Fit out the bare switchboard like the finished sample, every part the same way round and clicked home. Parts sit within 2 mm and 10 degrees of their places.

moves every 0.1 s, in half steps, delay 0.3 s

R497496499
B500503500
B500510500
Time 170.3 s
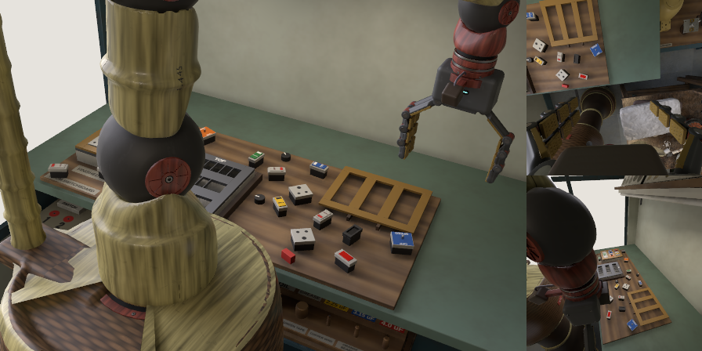C534 R581638460499600500585501448132e509503422

B499519500
B499530500
B498539500
R491496501 B498548499
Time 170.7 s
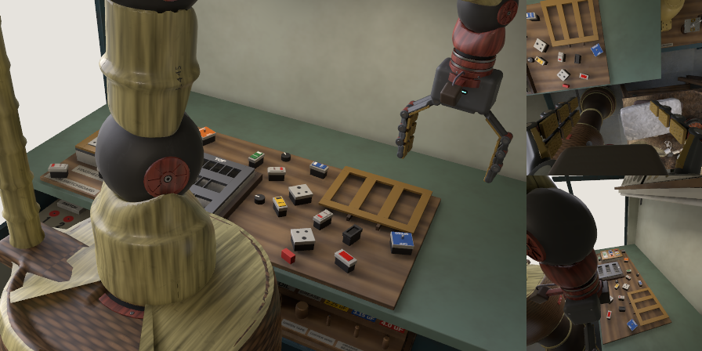C534 R580638461499600500585501448132e507503423

B498554499
B498560499
B498564500
B498567500
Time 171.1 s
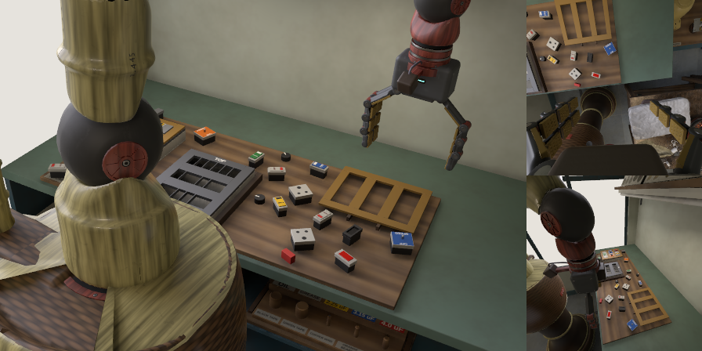C534 R567637468499600500585501448132e493503430

B497569500
B497567499
B498564499
B499560500
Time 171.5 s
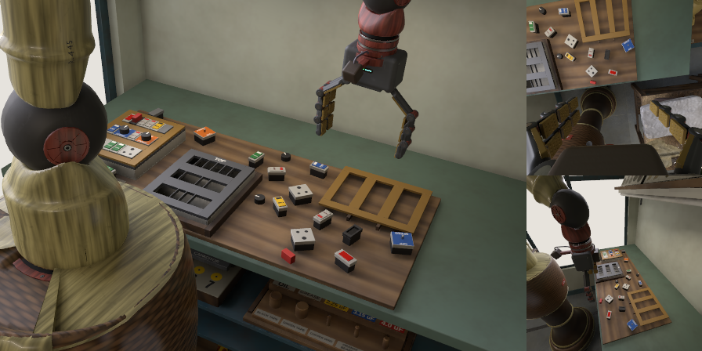C534 R547638476498600501585502447132e471503443

B498554499
B498546498
B498539498
B498529500
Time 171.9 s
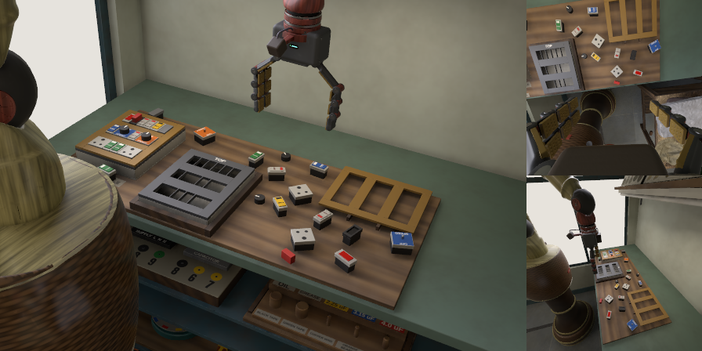C534 R518638498499600498585500448132e449503456

B499520501
B500509501
hold
hold
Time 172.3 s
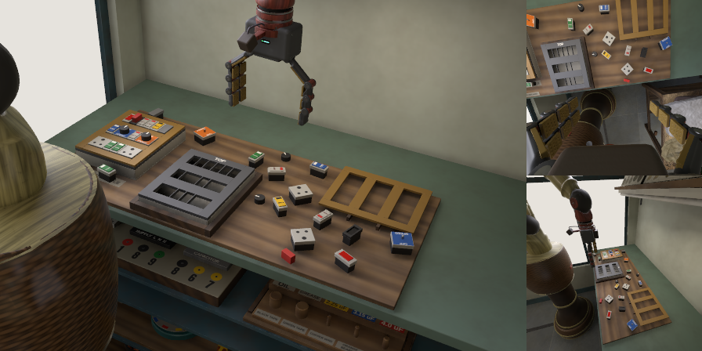C534 R505637501500600500585500447132e431501460

hold
hold
hold
hold
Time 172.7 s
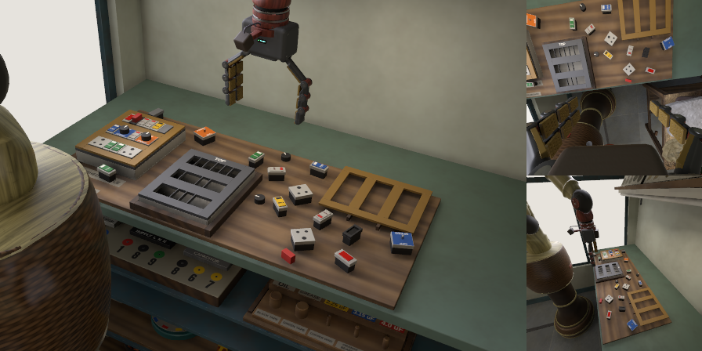C534 R505638502499600499585501447132e431502463

hold
hold
hold
R507538496500502500460
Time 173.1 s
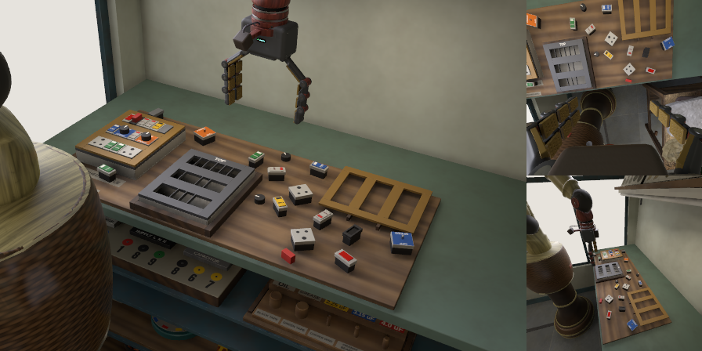C534 R505637502499600499585501447132e430502463

R516574492500504500460
R530596487500506500460
R545590484502508499500
R556590476502512499500
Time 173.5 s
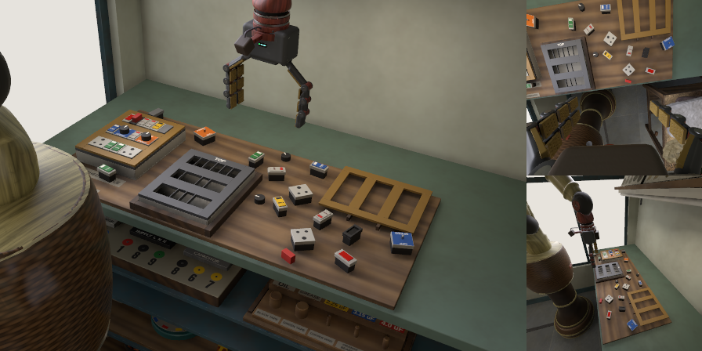C534 R506642502499600499585501447132e432503464

R568588471501514497460
R576588470501516497460
R579588471499516498460
R579588471499516498460
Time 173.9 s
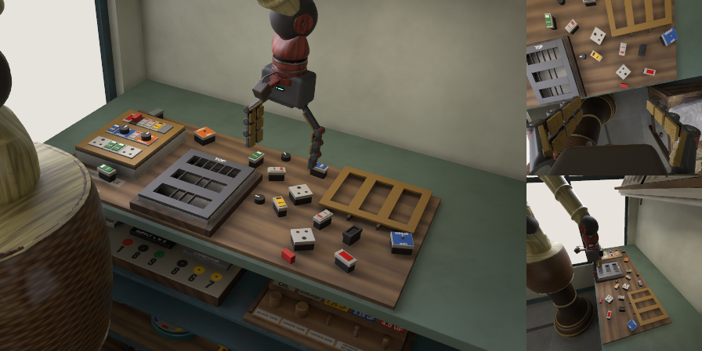C534 R514659500498600500581501442124e447513468

R579588471501516497463
R576586470501516497500
R571584474499516496500
R562580478499514496500
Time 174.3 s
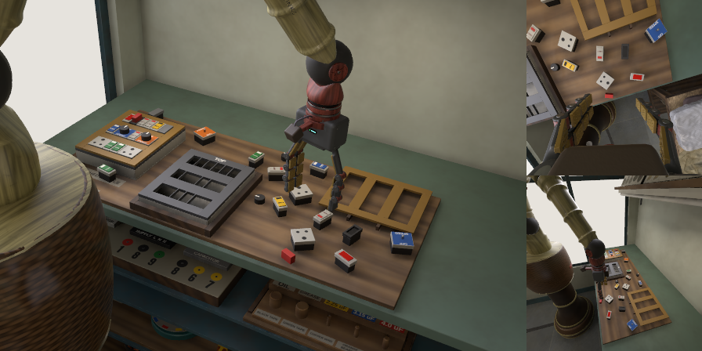C534 R533680493498600499574501432084e465528469

R550574481501512497500
R536554485501508497500
R522536490
R511514495501502497500
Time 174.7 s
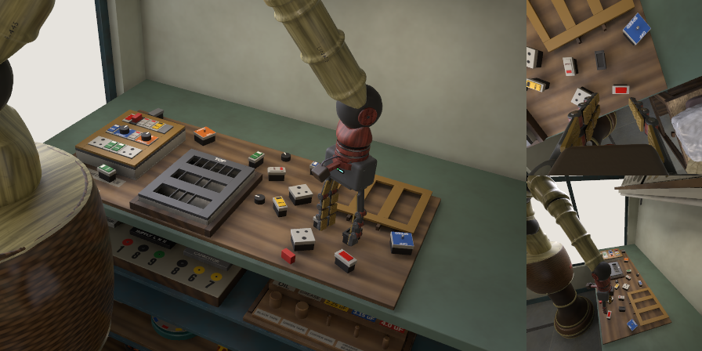C534 R547697488498600499566501425061e479545468

hold
hold
hold
hold
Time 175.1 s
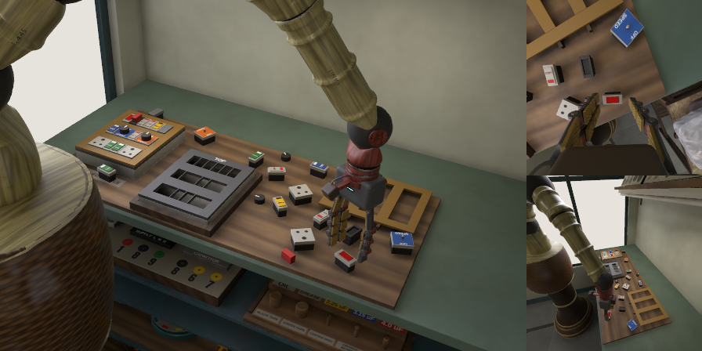C534 R552704487498600500564501423061e484554467

hold
R496498498
R493496497
hold
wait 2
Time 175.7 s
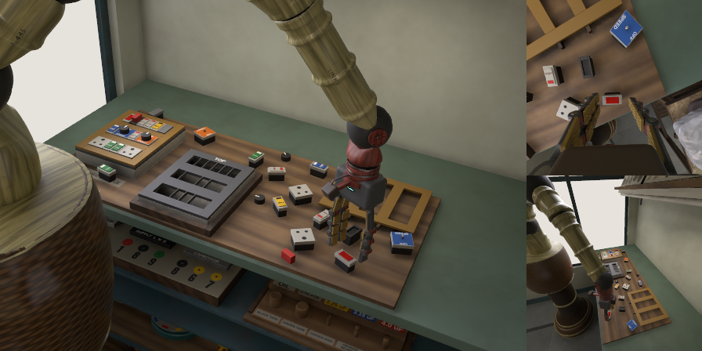C534 R552704487499600500564500423061e484553467

R497506502
R495514503499500498500
R493522504
R495522503500500500473
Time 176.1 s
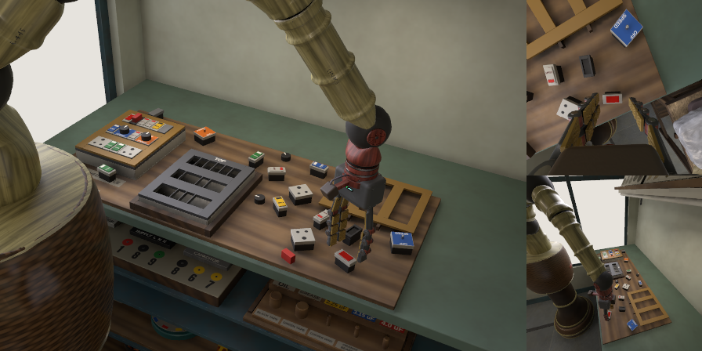C534 R551704486499600500564500423061e484553467

R497518499500500500500
R497512499
R496504498
hold
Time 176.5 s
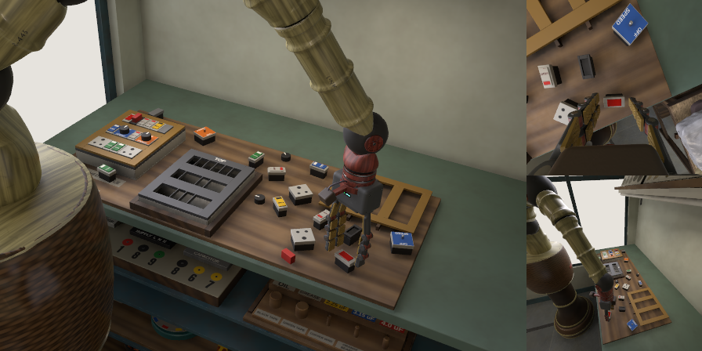C534 R551709487499600499563500423061e485556468

hold
hold
R496484501
R493470504500498500500
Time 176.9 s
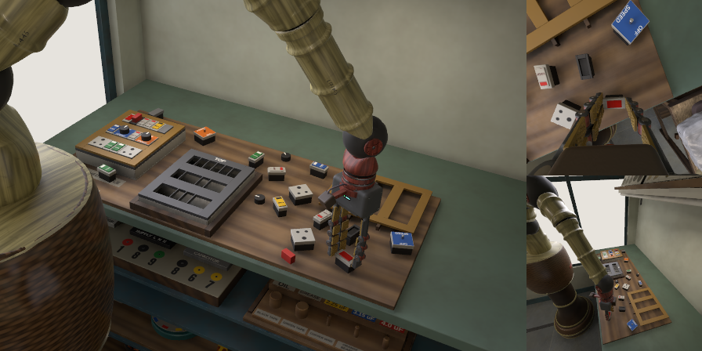C534 R551710487499600499563500423044e486557469

R485448513500490500500
R468438524500482500500
R451440542501472497500
R434456559501460497500
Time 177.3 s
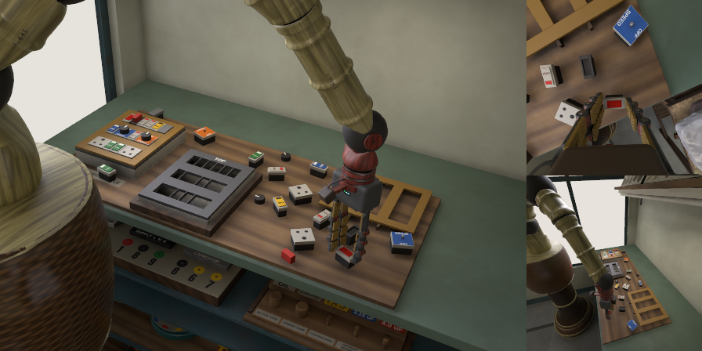C534 R550706488499600499564500423044e485555469

R418476575499450498500
R409490583499442498500
R402498588498438497500
R399498590499438496500
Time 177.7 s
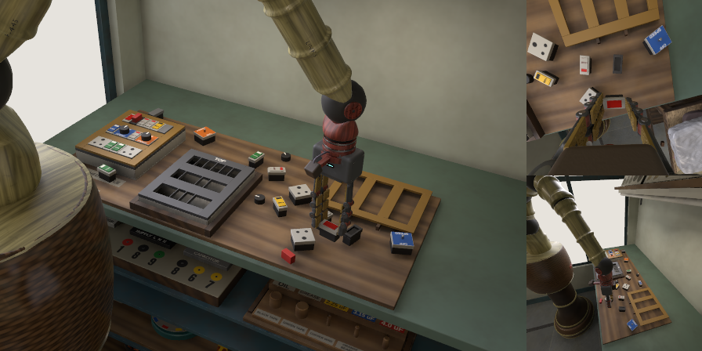C534 R540696498502600499580498440043e477544473

R399498590498438497500
R400498591498438497500
R400498591498438497500
R400498591498438497500
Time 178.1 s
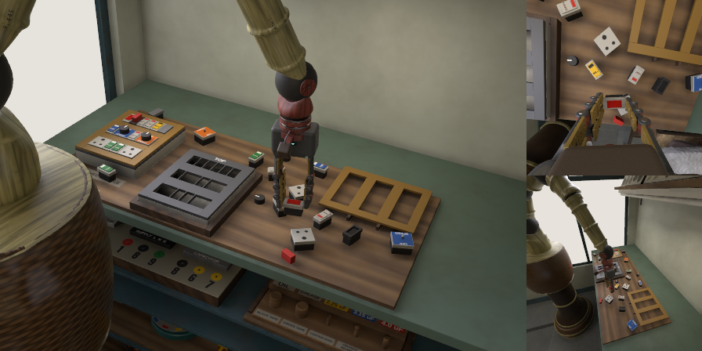C534 R523696514505600498597495475043e466538484

R399498590496438498500
R400500591496438498500
R400500591496436498500
R402500590496438498500
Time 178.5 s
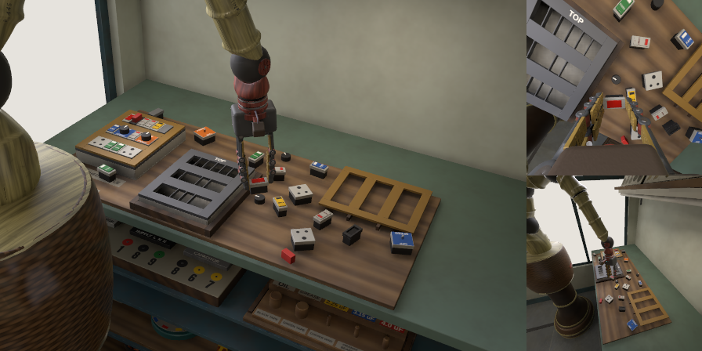C534 R503695533508600499598492519043e454535496

R404500586495440496500
R409500583493442497500
R418502572494448499500
R434502559496458498500
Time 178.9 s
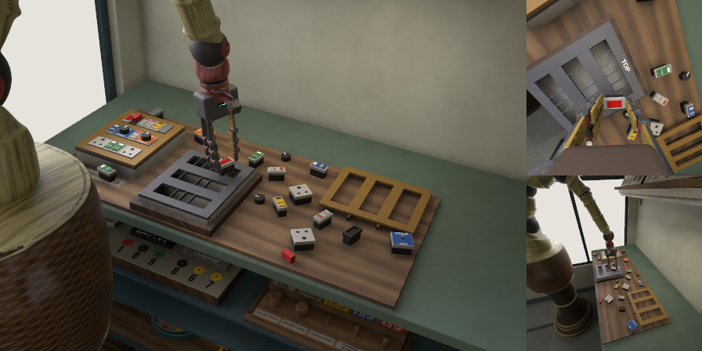C534 R481696555511599499576492564043e441535507

R455500540499470498500
R471498525500480500500
R487498509
R498498501500498500500
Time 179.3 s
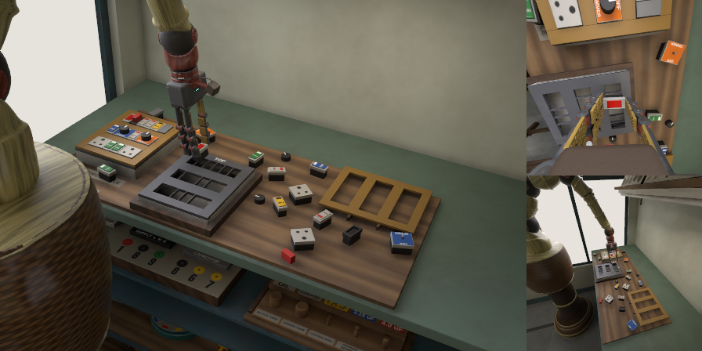C534 R465696569514599499550494587043e430537517

hold
R501498497
hold
hold
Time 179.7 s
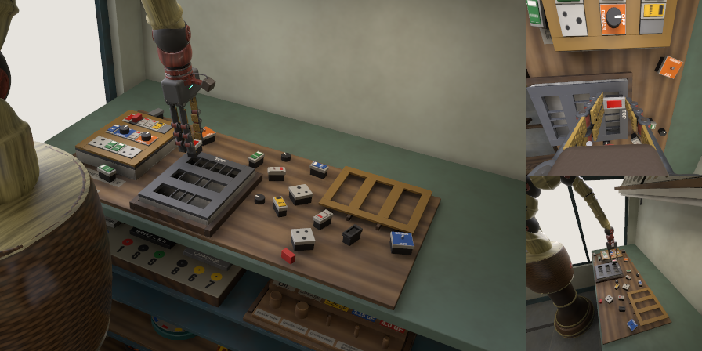C534 R463696572514599500544494590043e428537519

hold
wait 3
R504498495
hold
hold
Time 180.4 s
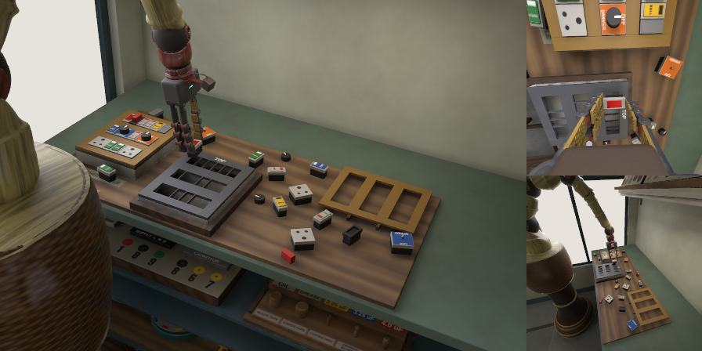C534 R463696572514599499544494589043e428537519

hold
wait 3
R498500494
R497504492
R496506491
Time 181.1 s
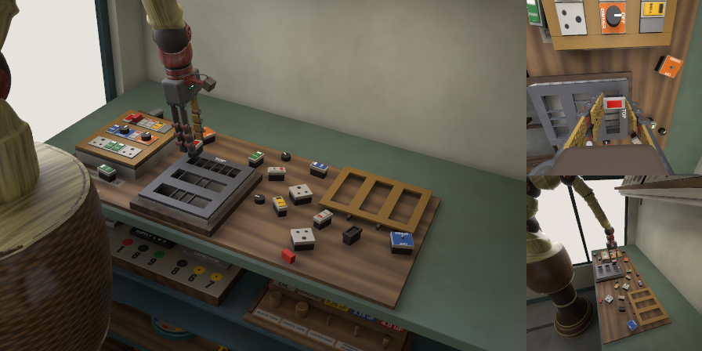C534 R463696572514599499544494589043e428537519

R496506491500498500500
R497508492
R498508494
R499508496
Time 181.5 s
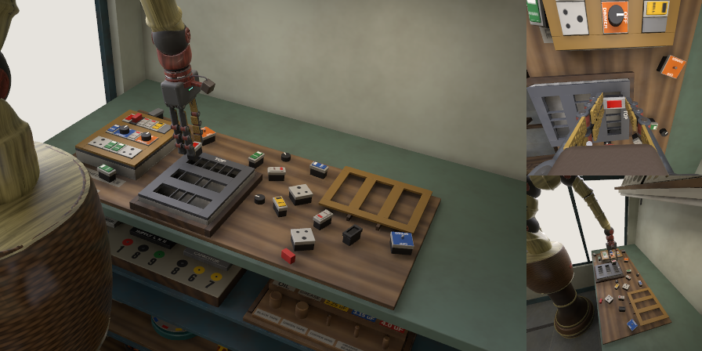C534 R462698571514599499544494589043e428538519

R499504496
R498504494
R496500493
R497502495499500503500
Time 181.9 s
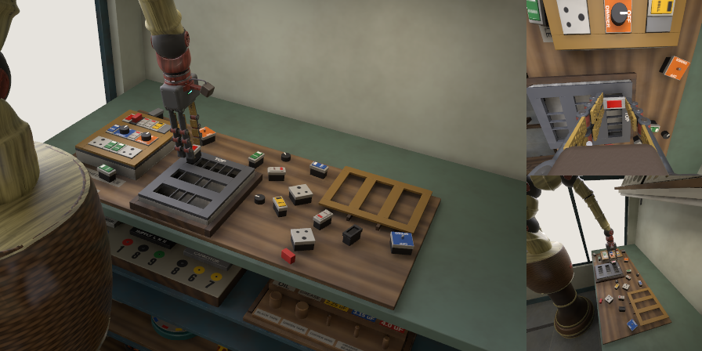C534 R462699571514599499544494590043e428539519

R499504496499500510500
R504508495500500514500
R508508494500500514500
R507508496500500514500
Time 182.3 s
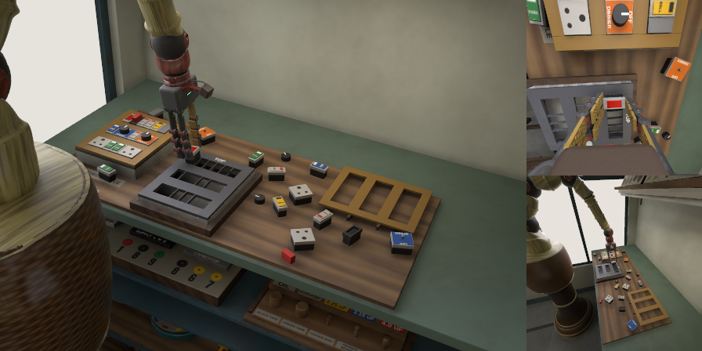C534 R461700570513599499544495590043e428539519

R505506497501500512500
R505508497500500507500
R503510498
R503510498
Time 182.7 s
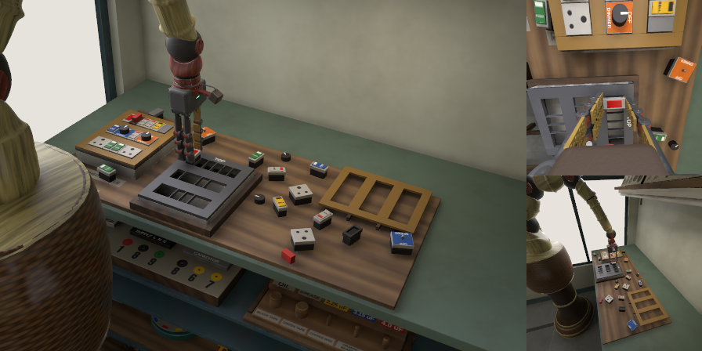C534 R462702570503600499544499590043e433541520

R502510496
R502510496
R501512494
R501518494
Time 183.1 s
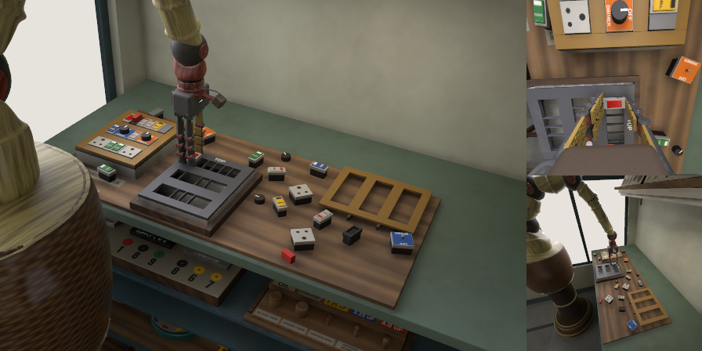C534 R463705570500600499544501590043e435543521

R500522493
R500526493
R500532493
R499536491
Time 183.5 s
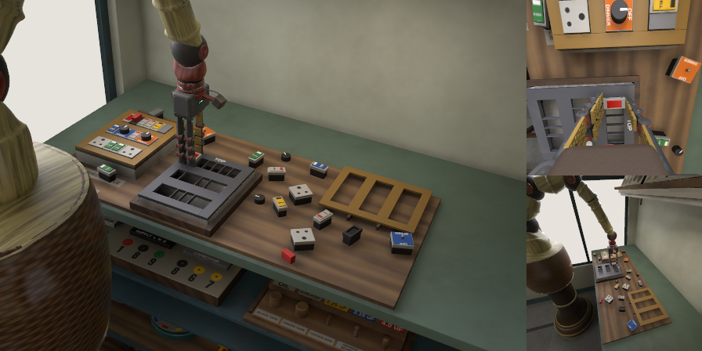C534 R463705570500600499544501590043e436544521

R499540491
R501500497500500500500
hold
hold
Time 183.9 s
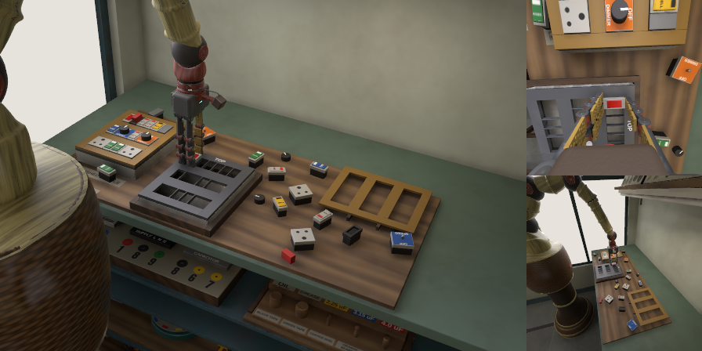C534 R463705570500600499544500590043e436545522

hold
R501500494
hold
R499498496
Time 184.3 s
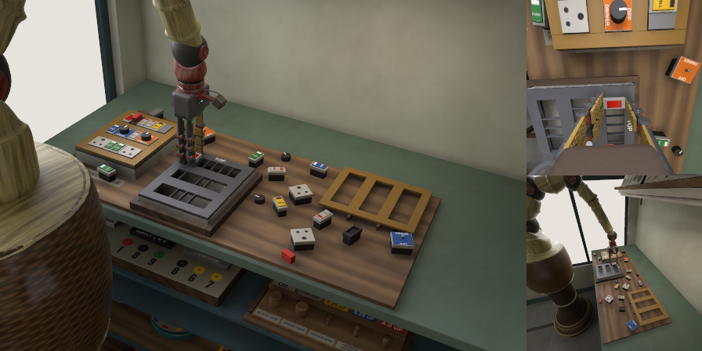C534 R463705571500600499544501590043e435544521

hold
hold
hold
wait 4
R501498497500500500510
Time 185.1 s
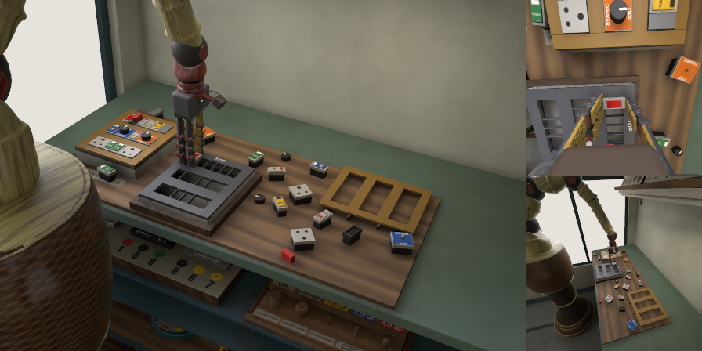C534 R463705570500600499544500590043e435544521

R501498497500500500509
hold
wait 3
R501494497500500500508
R502484496
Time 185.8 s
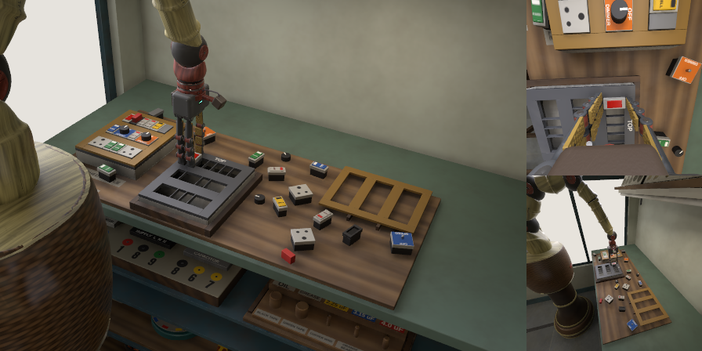C534 R463705570500600499544501590052e435544521

R509472499
R524462503500504500500
R542460508500506500500
R568470519500508500500
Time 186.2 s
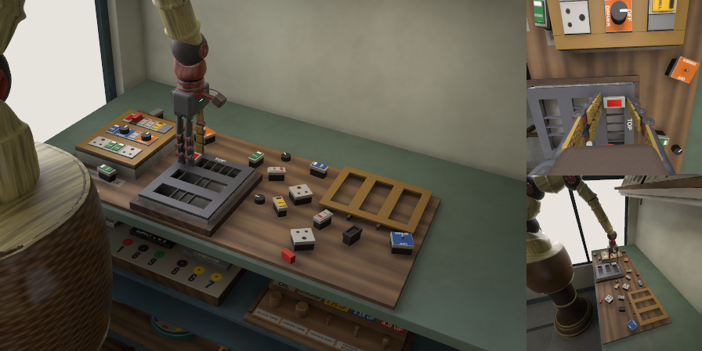C534 R463703570500600499544501590054e435543521

R588488527500510500500
R608504531500514500500
R614514534500514500500
R606522532500514500500
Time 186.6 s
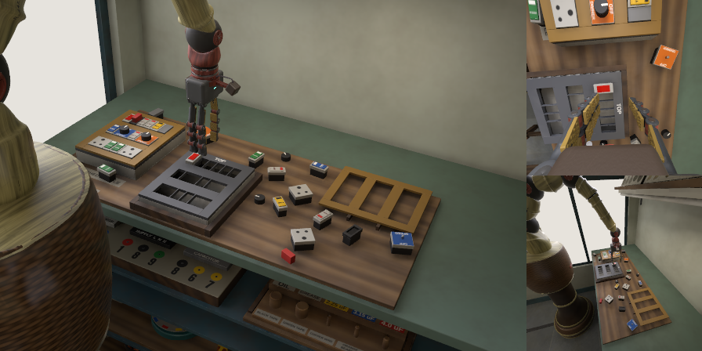C534 R471697573500600499547500588061e438540518

R587530526502510499500
R562526516502508499500
R537516509
R517506503
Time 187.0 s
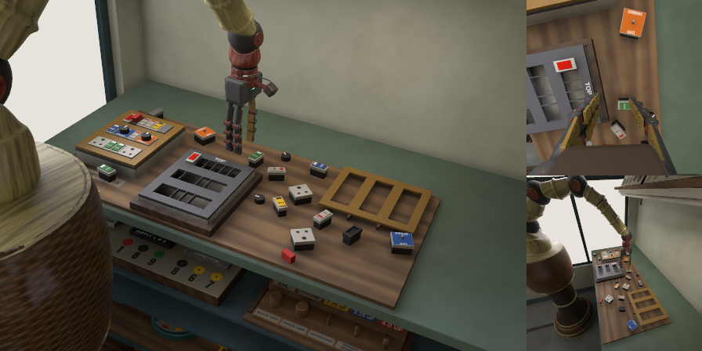C534 R493700580499600498556502583061e450551521

hold
hold
R498498497502502499500
hold
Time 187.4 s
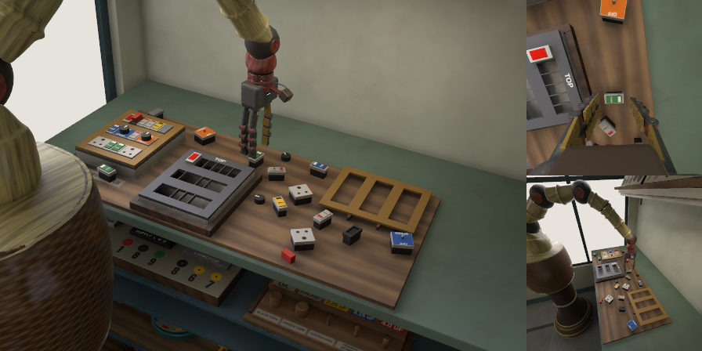C534 R503704583499600499558502581061e455559522

R501498497
hold
hold
R499498498
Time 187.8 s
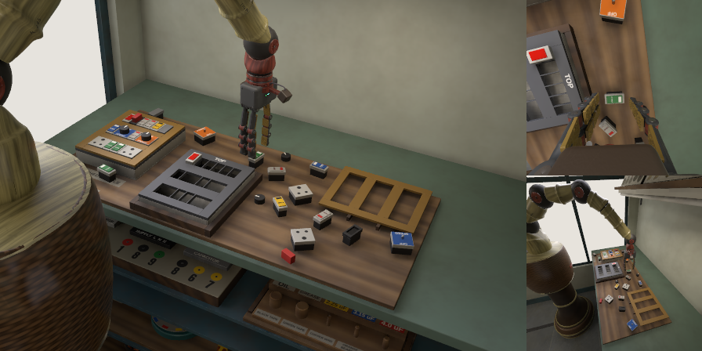C534 R503704583500600499559501581061e455559522

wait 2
R499498498
R499504498
R497514499
R498522497501498497500
R498522497501498497473
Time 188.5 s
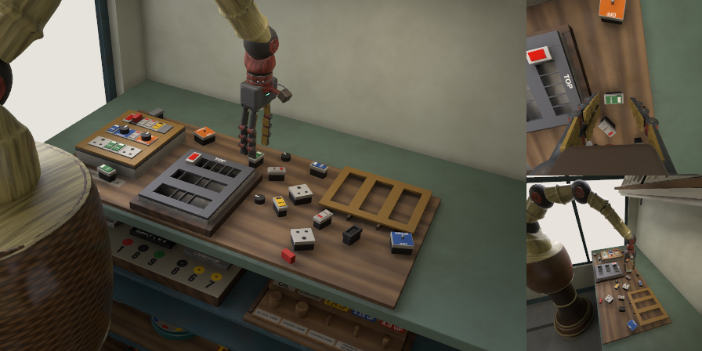C534 R503704583500600499559501581061e455559522

R498516497
R501510497
hold
hold
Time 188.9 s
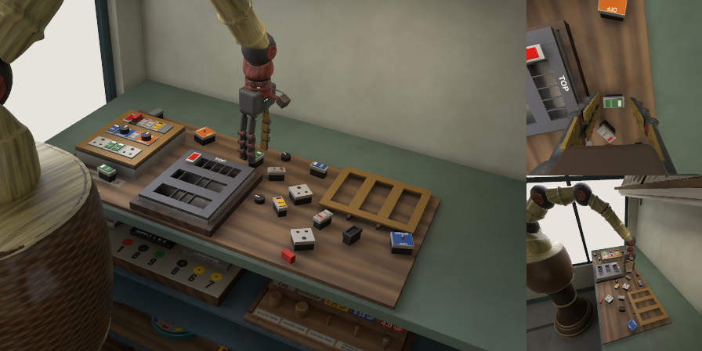C534 R502709583501600499559500581061e455562523

hold
hold
R498484497
R496470493
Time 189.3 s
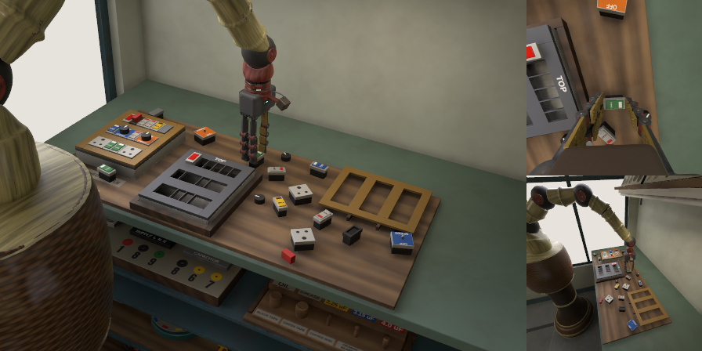C534 R503710583501600499559500581044e455563523

R488448482
R477438465500498500500
R461438446501496497500
R448454429499494496500
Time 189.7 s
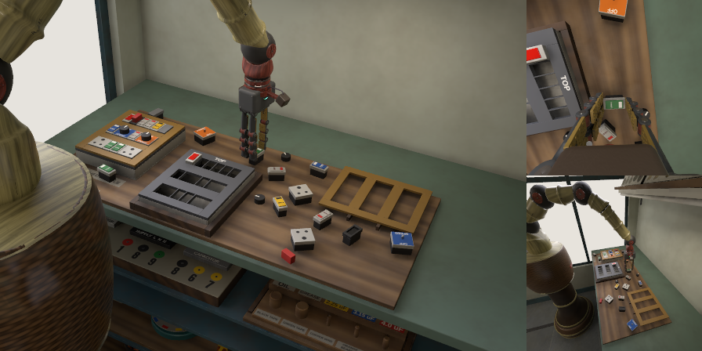C534 R502706583501600499559500581044e455560523

R435476414498492494500
R427490402498490494500
R421500394498490494500
R421500394497492492500
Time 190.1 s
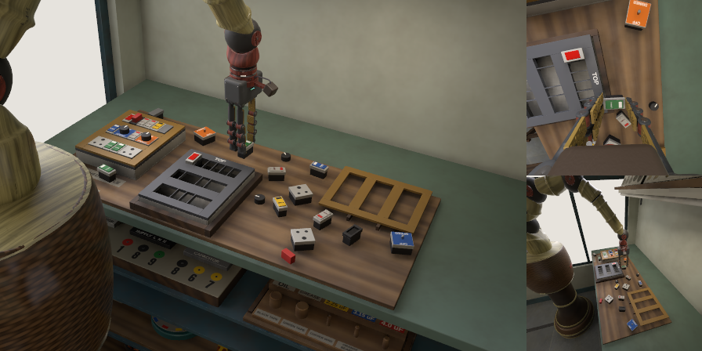C534 R493695571504600501556497583043e449545516

R421502394497492492500
R425504399498492494500
R434504409498492497500
R448502426498494497500
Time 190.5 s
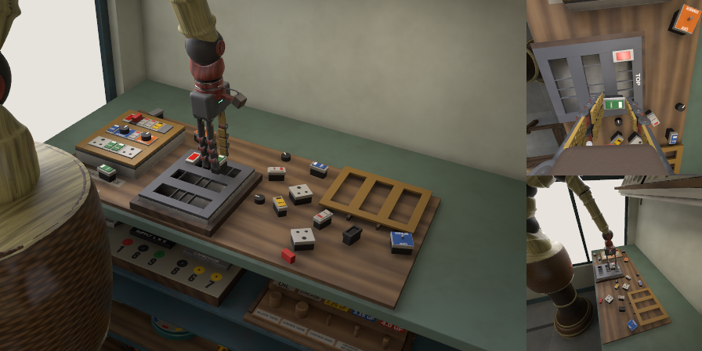C534 R477695551510600500550495586043e440534508

R464502447498496497500
R475502464498496497500
R488500479
R496498491
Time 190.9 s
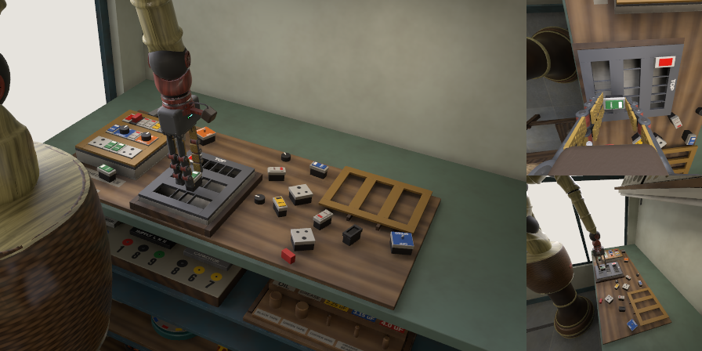C534 R464696534513599500545494589043e432529500

hold
hold
hold
hold
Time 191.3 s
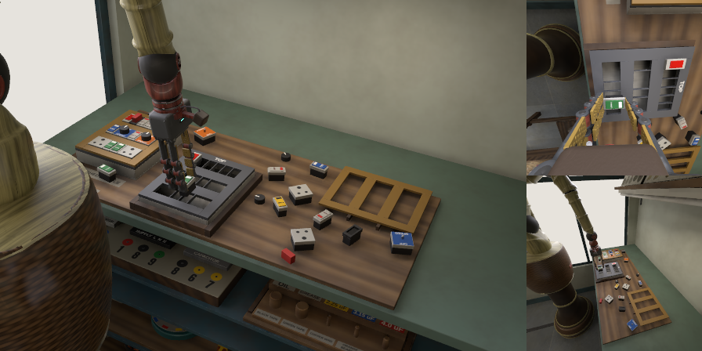C534 R462696531514599500544494590043e429529497

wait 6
R499500496
hold
R501500494
hold
hold
hold
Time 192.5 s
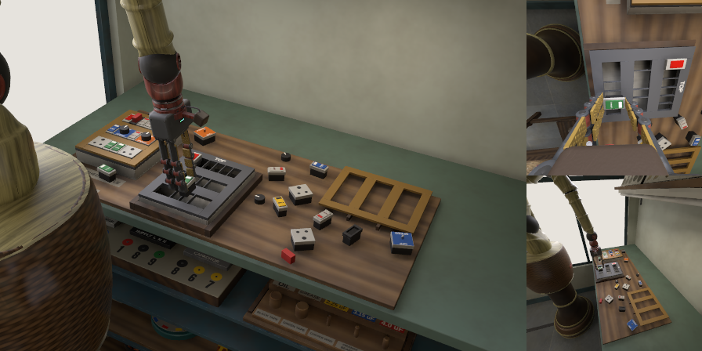C534 R462696531514599499544494590043e429529497

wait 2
R498502497
R498506497
R497510495502500499500
R497510495
R497510495
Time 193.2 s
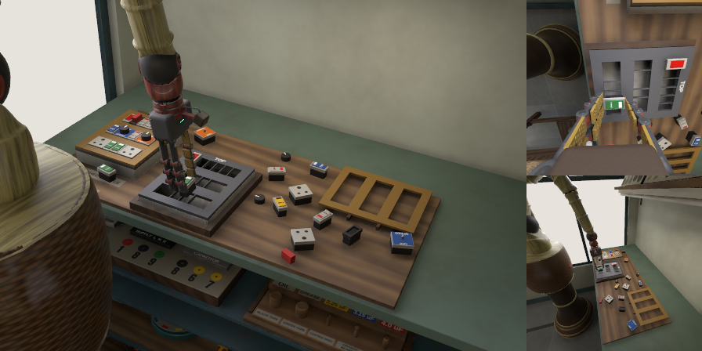C534 R462696531514599499544494590043e429529497

R499508498
R501508497
R499506496
R496502493
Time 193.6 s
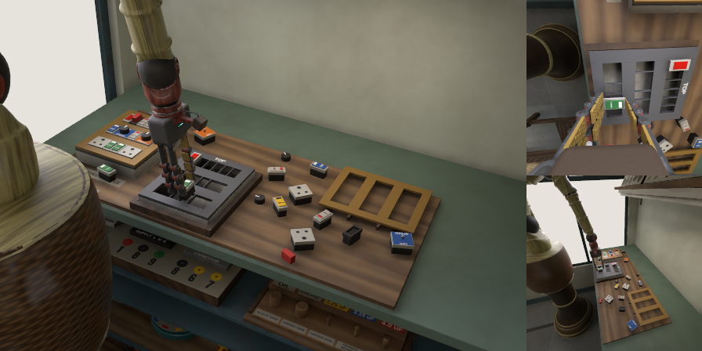C534 R461699531515599500544494590043e429531497

R493502493
R496504493500500507500
R502506496500500514500
R507510496500500517500
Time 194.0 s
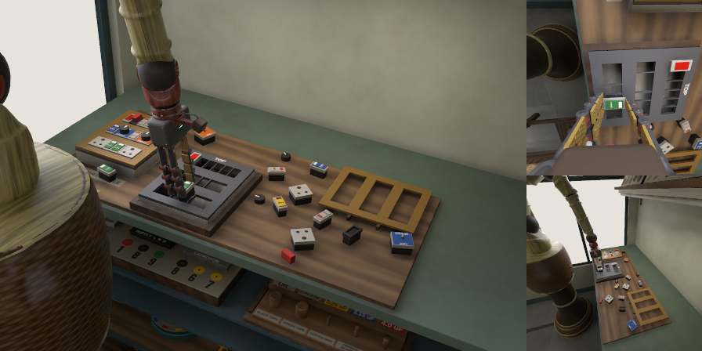C534 R461700530515599500544493590043e429532497

R507512496500500514500
R507510496501500512500
R504510495500500507500
R505510497501500504500
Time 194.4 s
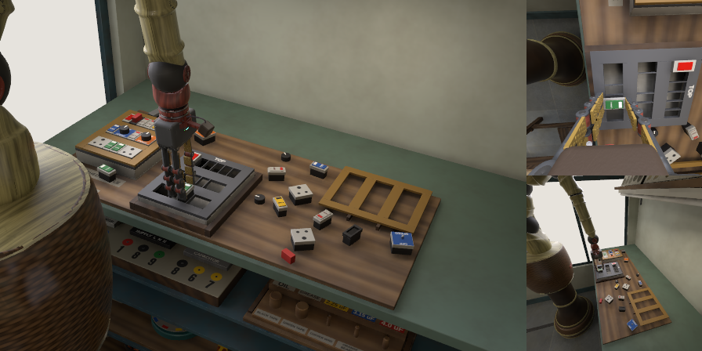C534 R461701530506600500544498590043e437530504

R503510498
R501510497
R501510497
R499514496
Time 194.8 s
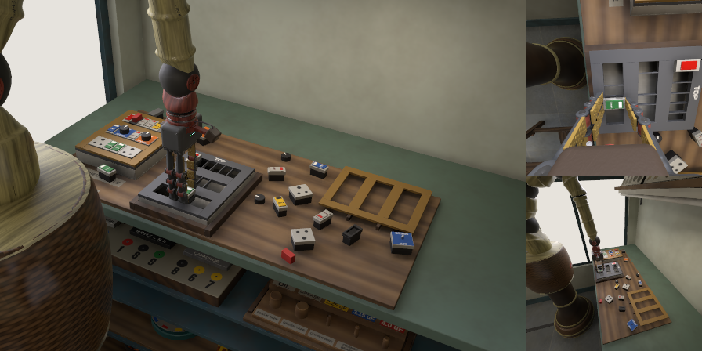C534 R462703530500600500545500590043e444532507

R499518496
R499522496
R498526494
R498530494
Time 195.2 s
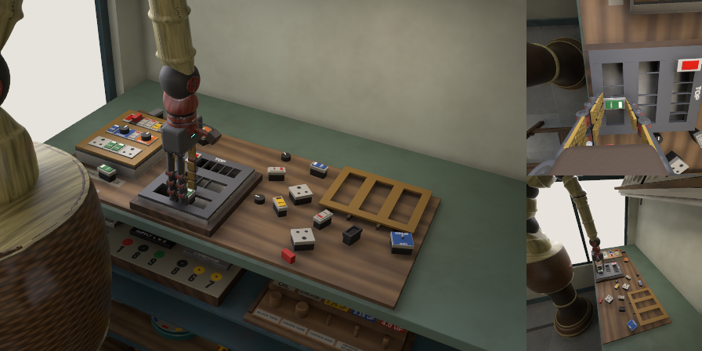C534 R462704530500600500545500590043e444533507

R498536494
R502500499
hold
hold
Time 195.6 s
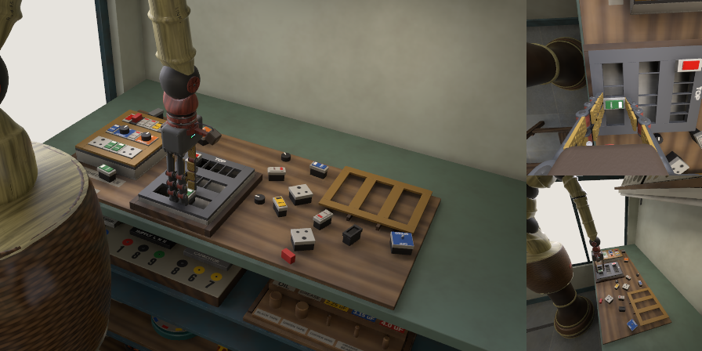C534 R462704530500600500545500590043e444533508

hold
hold
hold
R499498496500500500510
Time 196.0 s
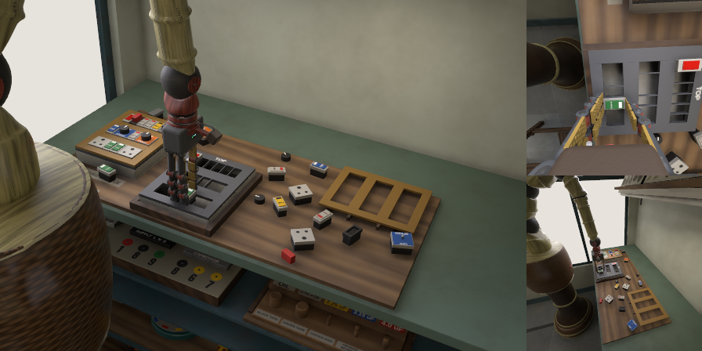C534 R463705531500600500545500590043e444533507

R499498496500500500509
hold
hold
R501498497
hold
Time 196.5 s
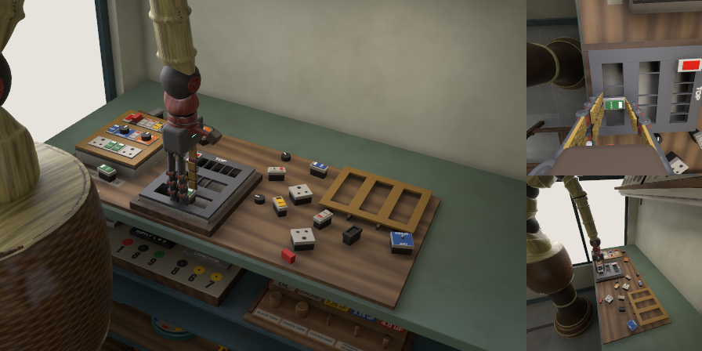C534 R463705531500600500545500590044e444533507

R501494497500500500508
R502482496
R513474494
R529474490500502500500
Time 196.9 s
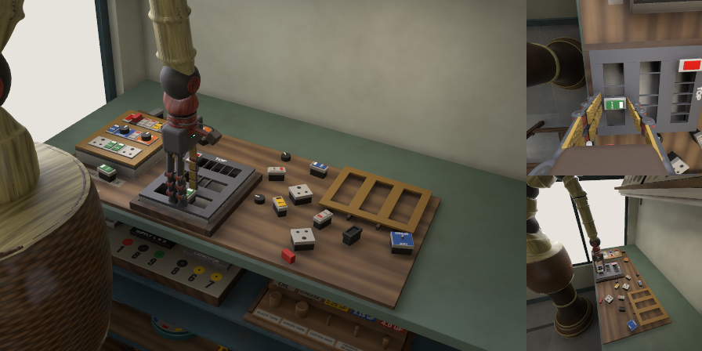C534 R462705530500600500545500590053e444533507

R552482484500506500500
R578490479500508500500
R600496473500510500500
R620498467500510500500
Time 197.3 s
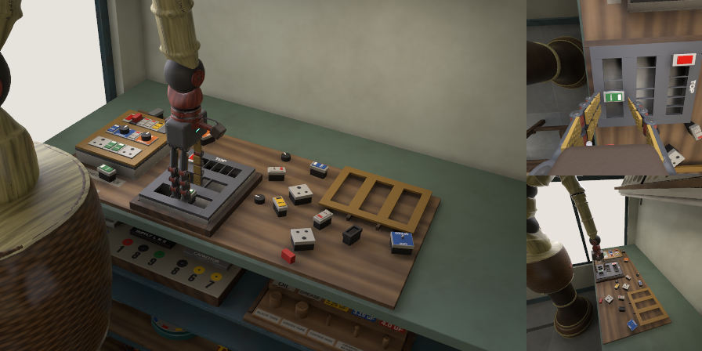C534 R466700529501600500545500589060e444530505

R632498464500512500500
R637498463500512500500
R635500464499512498500
R634500466499514498500
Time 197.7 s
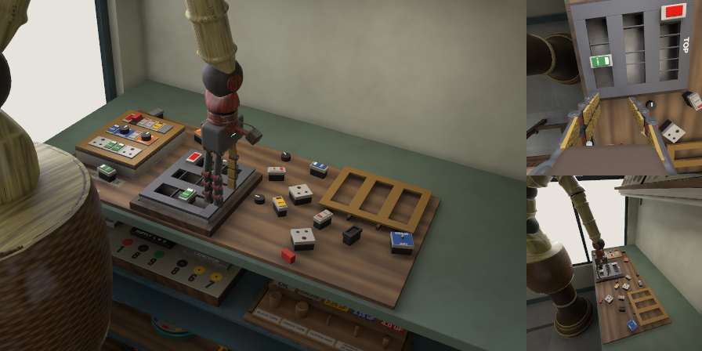C534 R488699524500600500551500586061e454531498

R634504466499514498500
R634508466499512498500
R632512467499512498500
R630512468501512497500
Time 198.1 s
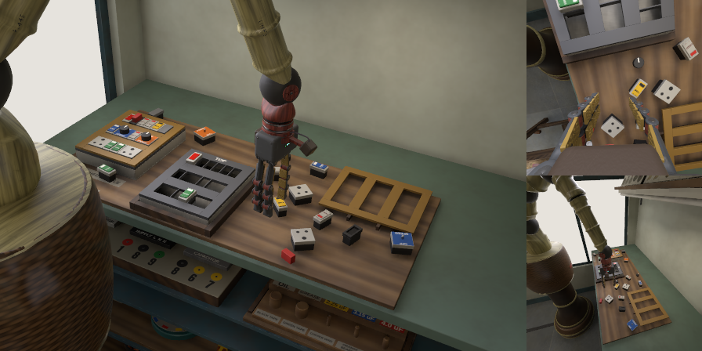C534 R516700517499600500559501580061e468537489

R620512470499512496500
R602510472499510496500
R578508479499508498500
R553506486
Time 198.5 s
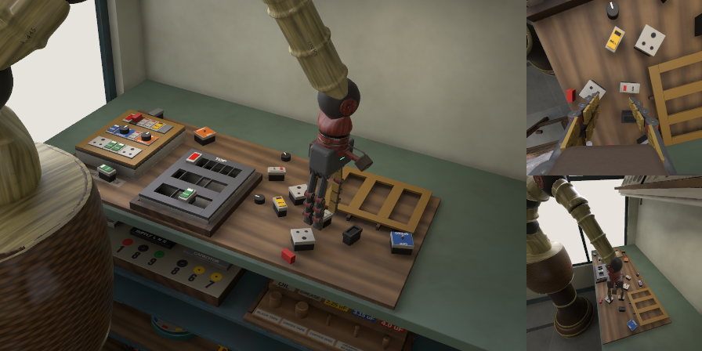C534 R543703510499600500566501575061e481548483

R529504493501502497500
R511498498
R502496499
hold
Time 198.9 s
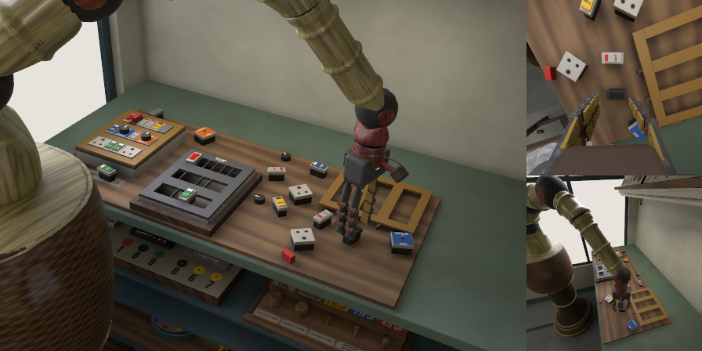C534 R559705506498600499569502572061e488558479

hold
hold
hold
R494498502
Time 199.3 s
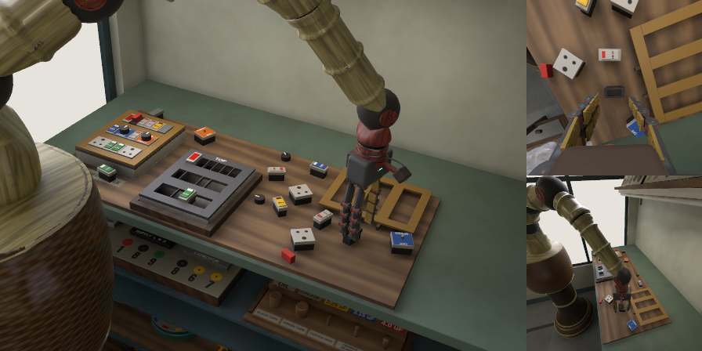C534 R560705506500600500570500572061e489559479

R492496503
hold
hold
hold
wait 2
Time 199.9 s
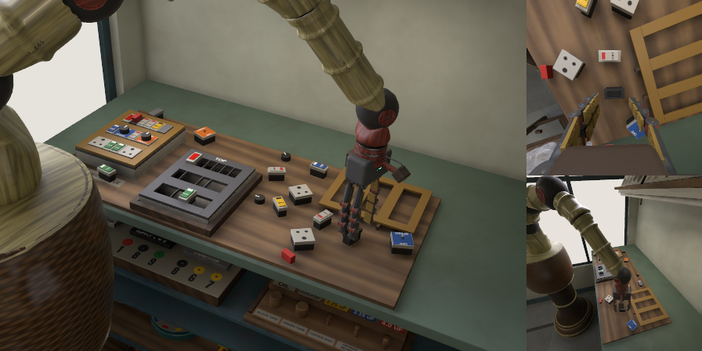C534 R559705506500600500570500572061e488558479

R496498498
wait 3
R497504502
R495512503
R493518504
R494520502499500498473
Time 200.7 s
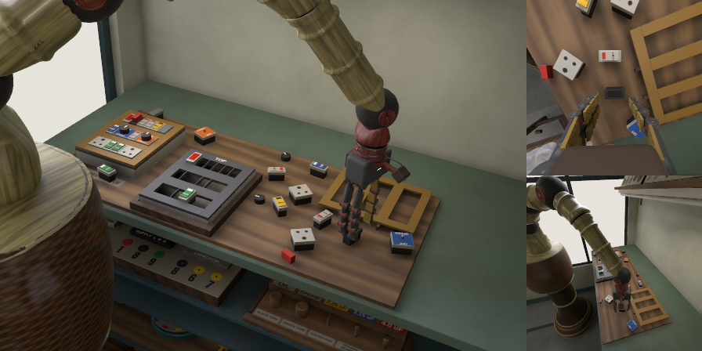C534 R559705506500600500570500572061e488559479

R496514501
R497508499
hold
hold
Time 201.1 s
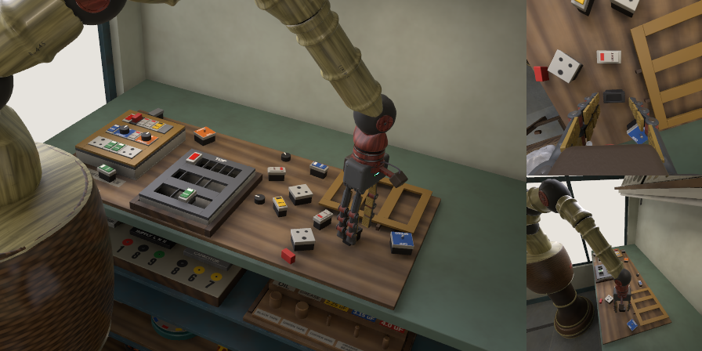C534 R559709507500600499570501572061e489561480

hold
hold
hold
hold
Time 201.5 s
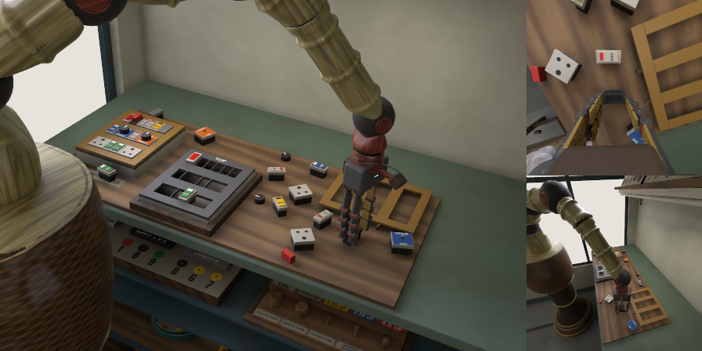C534 R559710507500600499570500572044e489562480

hold
R496484501
R492470503
R481448511
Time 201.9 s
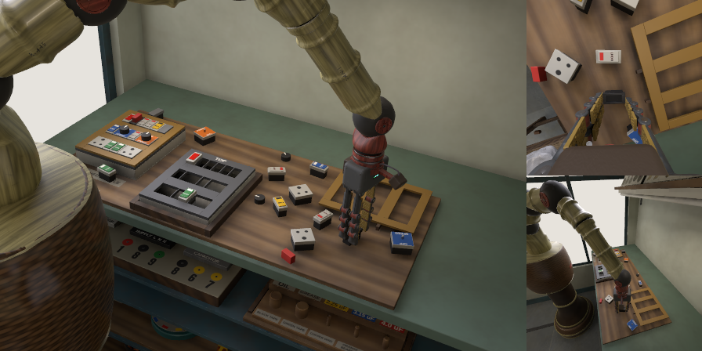C534 R559710507500600499570500572044e489562480

R465436519500498500500
R445436532499494498500
R428450544499492498500
R408472557501490497500
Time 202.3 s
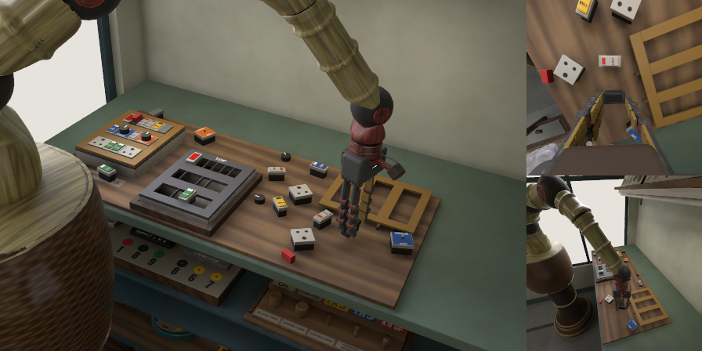C534 R557703509501600499570500572043e487558480

R398488566501490497500
R388498570501490497500
R388498573501490497500
R385498573501488497500
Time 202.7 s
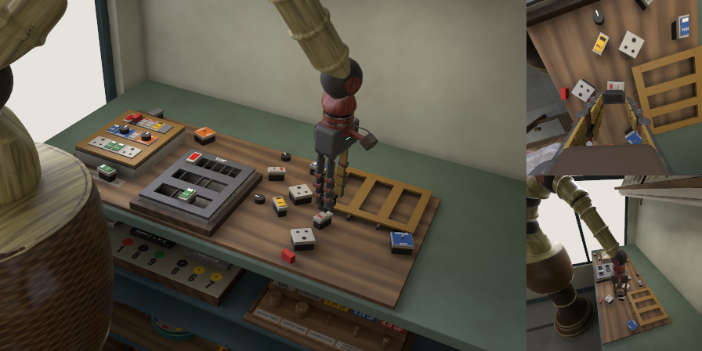C534 R541695519503600499565499576043e478545485

R386498570501488497500
R386498570499488496500
R387498572499490496500
R388500573502490496500
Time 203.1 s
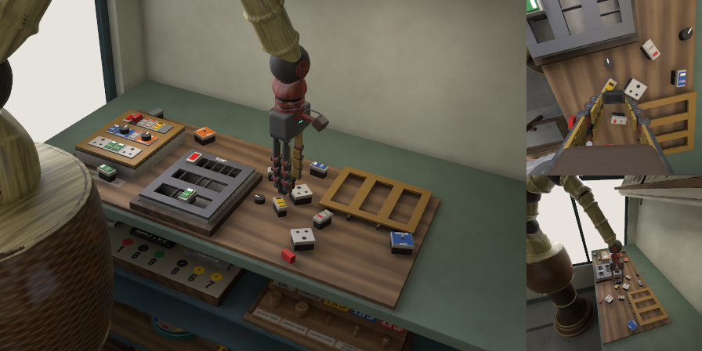C534 R519695534506600499559497581043e466538495

R387502572501490497500
R390502569501488497500
R395500566501488497500
R410500556501490497500
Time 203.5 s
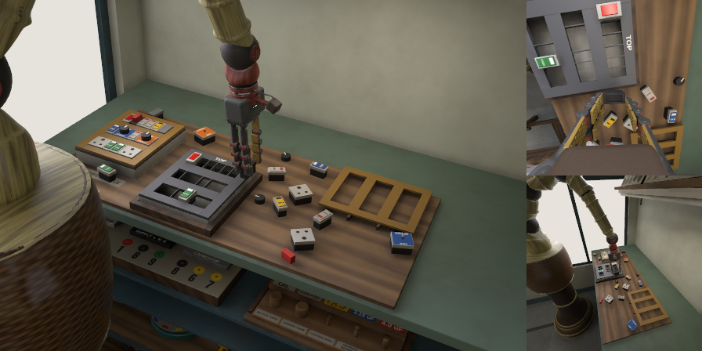C534 R496695550510599499553495585043e452535506

R428500546501494497500
R449500532500496500500
R467500520500496500500
R486500507
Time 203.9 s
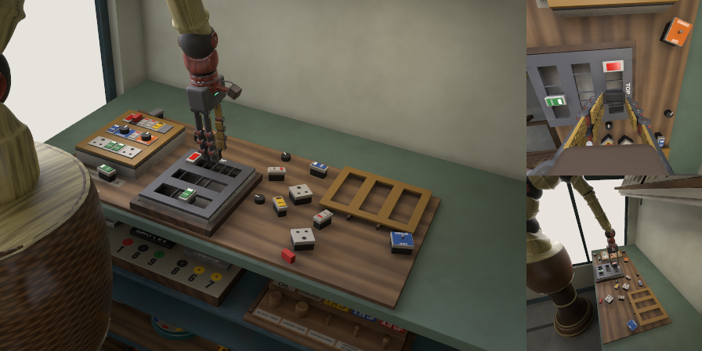C534 R476695563514599499546494589043e438534515

hold
R499498496
hold
hold
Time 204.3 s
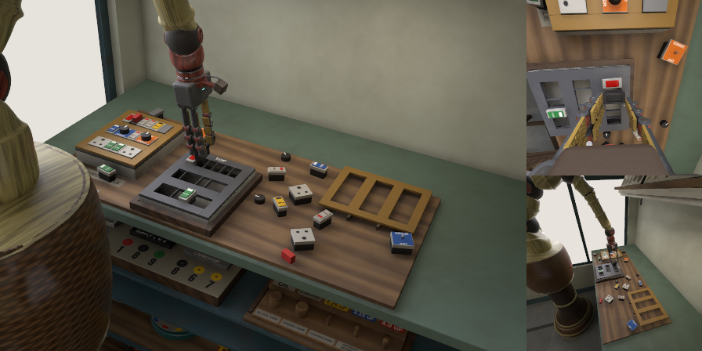C534 R470696567514599499544494590043e433535518

hold
R502498496
R504498495
hold
hold
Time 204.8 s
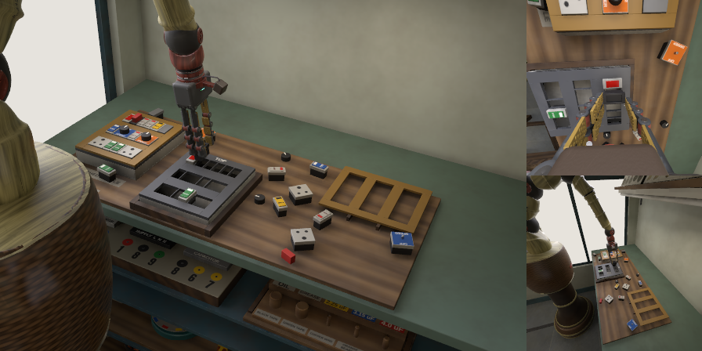C534 R470696567514599499544494590043e433535518

hold
hold
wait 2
R502500496
R501506494
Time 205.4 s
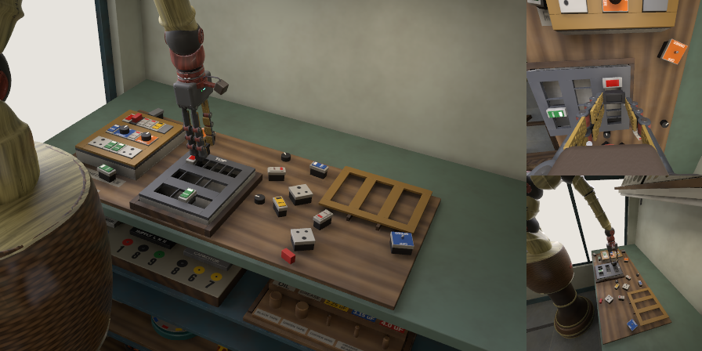C534 R470696567514599499544494590043e433535518

R499510496502500499500
R499510496502498499500
R501508497
R501508497
R501508497
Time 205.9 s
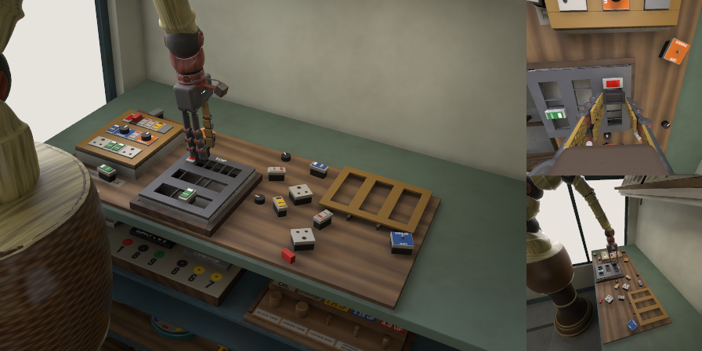C534 R470697567514599500544494590043e434536518

R499504496
R497502495
R494500494
R497502495501500504500
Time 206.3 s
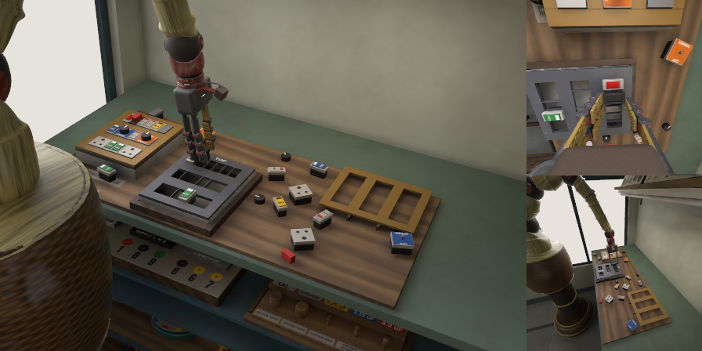C534 R470699567514599500543494590043e434537519

R502506496501500512500
R507508496498500516500
R508510494498500516500
R507508496501500512500
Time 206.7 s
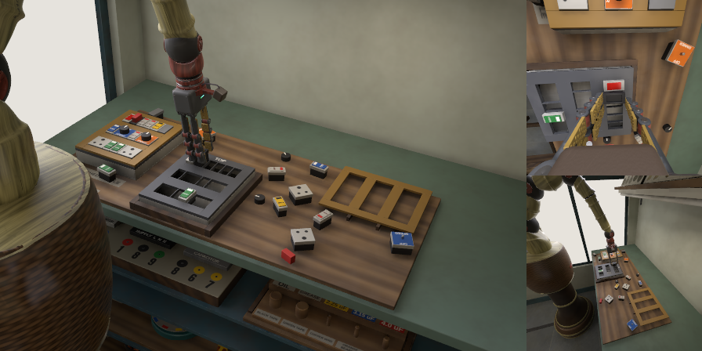C534 R469700567513599500543494590043e434538519

R505508497501500509500
R503508498500500507500
R503510498
R503510498
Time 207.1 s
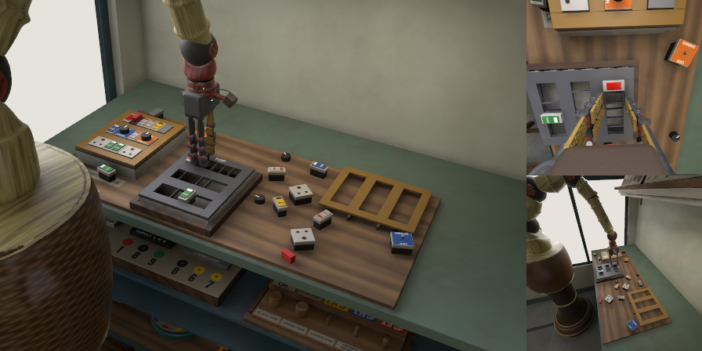C534 R471702566502600500544499590043e439540520

R502510496
R501510497
R501512494
R501518494
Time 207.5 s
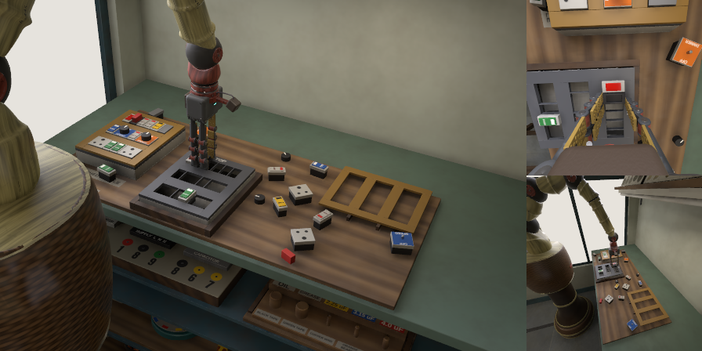C534 R471704567500600500544501590043e442542520

R500522493
R498526494
R498532494
R500534493
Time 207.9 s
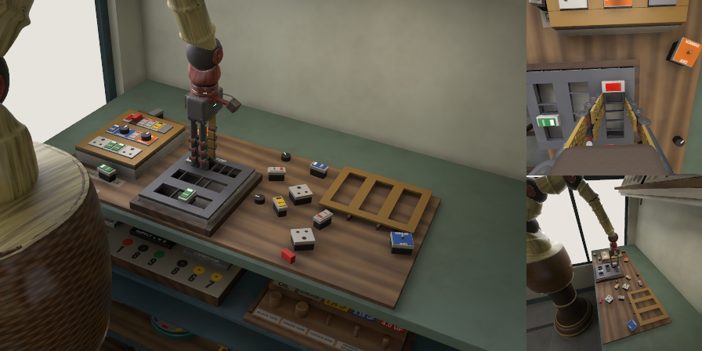C534 R471705567499600500544500590043e442543520

R499540491
R501500497
hold
R501500497
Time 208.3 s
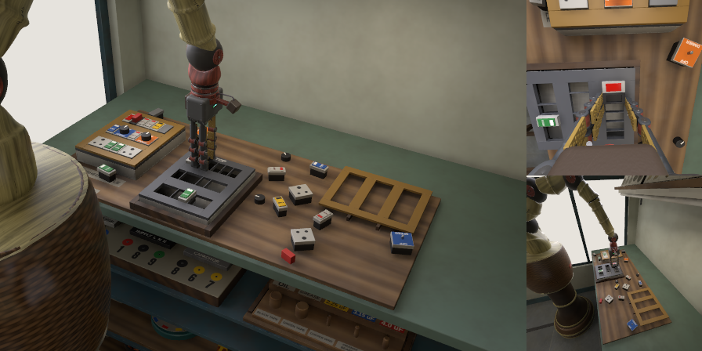C534 R471705567499600500543500590043e442544521

hold
hold
hold
R501500494499502498510
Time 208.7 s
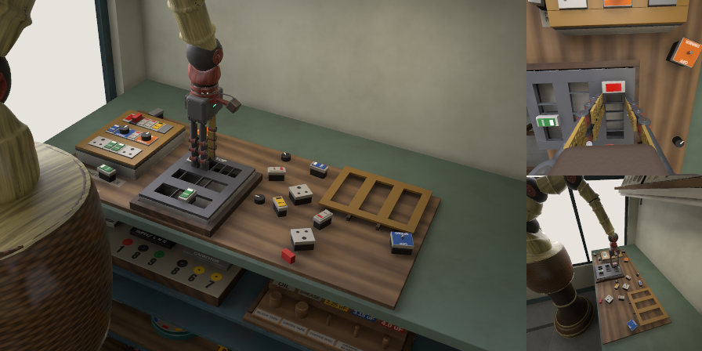C534 R471705567499600500544500590043e442543520

R501500494499502498509
hold
hold
hold
hold
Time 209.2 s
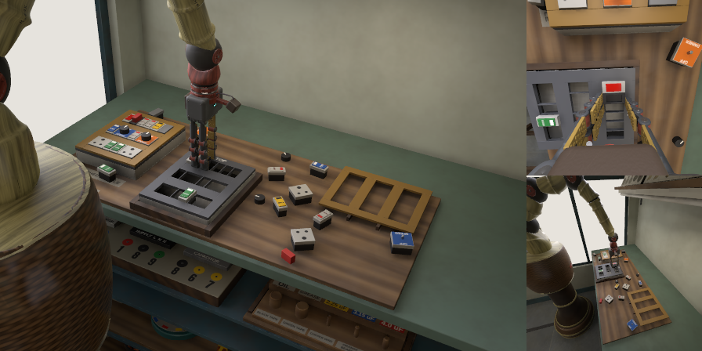C534 R471705567500600500544500590043e442543520

hold
hold
R501490497502500499508
R503478498
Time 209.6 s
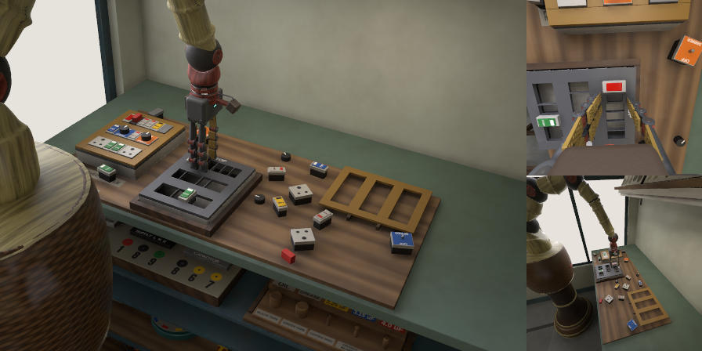C534 R471705566500600499544501590053e442543521

R512464497500506500500
R524450496500516500500
R543452495500530500500
R563468494501544502500
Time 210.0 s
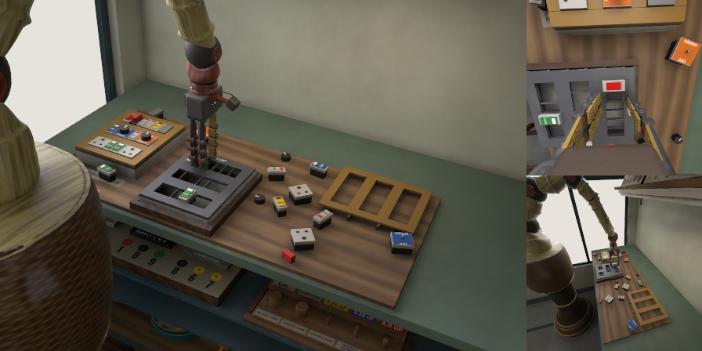C534 R471703567501600500544500590055e441541520

R583488495499556503500
R600498495498566501500
R606508493500572500500
R606518493502574499500
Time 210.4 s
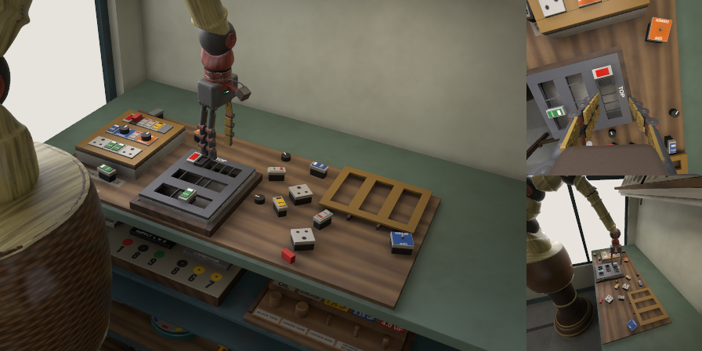C534 R479695566500600500561500579061e444537516

R596528493502568499500
R583534495499558498500
R563532496499544498500
R542526498501530497500
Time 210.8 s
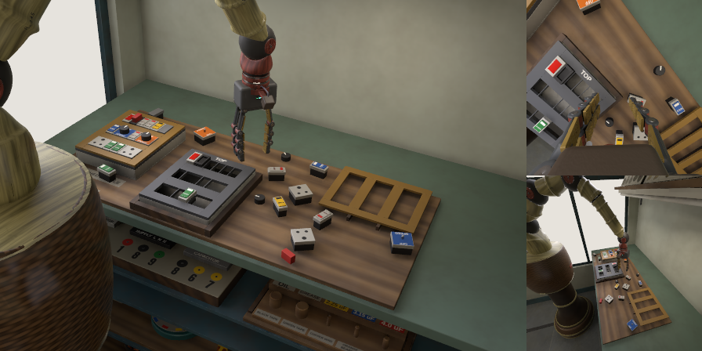C534 R500697566499600499591501540061e455544514

R522514497502518499500
hold
hold
hold
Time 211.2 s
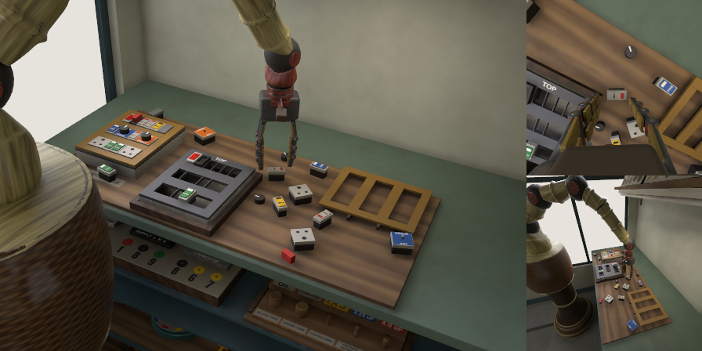C534 R515704565499600499600501506061e463554514

hold
hold
hold
R499498498
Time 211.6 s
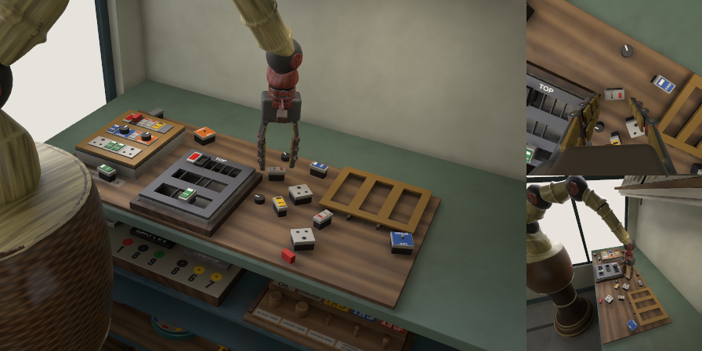C534 R516704565499600499600501504061e464555513

R497498499
hold
hold
hold
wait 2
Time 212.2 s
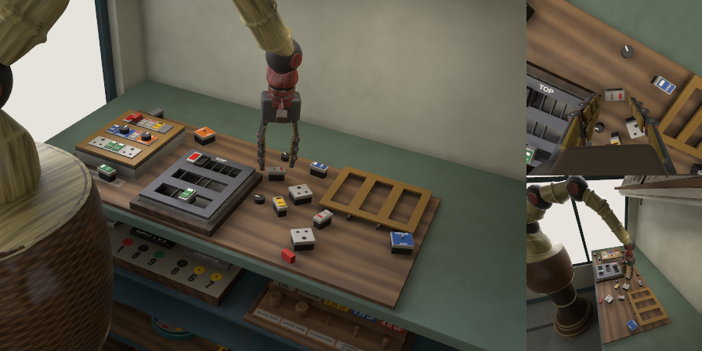C534 R516704565499600499600501505061e464555514

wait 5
R501504494499500498500
R503512493
R501520494499498498500
R501522497500498500473
R499518498
R501510497
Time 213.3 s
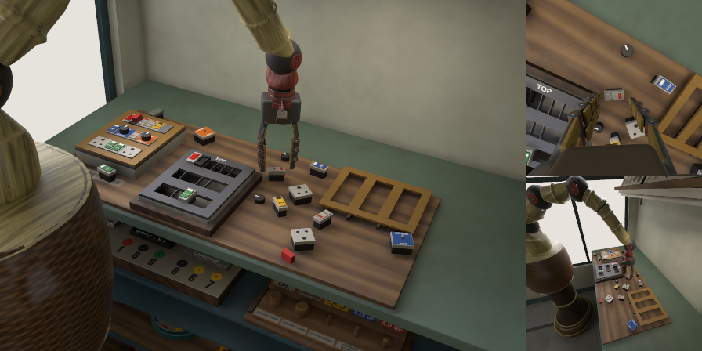C534 R516705565500600499600500505061e464556514

hold
R498498497
hold
hold
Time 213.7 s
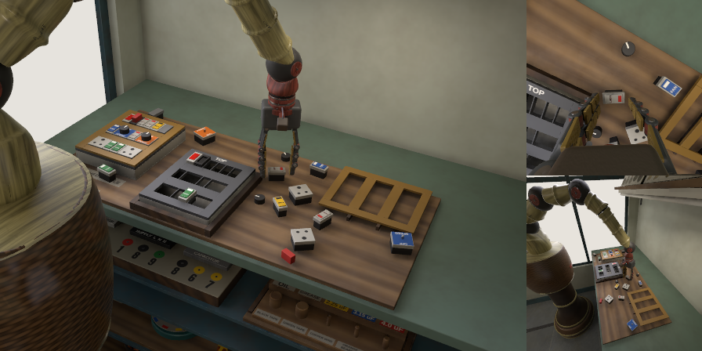C534 R516710565500600498600500506057e465559515

hold
R498484497
R493468497502496499500
R484446498501488497500
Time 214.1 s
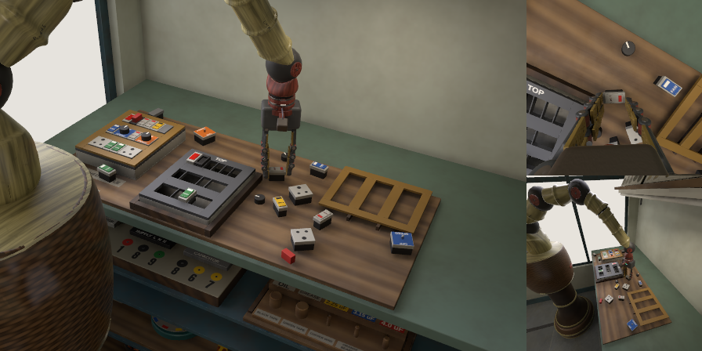C534 R516710565500600499600500506044e465559515

R469434497499478498500
R450438497499464496500
R433454497498452494500
R414476498497440492500
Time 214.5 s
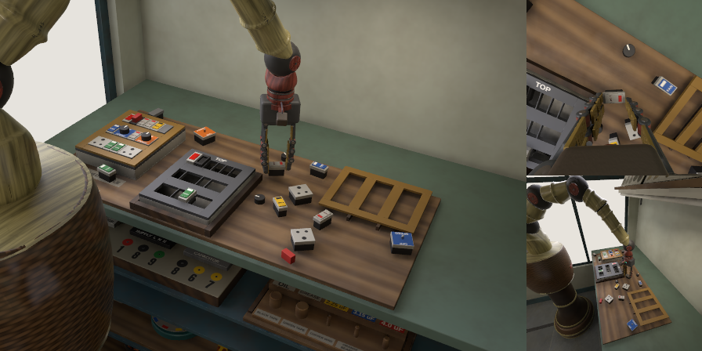C534 R516706565501600499600500508043e463554513

R405490499494432492500
R401502497494428492500
R407502498494430492500
R417502495494440494500
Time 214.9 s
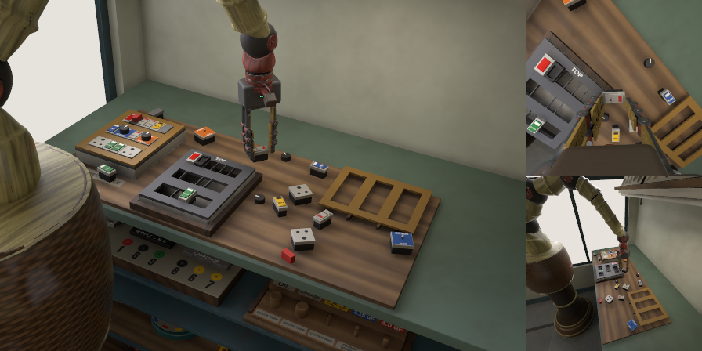C534 R503694565506600500591495540043e453542513

R432502495494450494500
R452502496495464496500
R469500497496476498500
R485500496
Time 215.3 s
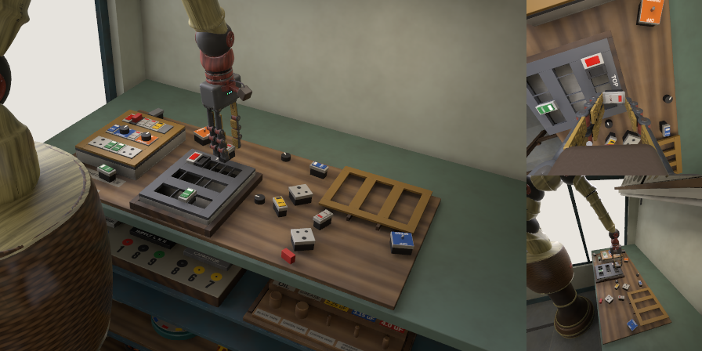C534 R485695565511599500565493576043e442536515

R495498496500496500500
hold
hold
hold
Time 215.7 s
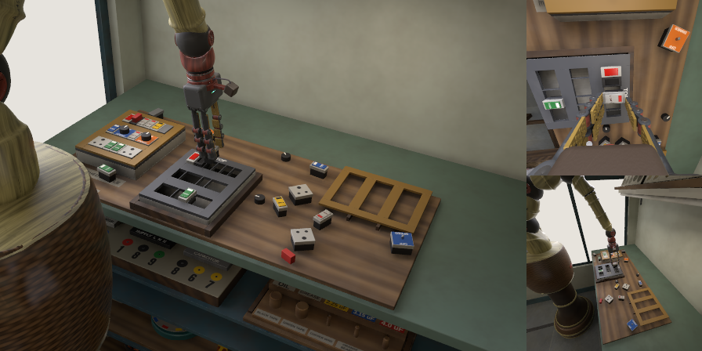C534 R476696565514599499545495589043e437535516

R502498496
hold
hold
R502498496
hold
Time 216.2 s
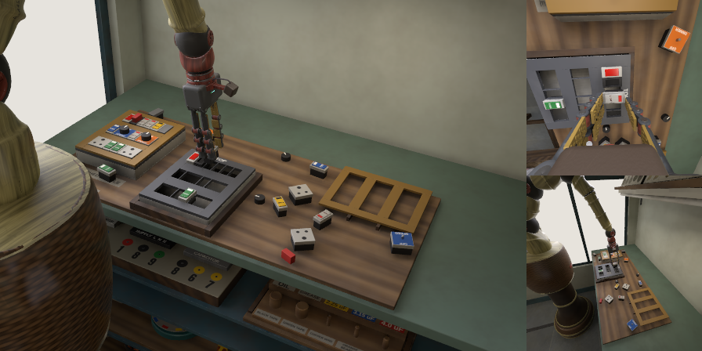C534 R476696564514599499544494589043e437535516

R501498497
hold
hold
hold
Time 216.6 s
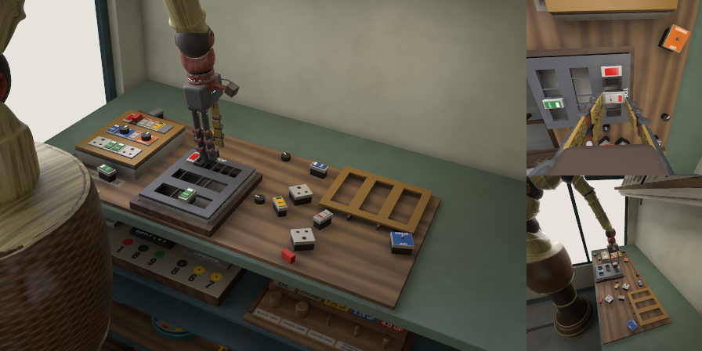C534 R476696564514599499545494589043e437535516

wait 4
R501500497502500499500
R499504496
R497508495
R498510497
R498510497
R499510496
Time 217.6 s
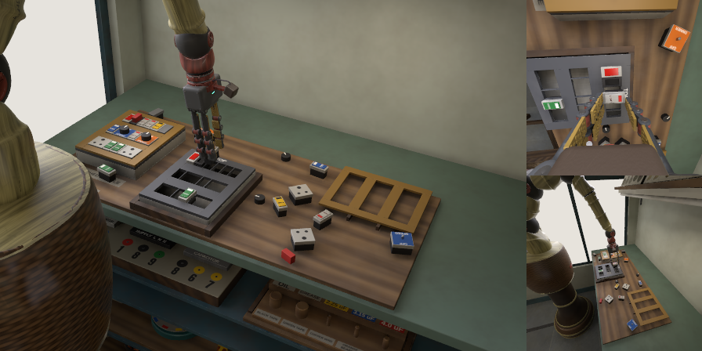C534 R476696564514599500545494589043e437535516

R499508496
R499506496
R497502495
R496502493
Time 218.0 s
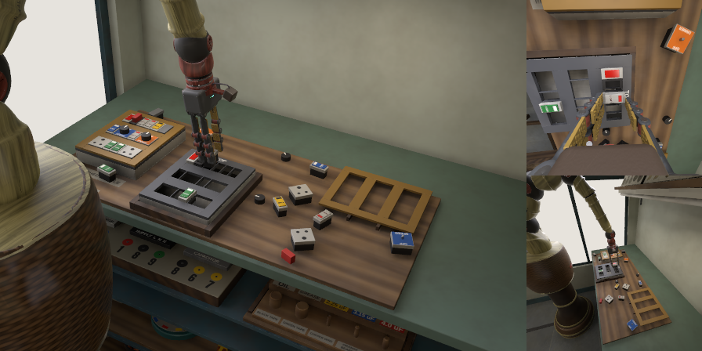C534 R476699564514599500544494589043e437537517

R498502494501500504500
R501506494501500512500
R507508496500500514500
R507508496500500514500
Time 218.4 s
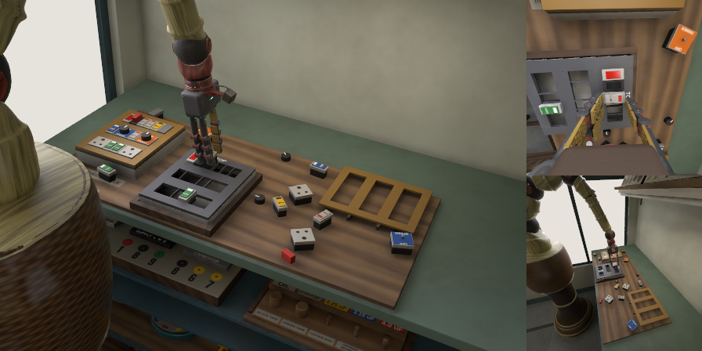C534 R475700564514599500544494589043e437538518

R508508497499500513500
R506508498499500510500
R504510499502500506500
R503510498
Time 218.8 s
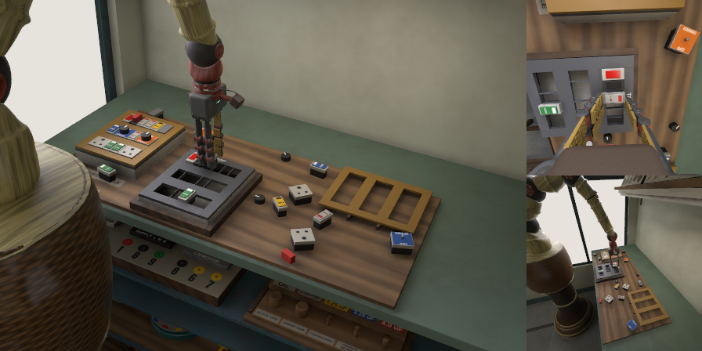C534 R476701564504600500545498589043e442539518

R502510496
R502510496
R502510496
R501514494
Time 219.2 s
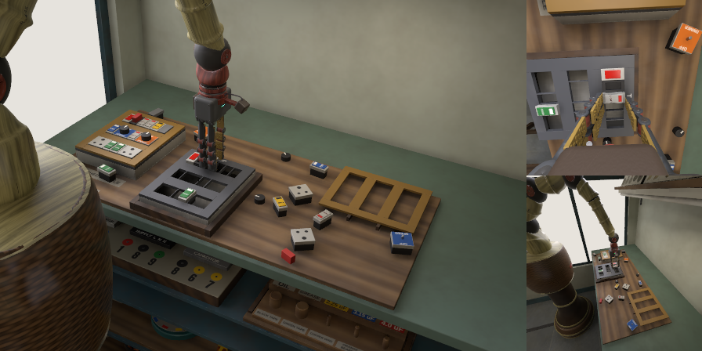C534 R476704564500600500545500589043e445542518

R501518494
R501522494499500498500
R500528493
R500530493
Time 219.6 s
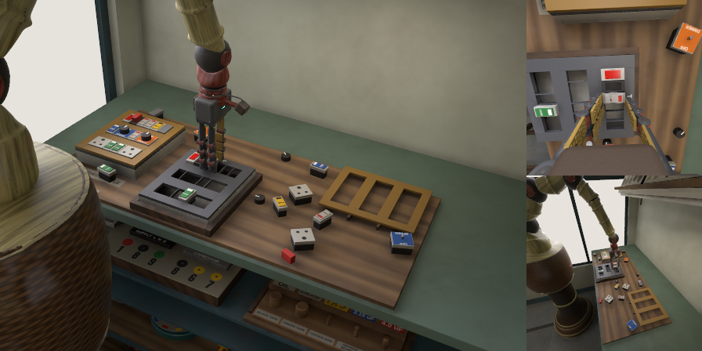C534 R476704564500600501545499589043e445543518

R500536493
R499540491
R502500499500500500500
R502498496499502498500
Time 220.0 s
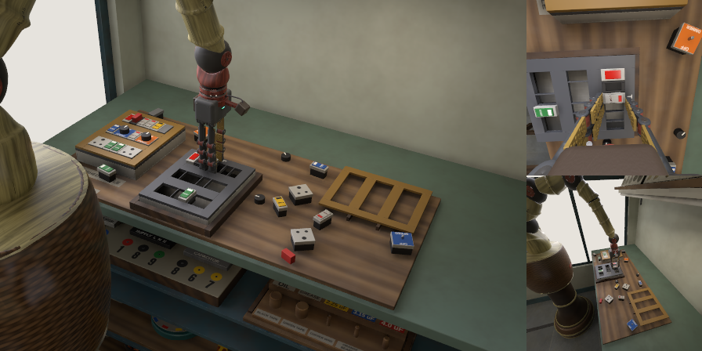C534 R476705564500600500545500590043e446543519

hold
hold
hold
hold
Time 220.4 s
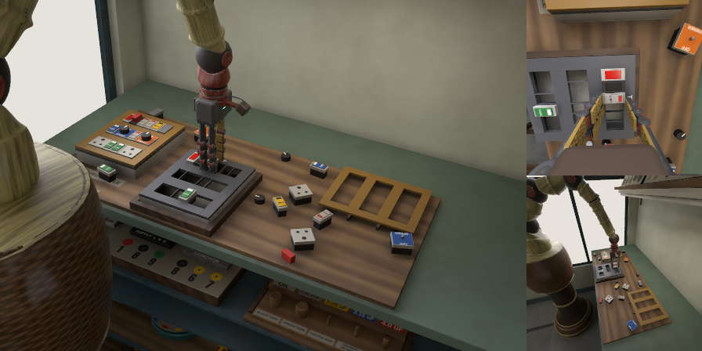C534 R476705564499600500544500590043e445543519

R502498496501502497510
R502498496501502497509
hold
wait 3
R499494498
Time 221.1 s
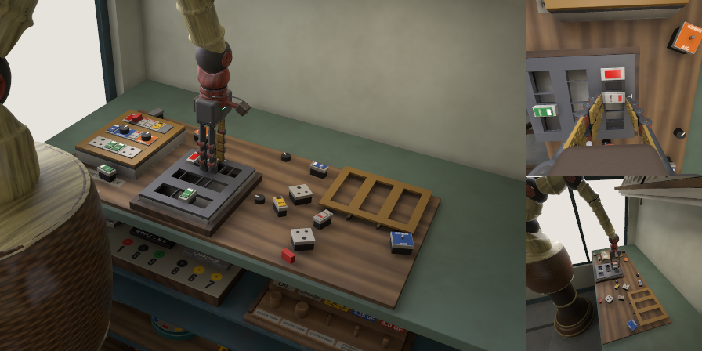C534 R477705564500600500544500590049e445543518

R501482497
R511472498
R526466499
R547470502498502501500
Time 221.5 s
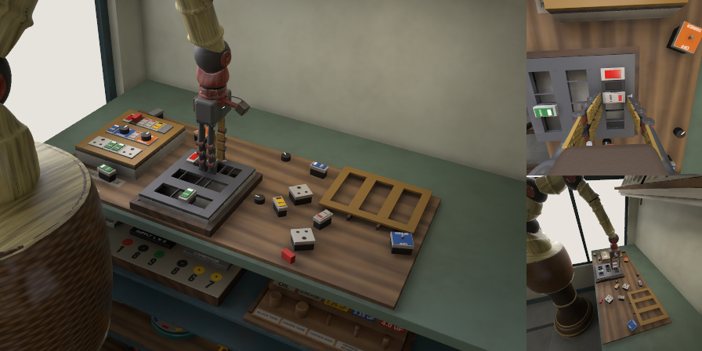C534 R477704564501600500545500589052e445543519

R570480508
R594492511500504500500
R613500513500504500500
R628498515500506500486
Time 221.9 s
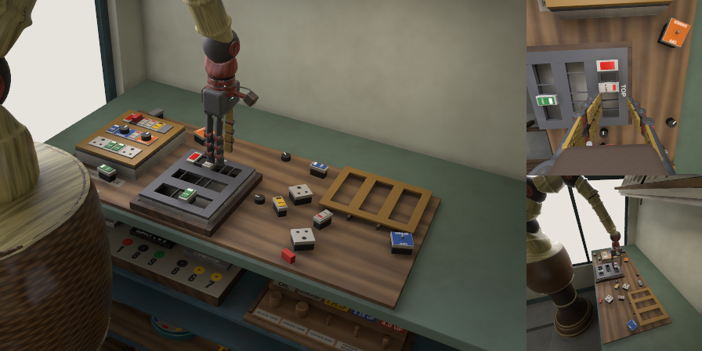C534 R481699565501600500545500589052e446540516

R633502514
R633506514502504499500
R628512515501504497500
R618516514501504497500
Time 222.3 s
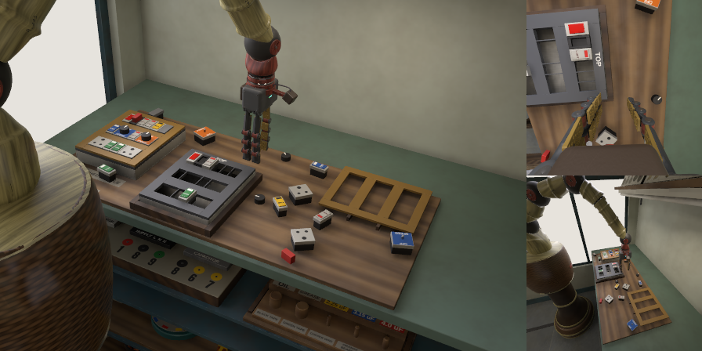C534 R507698568499600499548501588052e457547515

R600518512501504497500
R579516510
R552512506501502497500
R530506502
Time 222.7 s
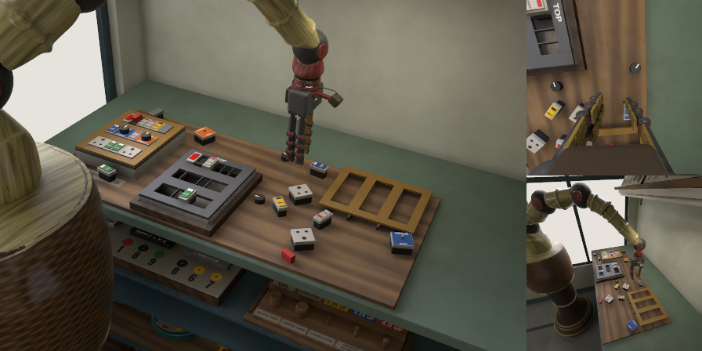C534 R533702572499600499550502586040e469562514

R512500499
hold
R496496501502500499500
hold
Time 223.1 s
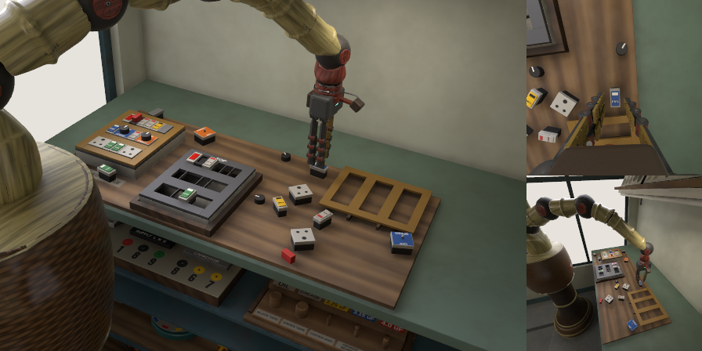C534 R544704573499600499551502586038e475574514

hold
R494506502502502499500
R491514504
R491522504501502497500
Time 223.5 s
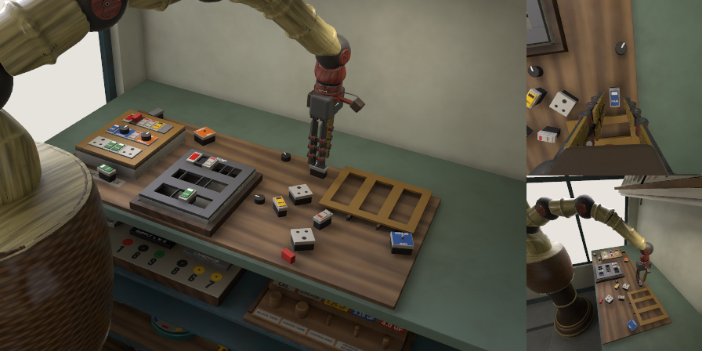C534 R544704573500600499552501586038e475574514

R494522502501500497473
R494518499
R495510496
R498502497
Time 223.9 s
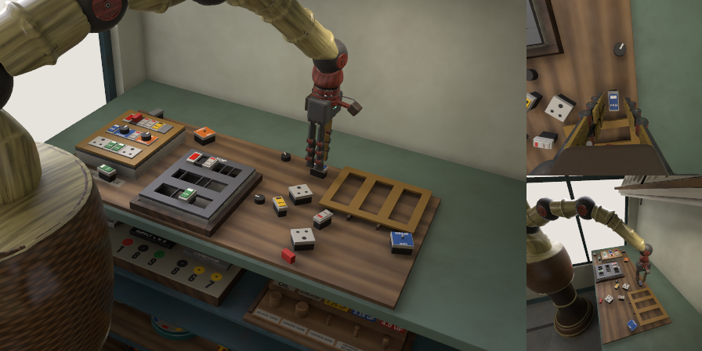C534 R543708574501600500553500585038e475576515

hold
hold
hold
hold
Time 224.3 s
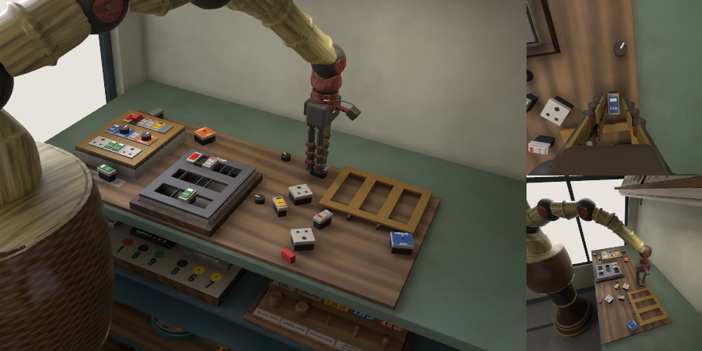C534 R543710574501600500552500585029e475578515

hold
hold
R482490495502508499500
R468480492502516499500
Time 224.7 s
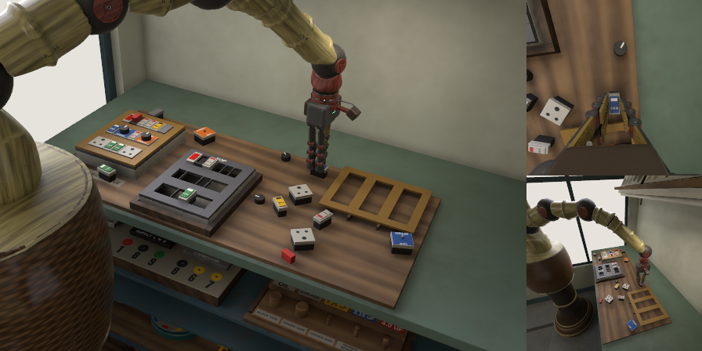C534 R543710574501600500552500585022e475578515

R446462488501524497500
R426450483501534497500
R401442478501546497500
R382442476501554497500
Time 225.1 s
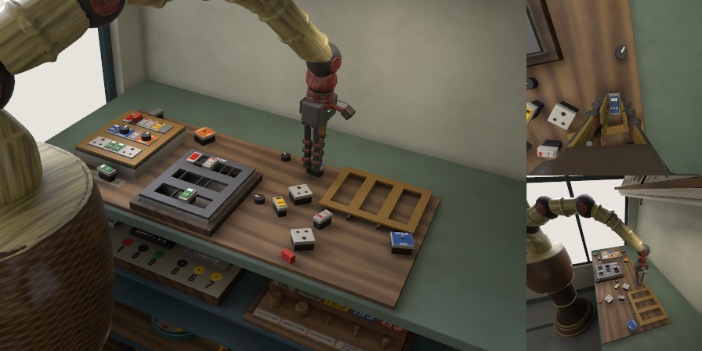C534 R539708573502600501558499581021e474574515

R374448474501560497500
R370460472502562496500
R368476473503562498500
R369490470503562498500
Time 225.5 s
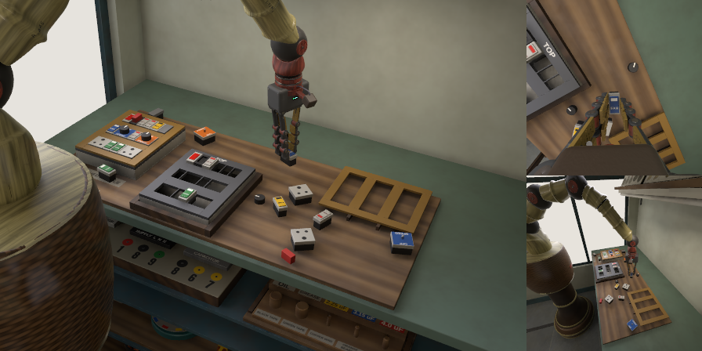C534 R522698570505600501579496562021e463553514

R370500472503562498500
R371506469505562497500
R373510470505562497500
R379512471506560498500
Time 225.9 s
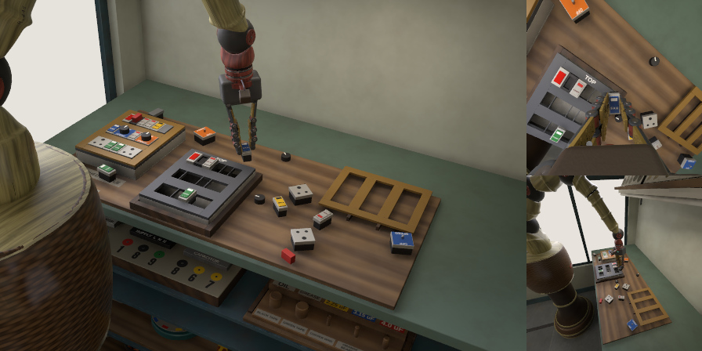C534 R495692564509600500597491522021e448538512

R394510475506552498500
R415510478506542498500
R440508483504530499500
R461506485503522501500
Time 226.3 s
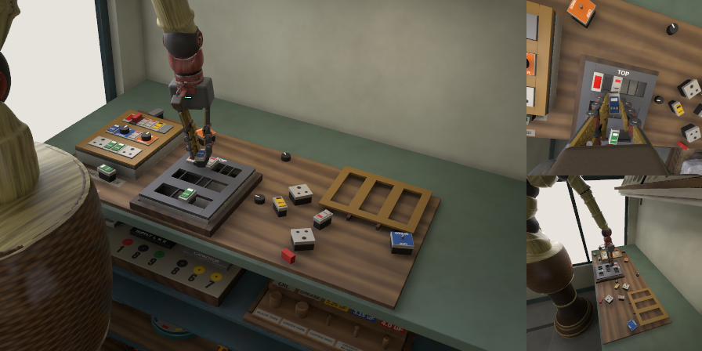C534 R466695559513599499596488474021e433532513

R481502493
hold
R501498497
hold
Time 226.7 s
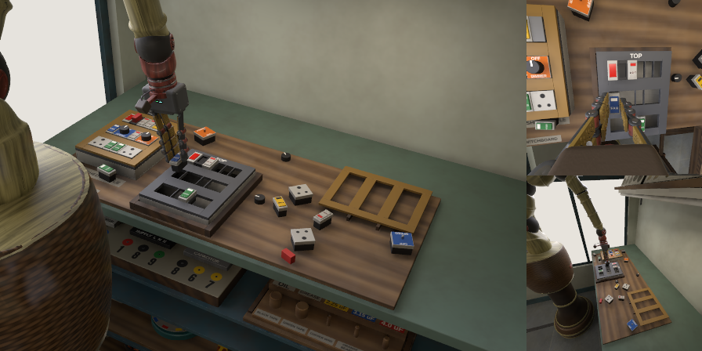C534 R455696556514599499589487456021e425532513

hold
hold
hold
hold
hold
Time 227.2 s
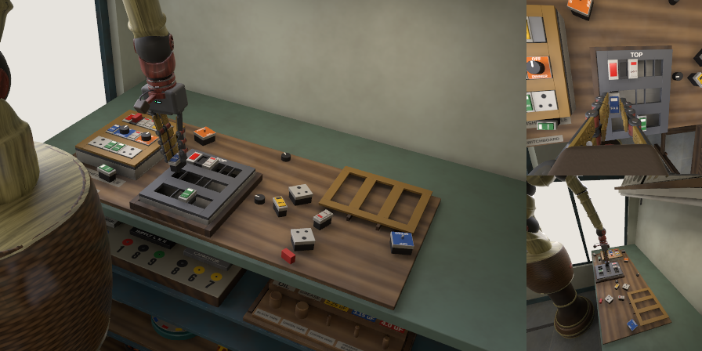C534 R454696556513599499589487455021e425531513

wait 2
R499500496
R503504493
R504508492
R504510492
R503510493
R501508494
R499506496
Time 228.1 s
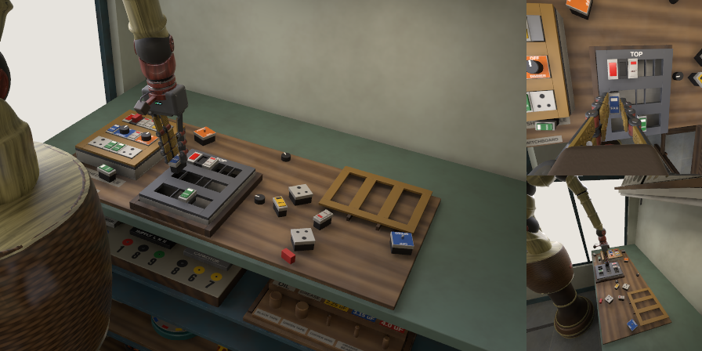C534 R455697556513599499589488455021e425532513

R499506496
R497504495
R494500494
R497500495499500503500
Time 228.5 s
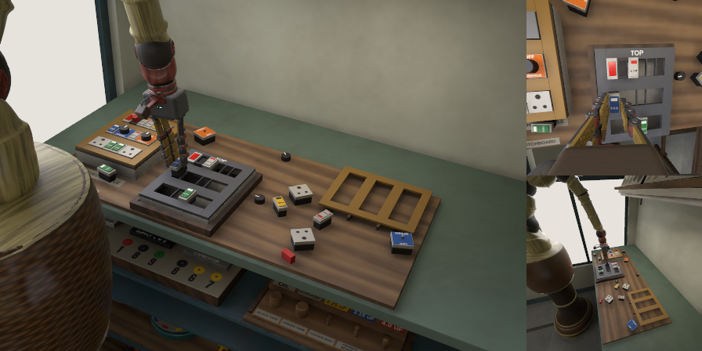C534 R455699555513599499589487456021e426534514

R501504494499500510500
R506508494500500514500
R508510494500500514500
R507508496500500514500
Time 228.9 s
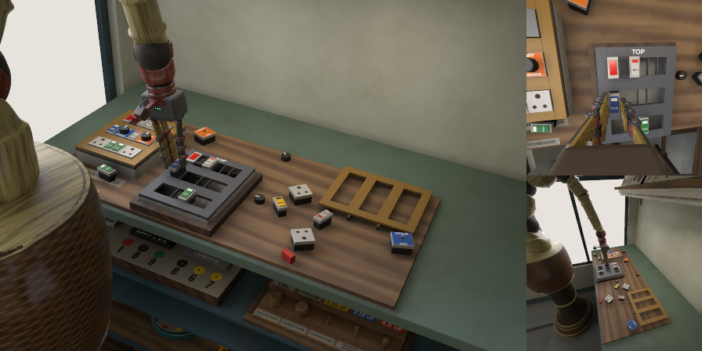C534 R454700555513599499589488456021e426534514

R506508498501500512500
R503510498
R503510498
R503510498
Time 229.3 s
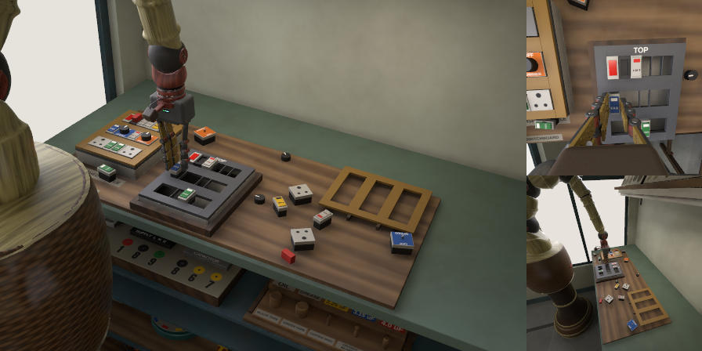C534 R455702555503600499590497456021e432535516

R503510498
R502510496
R501514494
R501520494
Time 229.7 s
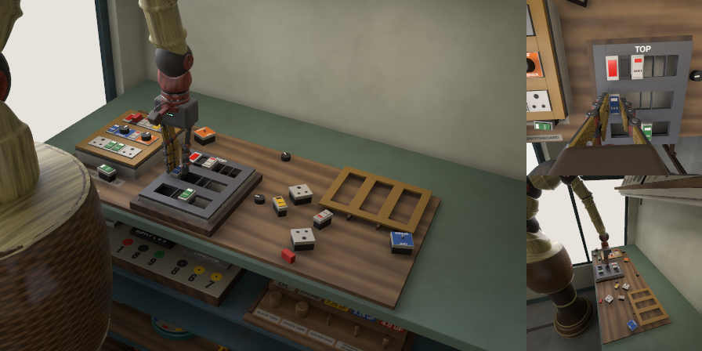C534 R456704555500600499590500456021e434537517

R501524494
R501528494
R500532493
R500536493
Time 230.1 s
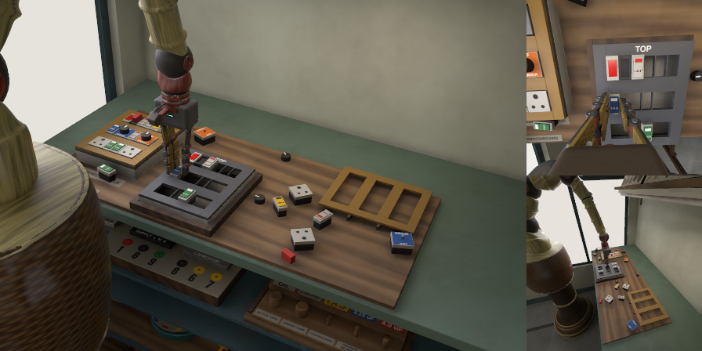C534 R456705555500600499590500456021e435538517

R502500499500500500500
hold
hold
hold
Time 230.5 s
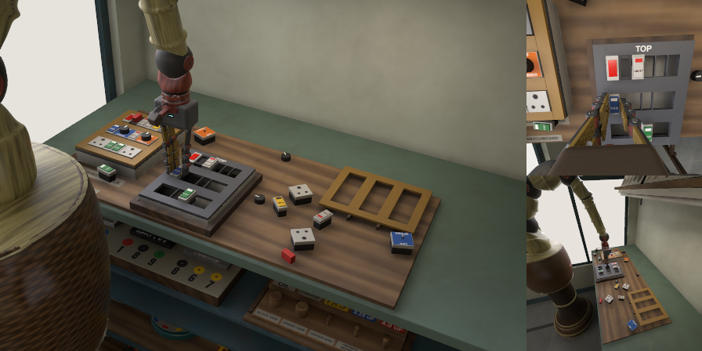C534 R456705555500600499590500456021e435538518

hold
hold
R499498496
hold
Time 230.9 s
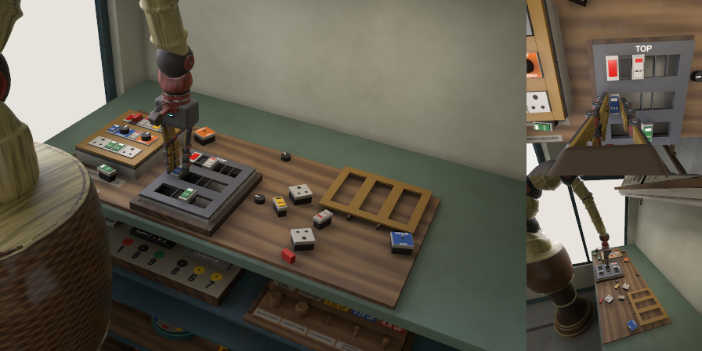C534 R456705555500600499590500456021e434538517

hold
hold
R499498496500500500510
R499498496500500500508
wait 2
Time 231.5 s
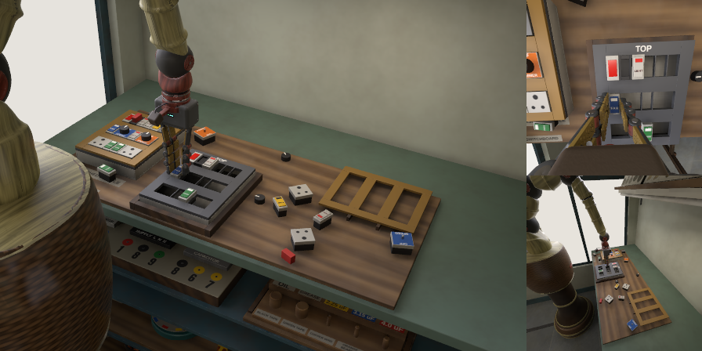C534 R456705555500600499590500456021e434538517

hold
hold
R501494497500500500532
R501484497
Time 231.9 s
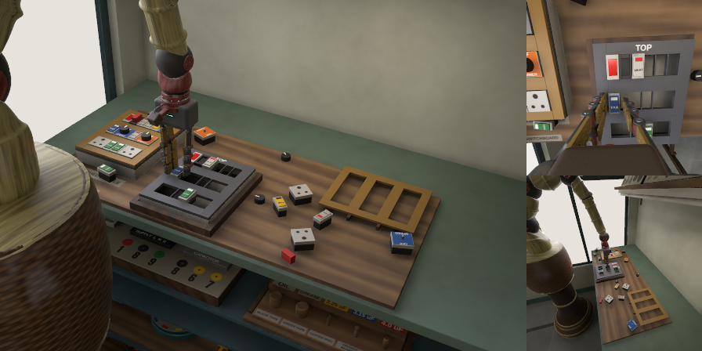C534 R456705555500600499590500456031e434538517

R494470499502502499500
R482452498
R461442500500504500500
R438444501498506501500
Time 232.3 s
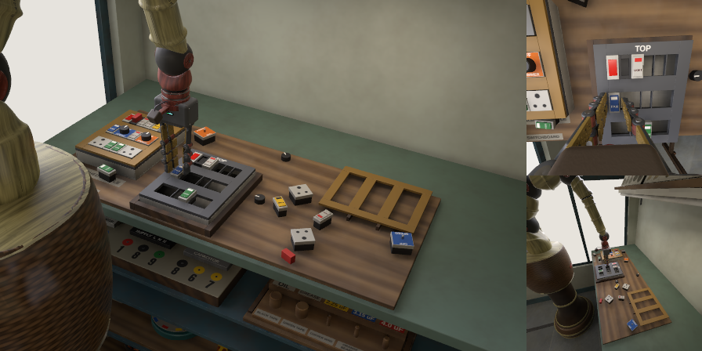C534 R456703555500600499590500456032e434537517

R417460503498508501500
R398482506501510502500
R385502505501510502500
R382522504499510503500
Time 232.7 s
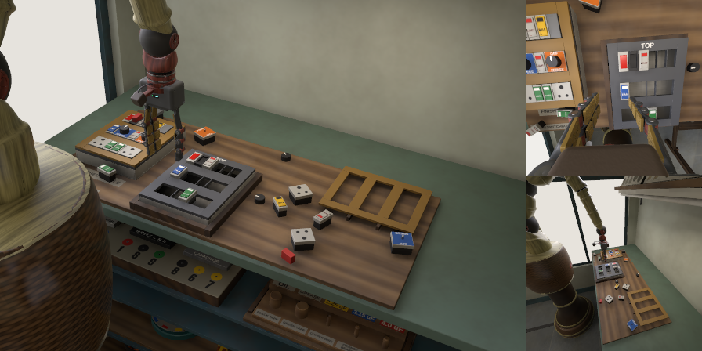C534 R446692556500600499588499452061e427528513

R390538504499510503500
R406552503501510502500
R425552503501506502500
R448540501501504502500
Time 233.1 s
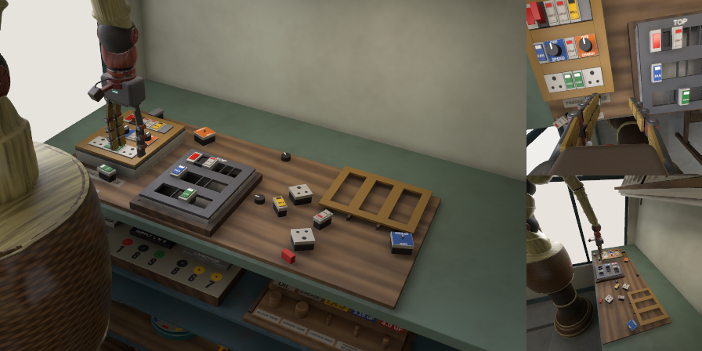C534 R423694558500600498584499446061e413526515

R469524497
R486510497501502502500
R498502497
hold
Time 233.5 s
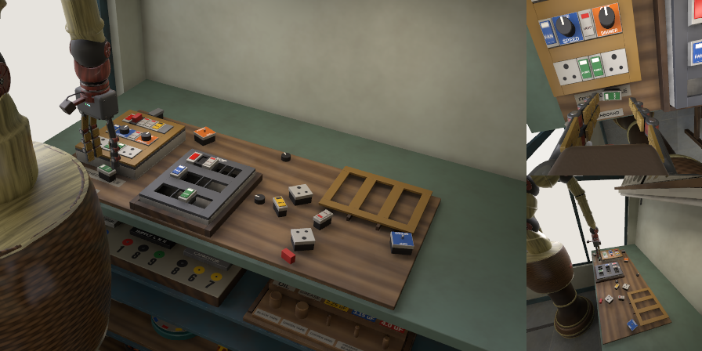C534 R410702559500600498582499443061e404533522

hold
hold
hold
hold
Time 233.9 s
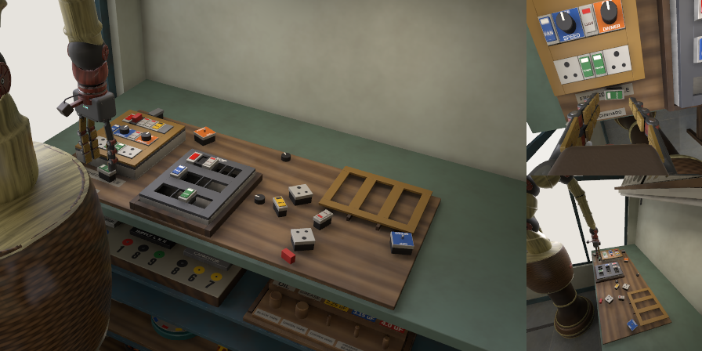C534 R408704559500600499582499442061e403534523

R501506497
R502514496500498500500
R502522496
R502522496500498500472
R501516497
R501510497
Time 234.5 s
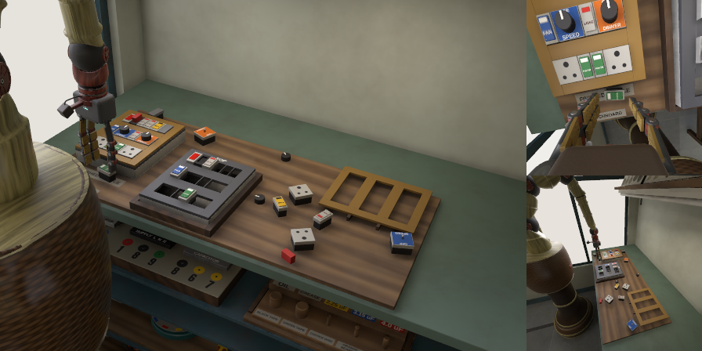C534 R408705559500600498582499443061e403535524

hold
hold
hold
hold
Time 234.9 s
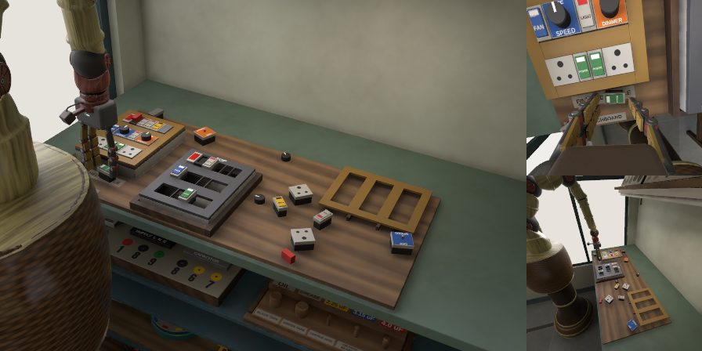C534 R409709559500600498582499443057e404539526

R509488492502508499500
R520476487503516501500
R534458479504528502500
R546446471502538503500
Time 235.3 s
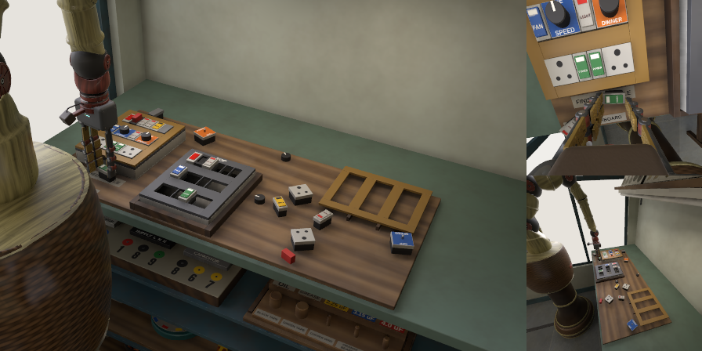C534 R409709559500600498582499443044e404539526

R563438465502552503500
R574440460502562506500
R581452455502568506500
R582468454502570506500
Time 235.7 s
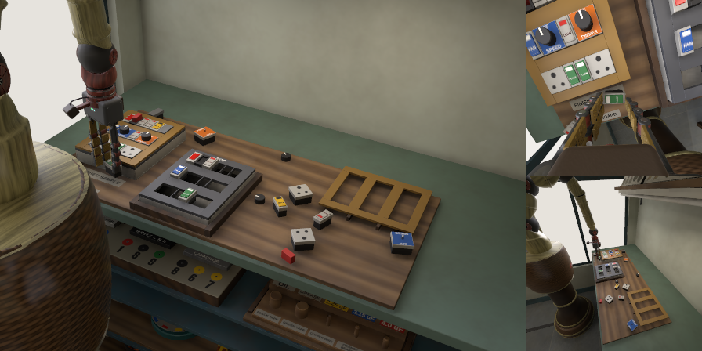C534 R415702555499600501571502429043e408532520

R584486453502572506500
R584500453501572509500
R582508454501570509500
R579512456500566507500
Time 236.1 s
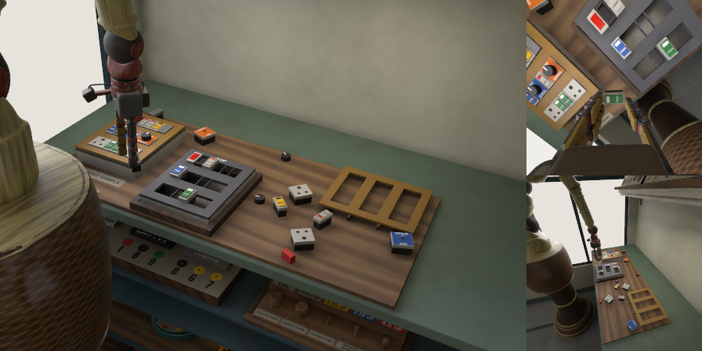C534 R428693548496600504537505407043e419524508

R568514461500556507500
R555514468499546506500
R538512474499534503500
R525508483499522503500
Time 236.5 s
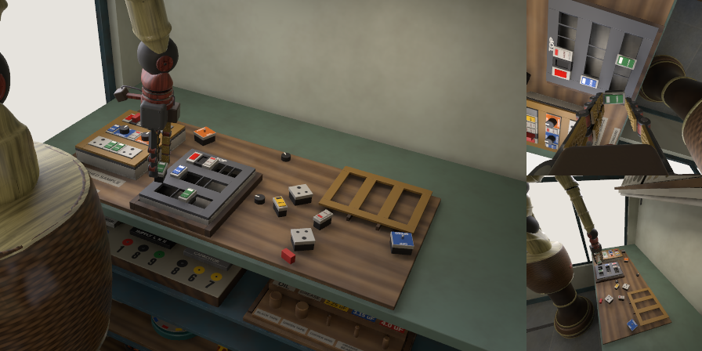C534 R445693539492599508487507401043e431525500

R510504491501510502500
R503500493500504500500
hold
hold
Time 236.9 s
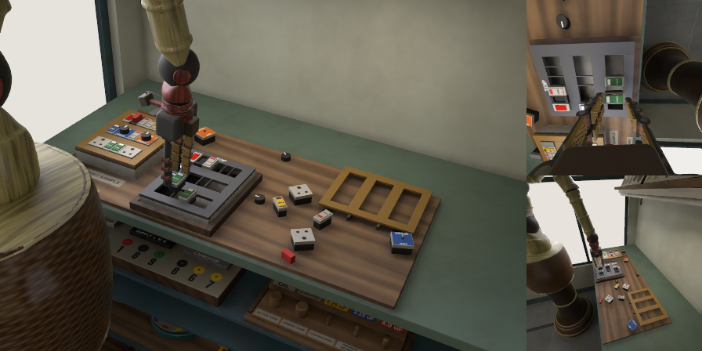C534 R456695534490599510456505410043e439527497

hold
hold
hold
R499502498
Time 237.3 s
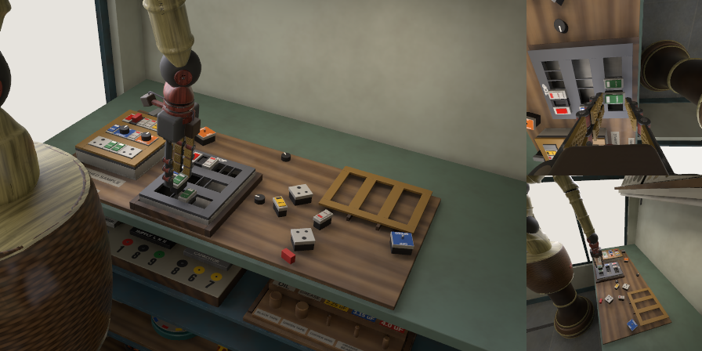C534 R457696533491599510454505411043e439527497

R499506498
R499510498503498501500
R499512498
R499510496
R499510496
R501508497
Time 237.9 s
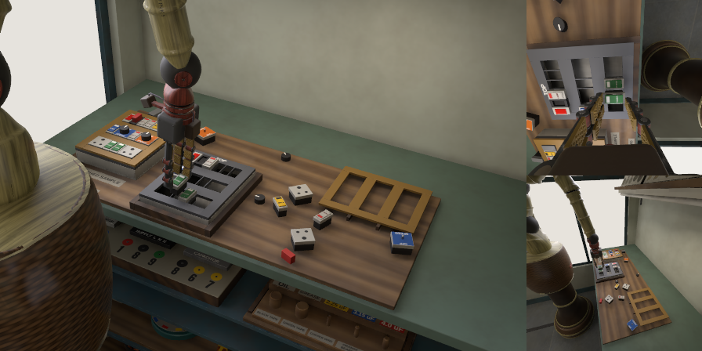C534 R457696534491599510455505411043e439528498

R499506496
R500504493
R502504489
R499506488496500498500
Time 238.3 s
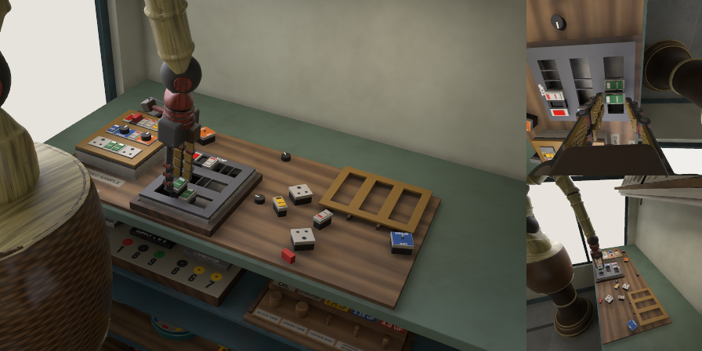C534 R457699534490599511455506411043e440530498

R498510494491500494500
R497510499489500491500
R496510501489500491500
R496508501490500492500
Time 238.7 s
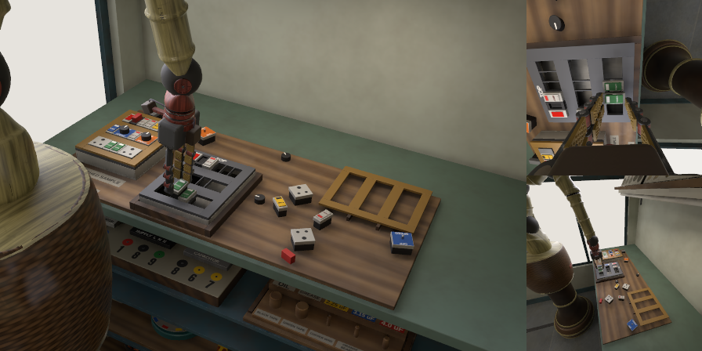C534 R457700533491599510455505411043e440531498

R497510502492500496500
R498512501495500496500
R497510499499500498500
R499510498
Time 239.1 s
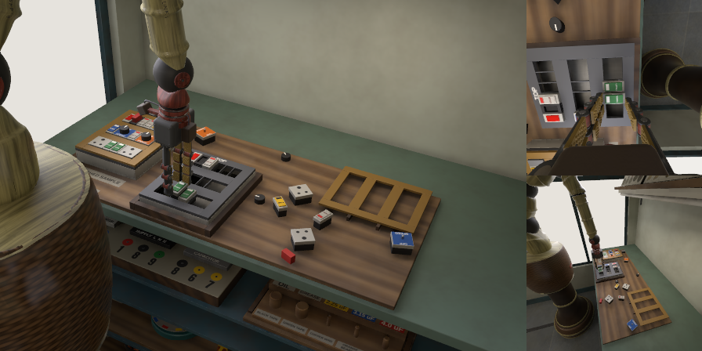C534 R456702534497600502456500410043e441530508

R499514498
R499516498
R501516497
R499518496
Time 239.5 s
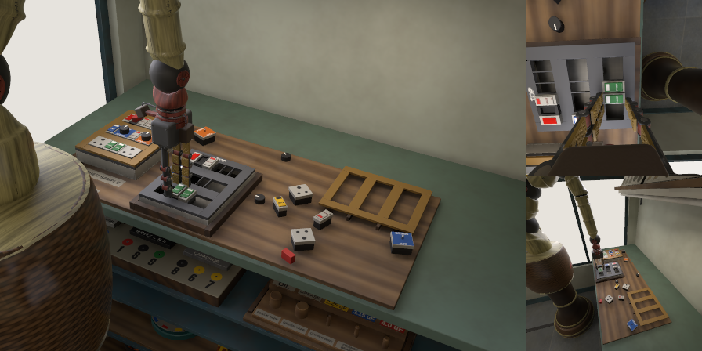C534 R456704534499600500456499410043e441531512

R499524496
R498528497
R497534495
R502500499
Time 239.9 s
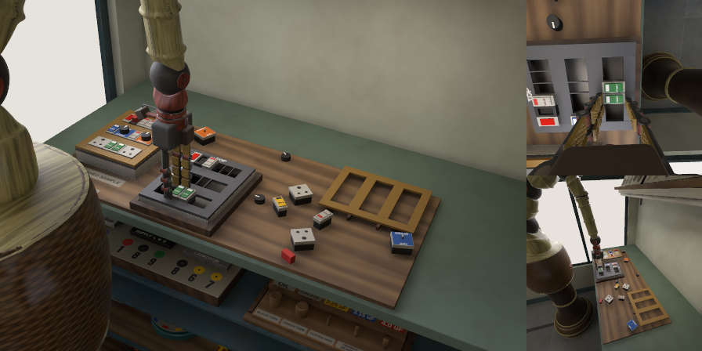C534 R456704534499600499456499410043e441532512

hold
hold
hold
hold
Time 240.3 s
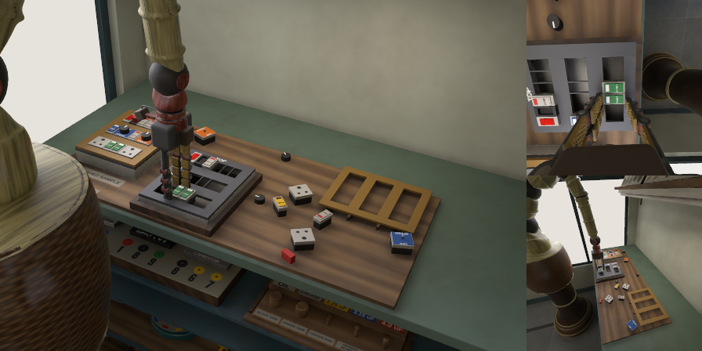C534 R456705534499600500456499410043e441533512

hold
R502498499500502500510
R502498499501502502509
hold
hold
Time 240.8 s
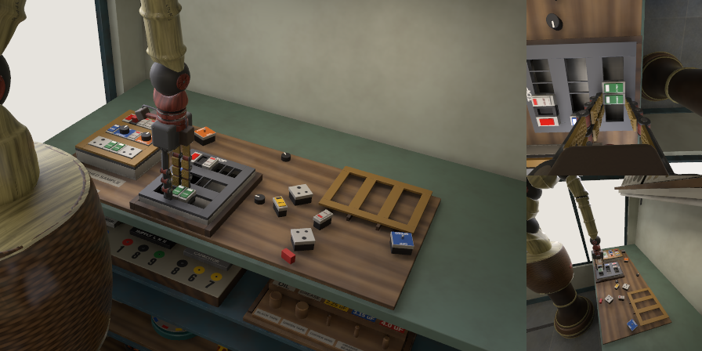C534 R456705534499600500456499410043e441533512

hold
R498498497500500500500
R499492496500500500509
R502482496
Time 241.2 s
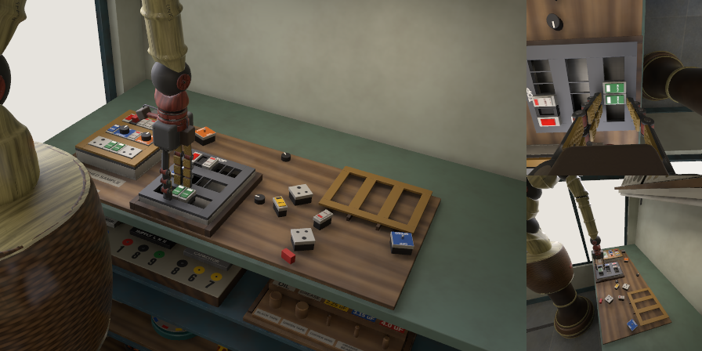C534 R456705535498600500456499410054e441533512

R510476493500498500500
R525474488500494500500
R546480479500490500500
R569490470500484500500
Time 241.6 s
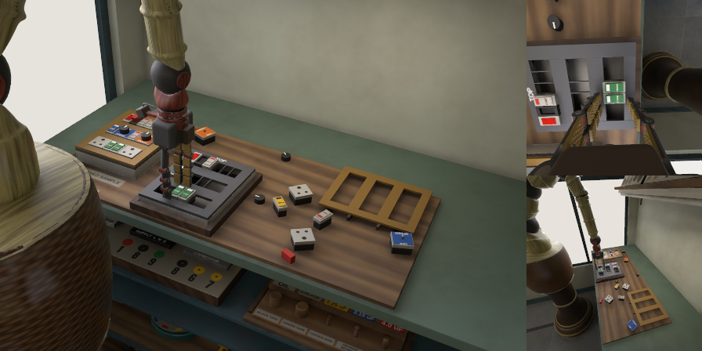C534 R456703534499600500456499410053e441531511

R588498462500480500500
R607500455500476500500
R618498450499472498500
R624498448499470498500
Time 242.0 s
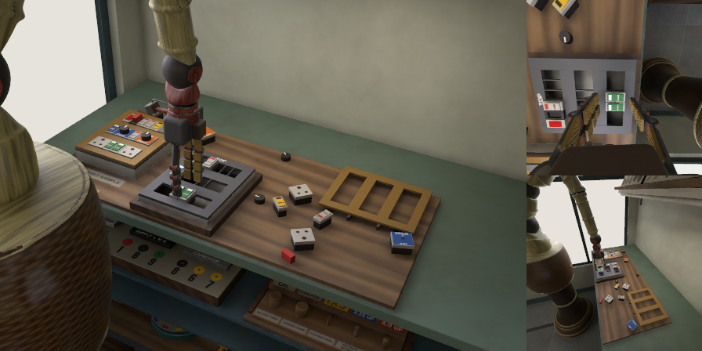C534 R462699532499600500460499408061e445529506

R626502447499470498500
R625506445499470498500
R621510447499472498500
R619512451499472498500
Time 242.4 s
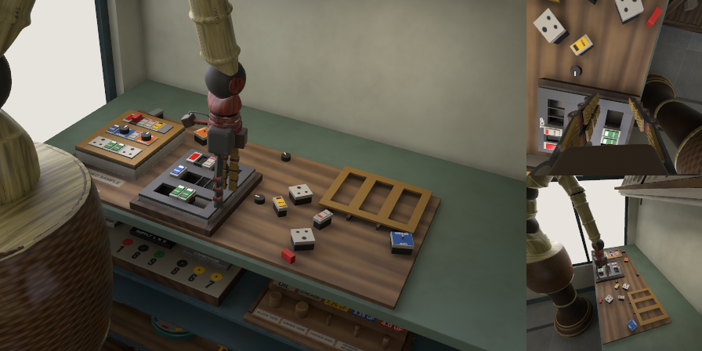C534 R484699523498600500478499403061e458531496

R610514455499474498500
R594514461499478496500
R571512469499482496500
R546508479499488498500
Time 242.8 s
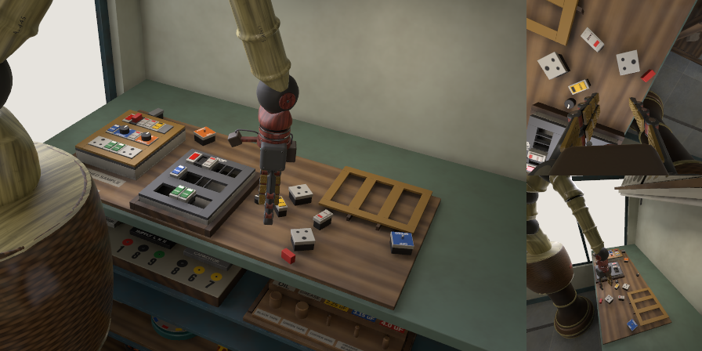C534 R513702511498600499501499400061e471537486

R527504489499492498500
R511500495
hold
hold
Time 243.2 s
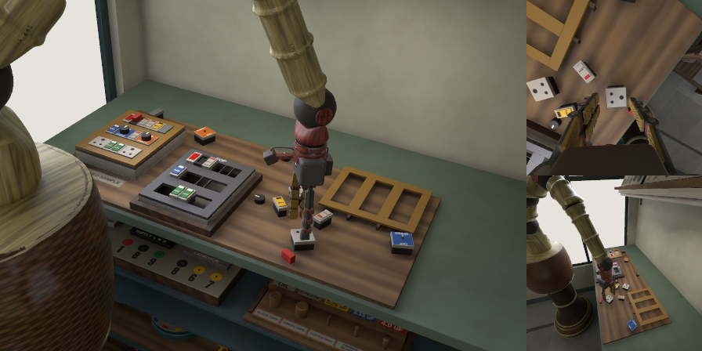C534 R529705504498600499514499401061e479544481

hold
hold
R496498501
R494498502
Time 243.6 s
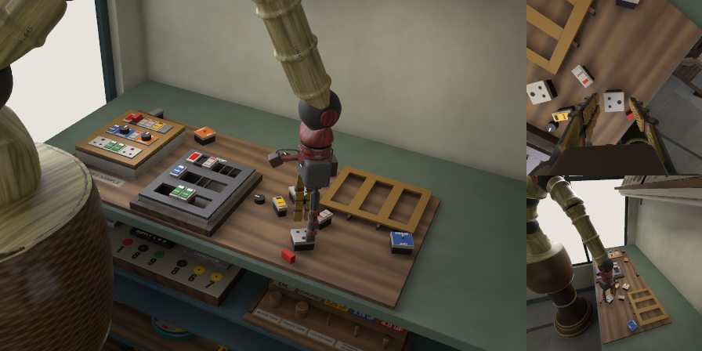C534 R531705504499600499515499401061e479545481

hold
hold
hold
R498504497
R498512497
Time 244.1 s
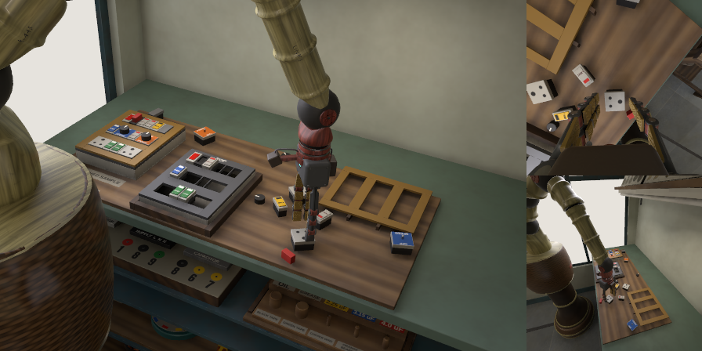C534 R530705504499600499515499401061e479544481

R498518497
R496518498502500499472
R496514498
R496508498
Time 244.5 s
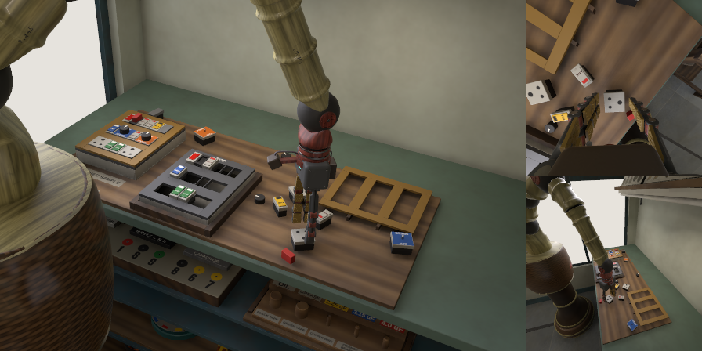C534 R530706504499600499515499401061e480545481

hold
hold
hold
hold
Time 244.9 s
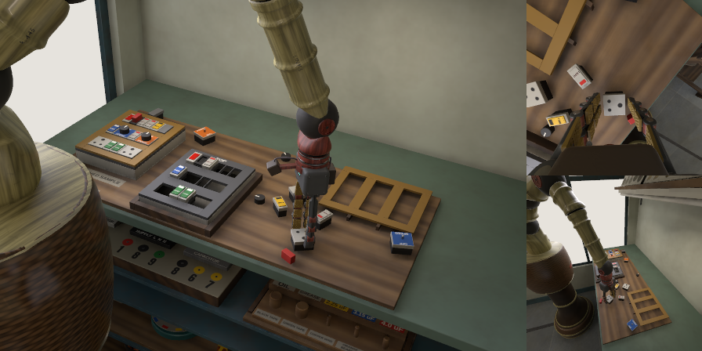C534 R530710504499600499515499401056e481548481

R488492503500492500500
R477484508500482500500
R460470515500468500500
R444460521503454501500
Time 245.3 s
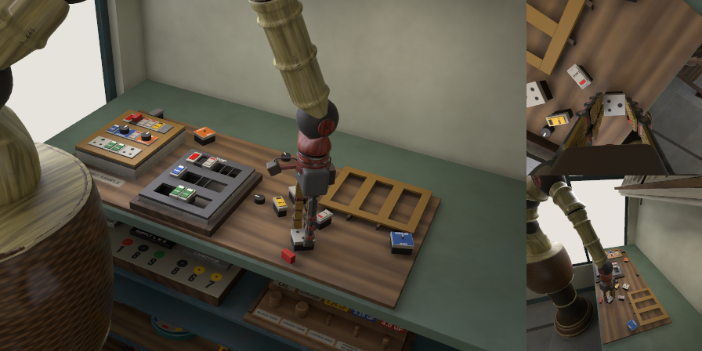C534 R530710504499600499516499401044e481548481

R427454528503440501500
R417454531503430501500
R411454533503424501500
R410460534503422501500
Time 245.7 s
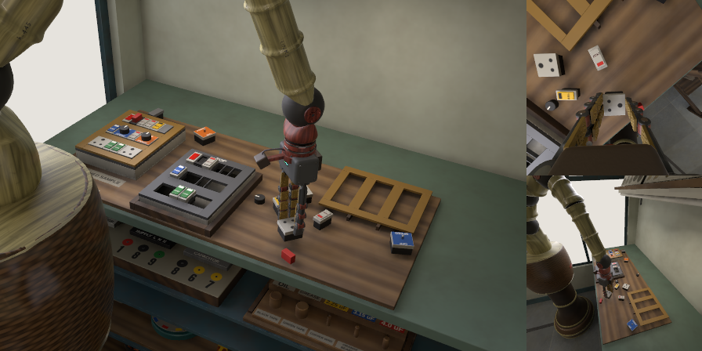C534 R521704507499600500541500409043e476542483

R410468534503422501500
R408478535503422501500
R408490535504422499500
R411496536504422499500
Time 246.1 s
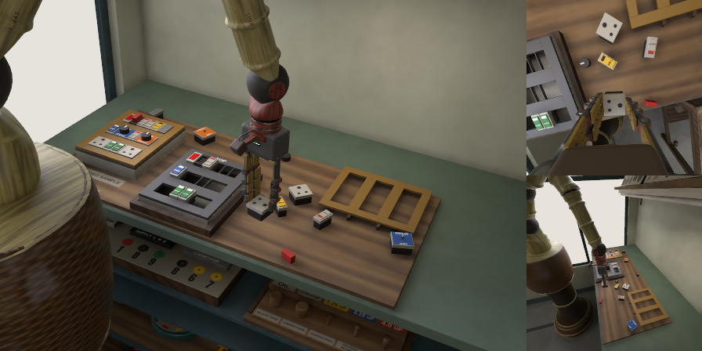C534 R504695515500600502582501443043e465531486

R410500534504422499500
R410498534504422499500
R410498534506422498500
R410498534505422497500
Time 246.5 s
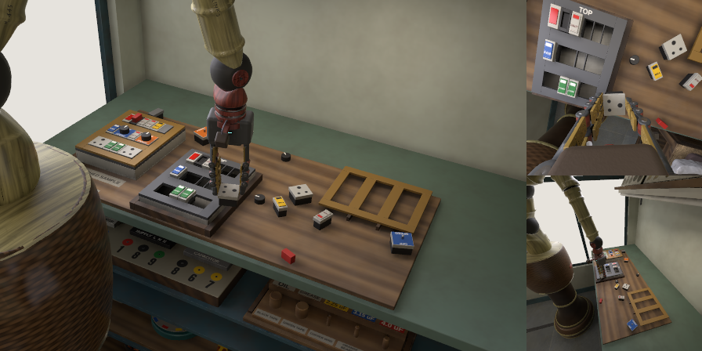C534 R486693522499600503600501495043e455526492

R410500534505422497500e461510546
R411500533505422497500e460508544
R419498530503430498500
R430500525503440498500
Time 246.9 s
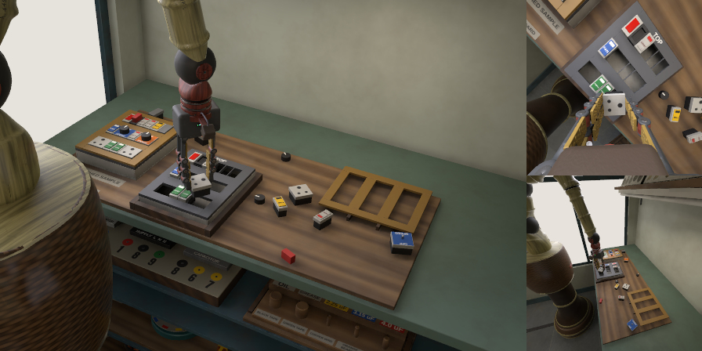C534 R470693529499600505591499542043e444524497

R449498520504454499500
R463502513504466499500
R482508505503482501500
R492516498501492502500
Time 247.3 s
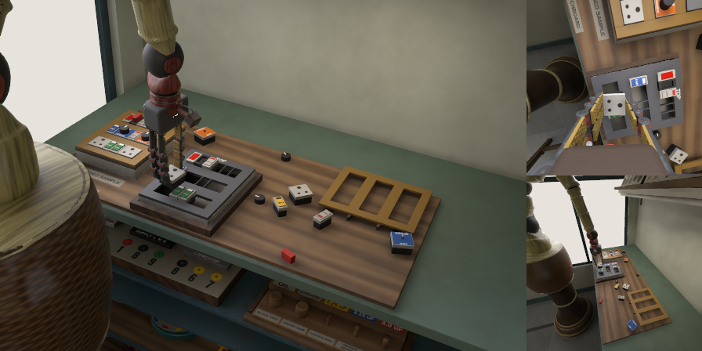C534 R451693536499600507555495583043e434523502

R499512498
hold
hold
hold
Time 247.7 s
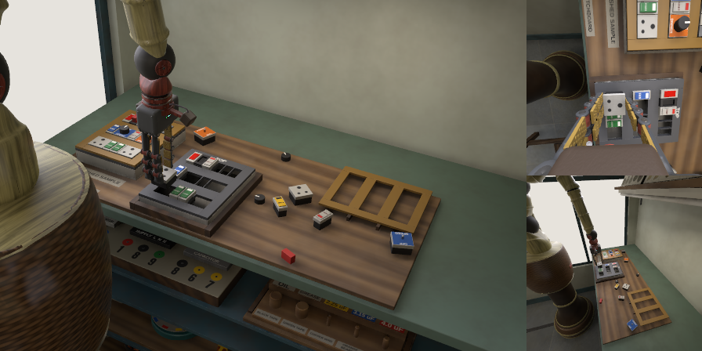C534 R448696538497600508545494589043e431526503

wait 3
R501502494
R503506493502500499500
R504508492
R506508491
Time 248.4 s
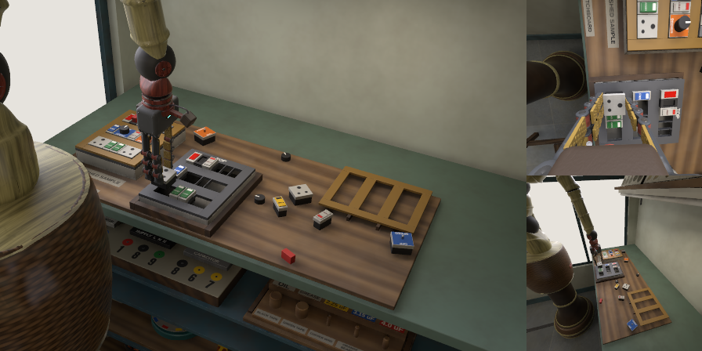C534 R448696538497600508545494589043e431526503

R506508491
R503510493
R502508496
R499508496
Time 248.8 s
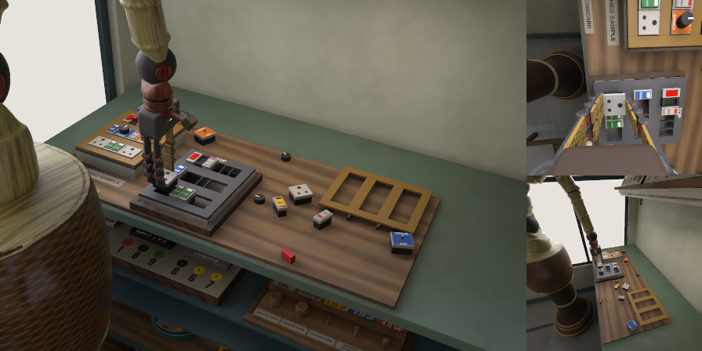C534 R449698537498600508545494589043e431527502

R500506493
R501504490
R502502489500500500500
R503502493496500498500
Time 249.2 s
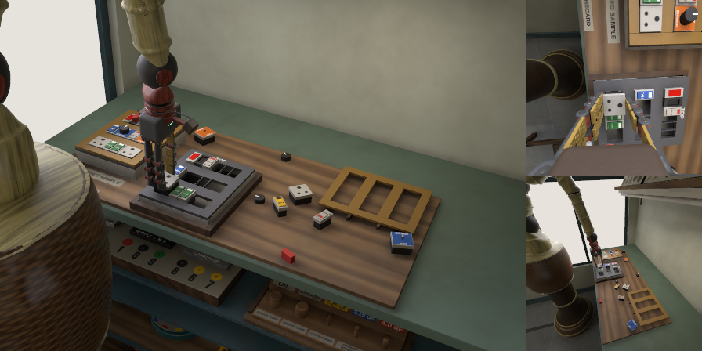C534 R449700537498600508545494589043e432529503

R501506497493500497500
R500510500491500497500
R500512500492500498500
R500510500493500497500
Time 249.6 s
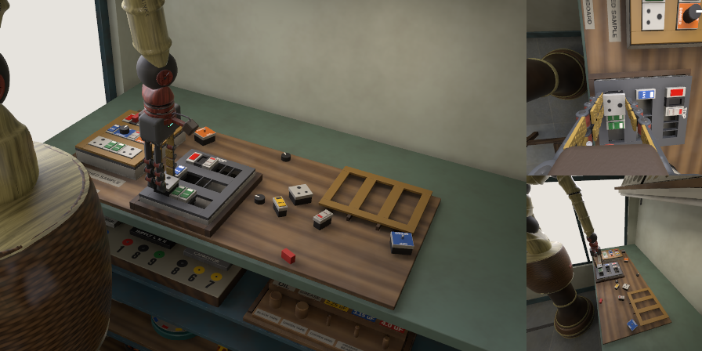C534 R449700537499600506545495589043e432529504

R499510498496500498500
R499510498
R499510498
R499510498
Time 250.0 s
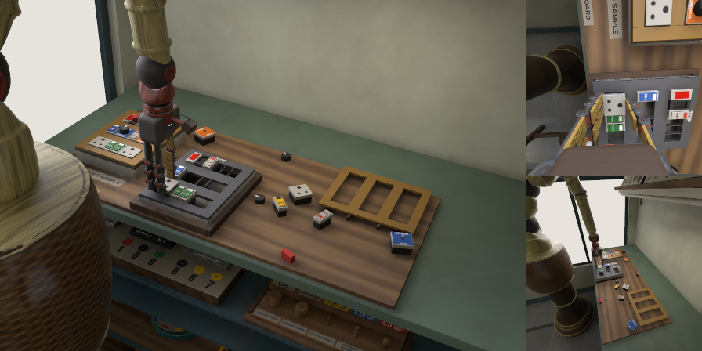C534 R449702537501600500545499589043e435530512

R499510498
R499514496
R499518496
R499522496
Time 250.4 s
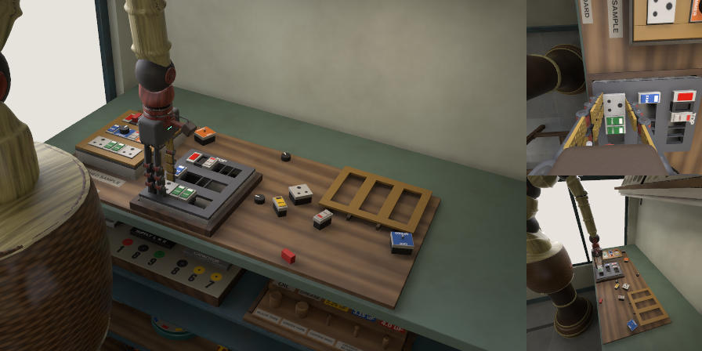C534 R449704537501600500545500589043e435532514

R498526494
R498532494
R497534495500502500500
R499500498
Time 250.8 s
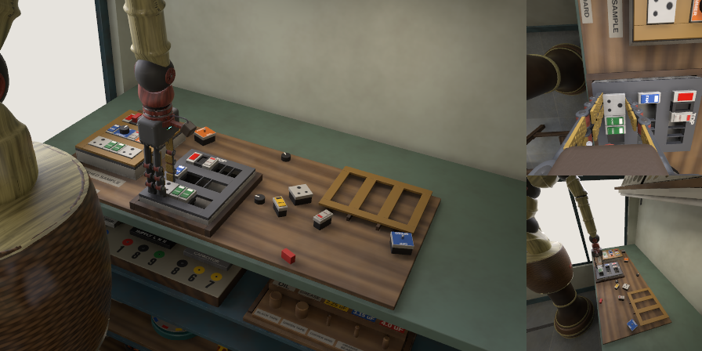C534 R449704537501600500545499589043e435532515

hold
R499500498500500500500
R501500497
hold
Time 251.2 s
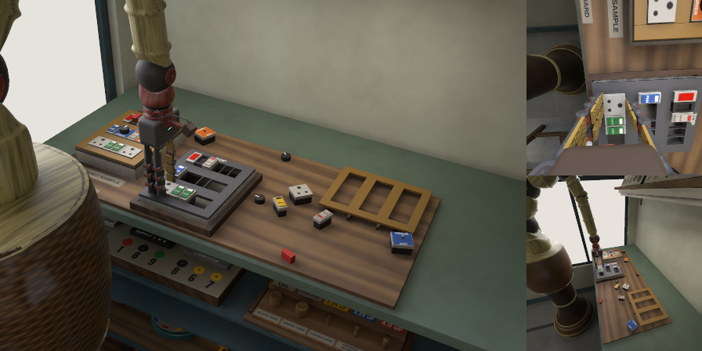C534 R449704538501600500545500589043e435533515

hold
R499498496
hold
hold
hold
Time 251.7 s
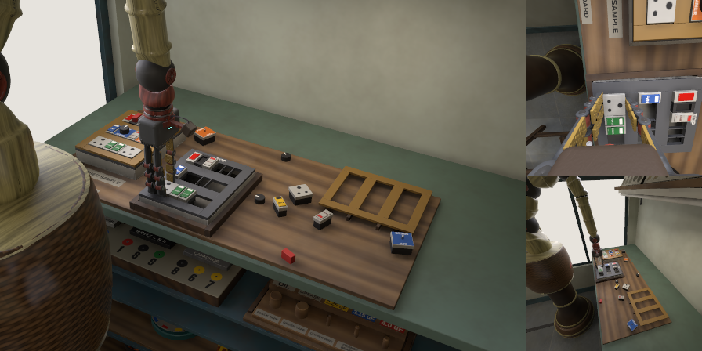C534 R449705538501600500545500589043e435532514

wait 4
R499498496500500500510
R501498497500500500509
hold
hold
hold
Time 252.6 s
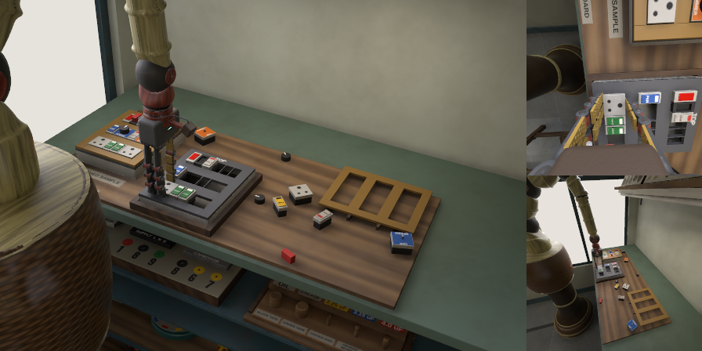C534 R449705537501600500545500589043e435532514

hold
R501496497500500500509
R499486498500502500500
R493476500500504500500
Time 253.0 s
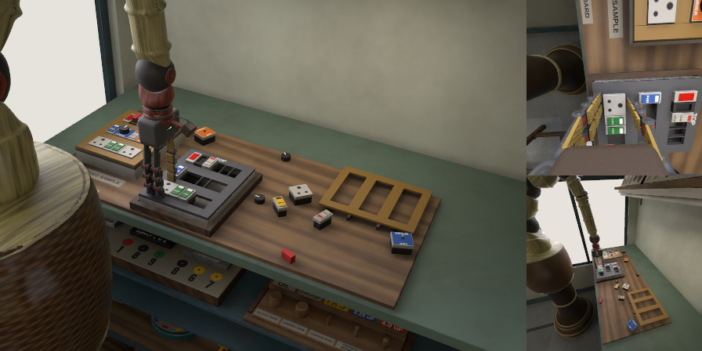C534 R449704537501600499545500589053e435532514

R476476507501510502500
R456482513501518502500
R429490524500530500500
R405496535500542500500
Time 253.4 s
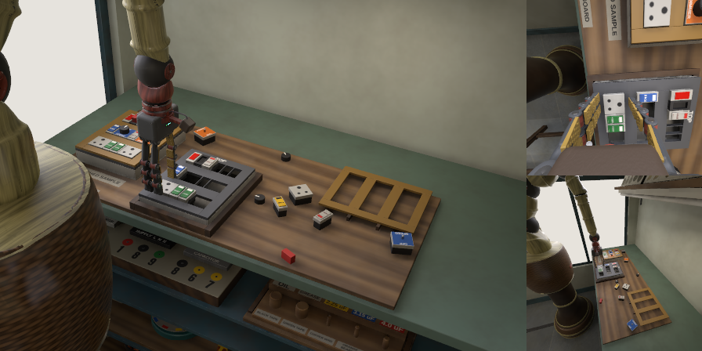C534 R448701538501600499547500588062e433530513

R384498542500550500500
R372500546501556502500
R365500547501558502500
R365504547501560502500
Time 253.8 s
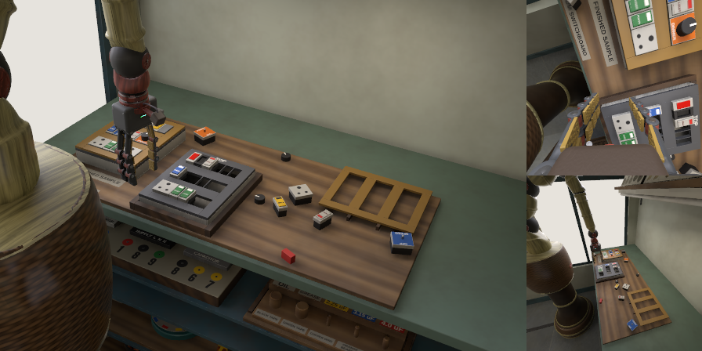C534 R435700543501600499563500578061e423528516

R367506546499560503500
R373510544501556504500
R387512540502550503500
R408510531501540502500
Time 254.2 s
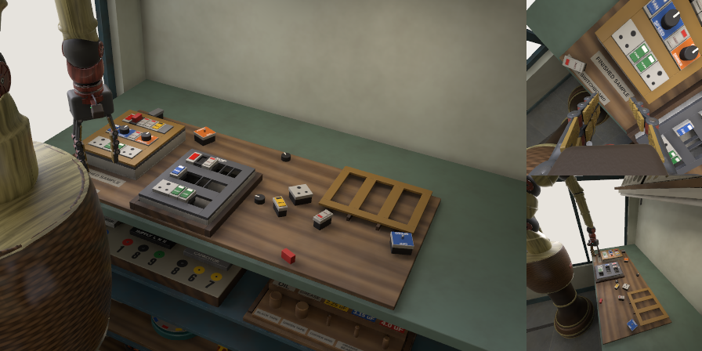C534 R405700555502600499591499541061e403529523

R434506523501530502500
R458504514499520503500
R482502505
hold
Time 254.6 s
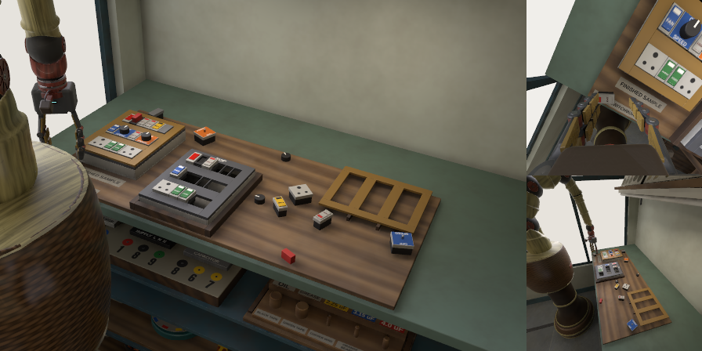C534 R385703562501600499599499512061e386533527

R501498497501500502500
hold
hold
hold
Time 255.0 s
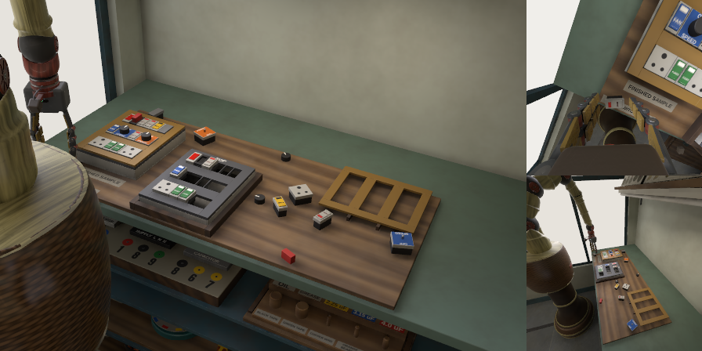C534 R380703565500600498600500503061e383534528

hold
R502500496
R504500495
hold
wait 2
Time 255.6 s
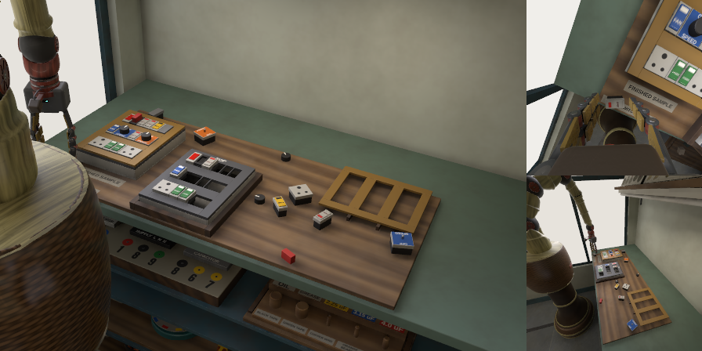C534 R380704565500600499600500504061e383534528

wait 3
R501506497
R501514497502498499500
R501520497
R501520497502500499472
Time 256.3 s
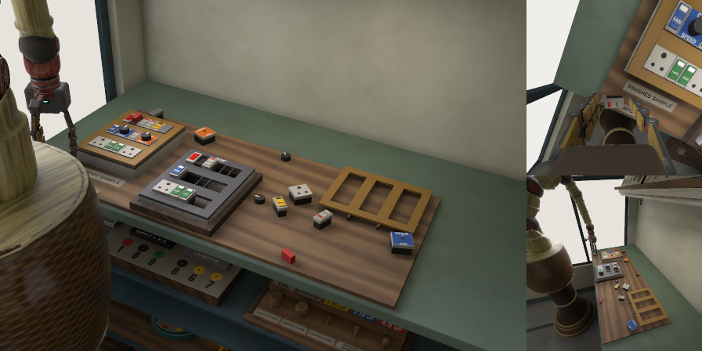C534 R380704564500600499600500503061e383534528

R501516497
R499510496
hold
R501500497
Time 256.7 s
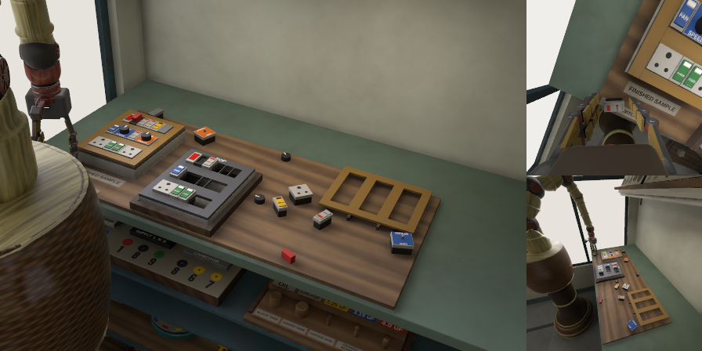C534 R380708564500600499600500504061e383537530

hold
hold
R513492498500506500500
R529484497500516500500
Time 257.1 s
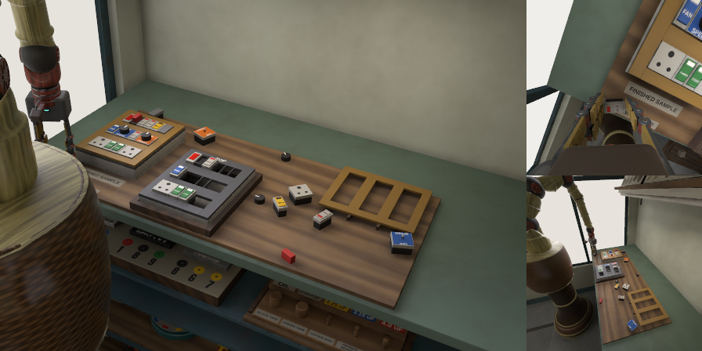C534 R380709564500600499600500504044e383539530

R553472496502530499500
R570462494501542497500
R595454494501554494500
R610452496501564494500
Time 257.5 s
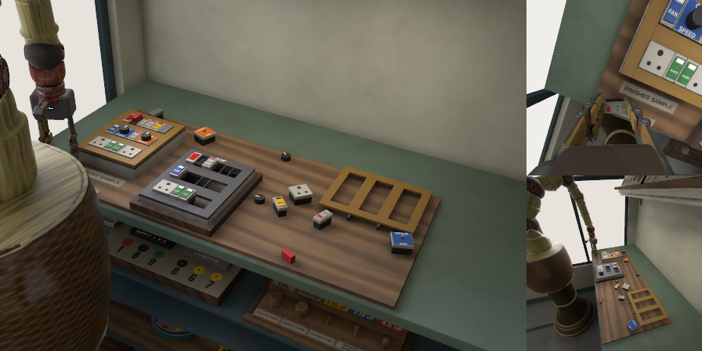C534 R384707565500600499600500496043e385538530

R621454493501570494500
R625456496503574493500
R626462494503574493500
R628470496503574493500
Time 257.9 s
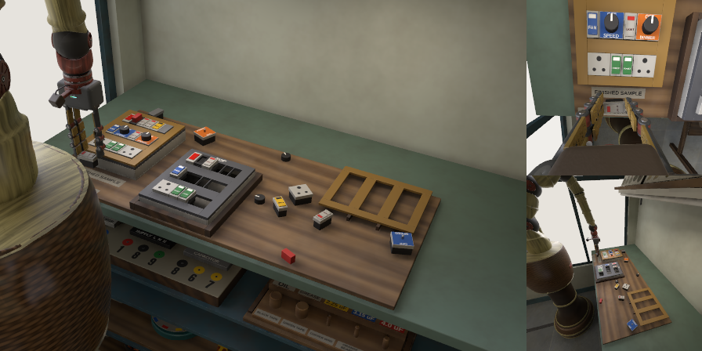C534 R401700564502600500593498463043e396531525

R626482494503574493500
R626492494504574492500
R626498494506574491500
R628498493507574493500
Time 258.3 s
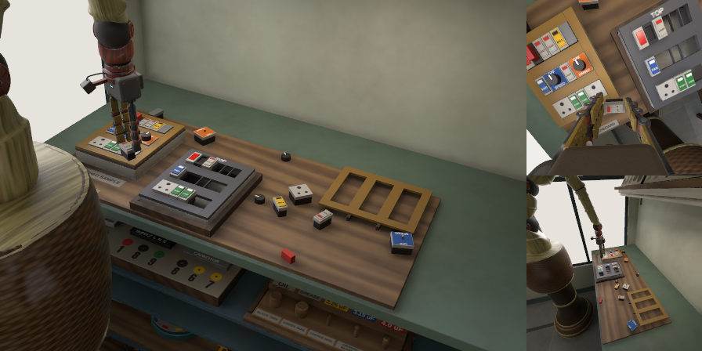C534 R429692563505600499557496418043e411526518

R626498494507574493500
R624498494508572494500
R609498494508566494500
R593498495507556496500
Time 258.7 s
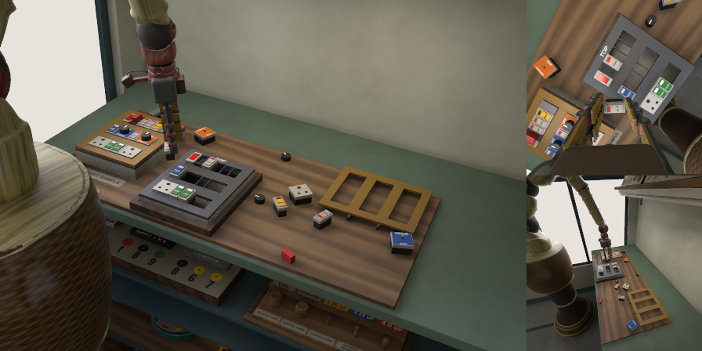C534 R455691562509600499507499400043e425528515

R569504495504542495500
R548510496504528495500
R527516497502516496500
R511520498
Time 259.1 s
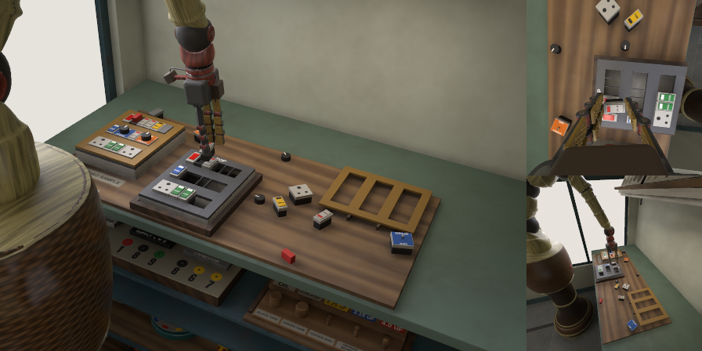C534 R475691561511599499468503405043e436531512

R502516496
hold
hold
hold
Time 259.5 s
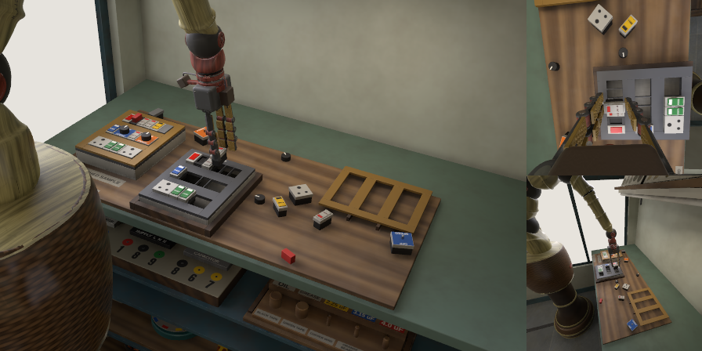C534 R481695561513599499455505411043e440535513

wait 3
R499500498
R499504498
R497508499
R497510499501500502500
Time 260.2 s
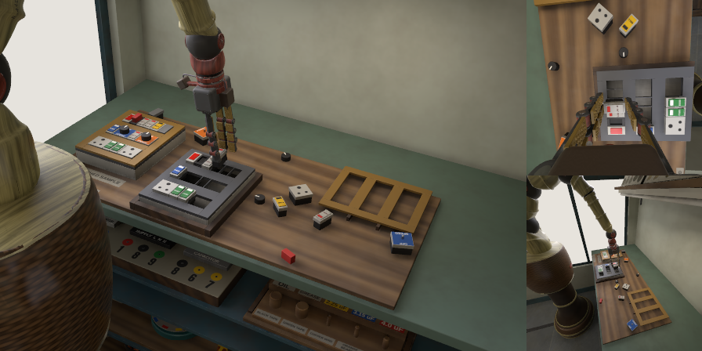C534 R481696561513599499455505411043e440536513

R499510498
R499510496
R499508496
R499504496
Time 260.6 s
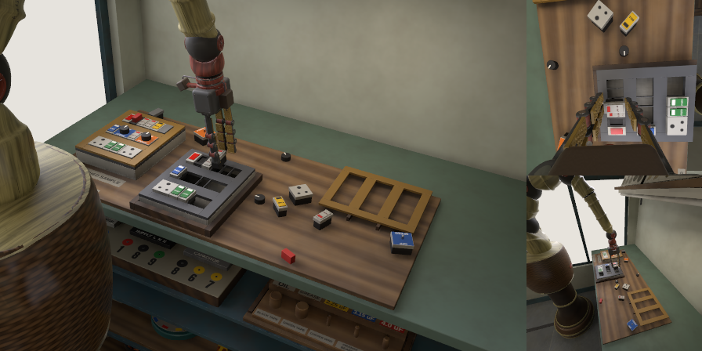C534 R481697562513599499455505411043e440537514

R497502495
R494500494
R496504493499500506500
R501508494499500513500
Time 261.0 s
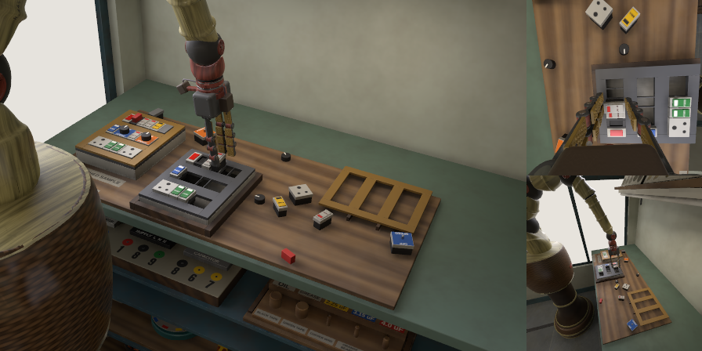C534 R481699562513599499455505411043e441538515

R507510496500500514500
R507508496500500514500
R506506498501500512500
R506506498501500509500
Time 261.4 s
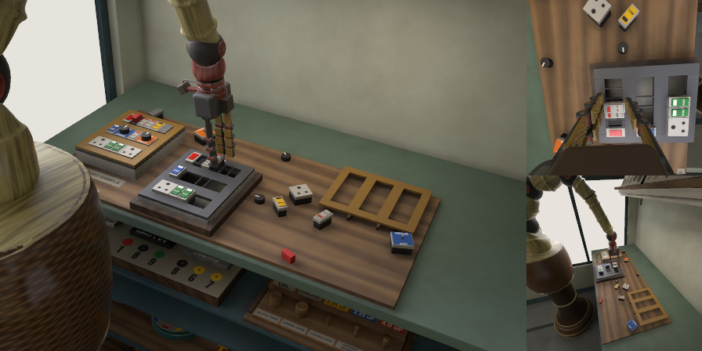C534 R480700561509600499455503411043e442539515

R505508497502500506500
R503510498
R503512498
R503512498
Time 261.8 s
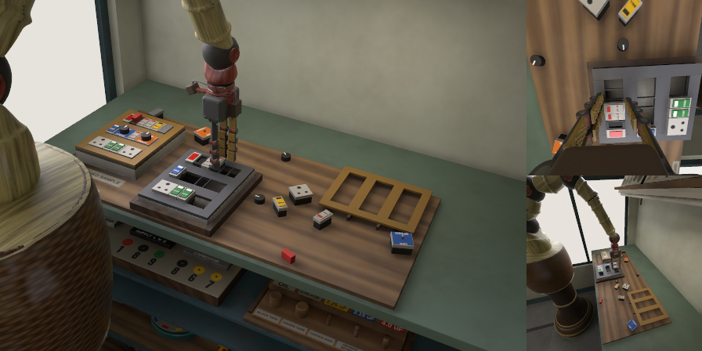C534 R481702561501600499455499411043e446542515

R501510497500500500500
R499514496
R499518496
R499522496
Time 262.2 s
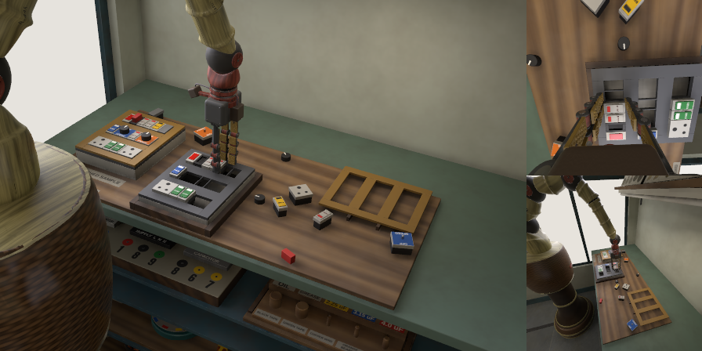C534 R482704561498600499455499411043e448544516

R499526496
R498530494
R498536494
R498540494
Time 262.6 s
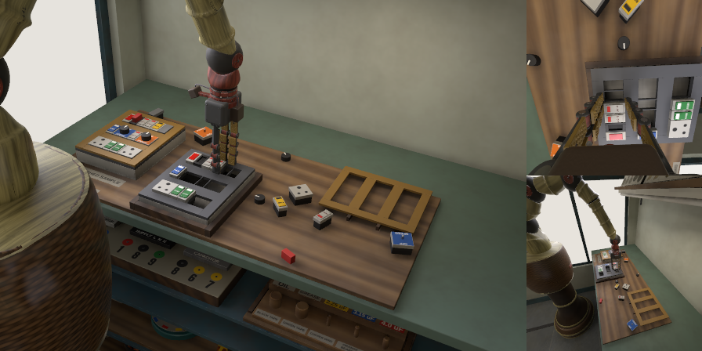C534 R482704561498600499455498411043e448544516

R502500499
hold
hold
hold
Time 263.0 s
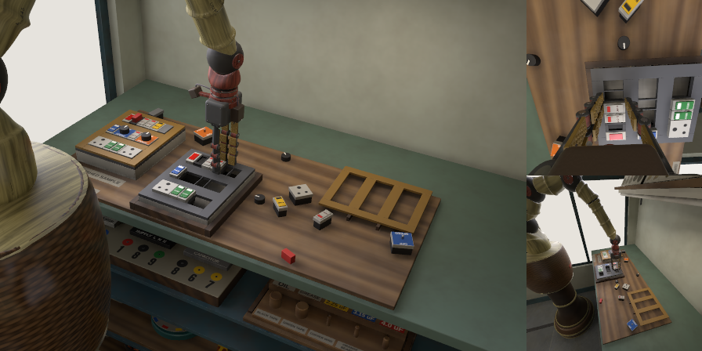C534 R482704561497600500455498411043e449545516

hold
hold
R501498497500500500510
R501498497500500500509
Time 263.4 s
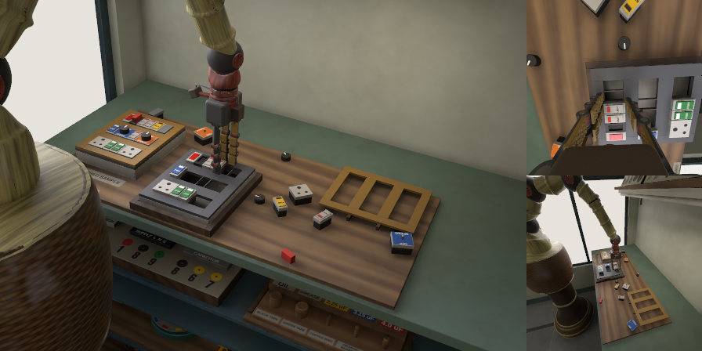C534 R482705562498600499455498411043e448544516

hold
hold
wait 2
R499496496500500500509
R503484493500498500500
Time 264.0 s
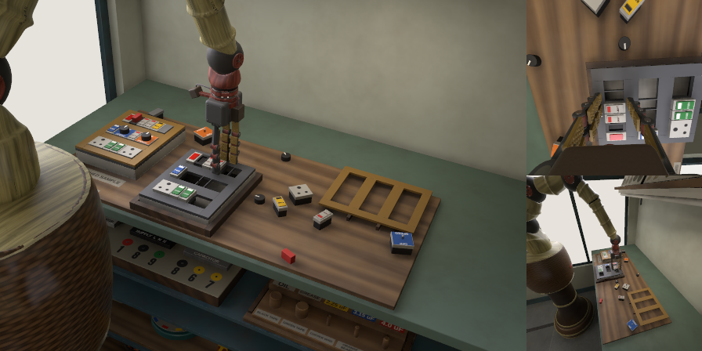C534 R482704562498600499455498411051e448544516

R509474489500494500500
R525472480502486499500
R544480465500476500500
R569488449500462500500
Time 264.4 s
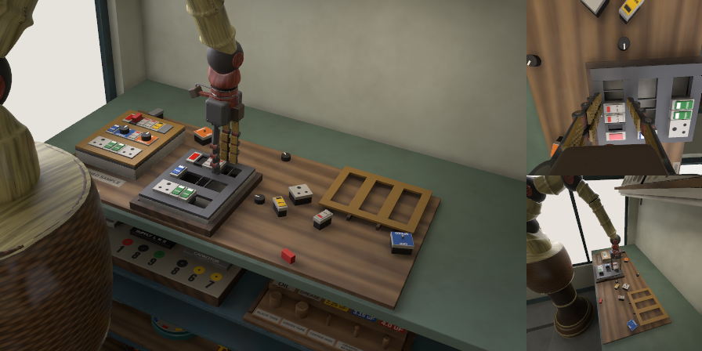C534 R482704561498600499455498411052e448543515

R591496434500450500500
R607504423500440500500
R611510421499438498500
R598518427499442498500
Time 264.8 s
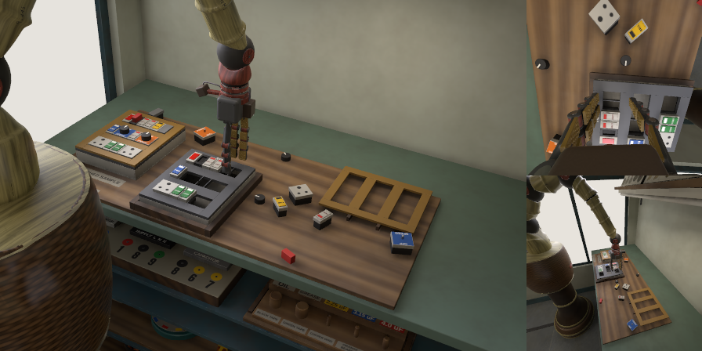C534 R490699555498600499471499404061e452541510

R580520439499452498500
R555518456499466498500
R533510473501478497500
R513504487
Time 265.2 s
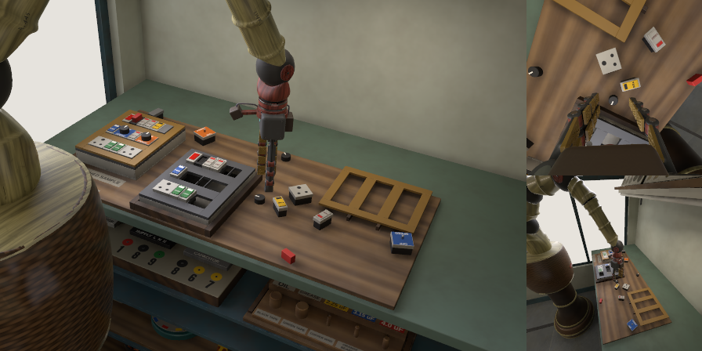C534 R509701542498600499508499400061e464544501

hold
R497498499499500498500
hold
hold
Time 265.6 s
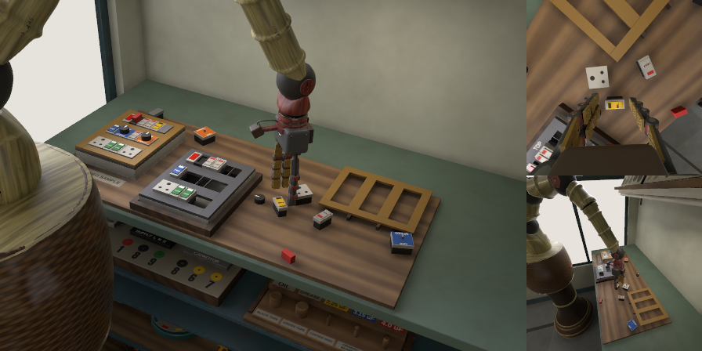C534 R520705534499600499530500404061e470548497

hold
hold
R494496499
R493496500
hold
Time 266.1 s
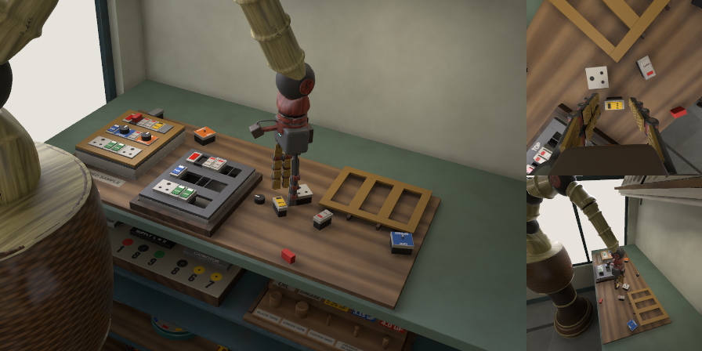C534 R521705534499600499530499405061e469548497

hold
hold
hold
hold
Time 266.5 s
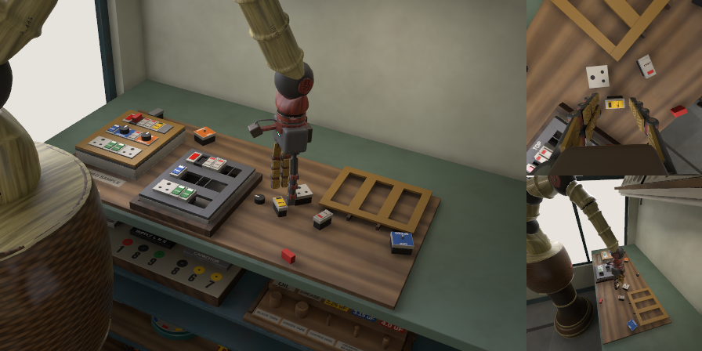C534 R520704534499600499530499404061e469548497

hold
R499506498
R499512496
R499520496
R499520496500498500472
R498516497
R497508499
R497502499
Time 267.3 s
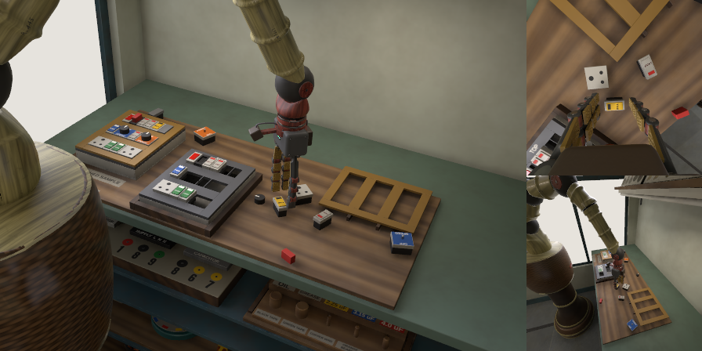C534 R520707534499600499530499404061e470549498

hold
hold
hold
hold
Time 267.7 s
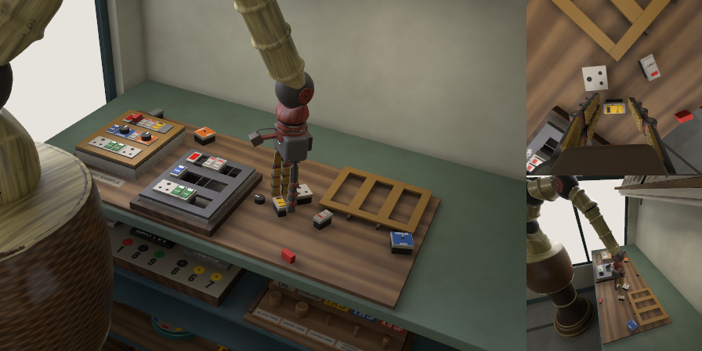C534 R520710534499600498530499405058e471552498

R486482507502508499500
R470464520502518496500
R446442539503532493500
R424432551500546493500
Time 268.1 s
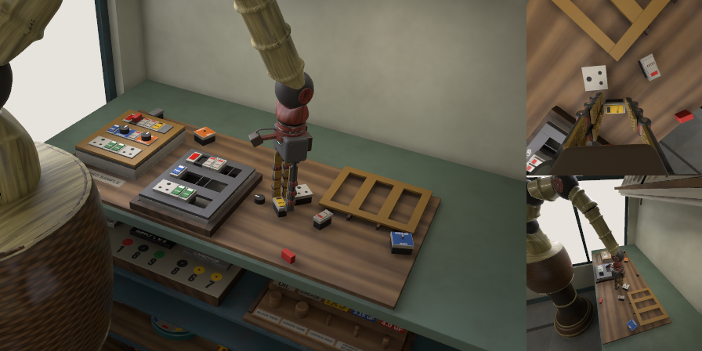C534 R520710533499600499530499405044e471552498

R407440565502558492500
R398462574503564491500
R402486569505562489500
R416496561506554491500
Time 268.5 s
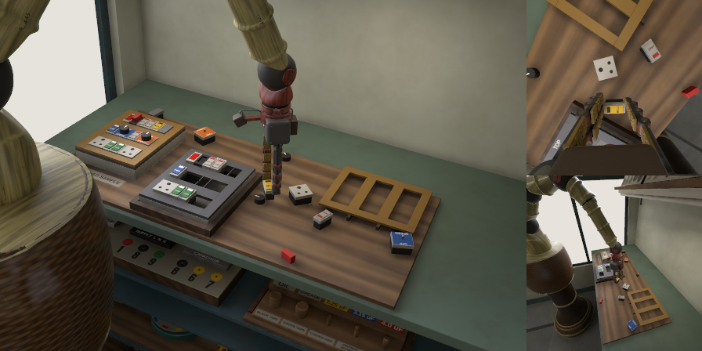C534 R513702539502600500514499401043e461542501

R438502544507542493500
R459502528505528497500
R479500512504516499500
hold
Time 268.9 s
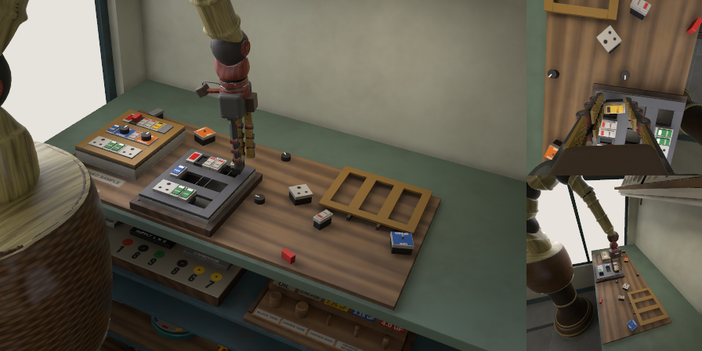C534 R492695555511599498468502405043e446537509

hold
hold
hold
hold
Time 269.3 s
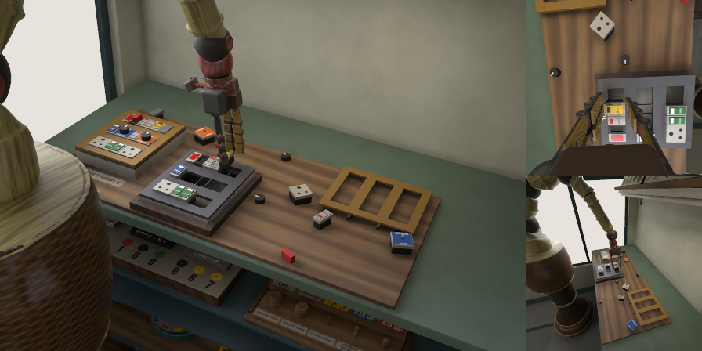C534 R486696560513599499456505411043e442537511

R502500496
hold
R504498495
hold
hold
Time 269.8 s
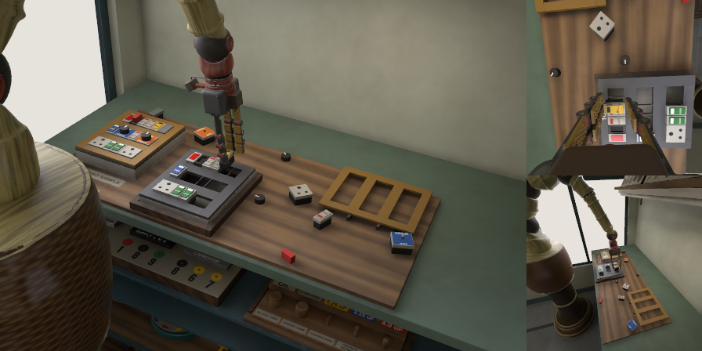C534 R486696560513599499456505411043e442537511

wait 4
R499502496
R498506497
R498510497
R498510497
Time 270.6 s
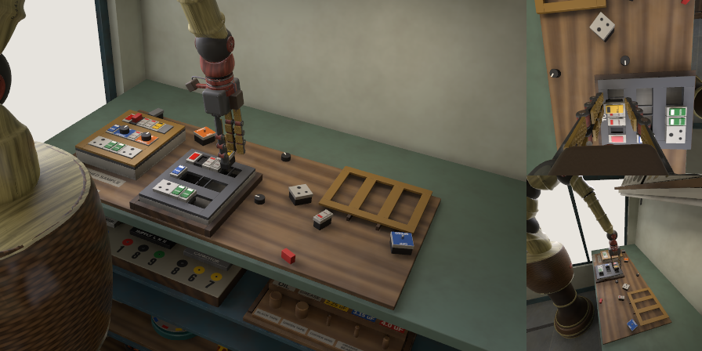C534 R487696559513599499456505411043e443537511

R499508496
R499508496
R499506496
R498506494
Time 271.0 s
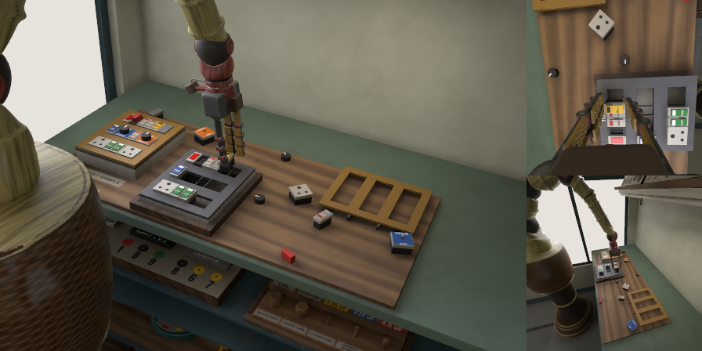C534 R486698559513599499456505411043e443538512

R497502495
R494502494
R497502495499500506500
R501506494499500513500
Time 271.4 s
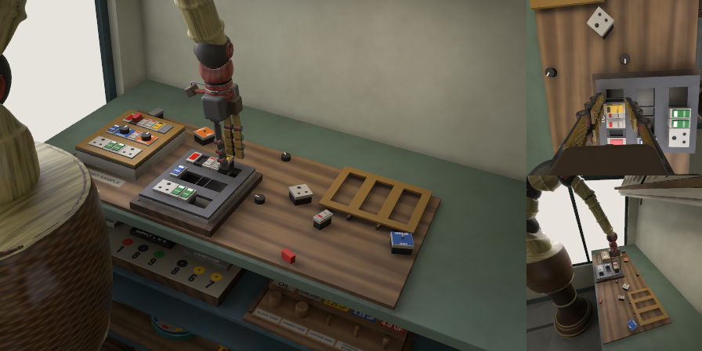C534 R486699559513599499456505411043e443539513

R507508496498500516500
R507510496500500514500
R505508497501500512500
R506508498501500509500
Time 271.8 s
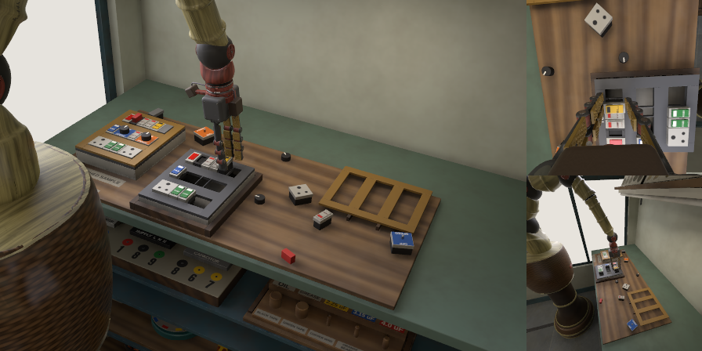C534 R486700559509600499456503410043e445540513

R504508499500500507500
R503510498
R503510498
R501510497
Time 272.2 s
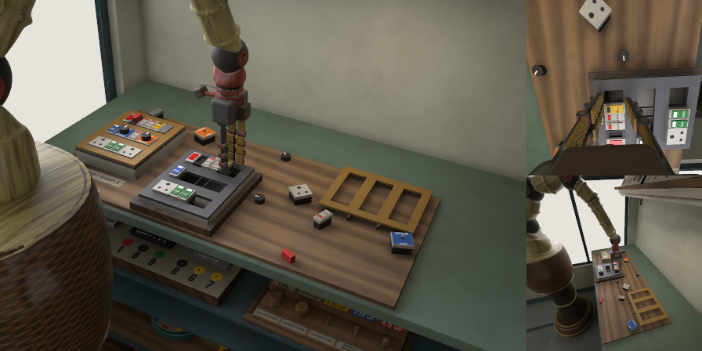C534 R487703559500600499456499410043e449543513

R501510497
R499514496
R499520496
R499524496
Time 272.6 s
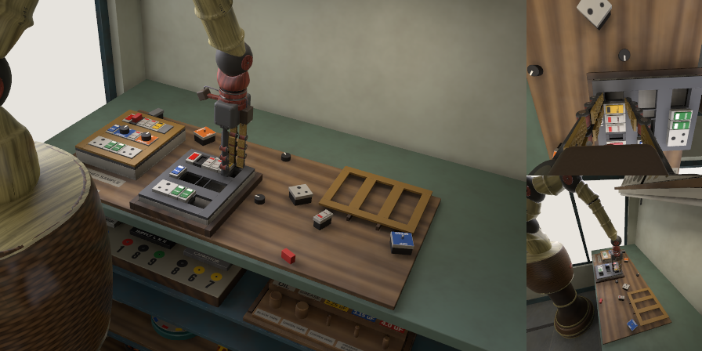C534 R487704559498600498456498410043e451545514

R498528494
R498532494
R498538494
R502500499500500500500
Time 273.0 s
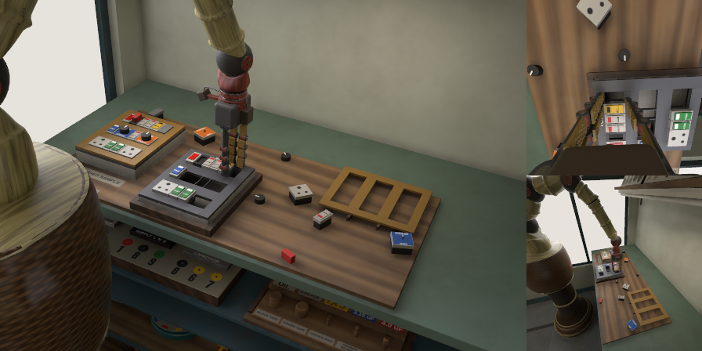C534 R487704559498600499456498410043e451546514

hold
hold
hold
hold
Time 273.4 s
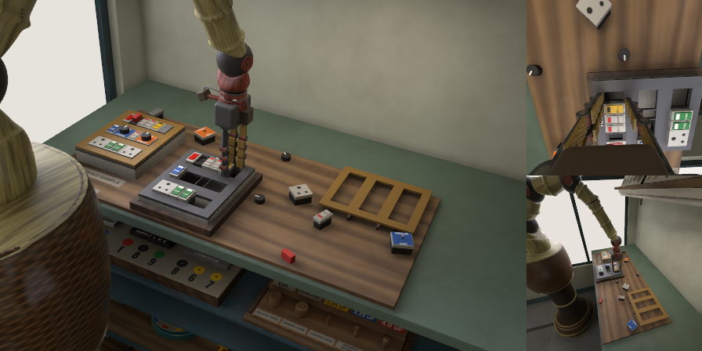C534 R487705559498600499456498410043e451546514

hold
R499498496
hold
hold
hold
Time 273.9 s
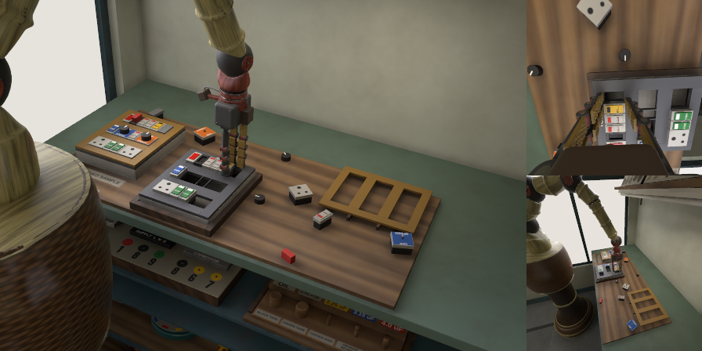C534 R487705559498600499456498410043e451545514

hold
R499498496500500500510
R499498496500500500509
hold
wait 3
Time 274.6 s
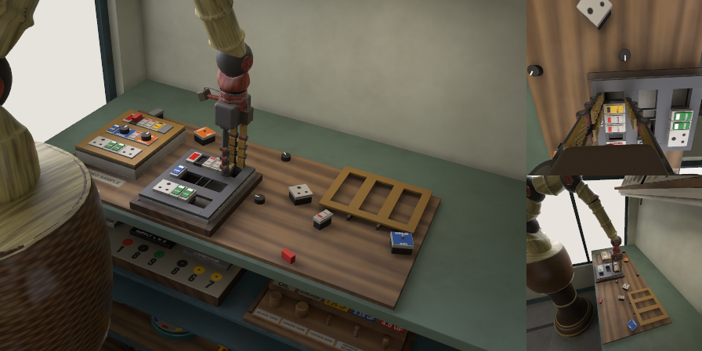C534 R487705559498600499455498410043e451545513

hold
hold
R502492499500500500509
R503480498501498497500
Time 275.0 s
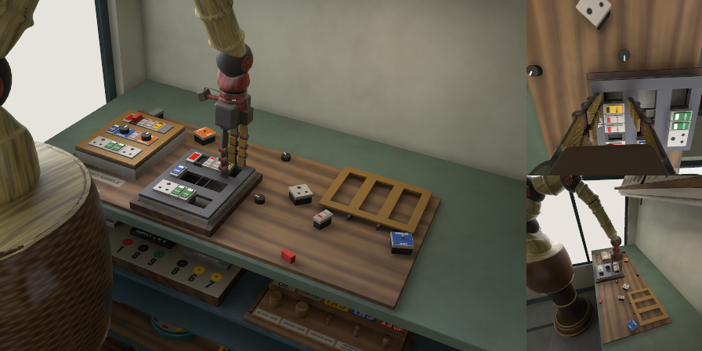C534 R487705559498600499456498410052e451545513

R514472493501492497500
R532472486500482500500
R559480480500470500500
R587490475500456500500
R610500467500444500500
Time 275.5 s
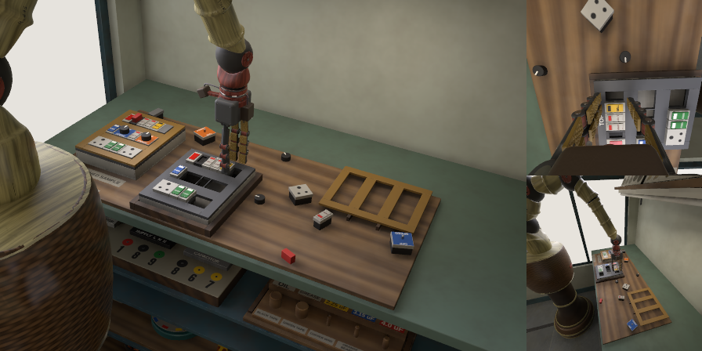C534 R488702559499600499458499409055e450543512

R626506461500436500500
R624514462500436500500
R609520465499442498500
R583522473501454497500
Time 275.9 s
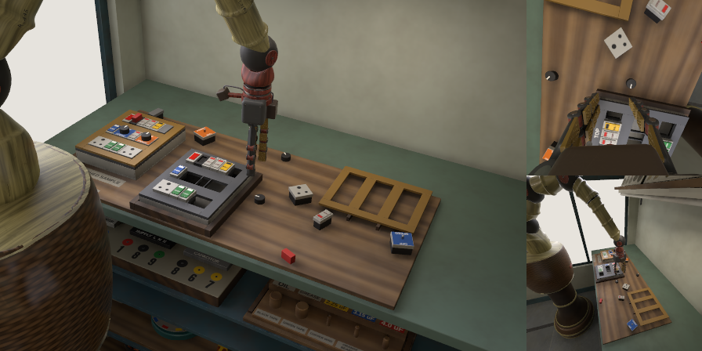C534 R504699554499600499486498401061e458545508

R555516482501468497500
R529508490501482497500
R509502496501492497500
hold
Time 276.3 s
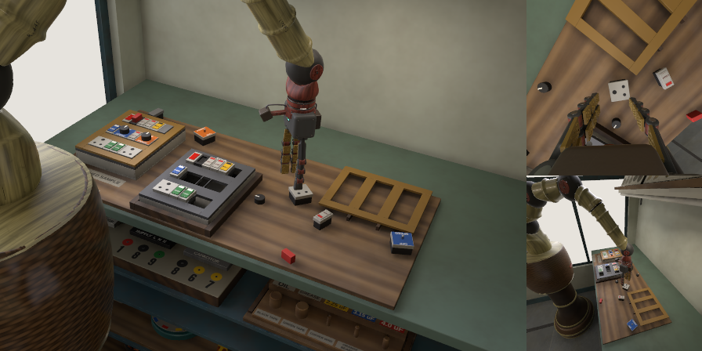C534 R527704547498600499526499403061e470554503

hold
hold
hold
hold
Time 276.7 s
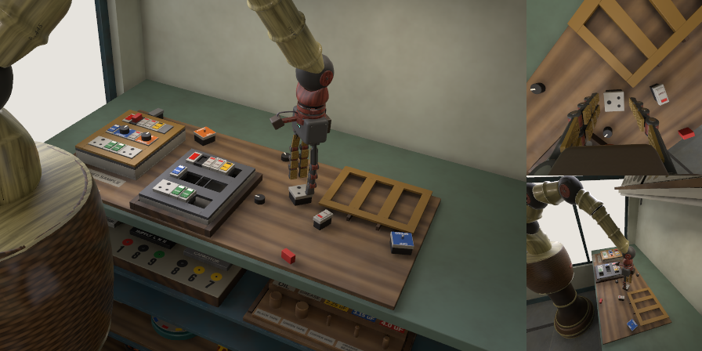C534 R531705546499600499534499406061e473557502

R496496501
R496496501
hold
R497498499
hold
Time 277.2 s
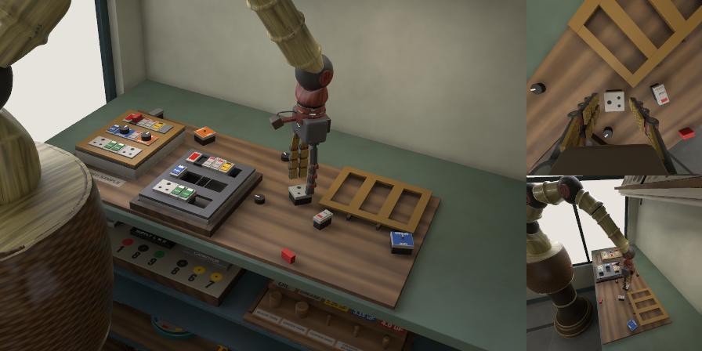C534 R531705546499600499534499406061e472557502

hold
R498504497
R498512497
R498518497
R499518498500500500472
R498516497
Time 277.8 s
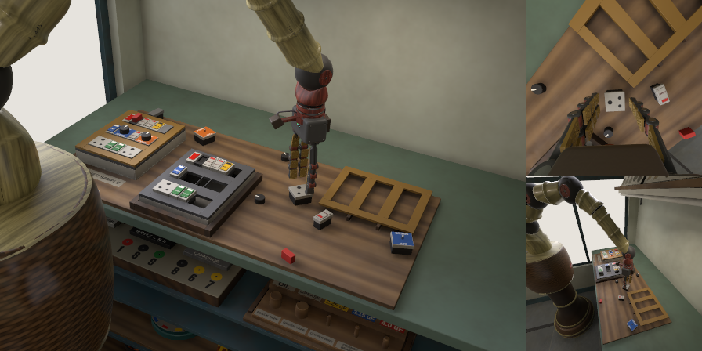C534 R531705546499600499534499406061e472557502

R498510497
hold
hold
hold
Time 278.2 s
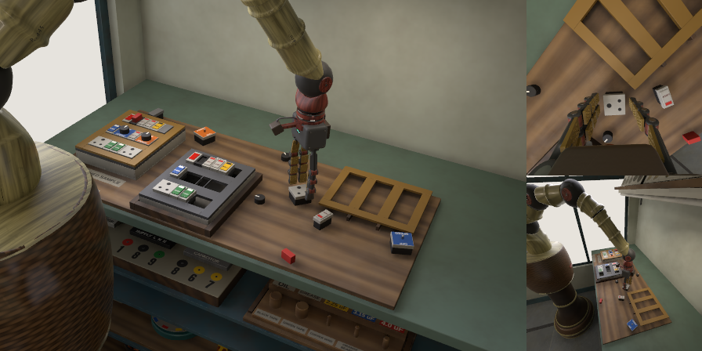C534 R532710546499600499534499406061e474560503

hold
hold
R484488494500504500500
R469474490502510499500
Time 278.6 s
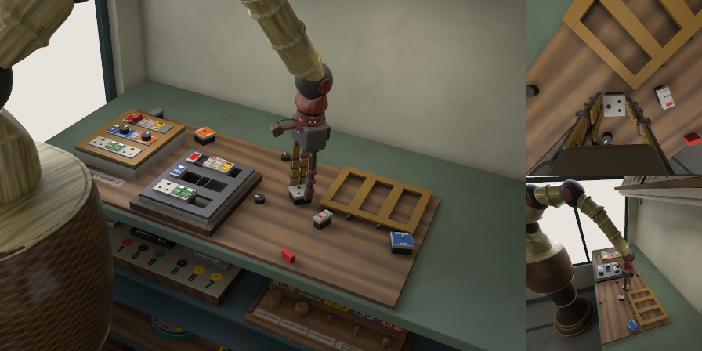C534 R532710546499600499534499406044e474560503

R447452482502520499500
R427440474501528497500
R406438467501536497500
R388448459503542498500
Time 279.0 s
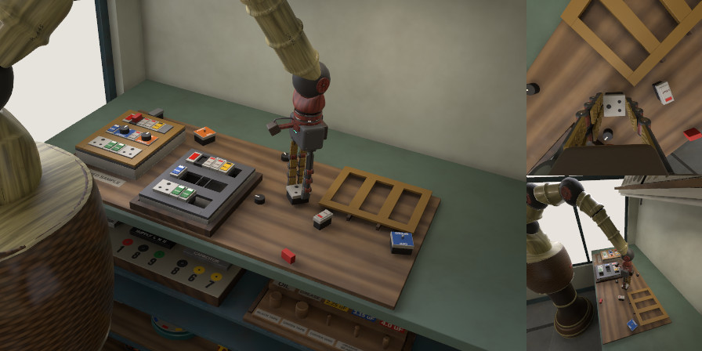C534 R529708545500600499531499405044e472557502

R380468458503546498500
R377484457503548498500
R377498457502548499500
R383500458503544498500
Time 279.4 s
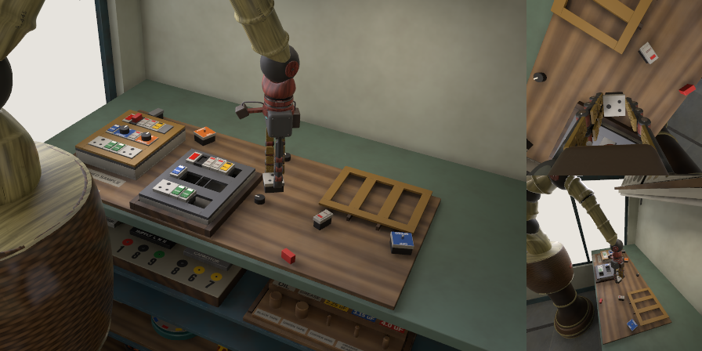C534 R514698540502600500511500401043e461540498

R399504462504538499500
R418502468504534499500
R441502477503526501500
R463502484501516502500
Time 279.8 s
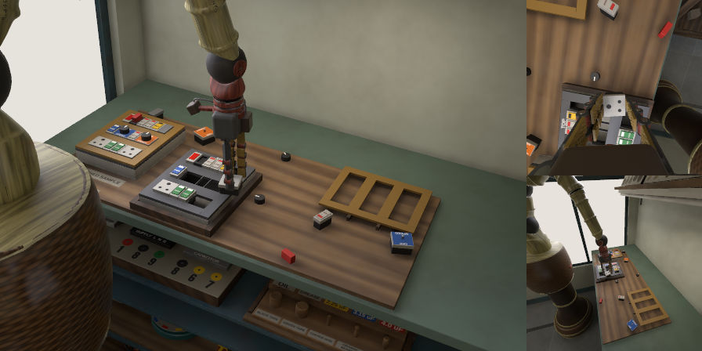C534 R489695532505600501477503403043e448530496

R482500491
R494500494500502500500
R501498497
hold
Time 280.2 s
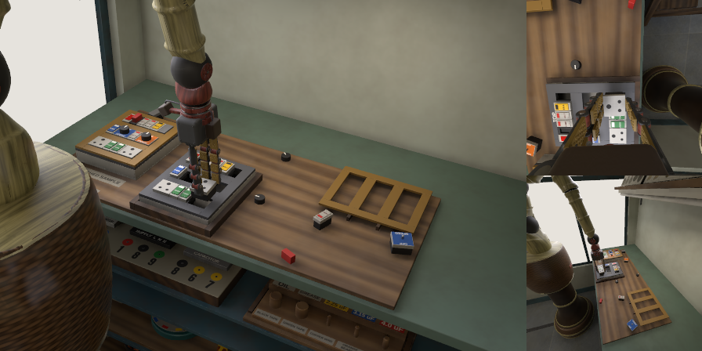C534 R474695527507600502457505410043e441527495

hold
hold
hold
hold
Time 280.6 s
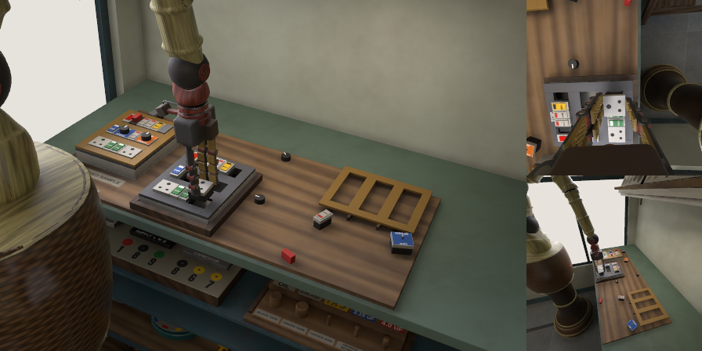C534 R472696526507600502456505410043e441527495

hold
hold
R501500494
hold
R502498496
hold
R501498497
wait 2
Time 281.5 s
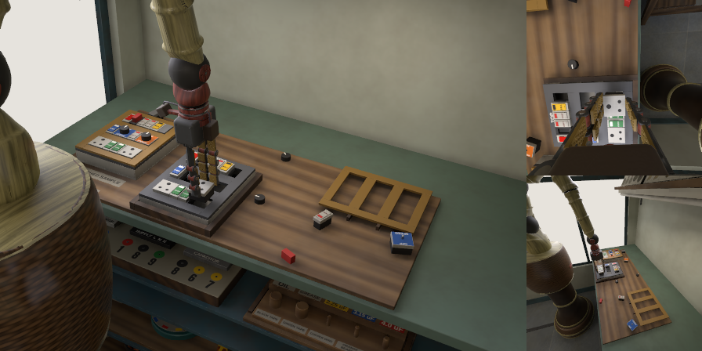C534 R473696526507600502456505410043e441527495

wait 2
R501500497
R499506498
R496510498
R496510498
R496508498
R498508497
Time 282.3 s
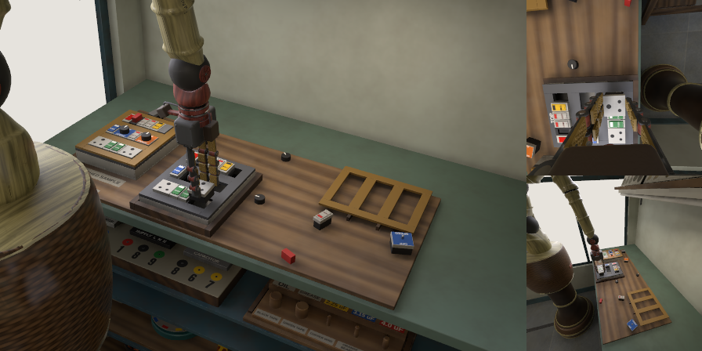C534 R473696526507600502456505410043e441528495

R498508497
R501506497503500501500
R498504497
R494502494
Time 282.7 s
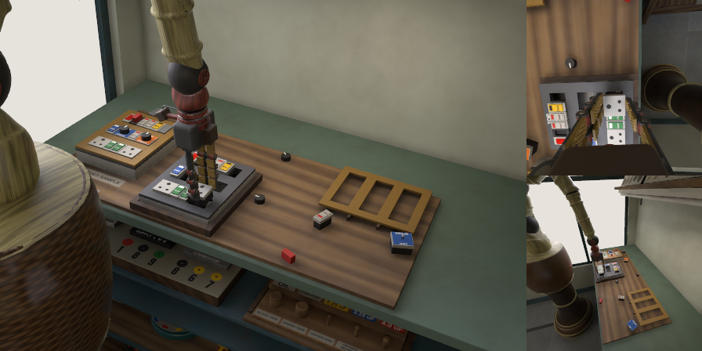C534 R472698526507600502456505410043e442530496

R495502496498500504500
R498504497497500507500
R502508499497500509500
R503508498497500509500
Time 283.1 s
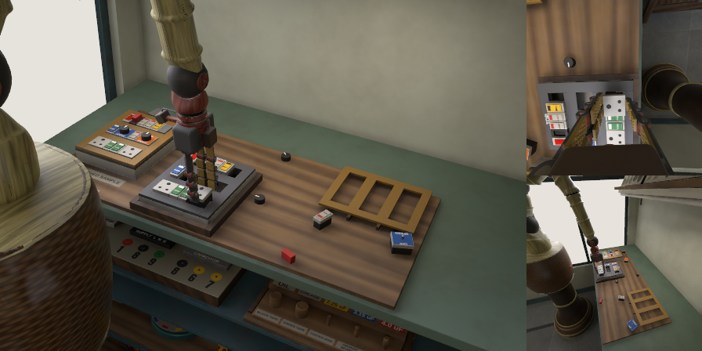C534 R471700526507600503456506410043e442530497

R504508499497500507500
R504508499499498506500
R502510499
R502510499500500500500
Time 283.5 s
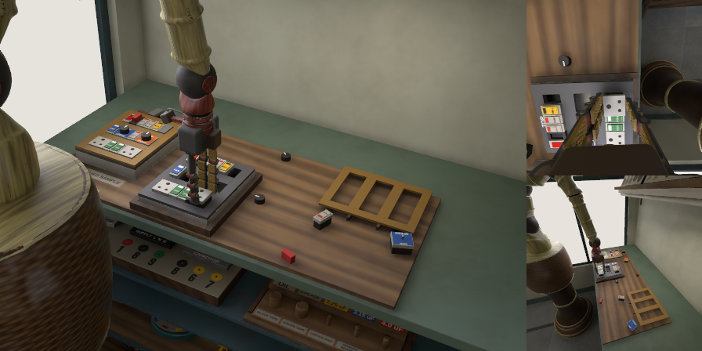C534 R472701526501600501456501410043e446532498

R502512499
R501510497
R501510497
R499514496
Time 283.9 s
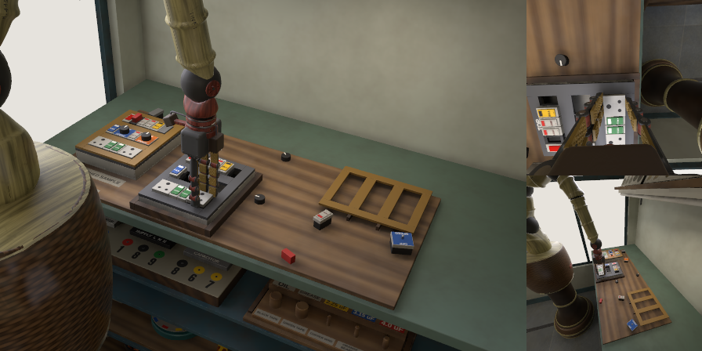C534 R472704526499600499456499410043e447534499

R499518496
R499524496
R498528494
R498532494
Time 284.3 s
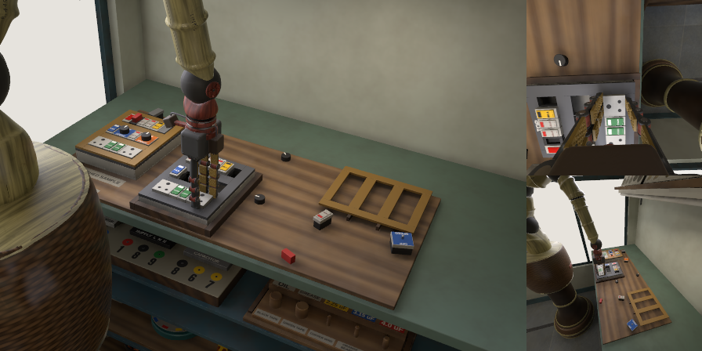C534 R472704526499600500456499410043e448535500

R498536494
R502500499
hold
hold
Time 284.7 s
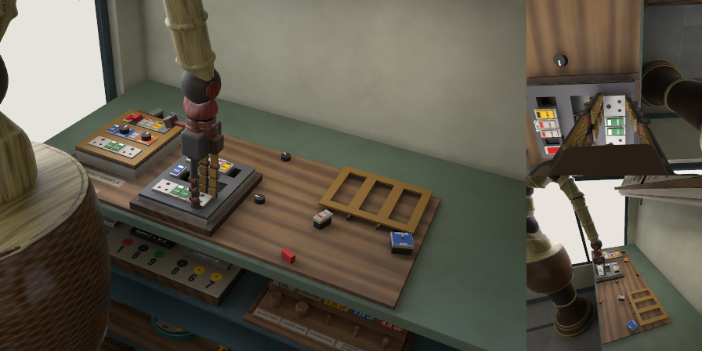C534 R472705526499600499456499410043e448536500

hold
R501500497
hold
R498498497500500500500
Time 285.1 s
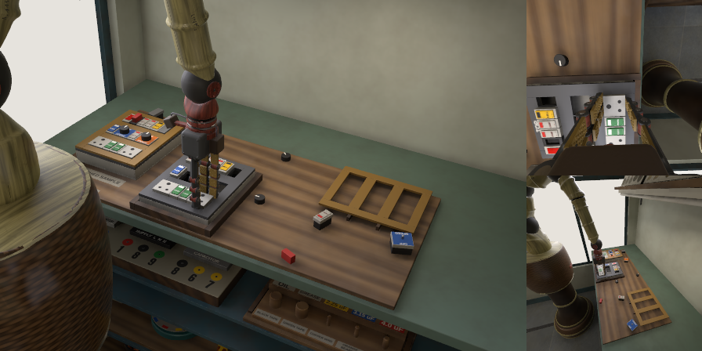C534 R472705526499600499456499410043e448535500

hold
hold
hold
R501498497500500500510
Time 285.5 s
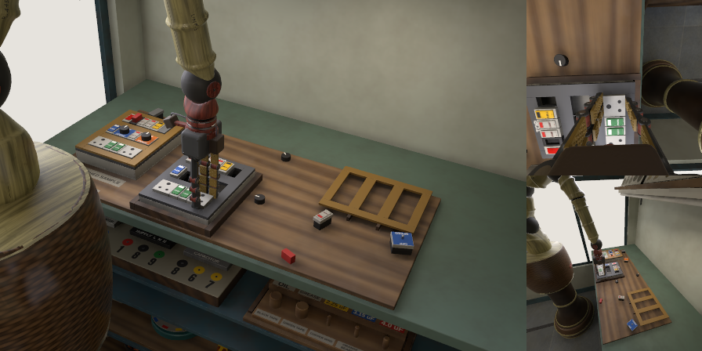C534 R472705526499600499456499410043e448535500

R501498497500500500509
hold
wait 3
R499498498500500500510
R501490497
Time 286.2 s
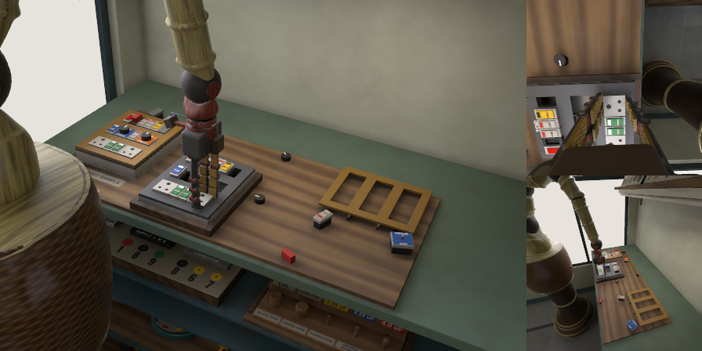C534 R472705526499600499456499410044e448535500

R505480497
R520476494503498501500
R538482489501496502500
R565490482500494500500
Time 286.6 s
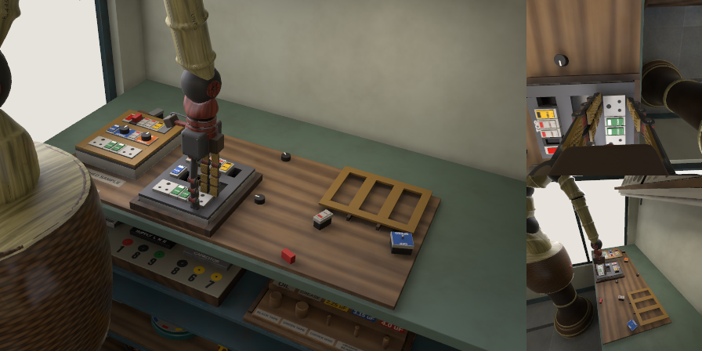C534 R472704526499600499456498410053e448535500

R588496480500492500500
R610498474500490500500
R625498471500488500500
R634498470499488498500
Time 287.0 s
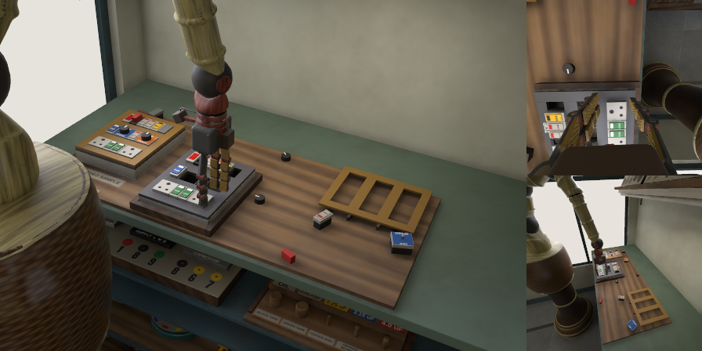C534 R480701525499600499459499409061e450533496

R636498469499488498500
R634498470499486498500
R634498470501486497500
R632498471501486497500
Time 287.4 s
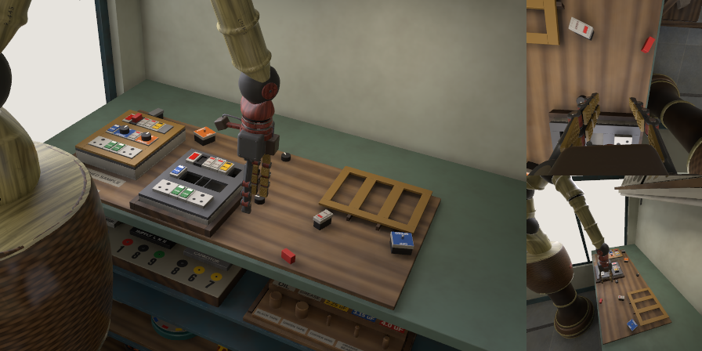C534 R504700520498600499466499406061e462538490

R632500471501488497500
R632500471498488497500
R631502472498486497500
R629502473501486497500
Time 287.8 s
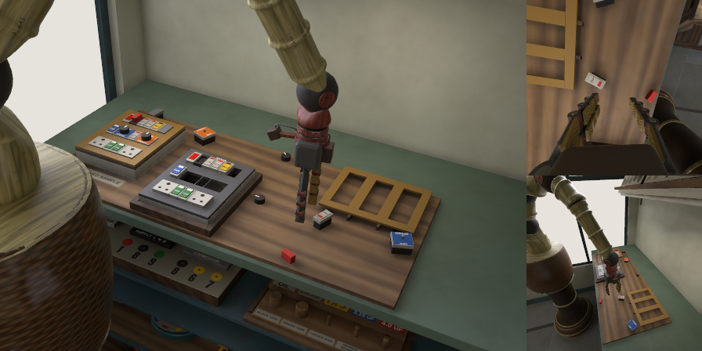C534 R532701513498600500475499403061e475546483

R625504474501488497500
R610504477501490497500
R590504480501490497500
R563500486499492496500
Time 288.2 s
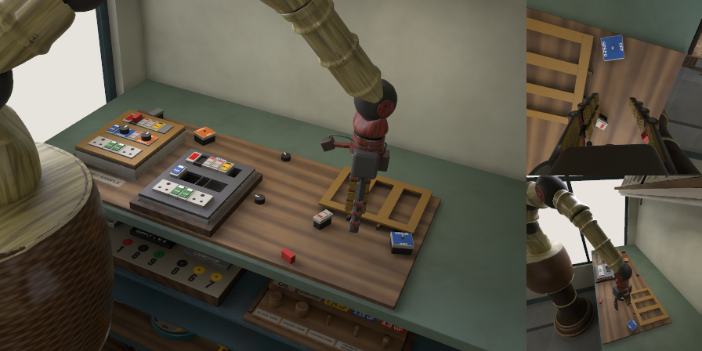C534 R557702508498600499483498401061e487560479

R539498490
R517498496
hold
hold
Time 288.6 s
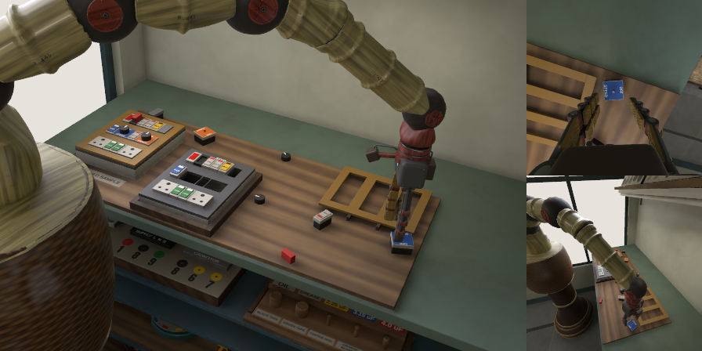C534 R579703503498600499491499400061e495575475

hold
R498508501500498500500
R499516503
R497526502
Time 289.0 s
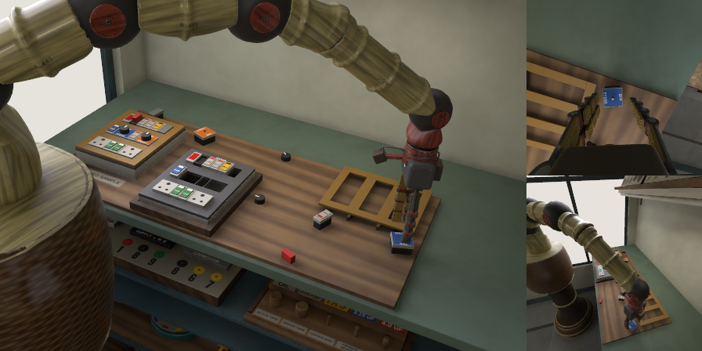C534 R583703503499600499492499400061e496577475

R496526501502500499472
R494522499
R496512498
R496502498500500500500
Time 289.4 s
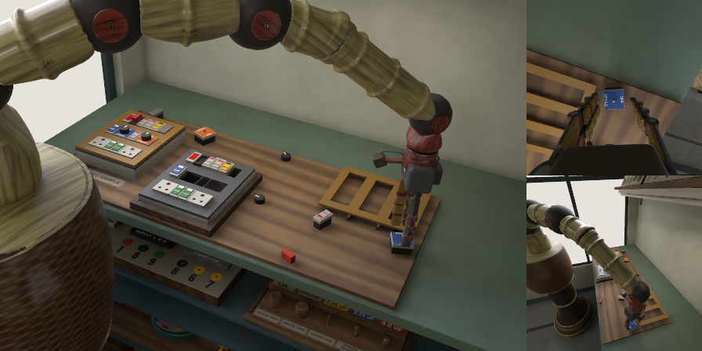C534 R584706503499600499493499400061e497580476

hold
hold
hold
R494482499
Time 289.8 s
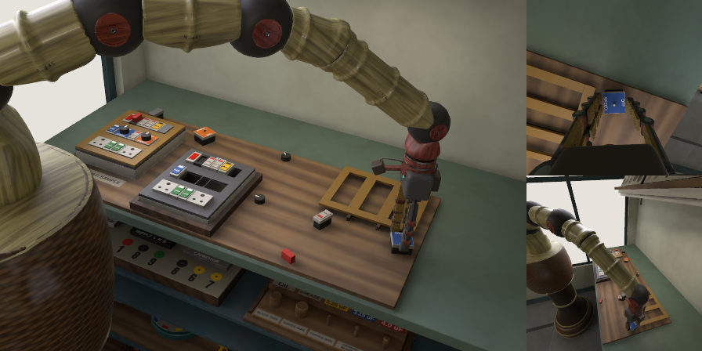C534 R584710503499600499492499400047e497583476

R491466501500496500500
R478444507502488499500
R460432512502476499500
R437434521500462500500
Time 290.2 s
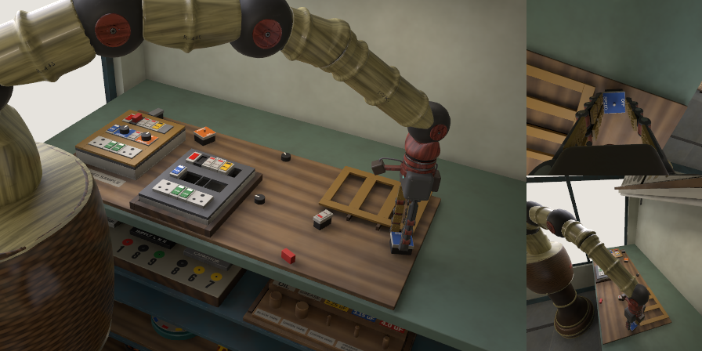C534 R583710503498600499492499400044e497583476

R418450529500450500500
R399476537499438498500
R389490543499428498500
R382500543499424498500
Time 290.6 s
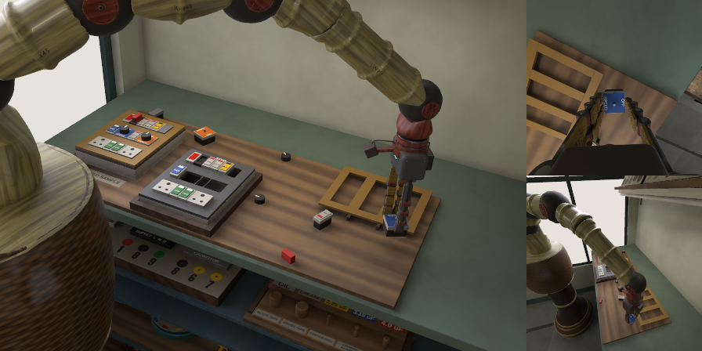C534 R577698506500600500509500400043e492567477

R381498542500422500500
R379498543500422500500
R379498543499424498500
R380498544499424498500
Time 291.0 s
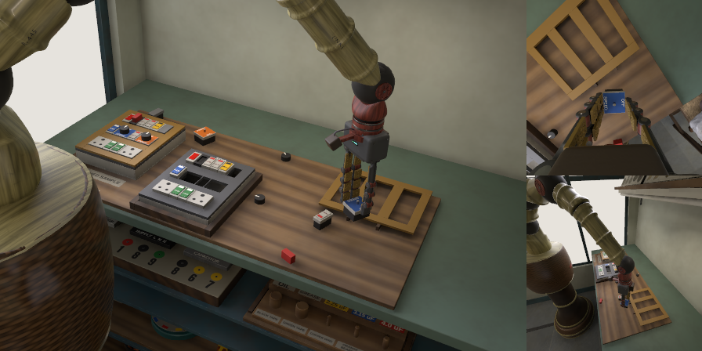C534 R555695515502600500554499416043e481552482

R380498544499422498500
R380498544499422498500
R379498543498424497500
R379498543498424497500
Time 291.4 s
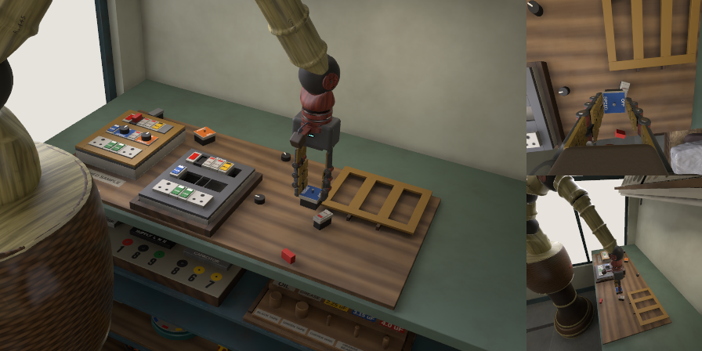C534 R531695524504600500590497457043e470542488

R379498543496424498500
R379500543496424498500
R382500543496424498500
R384502542496424498500
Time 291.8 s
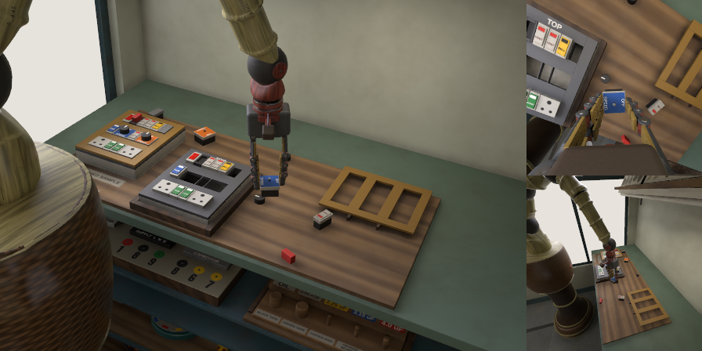C534 R510695532506600501600494504043e457536495

R388500542496428498500
R401502535496436498500
R418500529499448498500
R443500519500462500500
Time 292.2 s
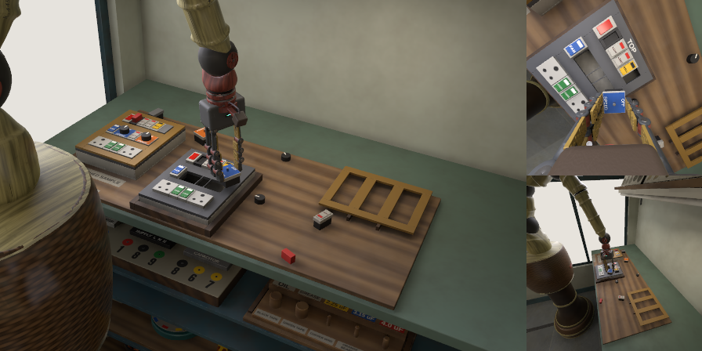C534 R483695543507600502579493561043e444532502

R465500512500474500500
R485500503
R496498498
hold
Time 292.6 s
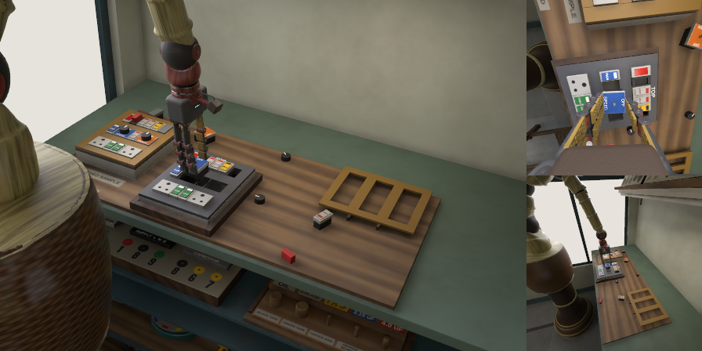C534 R465696550509600503549493587043e434530507

R501498497500500500500
hold
hold
hold
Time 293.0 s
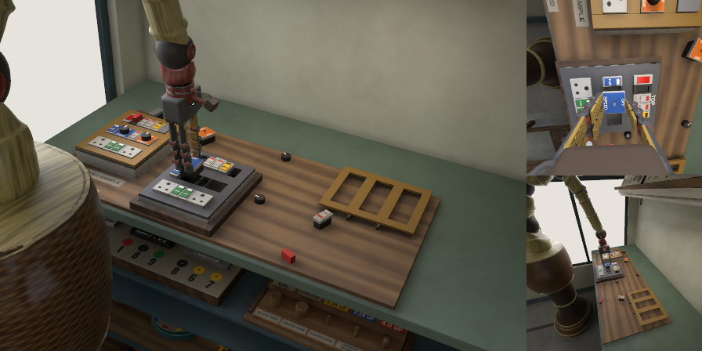C534 R463696550508600503545494589043e433530508

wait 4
R501500497
R499506496
R499510496
R499510496502500499500
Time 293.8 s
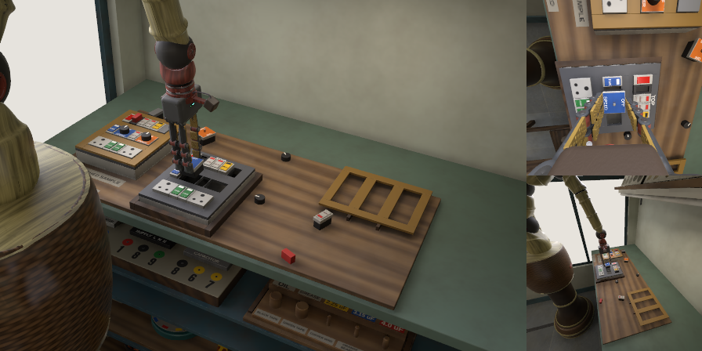C534 R463696550508600503544494589043e433530508

R499508496
R499508496
R499508496
R498506497
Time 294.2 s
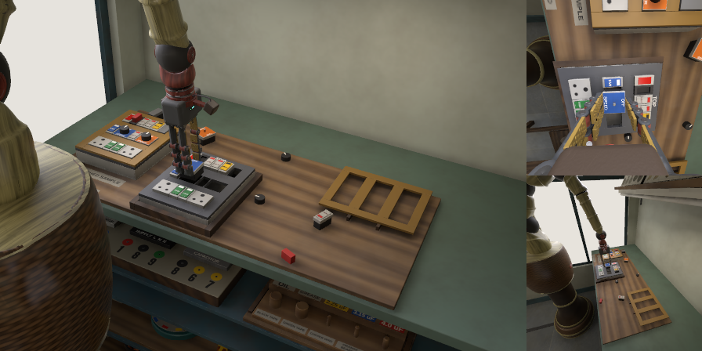C534 R463698550508600503544493589043e433532509

R495502496
R495500496498500501500
R498502497498500504500
R502506496497500507500
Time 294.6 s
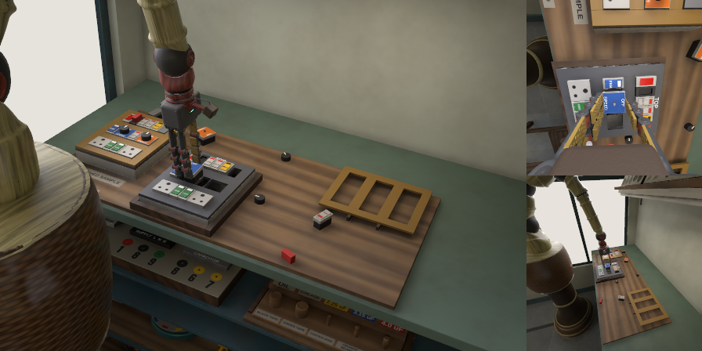C534 R463700550508600503544493589043e434533510

R504508495497500509500
R504508495497500509500
R502508496497500507500
R502510496499500506500
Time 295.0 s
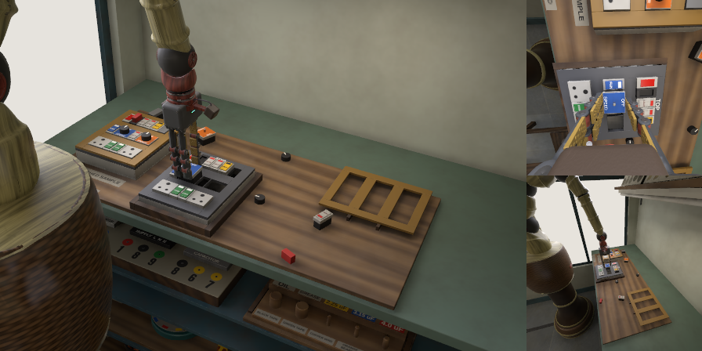C534 R463701550505600502544496590043e435534511

R502510496
R502510496
R502510496
R502510496
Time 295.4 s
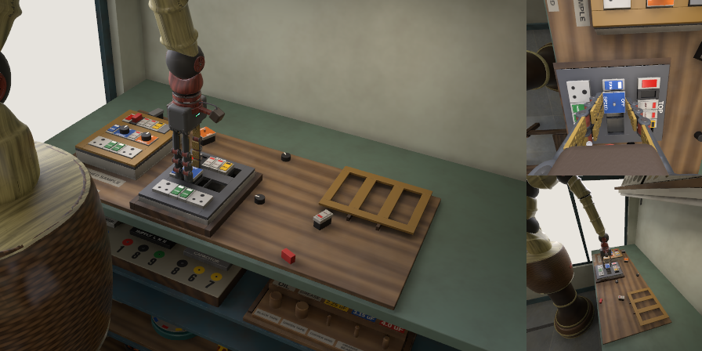C534 R463703550501600500544500590043e438536512

R502510496
R501514494
R501520494
R500524493
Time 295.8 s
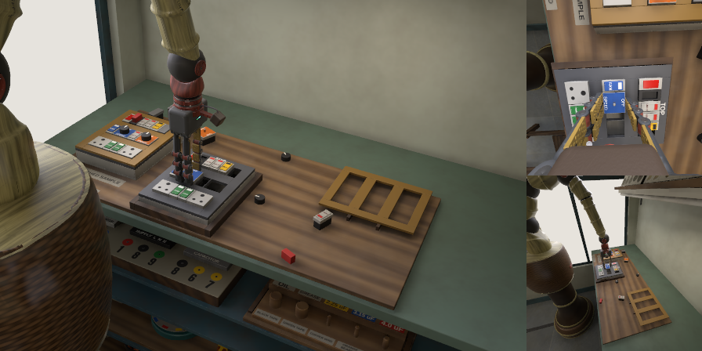C534 R463704550500600500544500590043e439538513

R500528493
R499532491
R499538491
R501500497
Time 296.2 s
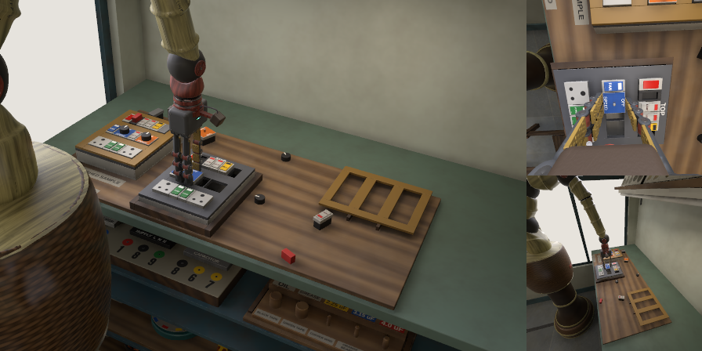C534 R463705550500600500544500590043e439538513

R502500496
hold
hold
hold
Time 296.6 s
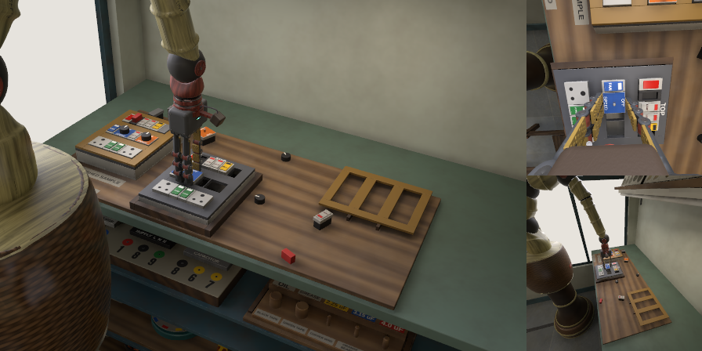C534 R463705550500600500544500590043e439538513

hold
R499498496
hold
hold
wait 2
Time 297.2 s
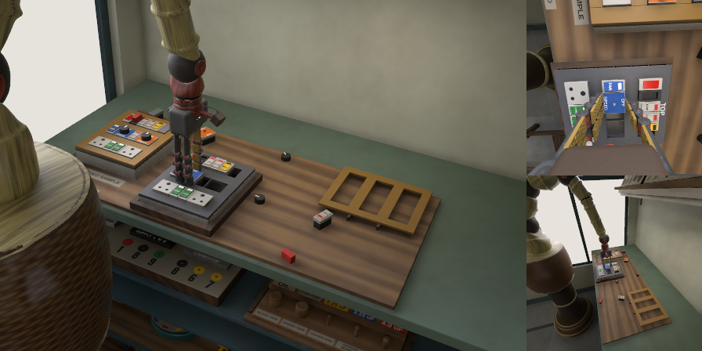C534 R463705551500600500544500590043e439538513

hold
hold
hold
R499498496500500500510
R499498496500500500509
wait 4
R502496499500500500509
R502488499
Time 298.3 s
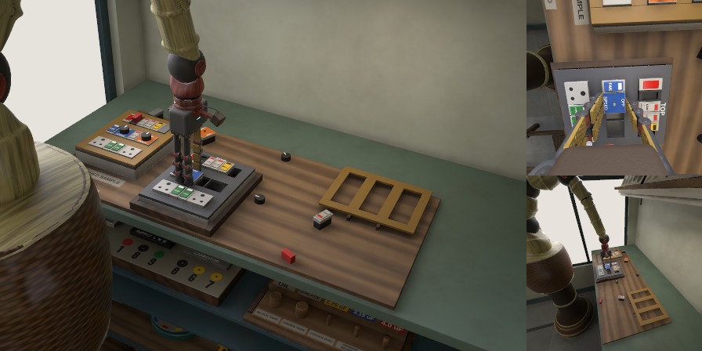C534 R463705550500600500544500590046e439538513

R501478502
R496464512
R489458527500502500500
R480464549500504500500
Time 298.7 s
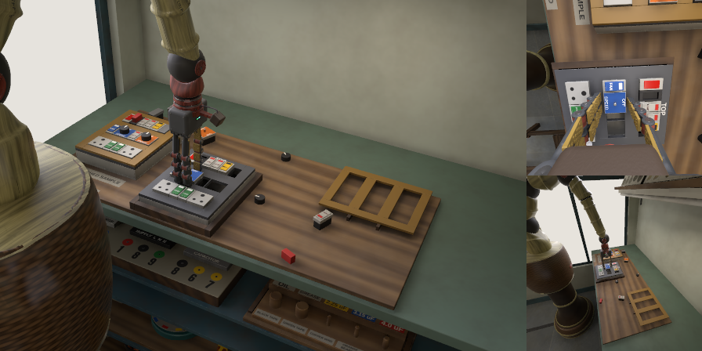C534 R463704550500600500544500590053e438537513

R473480571500504500500
R463494592500504500500
R457498608500504500500
R453498616501506502500
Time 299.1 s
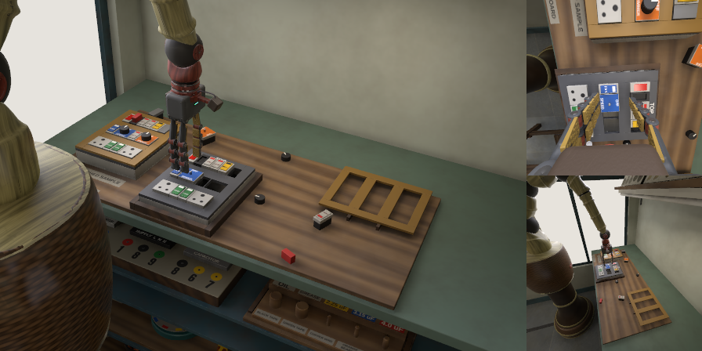C534 R461697556500600500546500589061e434533512

R452496619501506502500
R452498619501506502500
R453500621503506501500
R452506619503506501500
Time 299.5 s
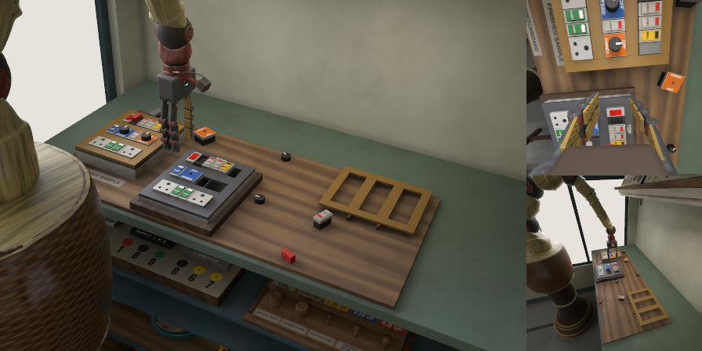C534 R453696578501600499549501587061e428538523

R452508619503504501500
R453510616503504501500
R456510614503506501500
R462510598
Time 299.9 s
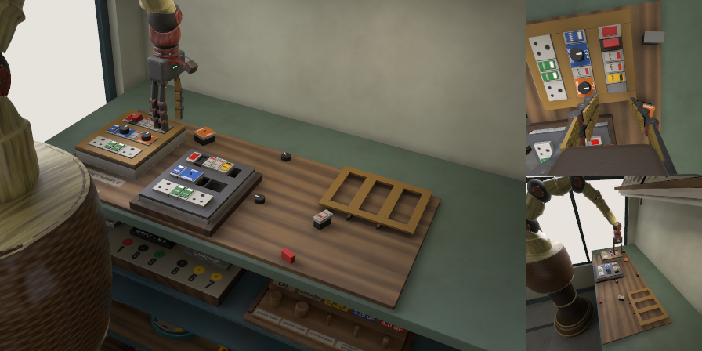C534 R444697604500600499553501585061e421548534

R468510582503504501500
R478506556
R486502536503502501500
R494500516
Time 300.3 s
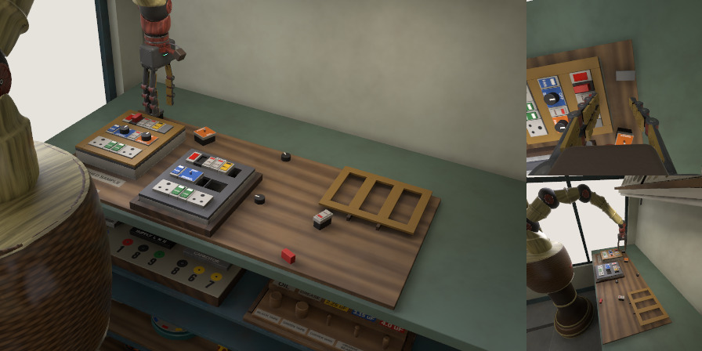C534 R436700625500600498555501583061e415563545

R498498504
hold
hold
hold
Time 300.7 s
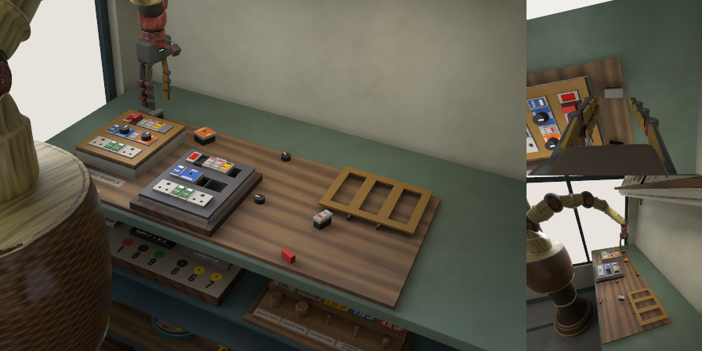C534 R431701637500600499557501582061e413571549

hold
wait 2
R503508493
R504522492
R503534491
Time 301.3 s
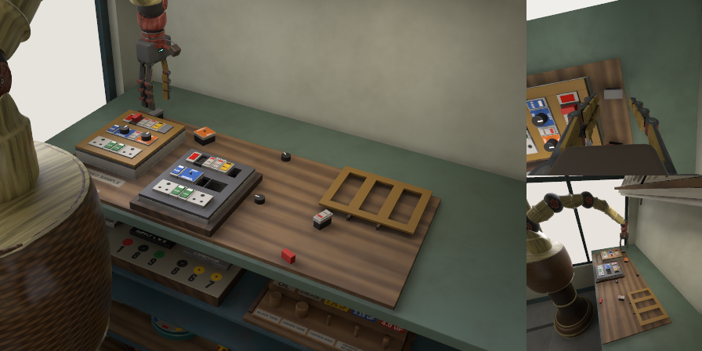C534 R431702638500600499557501582061e413571549

R501532494503502501472
R501524497
R501514494
R501504494
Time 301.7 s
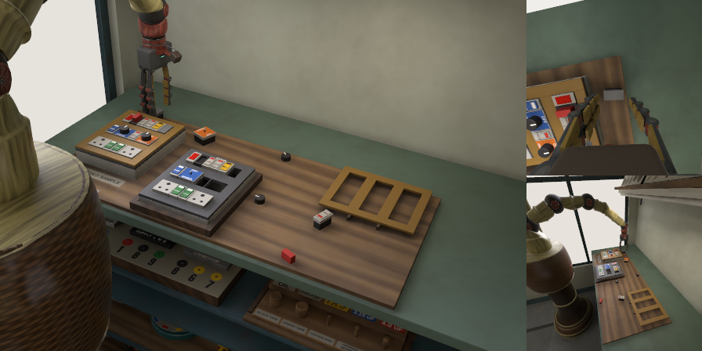C534 R432707637500600499557501582061e413574549

hold
hold
hold
R499484496
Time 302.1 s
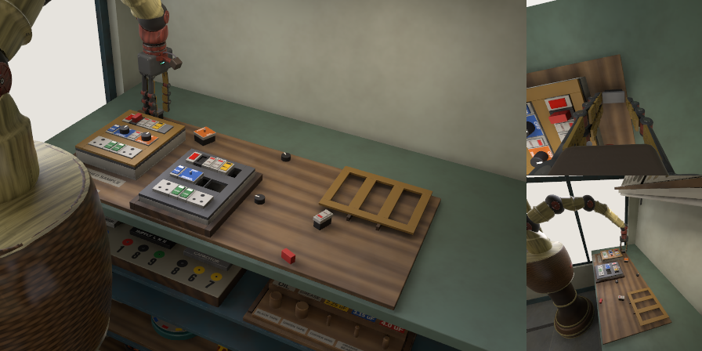C534 R432710637500600500557500582045e414577550

R504468492
R514442481499498498500
R524426464499498498500
R540424444501498497500
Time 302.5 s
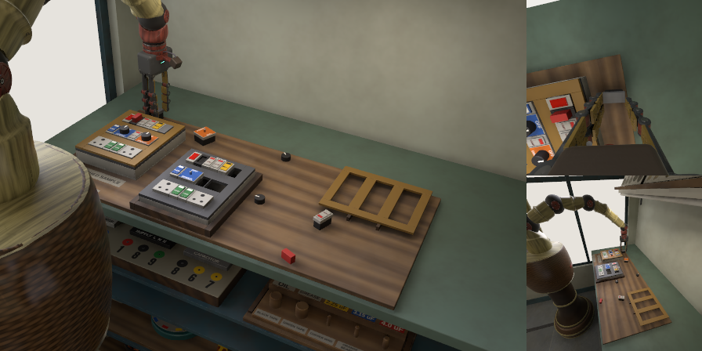C534 R432709637500600500557500582044e414576549

R555438424499496496500
R570462407498494497500
R578482397497494495500
R583496391497496495500
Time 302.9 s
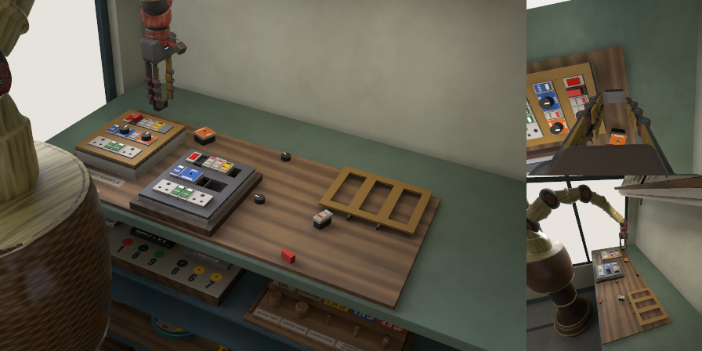C534 R438695629502600501556498583043e415562544

R583498391498496494500
R584498388498494494500
R583498386498494494500
R583498386498494494500
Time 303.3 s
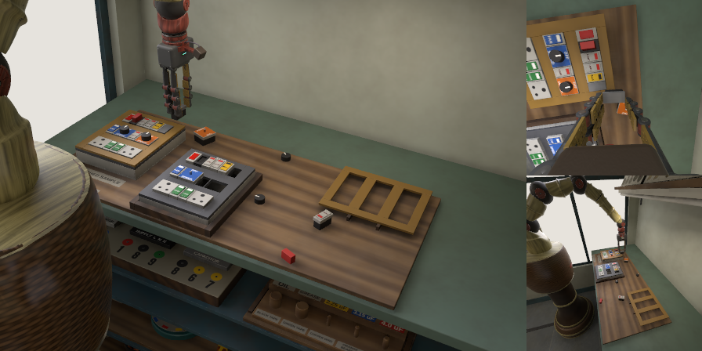C534 R453692608505600500553498585043e423549534

R584498388497496492500
R584498388497496492500
R582498392498494494500
R574498402498494494500
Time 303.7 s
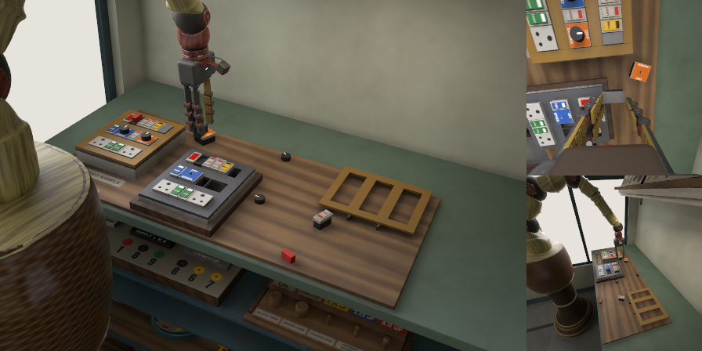C534 R468692588508600500549496587043e431540524

R563500414498496494500
R547502434
R535508455498498497500
R519516475
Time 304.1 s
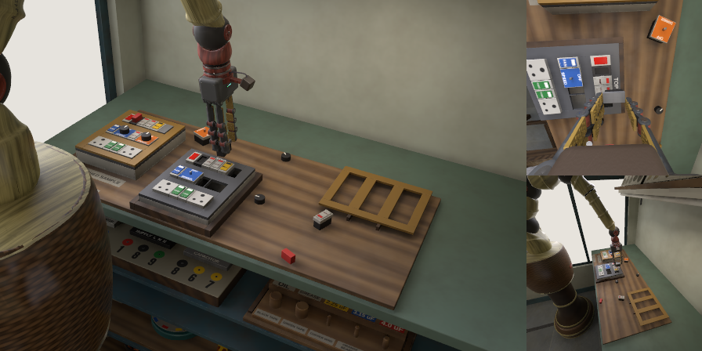C534 R485692564512599500545494589043e440536513

R508522487
hold
R498504497502500499500
hold
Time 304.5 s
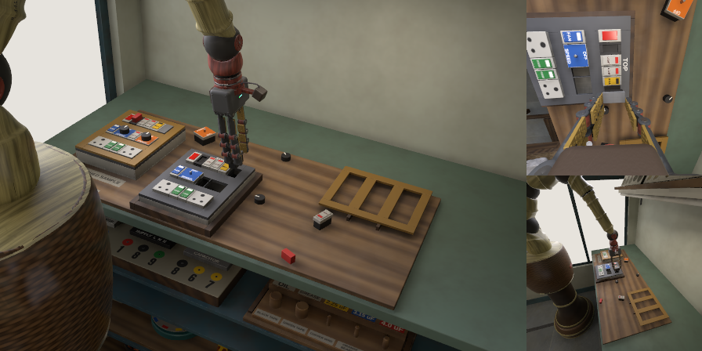C534 R492694556513599499544495590043e444536509

hold
hold
hold
hold
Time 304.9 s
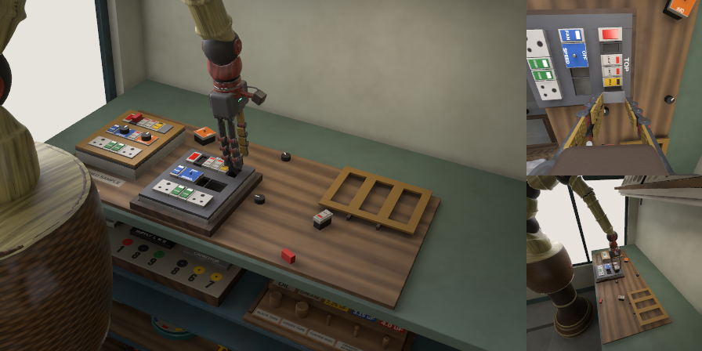C534 R491696556514599500544494589043e445537509

R501500497
R499506498
R500510500
R498510501
R499508498
R498508497
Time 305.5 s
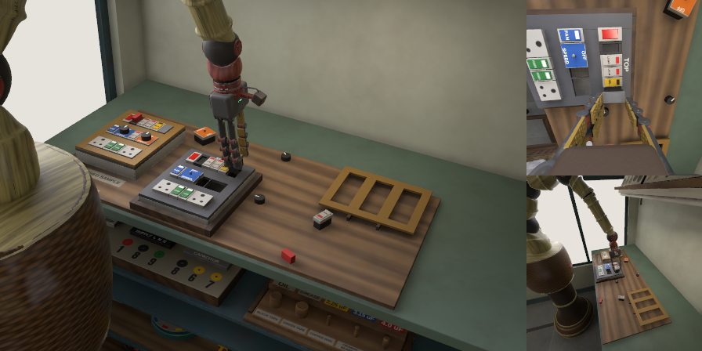C534 R491697557514599500544494589043e445537510

R499508496
R499506496
R497502495
R494500494
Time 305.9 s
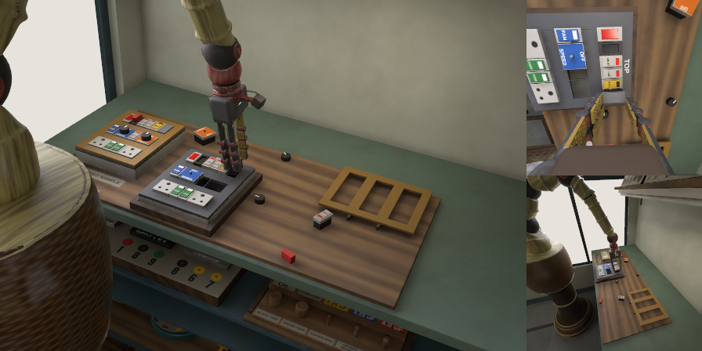C534 R491699557514599500544494590043e446539511

R497504495501500504500
R502506496499500510500
R507508496500500514500
R508508497500500514500
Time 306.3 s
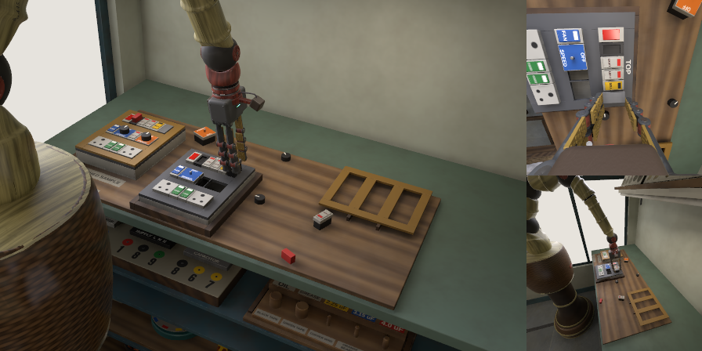C534 R491700557514599500544494590043e446540511

R506508498501500512500
R506508498499500510500
R503508498500500507500
R503510498
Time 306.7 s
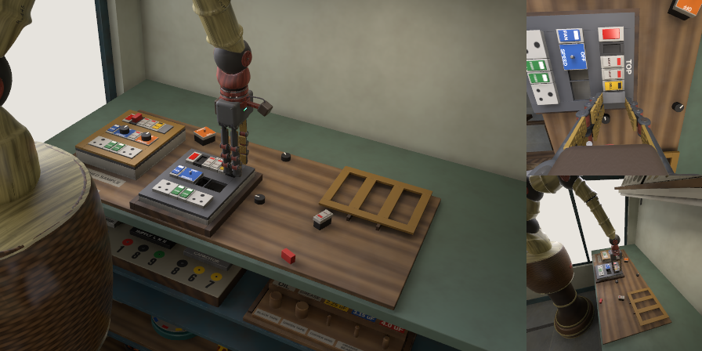C534 R492702557504600499545499589043e450542511

R502510499
R501510497
R501510497
R501514497
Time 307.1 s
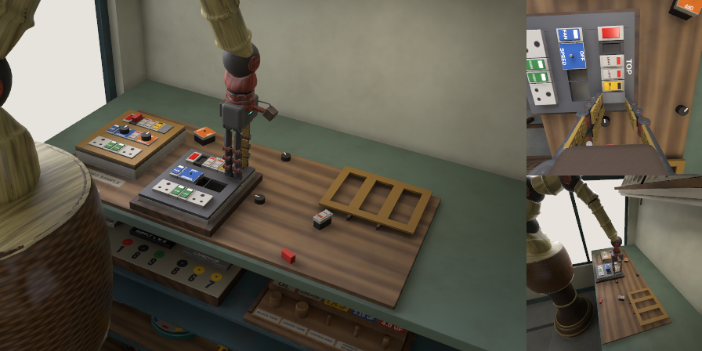C534 R492704557500600499544501590043e453545511

R499518496
R499522496
R499526496
R499530496
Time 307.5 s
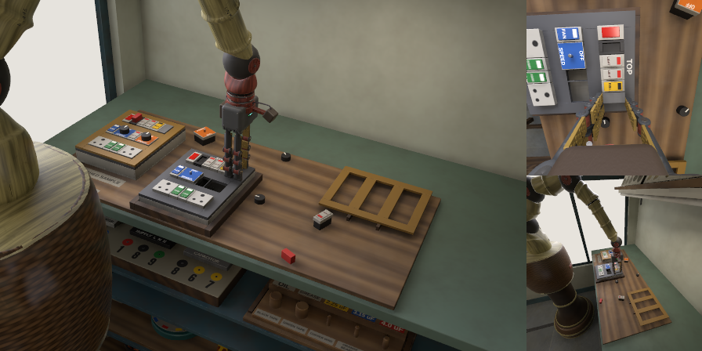C534 R492704557499600500544501590043e453546512

R498536494
R498540494
R502500499
hold
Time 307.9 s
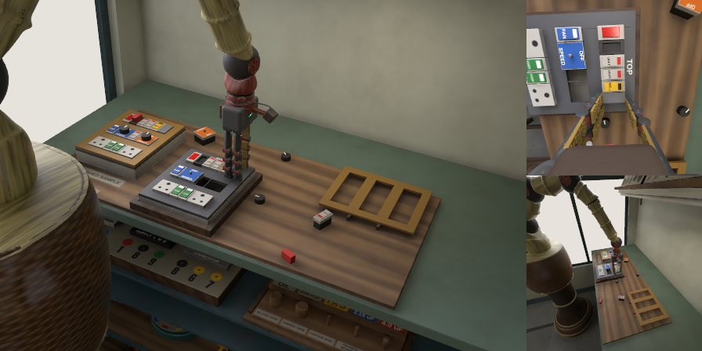C534 R492705557499600500544501590043e454546512

hold
hold
hold
hold
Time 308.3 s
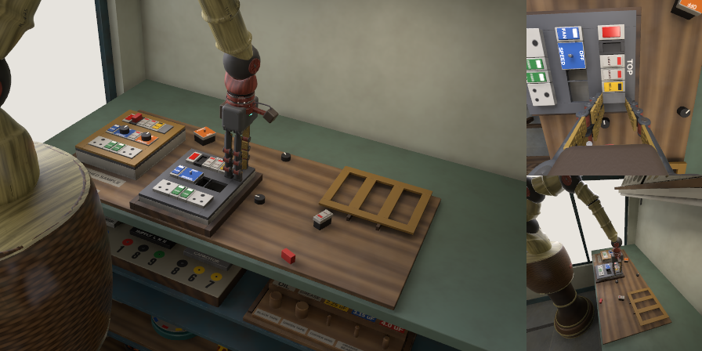C534 R492705557499600499544501590043e453546512

R499498496500500500500
hold
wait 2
R499498496500500500510
R499498496500500500509
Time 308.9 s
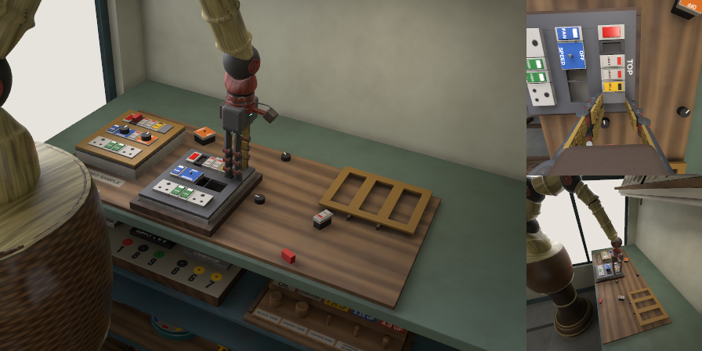C534 R492705557499600499544501590043e453546512

hold
hold
R499498498
hold
R499496498500500500509
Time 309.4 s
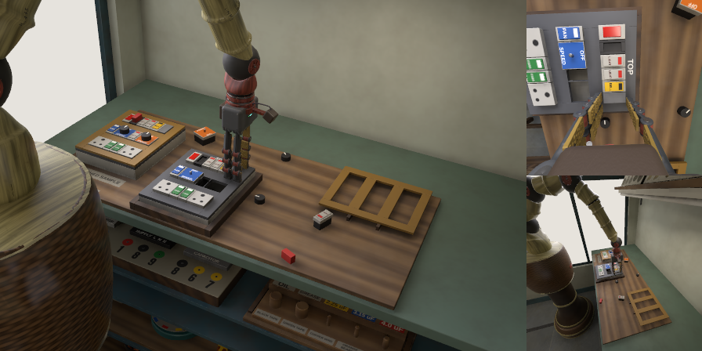C534 R492705556499600499544501590053e453545512

R503484498501502497500
R510474493
R523470484500506500500
R538476470500508500500
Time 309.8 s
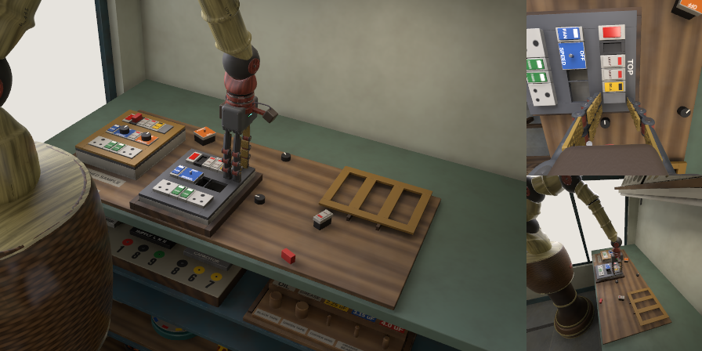C534 R492705556499600499544501590052e453545512

R560484457500512500500
R580494444500516500500
R600500430500522500500
R611502421500524500500
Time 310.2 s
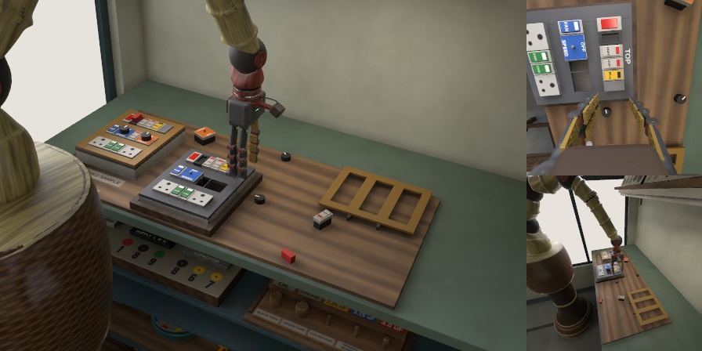C534 R496700554500600499547500588061e454542508

R613506417500524500500
R609512422500524500500
R594518432499522498500
R577518446499518498500
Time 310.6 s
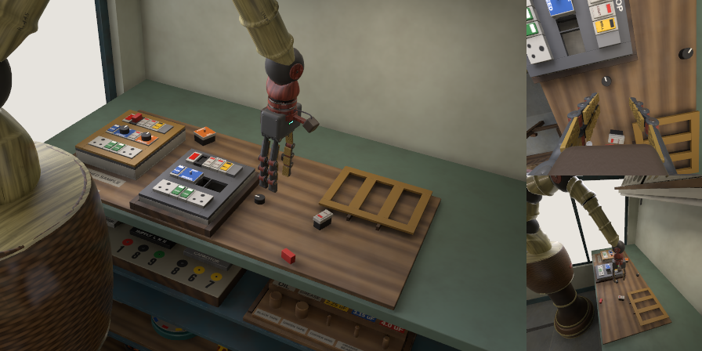C534 R515700541500600499559501581061e464544500

R552514463499512498500
R532508476
R511502488499502498500
R501498494501502497500
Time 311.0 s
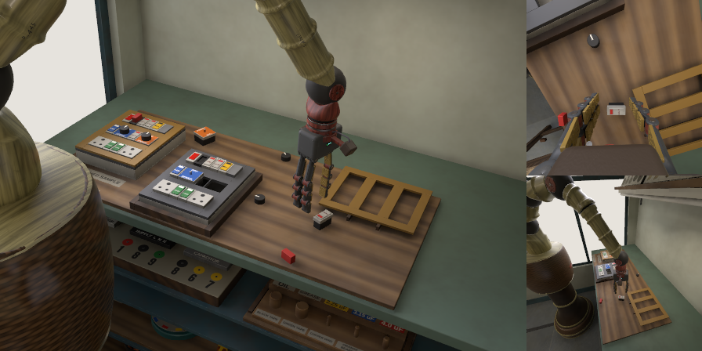C534 R537703526499600500572501570061e476551491

hold
hold
hold
hold
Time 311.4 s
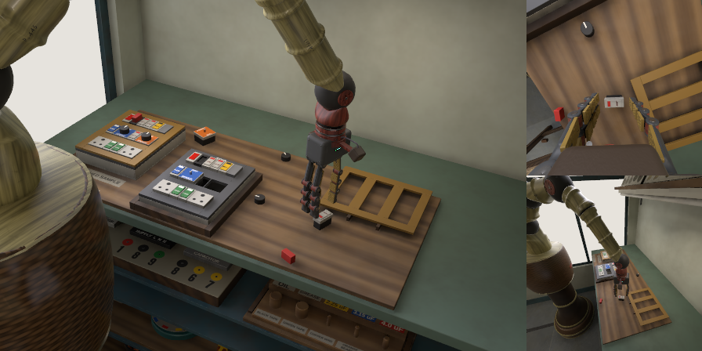C534 R540704523500600500573501568061e478553489

R496498501
R494498502
hold
R496496501
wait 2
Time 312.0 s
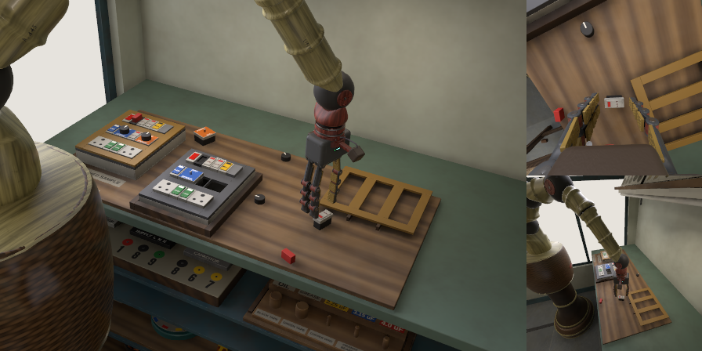C534 R540704524500600500573500568061e478553489

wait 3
R497506499
R496514501
R496522501
R497522499499502498472
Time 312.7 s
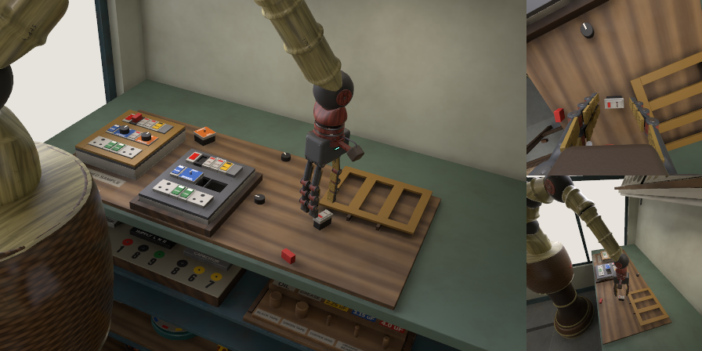C534 R540704524500600500573500568061e478553489

R497516499
R497508499
hold
hold
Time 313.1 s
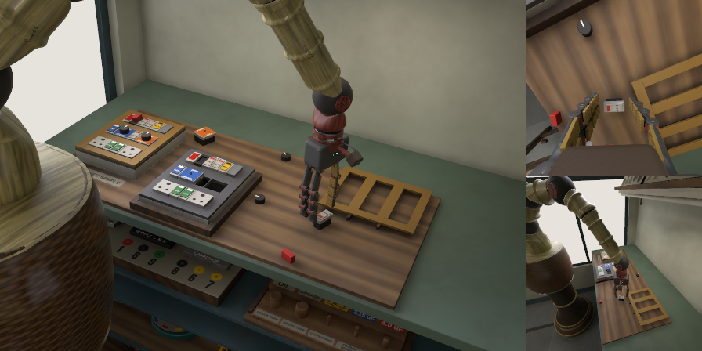C534 R540709524500600499574501568061e479556490

hold
R496498498
hold
hold
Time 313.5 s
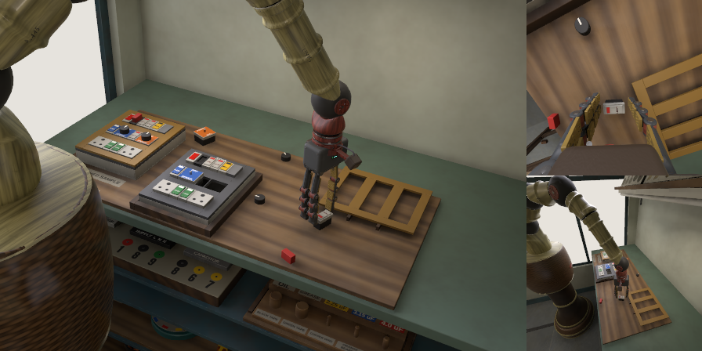C534 R540710524500600499574500567053e479557491

hold
hold
hold
hold
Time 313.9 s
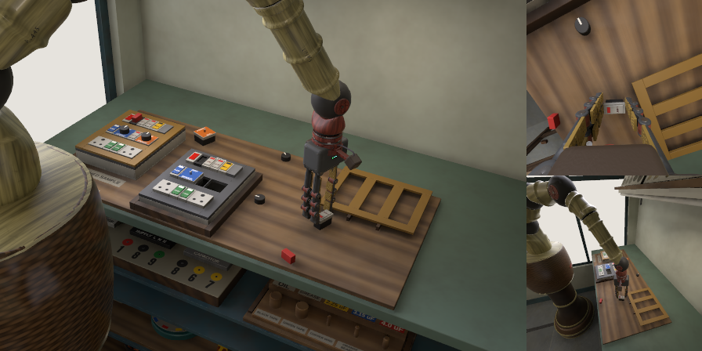C534 R540710524500600499574500567044e479557491

hold
R496498498
hold
hold
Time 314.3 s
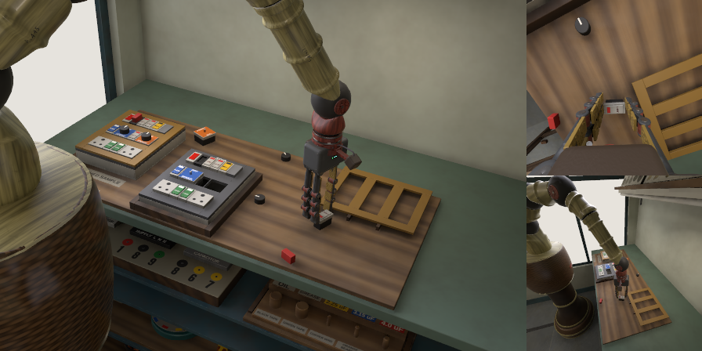C534 R540710524500600499574500567043e479557491

R490492499500508500500
R482484502500518500500
R470472508501532497500
R458462514502546496500
R445456515502560496500
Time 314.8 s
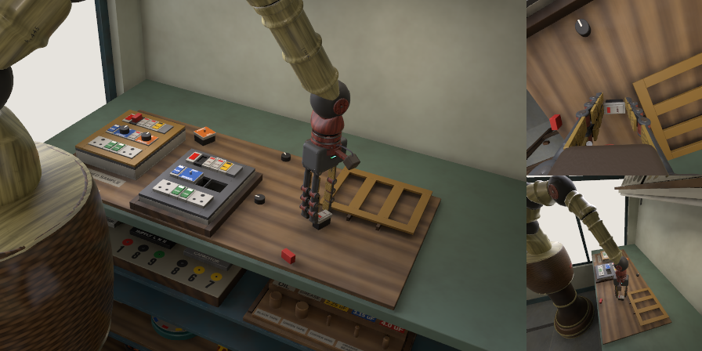C534 R538709524500600499576501565043e479557491

R437456518502570499500
R434458520503578498500
R431462520503580498500
R431470520503580498500
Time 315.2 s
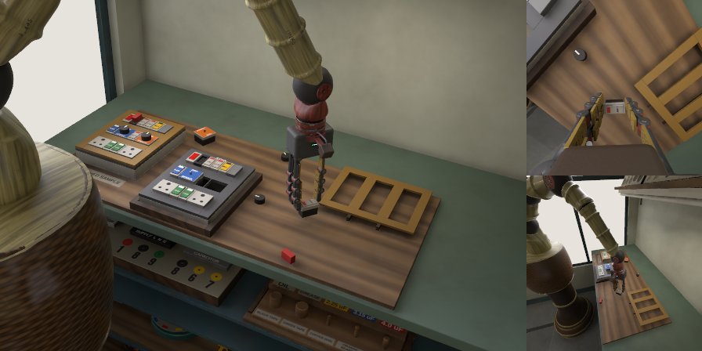C534 R530702527503600499594497534043e473549492

R433480519503580498500
R431492520506580498500
R434494520508578497500
R432498517508578497500
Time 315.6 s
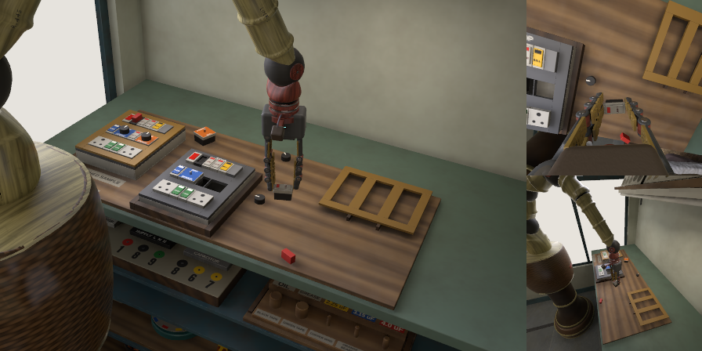C534 R516695532505600499597495478043e463539494

R433498519508580497500
R431500520508580497500
R433498519508580497500
R433500519508580497500
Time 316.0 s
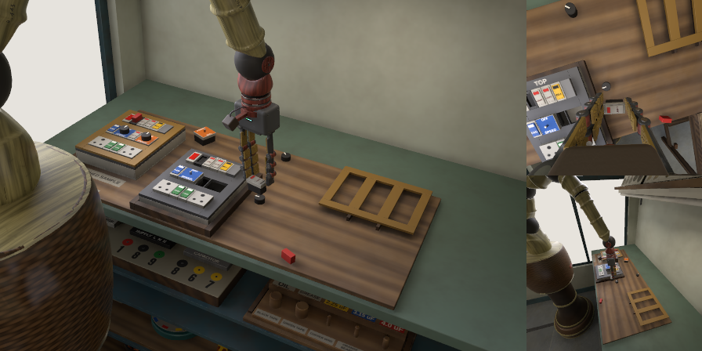C534 R503695536508600499571494430043e455535497

R433500519509580499500
R433502519509578499500
R437500518511576498500
R445502515511568498500
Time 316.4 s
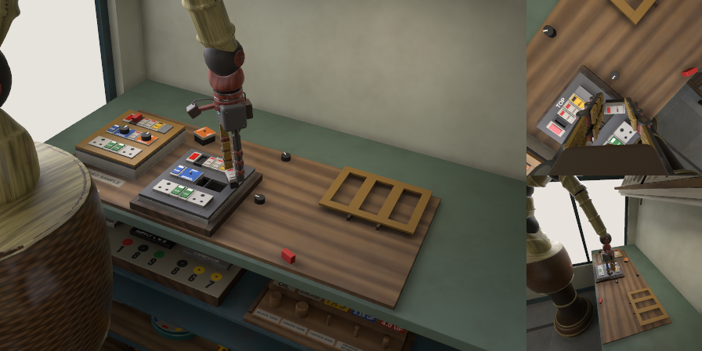C534 R489695540511599499522497402043e446533500

R455500511509556499500
R466500506504542499500
R478500503504528499500
R490500499503514501500
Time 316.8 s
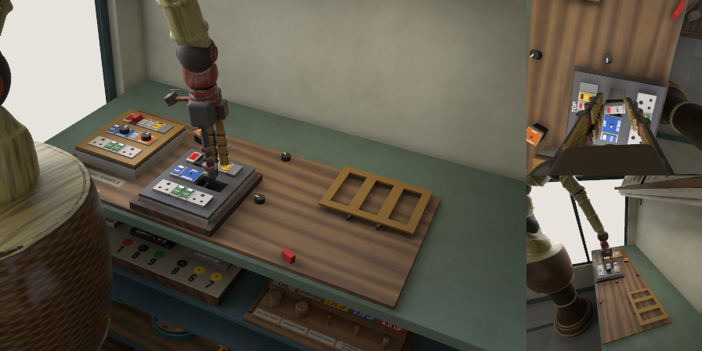C534 R477695545513599499472503404043e438533502

hold
hold
hold
hold
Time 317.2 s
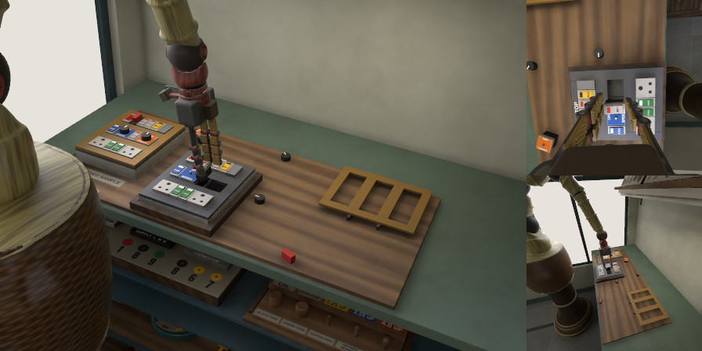C534 R473696546513599499456505410043e434533503

hold
R501498494
R504498495
hold
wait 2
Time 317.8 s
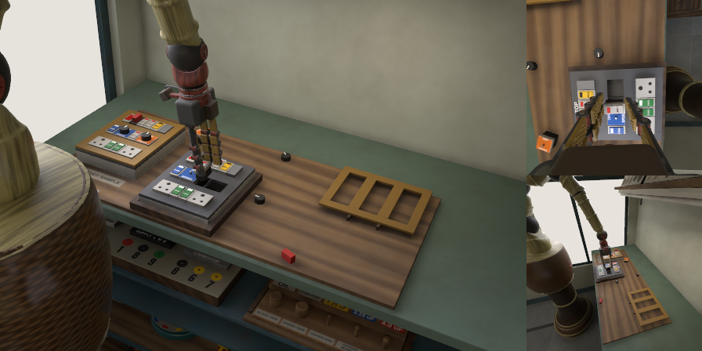C534 R473696546513599499456505410043e434533503

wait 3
R499502496
R498506497
R498510497
R496510498
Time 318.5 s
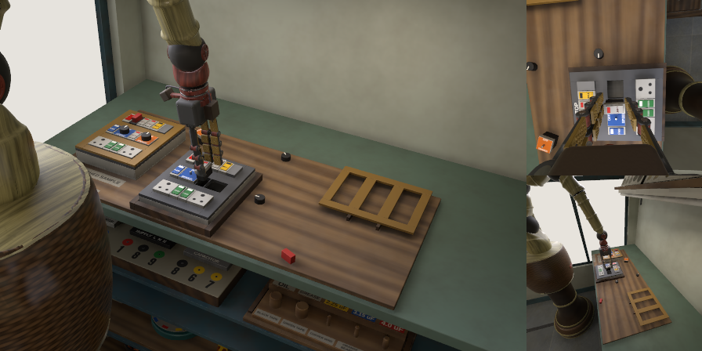C534 R474696546513599499456505410043e434533503

R498510497
R498508497
R501506497
R501504497
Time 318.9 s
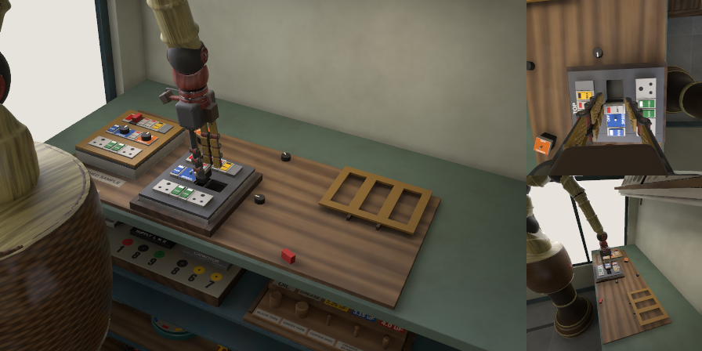C534 R473697546513599499456505410043e435535504

R497502495
R494500494
R498502494501500504500
R501506494499500513500
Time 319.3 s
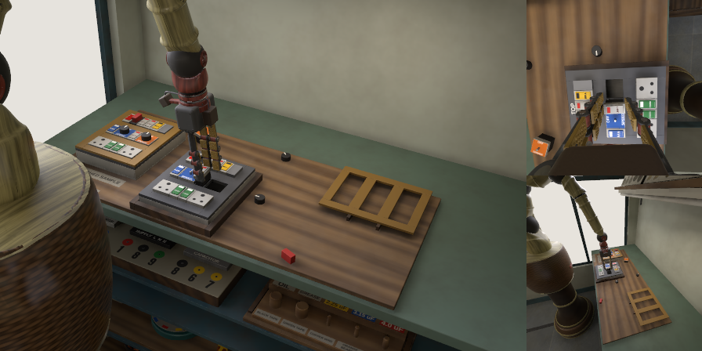C534 R473699546513599499456505410043e435536504

R506510494498500516500
R507510496500500514500
R505510497501500512500
R505508497501500509500
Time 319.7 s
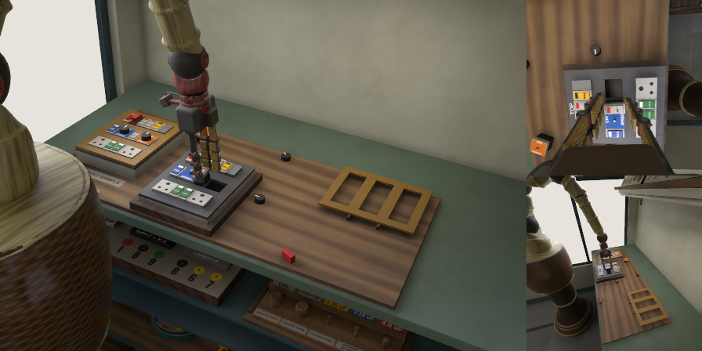C534 R472700545511599500456504410043e437536505

R503508498502500506500
R503510498
R502510496500500500500
R501510497
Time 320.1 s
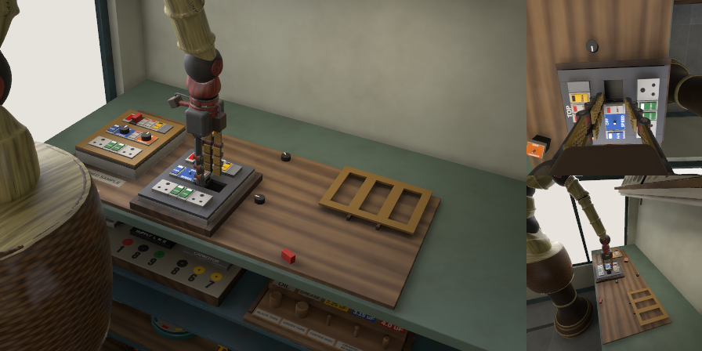C534 R473702545500600499456499410043e442538506

R501510497
R501514497
R499520496
R499524496
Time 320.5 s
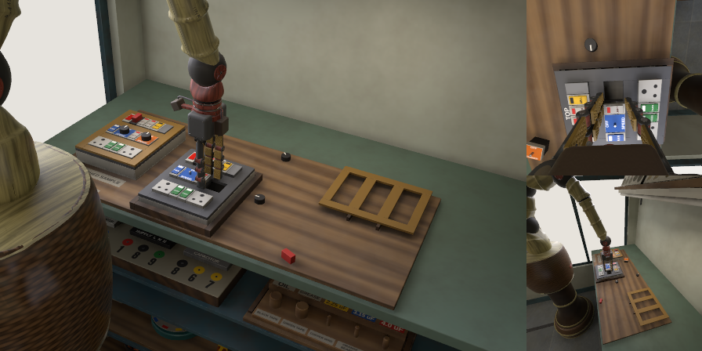C534 R474704545499600499456499410043e444540506

R498528494
R498534494
R497538492
R502500499500500500500
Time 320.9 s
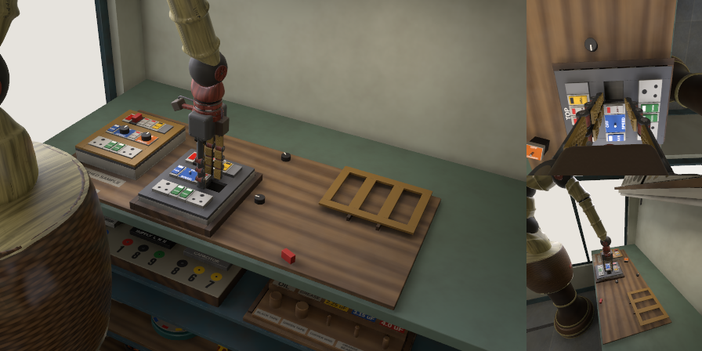C534 R474704545498600500456499410043e444541507

R502500499499500498500
hold
hold
R501500497
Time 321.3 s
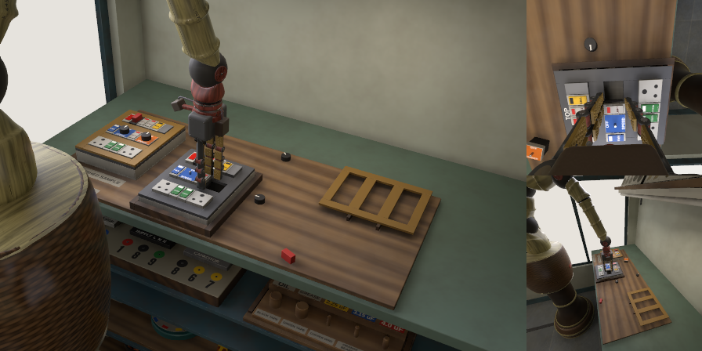C534 R474705545498600500455499410043e444541507

hold
R501500497499500498510
R501500497499500498509
hold
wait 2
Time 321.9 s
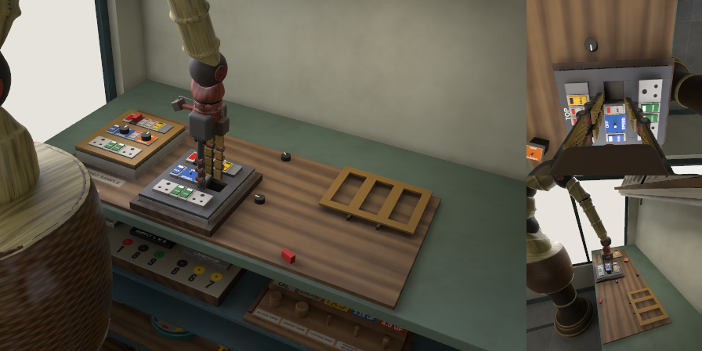C534 R474705546498600499456499410043e444540507

hold
R499494496502500499509
R501484497
R499474503500498500500
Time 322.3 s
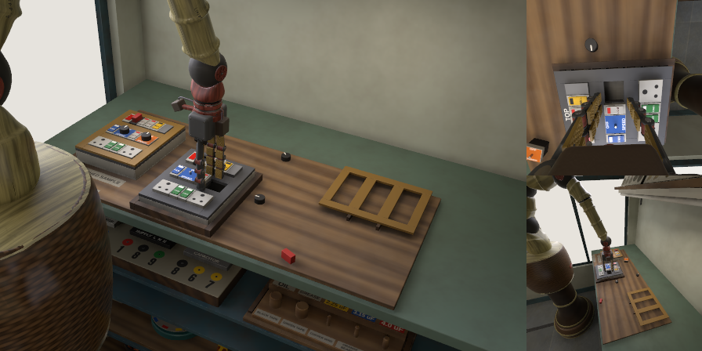C534 R474705546499600499456498410052e444541507

R498466518500490500500
R495468535500480500500
R493480560500466500500
R489492584500454500500
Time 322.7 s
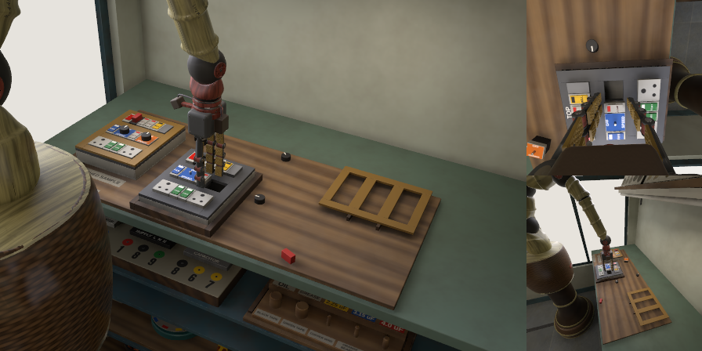C534 R474702546499600499456499410052e443538506

R487498605500444500500
R484498619500436500500
R483500625501432502500
R483504625501432502500
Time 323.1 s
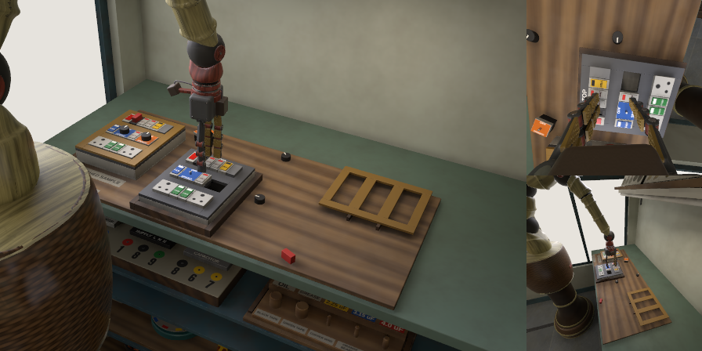C534 R473698558499600499477499403061e439538510

R485508624503434501500
R486510618503436501500
R488512600503444501500
R490512582503456501500
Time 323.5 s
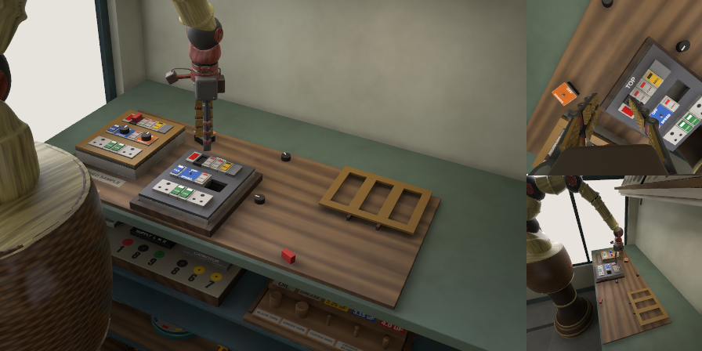C534 R470699584499600498524498403061e436547523

R494510555503470501500
R496506534503480501500
R499500513
hold
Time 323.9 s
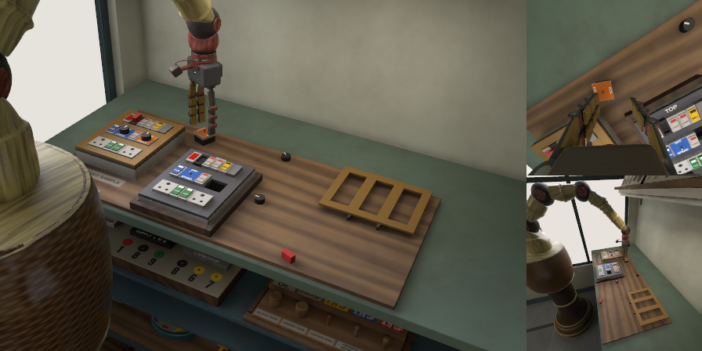C534 R467702606499600497560498420061e434559534

R501496497502500499500
hold
hold
R502508499503500501500
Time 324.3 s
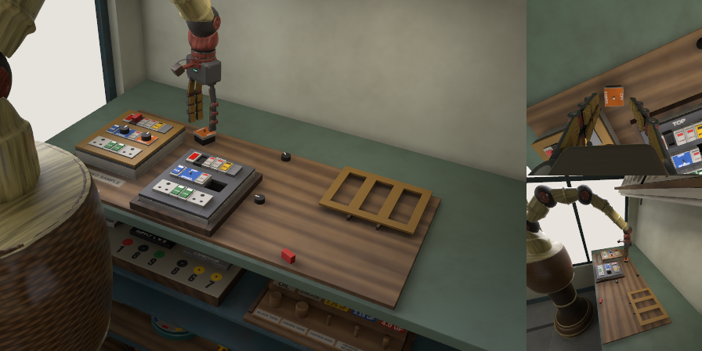C534 R467703611499600498567499426061e433563536

R501518497503498501500
R501526494
R501526494500498500472
R499522496500500500500
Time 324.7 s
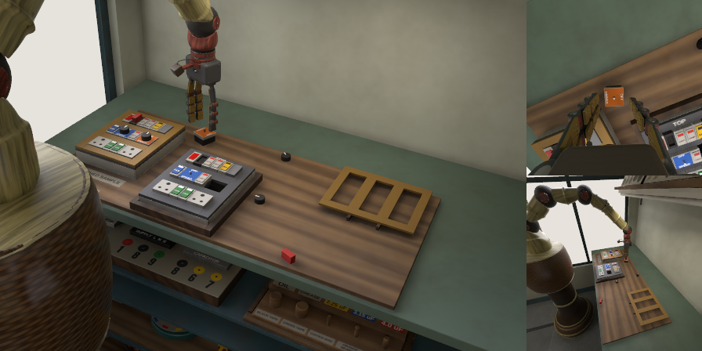C534 R467703611500600499567499426061e433563536

R501512497
hold
hold
R499498496
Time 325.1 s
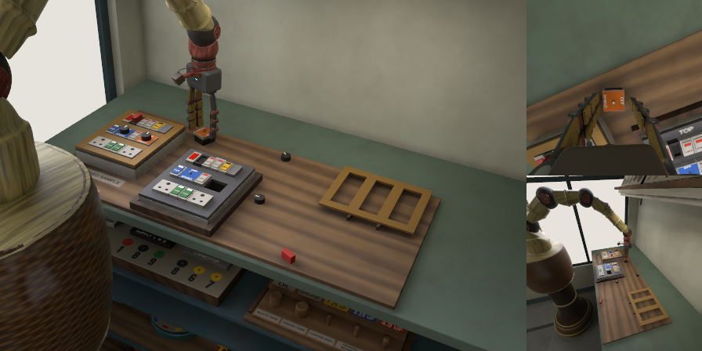C534 R467709611499600499568500427061e434567537

hold
hold
R501492487500492500500
R505482475502482499500
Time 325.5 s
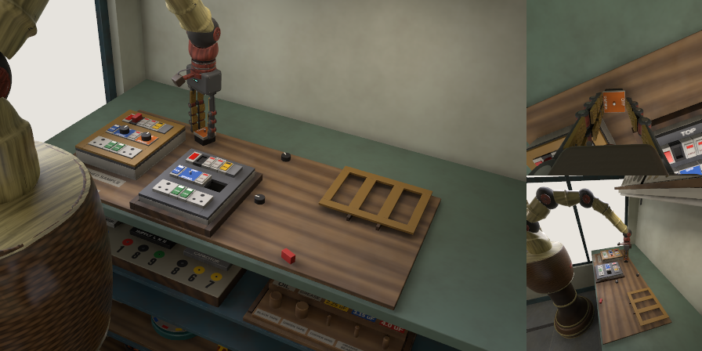C534 R467710611499600499568500427044e434568537

R510468457502468499500
R511456442501456497500
R514448423501442497500
R516448412499432496500
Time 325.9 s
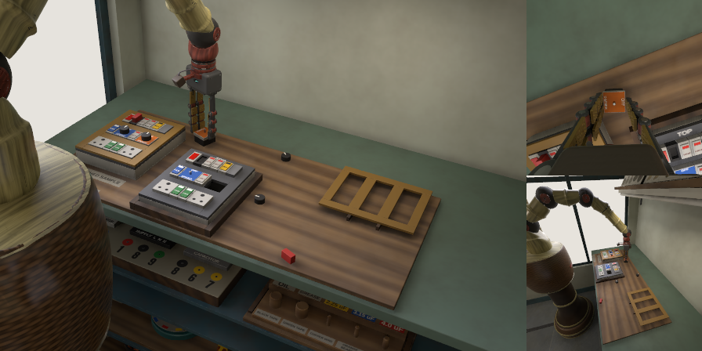C534 R467709609500600499572500431044e434565536

R520450404498426497500
R520456404497422495500
R522466403497422495500
R519476403497422495500
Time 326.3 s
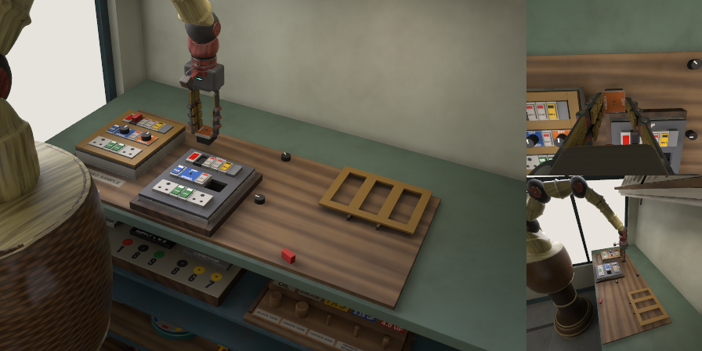C534 R470700595502600501593499463043e435551527

R521486402495424496500
R521494402497424495500
R519500403496422493500
R517500404496424493500
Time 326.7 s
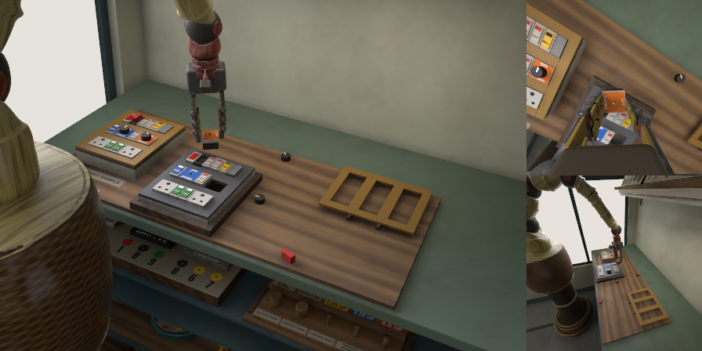C534 R473693578504600502599496511043e436539515

R517498414494430494500
R516498424495440496500
R512502443495454496500
R508510458498468497500
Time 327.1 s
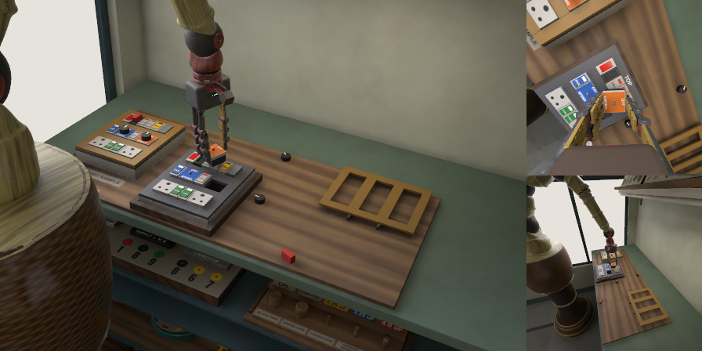C534 R477692556506600503575494566043e438533506

R503516476499482498500
R502520489
R499514496
hold
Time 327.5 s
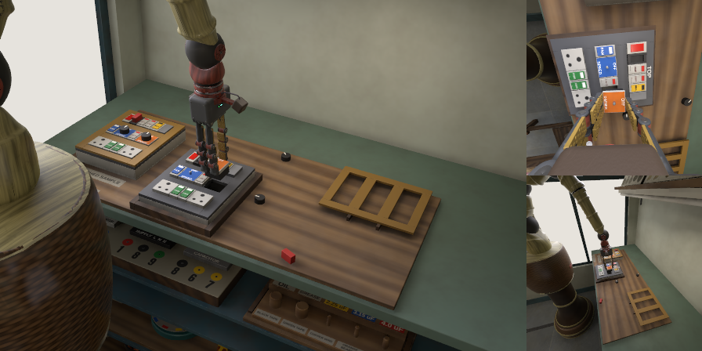C534 R479693544508600503547494588043e440530501

R501498497
hold
hold
hold
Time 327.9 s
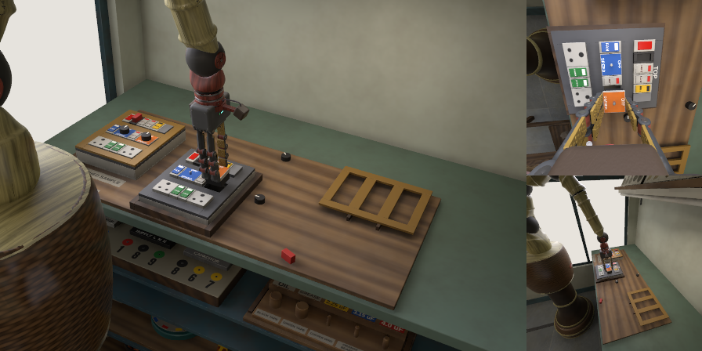C534 R479696543508600503545494589043e441532501

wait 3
R499500498
R496506498500498500500
R496510498
R496510498501498497500
R499508498
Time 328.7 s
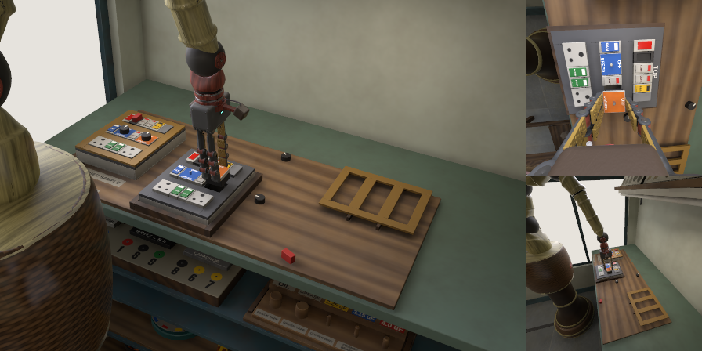C534 R480696543508600503545494589043e441532501

R498508497
R499506496
R499504496
R498502497
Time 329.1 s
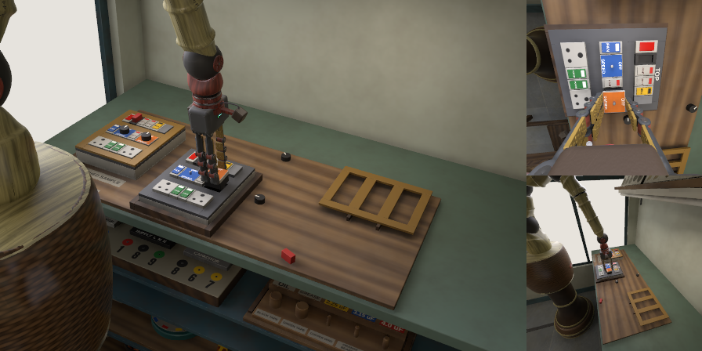C534 R479698543509600503544494590043e441534502

R494502494
R497504495498500504500
R499506496496500508500
R503508498497500509500
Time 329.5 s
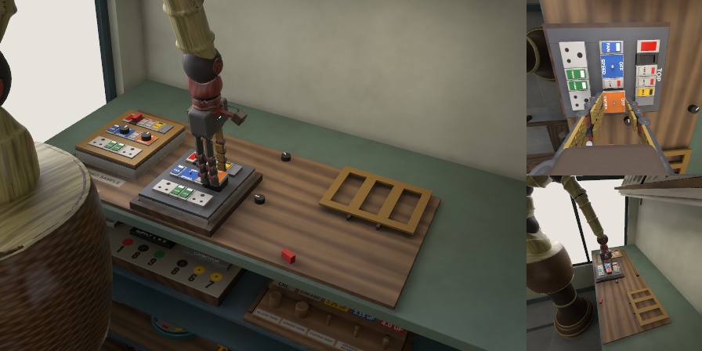C534 R479700543509600503544494590043e442535503

R503508498498500508500
R503508498498500508500
R502508499
R502510499499500503500
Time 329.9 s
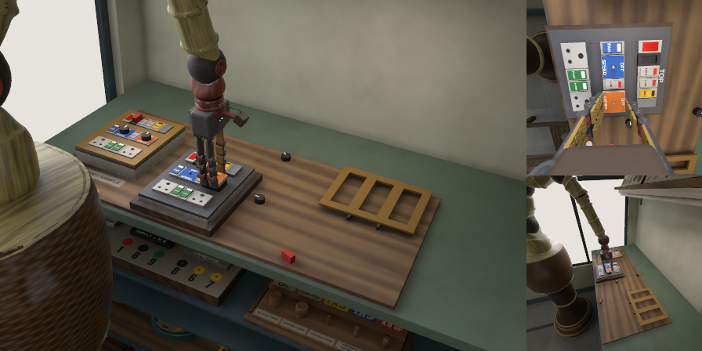C534 R478701543505600501544497590043e444536504

R502510499
R502510499
R501510497
R501512497
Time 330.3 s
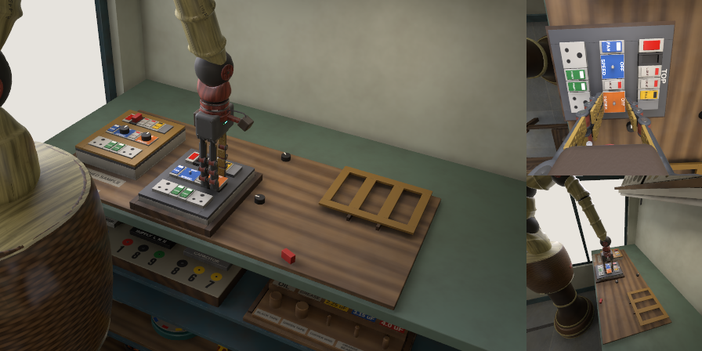C534 R479703543500600500544500590043e446539505

R499516496
R499522496
R499526496
R498530494
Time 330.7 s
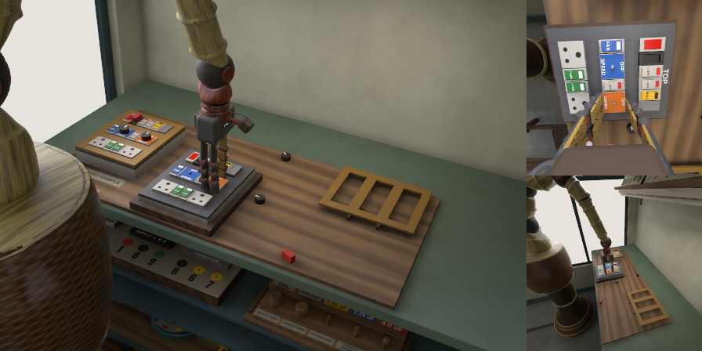C534 R479704543500600499544501590043e447540506

R498534494
R498538494
R502500499
hold
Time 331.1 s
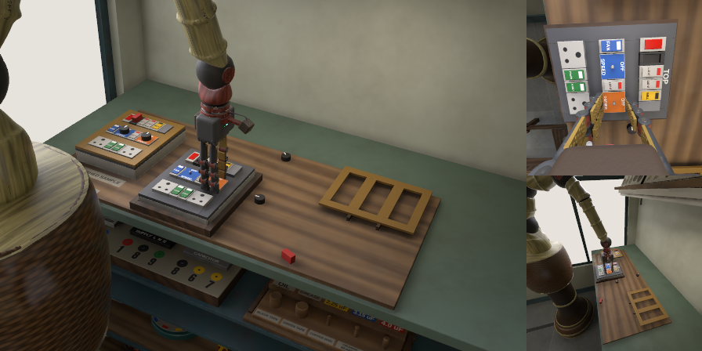C534 R479705543500600499544501590043e447541506

hold
hold
hold
hold
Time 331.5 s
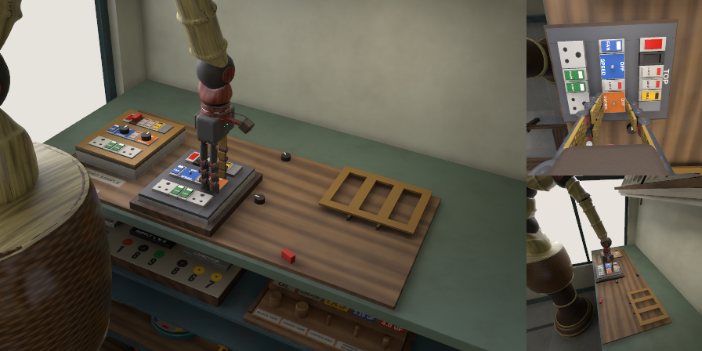C534 R479705543500600499544501590043e447540506

R499498496500500500500
hold
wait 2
R499498496500500500510
R499498496500500500509
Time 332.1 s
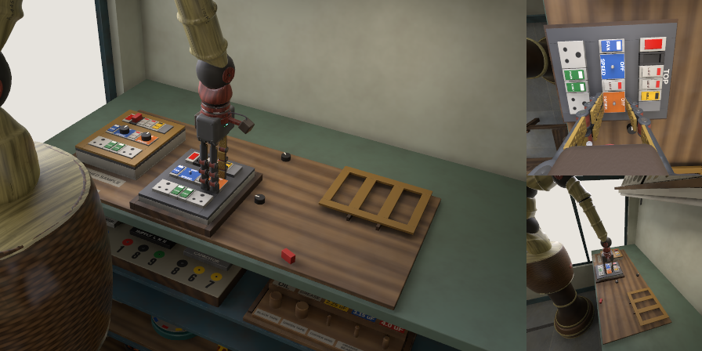C534 R479705543500600499544501590043e447540506

hold
hold
hold
hold
R502494499
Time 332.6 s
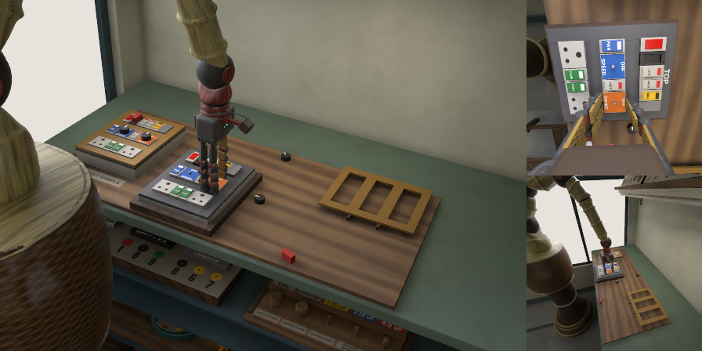C534 R479704543500600499544501590049e447540506

R503484501502502499500
R510474501502506499500
R523470502502514499500
R542472505500524500500
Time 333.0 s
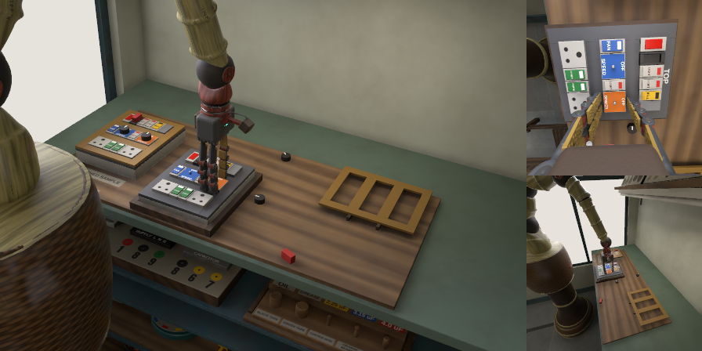C534 R479704543500600499544501590053e447540505

R566484511500538500500
R587494514500552500500
R603500517500564500500
R615498521500570500485
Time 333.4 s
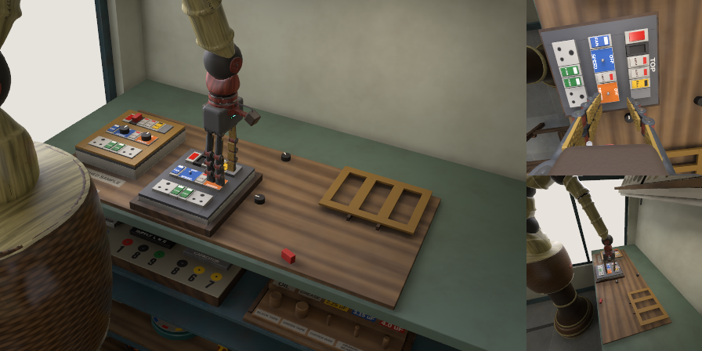C534 R483699544501600500553500585053e447537503

R621500522500574500500
R623502521502574499500
R621508522502574499500
R618516522501574497500
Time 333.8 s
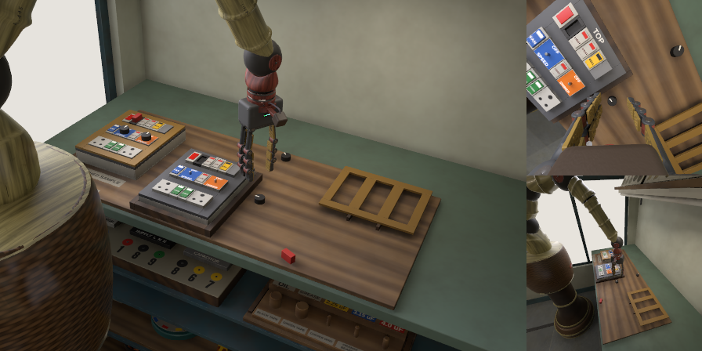C534 R504699548500600499583501556053e457543503

R615522521501574497500
R608526521501568497500
R592526518501558497500
R569522514501546497500
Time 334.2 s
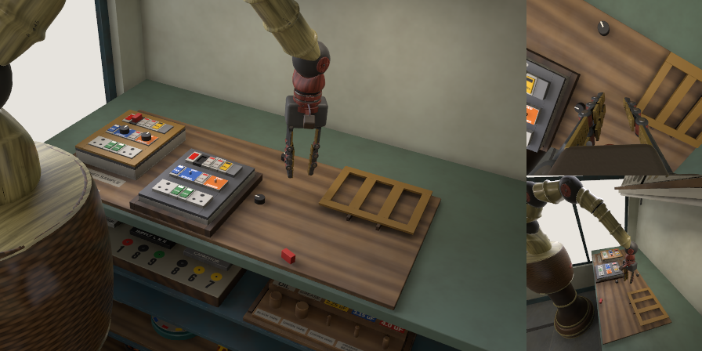C534 R532701553499600498600501499038e469556504

R547514509502532496500
R527506504502520496500
R508500502
hold
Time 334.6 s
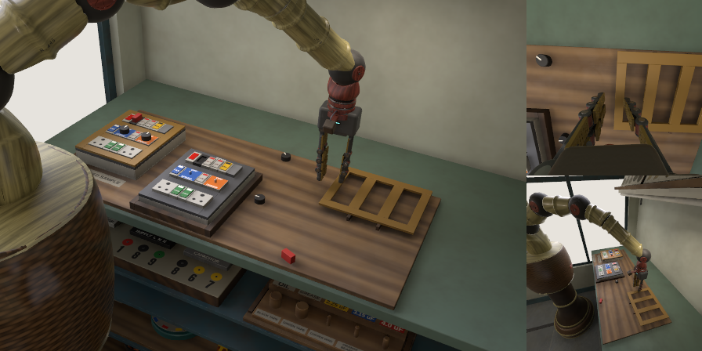C534 R551707557498600498592501461038e479574505

hold
R494498499500500500500
R496498498
hold
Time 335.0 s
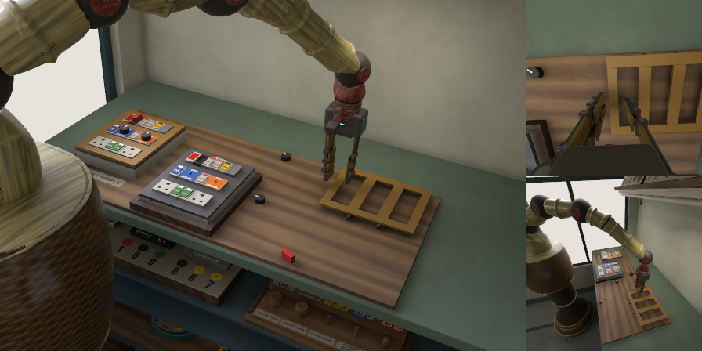C534 R554708557499600499589500455038e480577505

hold
hold
hold
hold
R496504501
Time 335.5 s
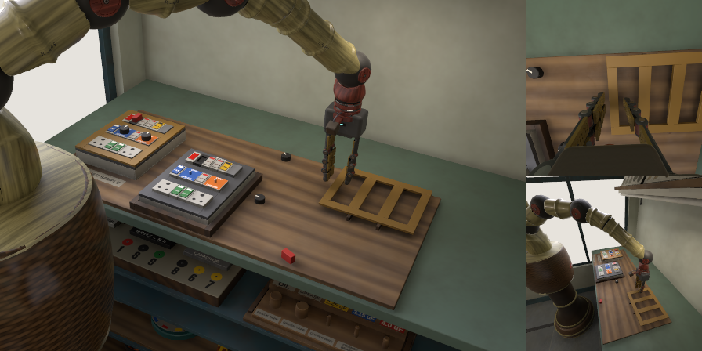C534 R554708557499600499589500455038e480578505

R496510501499500498500
R494518499
R496516498501500497472
R496512498
R497504499
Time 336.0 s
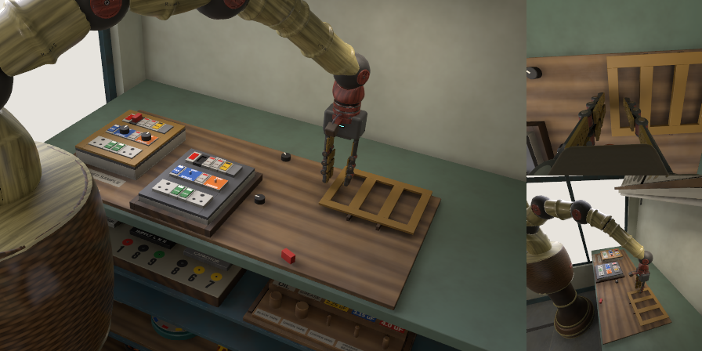C534 R553710558500600498589500455038e480579506

hold
R496498498
hold
hold
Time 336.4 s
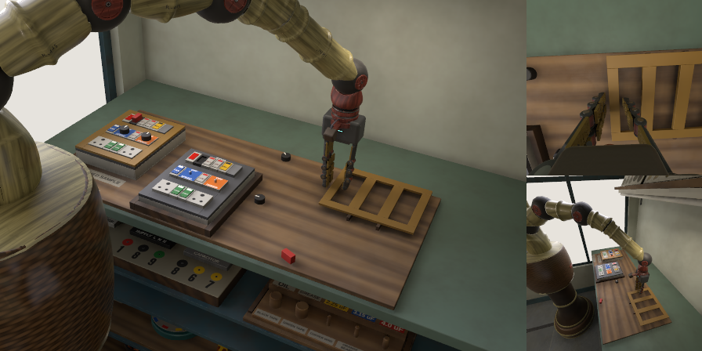C534 R553712558500600499589499455034e480581506

R496484498
R494466499500502500500
R487440502500506500500
R474426501500512500500
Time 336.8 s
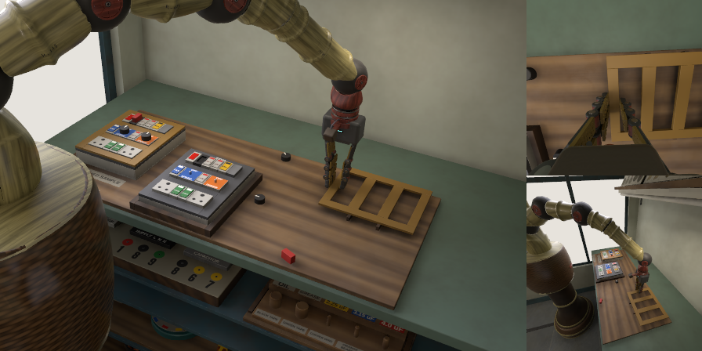C534 R553712558500600499589499455020e480581506

R460426505502520499500
R450442507502528499500
R438468508500536500500
R431486513500540500500
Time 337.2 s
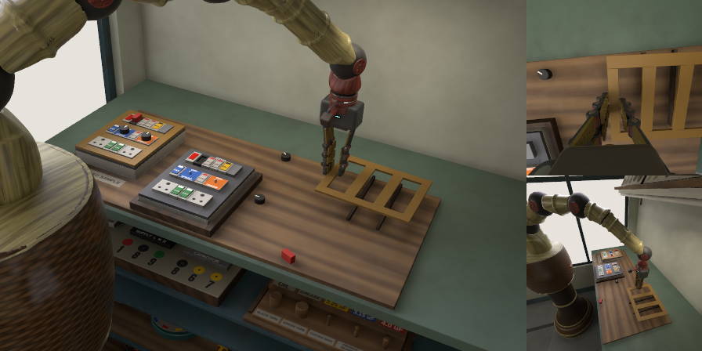C534 R551703558500600499587499451020e478572505

R427496513502542499500
R428496512502542499500
R427496510503542501500
R427496510503542501500
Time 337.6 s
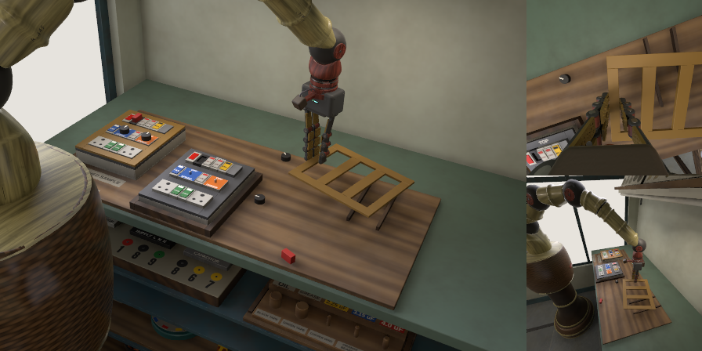C534 R538696560501600500570499429020e472560506

R426496511502542499500
R427498510502542499500
R427498510503542501500
R427498510501542502500
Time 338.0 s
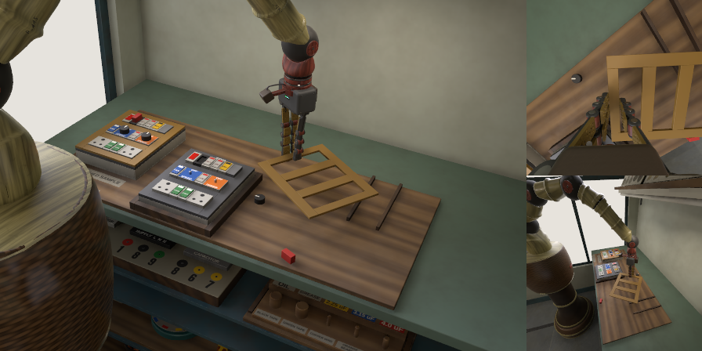C534 R525695563502600501549500413020e464553508

R428496512501542502500
R427498510503542501500
R428498508503542501500
R429496509503542501500
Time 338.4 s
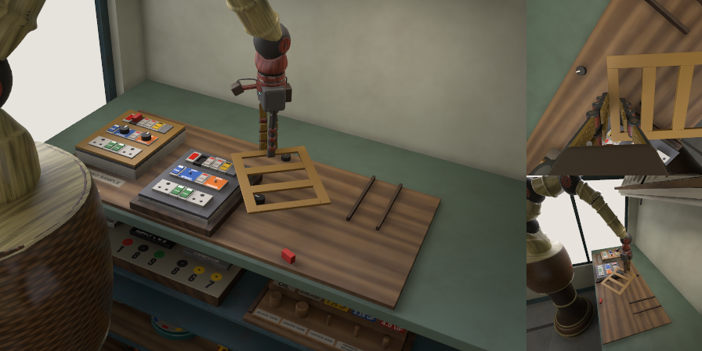C534 R509695566503600501516501401020e457548510

R430496511501542502500
R432498510502540503500
R436498509504536502500
R446498505503532501500
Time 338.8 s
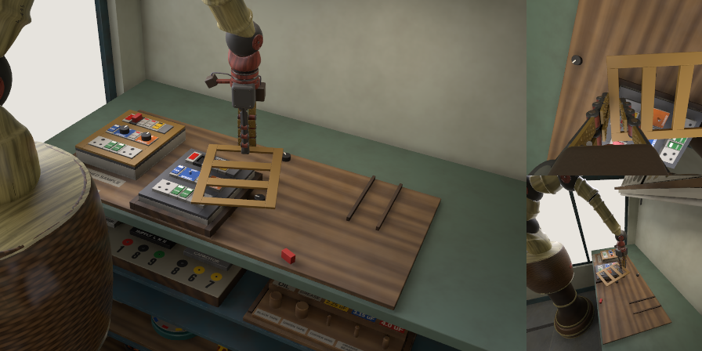C534 R496695568503600503490503401020e449543512

R459498504501526502500
R472500502501518502500
R484508498501510502500
R493514497
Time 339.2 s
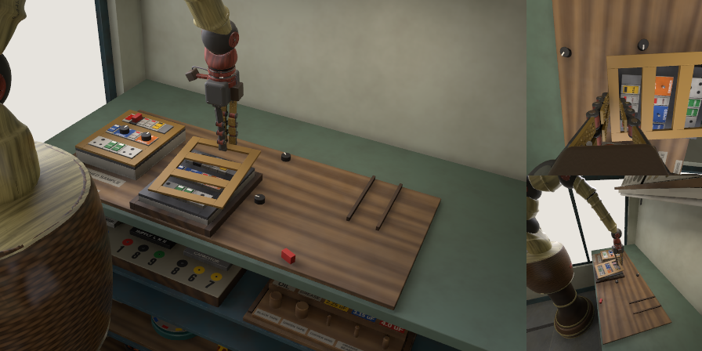C534 R482695571504600504461505408020e442541514

hold
R501502497
hold
R499498496498500501500
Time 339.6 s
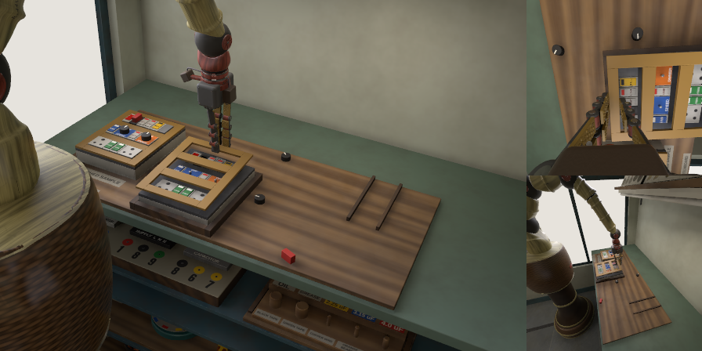C534 R479698572504600504455505411020e440541515

hold
hold
hold
hold
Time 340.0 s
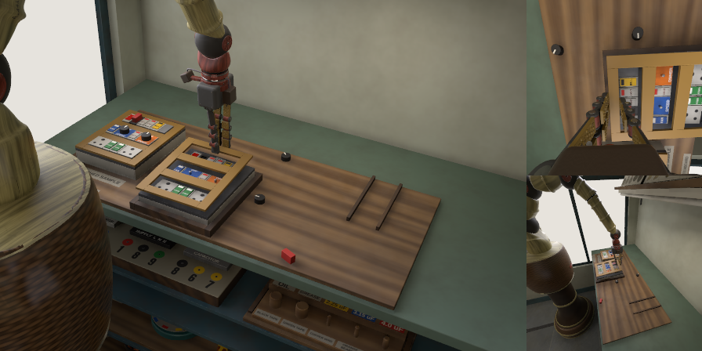C534 R479698572504600504455505411020e440542515

hold
R502500496
R504504495
R506506494
R504506495
R502506496
R503504498
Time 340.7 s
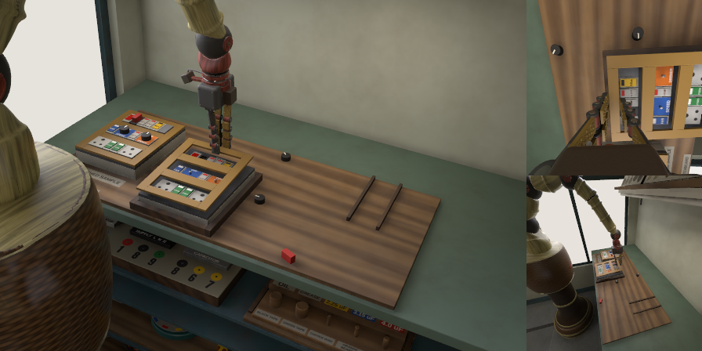C534 R479698571503600503456505411020e441542515

R504500499
R507498500
R505500497
R503502498501500502500
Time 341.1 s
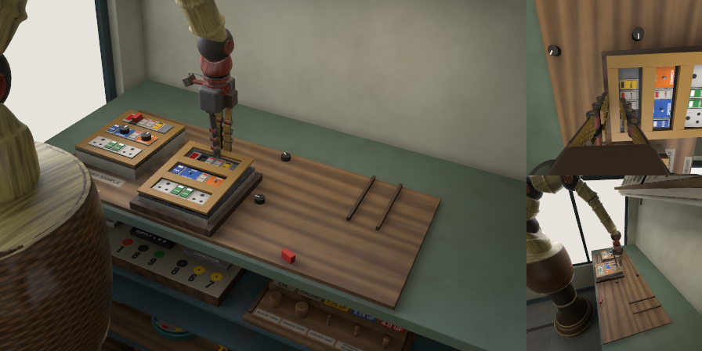C534 R480700571503600503456504411020e442544516

R503504498502500503500
R503504498
R502504496
hold
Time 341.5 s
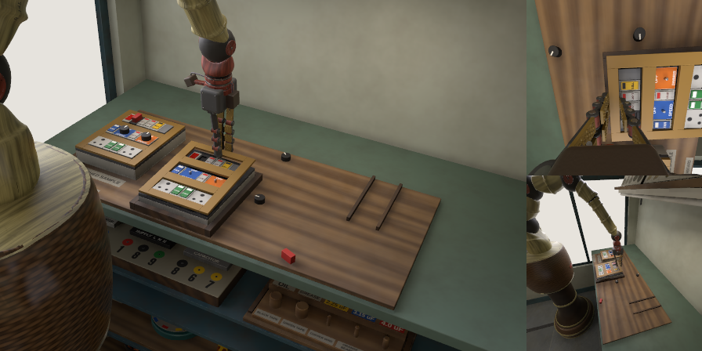C534 R481701571503600503455504411020e442544516

R498504497501500497500
R498504497499500498500
R498506497
hold
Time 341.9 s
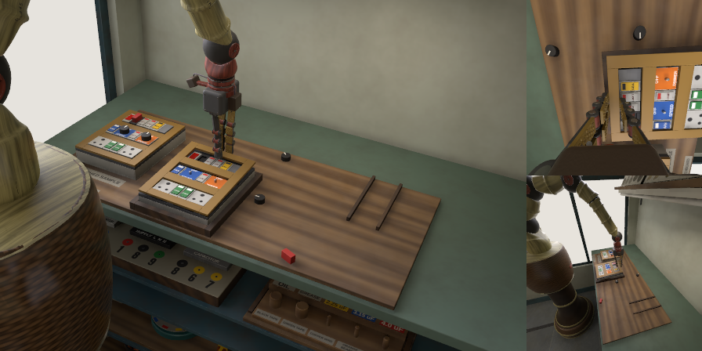C534 R481701571500600503455503411020e444545516

R498504497501500497500
hold
hold
R498500497502500499500
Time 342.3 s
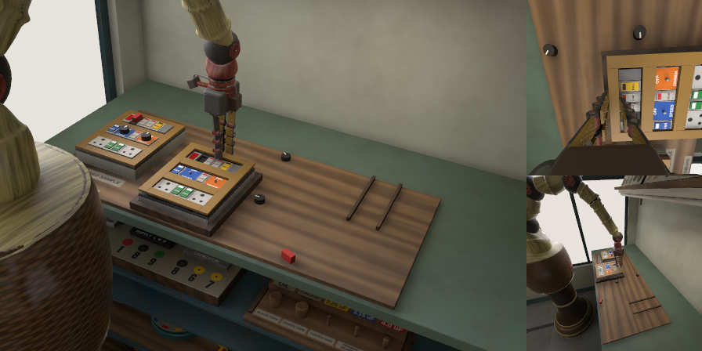C534 R481702571500600502455502411020e444546517

hold
hold
R499502496502500499510
R499502496502500499509
hold
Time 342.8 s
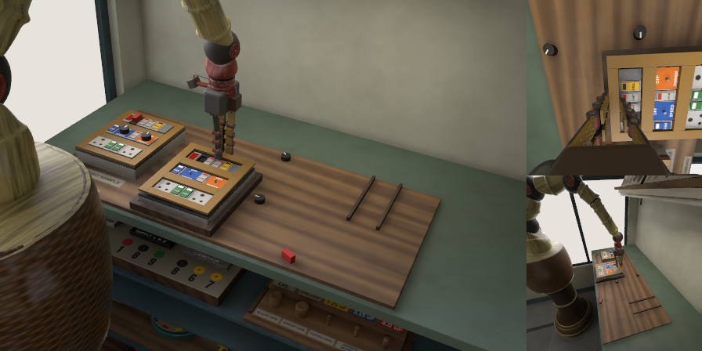C534 R481702572500600502455501411020e444546517

hold
hold
hold
hold
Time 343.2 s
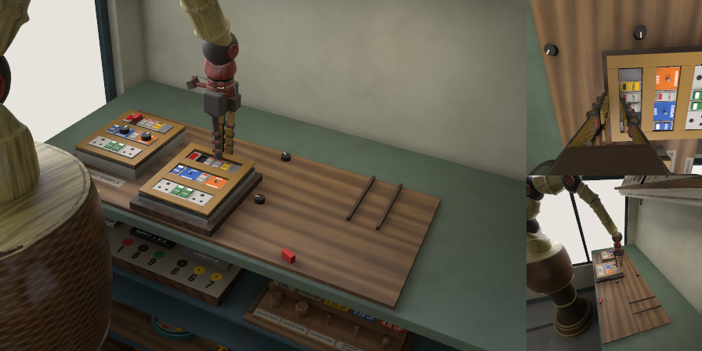C534 R481702572501600503455503411020e444546517

hold
R499498496500500500530
R498488494
R495480489
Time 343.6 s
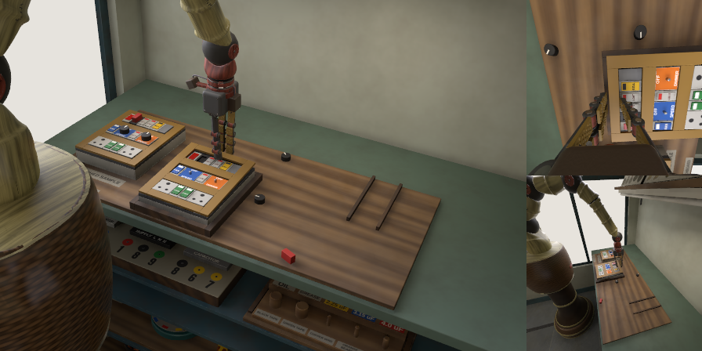C534 R481702572501600502455502411028e444546517

R490478478500500500500
R482484459498500501500
R471492435497500502500
R464498421
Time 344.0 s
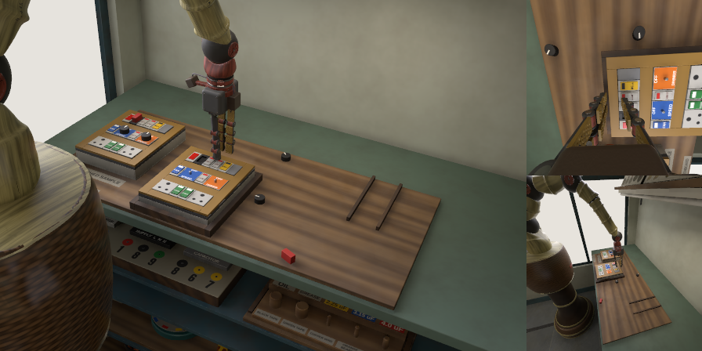C534 R480701571501600502455502411031e443544516

R461504418497500502500
R465506427
R475506445496500501500
R483504463
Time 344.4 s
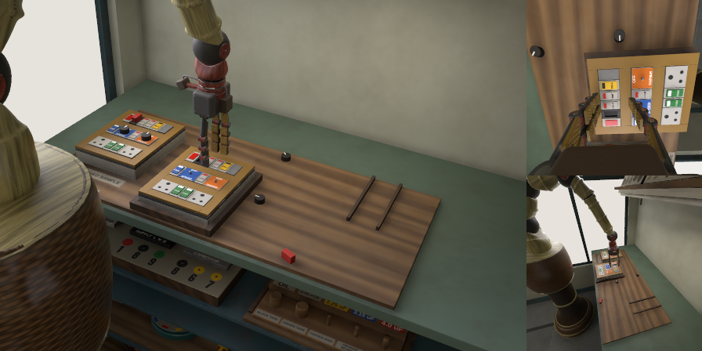C534 R475699560500600501455501411059e441539511

R492502481
hold
hold
hold
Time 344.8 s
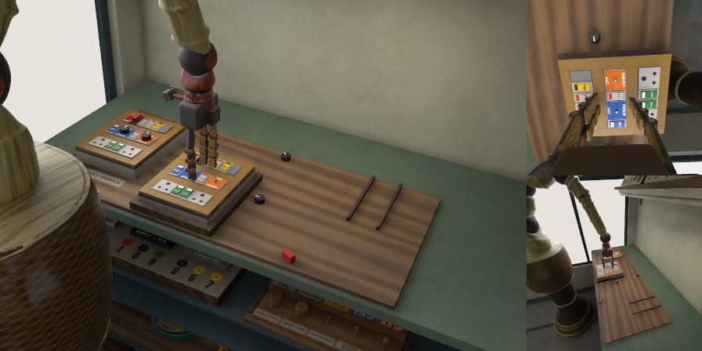C534 R469700549500600499455499411059e439536508

hold
R501500497
R501504497501500502500
R499508498
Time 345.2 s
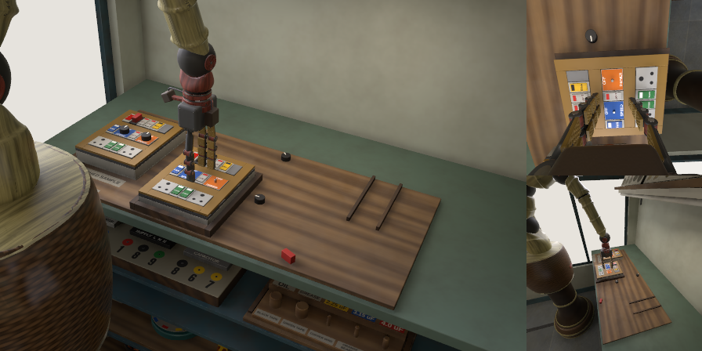C534 R468700548499600499455499411059e439536508

R501510497501500502500
R501510497
R501510497
R499510498
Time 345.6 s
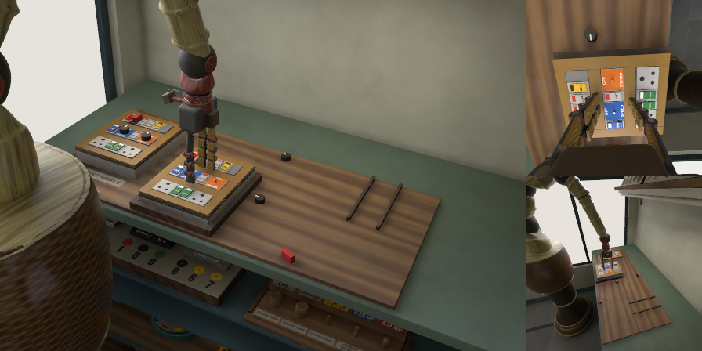C534 R468702548499600499455498411059e440537508

R501510497
R498514494
R498518494
R498522494
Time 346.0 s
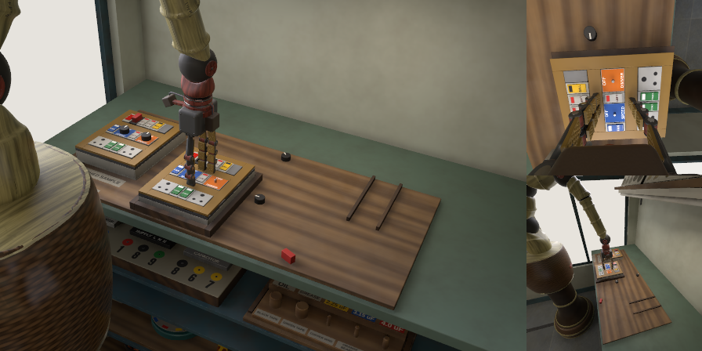C534 R469704548499600499455499411059e441539509

R497528492
R497532492
R496536491
R496540491
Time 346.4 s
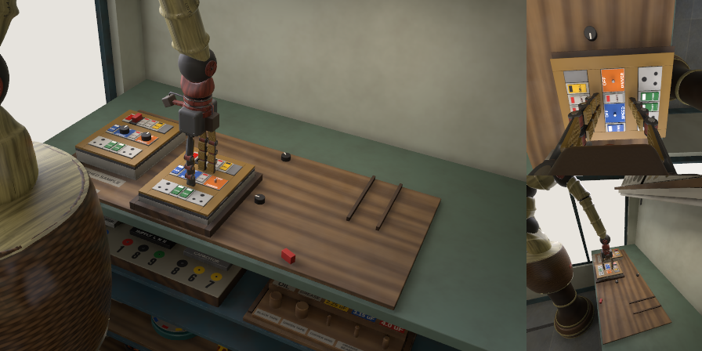C534 R469704548499600499455499411059e441539509

R501500497
R499500496
hold
hold
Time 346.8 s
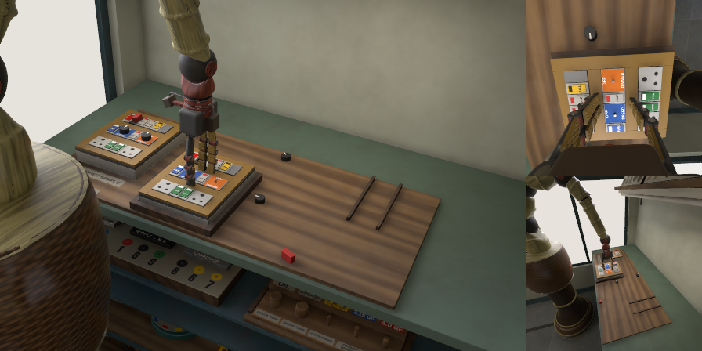C534 R469704548499600499455498411060e441540510

hold
hold
R497490492
R499476488499498503500
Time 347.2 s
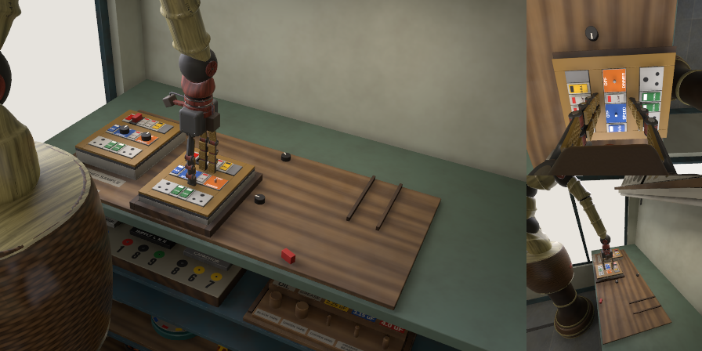C534 R469704549499600500455499410059e441539509

R512462482500492500500
R526458470500486500500
R541470453500476500500
R555484439500466500487
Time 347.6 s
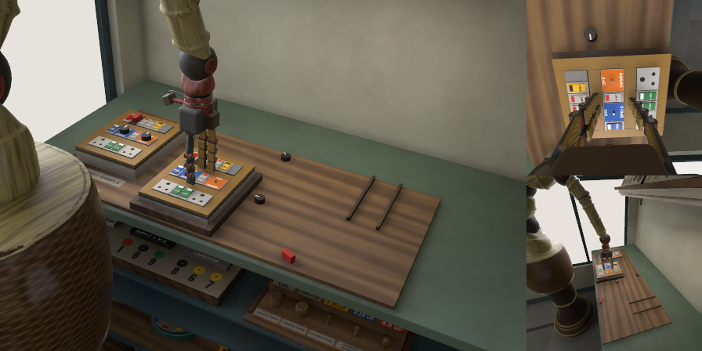C534 R469701547498600499456499410059e440537508

R569496420498456501500
R582498411498448501500
R589500404499444498500
R590502401499444498500
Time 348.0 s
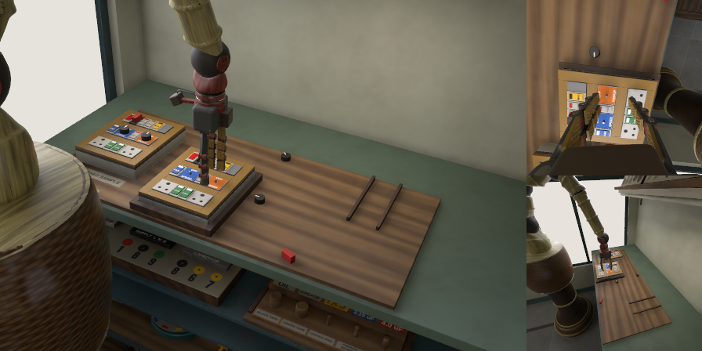C534 R478696537498600499475499403059e443533501

R587510400498442497500
R588518402498442497500
R585528404499444498500
R581530409497448499500
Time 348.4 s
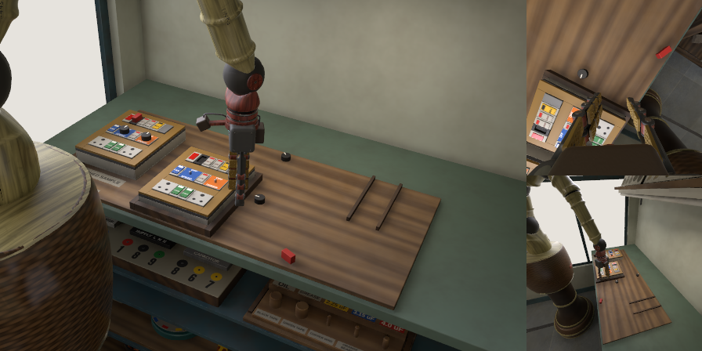C534 R495696518498600499514500401048e454533489

R569532420496454498500
R557530435498462497500
R539522454499472498500
R526514470499482498500
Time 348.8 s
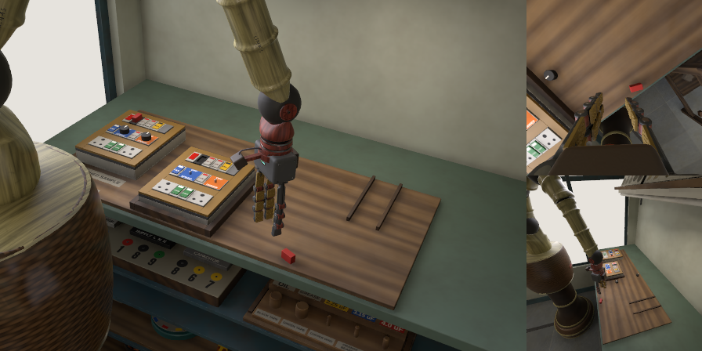C534 R512702499498600498550500413046e466538479

R513506487498490497500
hold
hold
hold
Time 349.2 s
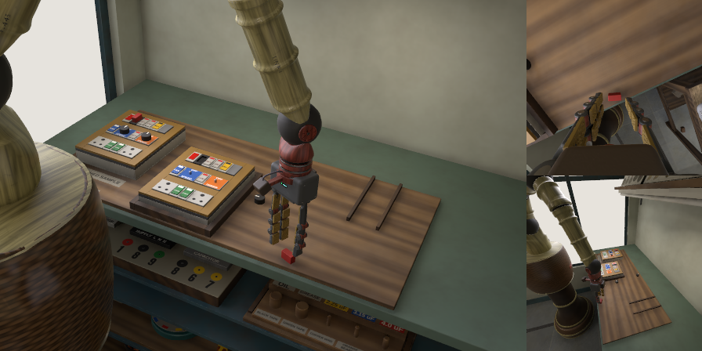C534 R520707490499600498564499423046e473544473

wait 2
R497498499
hold
R496496501
hold
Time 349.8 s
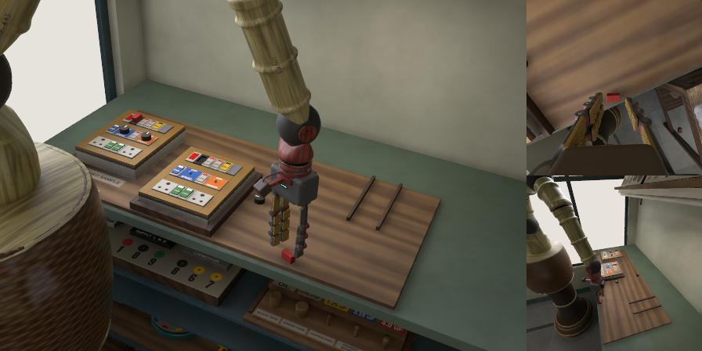C534 R521707490500600497565498424046e473544473

hold
hold
hold
hold
hold
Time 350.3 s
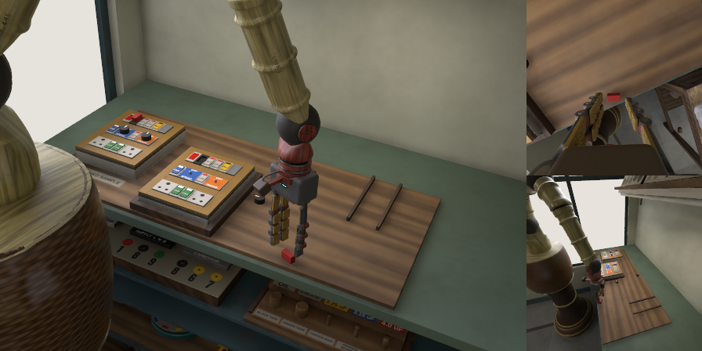C534 R520707491500600497565498424046e473544473

R500506500503500501500
R501514502
R501520502503498501500
R498522501503498501473
R497516499
R496510498
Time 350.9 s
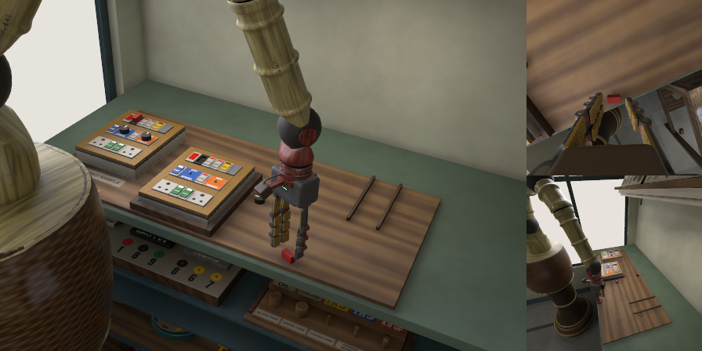C534 R521708491499600498565499424046e474545473

hold
hold
hold
hold
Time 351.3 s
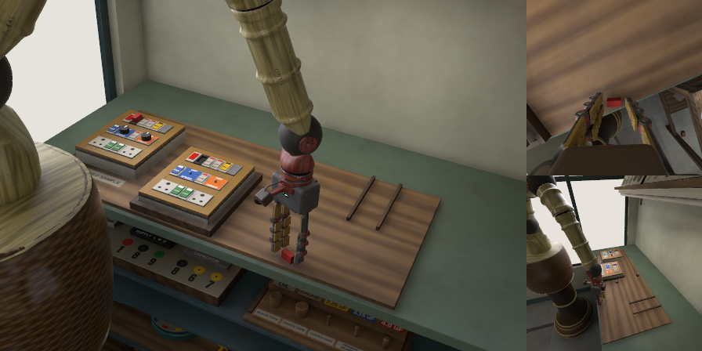C534 R521712491499600499566500425045e475548473

hold
hold
hold
R491490511499492498500
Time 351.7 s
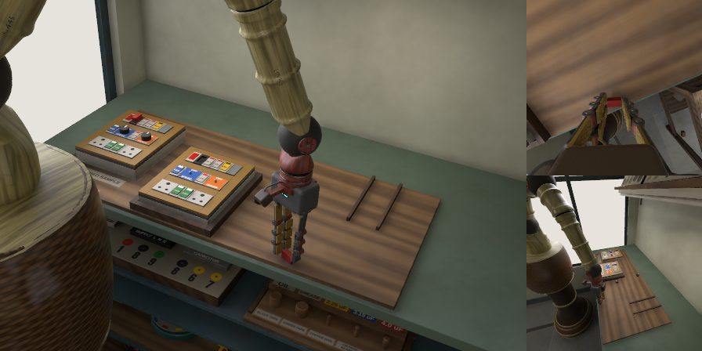C534 R521712491499600499566500425029e475548473

R481482525501482497500
R465470545501468497500
R450462562501454497500
R439454582499440496500
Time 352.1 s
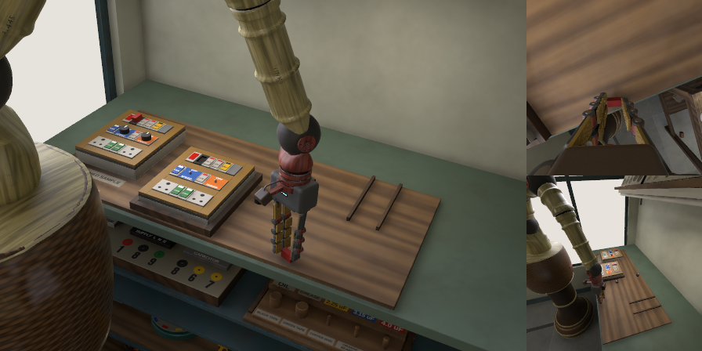C534 R520711493499600499568500427029e475548474

R428452594498430494500
R424452602498426494500
R423458605498424494500
R423468605497422495500
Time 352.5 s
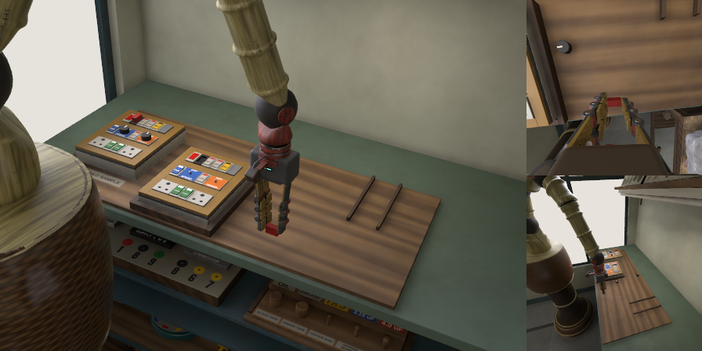C534 R510704507503600499589497455029e466541481

R422478606496422493500
R422488606496422493500
R423494605494422494500
R423498605494422494500
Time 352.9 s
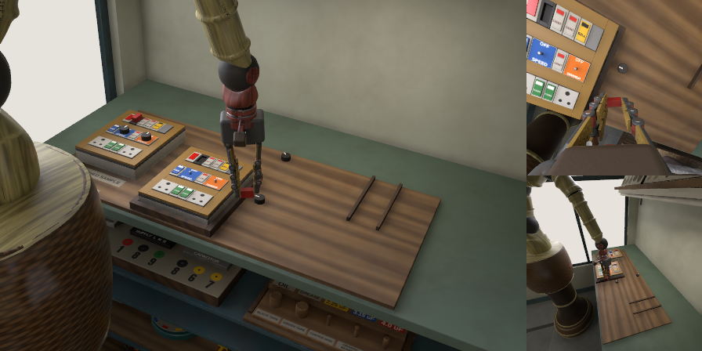C534 R495696528508600499599492509029e452534492

R425500604493424493500
R433500594493430493500
R440498579492440496500
R455498559494454499500
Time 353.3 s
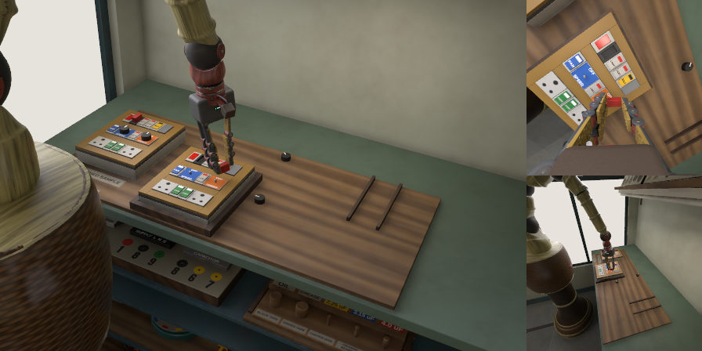C534 R480695551513599500579490560029e440533505

R469502540496468498500
R486508519499482498500
R494516506
hold
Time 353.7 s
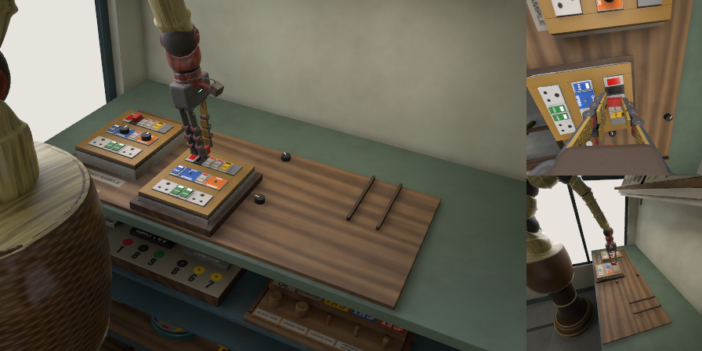C534 R470695565516599500552491585029e431535515

R499504496
hold
hold
R501498497
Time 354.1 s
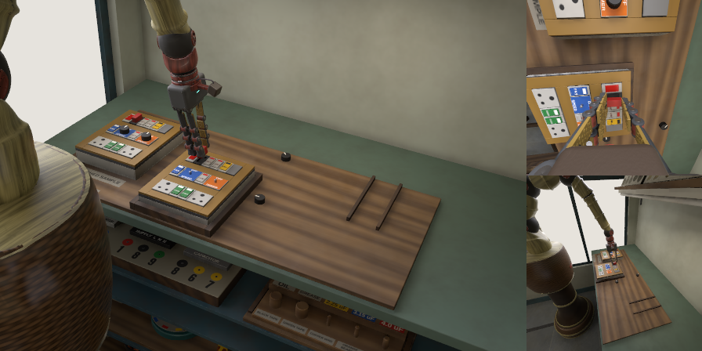C534 R468698569517599501545492589029e430538517

R501498497500498500500
hold
hold
hold
hold
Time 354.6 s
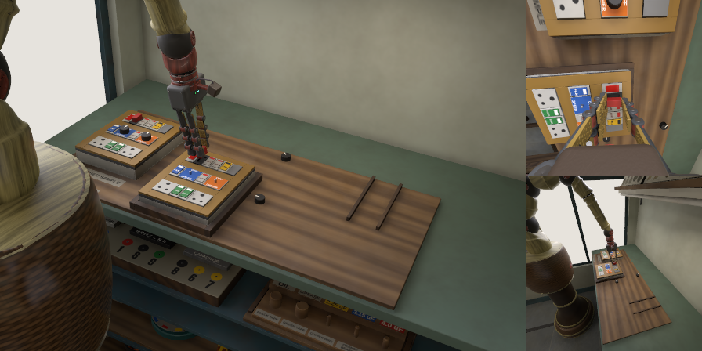C534 R467698569517599501545492589029e430538517

hold
hold
R504498495
hold
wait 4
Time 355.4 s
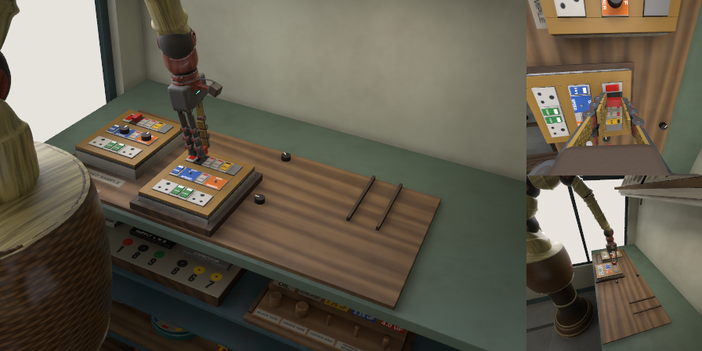C534 R468698568517599501544492590029e430538517

hold
R499500496
R498504497
R497508495
R498510497
R499508496
R501504497
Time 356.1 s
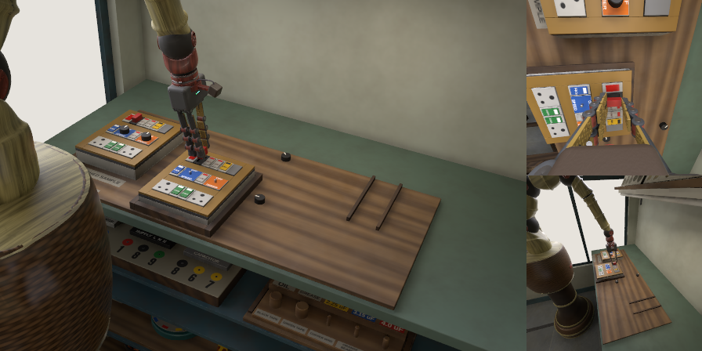C534 R468698568517599501544492589029e430538517

R499502496
R497500495
R497500495501502504500
R499500496499502513500
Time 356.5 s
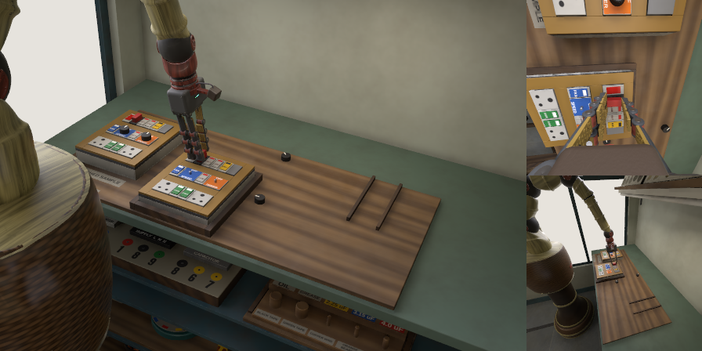C534 R467700568517599501544492590029e430539518

R505502497497500521500
R509504496497500524500
R507506496499500520500
R505504497
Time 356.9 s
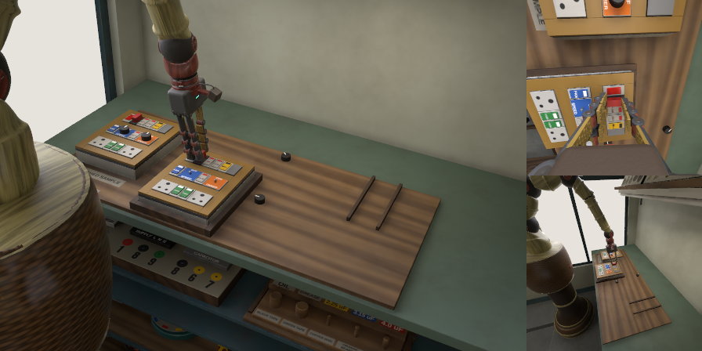C534 R467701568513599501545494589029e432539518

R502508496
R499512496
R499518496
R500522493
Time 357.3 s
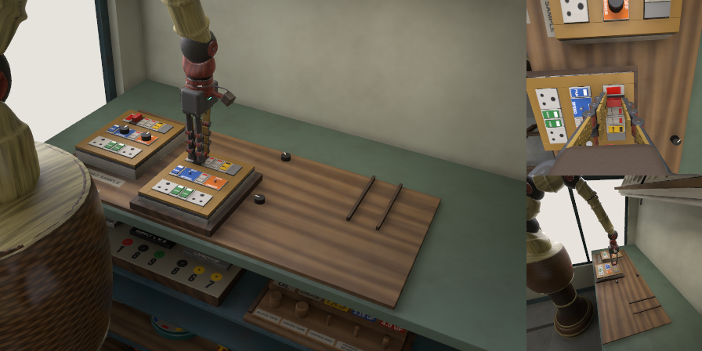C534 R468701568500600499545501589029e438541519

R500526493
R500530493
R499536491
R499540491
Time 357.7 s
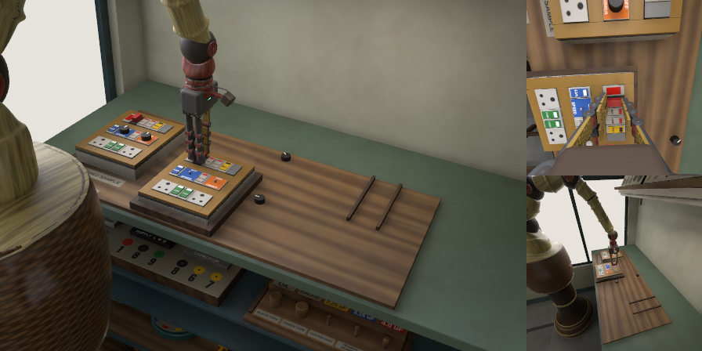C534 R468702568500600499545501589029e438542519

R502500499500500500500
R501498497
hold
hold
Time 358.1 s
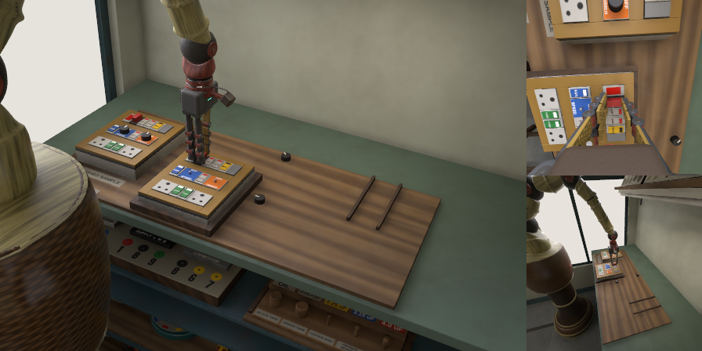C534 R468702568500600500545500589029e439542519

hold
hold
R502498496500500500510
R502498496500500500509
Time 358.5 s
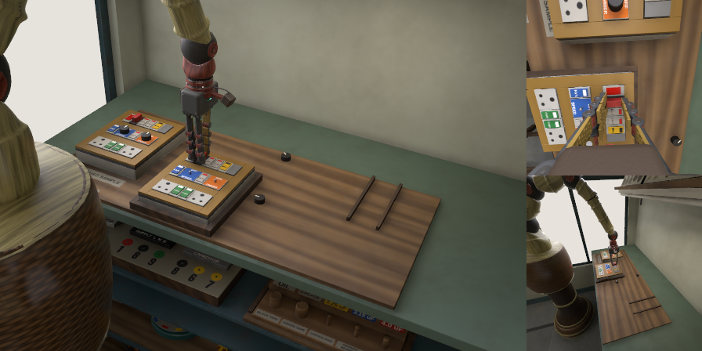C534 R468702568500600500545500589029e438541519

hold
hold
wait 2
R501494497500500500506
R501484497
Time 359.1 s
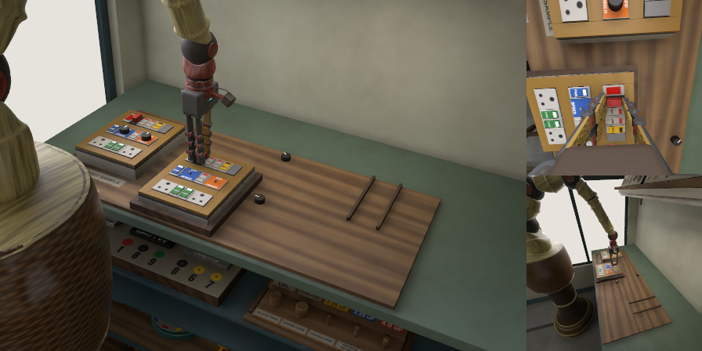C534 R468702568500600500545500589033e438541519

R507472500
R523468506500502500500
R544472516500504500500
R569482528500506500500
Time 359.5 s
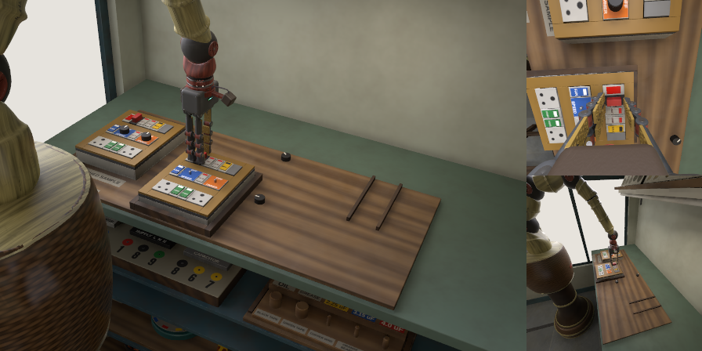C534 R468701568500600499545501589038e438541518

R592494537500508500500
R613500547502510499500
R624508552502512499500
R627520552502512499500
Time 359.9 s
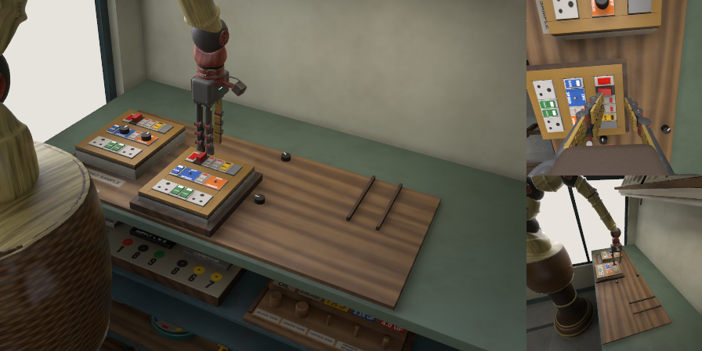C534 R477696572500600499548501588044e441540517

R621534551501510497500
R607544544501510497500
R587548536502508499500
R561540522502506499500
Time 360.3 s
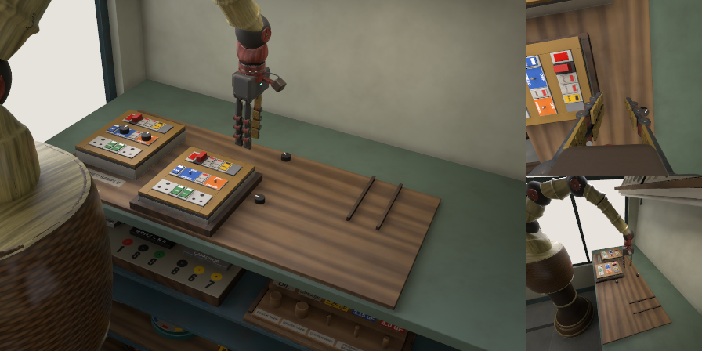C534 R501698583499600499554501584044e453553521

R537526511
R515508504502502496500
hold
hold
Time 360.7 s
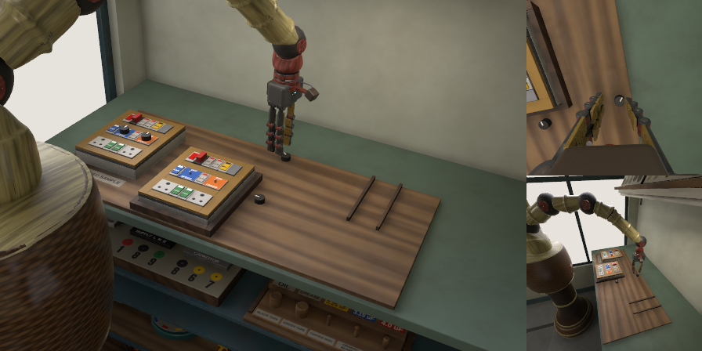C534 R519706590499600498559502581044e463574524

hold
hold
R499500498
hold
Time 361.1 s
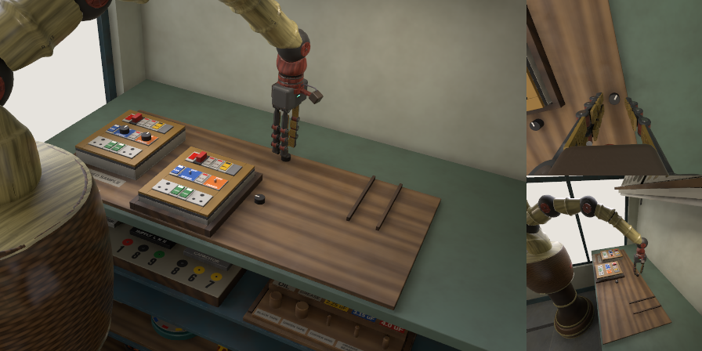C534 R523708591500600499560501580044e464576525

hold
hold
R498504497
R501514497
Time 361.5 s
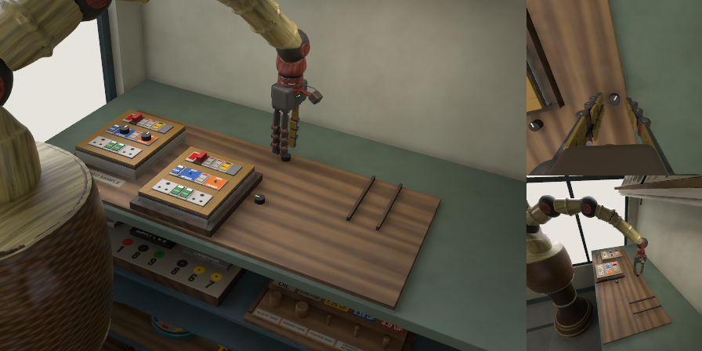C534 R523709592500600499560501580044e464576525

R501522497501498502500
R501522497501498502468
R498516497
R498508497
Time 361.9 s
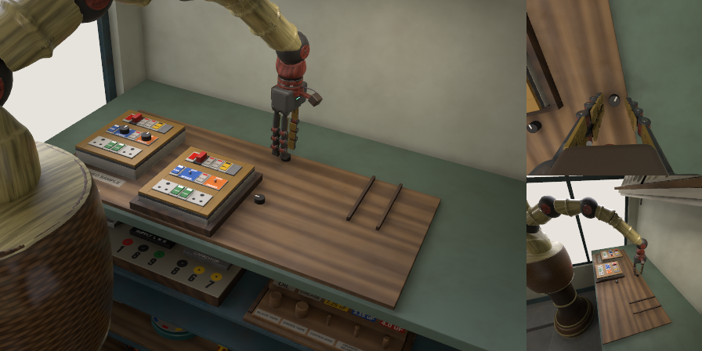C534 R523710592500600499560501580044e464578525

hold
hold
R498498497
hold
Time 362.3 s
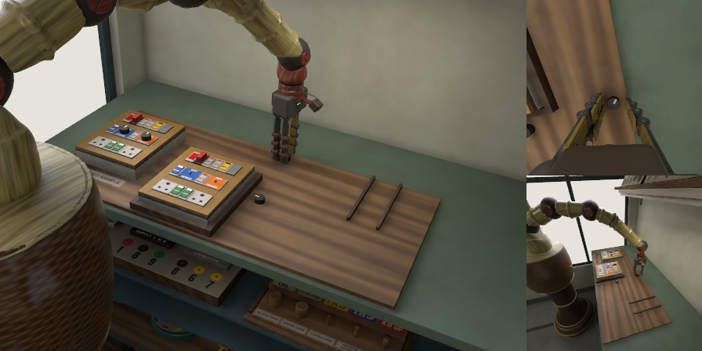C534 R523714592500600499559501581039e465581525

hold
R489490488502506499500
R479478476502512499500
R465456459502520499500
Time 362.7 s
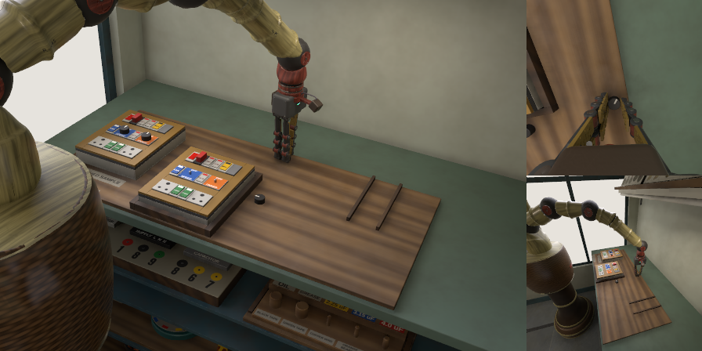C534 R523714592500600499559501581025e465581525

R451440441500528500500
R434434424498538501500
R422438413498544501500
R415452406497548502500
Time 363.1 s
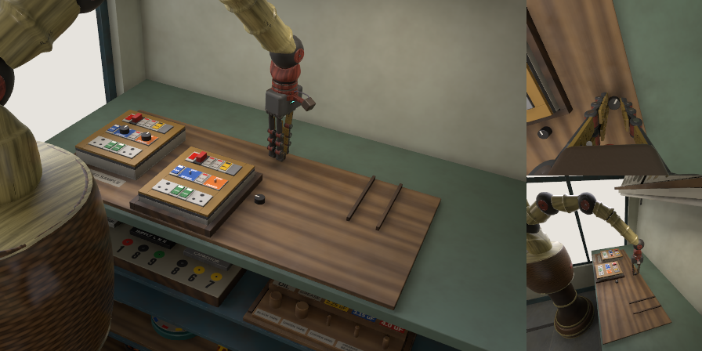C534 R519711588500600500565499576024e463572523

R412468402497550502500
R412486402497550502500
R415496403499550503500
R424500412499544503500
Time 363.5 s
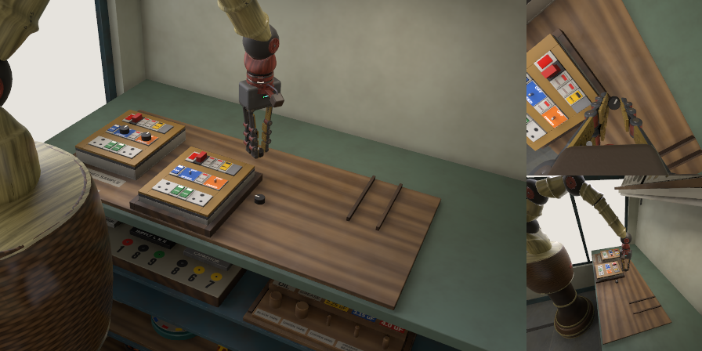C534 R504698571501600500584499553024e455549515

R435500425498538501500
R452498443498528501500
R466500460498520501500
R483502478
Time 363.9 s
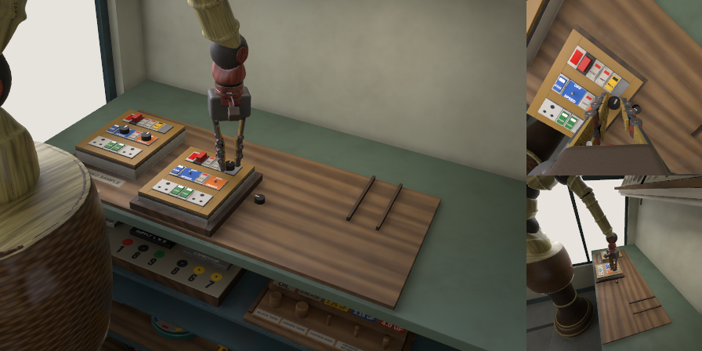C534 R485697550501600500598499519024e448537507

R492506488498504501500
hold
hold
hold
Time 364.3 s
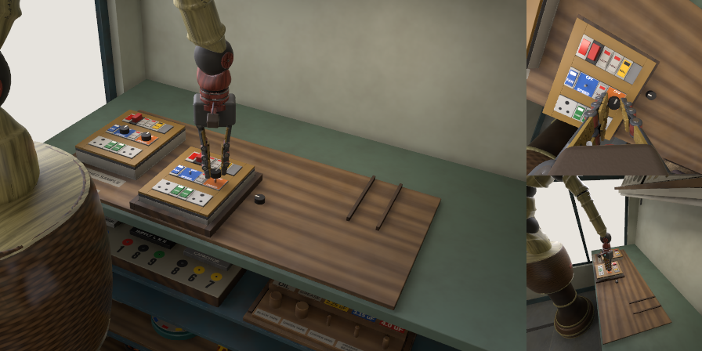C534 R479697543501600499600499506024e445534504

hold
hold
R499500498
hold
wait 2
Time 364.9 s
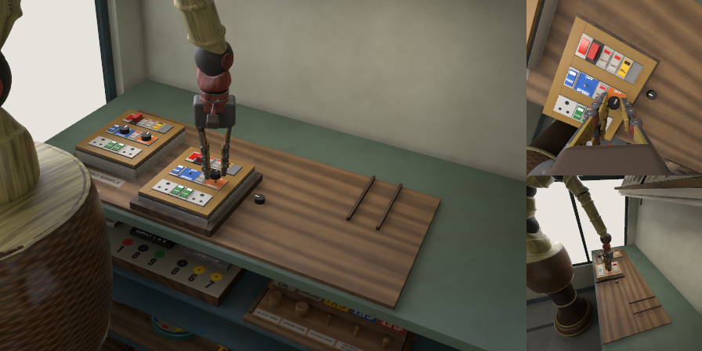C534 R479697543500600498600500506024e445534505

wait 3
R499500496501504502500
R499504496501508502500
R502506496501508502500
R501506497
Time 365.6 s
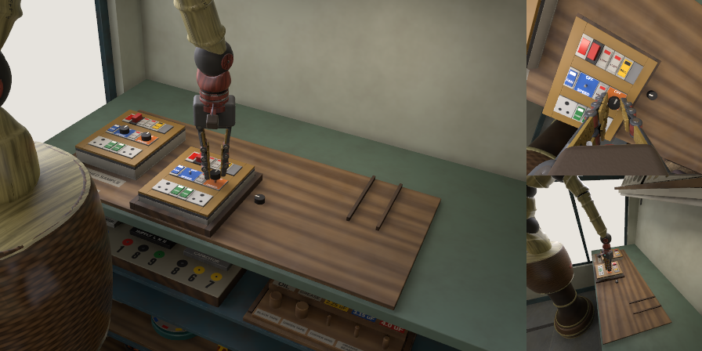C534 R478698544500600498600500506024e445534505

R501504497502502499500
R501504497
R501504497
R501506497
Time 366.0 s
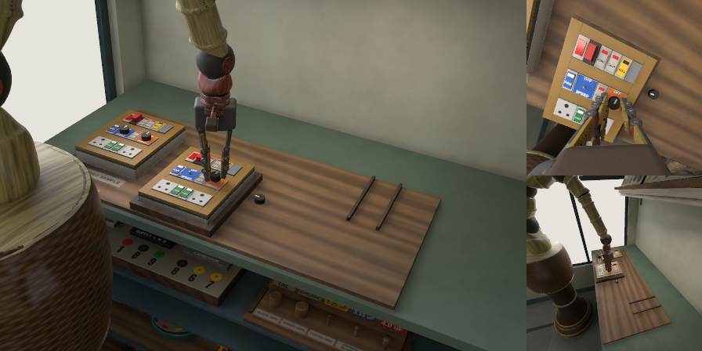C534 R479699543499600499600501501024e446535505

R498508497
R499512496
R499512496
R498512494
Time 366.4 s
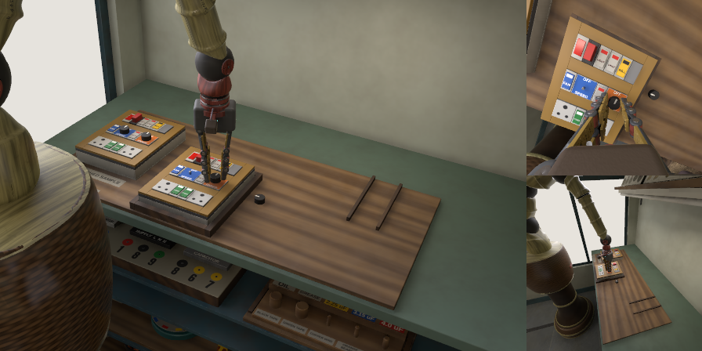C534 R479700543500600499600500501024e446536505

R498516494
R498522494
R497526492
R496530493
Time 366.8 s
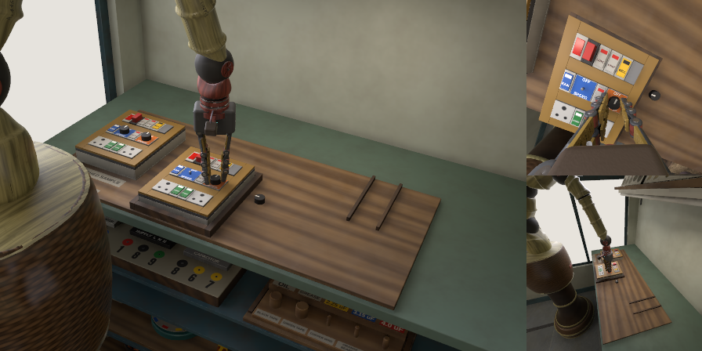C534 R479701543500600499600500501024e447537506

R496534491
R496538491
R501500497
hold
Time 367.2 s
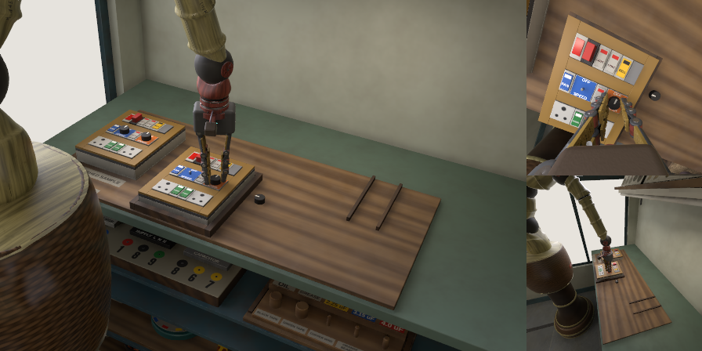C534 R479702544500600499600500501024e447538506

hold
hold
hold
hold
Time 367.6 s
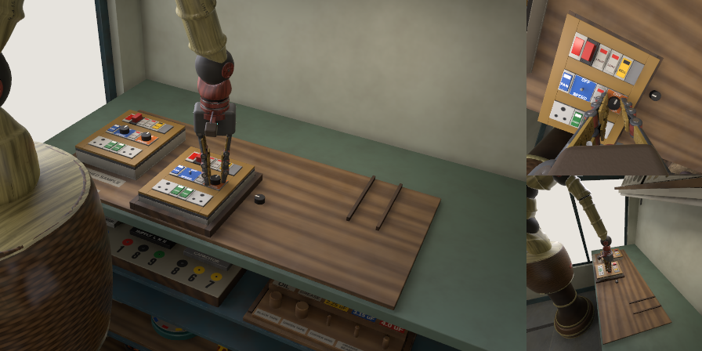C534 R479702543500600499600500501024e447538506

R499496496500500500510
R499496496500500500509
hold
hold
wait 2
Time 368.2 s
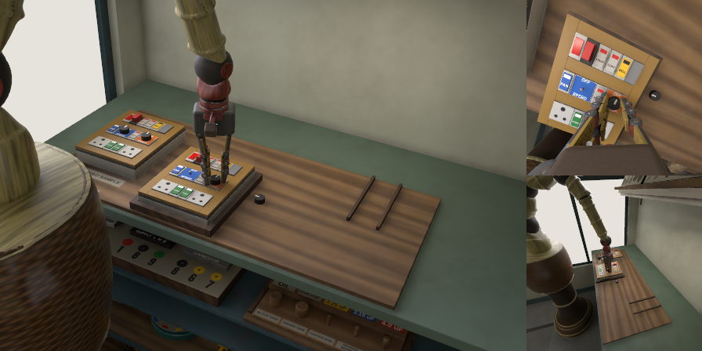C534 R479702543501600499600499501024e446537506

hold
hold
hold
hold
R499496498500500500505
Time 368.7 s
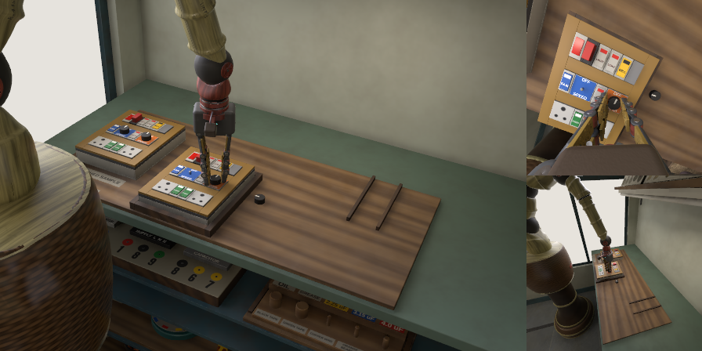C534 R479702543501600499600499501026e446537506

R501484497
R507472496501502502500
R521460495501510502500
R539458498500518500500
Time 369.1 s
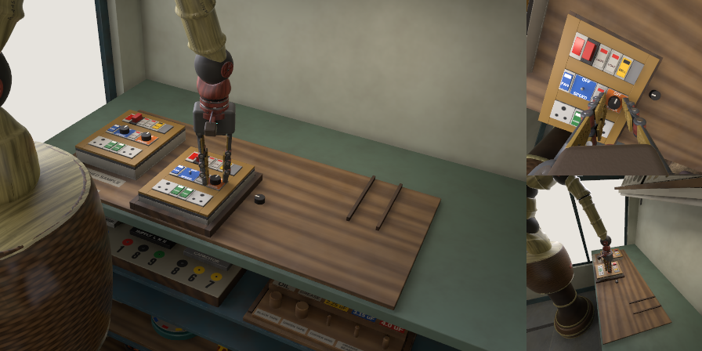C534 R479702543500600499600500501033e446537506

R564470498500528500500
R580492497498536501500
R589516496500540500500
R583534495499536498500
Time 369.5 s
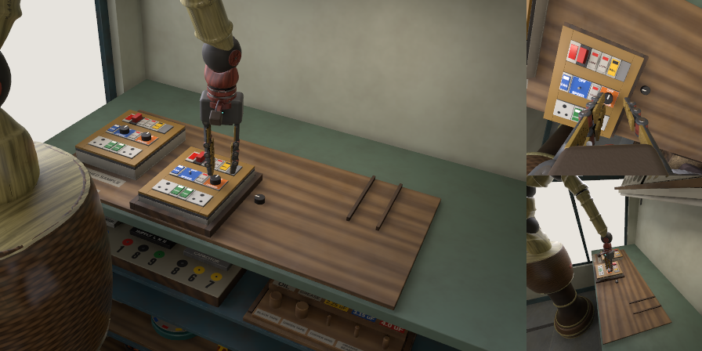C534 R484694543500600499600500492038e446533503

R563552494499528498500
R541558496501520497500
R518550498502510499500
R506532498502504499500
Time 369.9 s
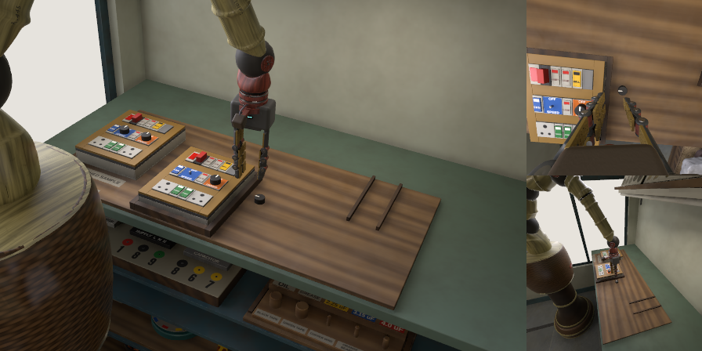C534 R499697543499600499595500469038e455539502

hold
hold
R497498499
hold
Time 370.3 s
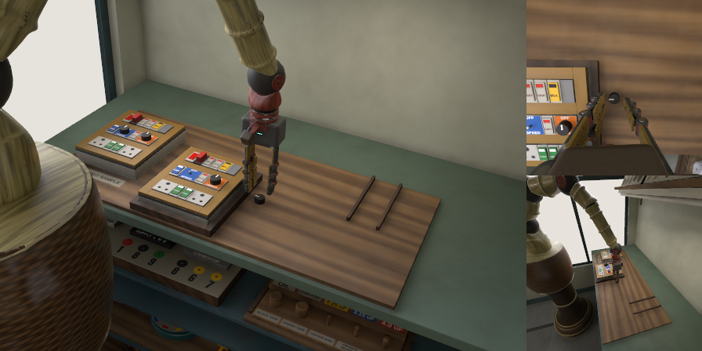C534 R505708543499600499592500460038e462548504

hold
hold
hold
R497498499
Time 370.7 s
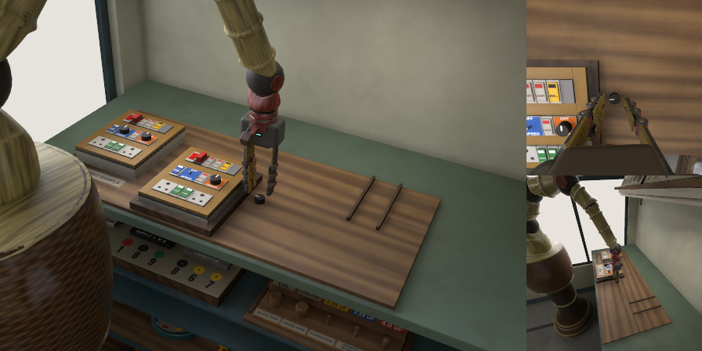C534 R505708543500600499592500460038e462548504

hold
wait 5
R501506497500502500500
R502516496500506500500
R501524494
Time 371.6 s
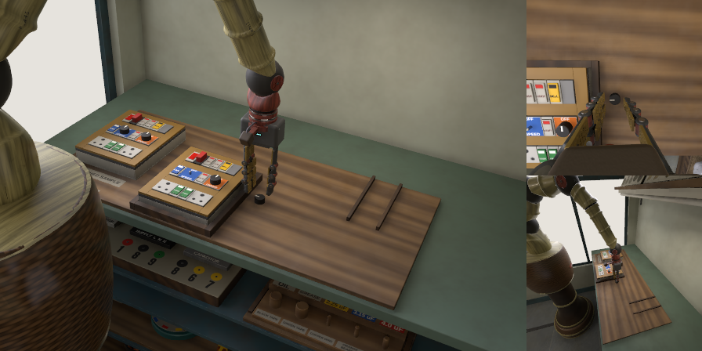C534 R505708543500600499592500460038e461548504

R499526496500502500474
R499518498
R499510498
hold
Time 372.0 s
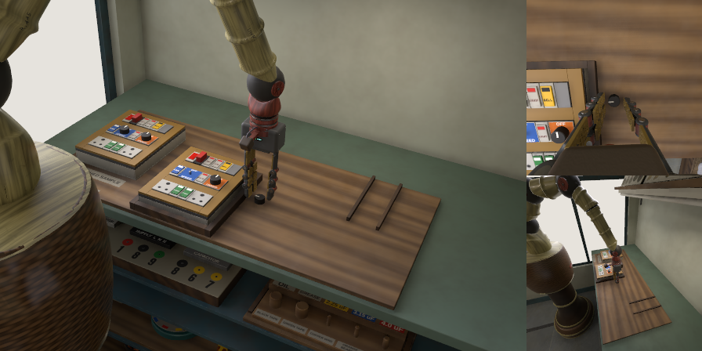C534 R506712542499600498591500458038e463551505

R498500497
hold
hold
hold
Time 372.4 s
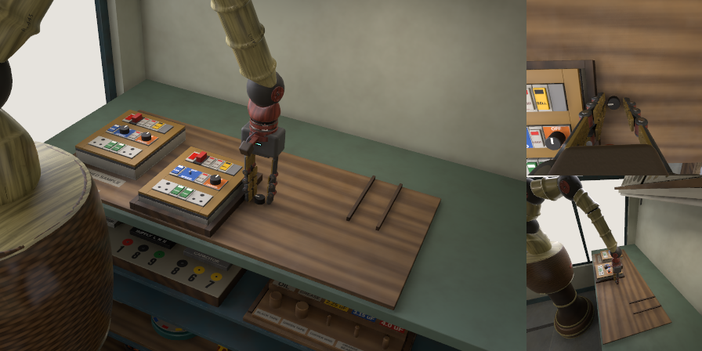C534 R506714542499600499591500458034e463553505

hold
hold
R497486499500502500500
R494470499500504500500
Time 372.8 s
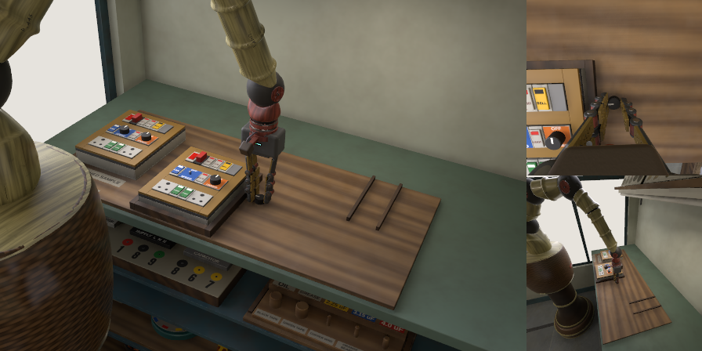C534 R506714542499600499591500458024e463553505

R488446501500510500500
R478430500500520500500
R466426503500534500500
R454436507500546500500
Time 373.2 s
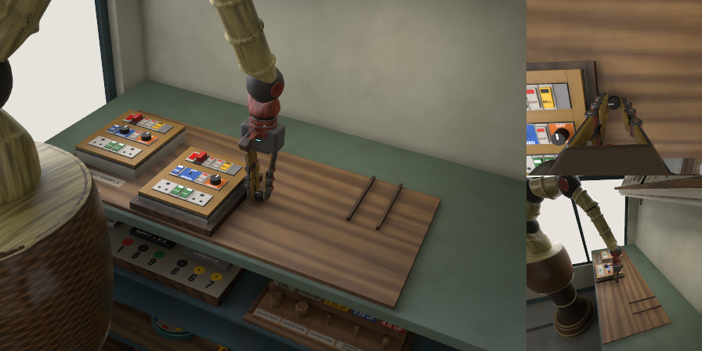C534 R505710543499600498590500456024e463551505

R442458510500558500500
R436476512500566500500
R430492511499572503500
R430496511501574502500
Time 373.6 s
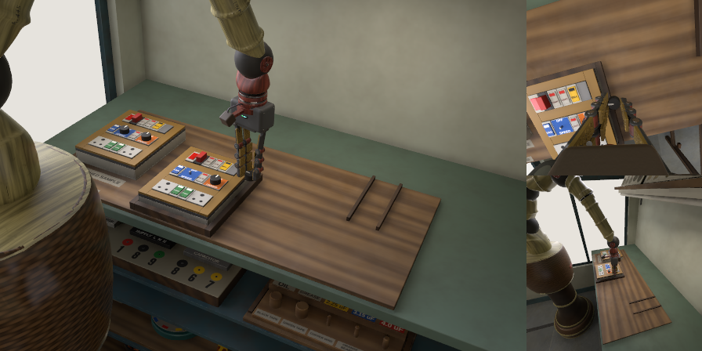C534 R499698544500600499578499438024e455539502

R430500511501574502500
R430498511501574502500
R432498510501574502500
R433498509500572500500
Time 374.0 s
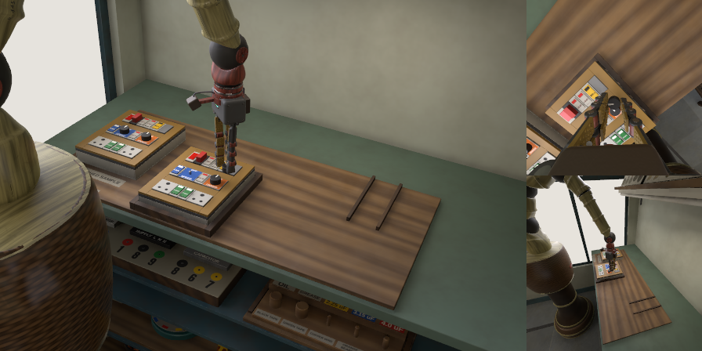C534 R486695547500600498539499408024e447535504

R440500507500564500500
R450498507501556502500
R463500506501542502500
R475502502501528502500
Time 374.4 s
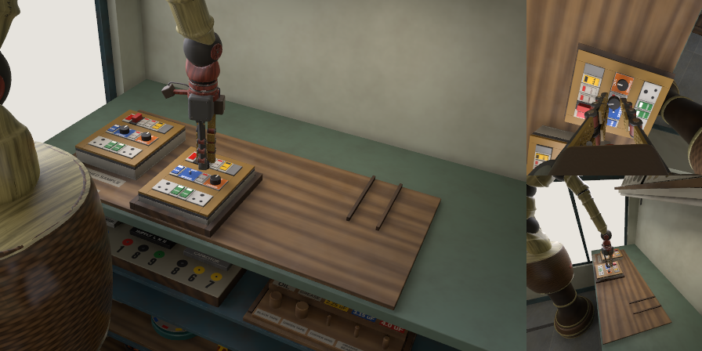C534 R470695549500600498482498402024e440533507

R487510499501516502500
R493514497
R498512497
hold
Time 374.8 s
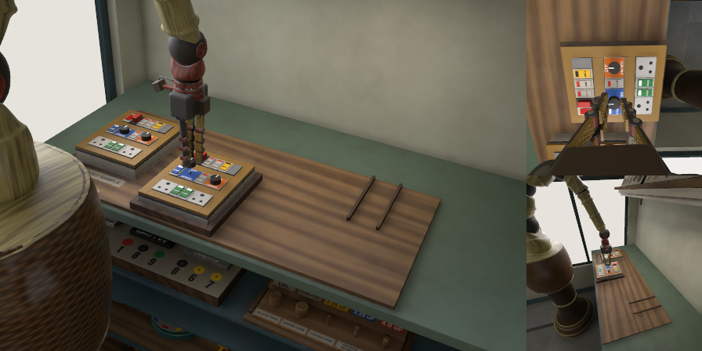C534 R463695551499600498458498409024e436532509

hold
hold
hold
R502498496
hold
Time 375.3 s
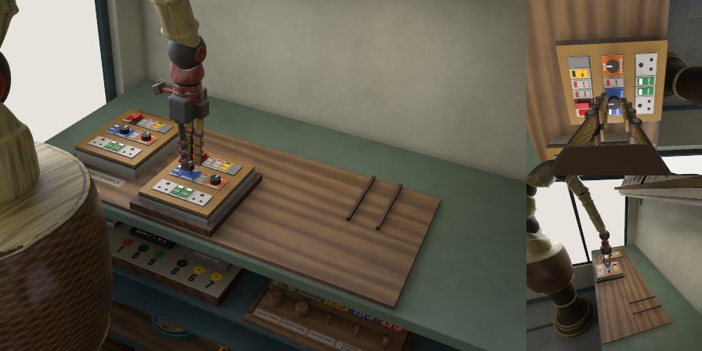C534 R462698551499600499455498410024e436533510

R502498496
hold
hold
hold
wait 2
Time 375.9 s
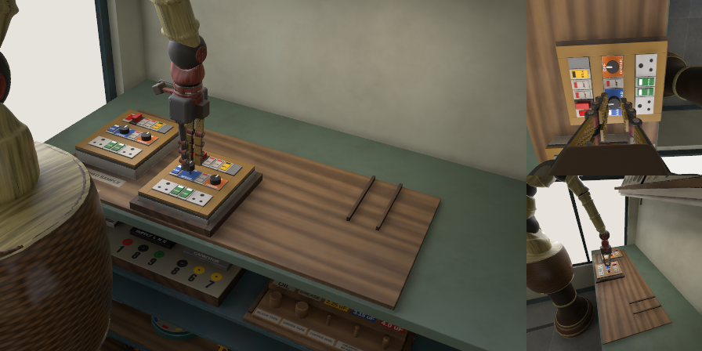C534 R463698551499600499456498410024e436533510

R501500494500502500500
R503504493500506500500
R503508493
R502508496502504499500
R501506497
R501504497
R501504497
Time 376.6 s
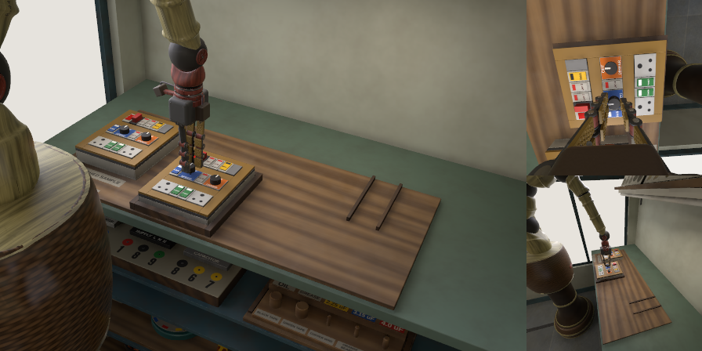C534 R463699551499600499453498412024e437534510

R501506497
R501508497
R499508496
R499510496
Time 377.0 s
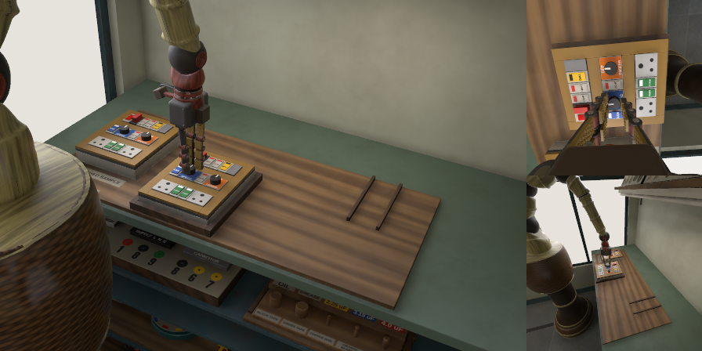C534 R463700551499600499452499412024e437535510

R499512496
R498518494
R498522494
R498528494
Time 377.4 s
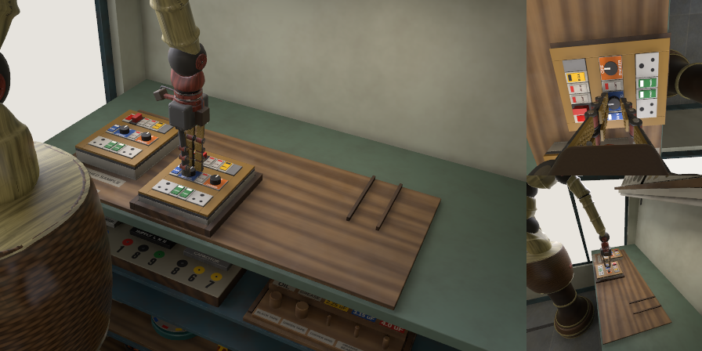C534 R463701551499600499452499412024e437536511

R497530492
R497536492
R496540491
R501498497
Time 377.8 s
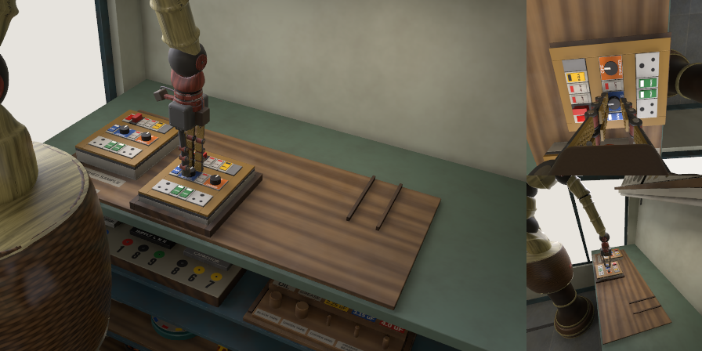C534 R463702551499600499452499412024e438537511

hold
hold
hold
hold
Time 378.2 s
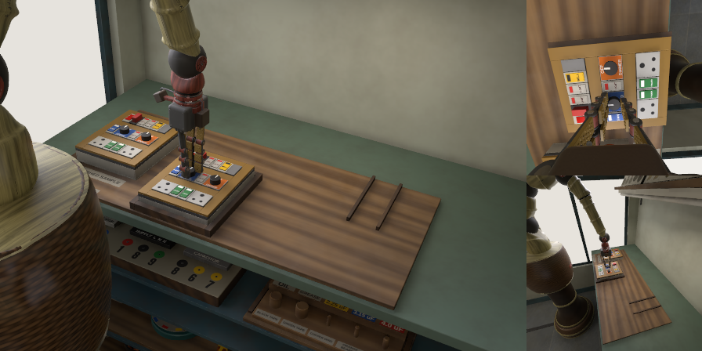C534 R463702551499600499452499412024e438537512

hold
R499498496
hold
hold
hold
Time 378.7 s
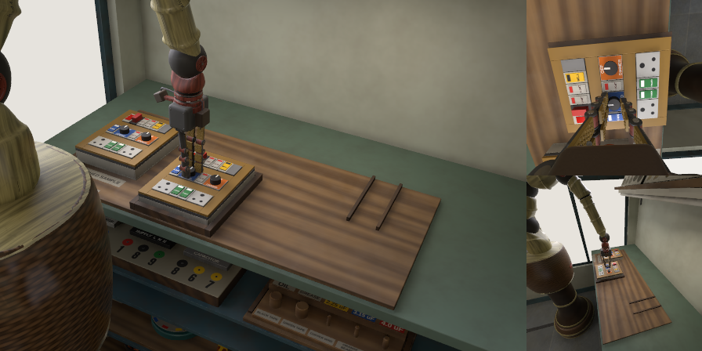C534 R463702551499600499452499412024e438537511

hold
hold
hold
hold
R501498497500500500510
R501498497500500500509
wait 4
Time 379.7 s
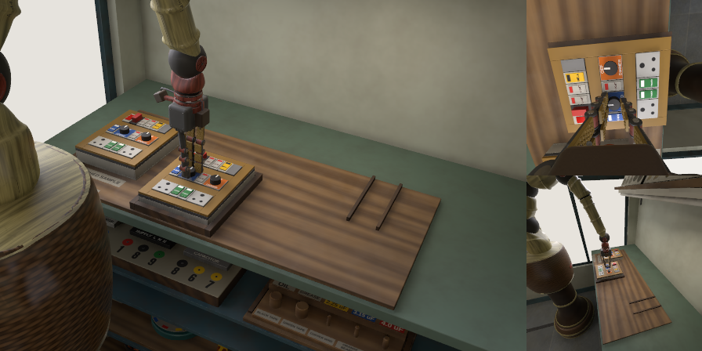C534 R463702551499600499452499412025e438537511

R501496497500500500540
R502484496500500500540
R501468494500498500540
R503446493500498500540
R504430492500500500540
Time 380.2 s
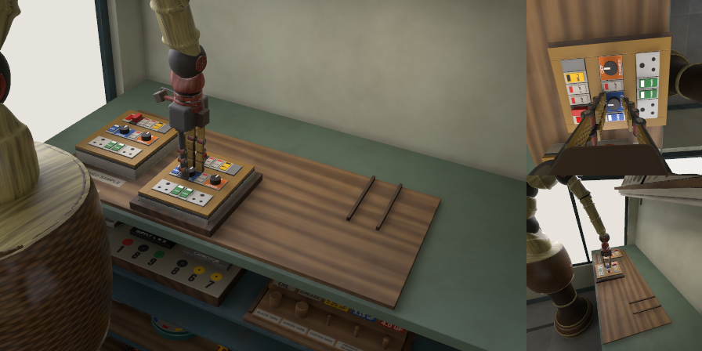C534 R463702551499600499452499412033e438537511

R510418493500500500540
R510414491498500501540
R510414493498500501540
R507422493500500500540
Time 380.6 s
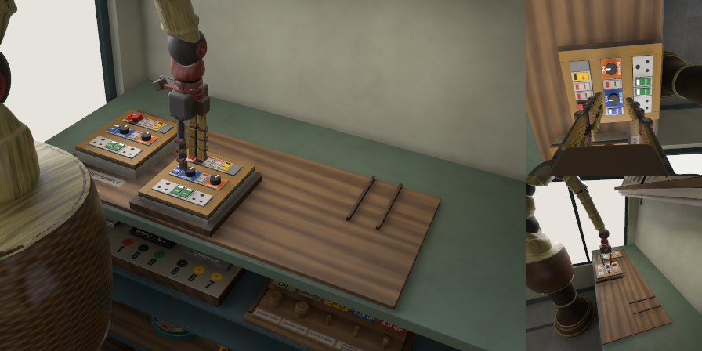C534 R463695550499600499453499412048e435529507

R506442494500500500540
R504460495498500501540
R501482494498500501536
hold
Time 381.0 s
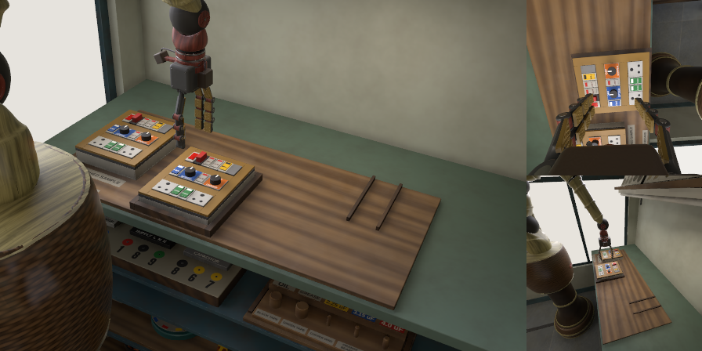C534 R465676549499600499453499412088e430519498

hold
R501498497
hold
hold
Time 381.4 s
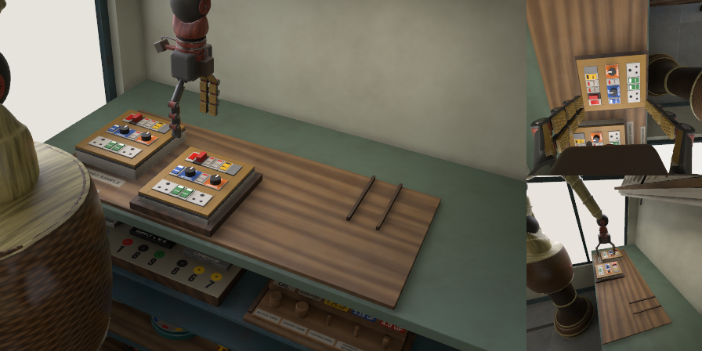C534 R466671549499600499453499412118e429516496

hold
hold
hold
hold
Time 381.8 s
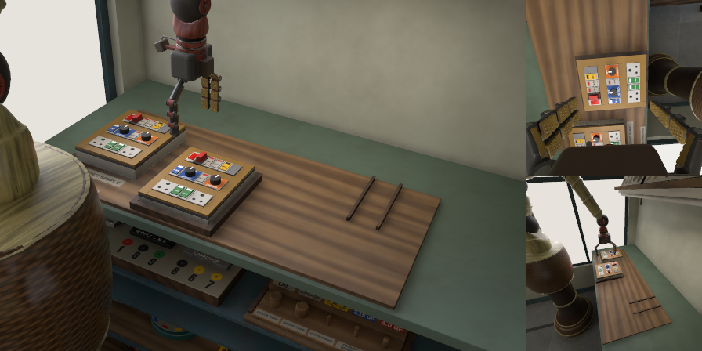C534 R466671549499600499453498412132e429516496

hold
hold
hold
hold
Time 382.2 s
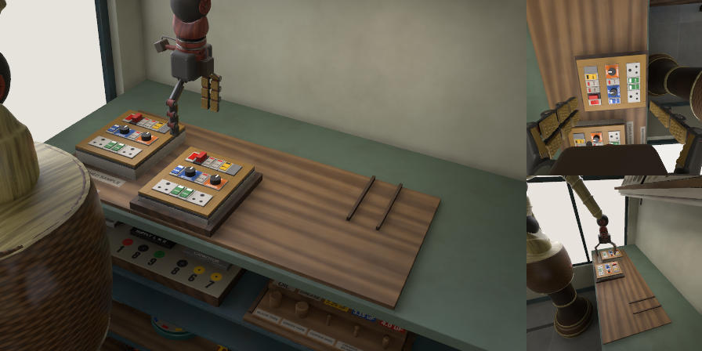C534 R466671549499600499453498412132e429516496

hold
hold
hold
hold
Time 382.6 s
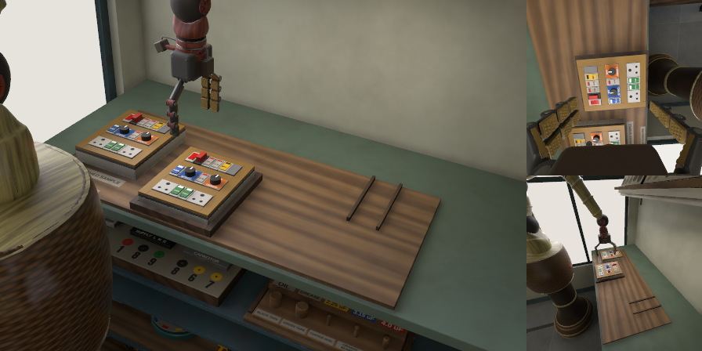C534 R466671549499600499453498412132e429516496

done
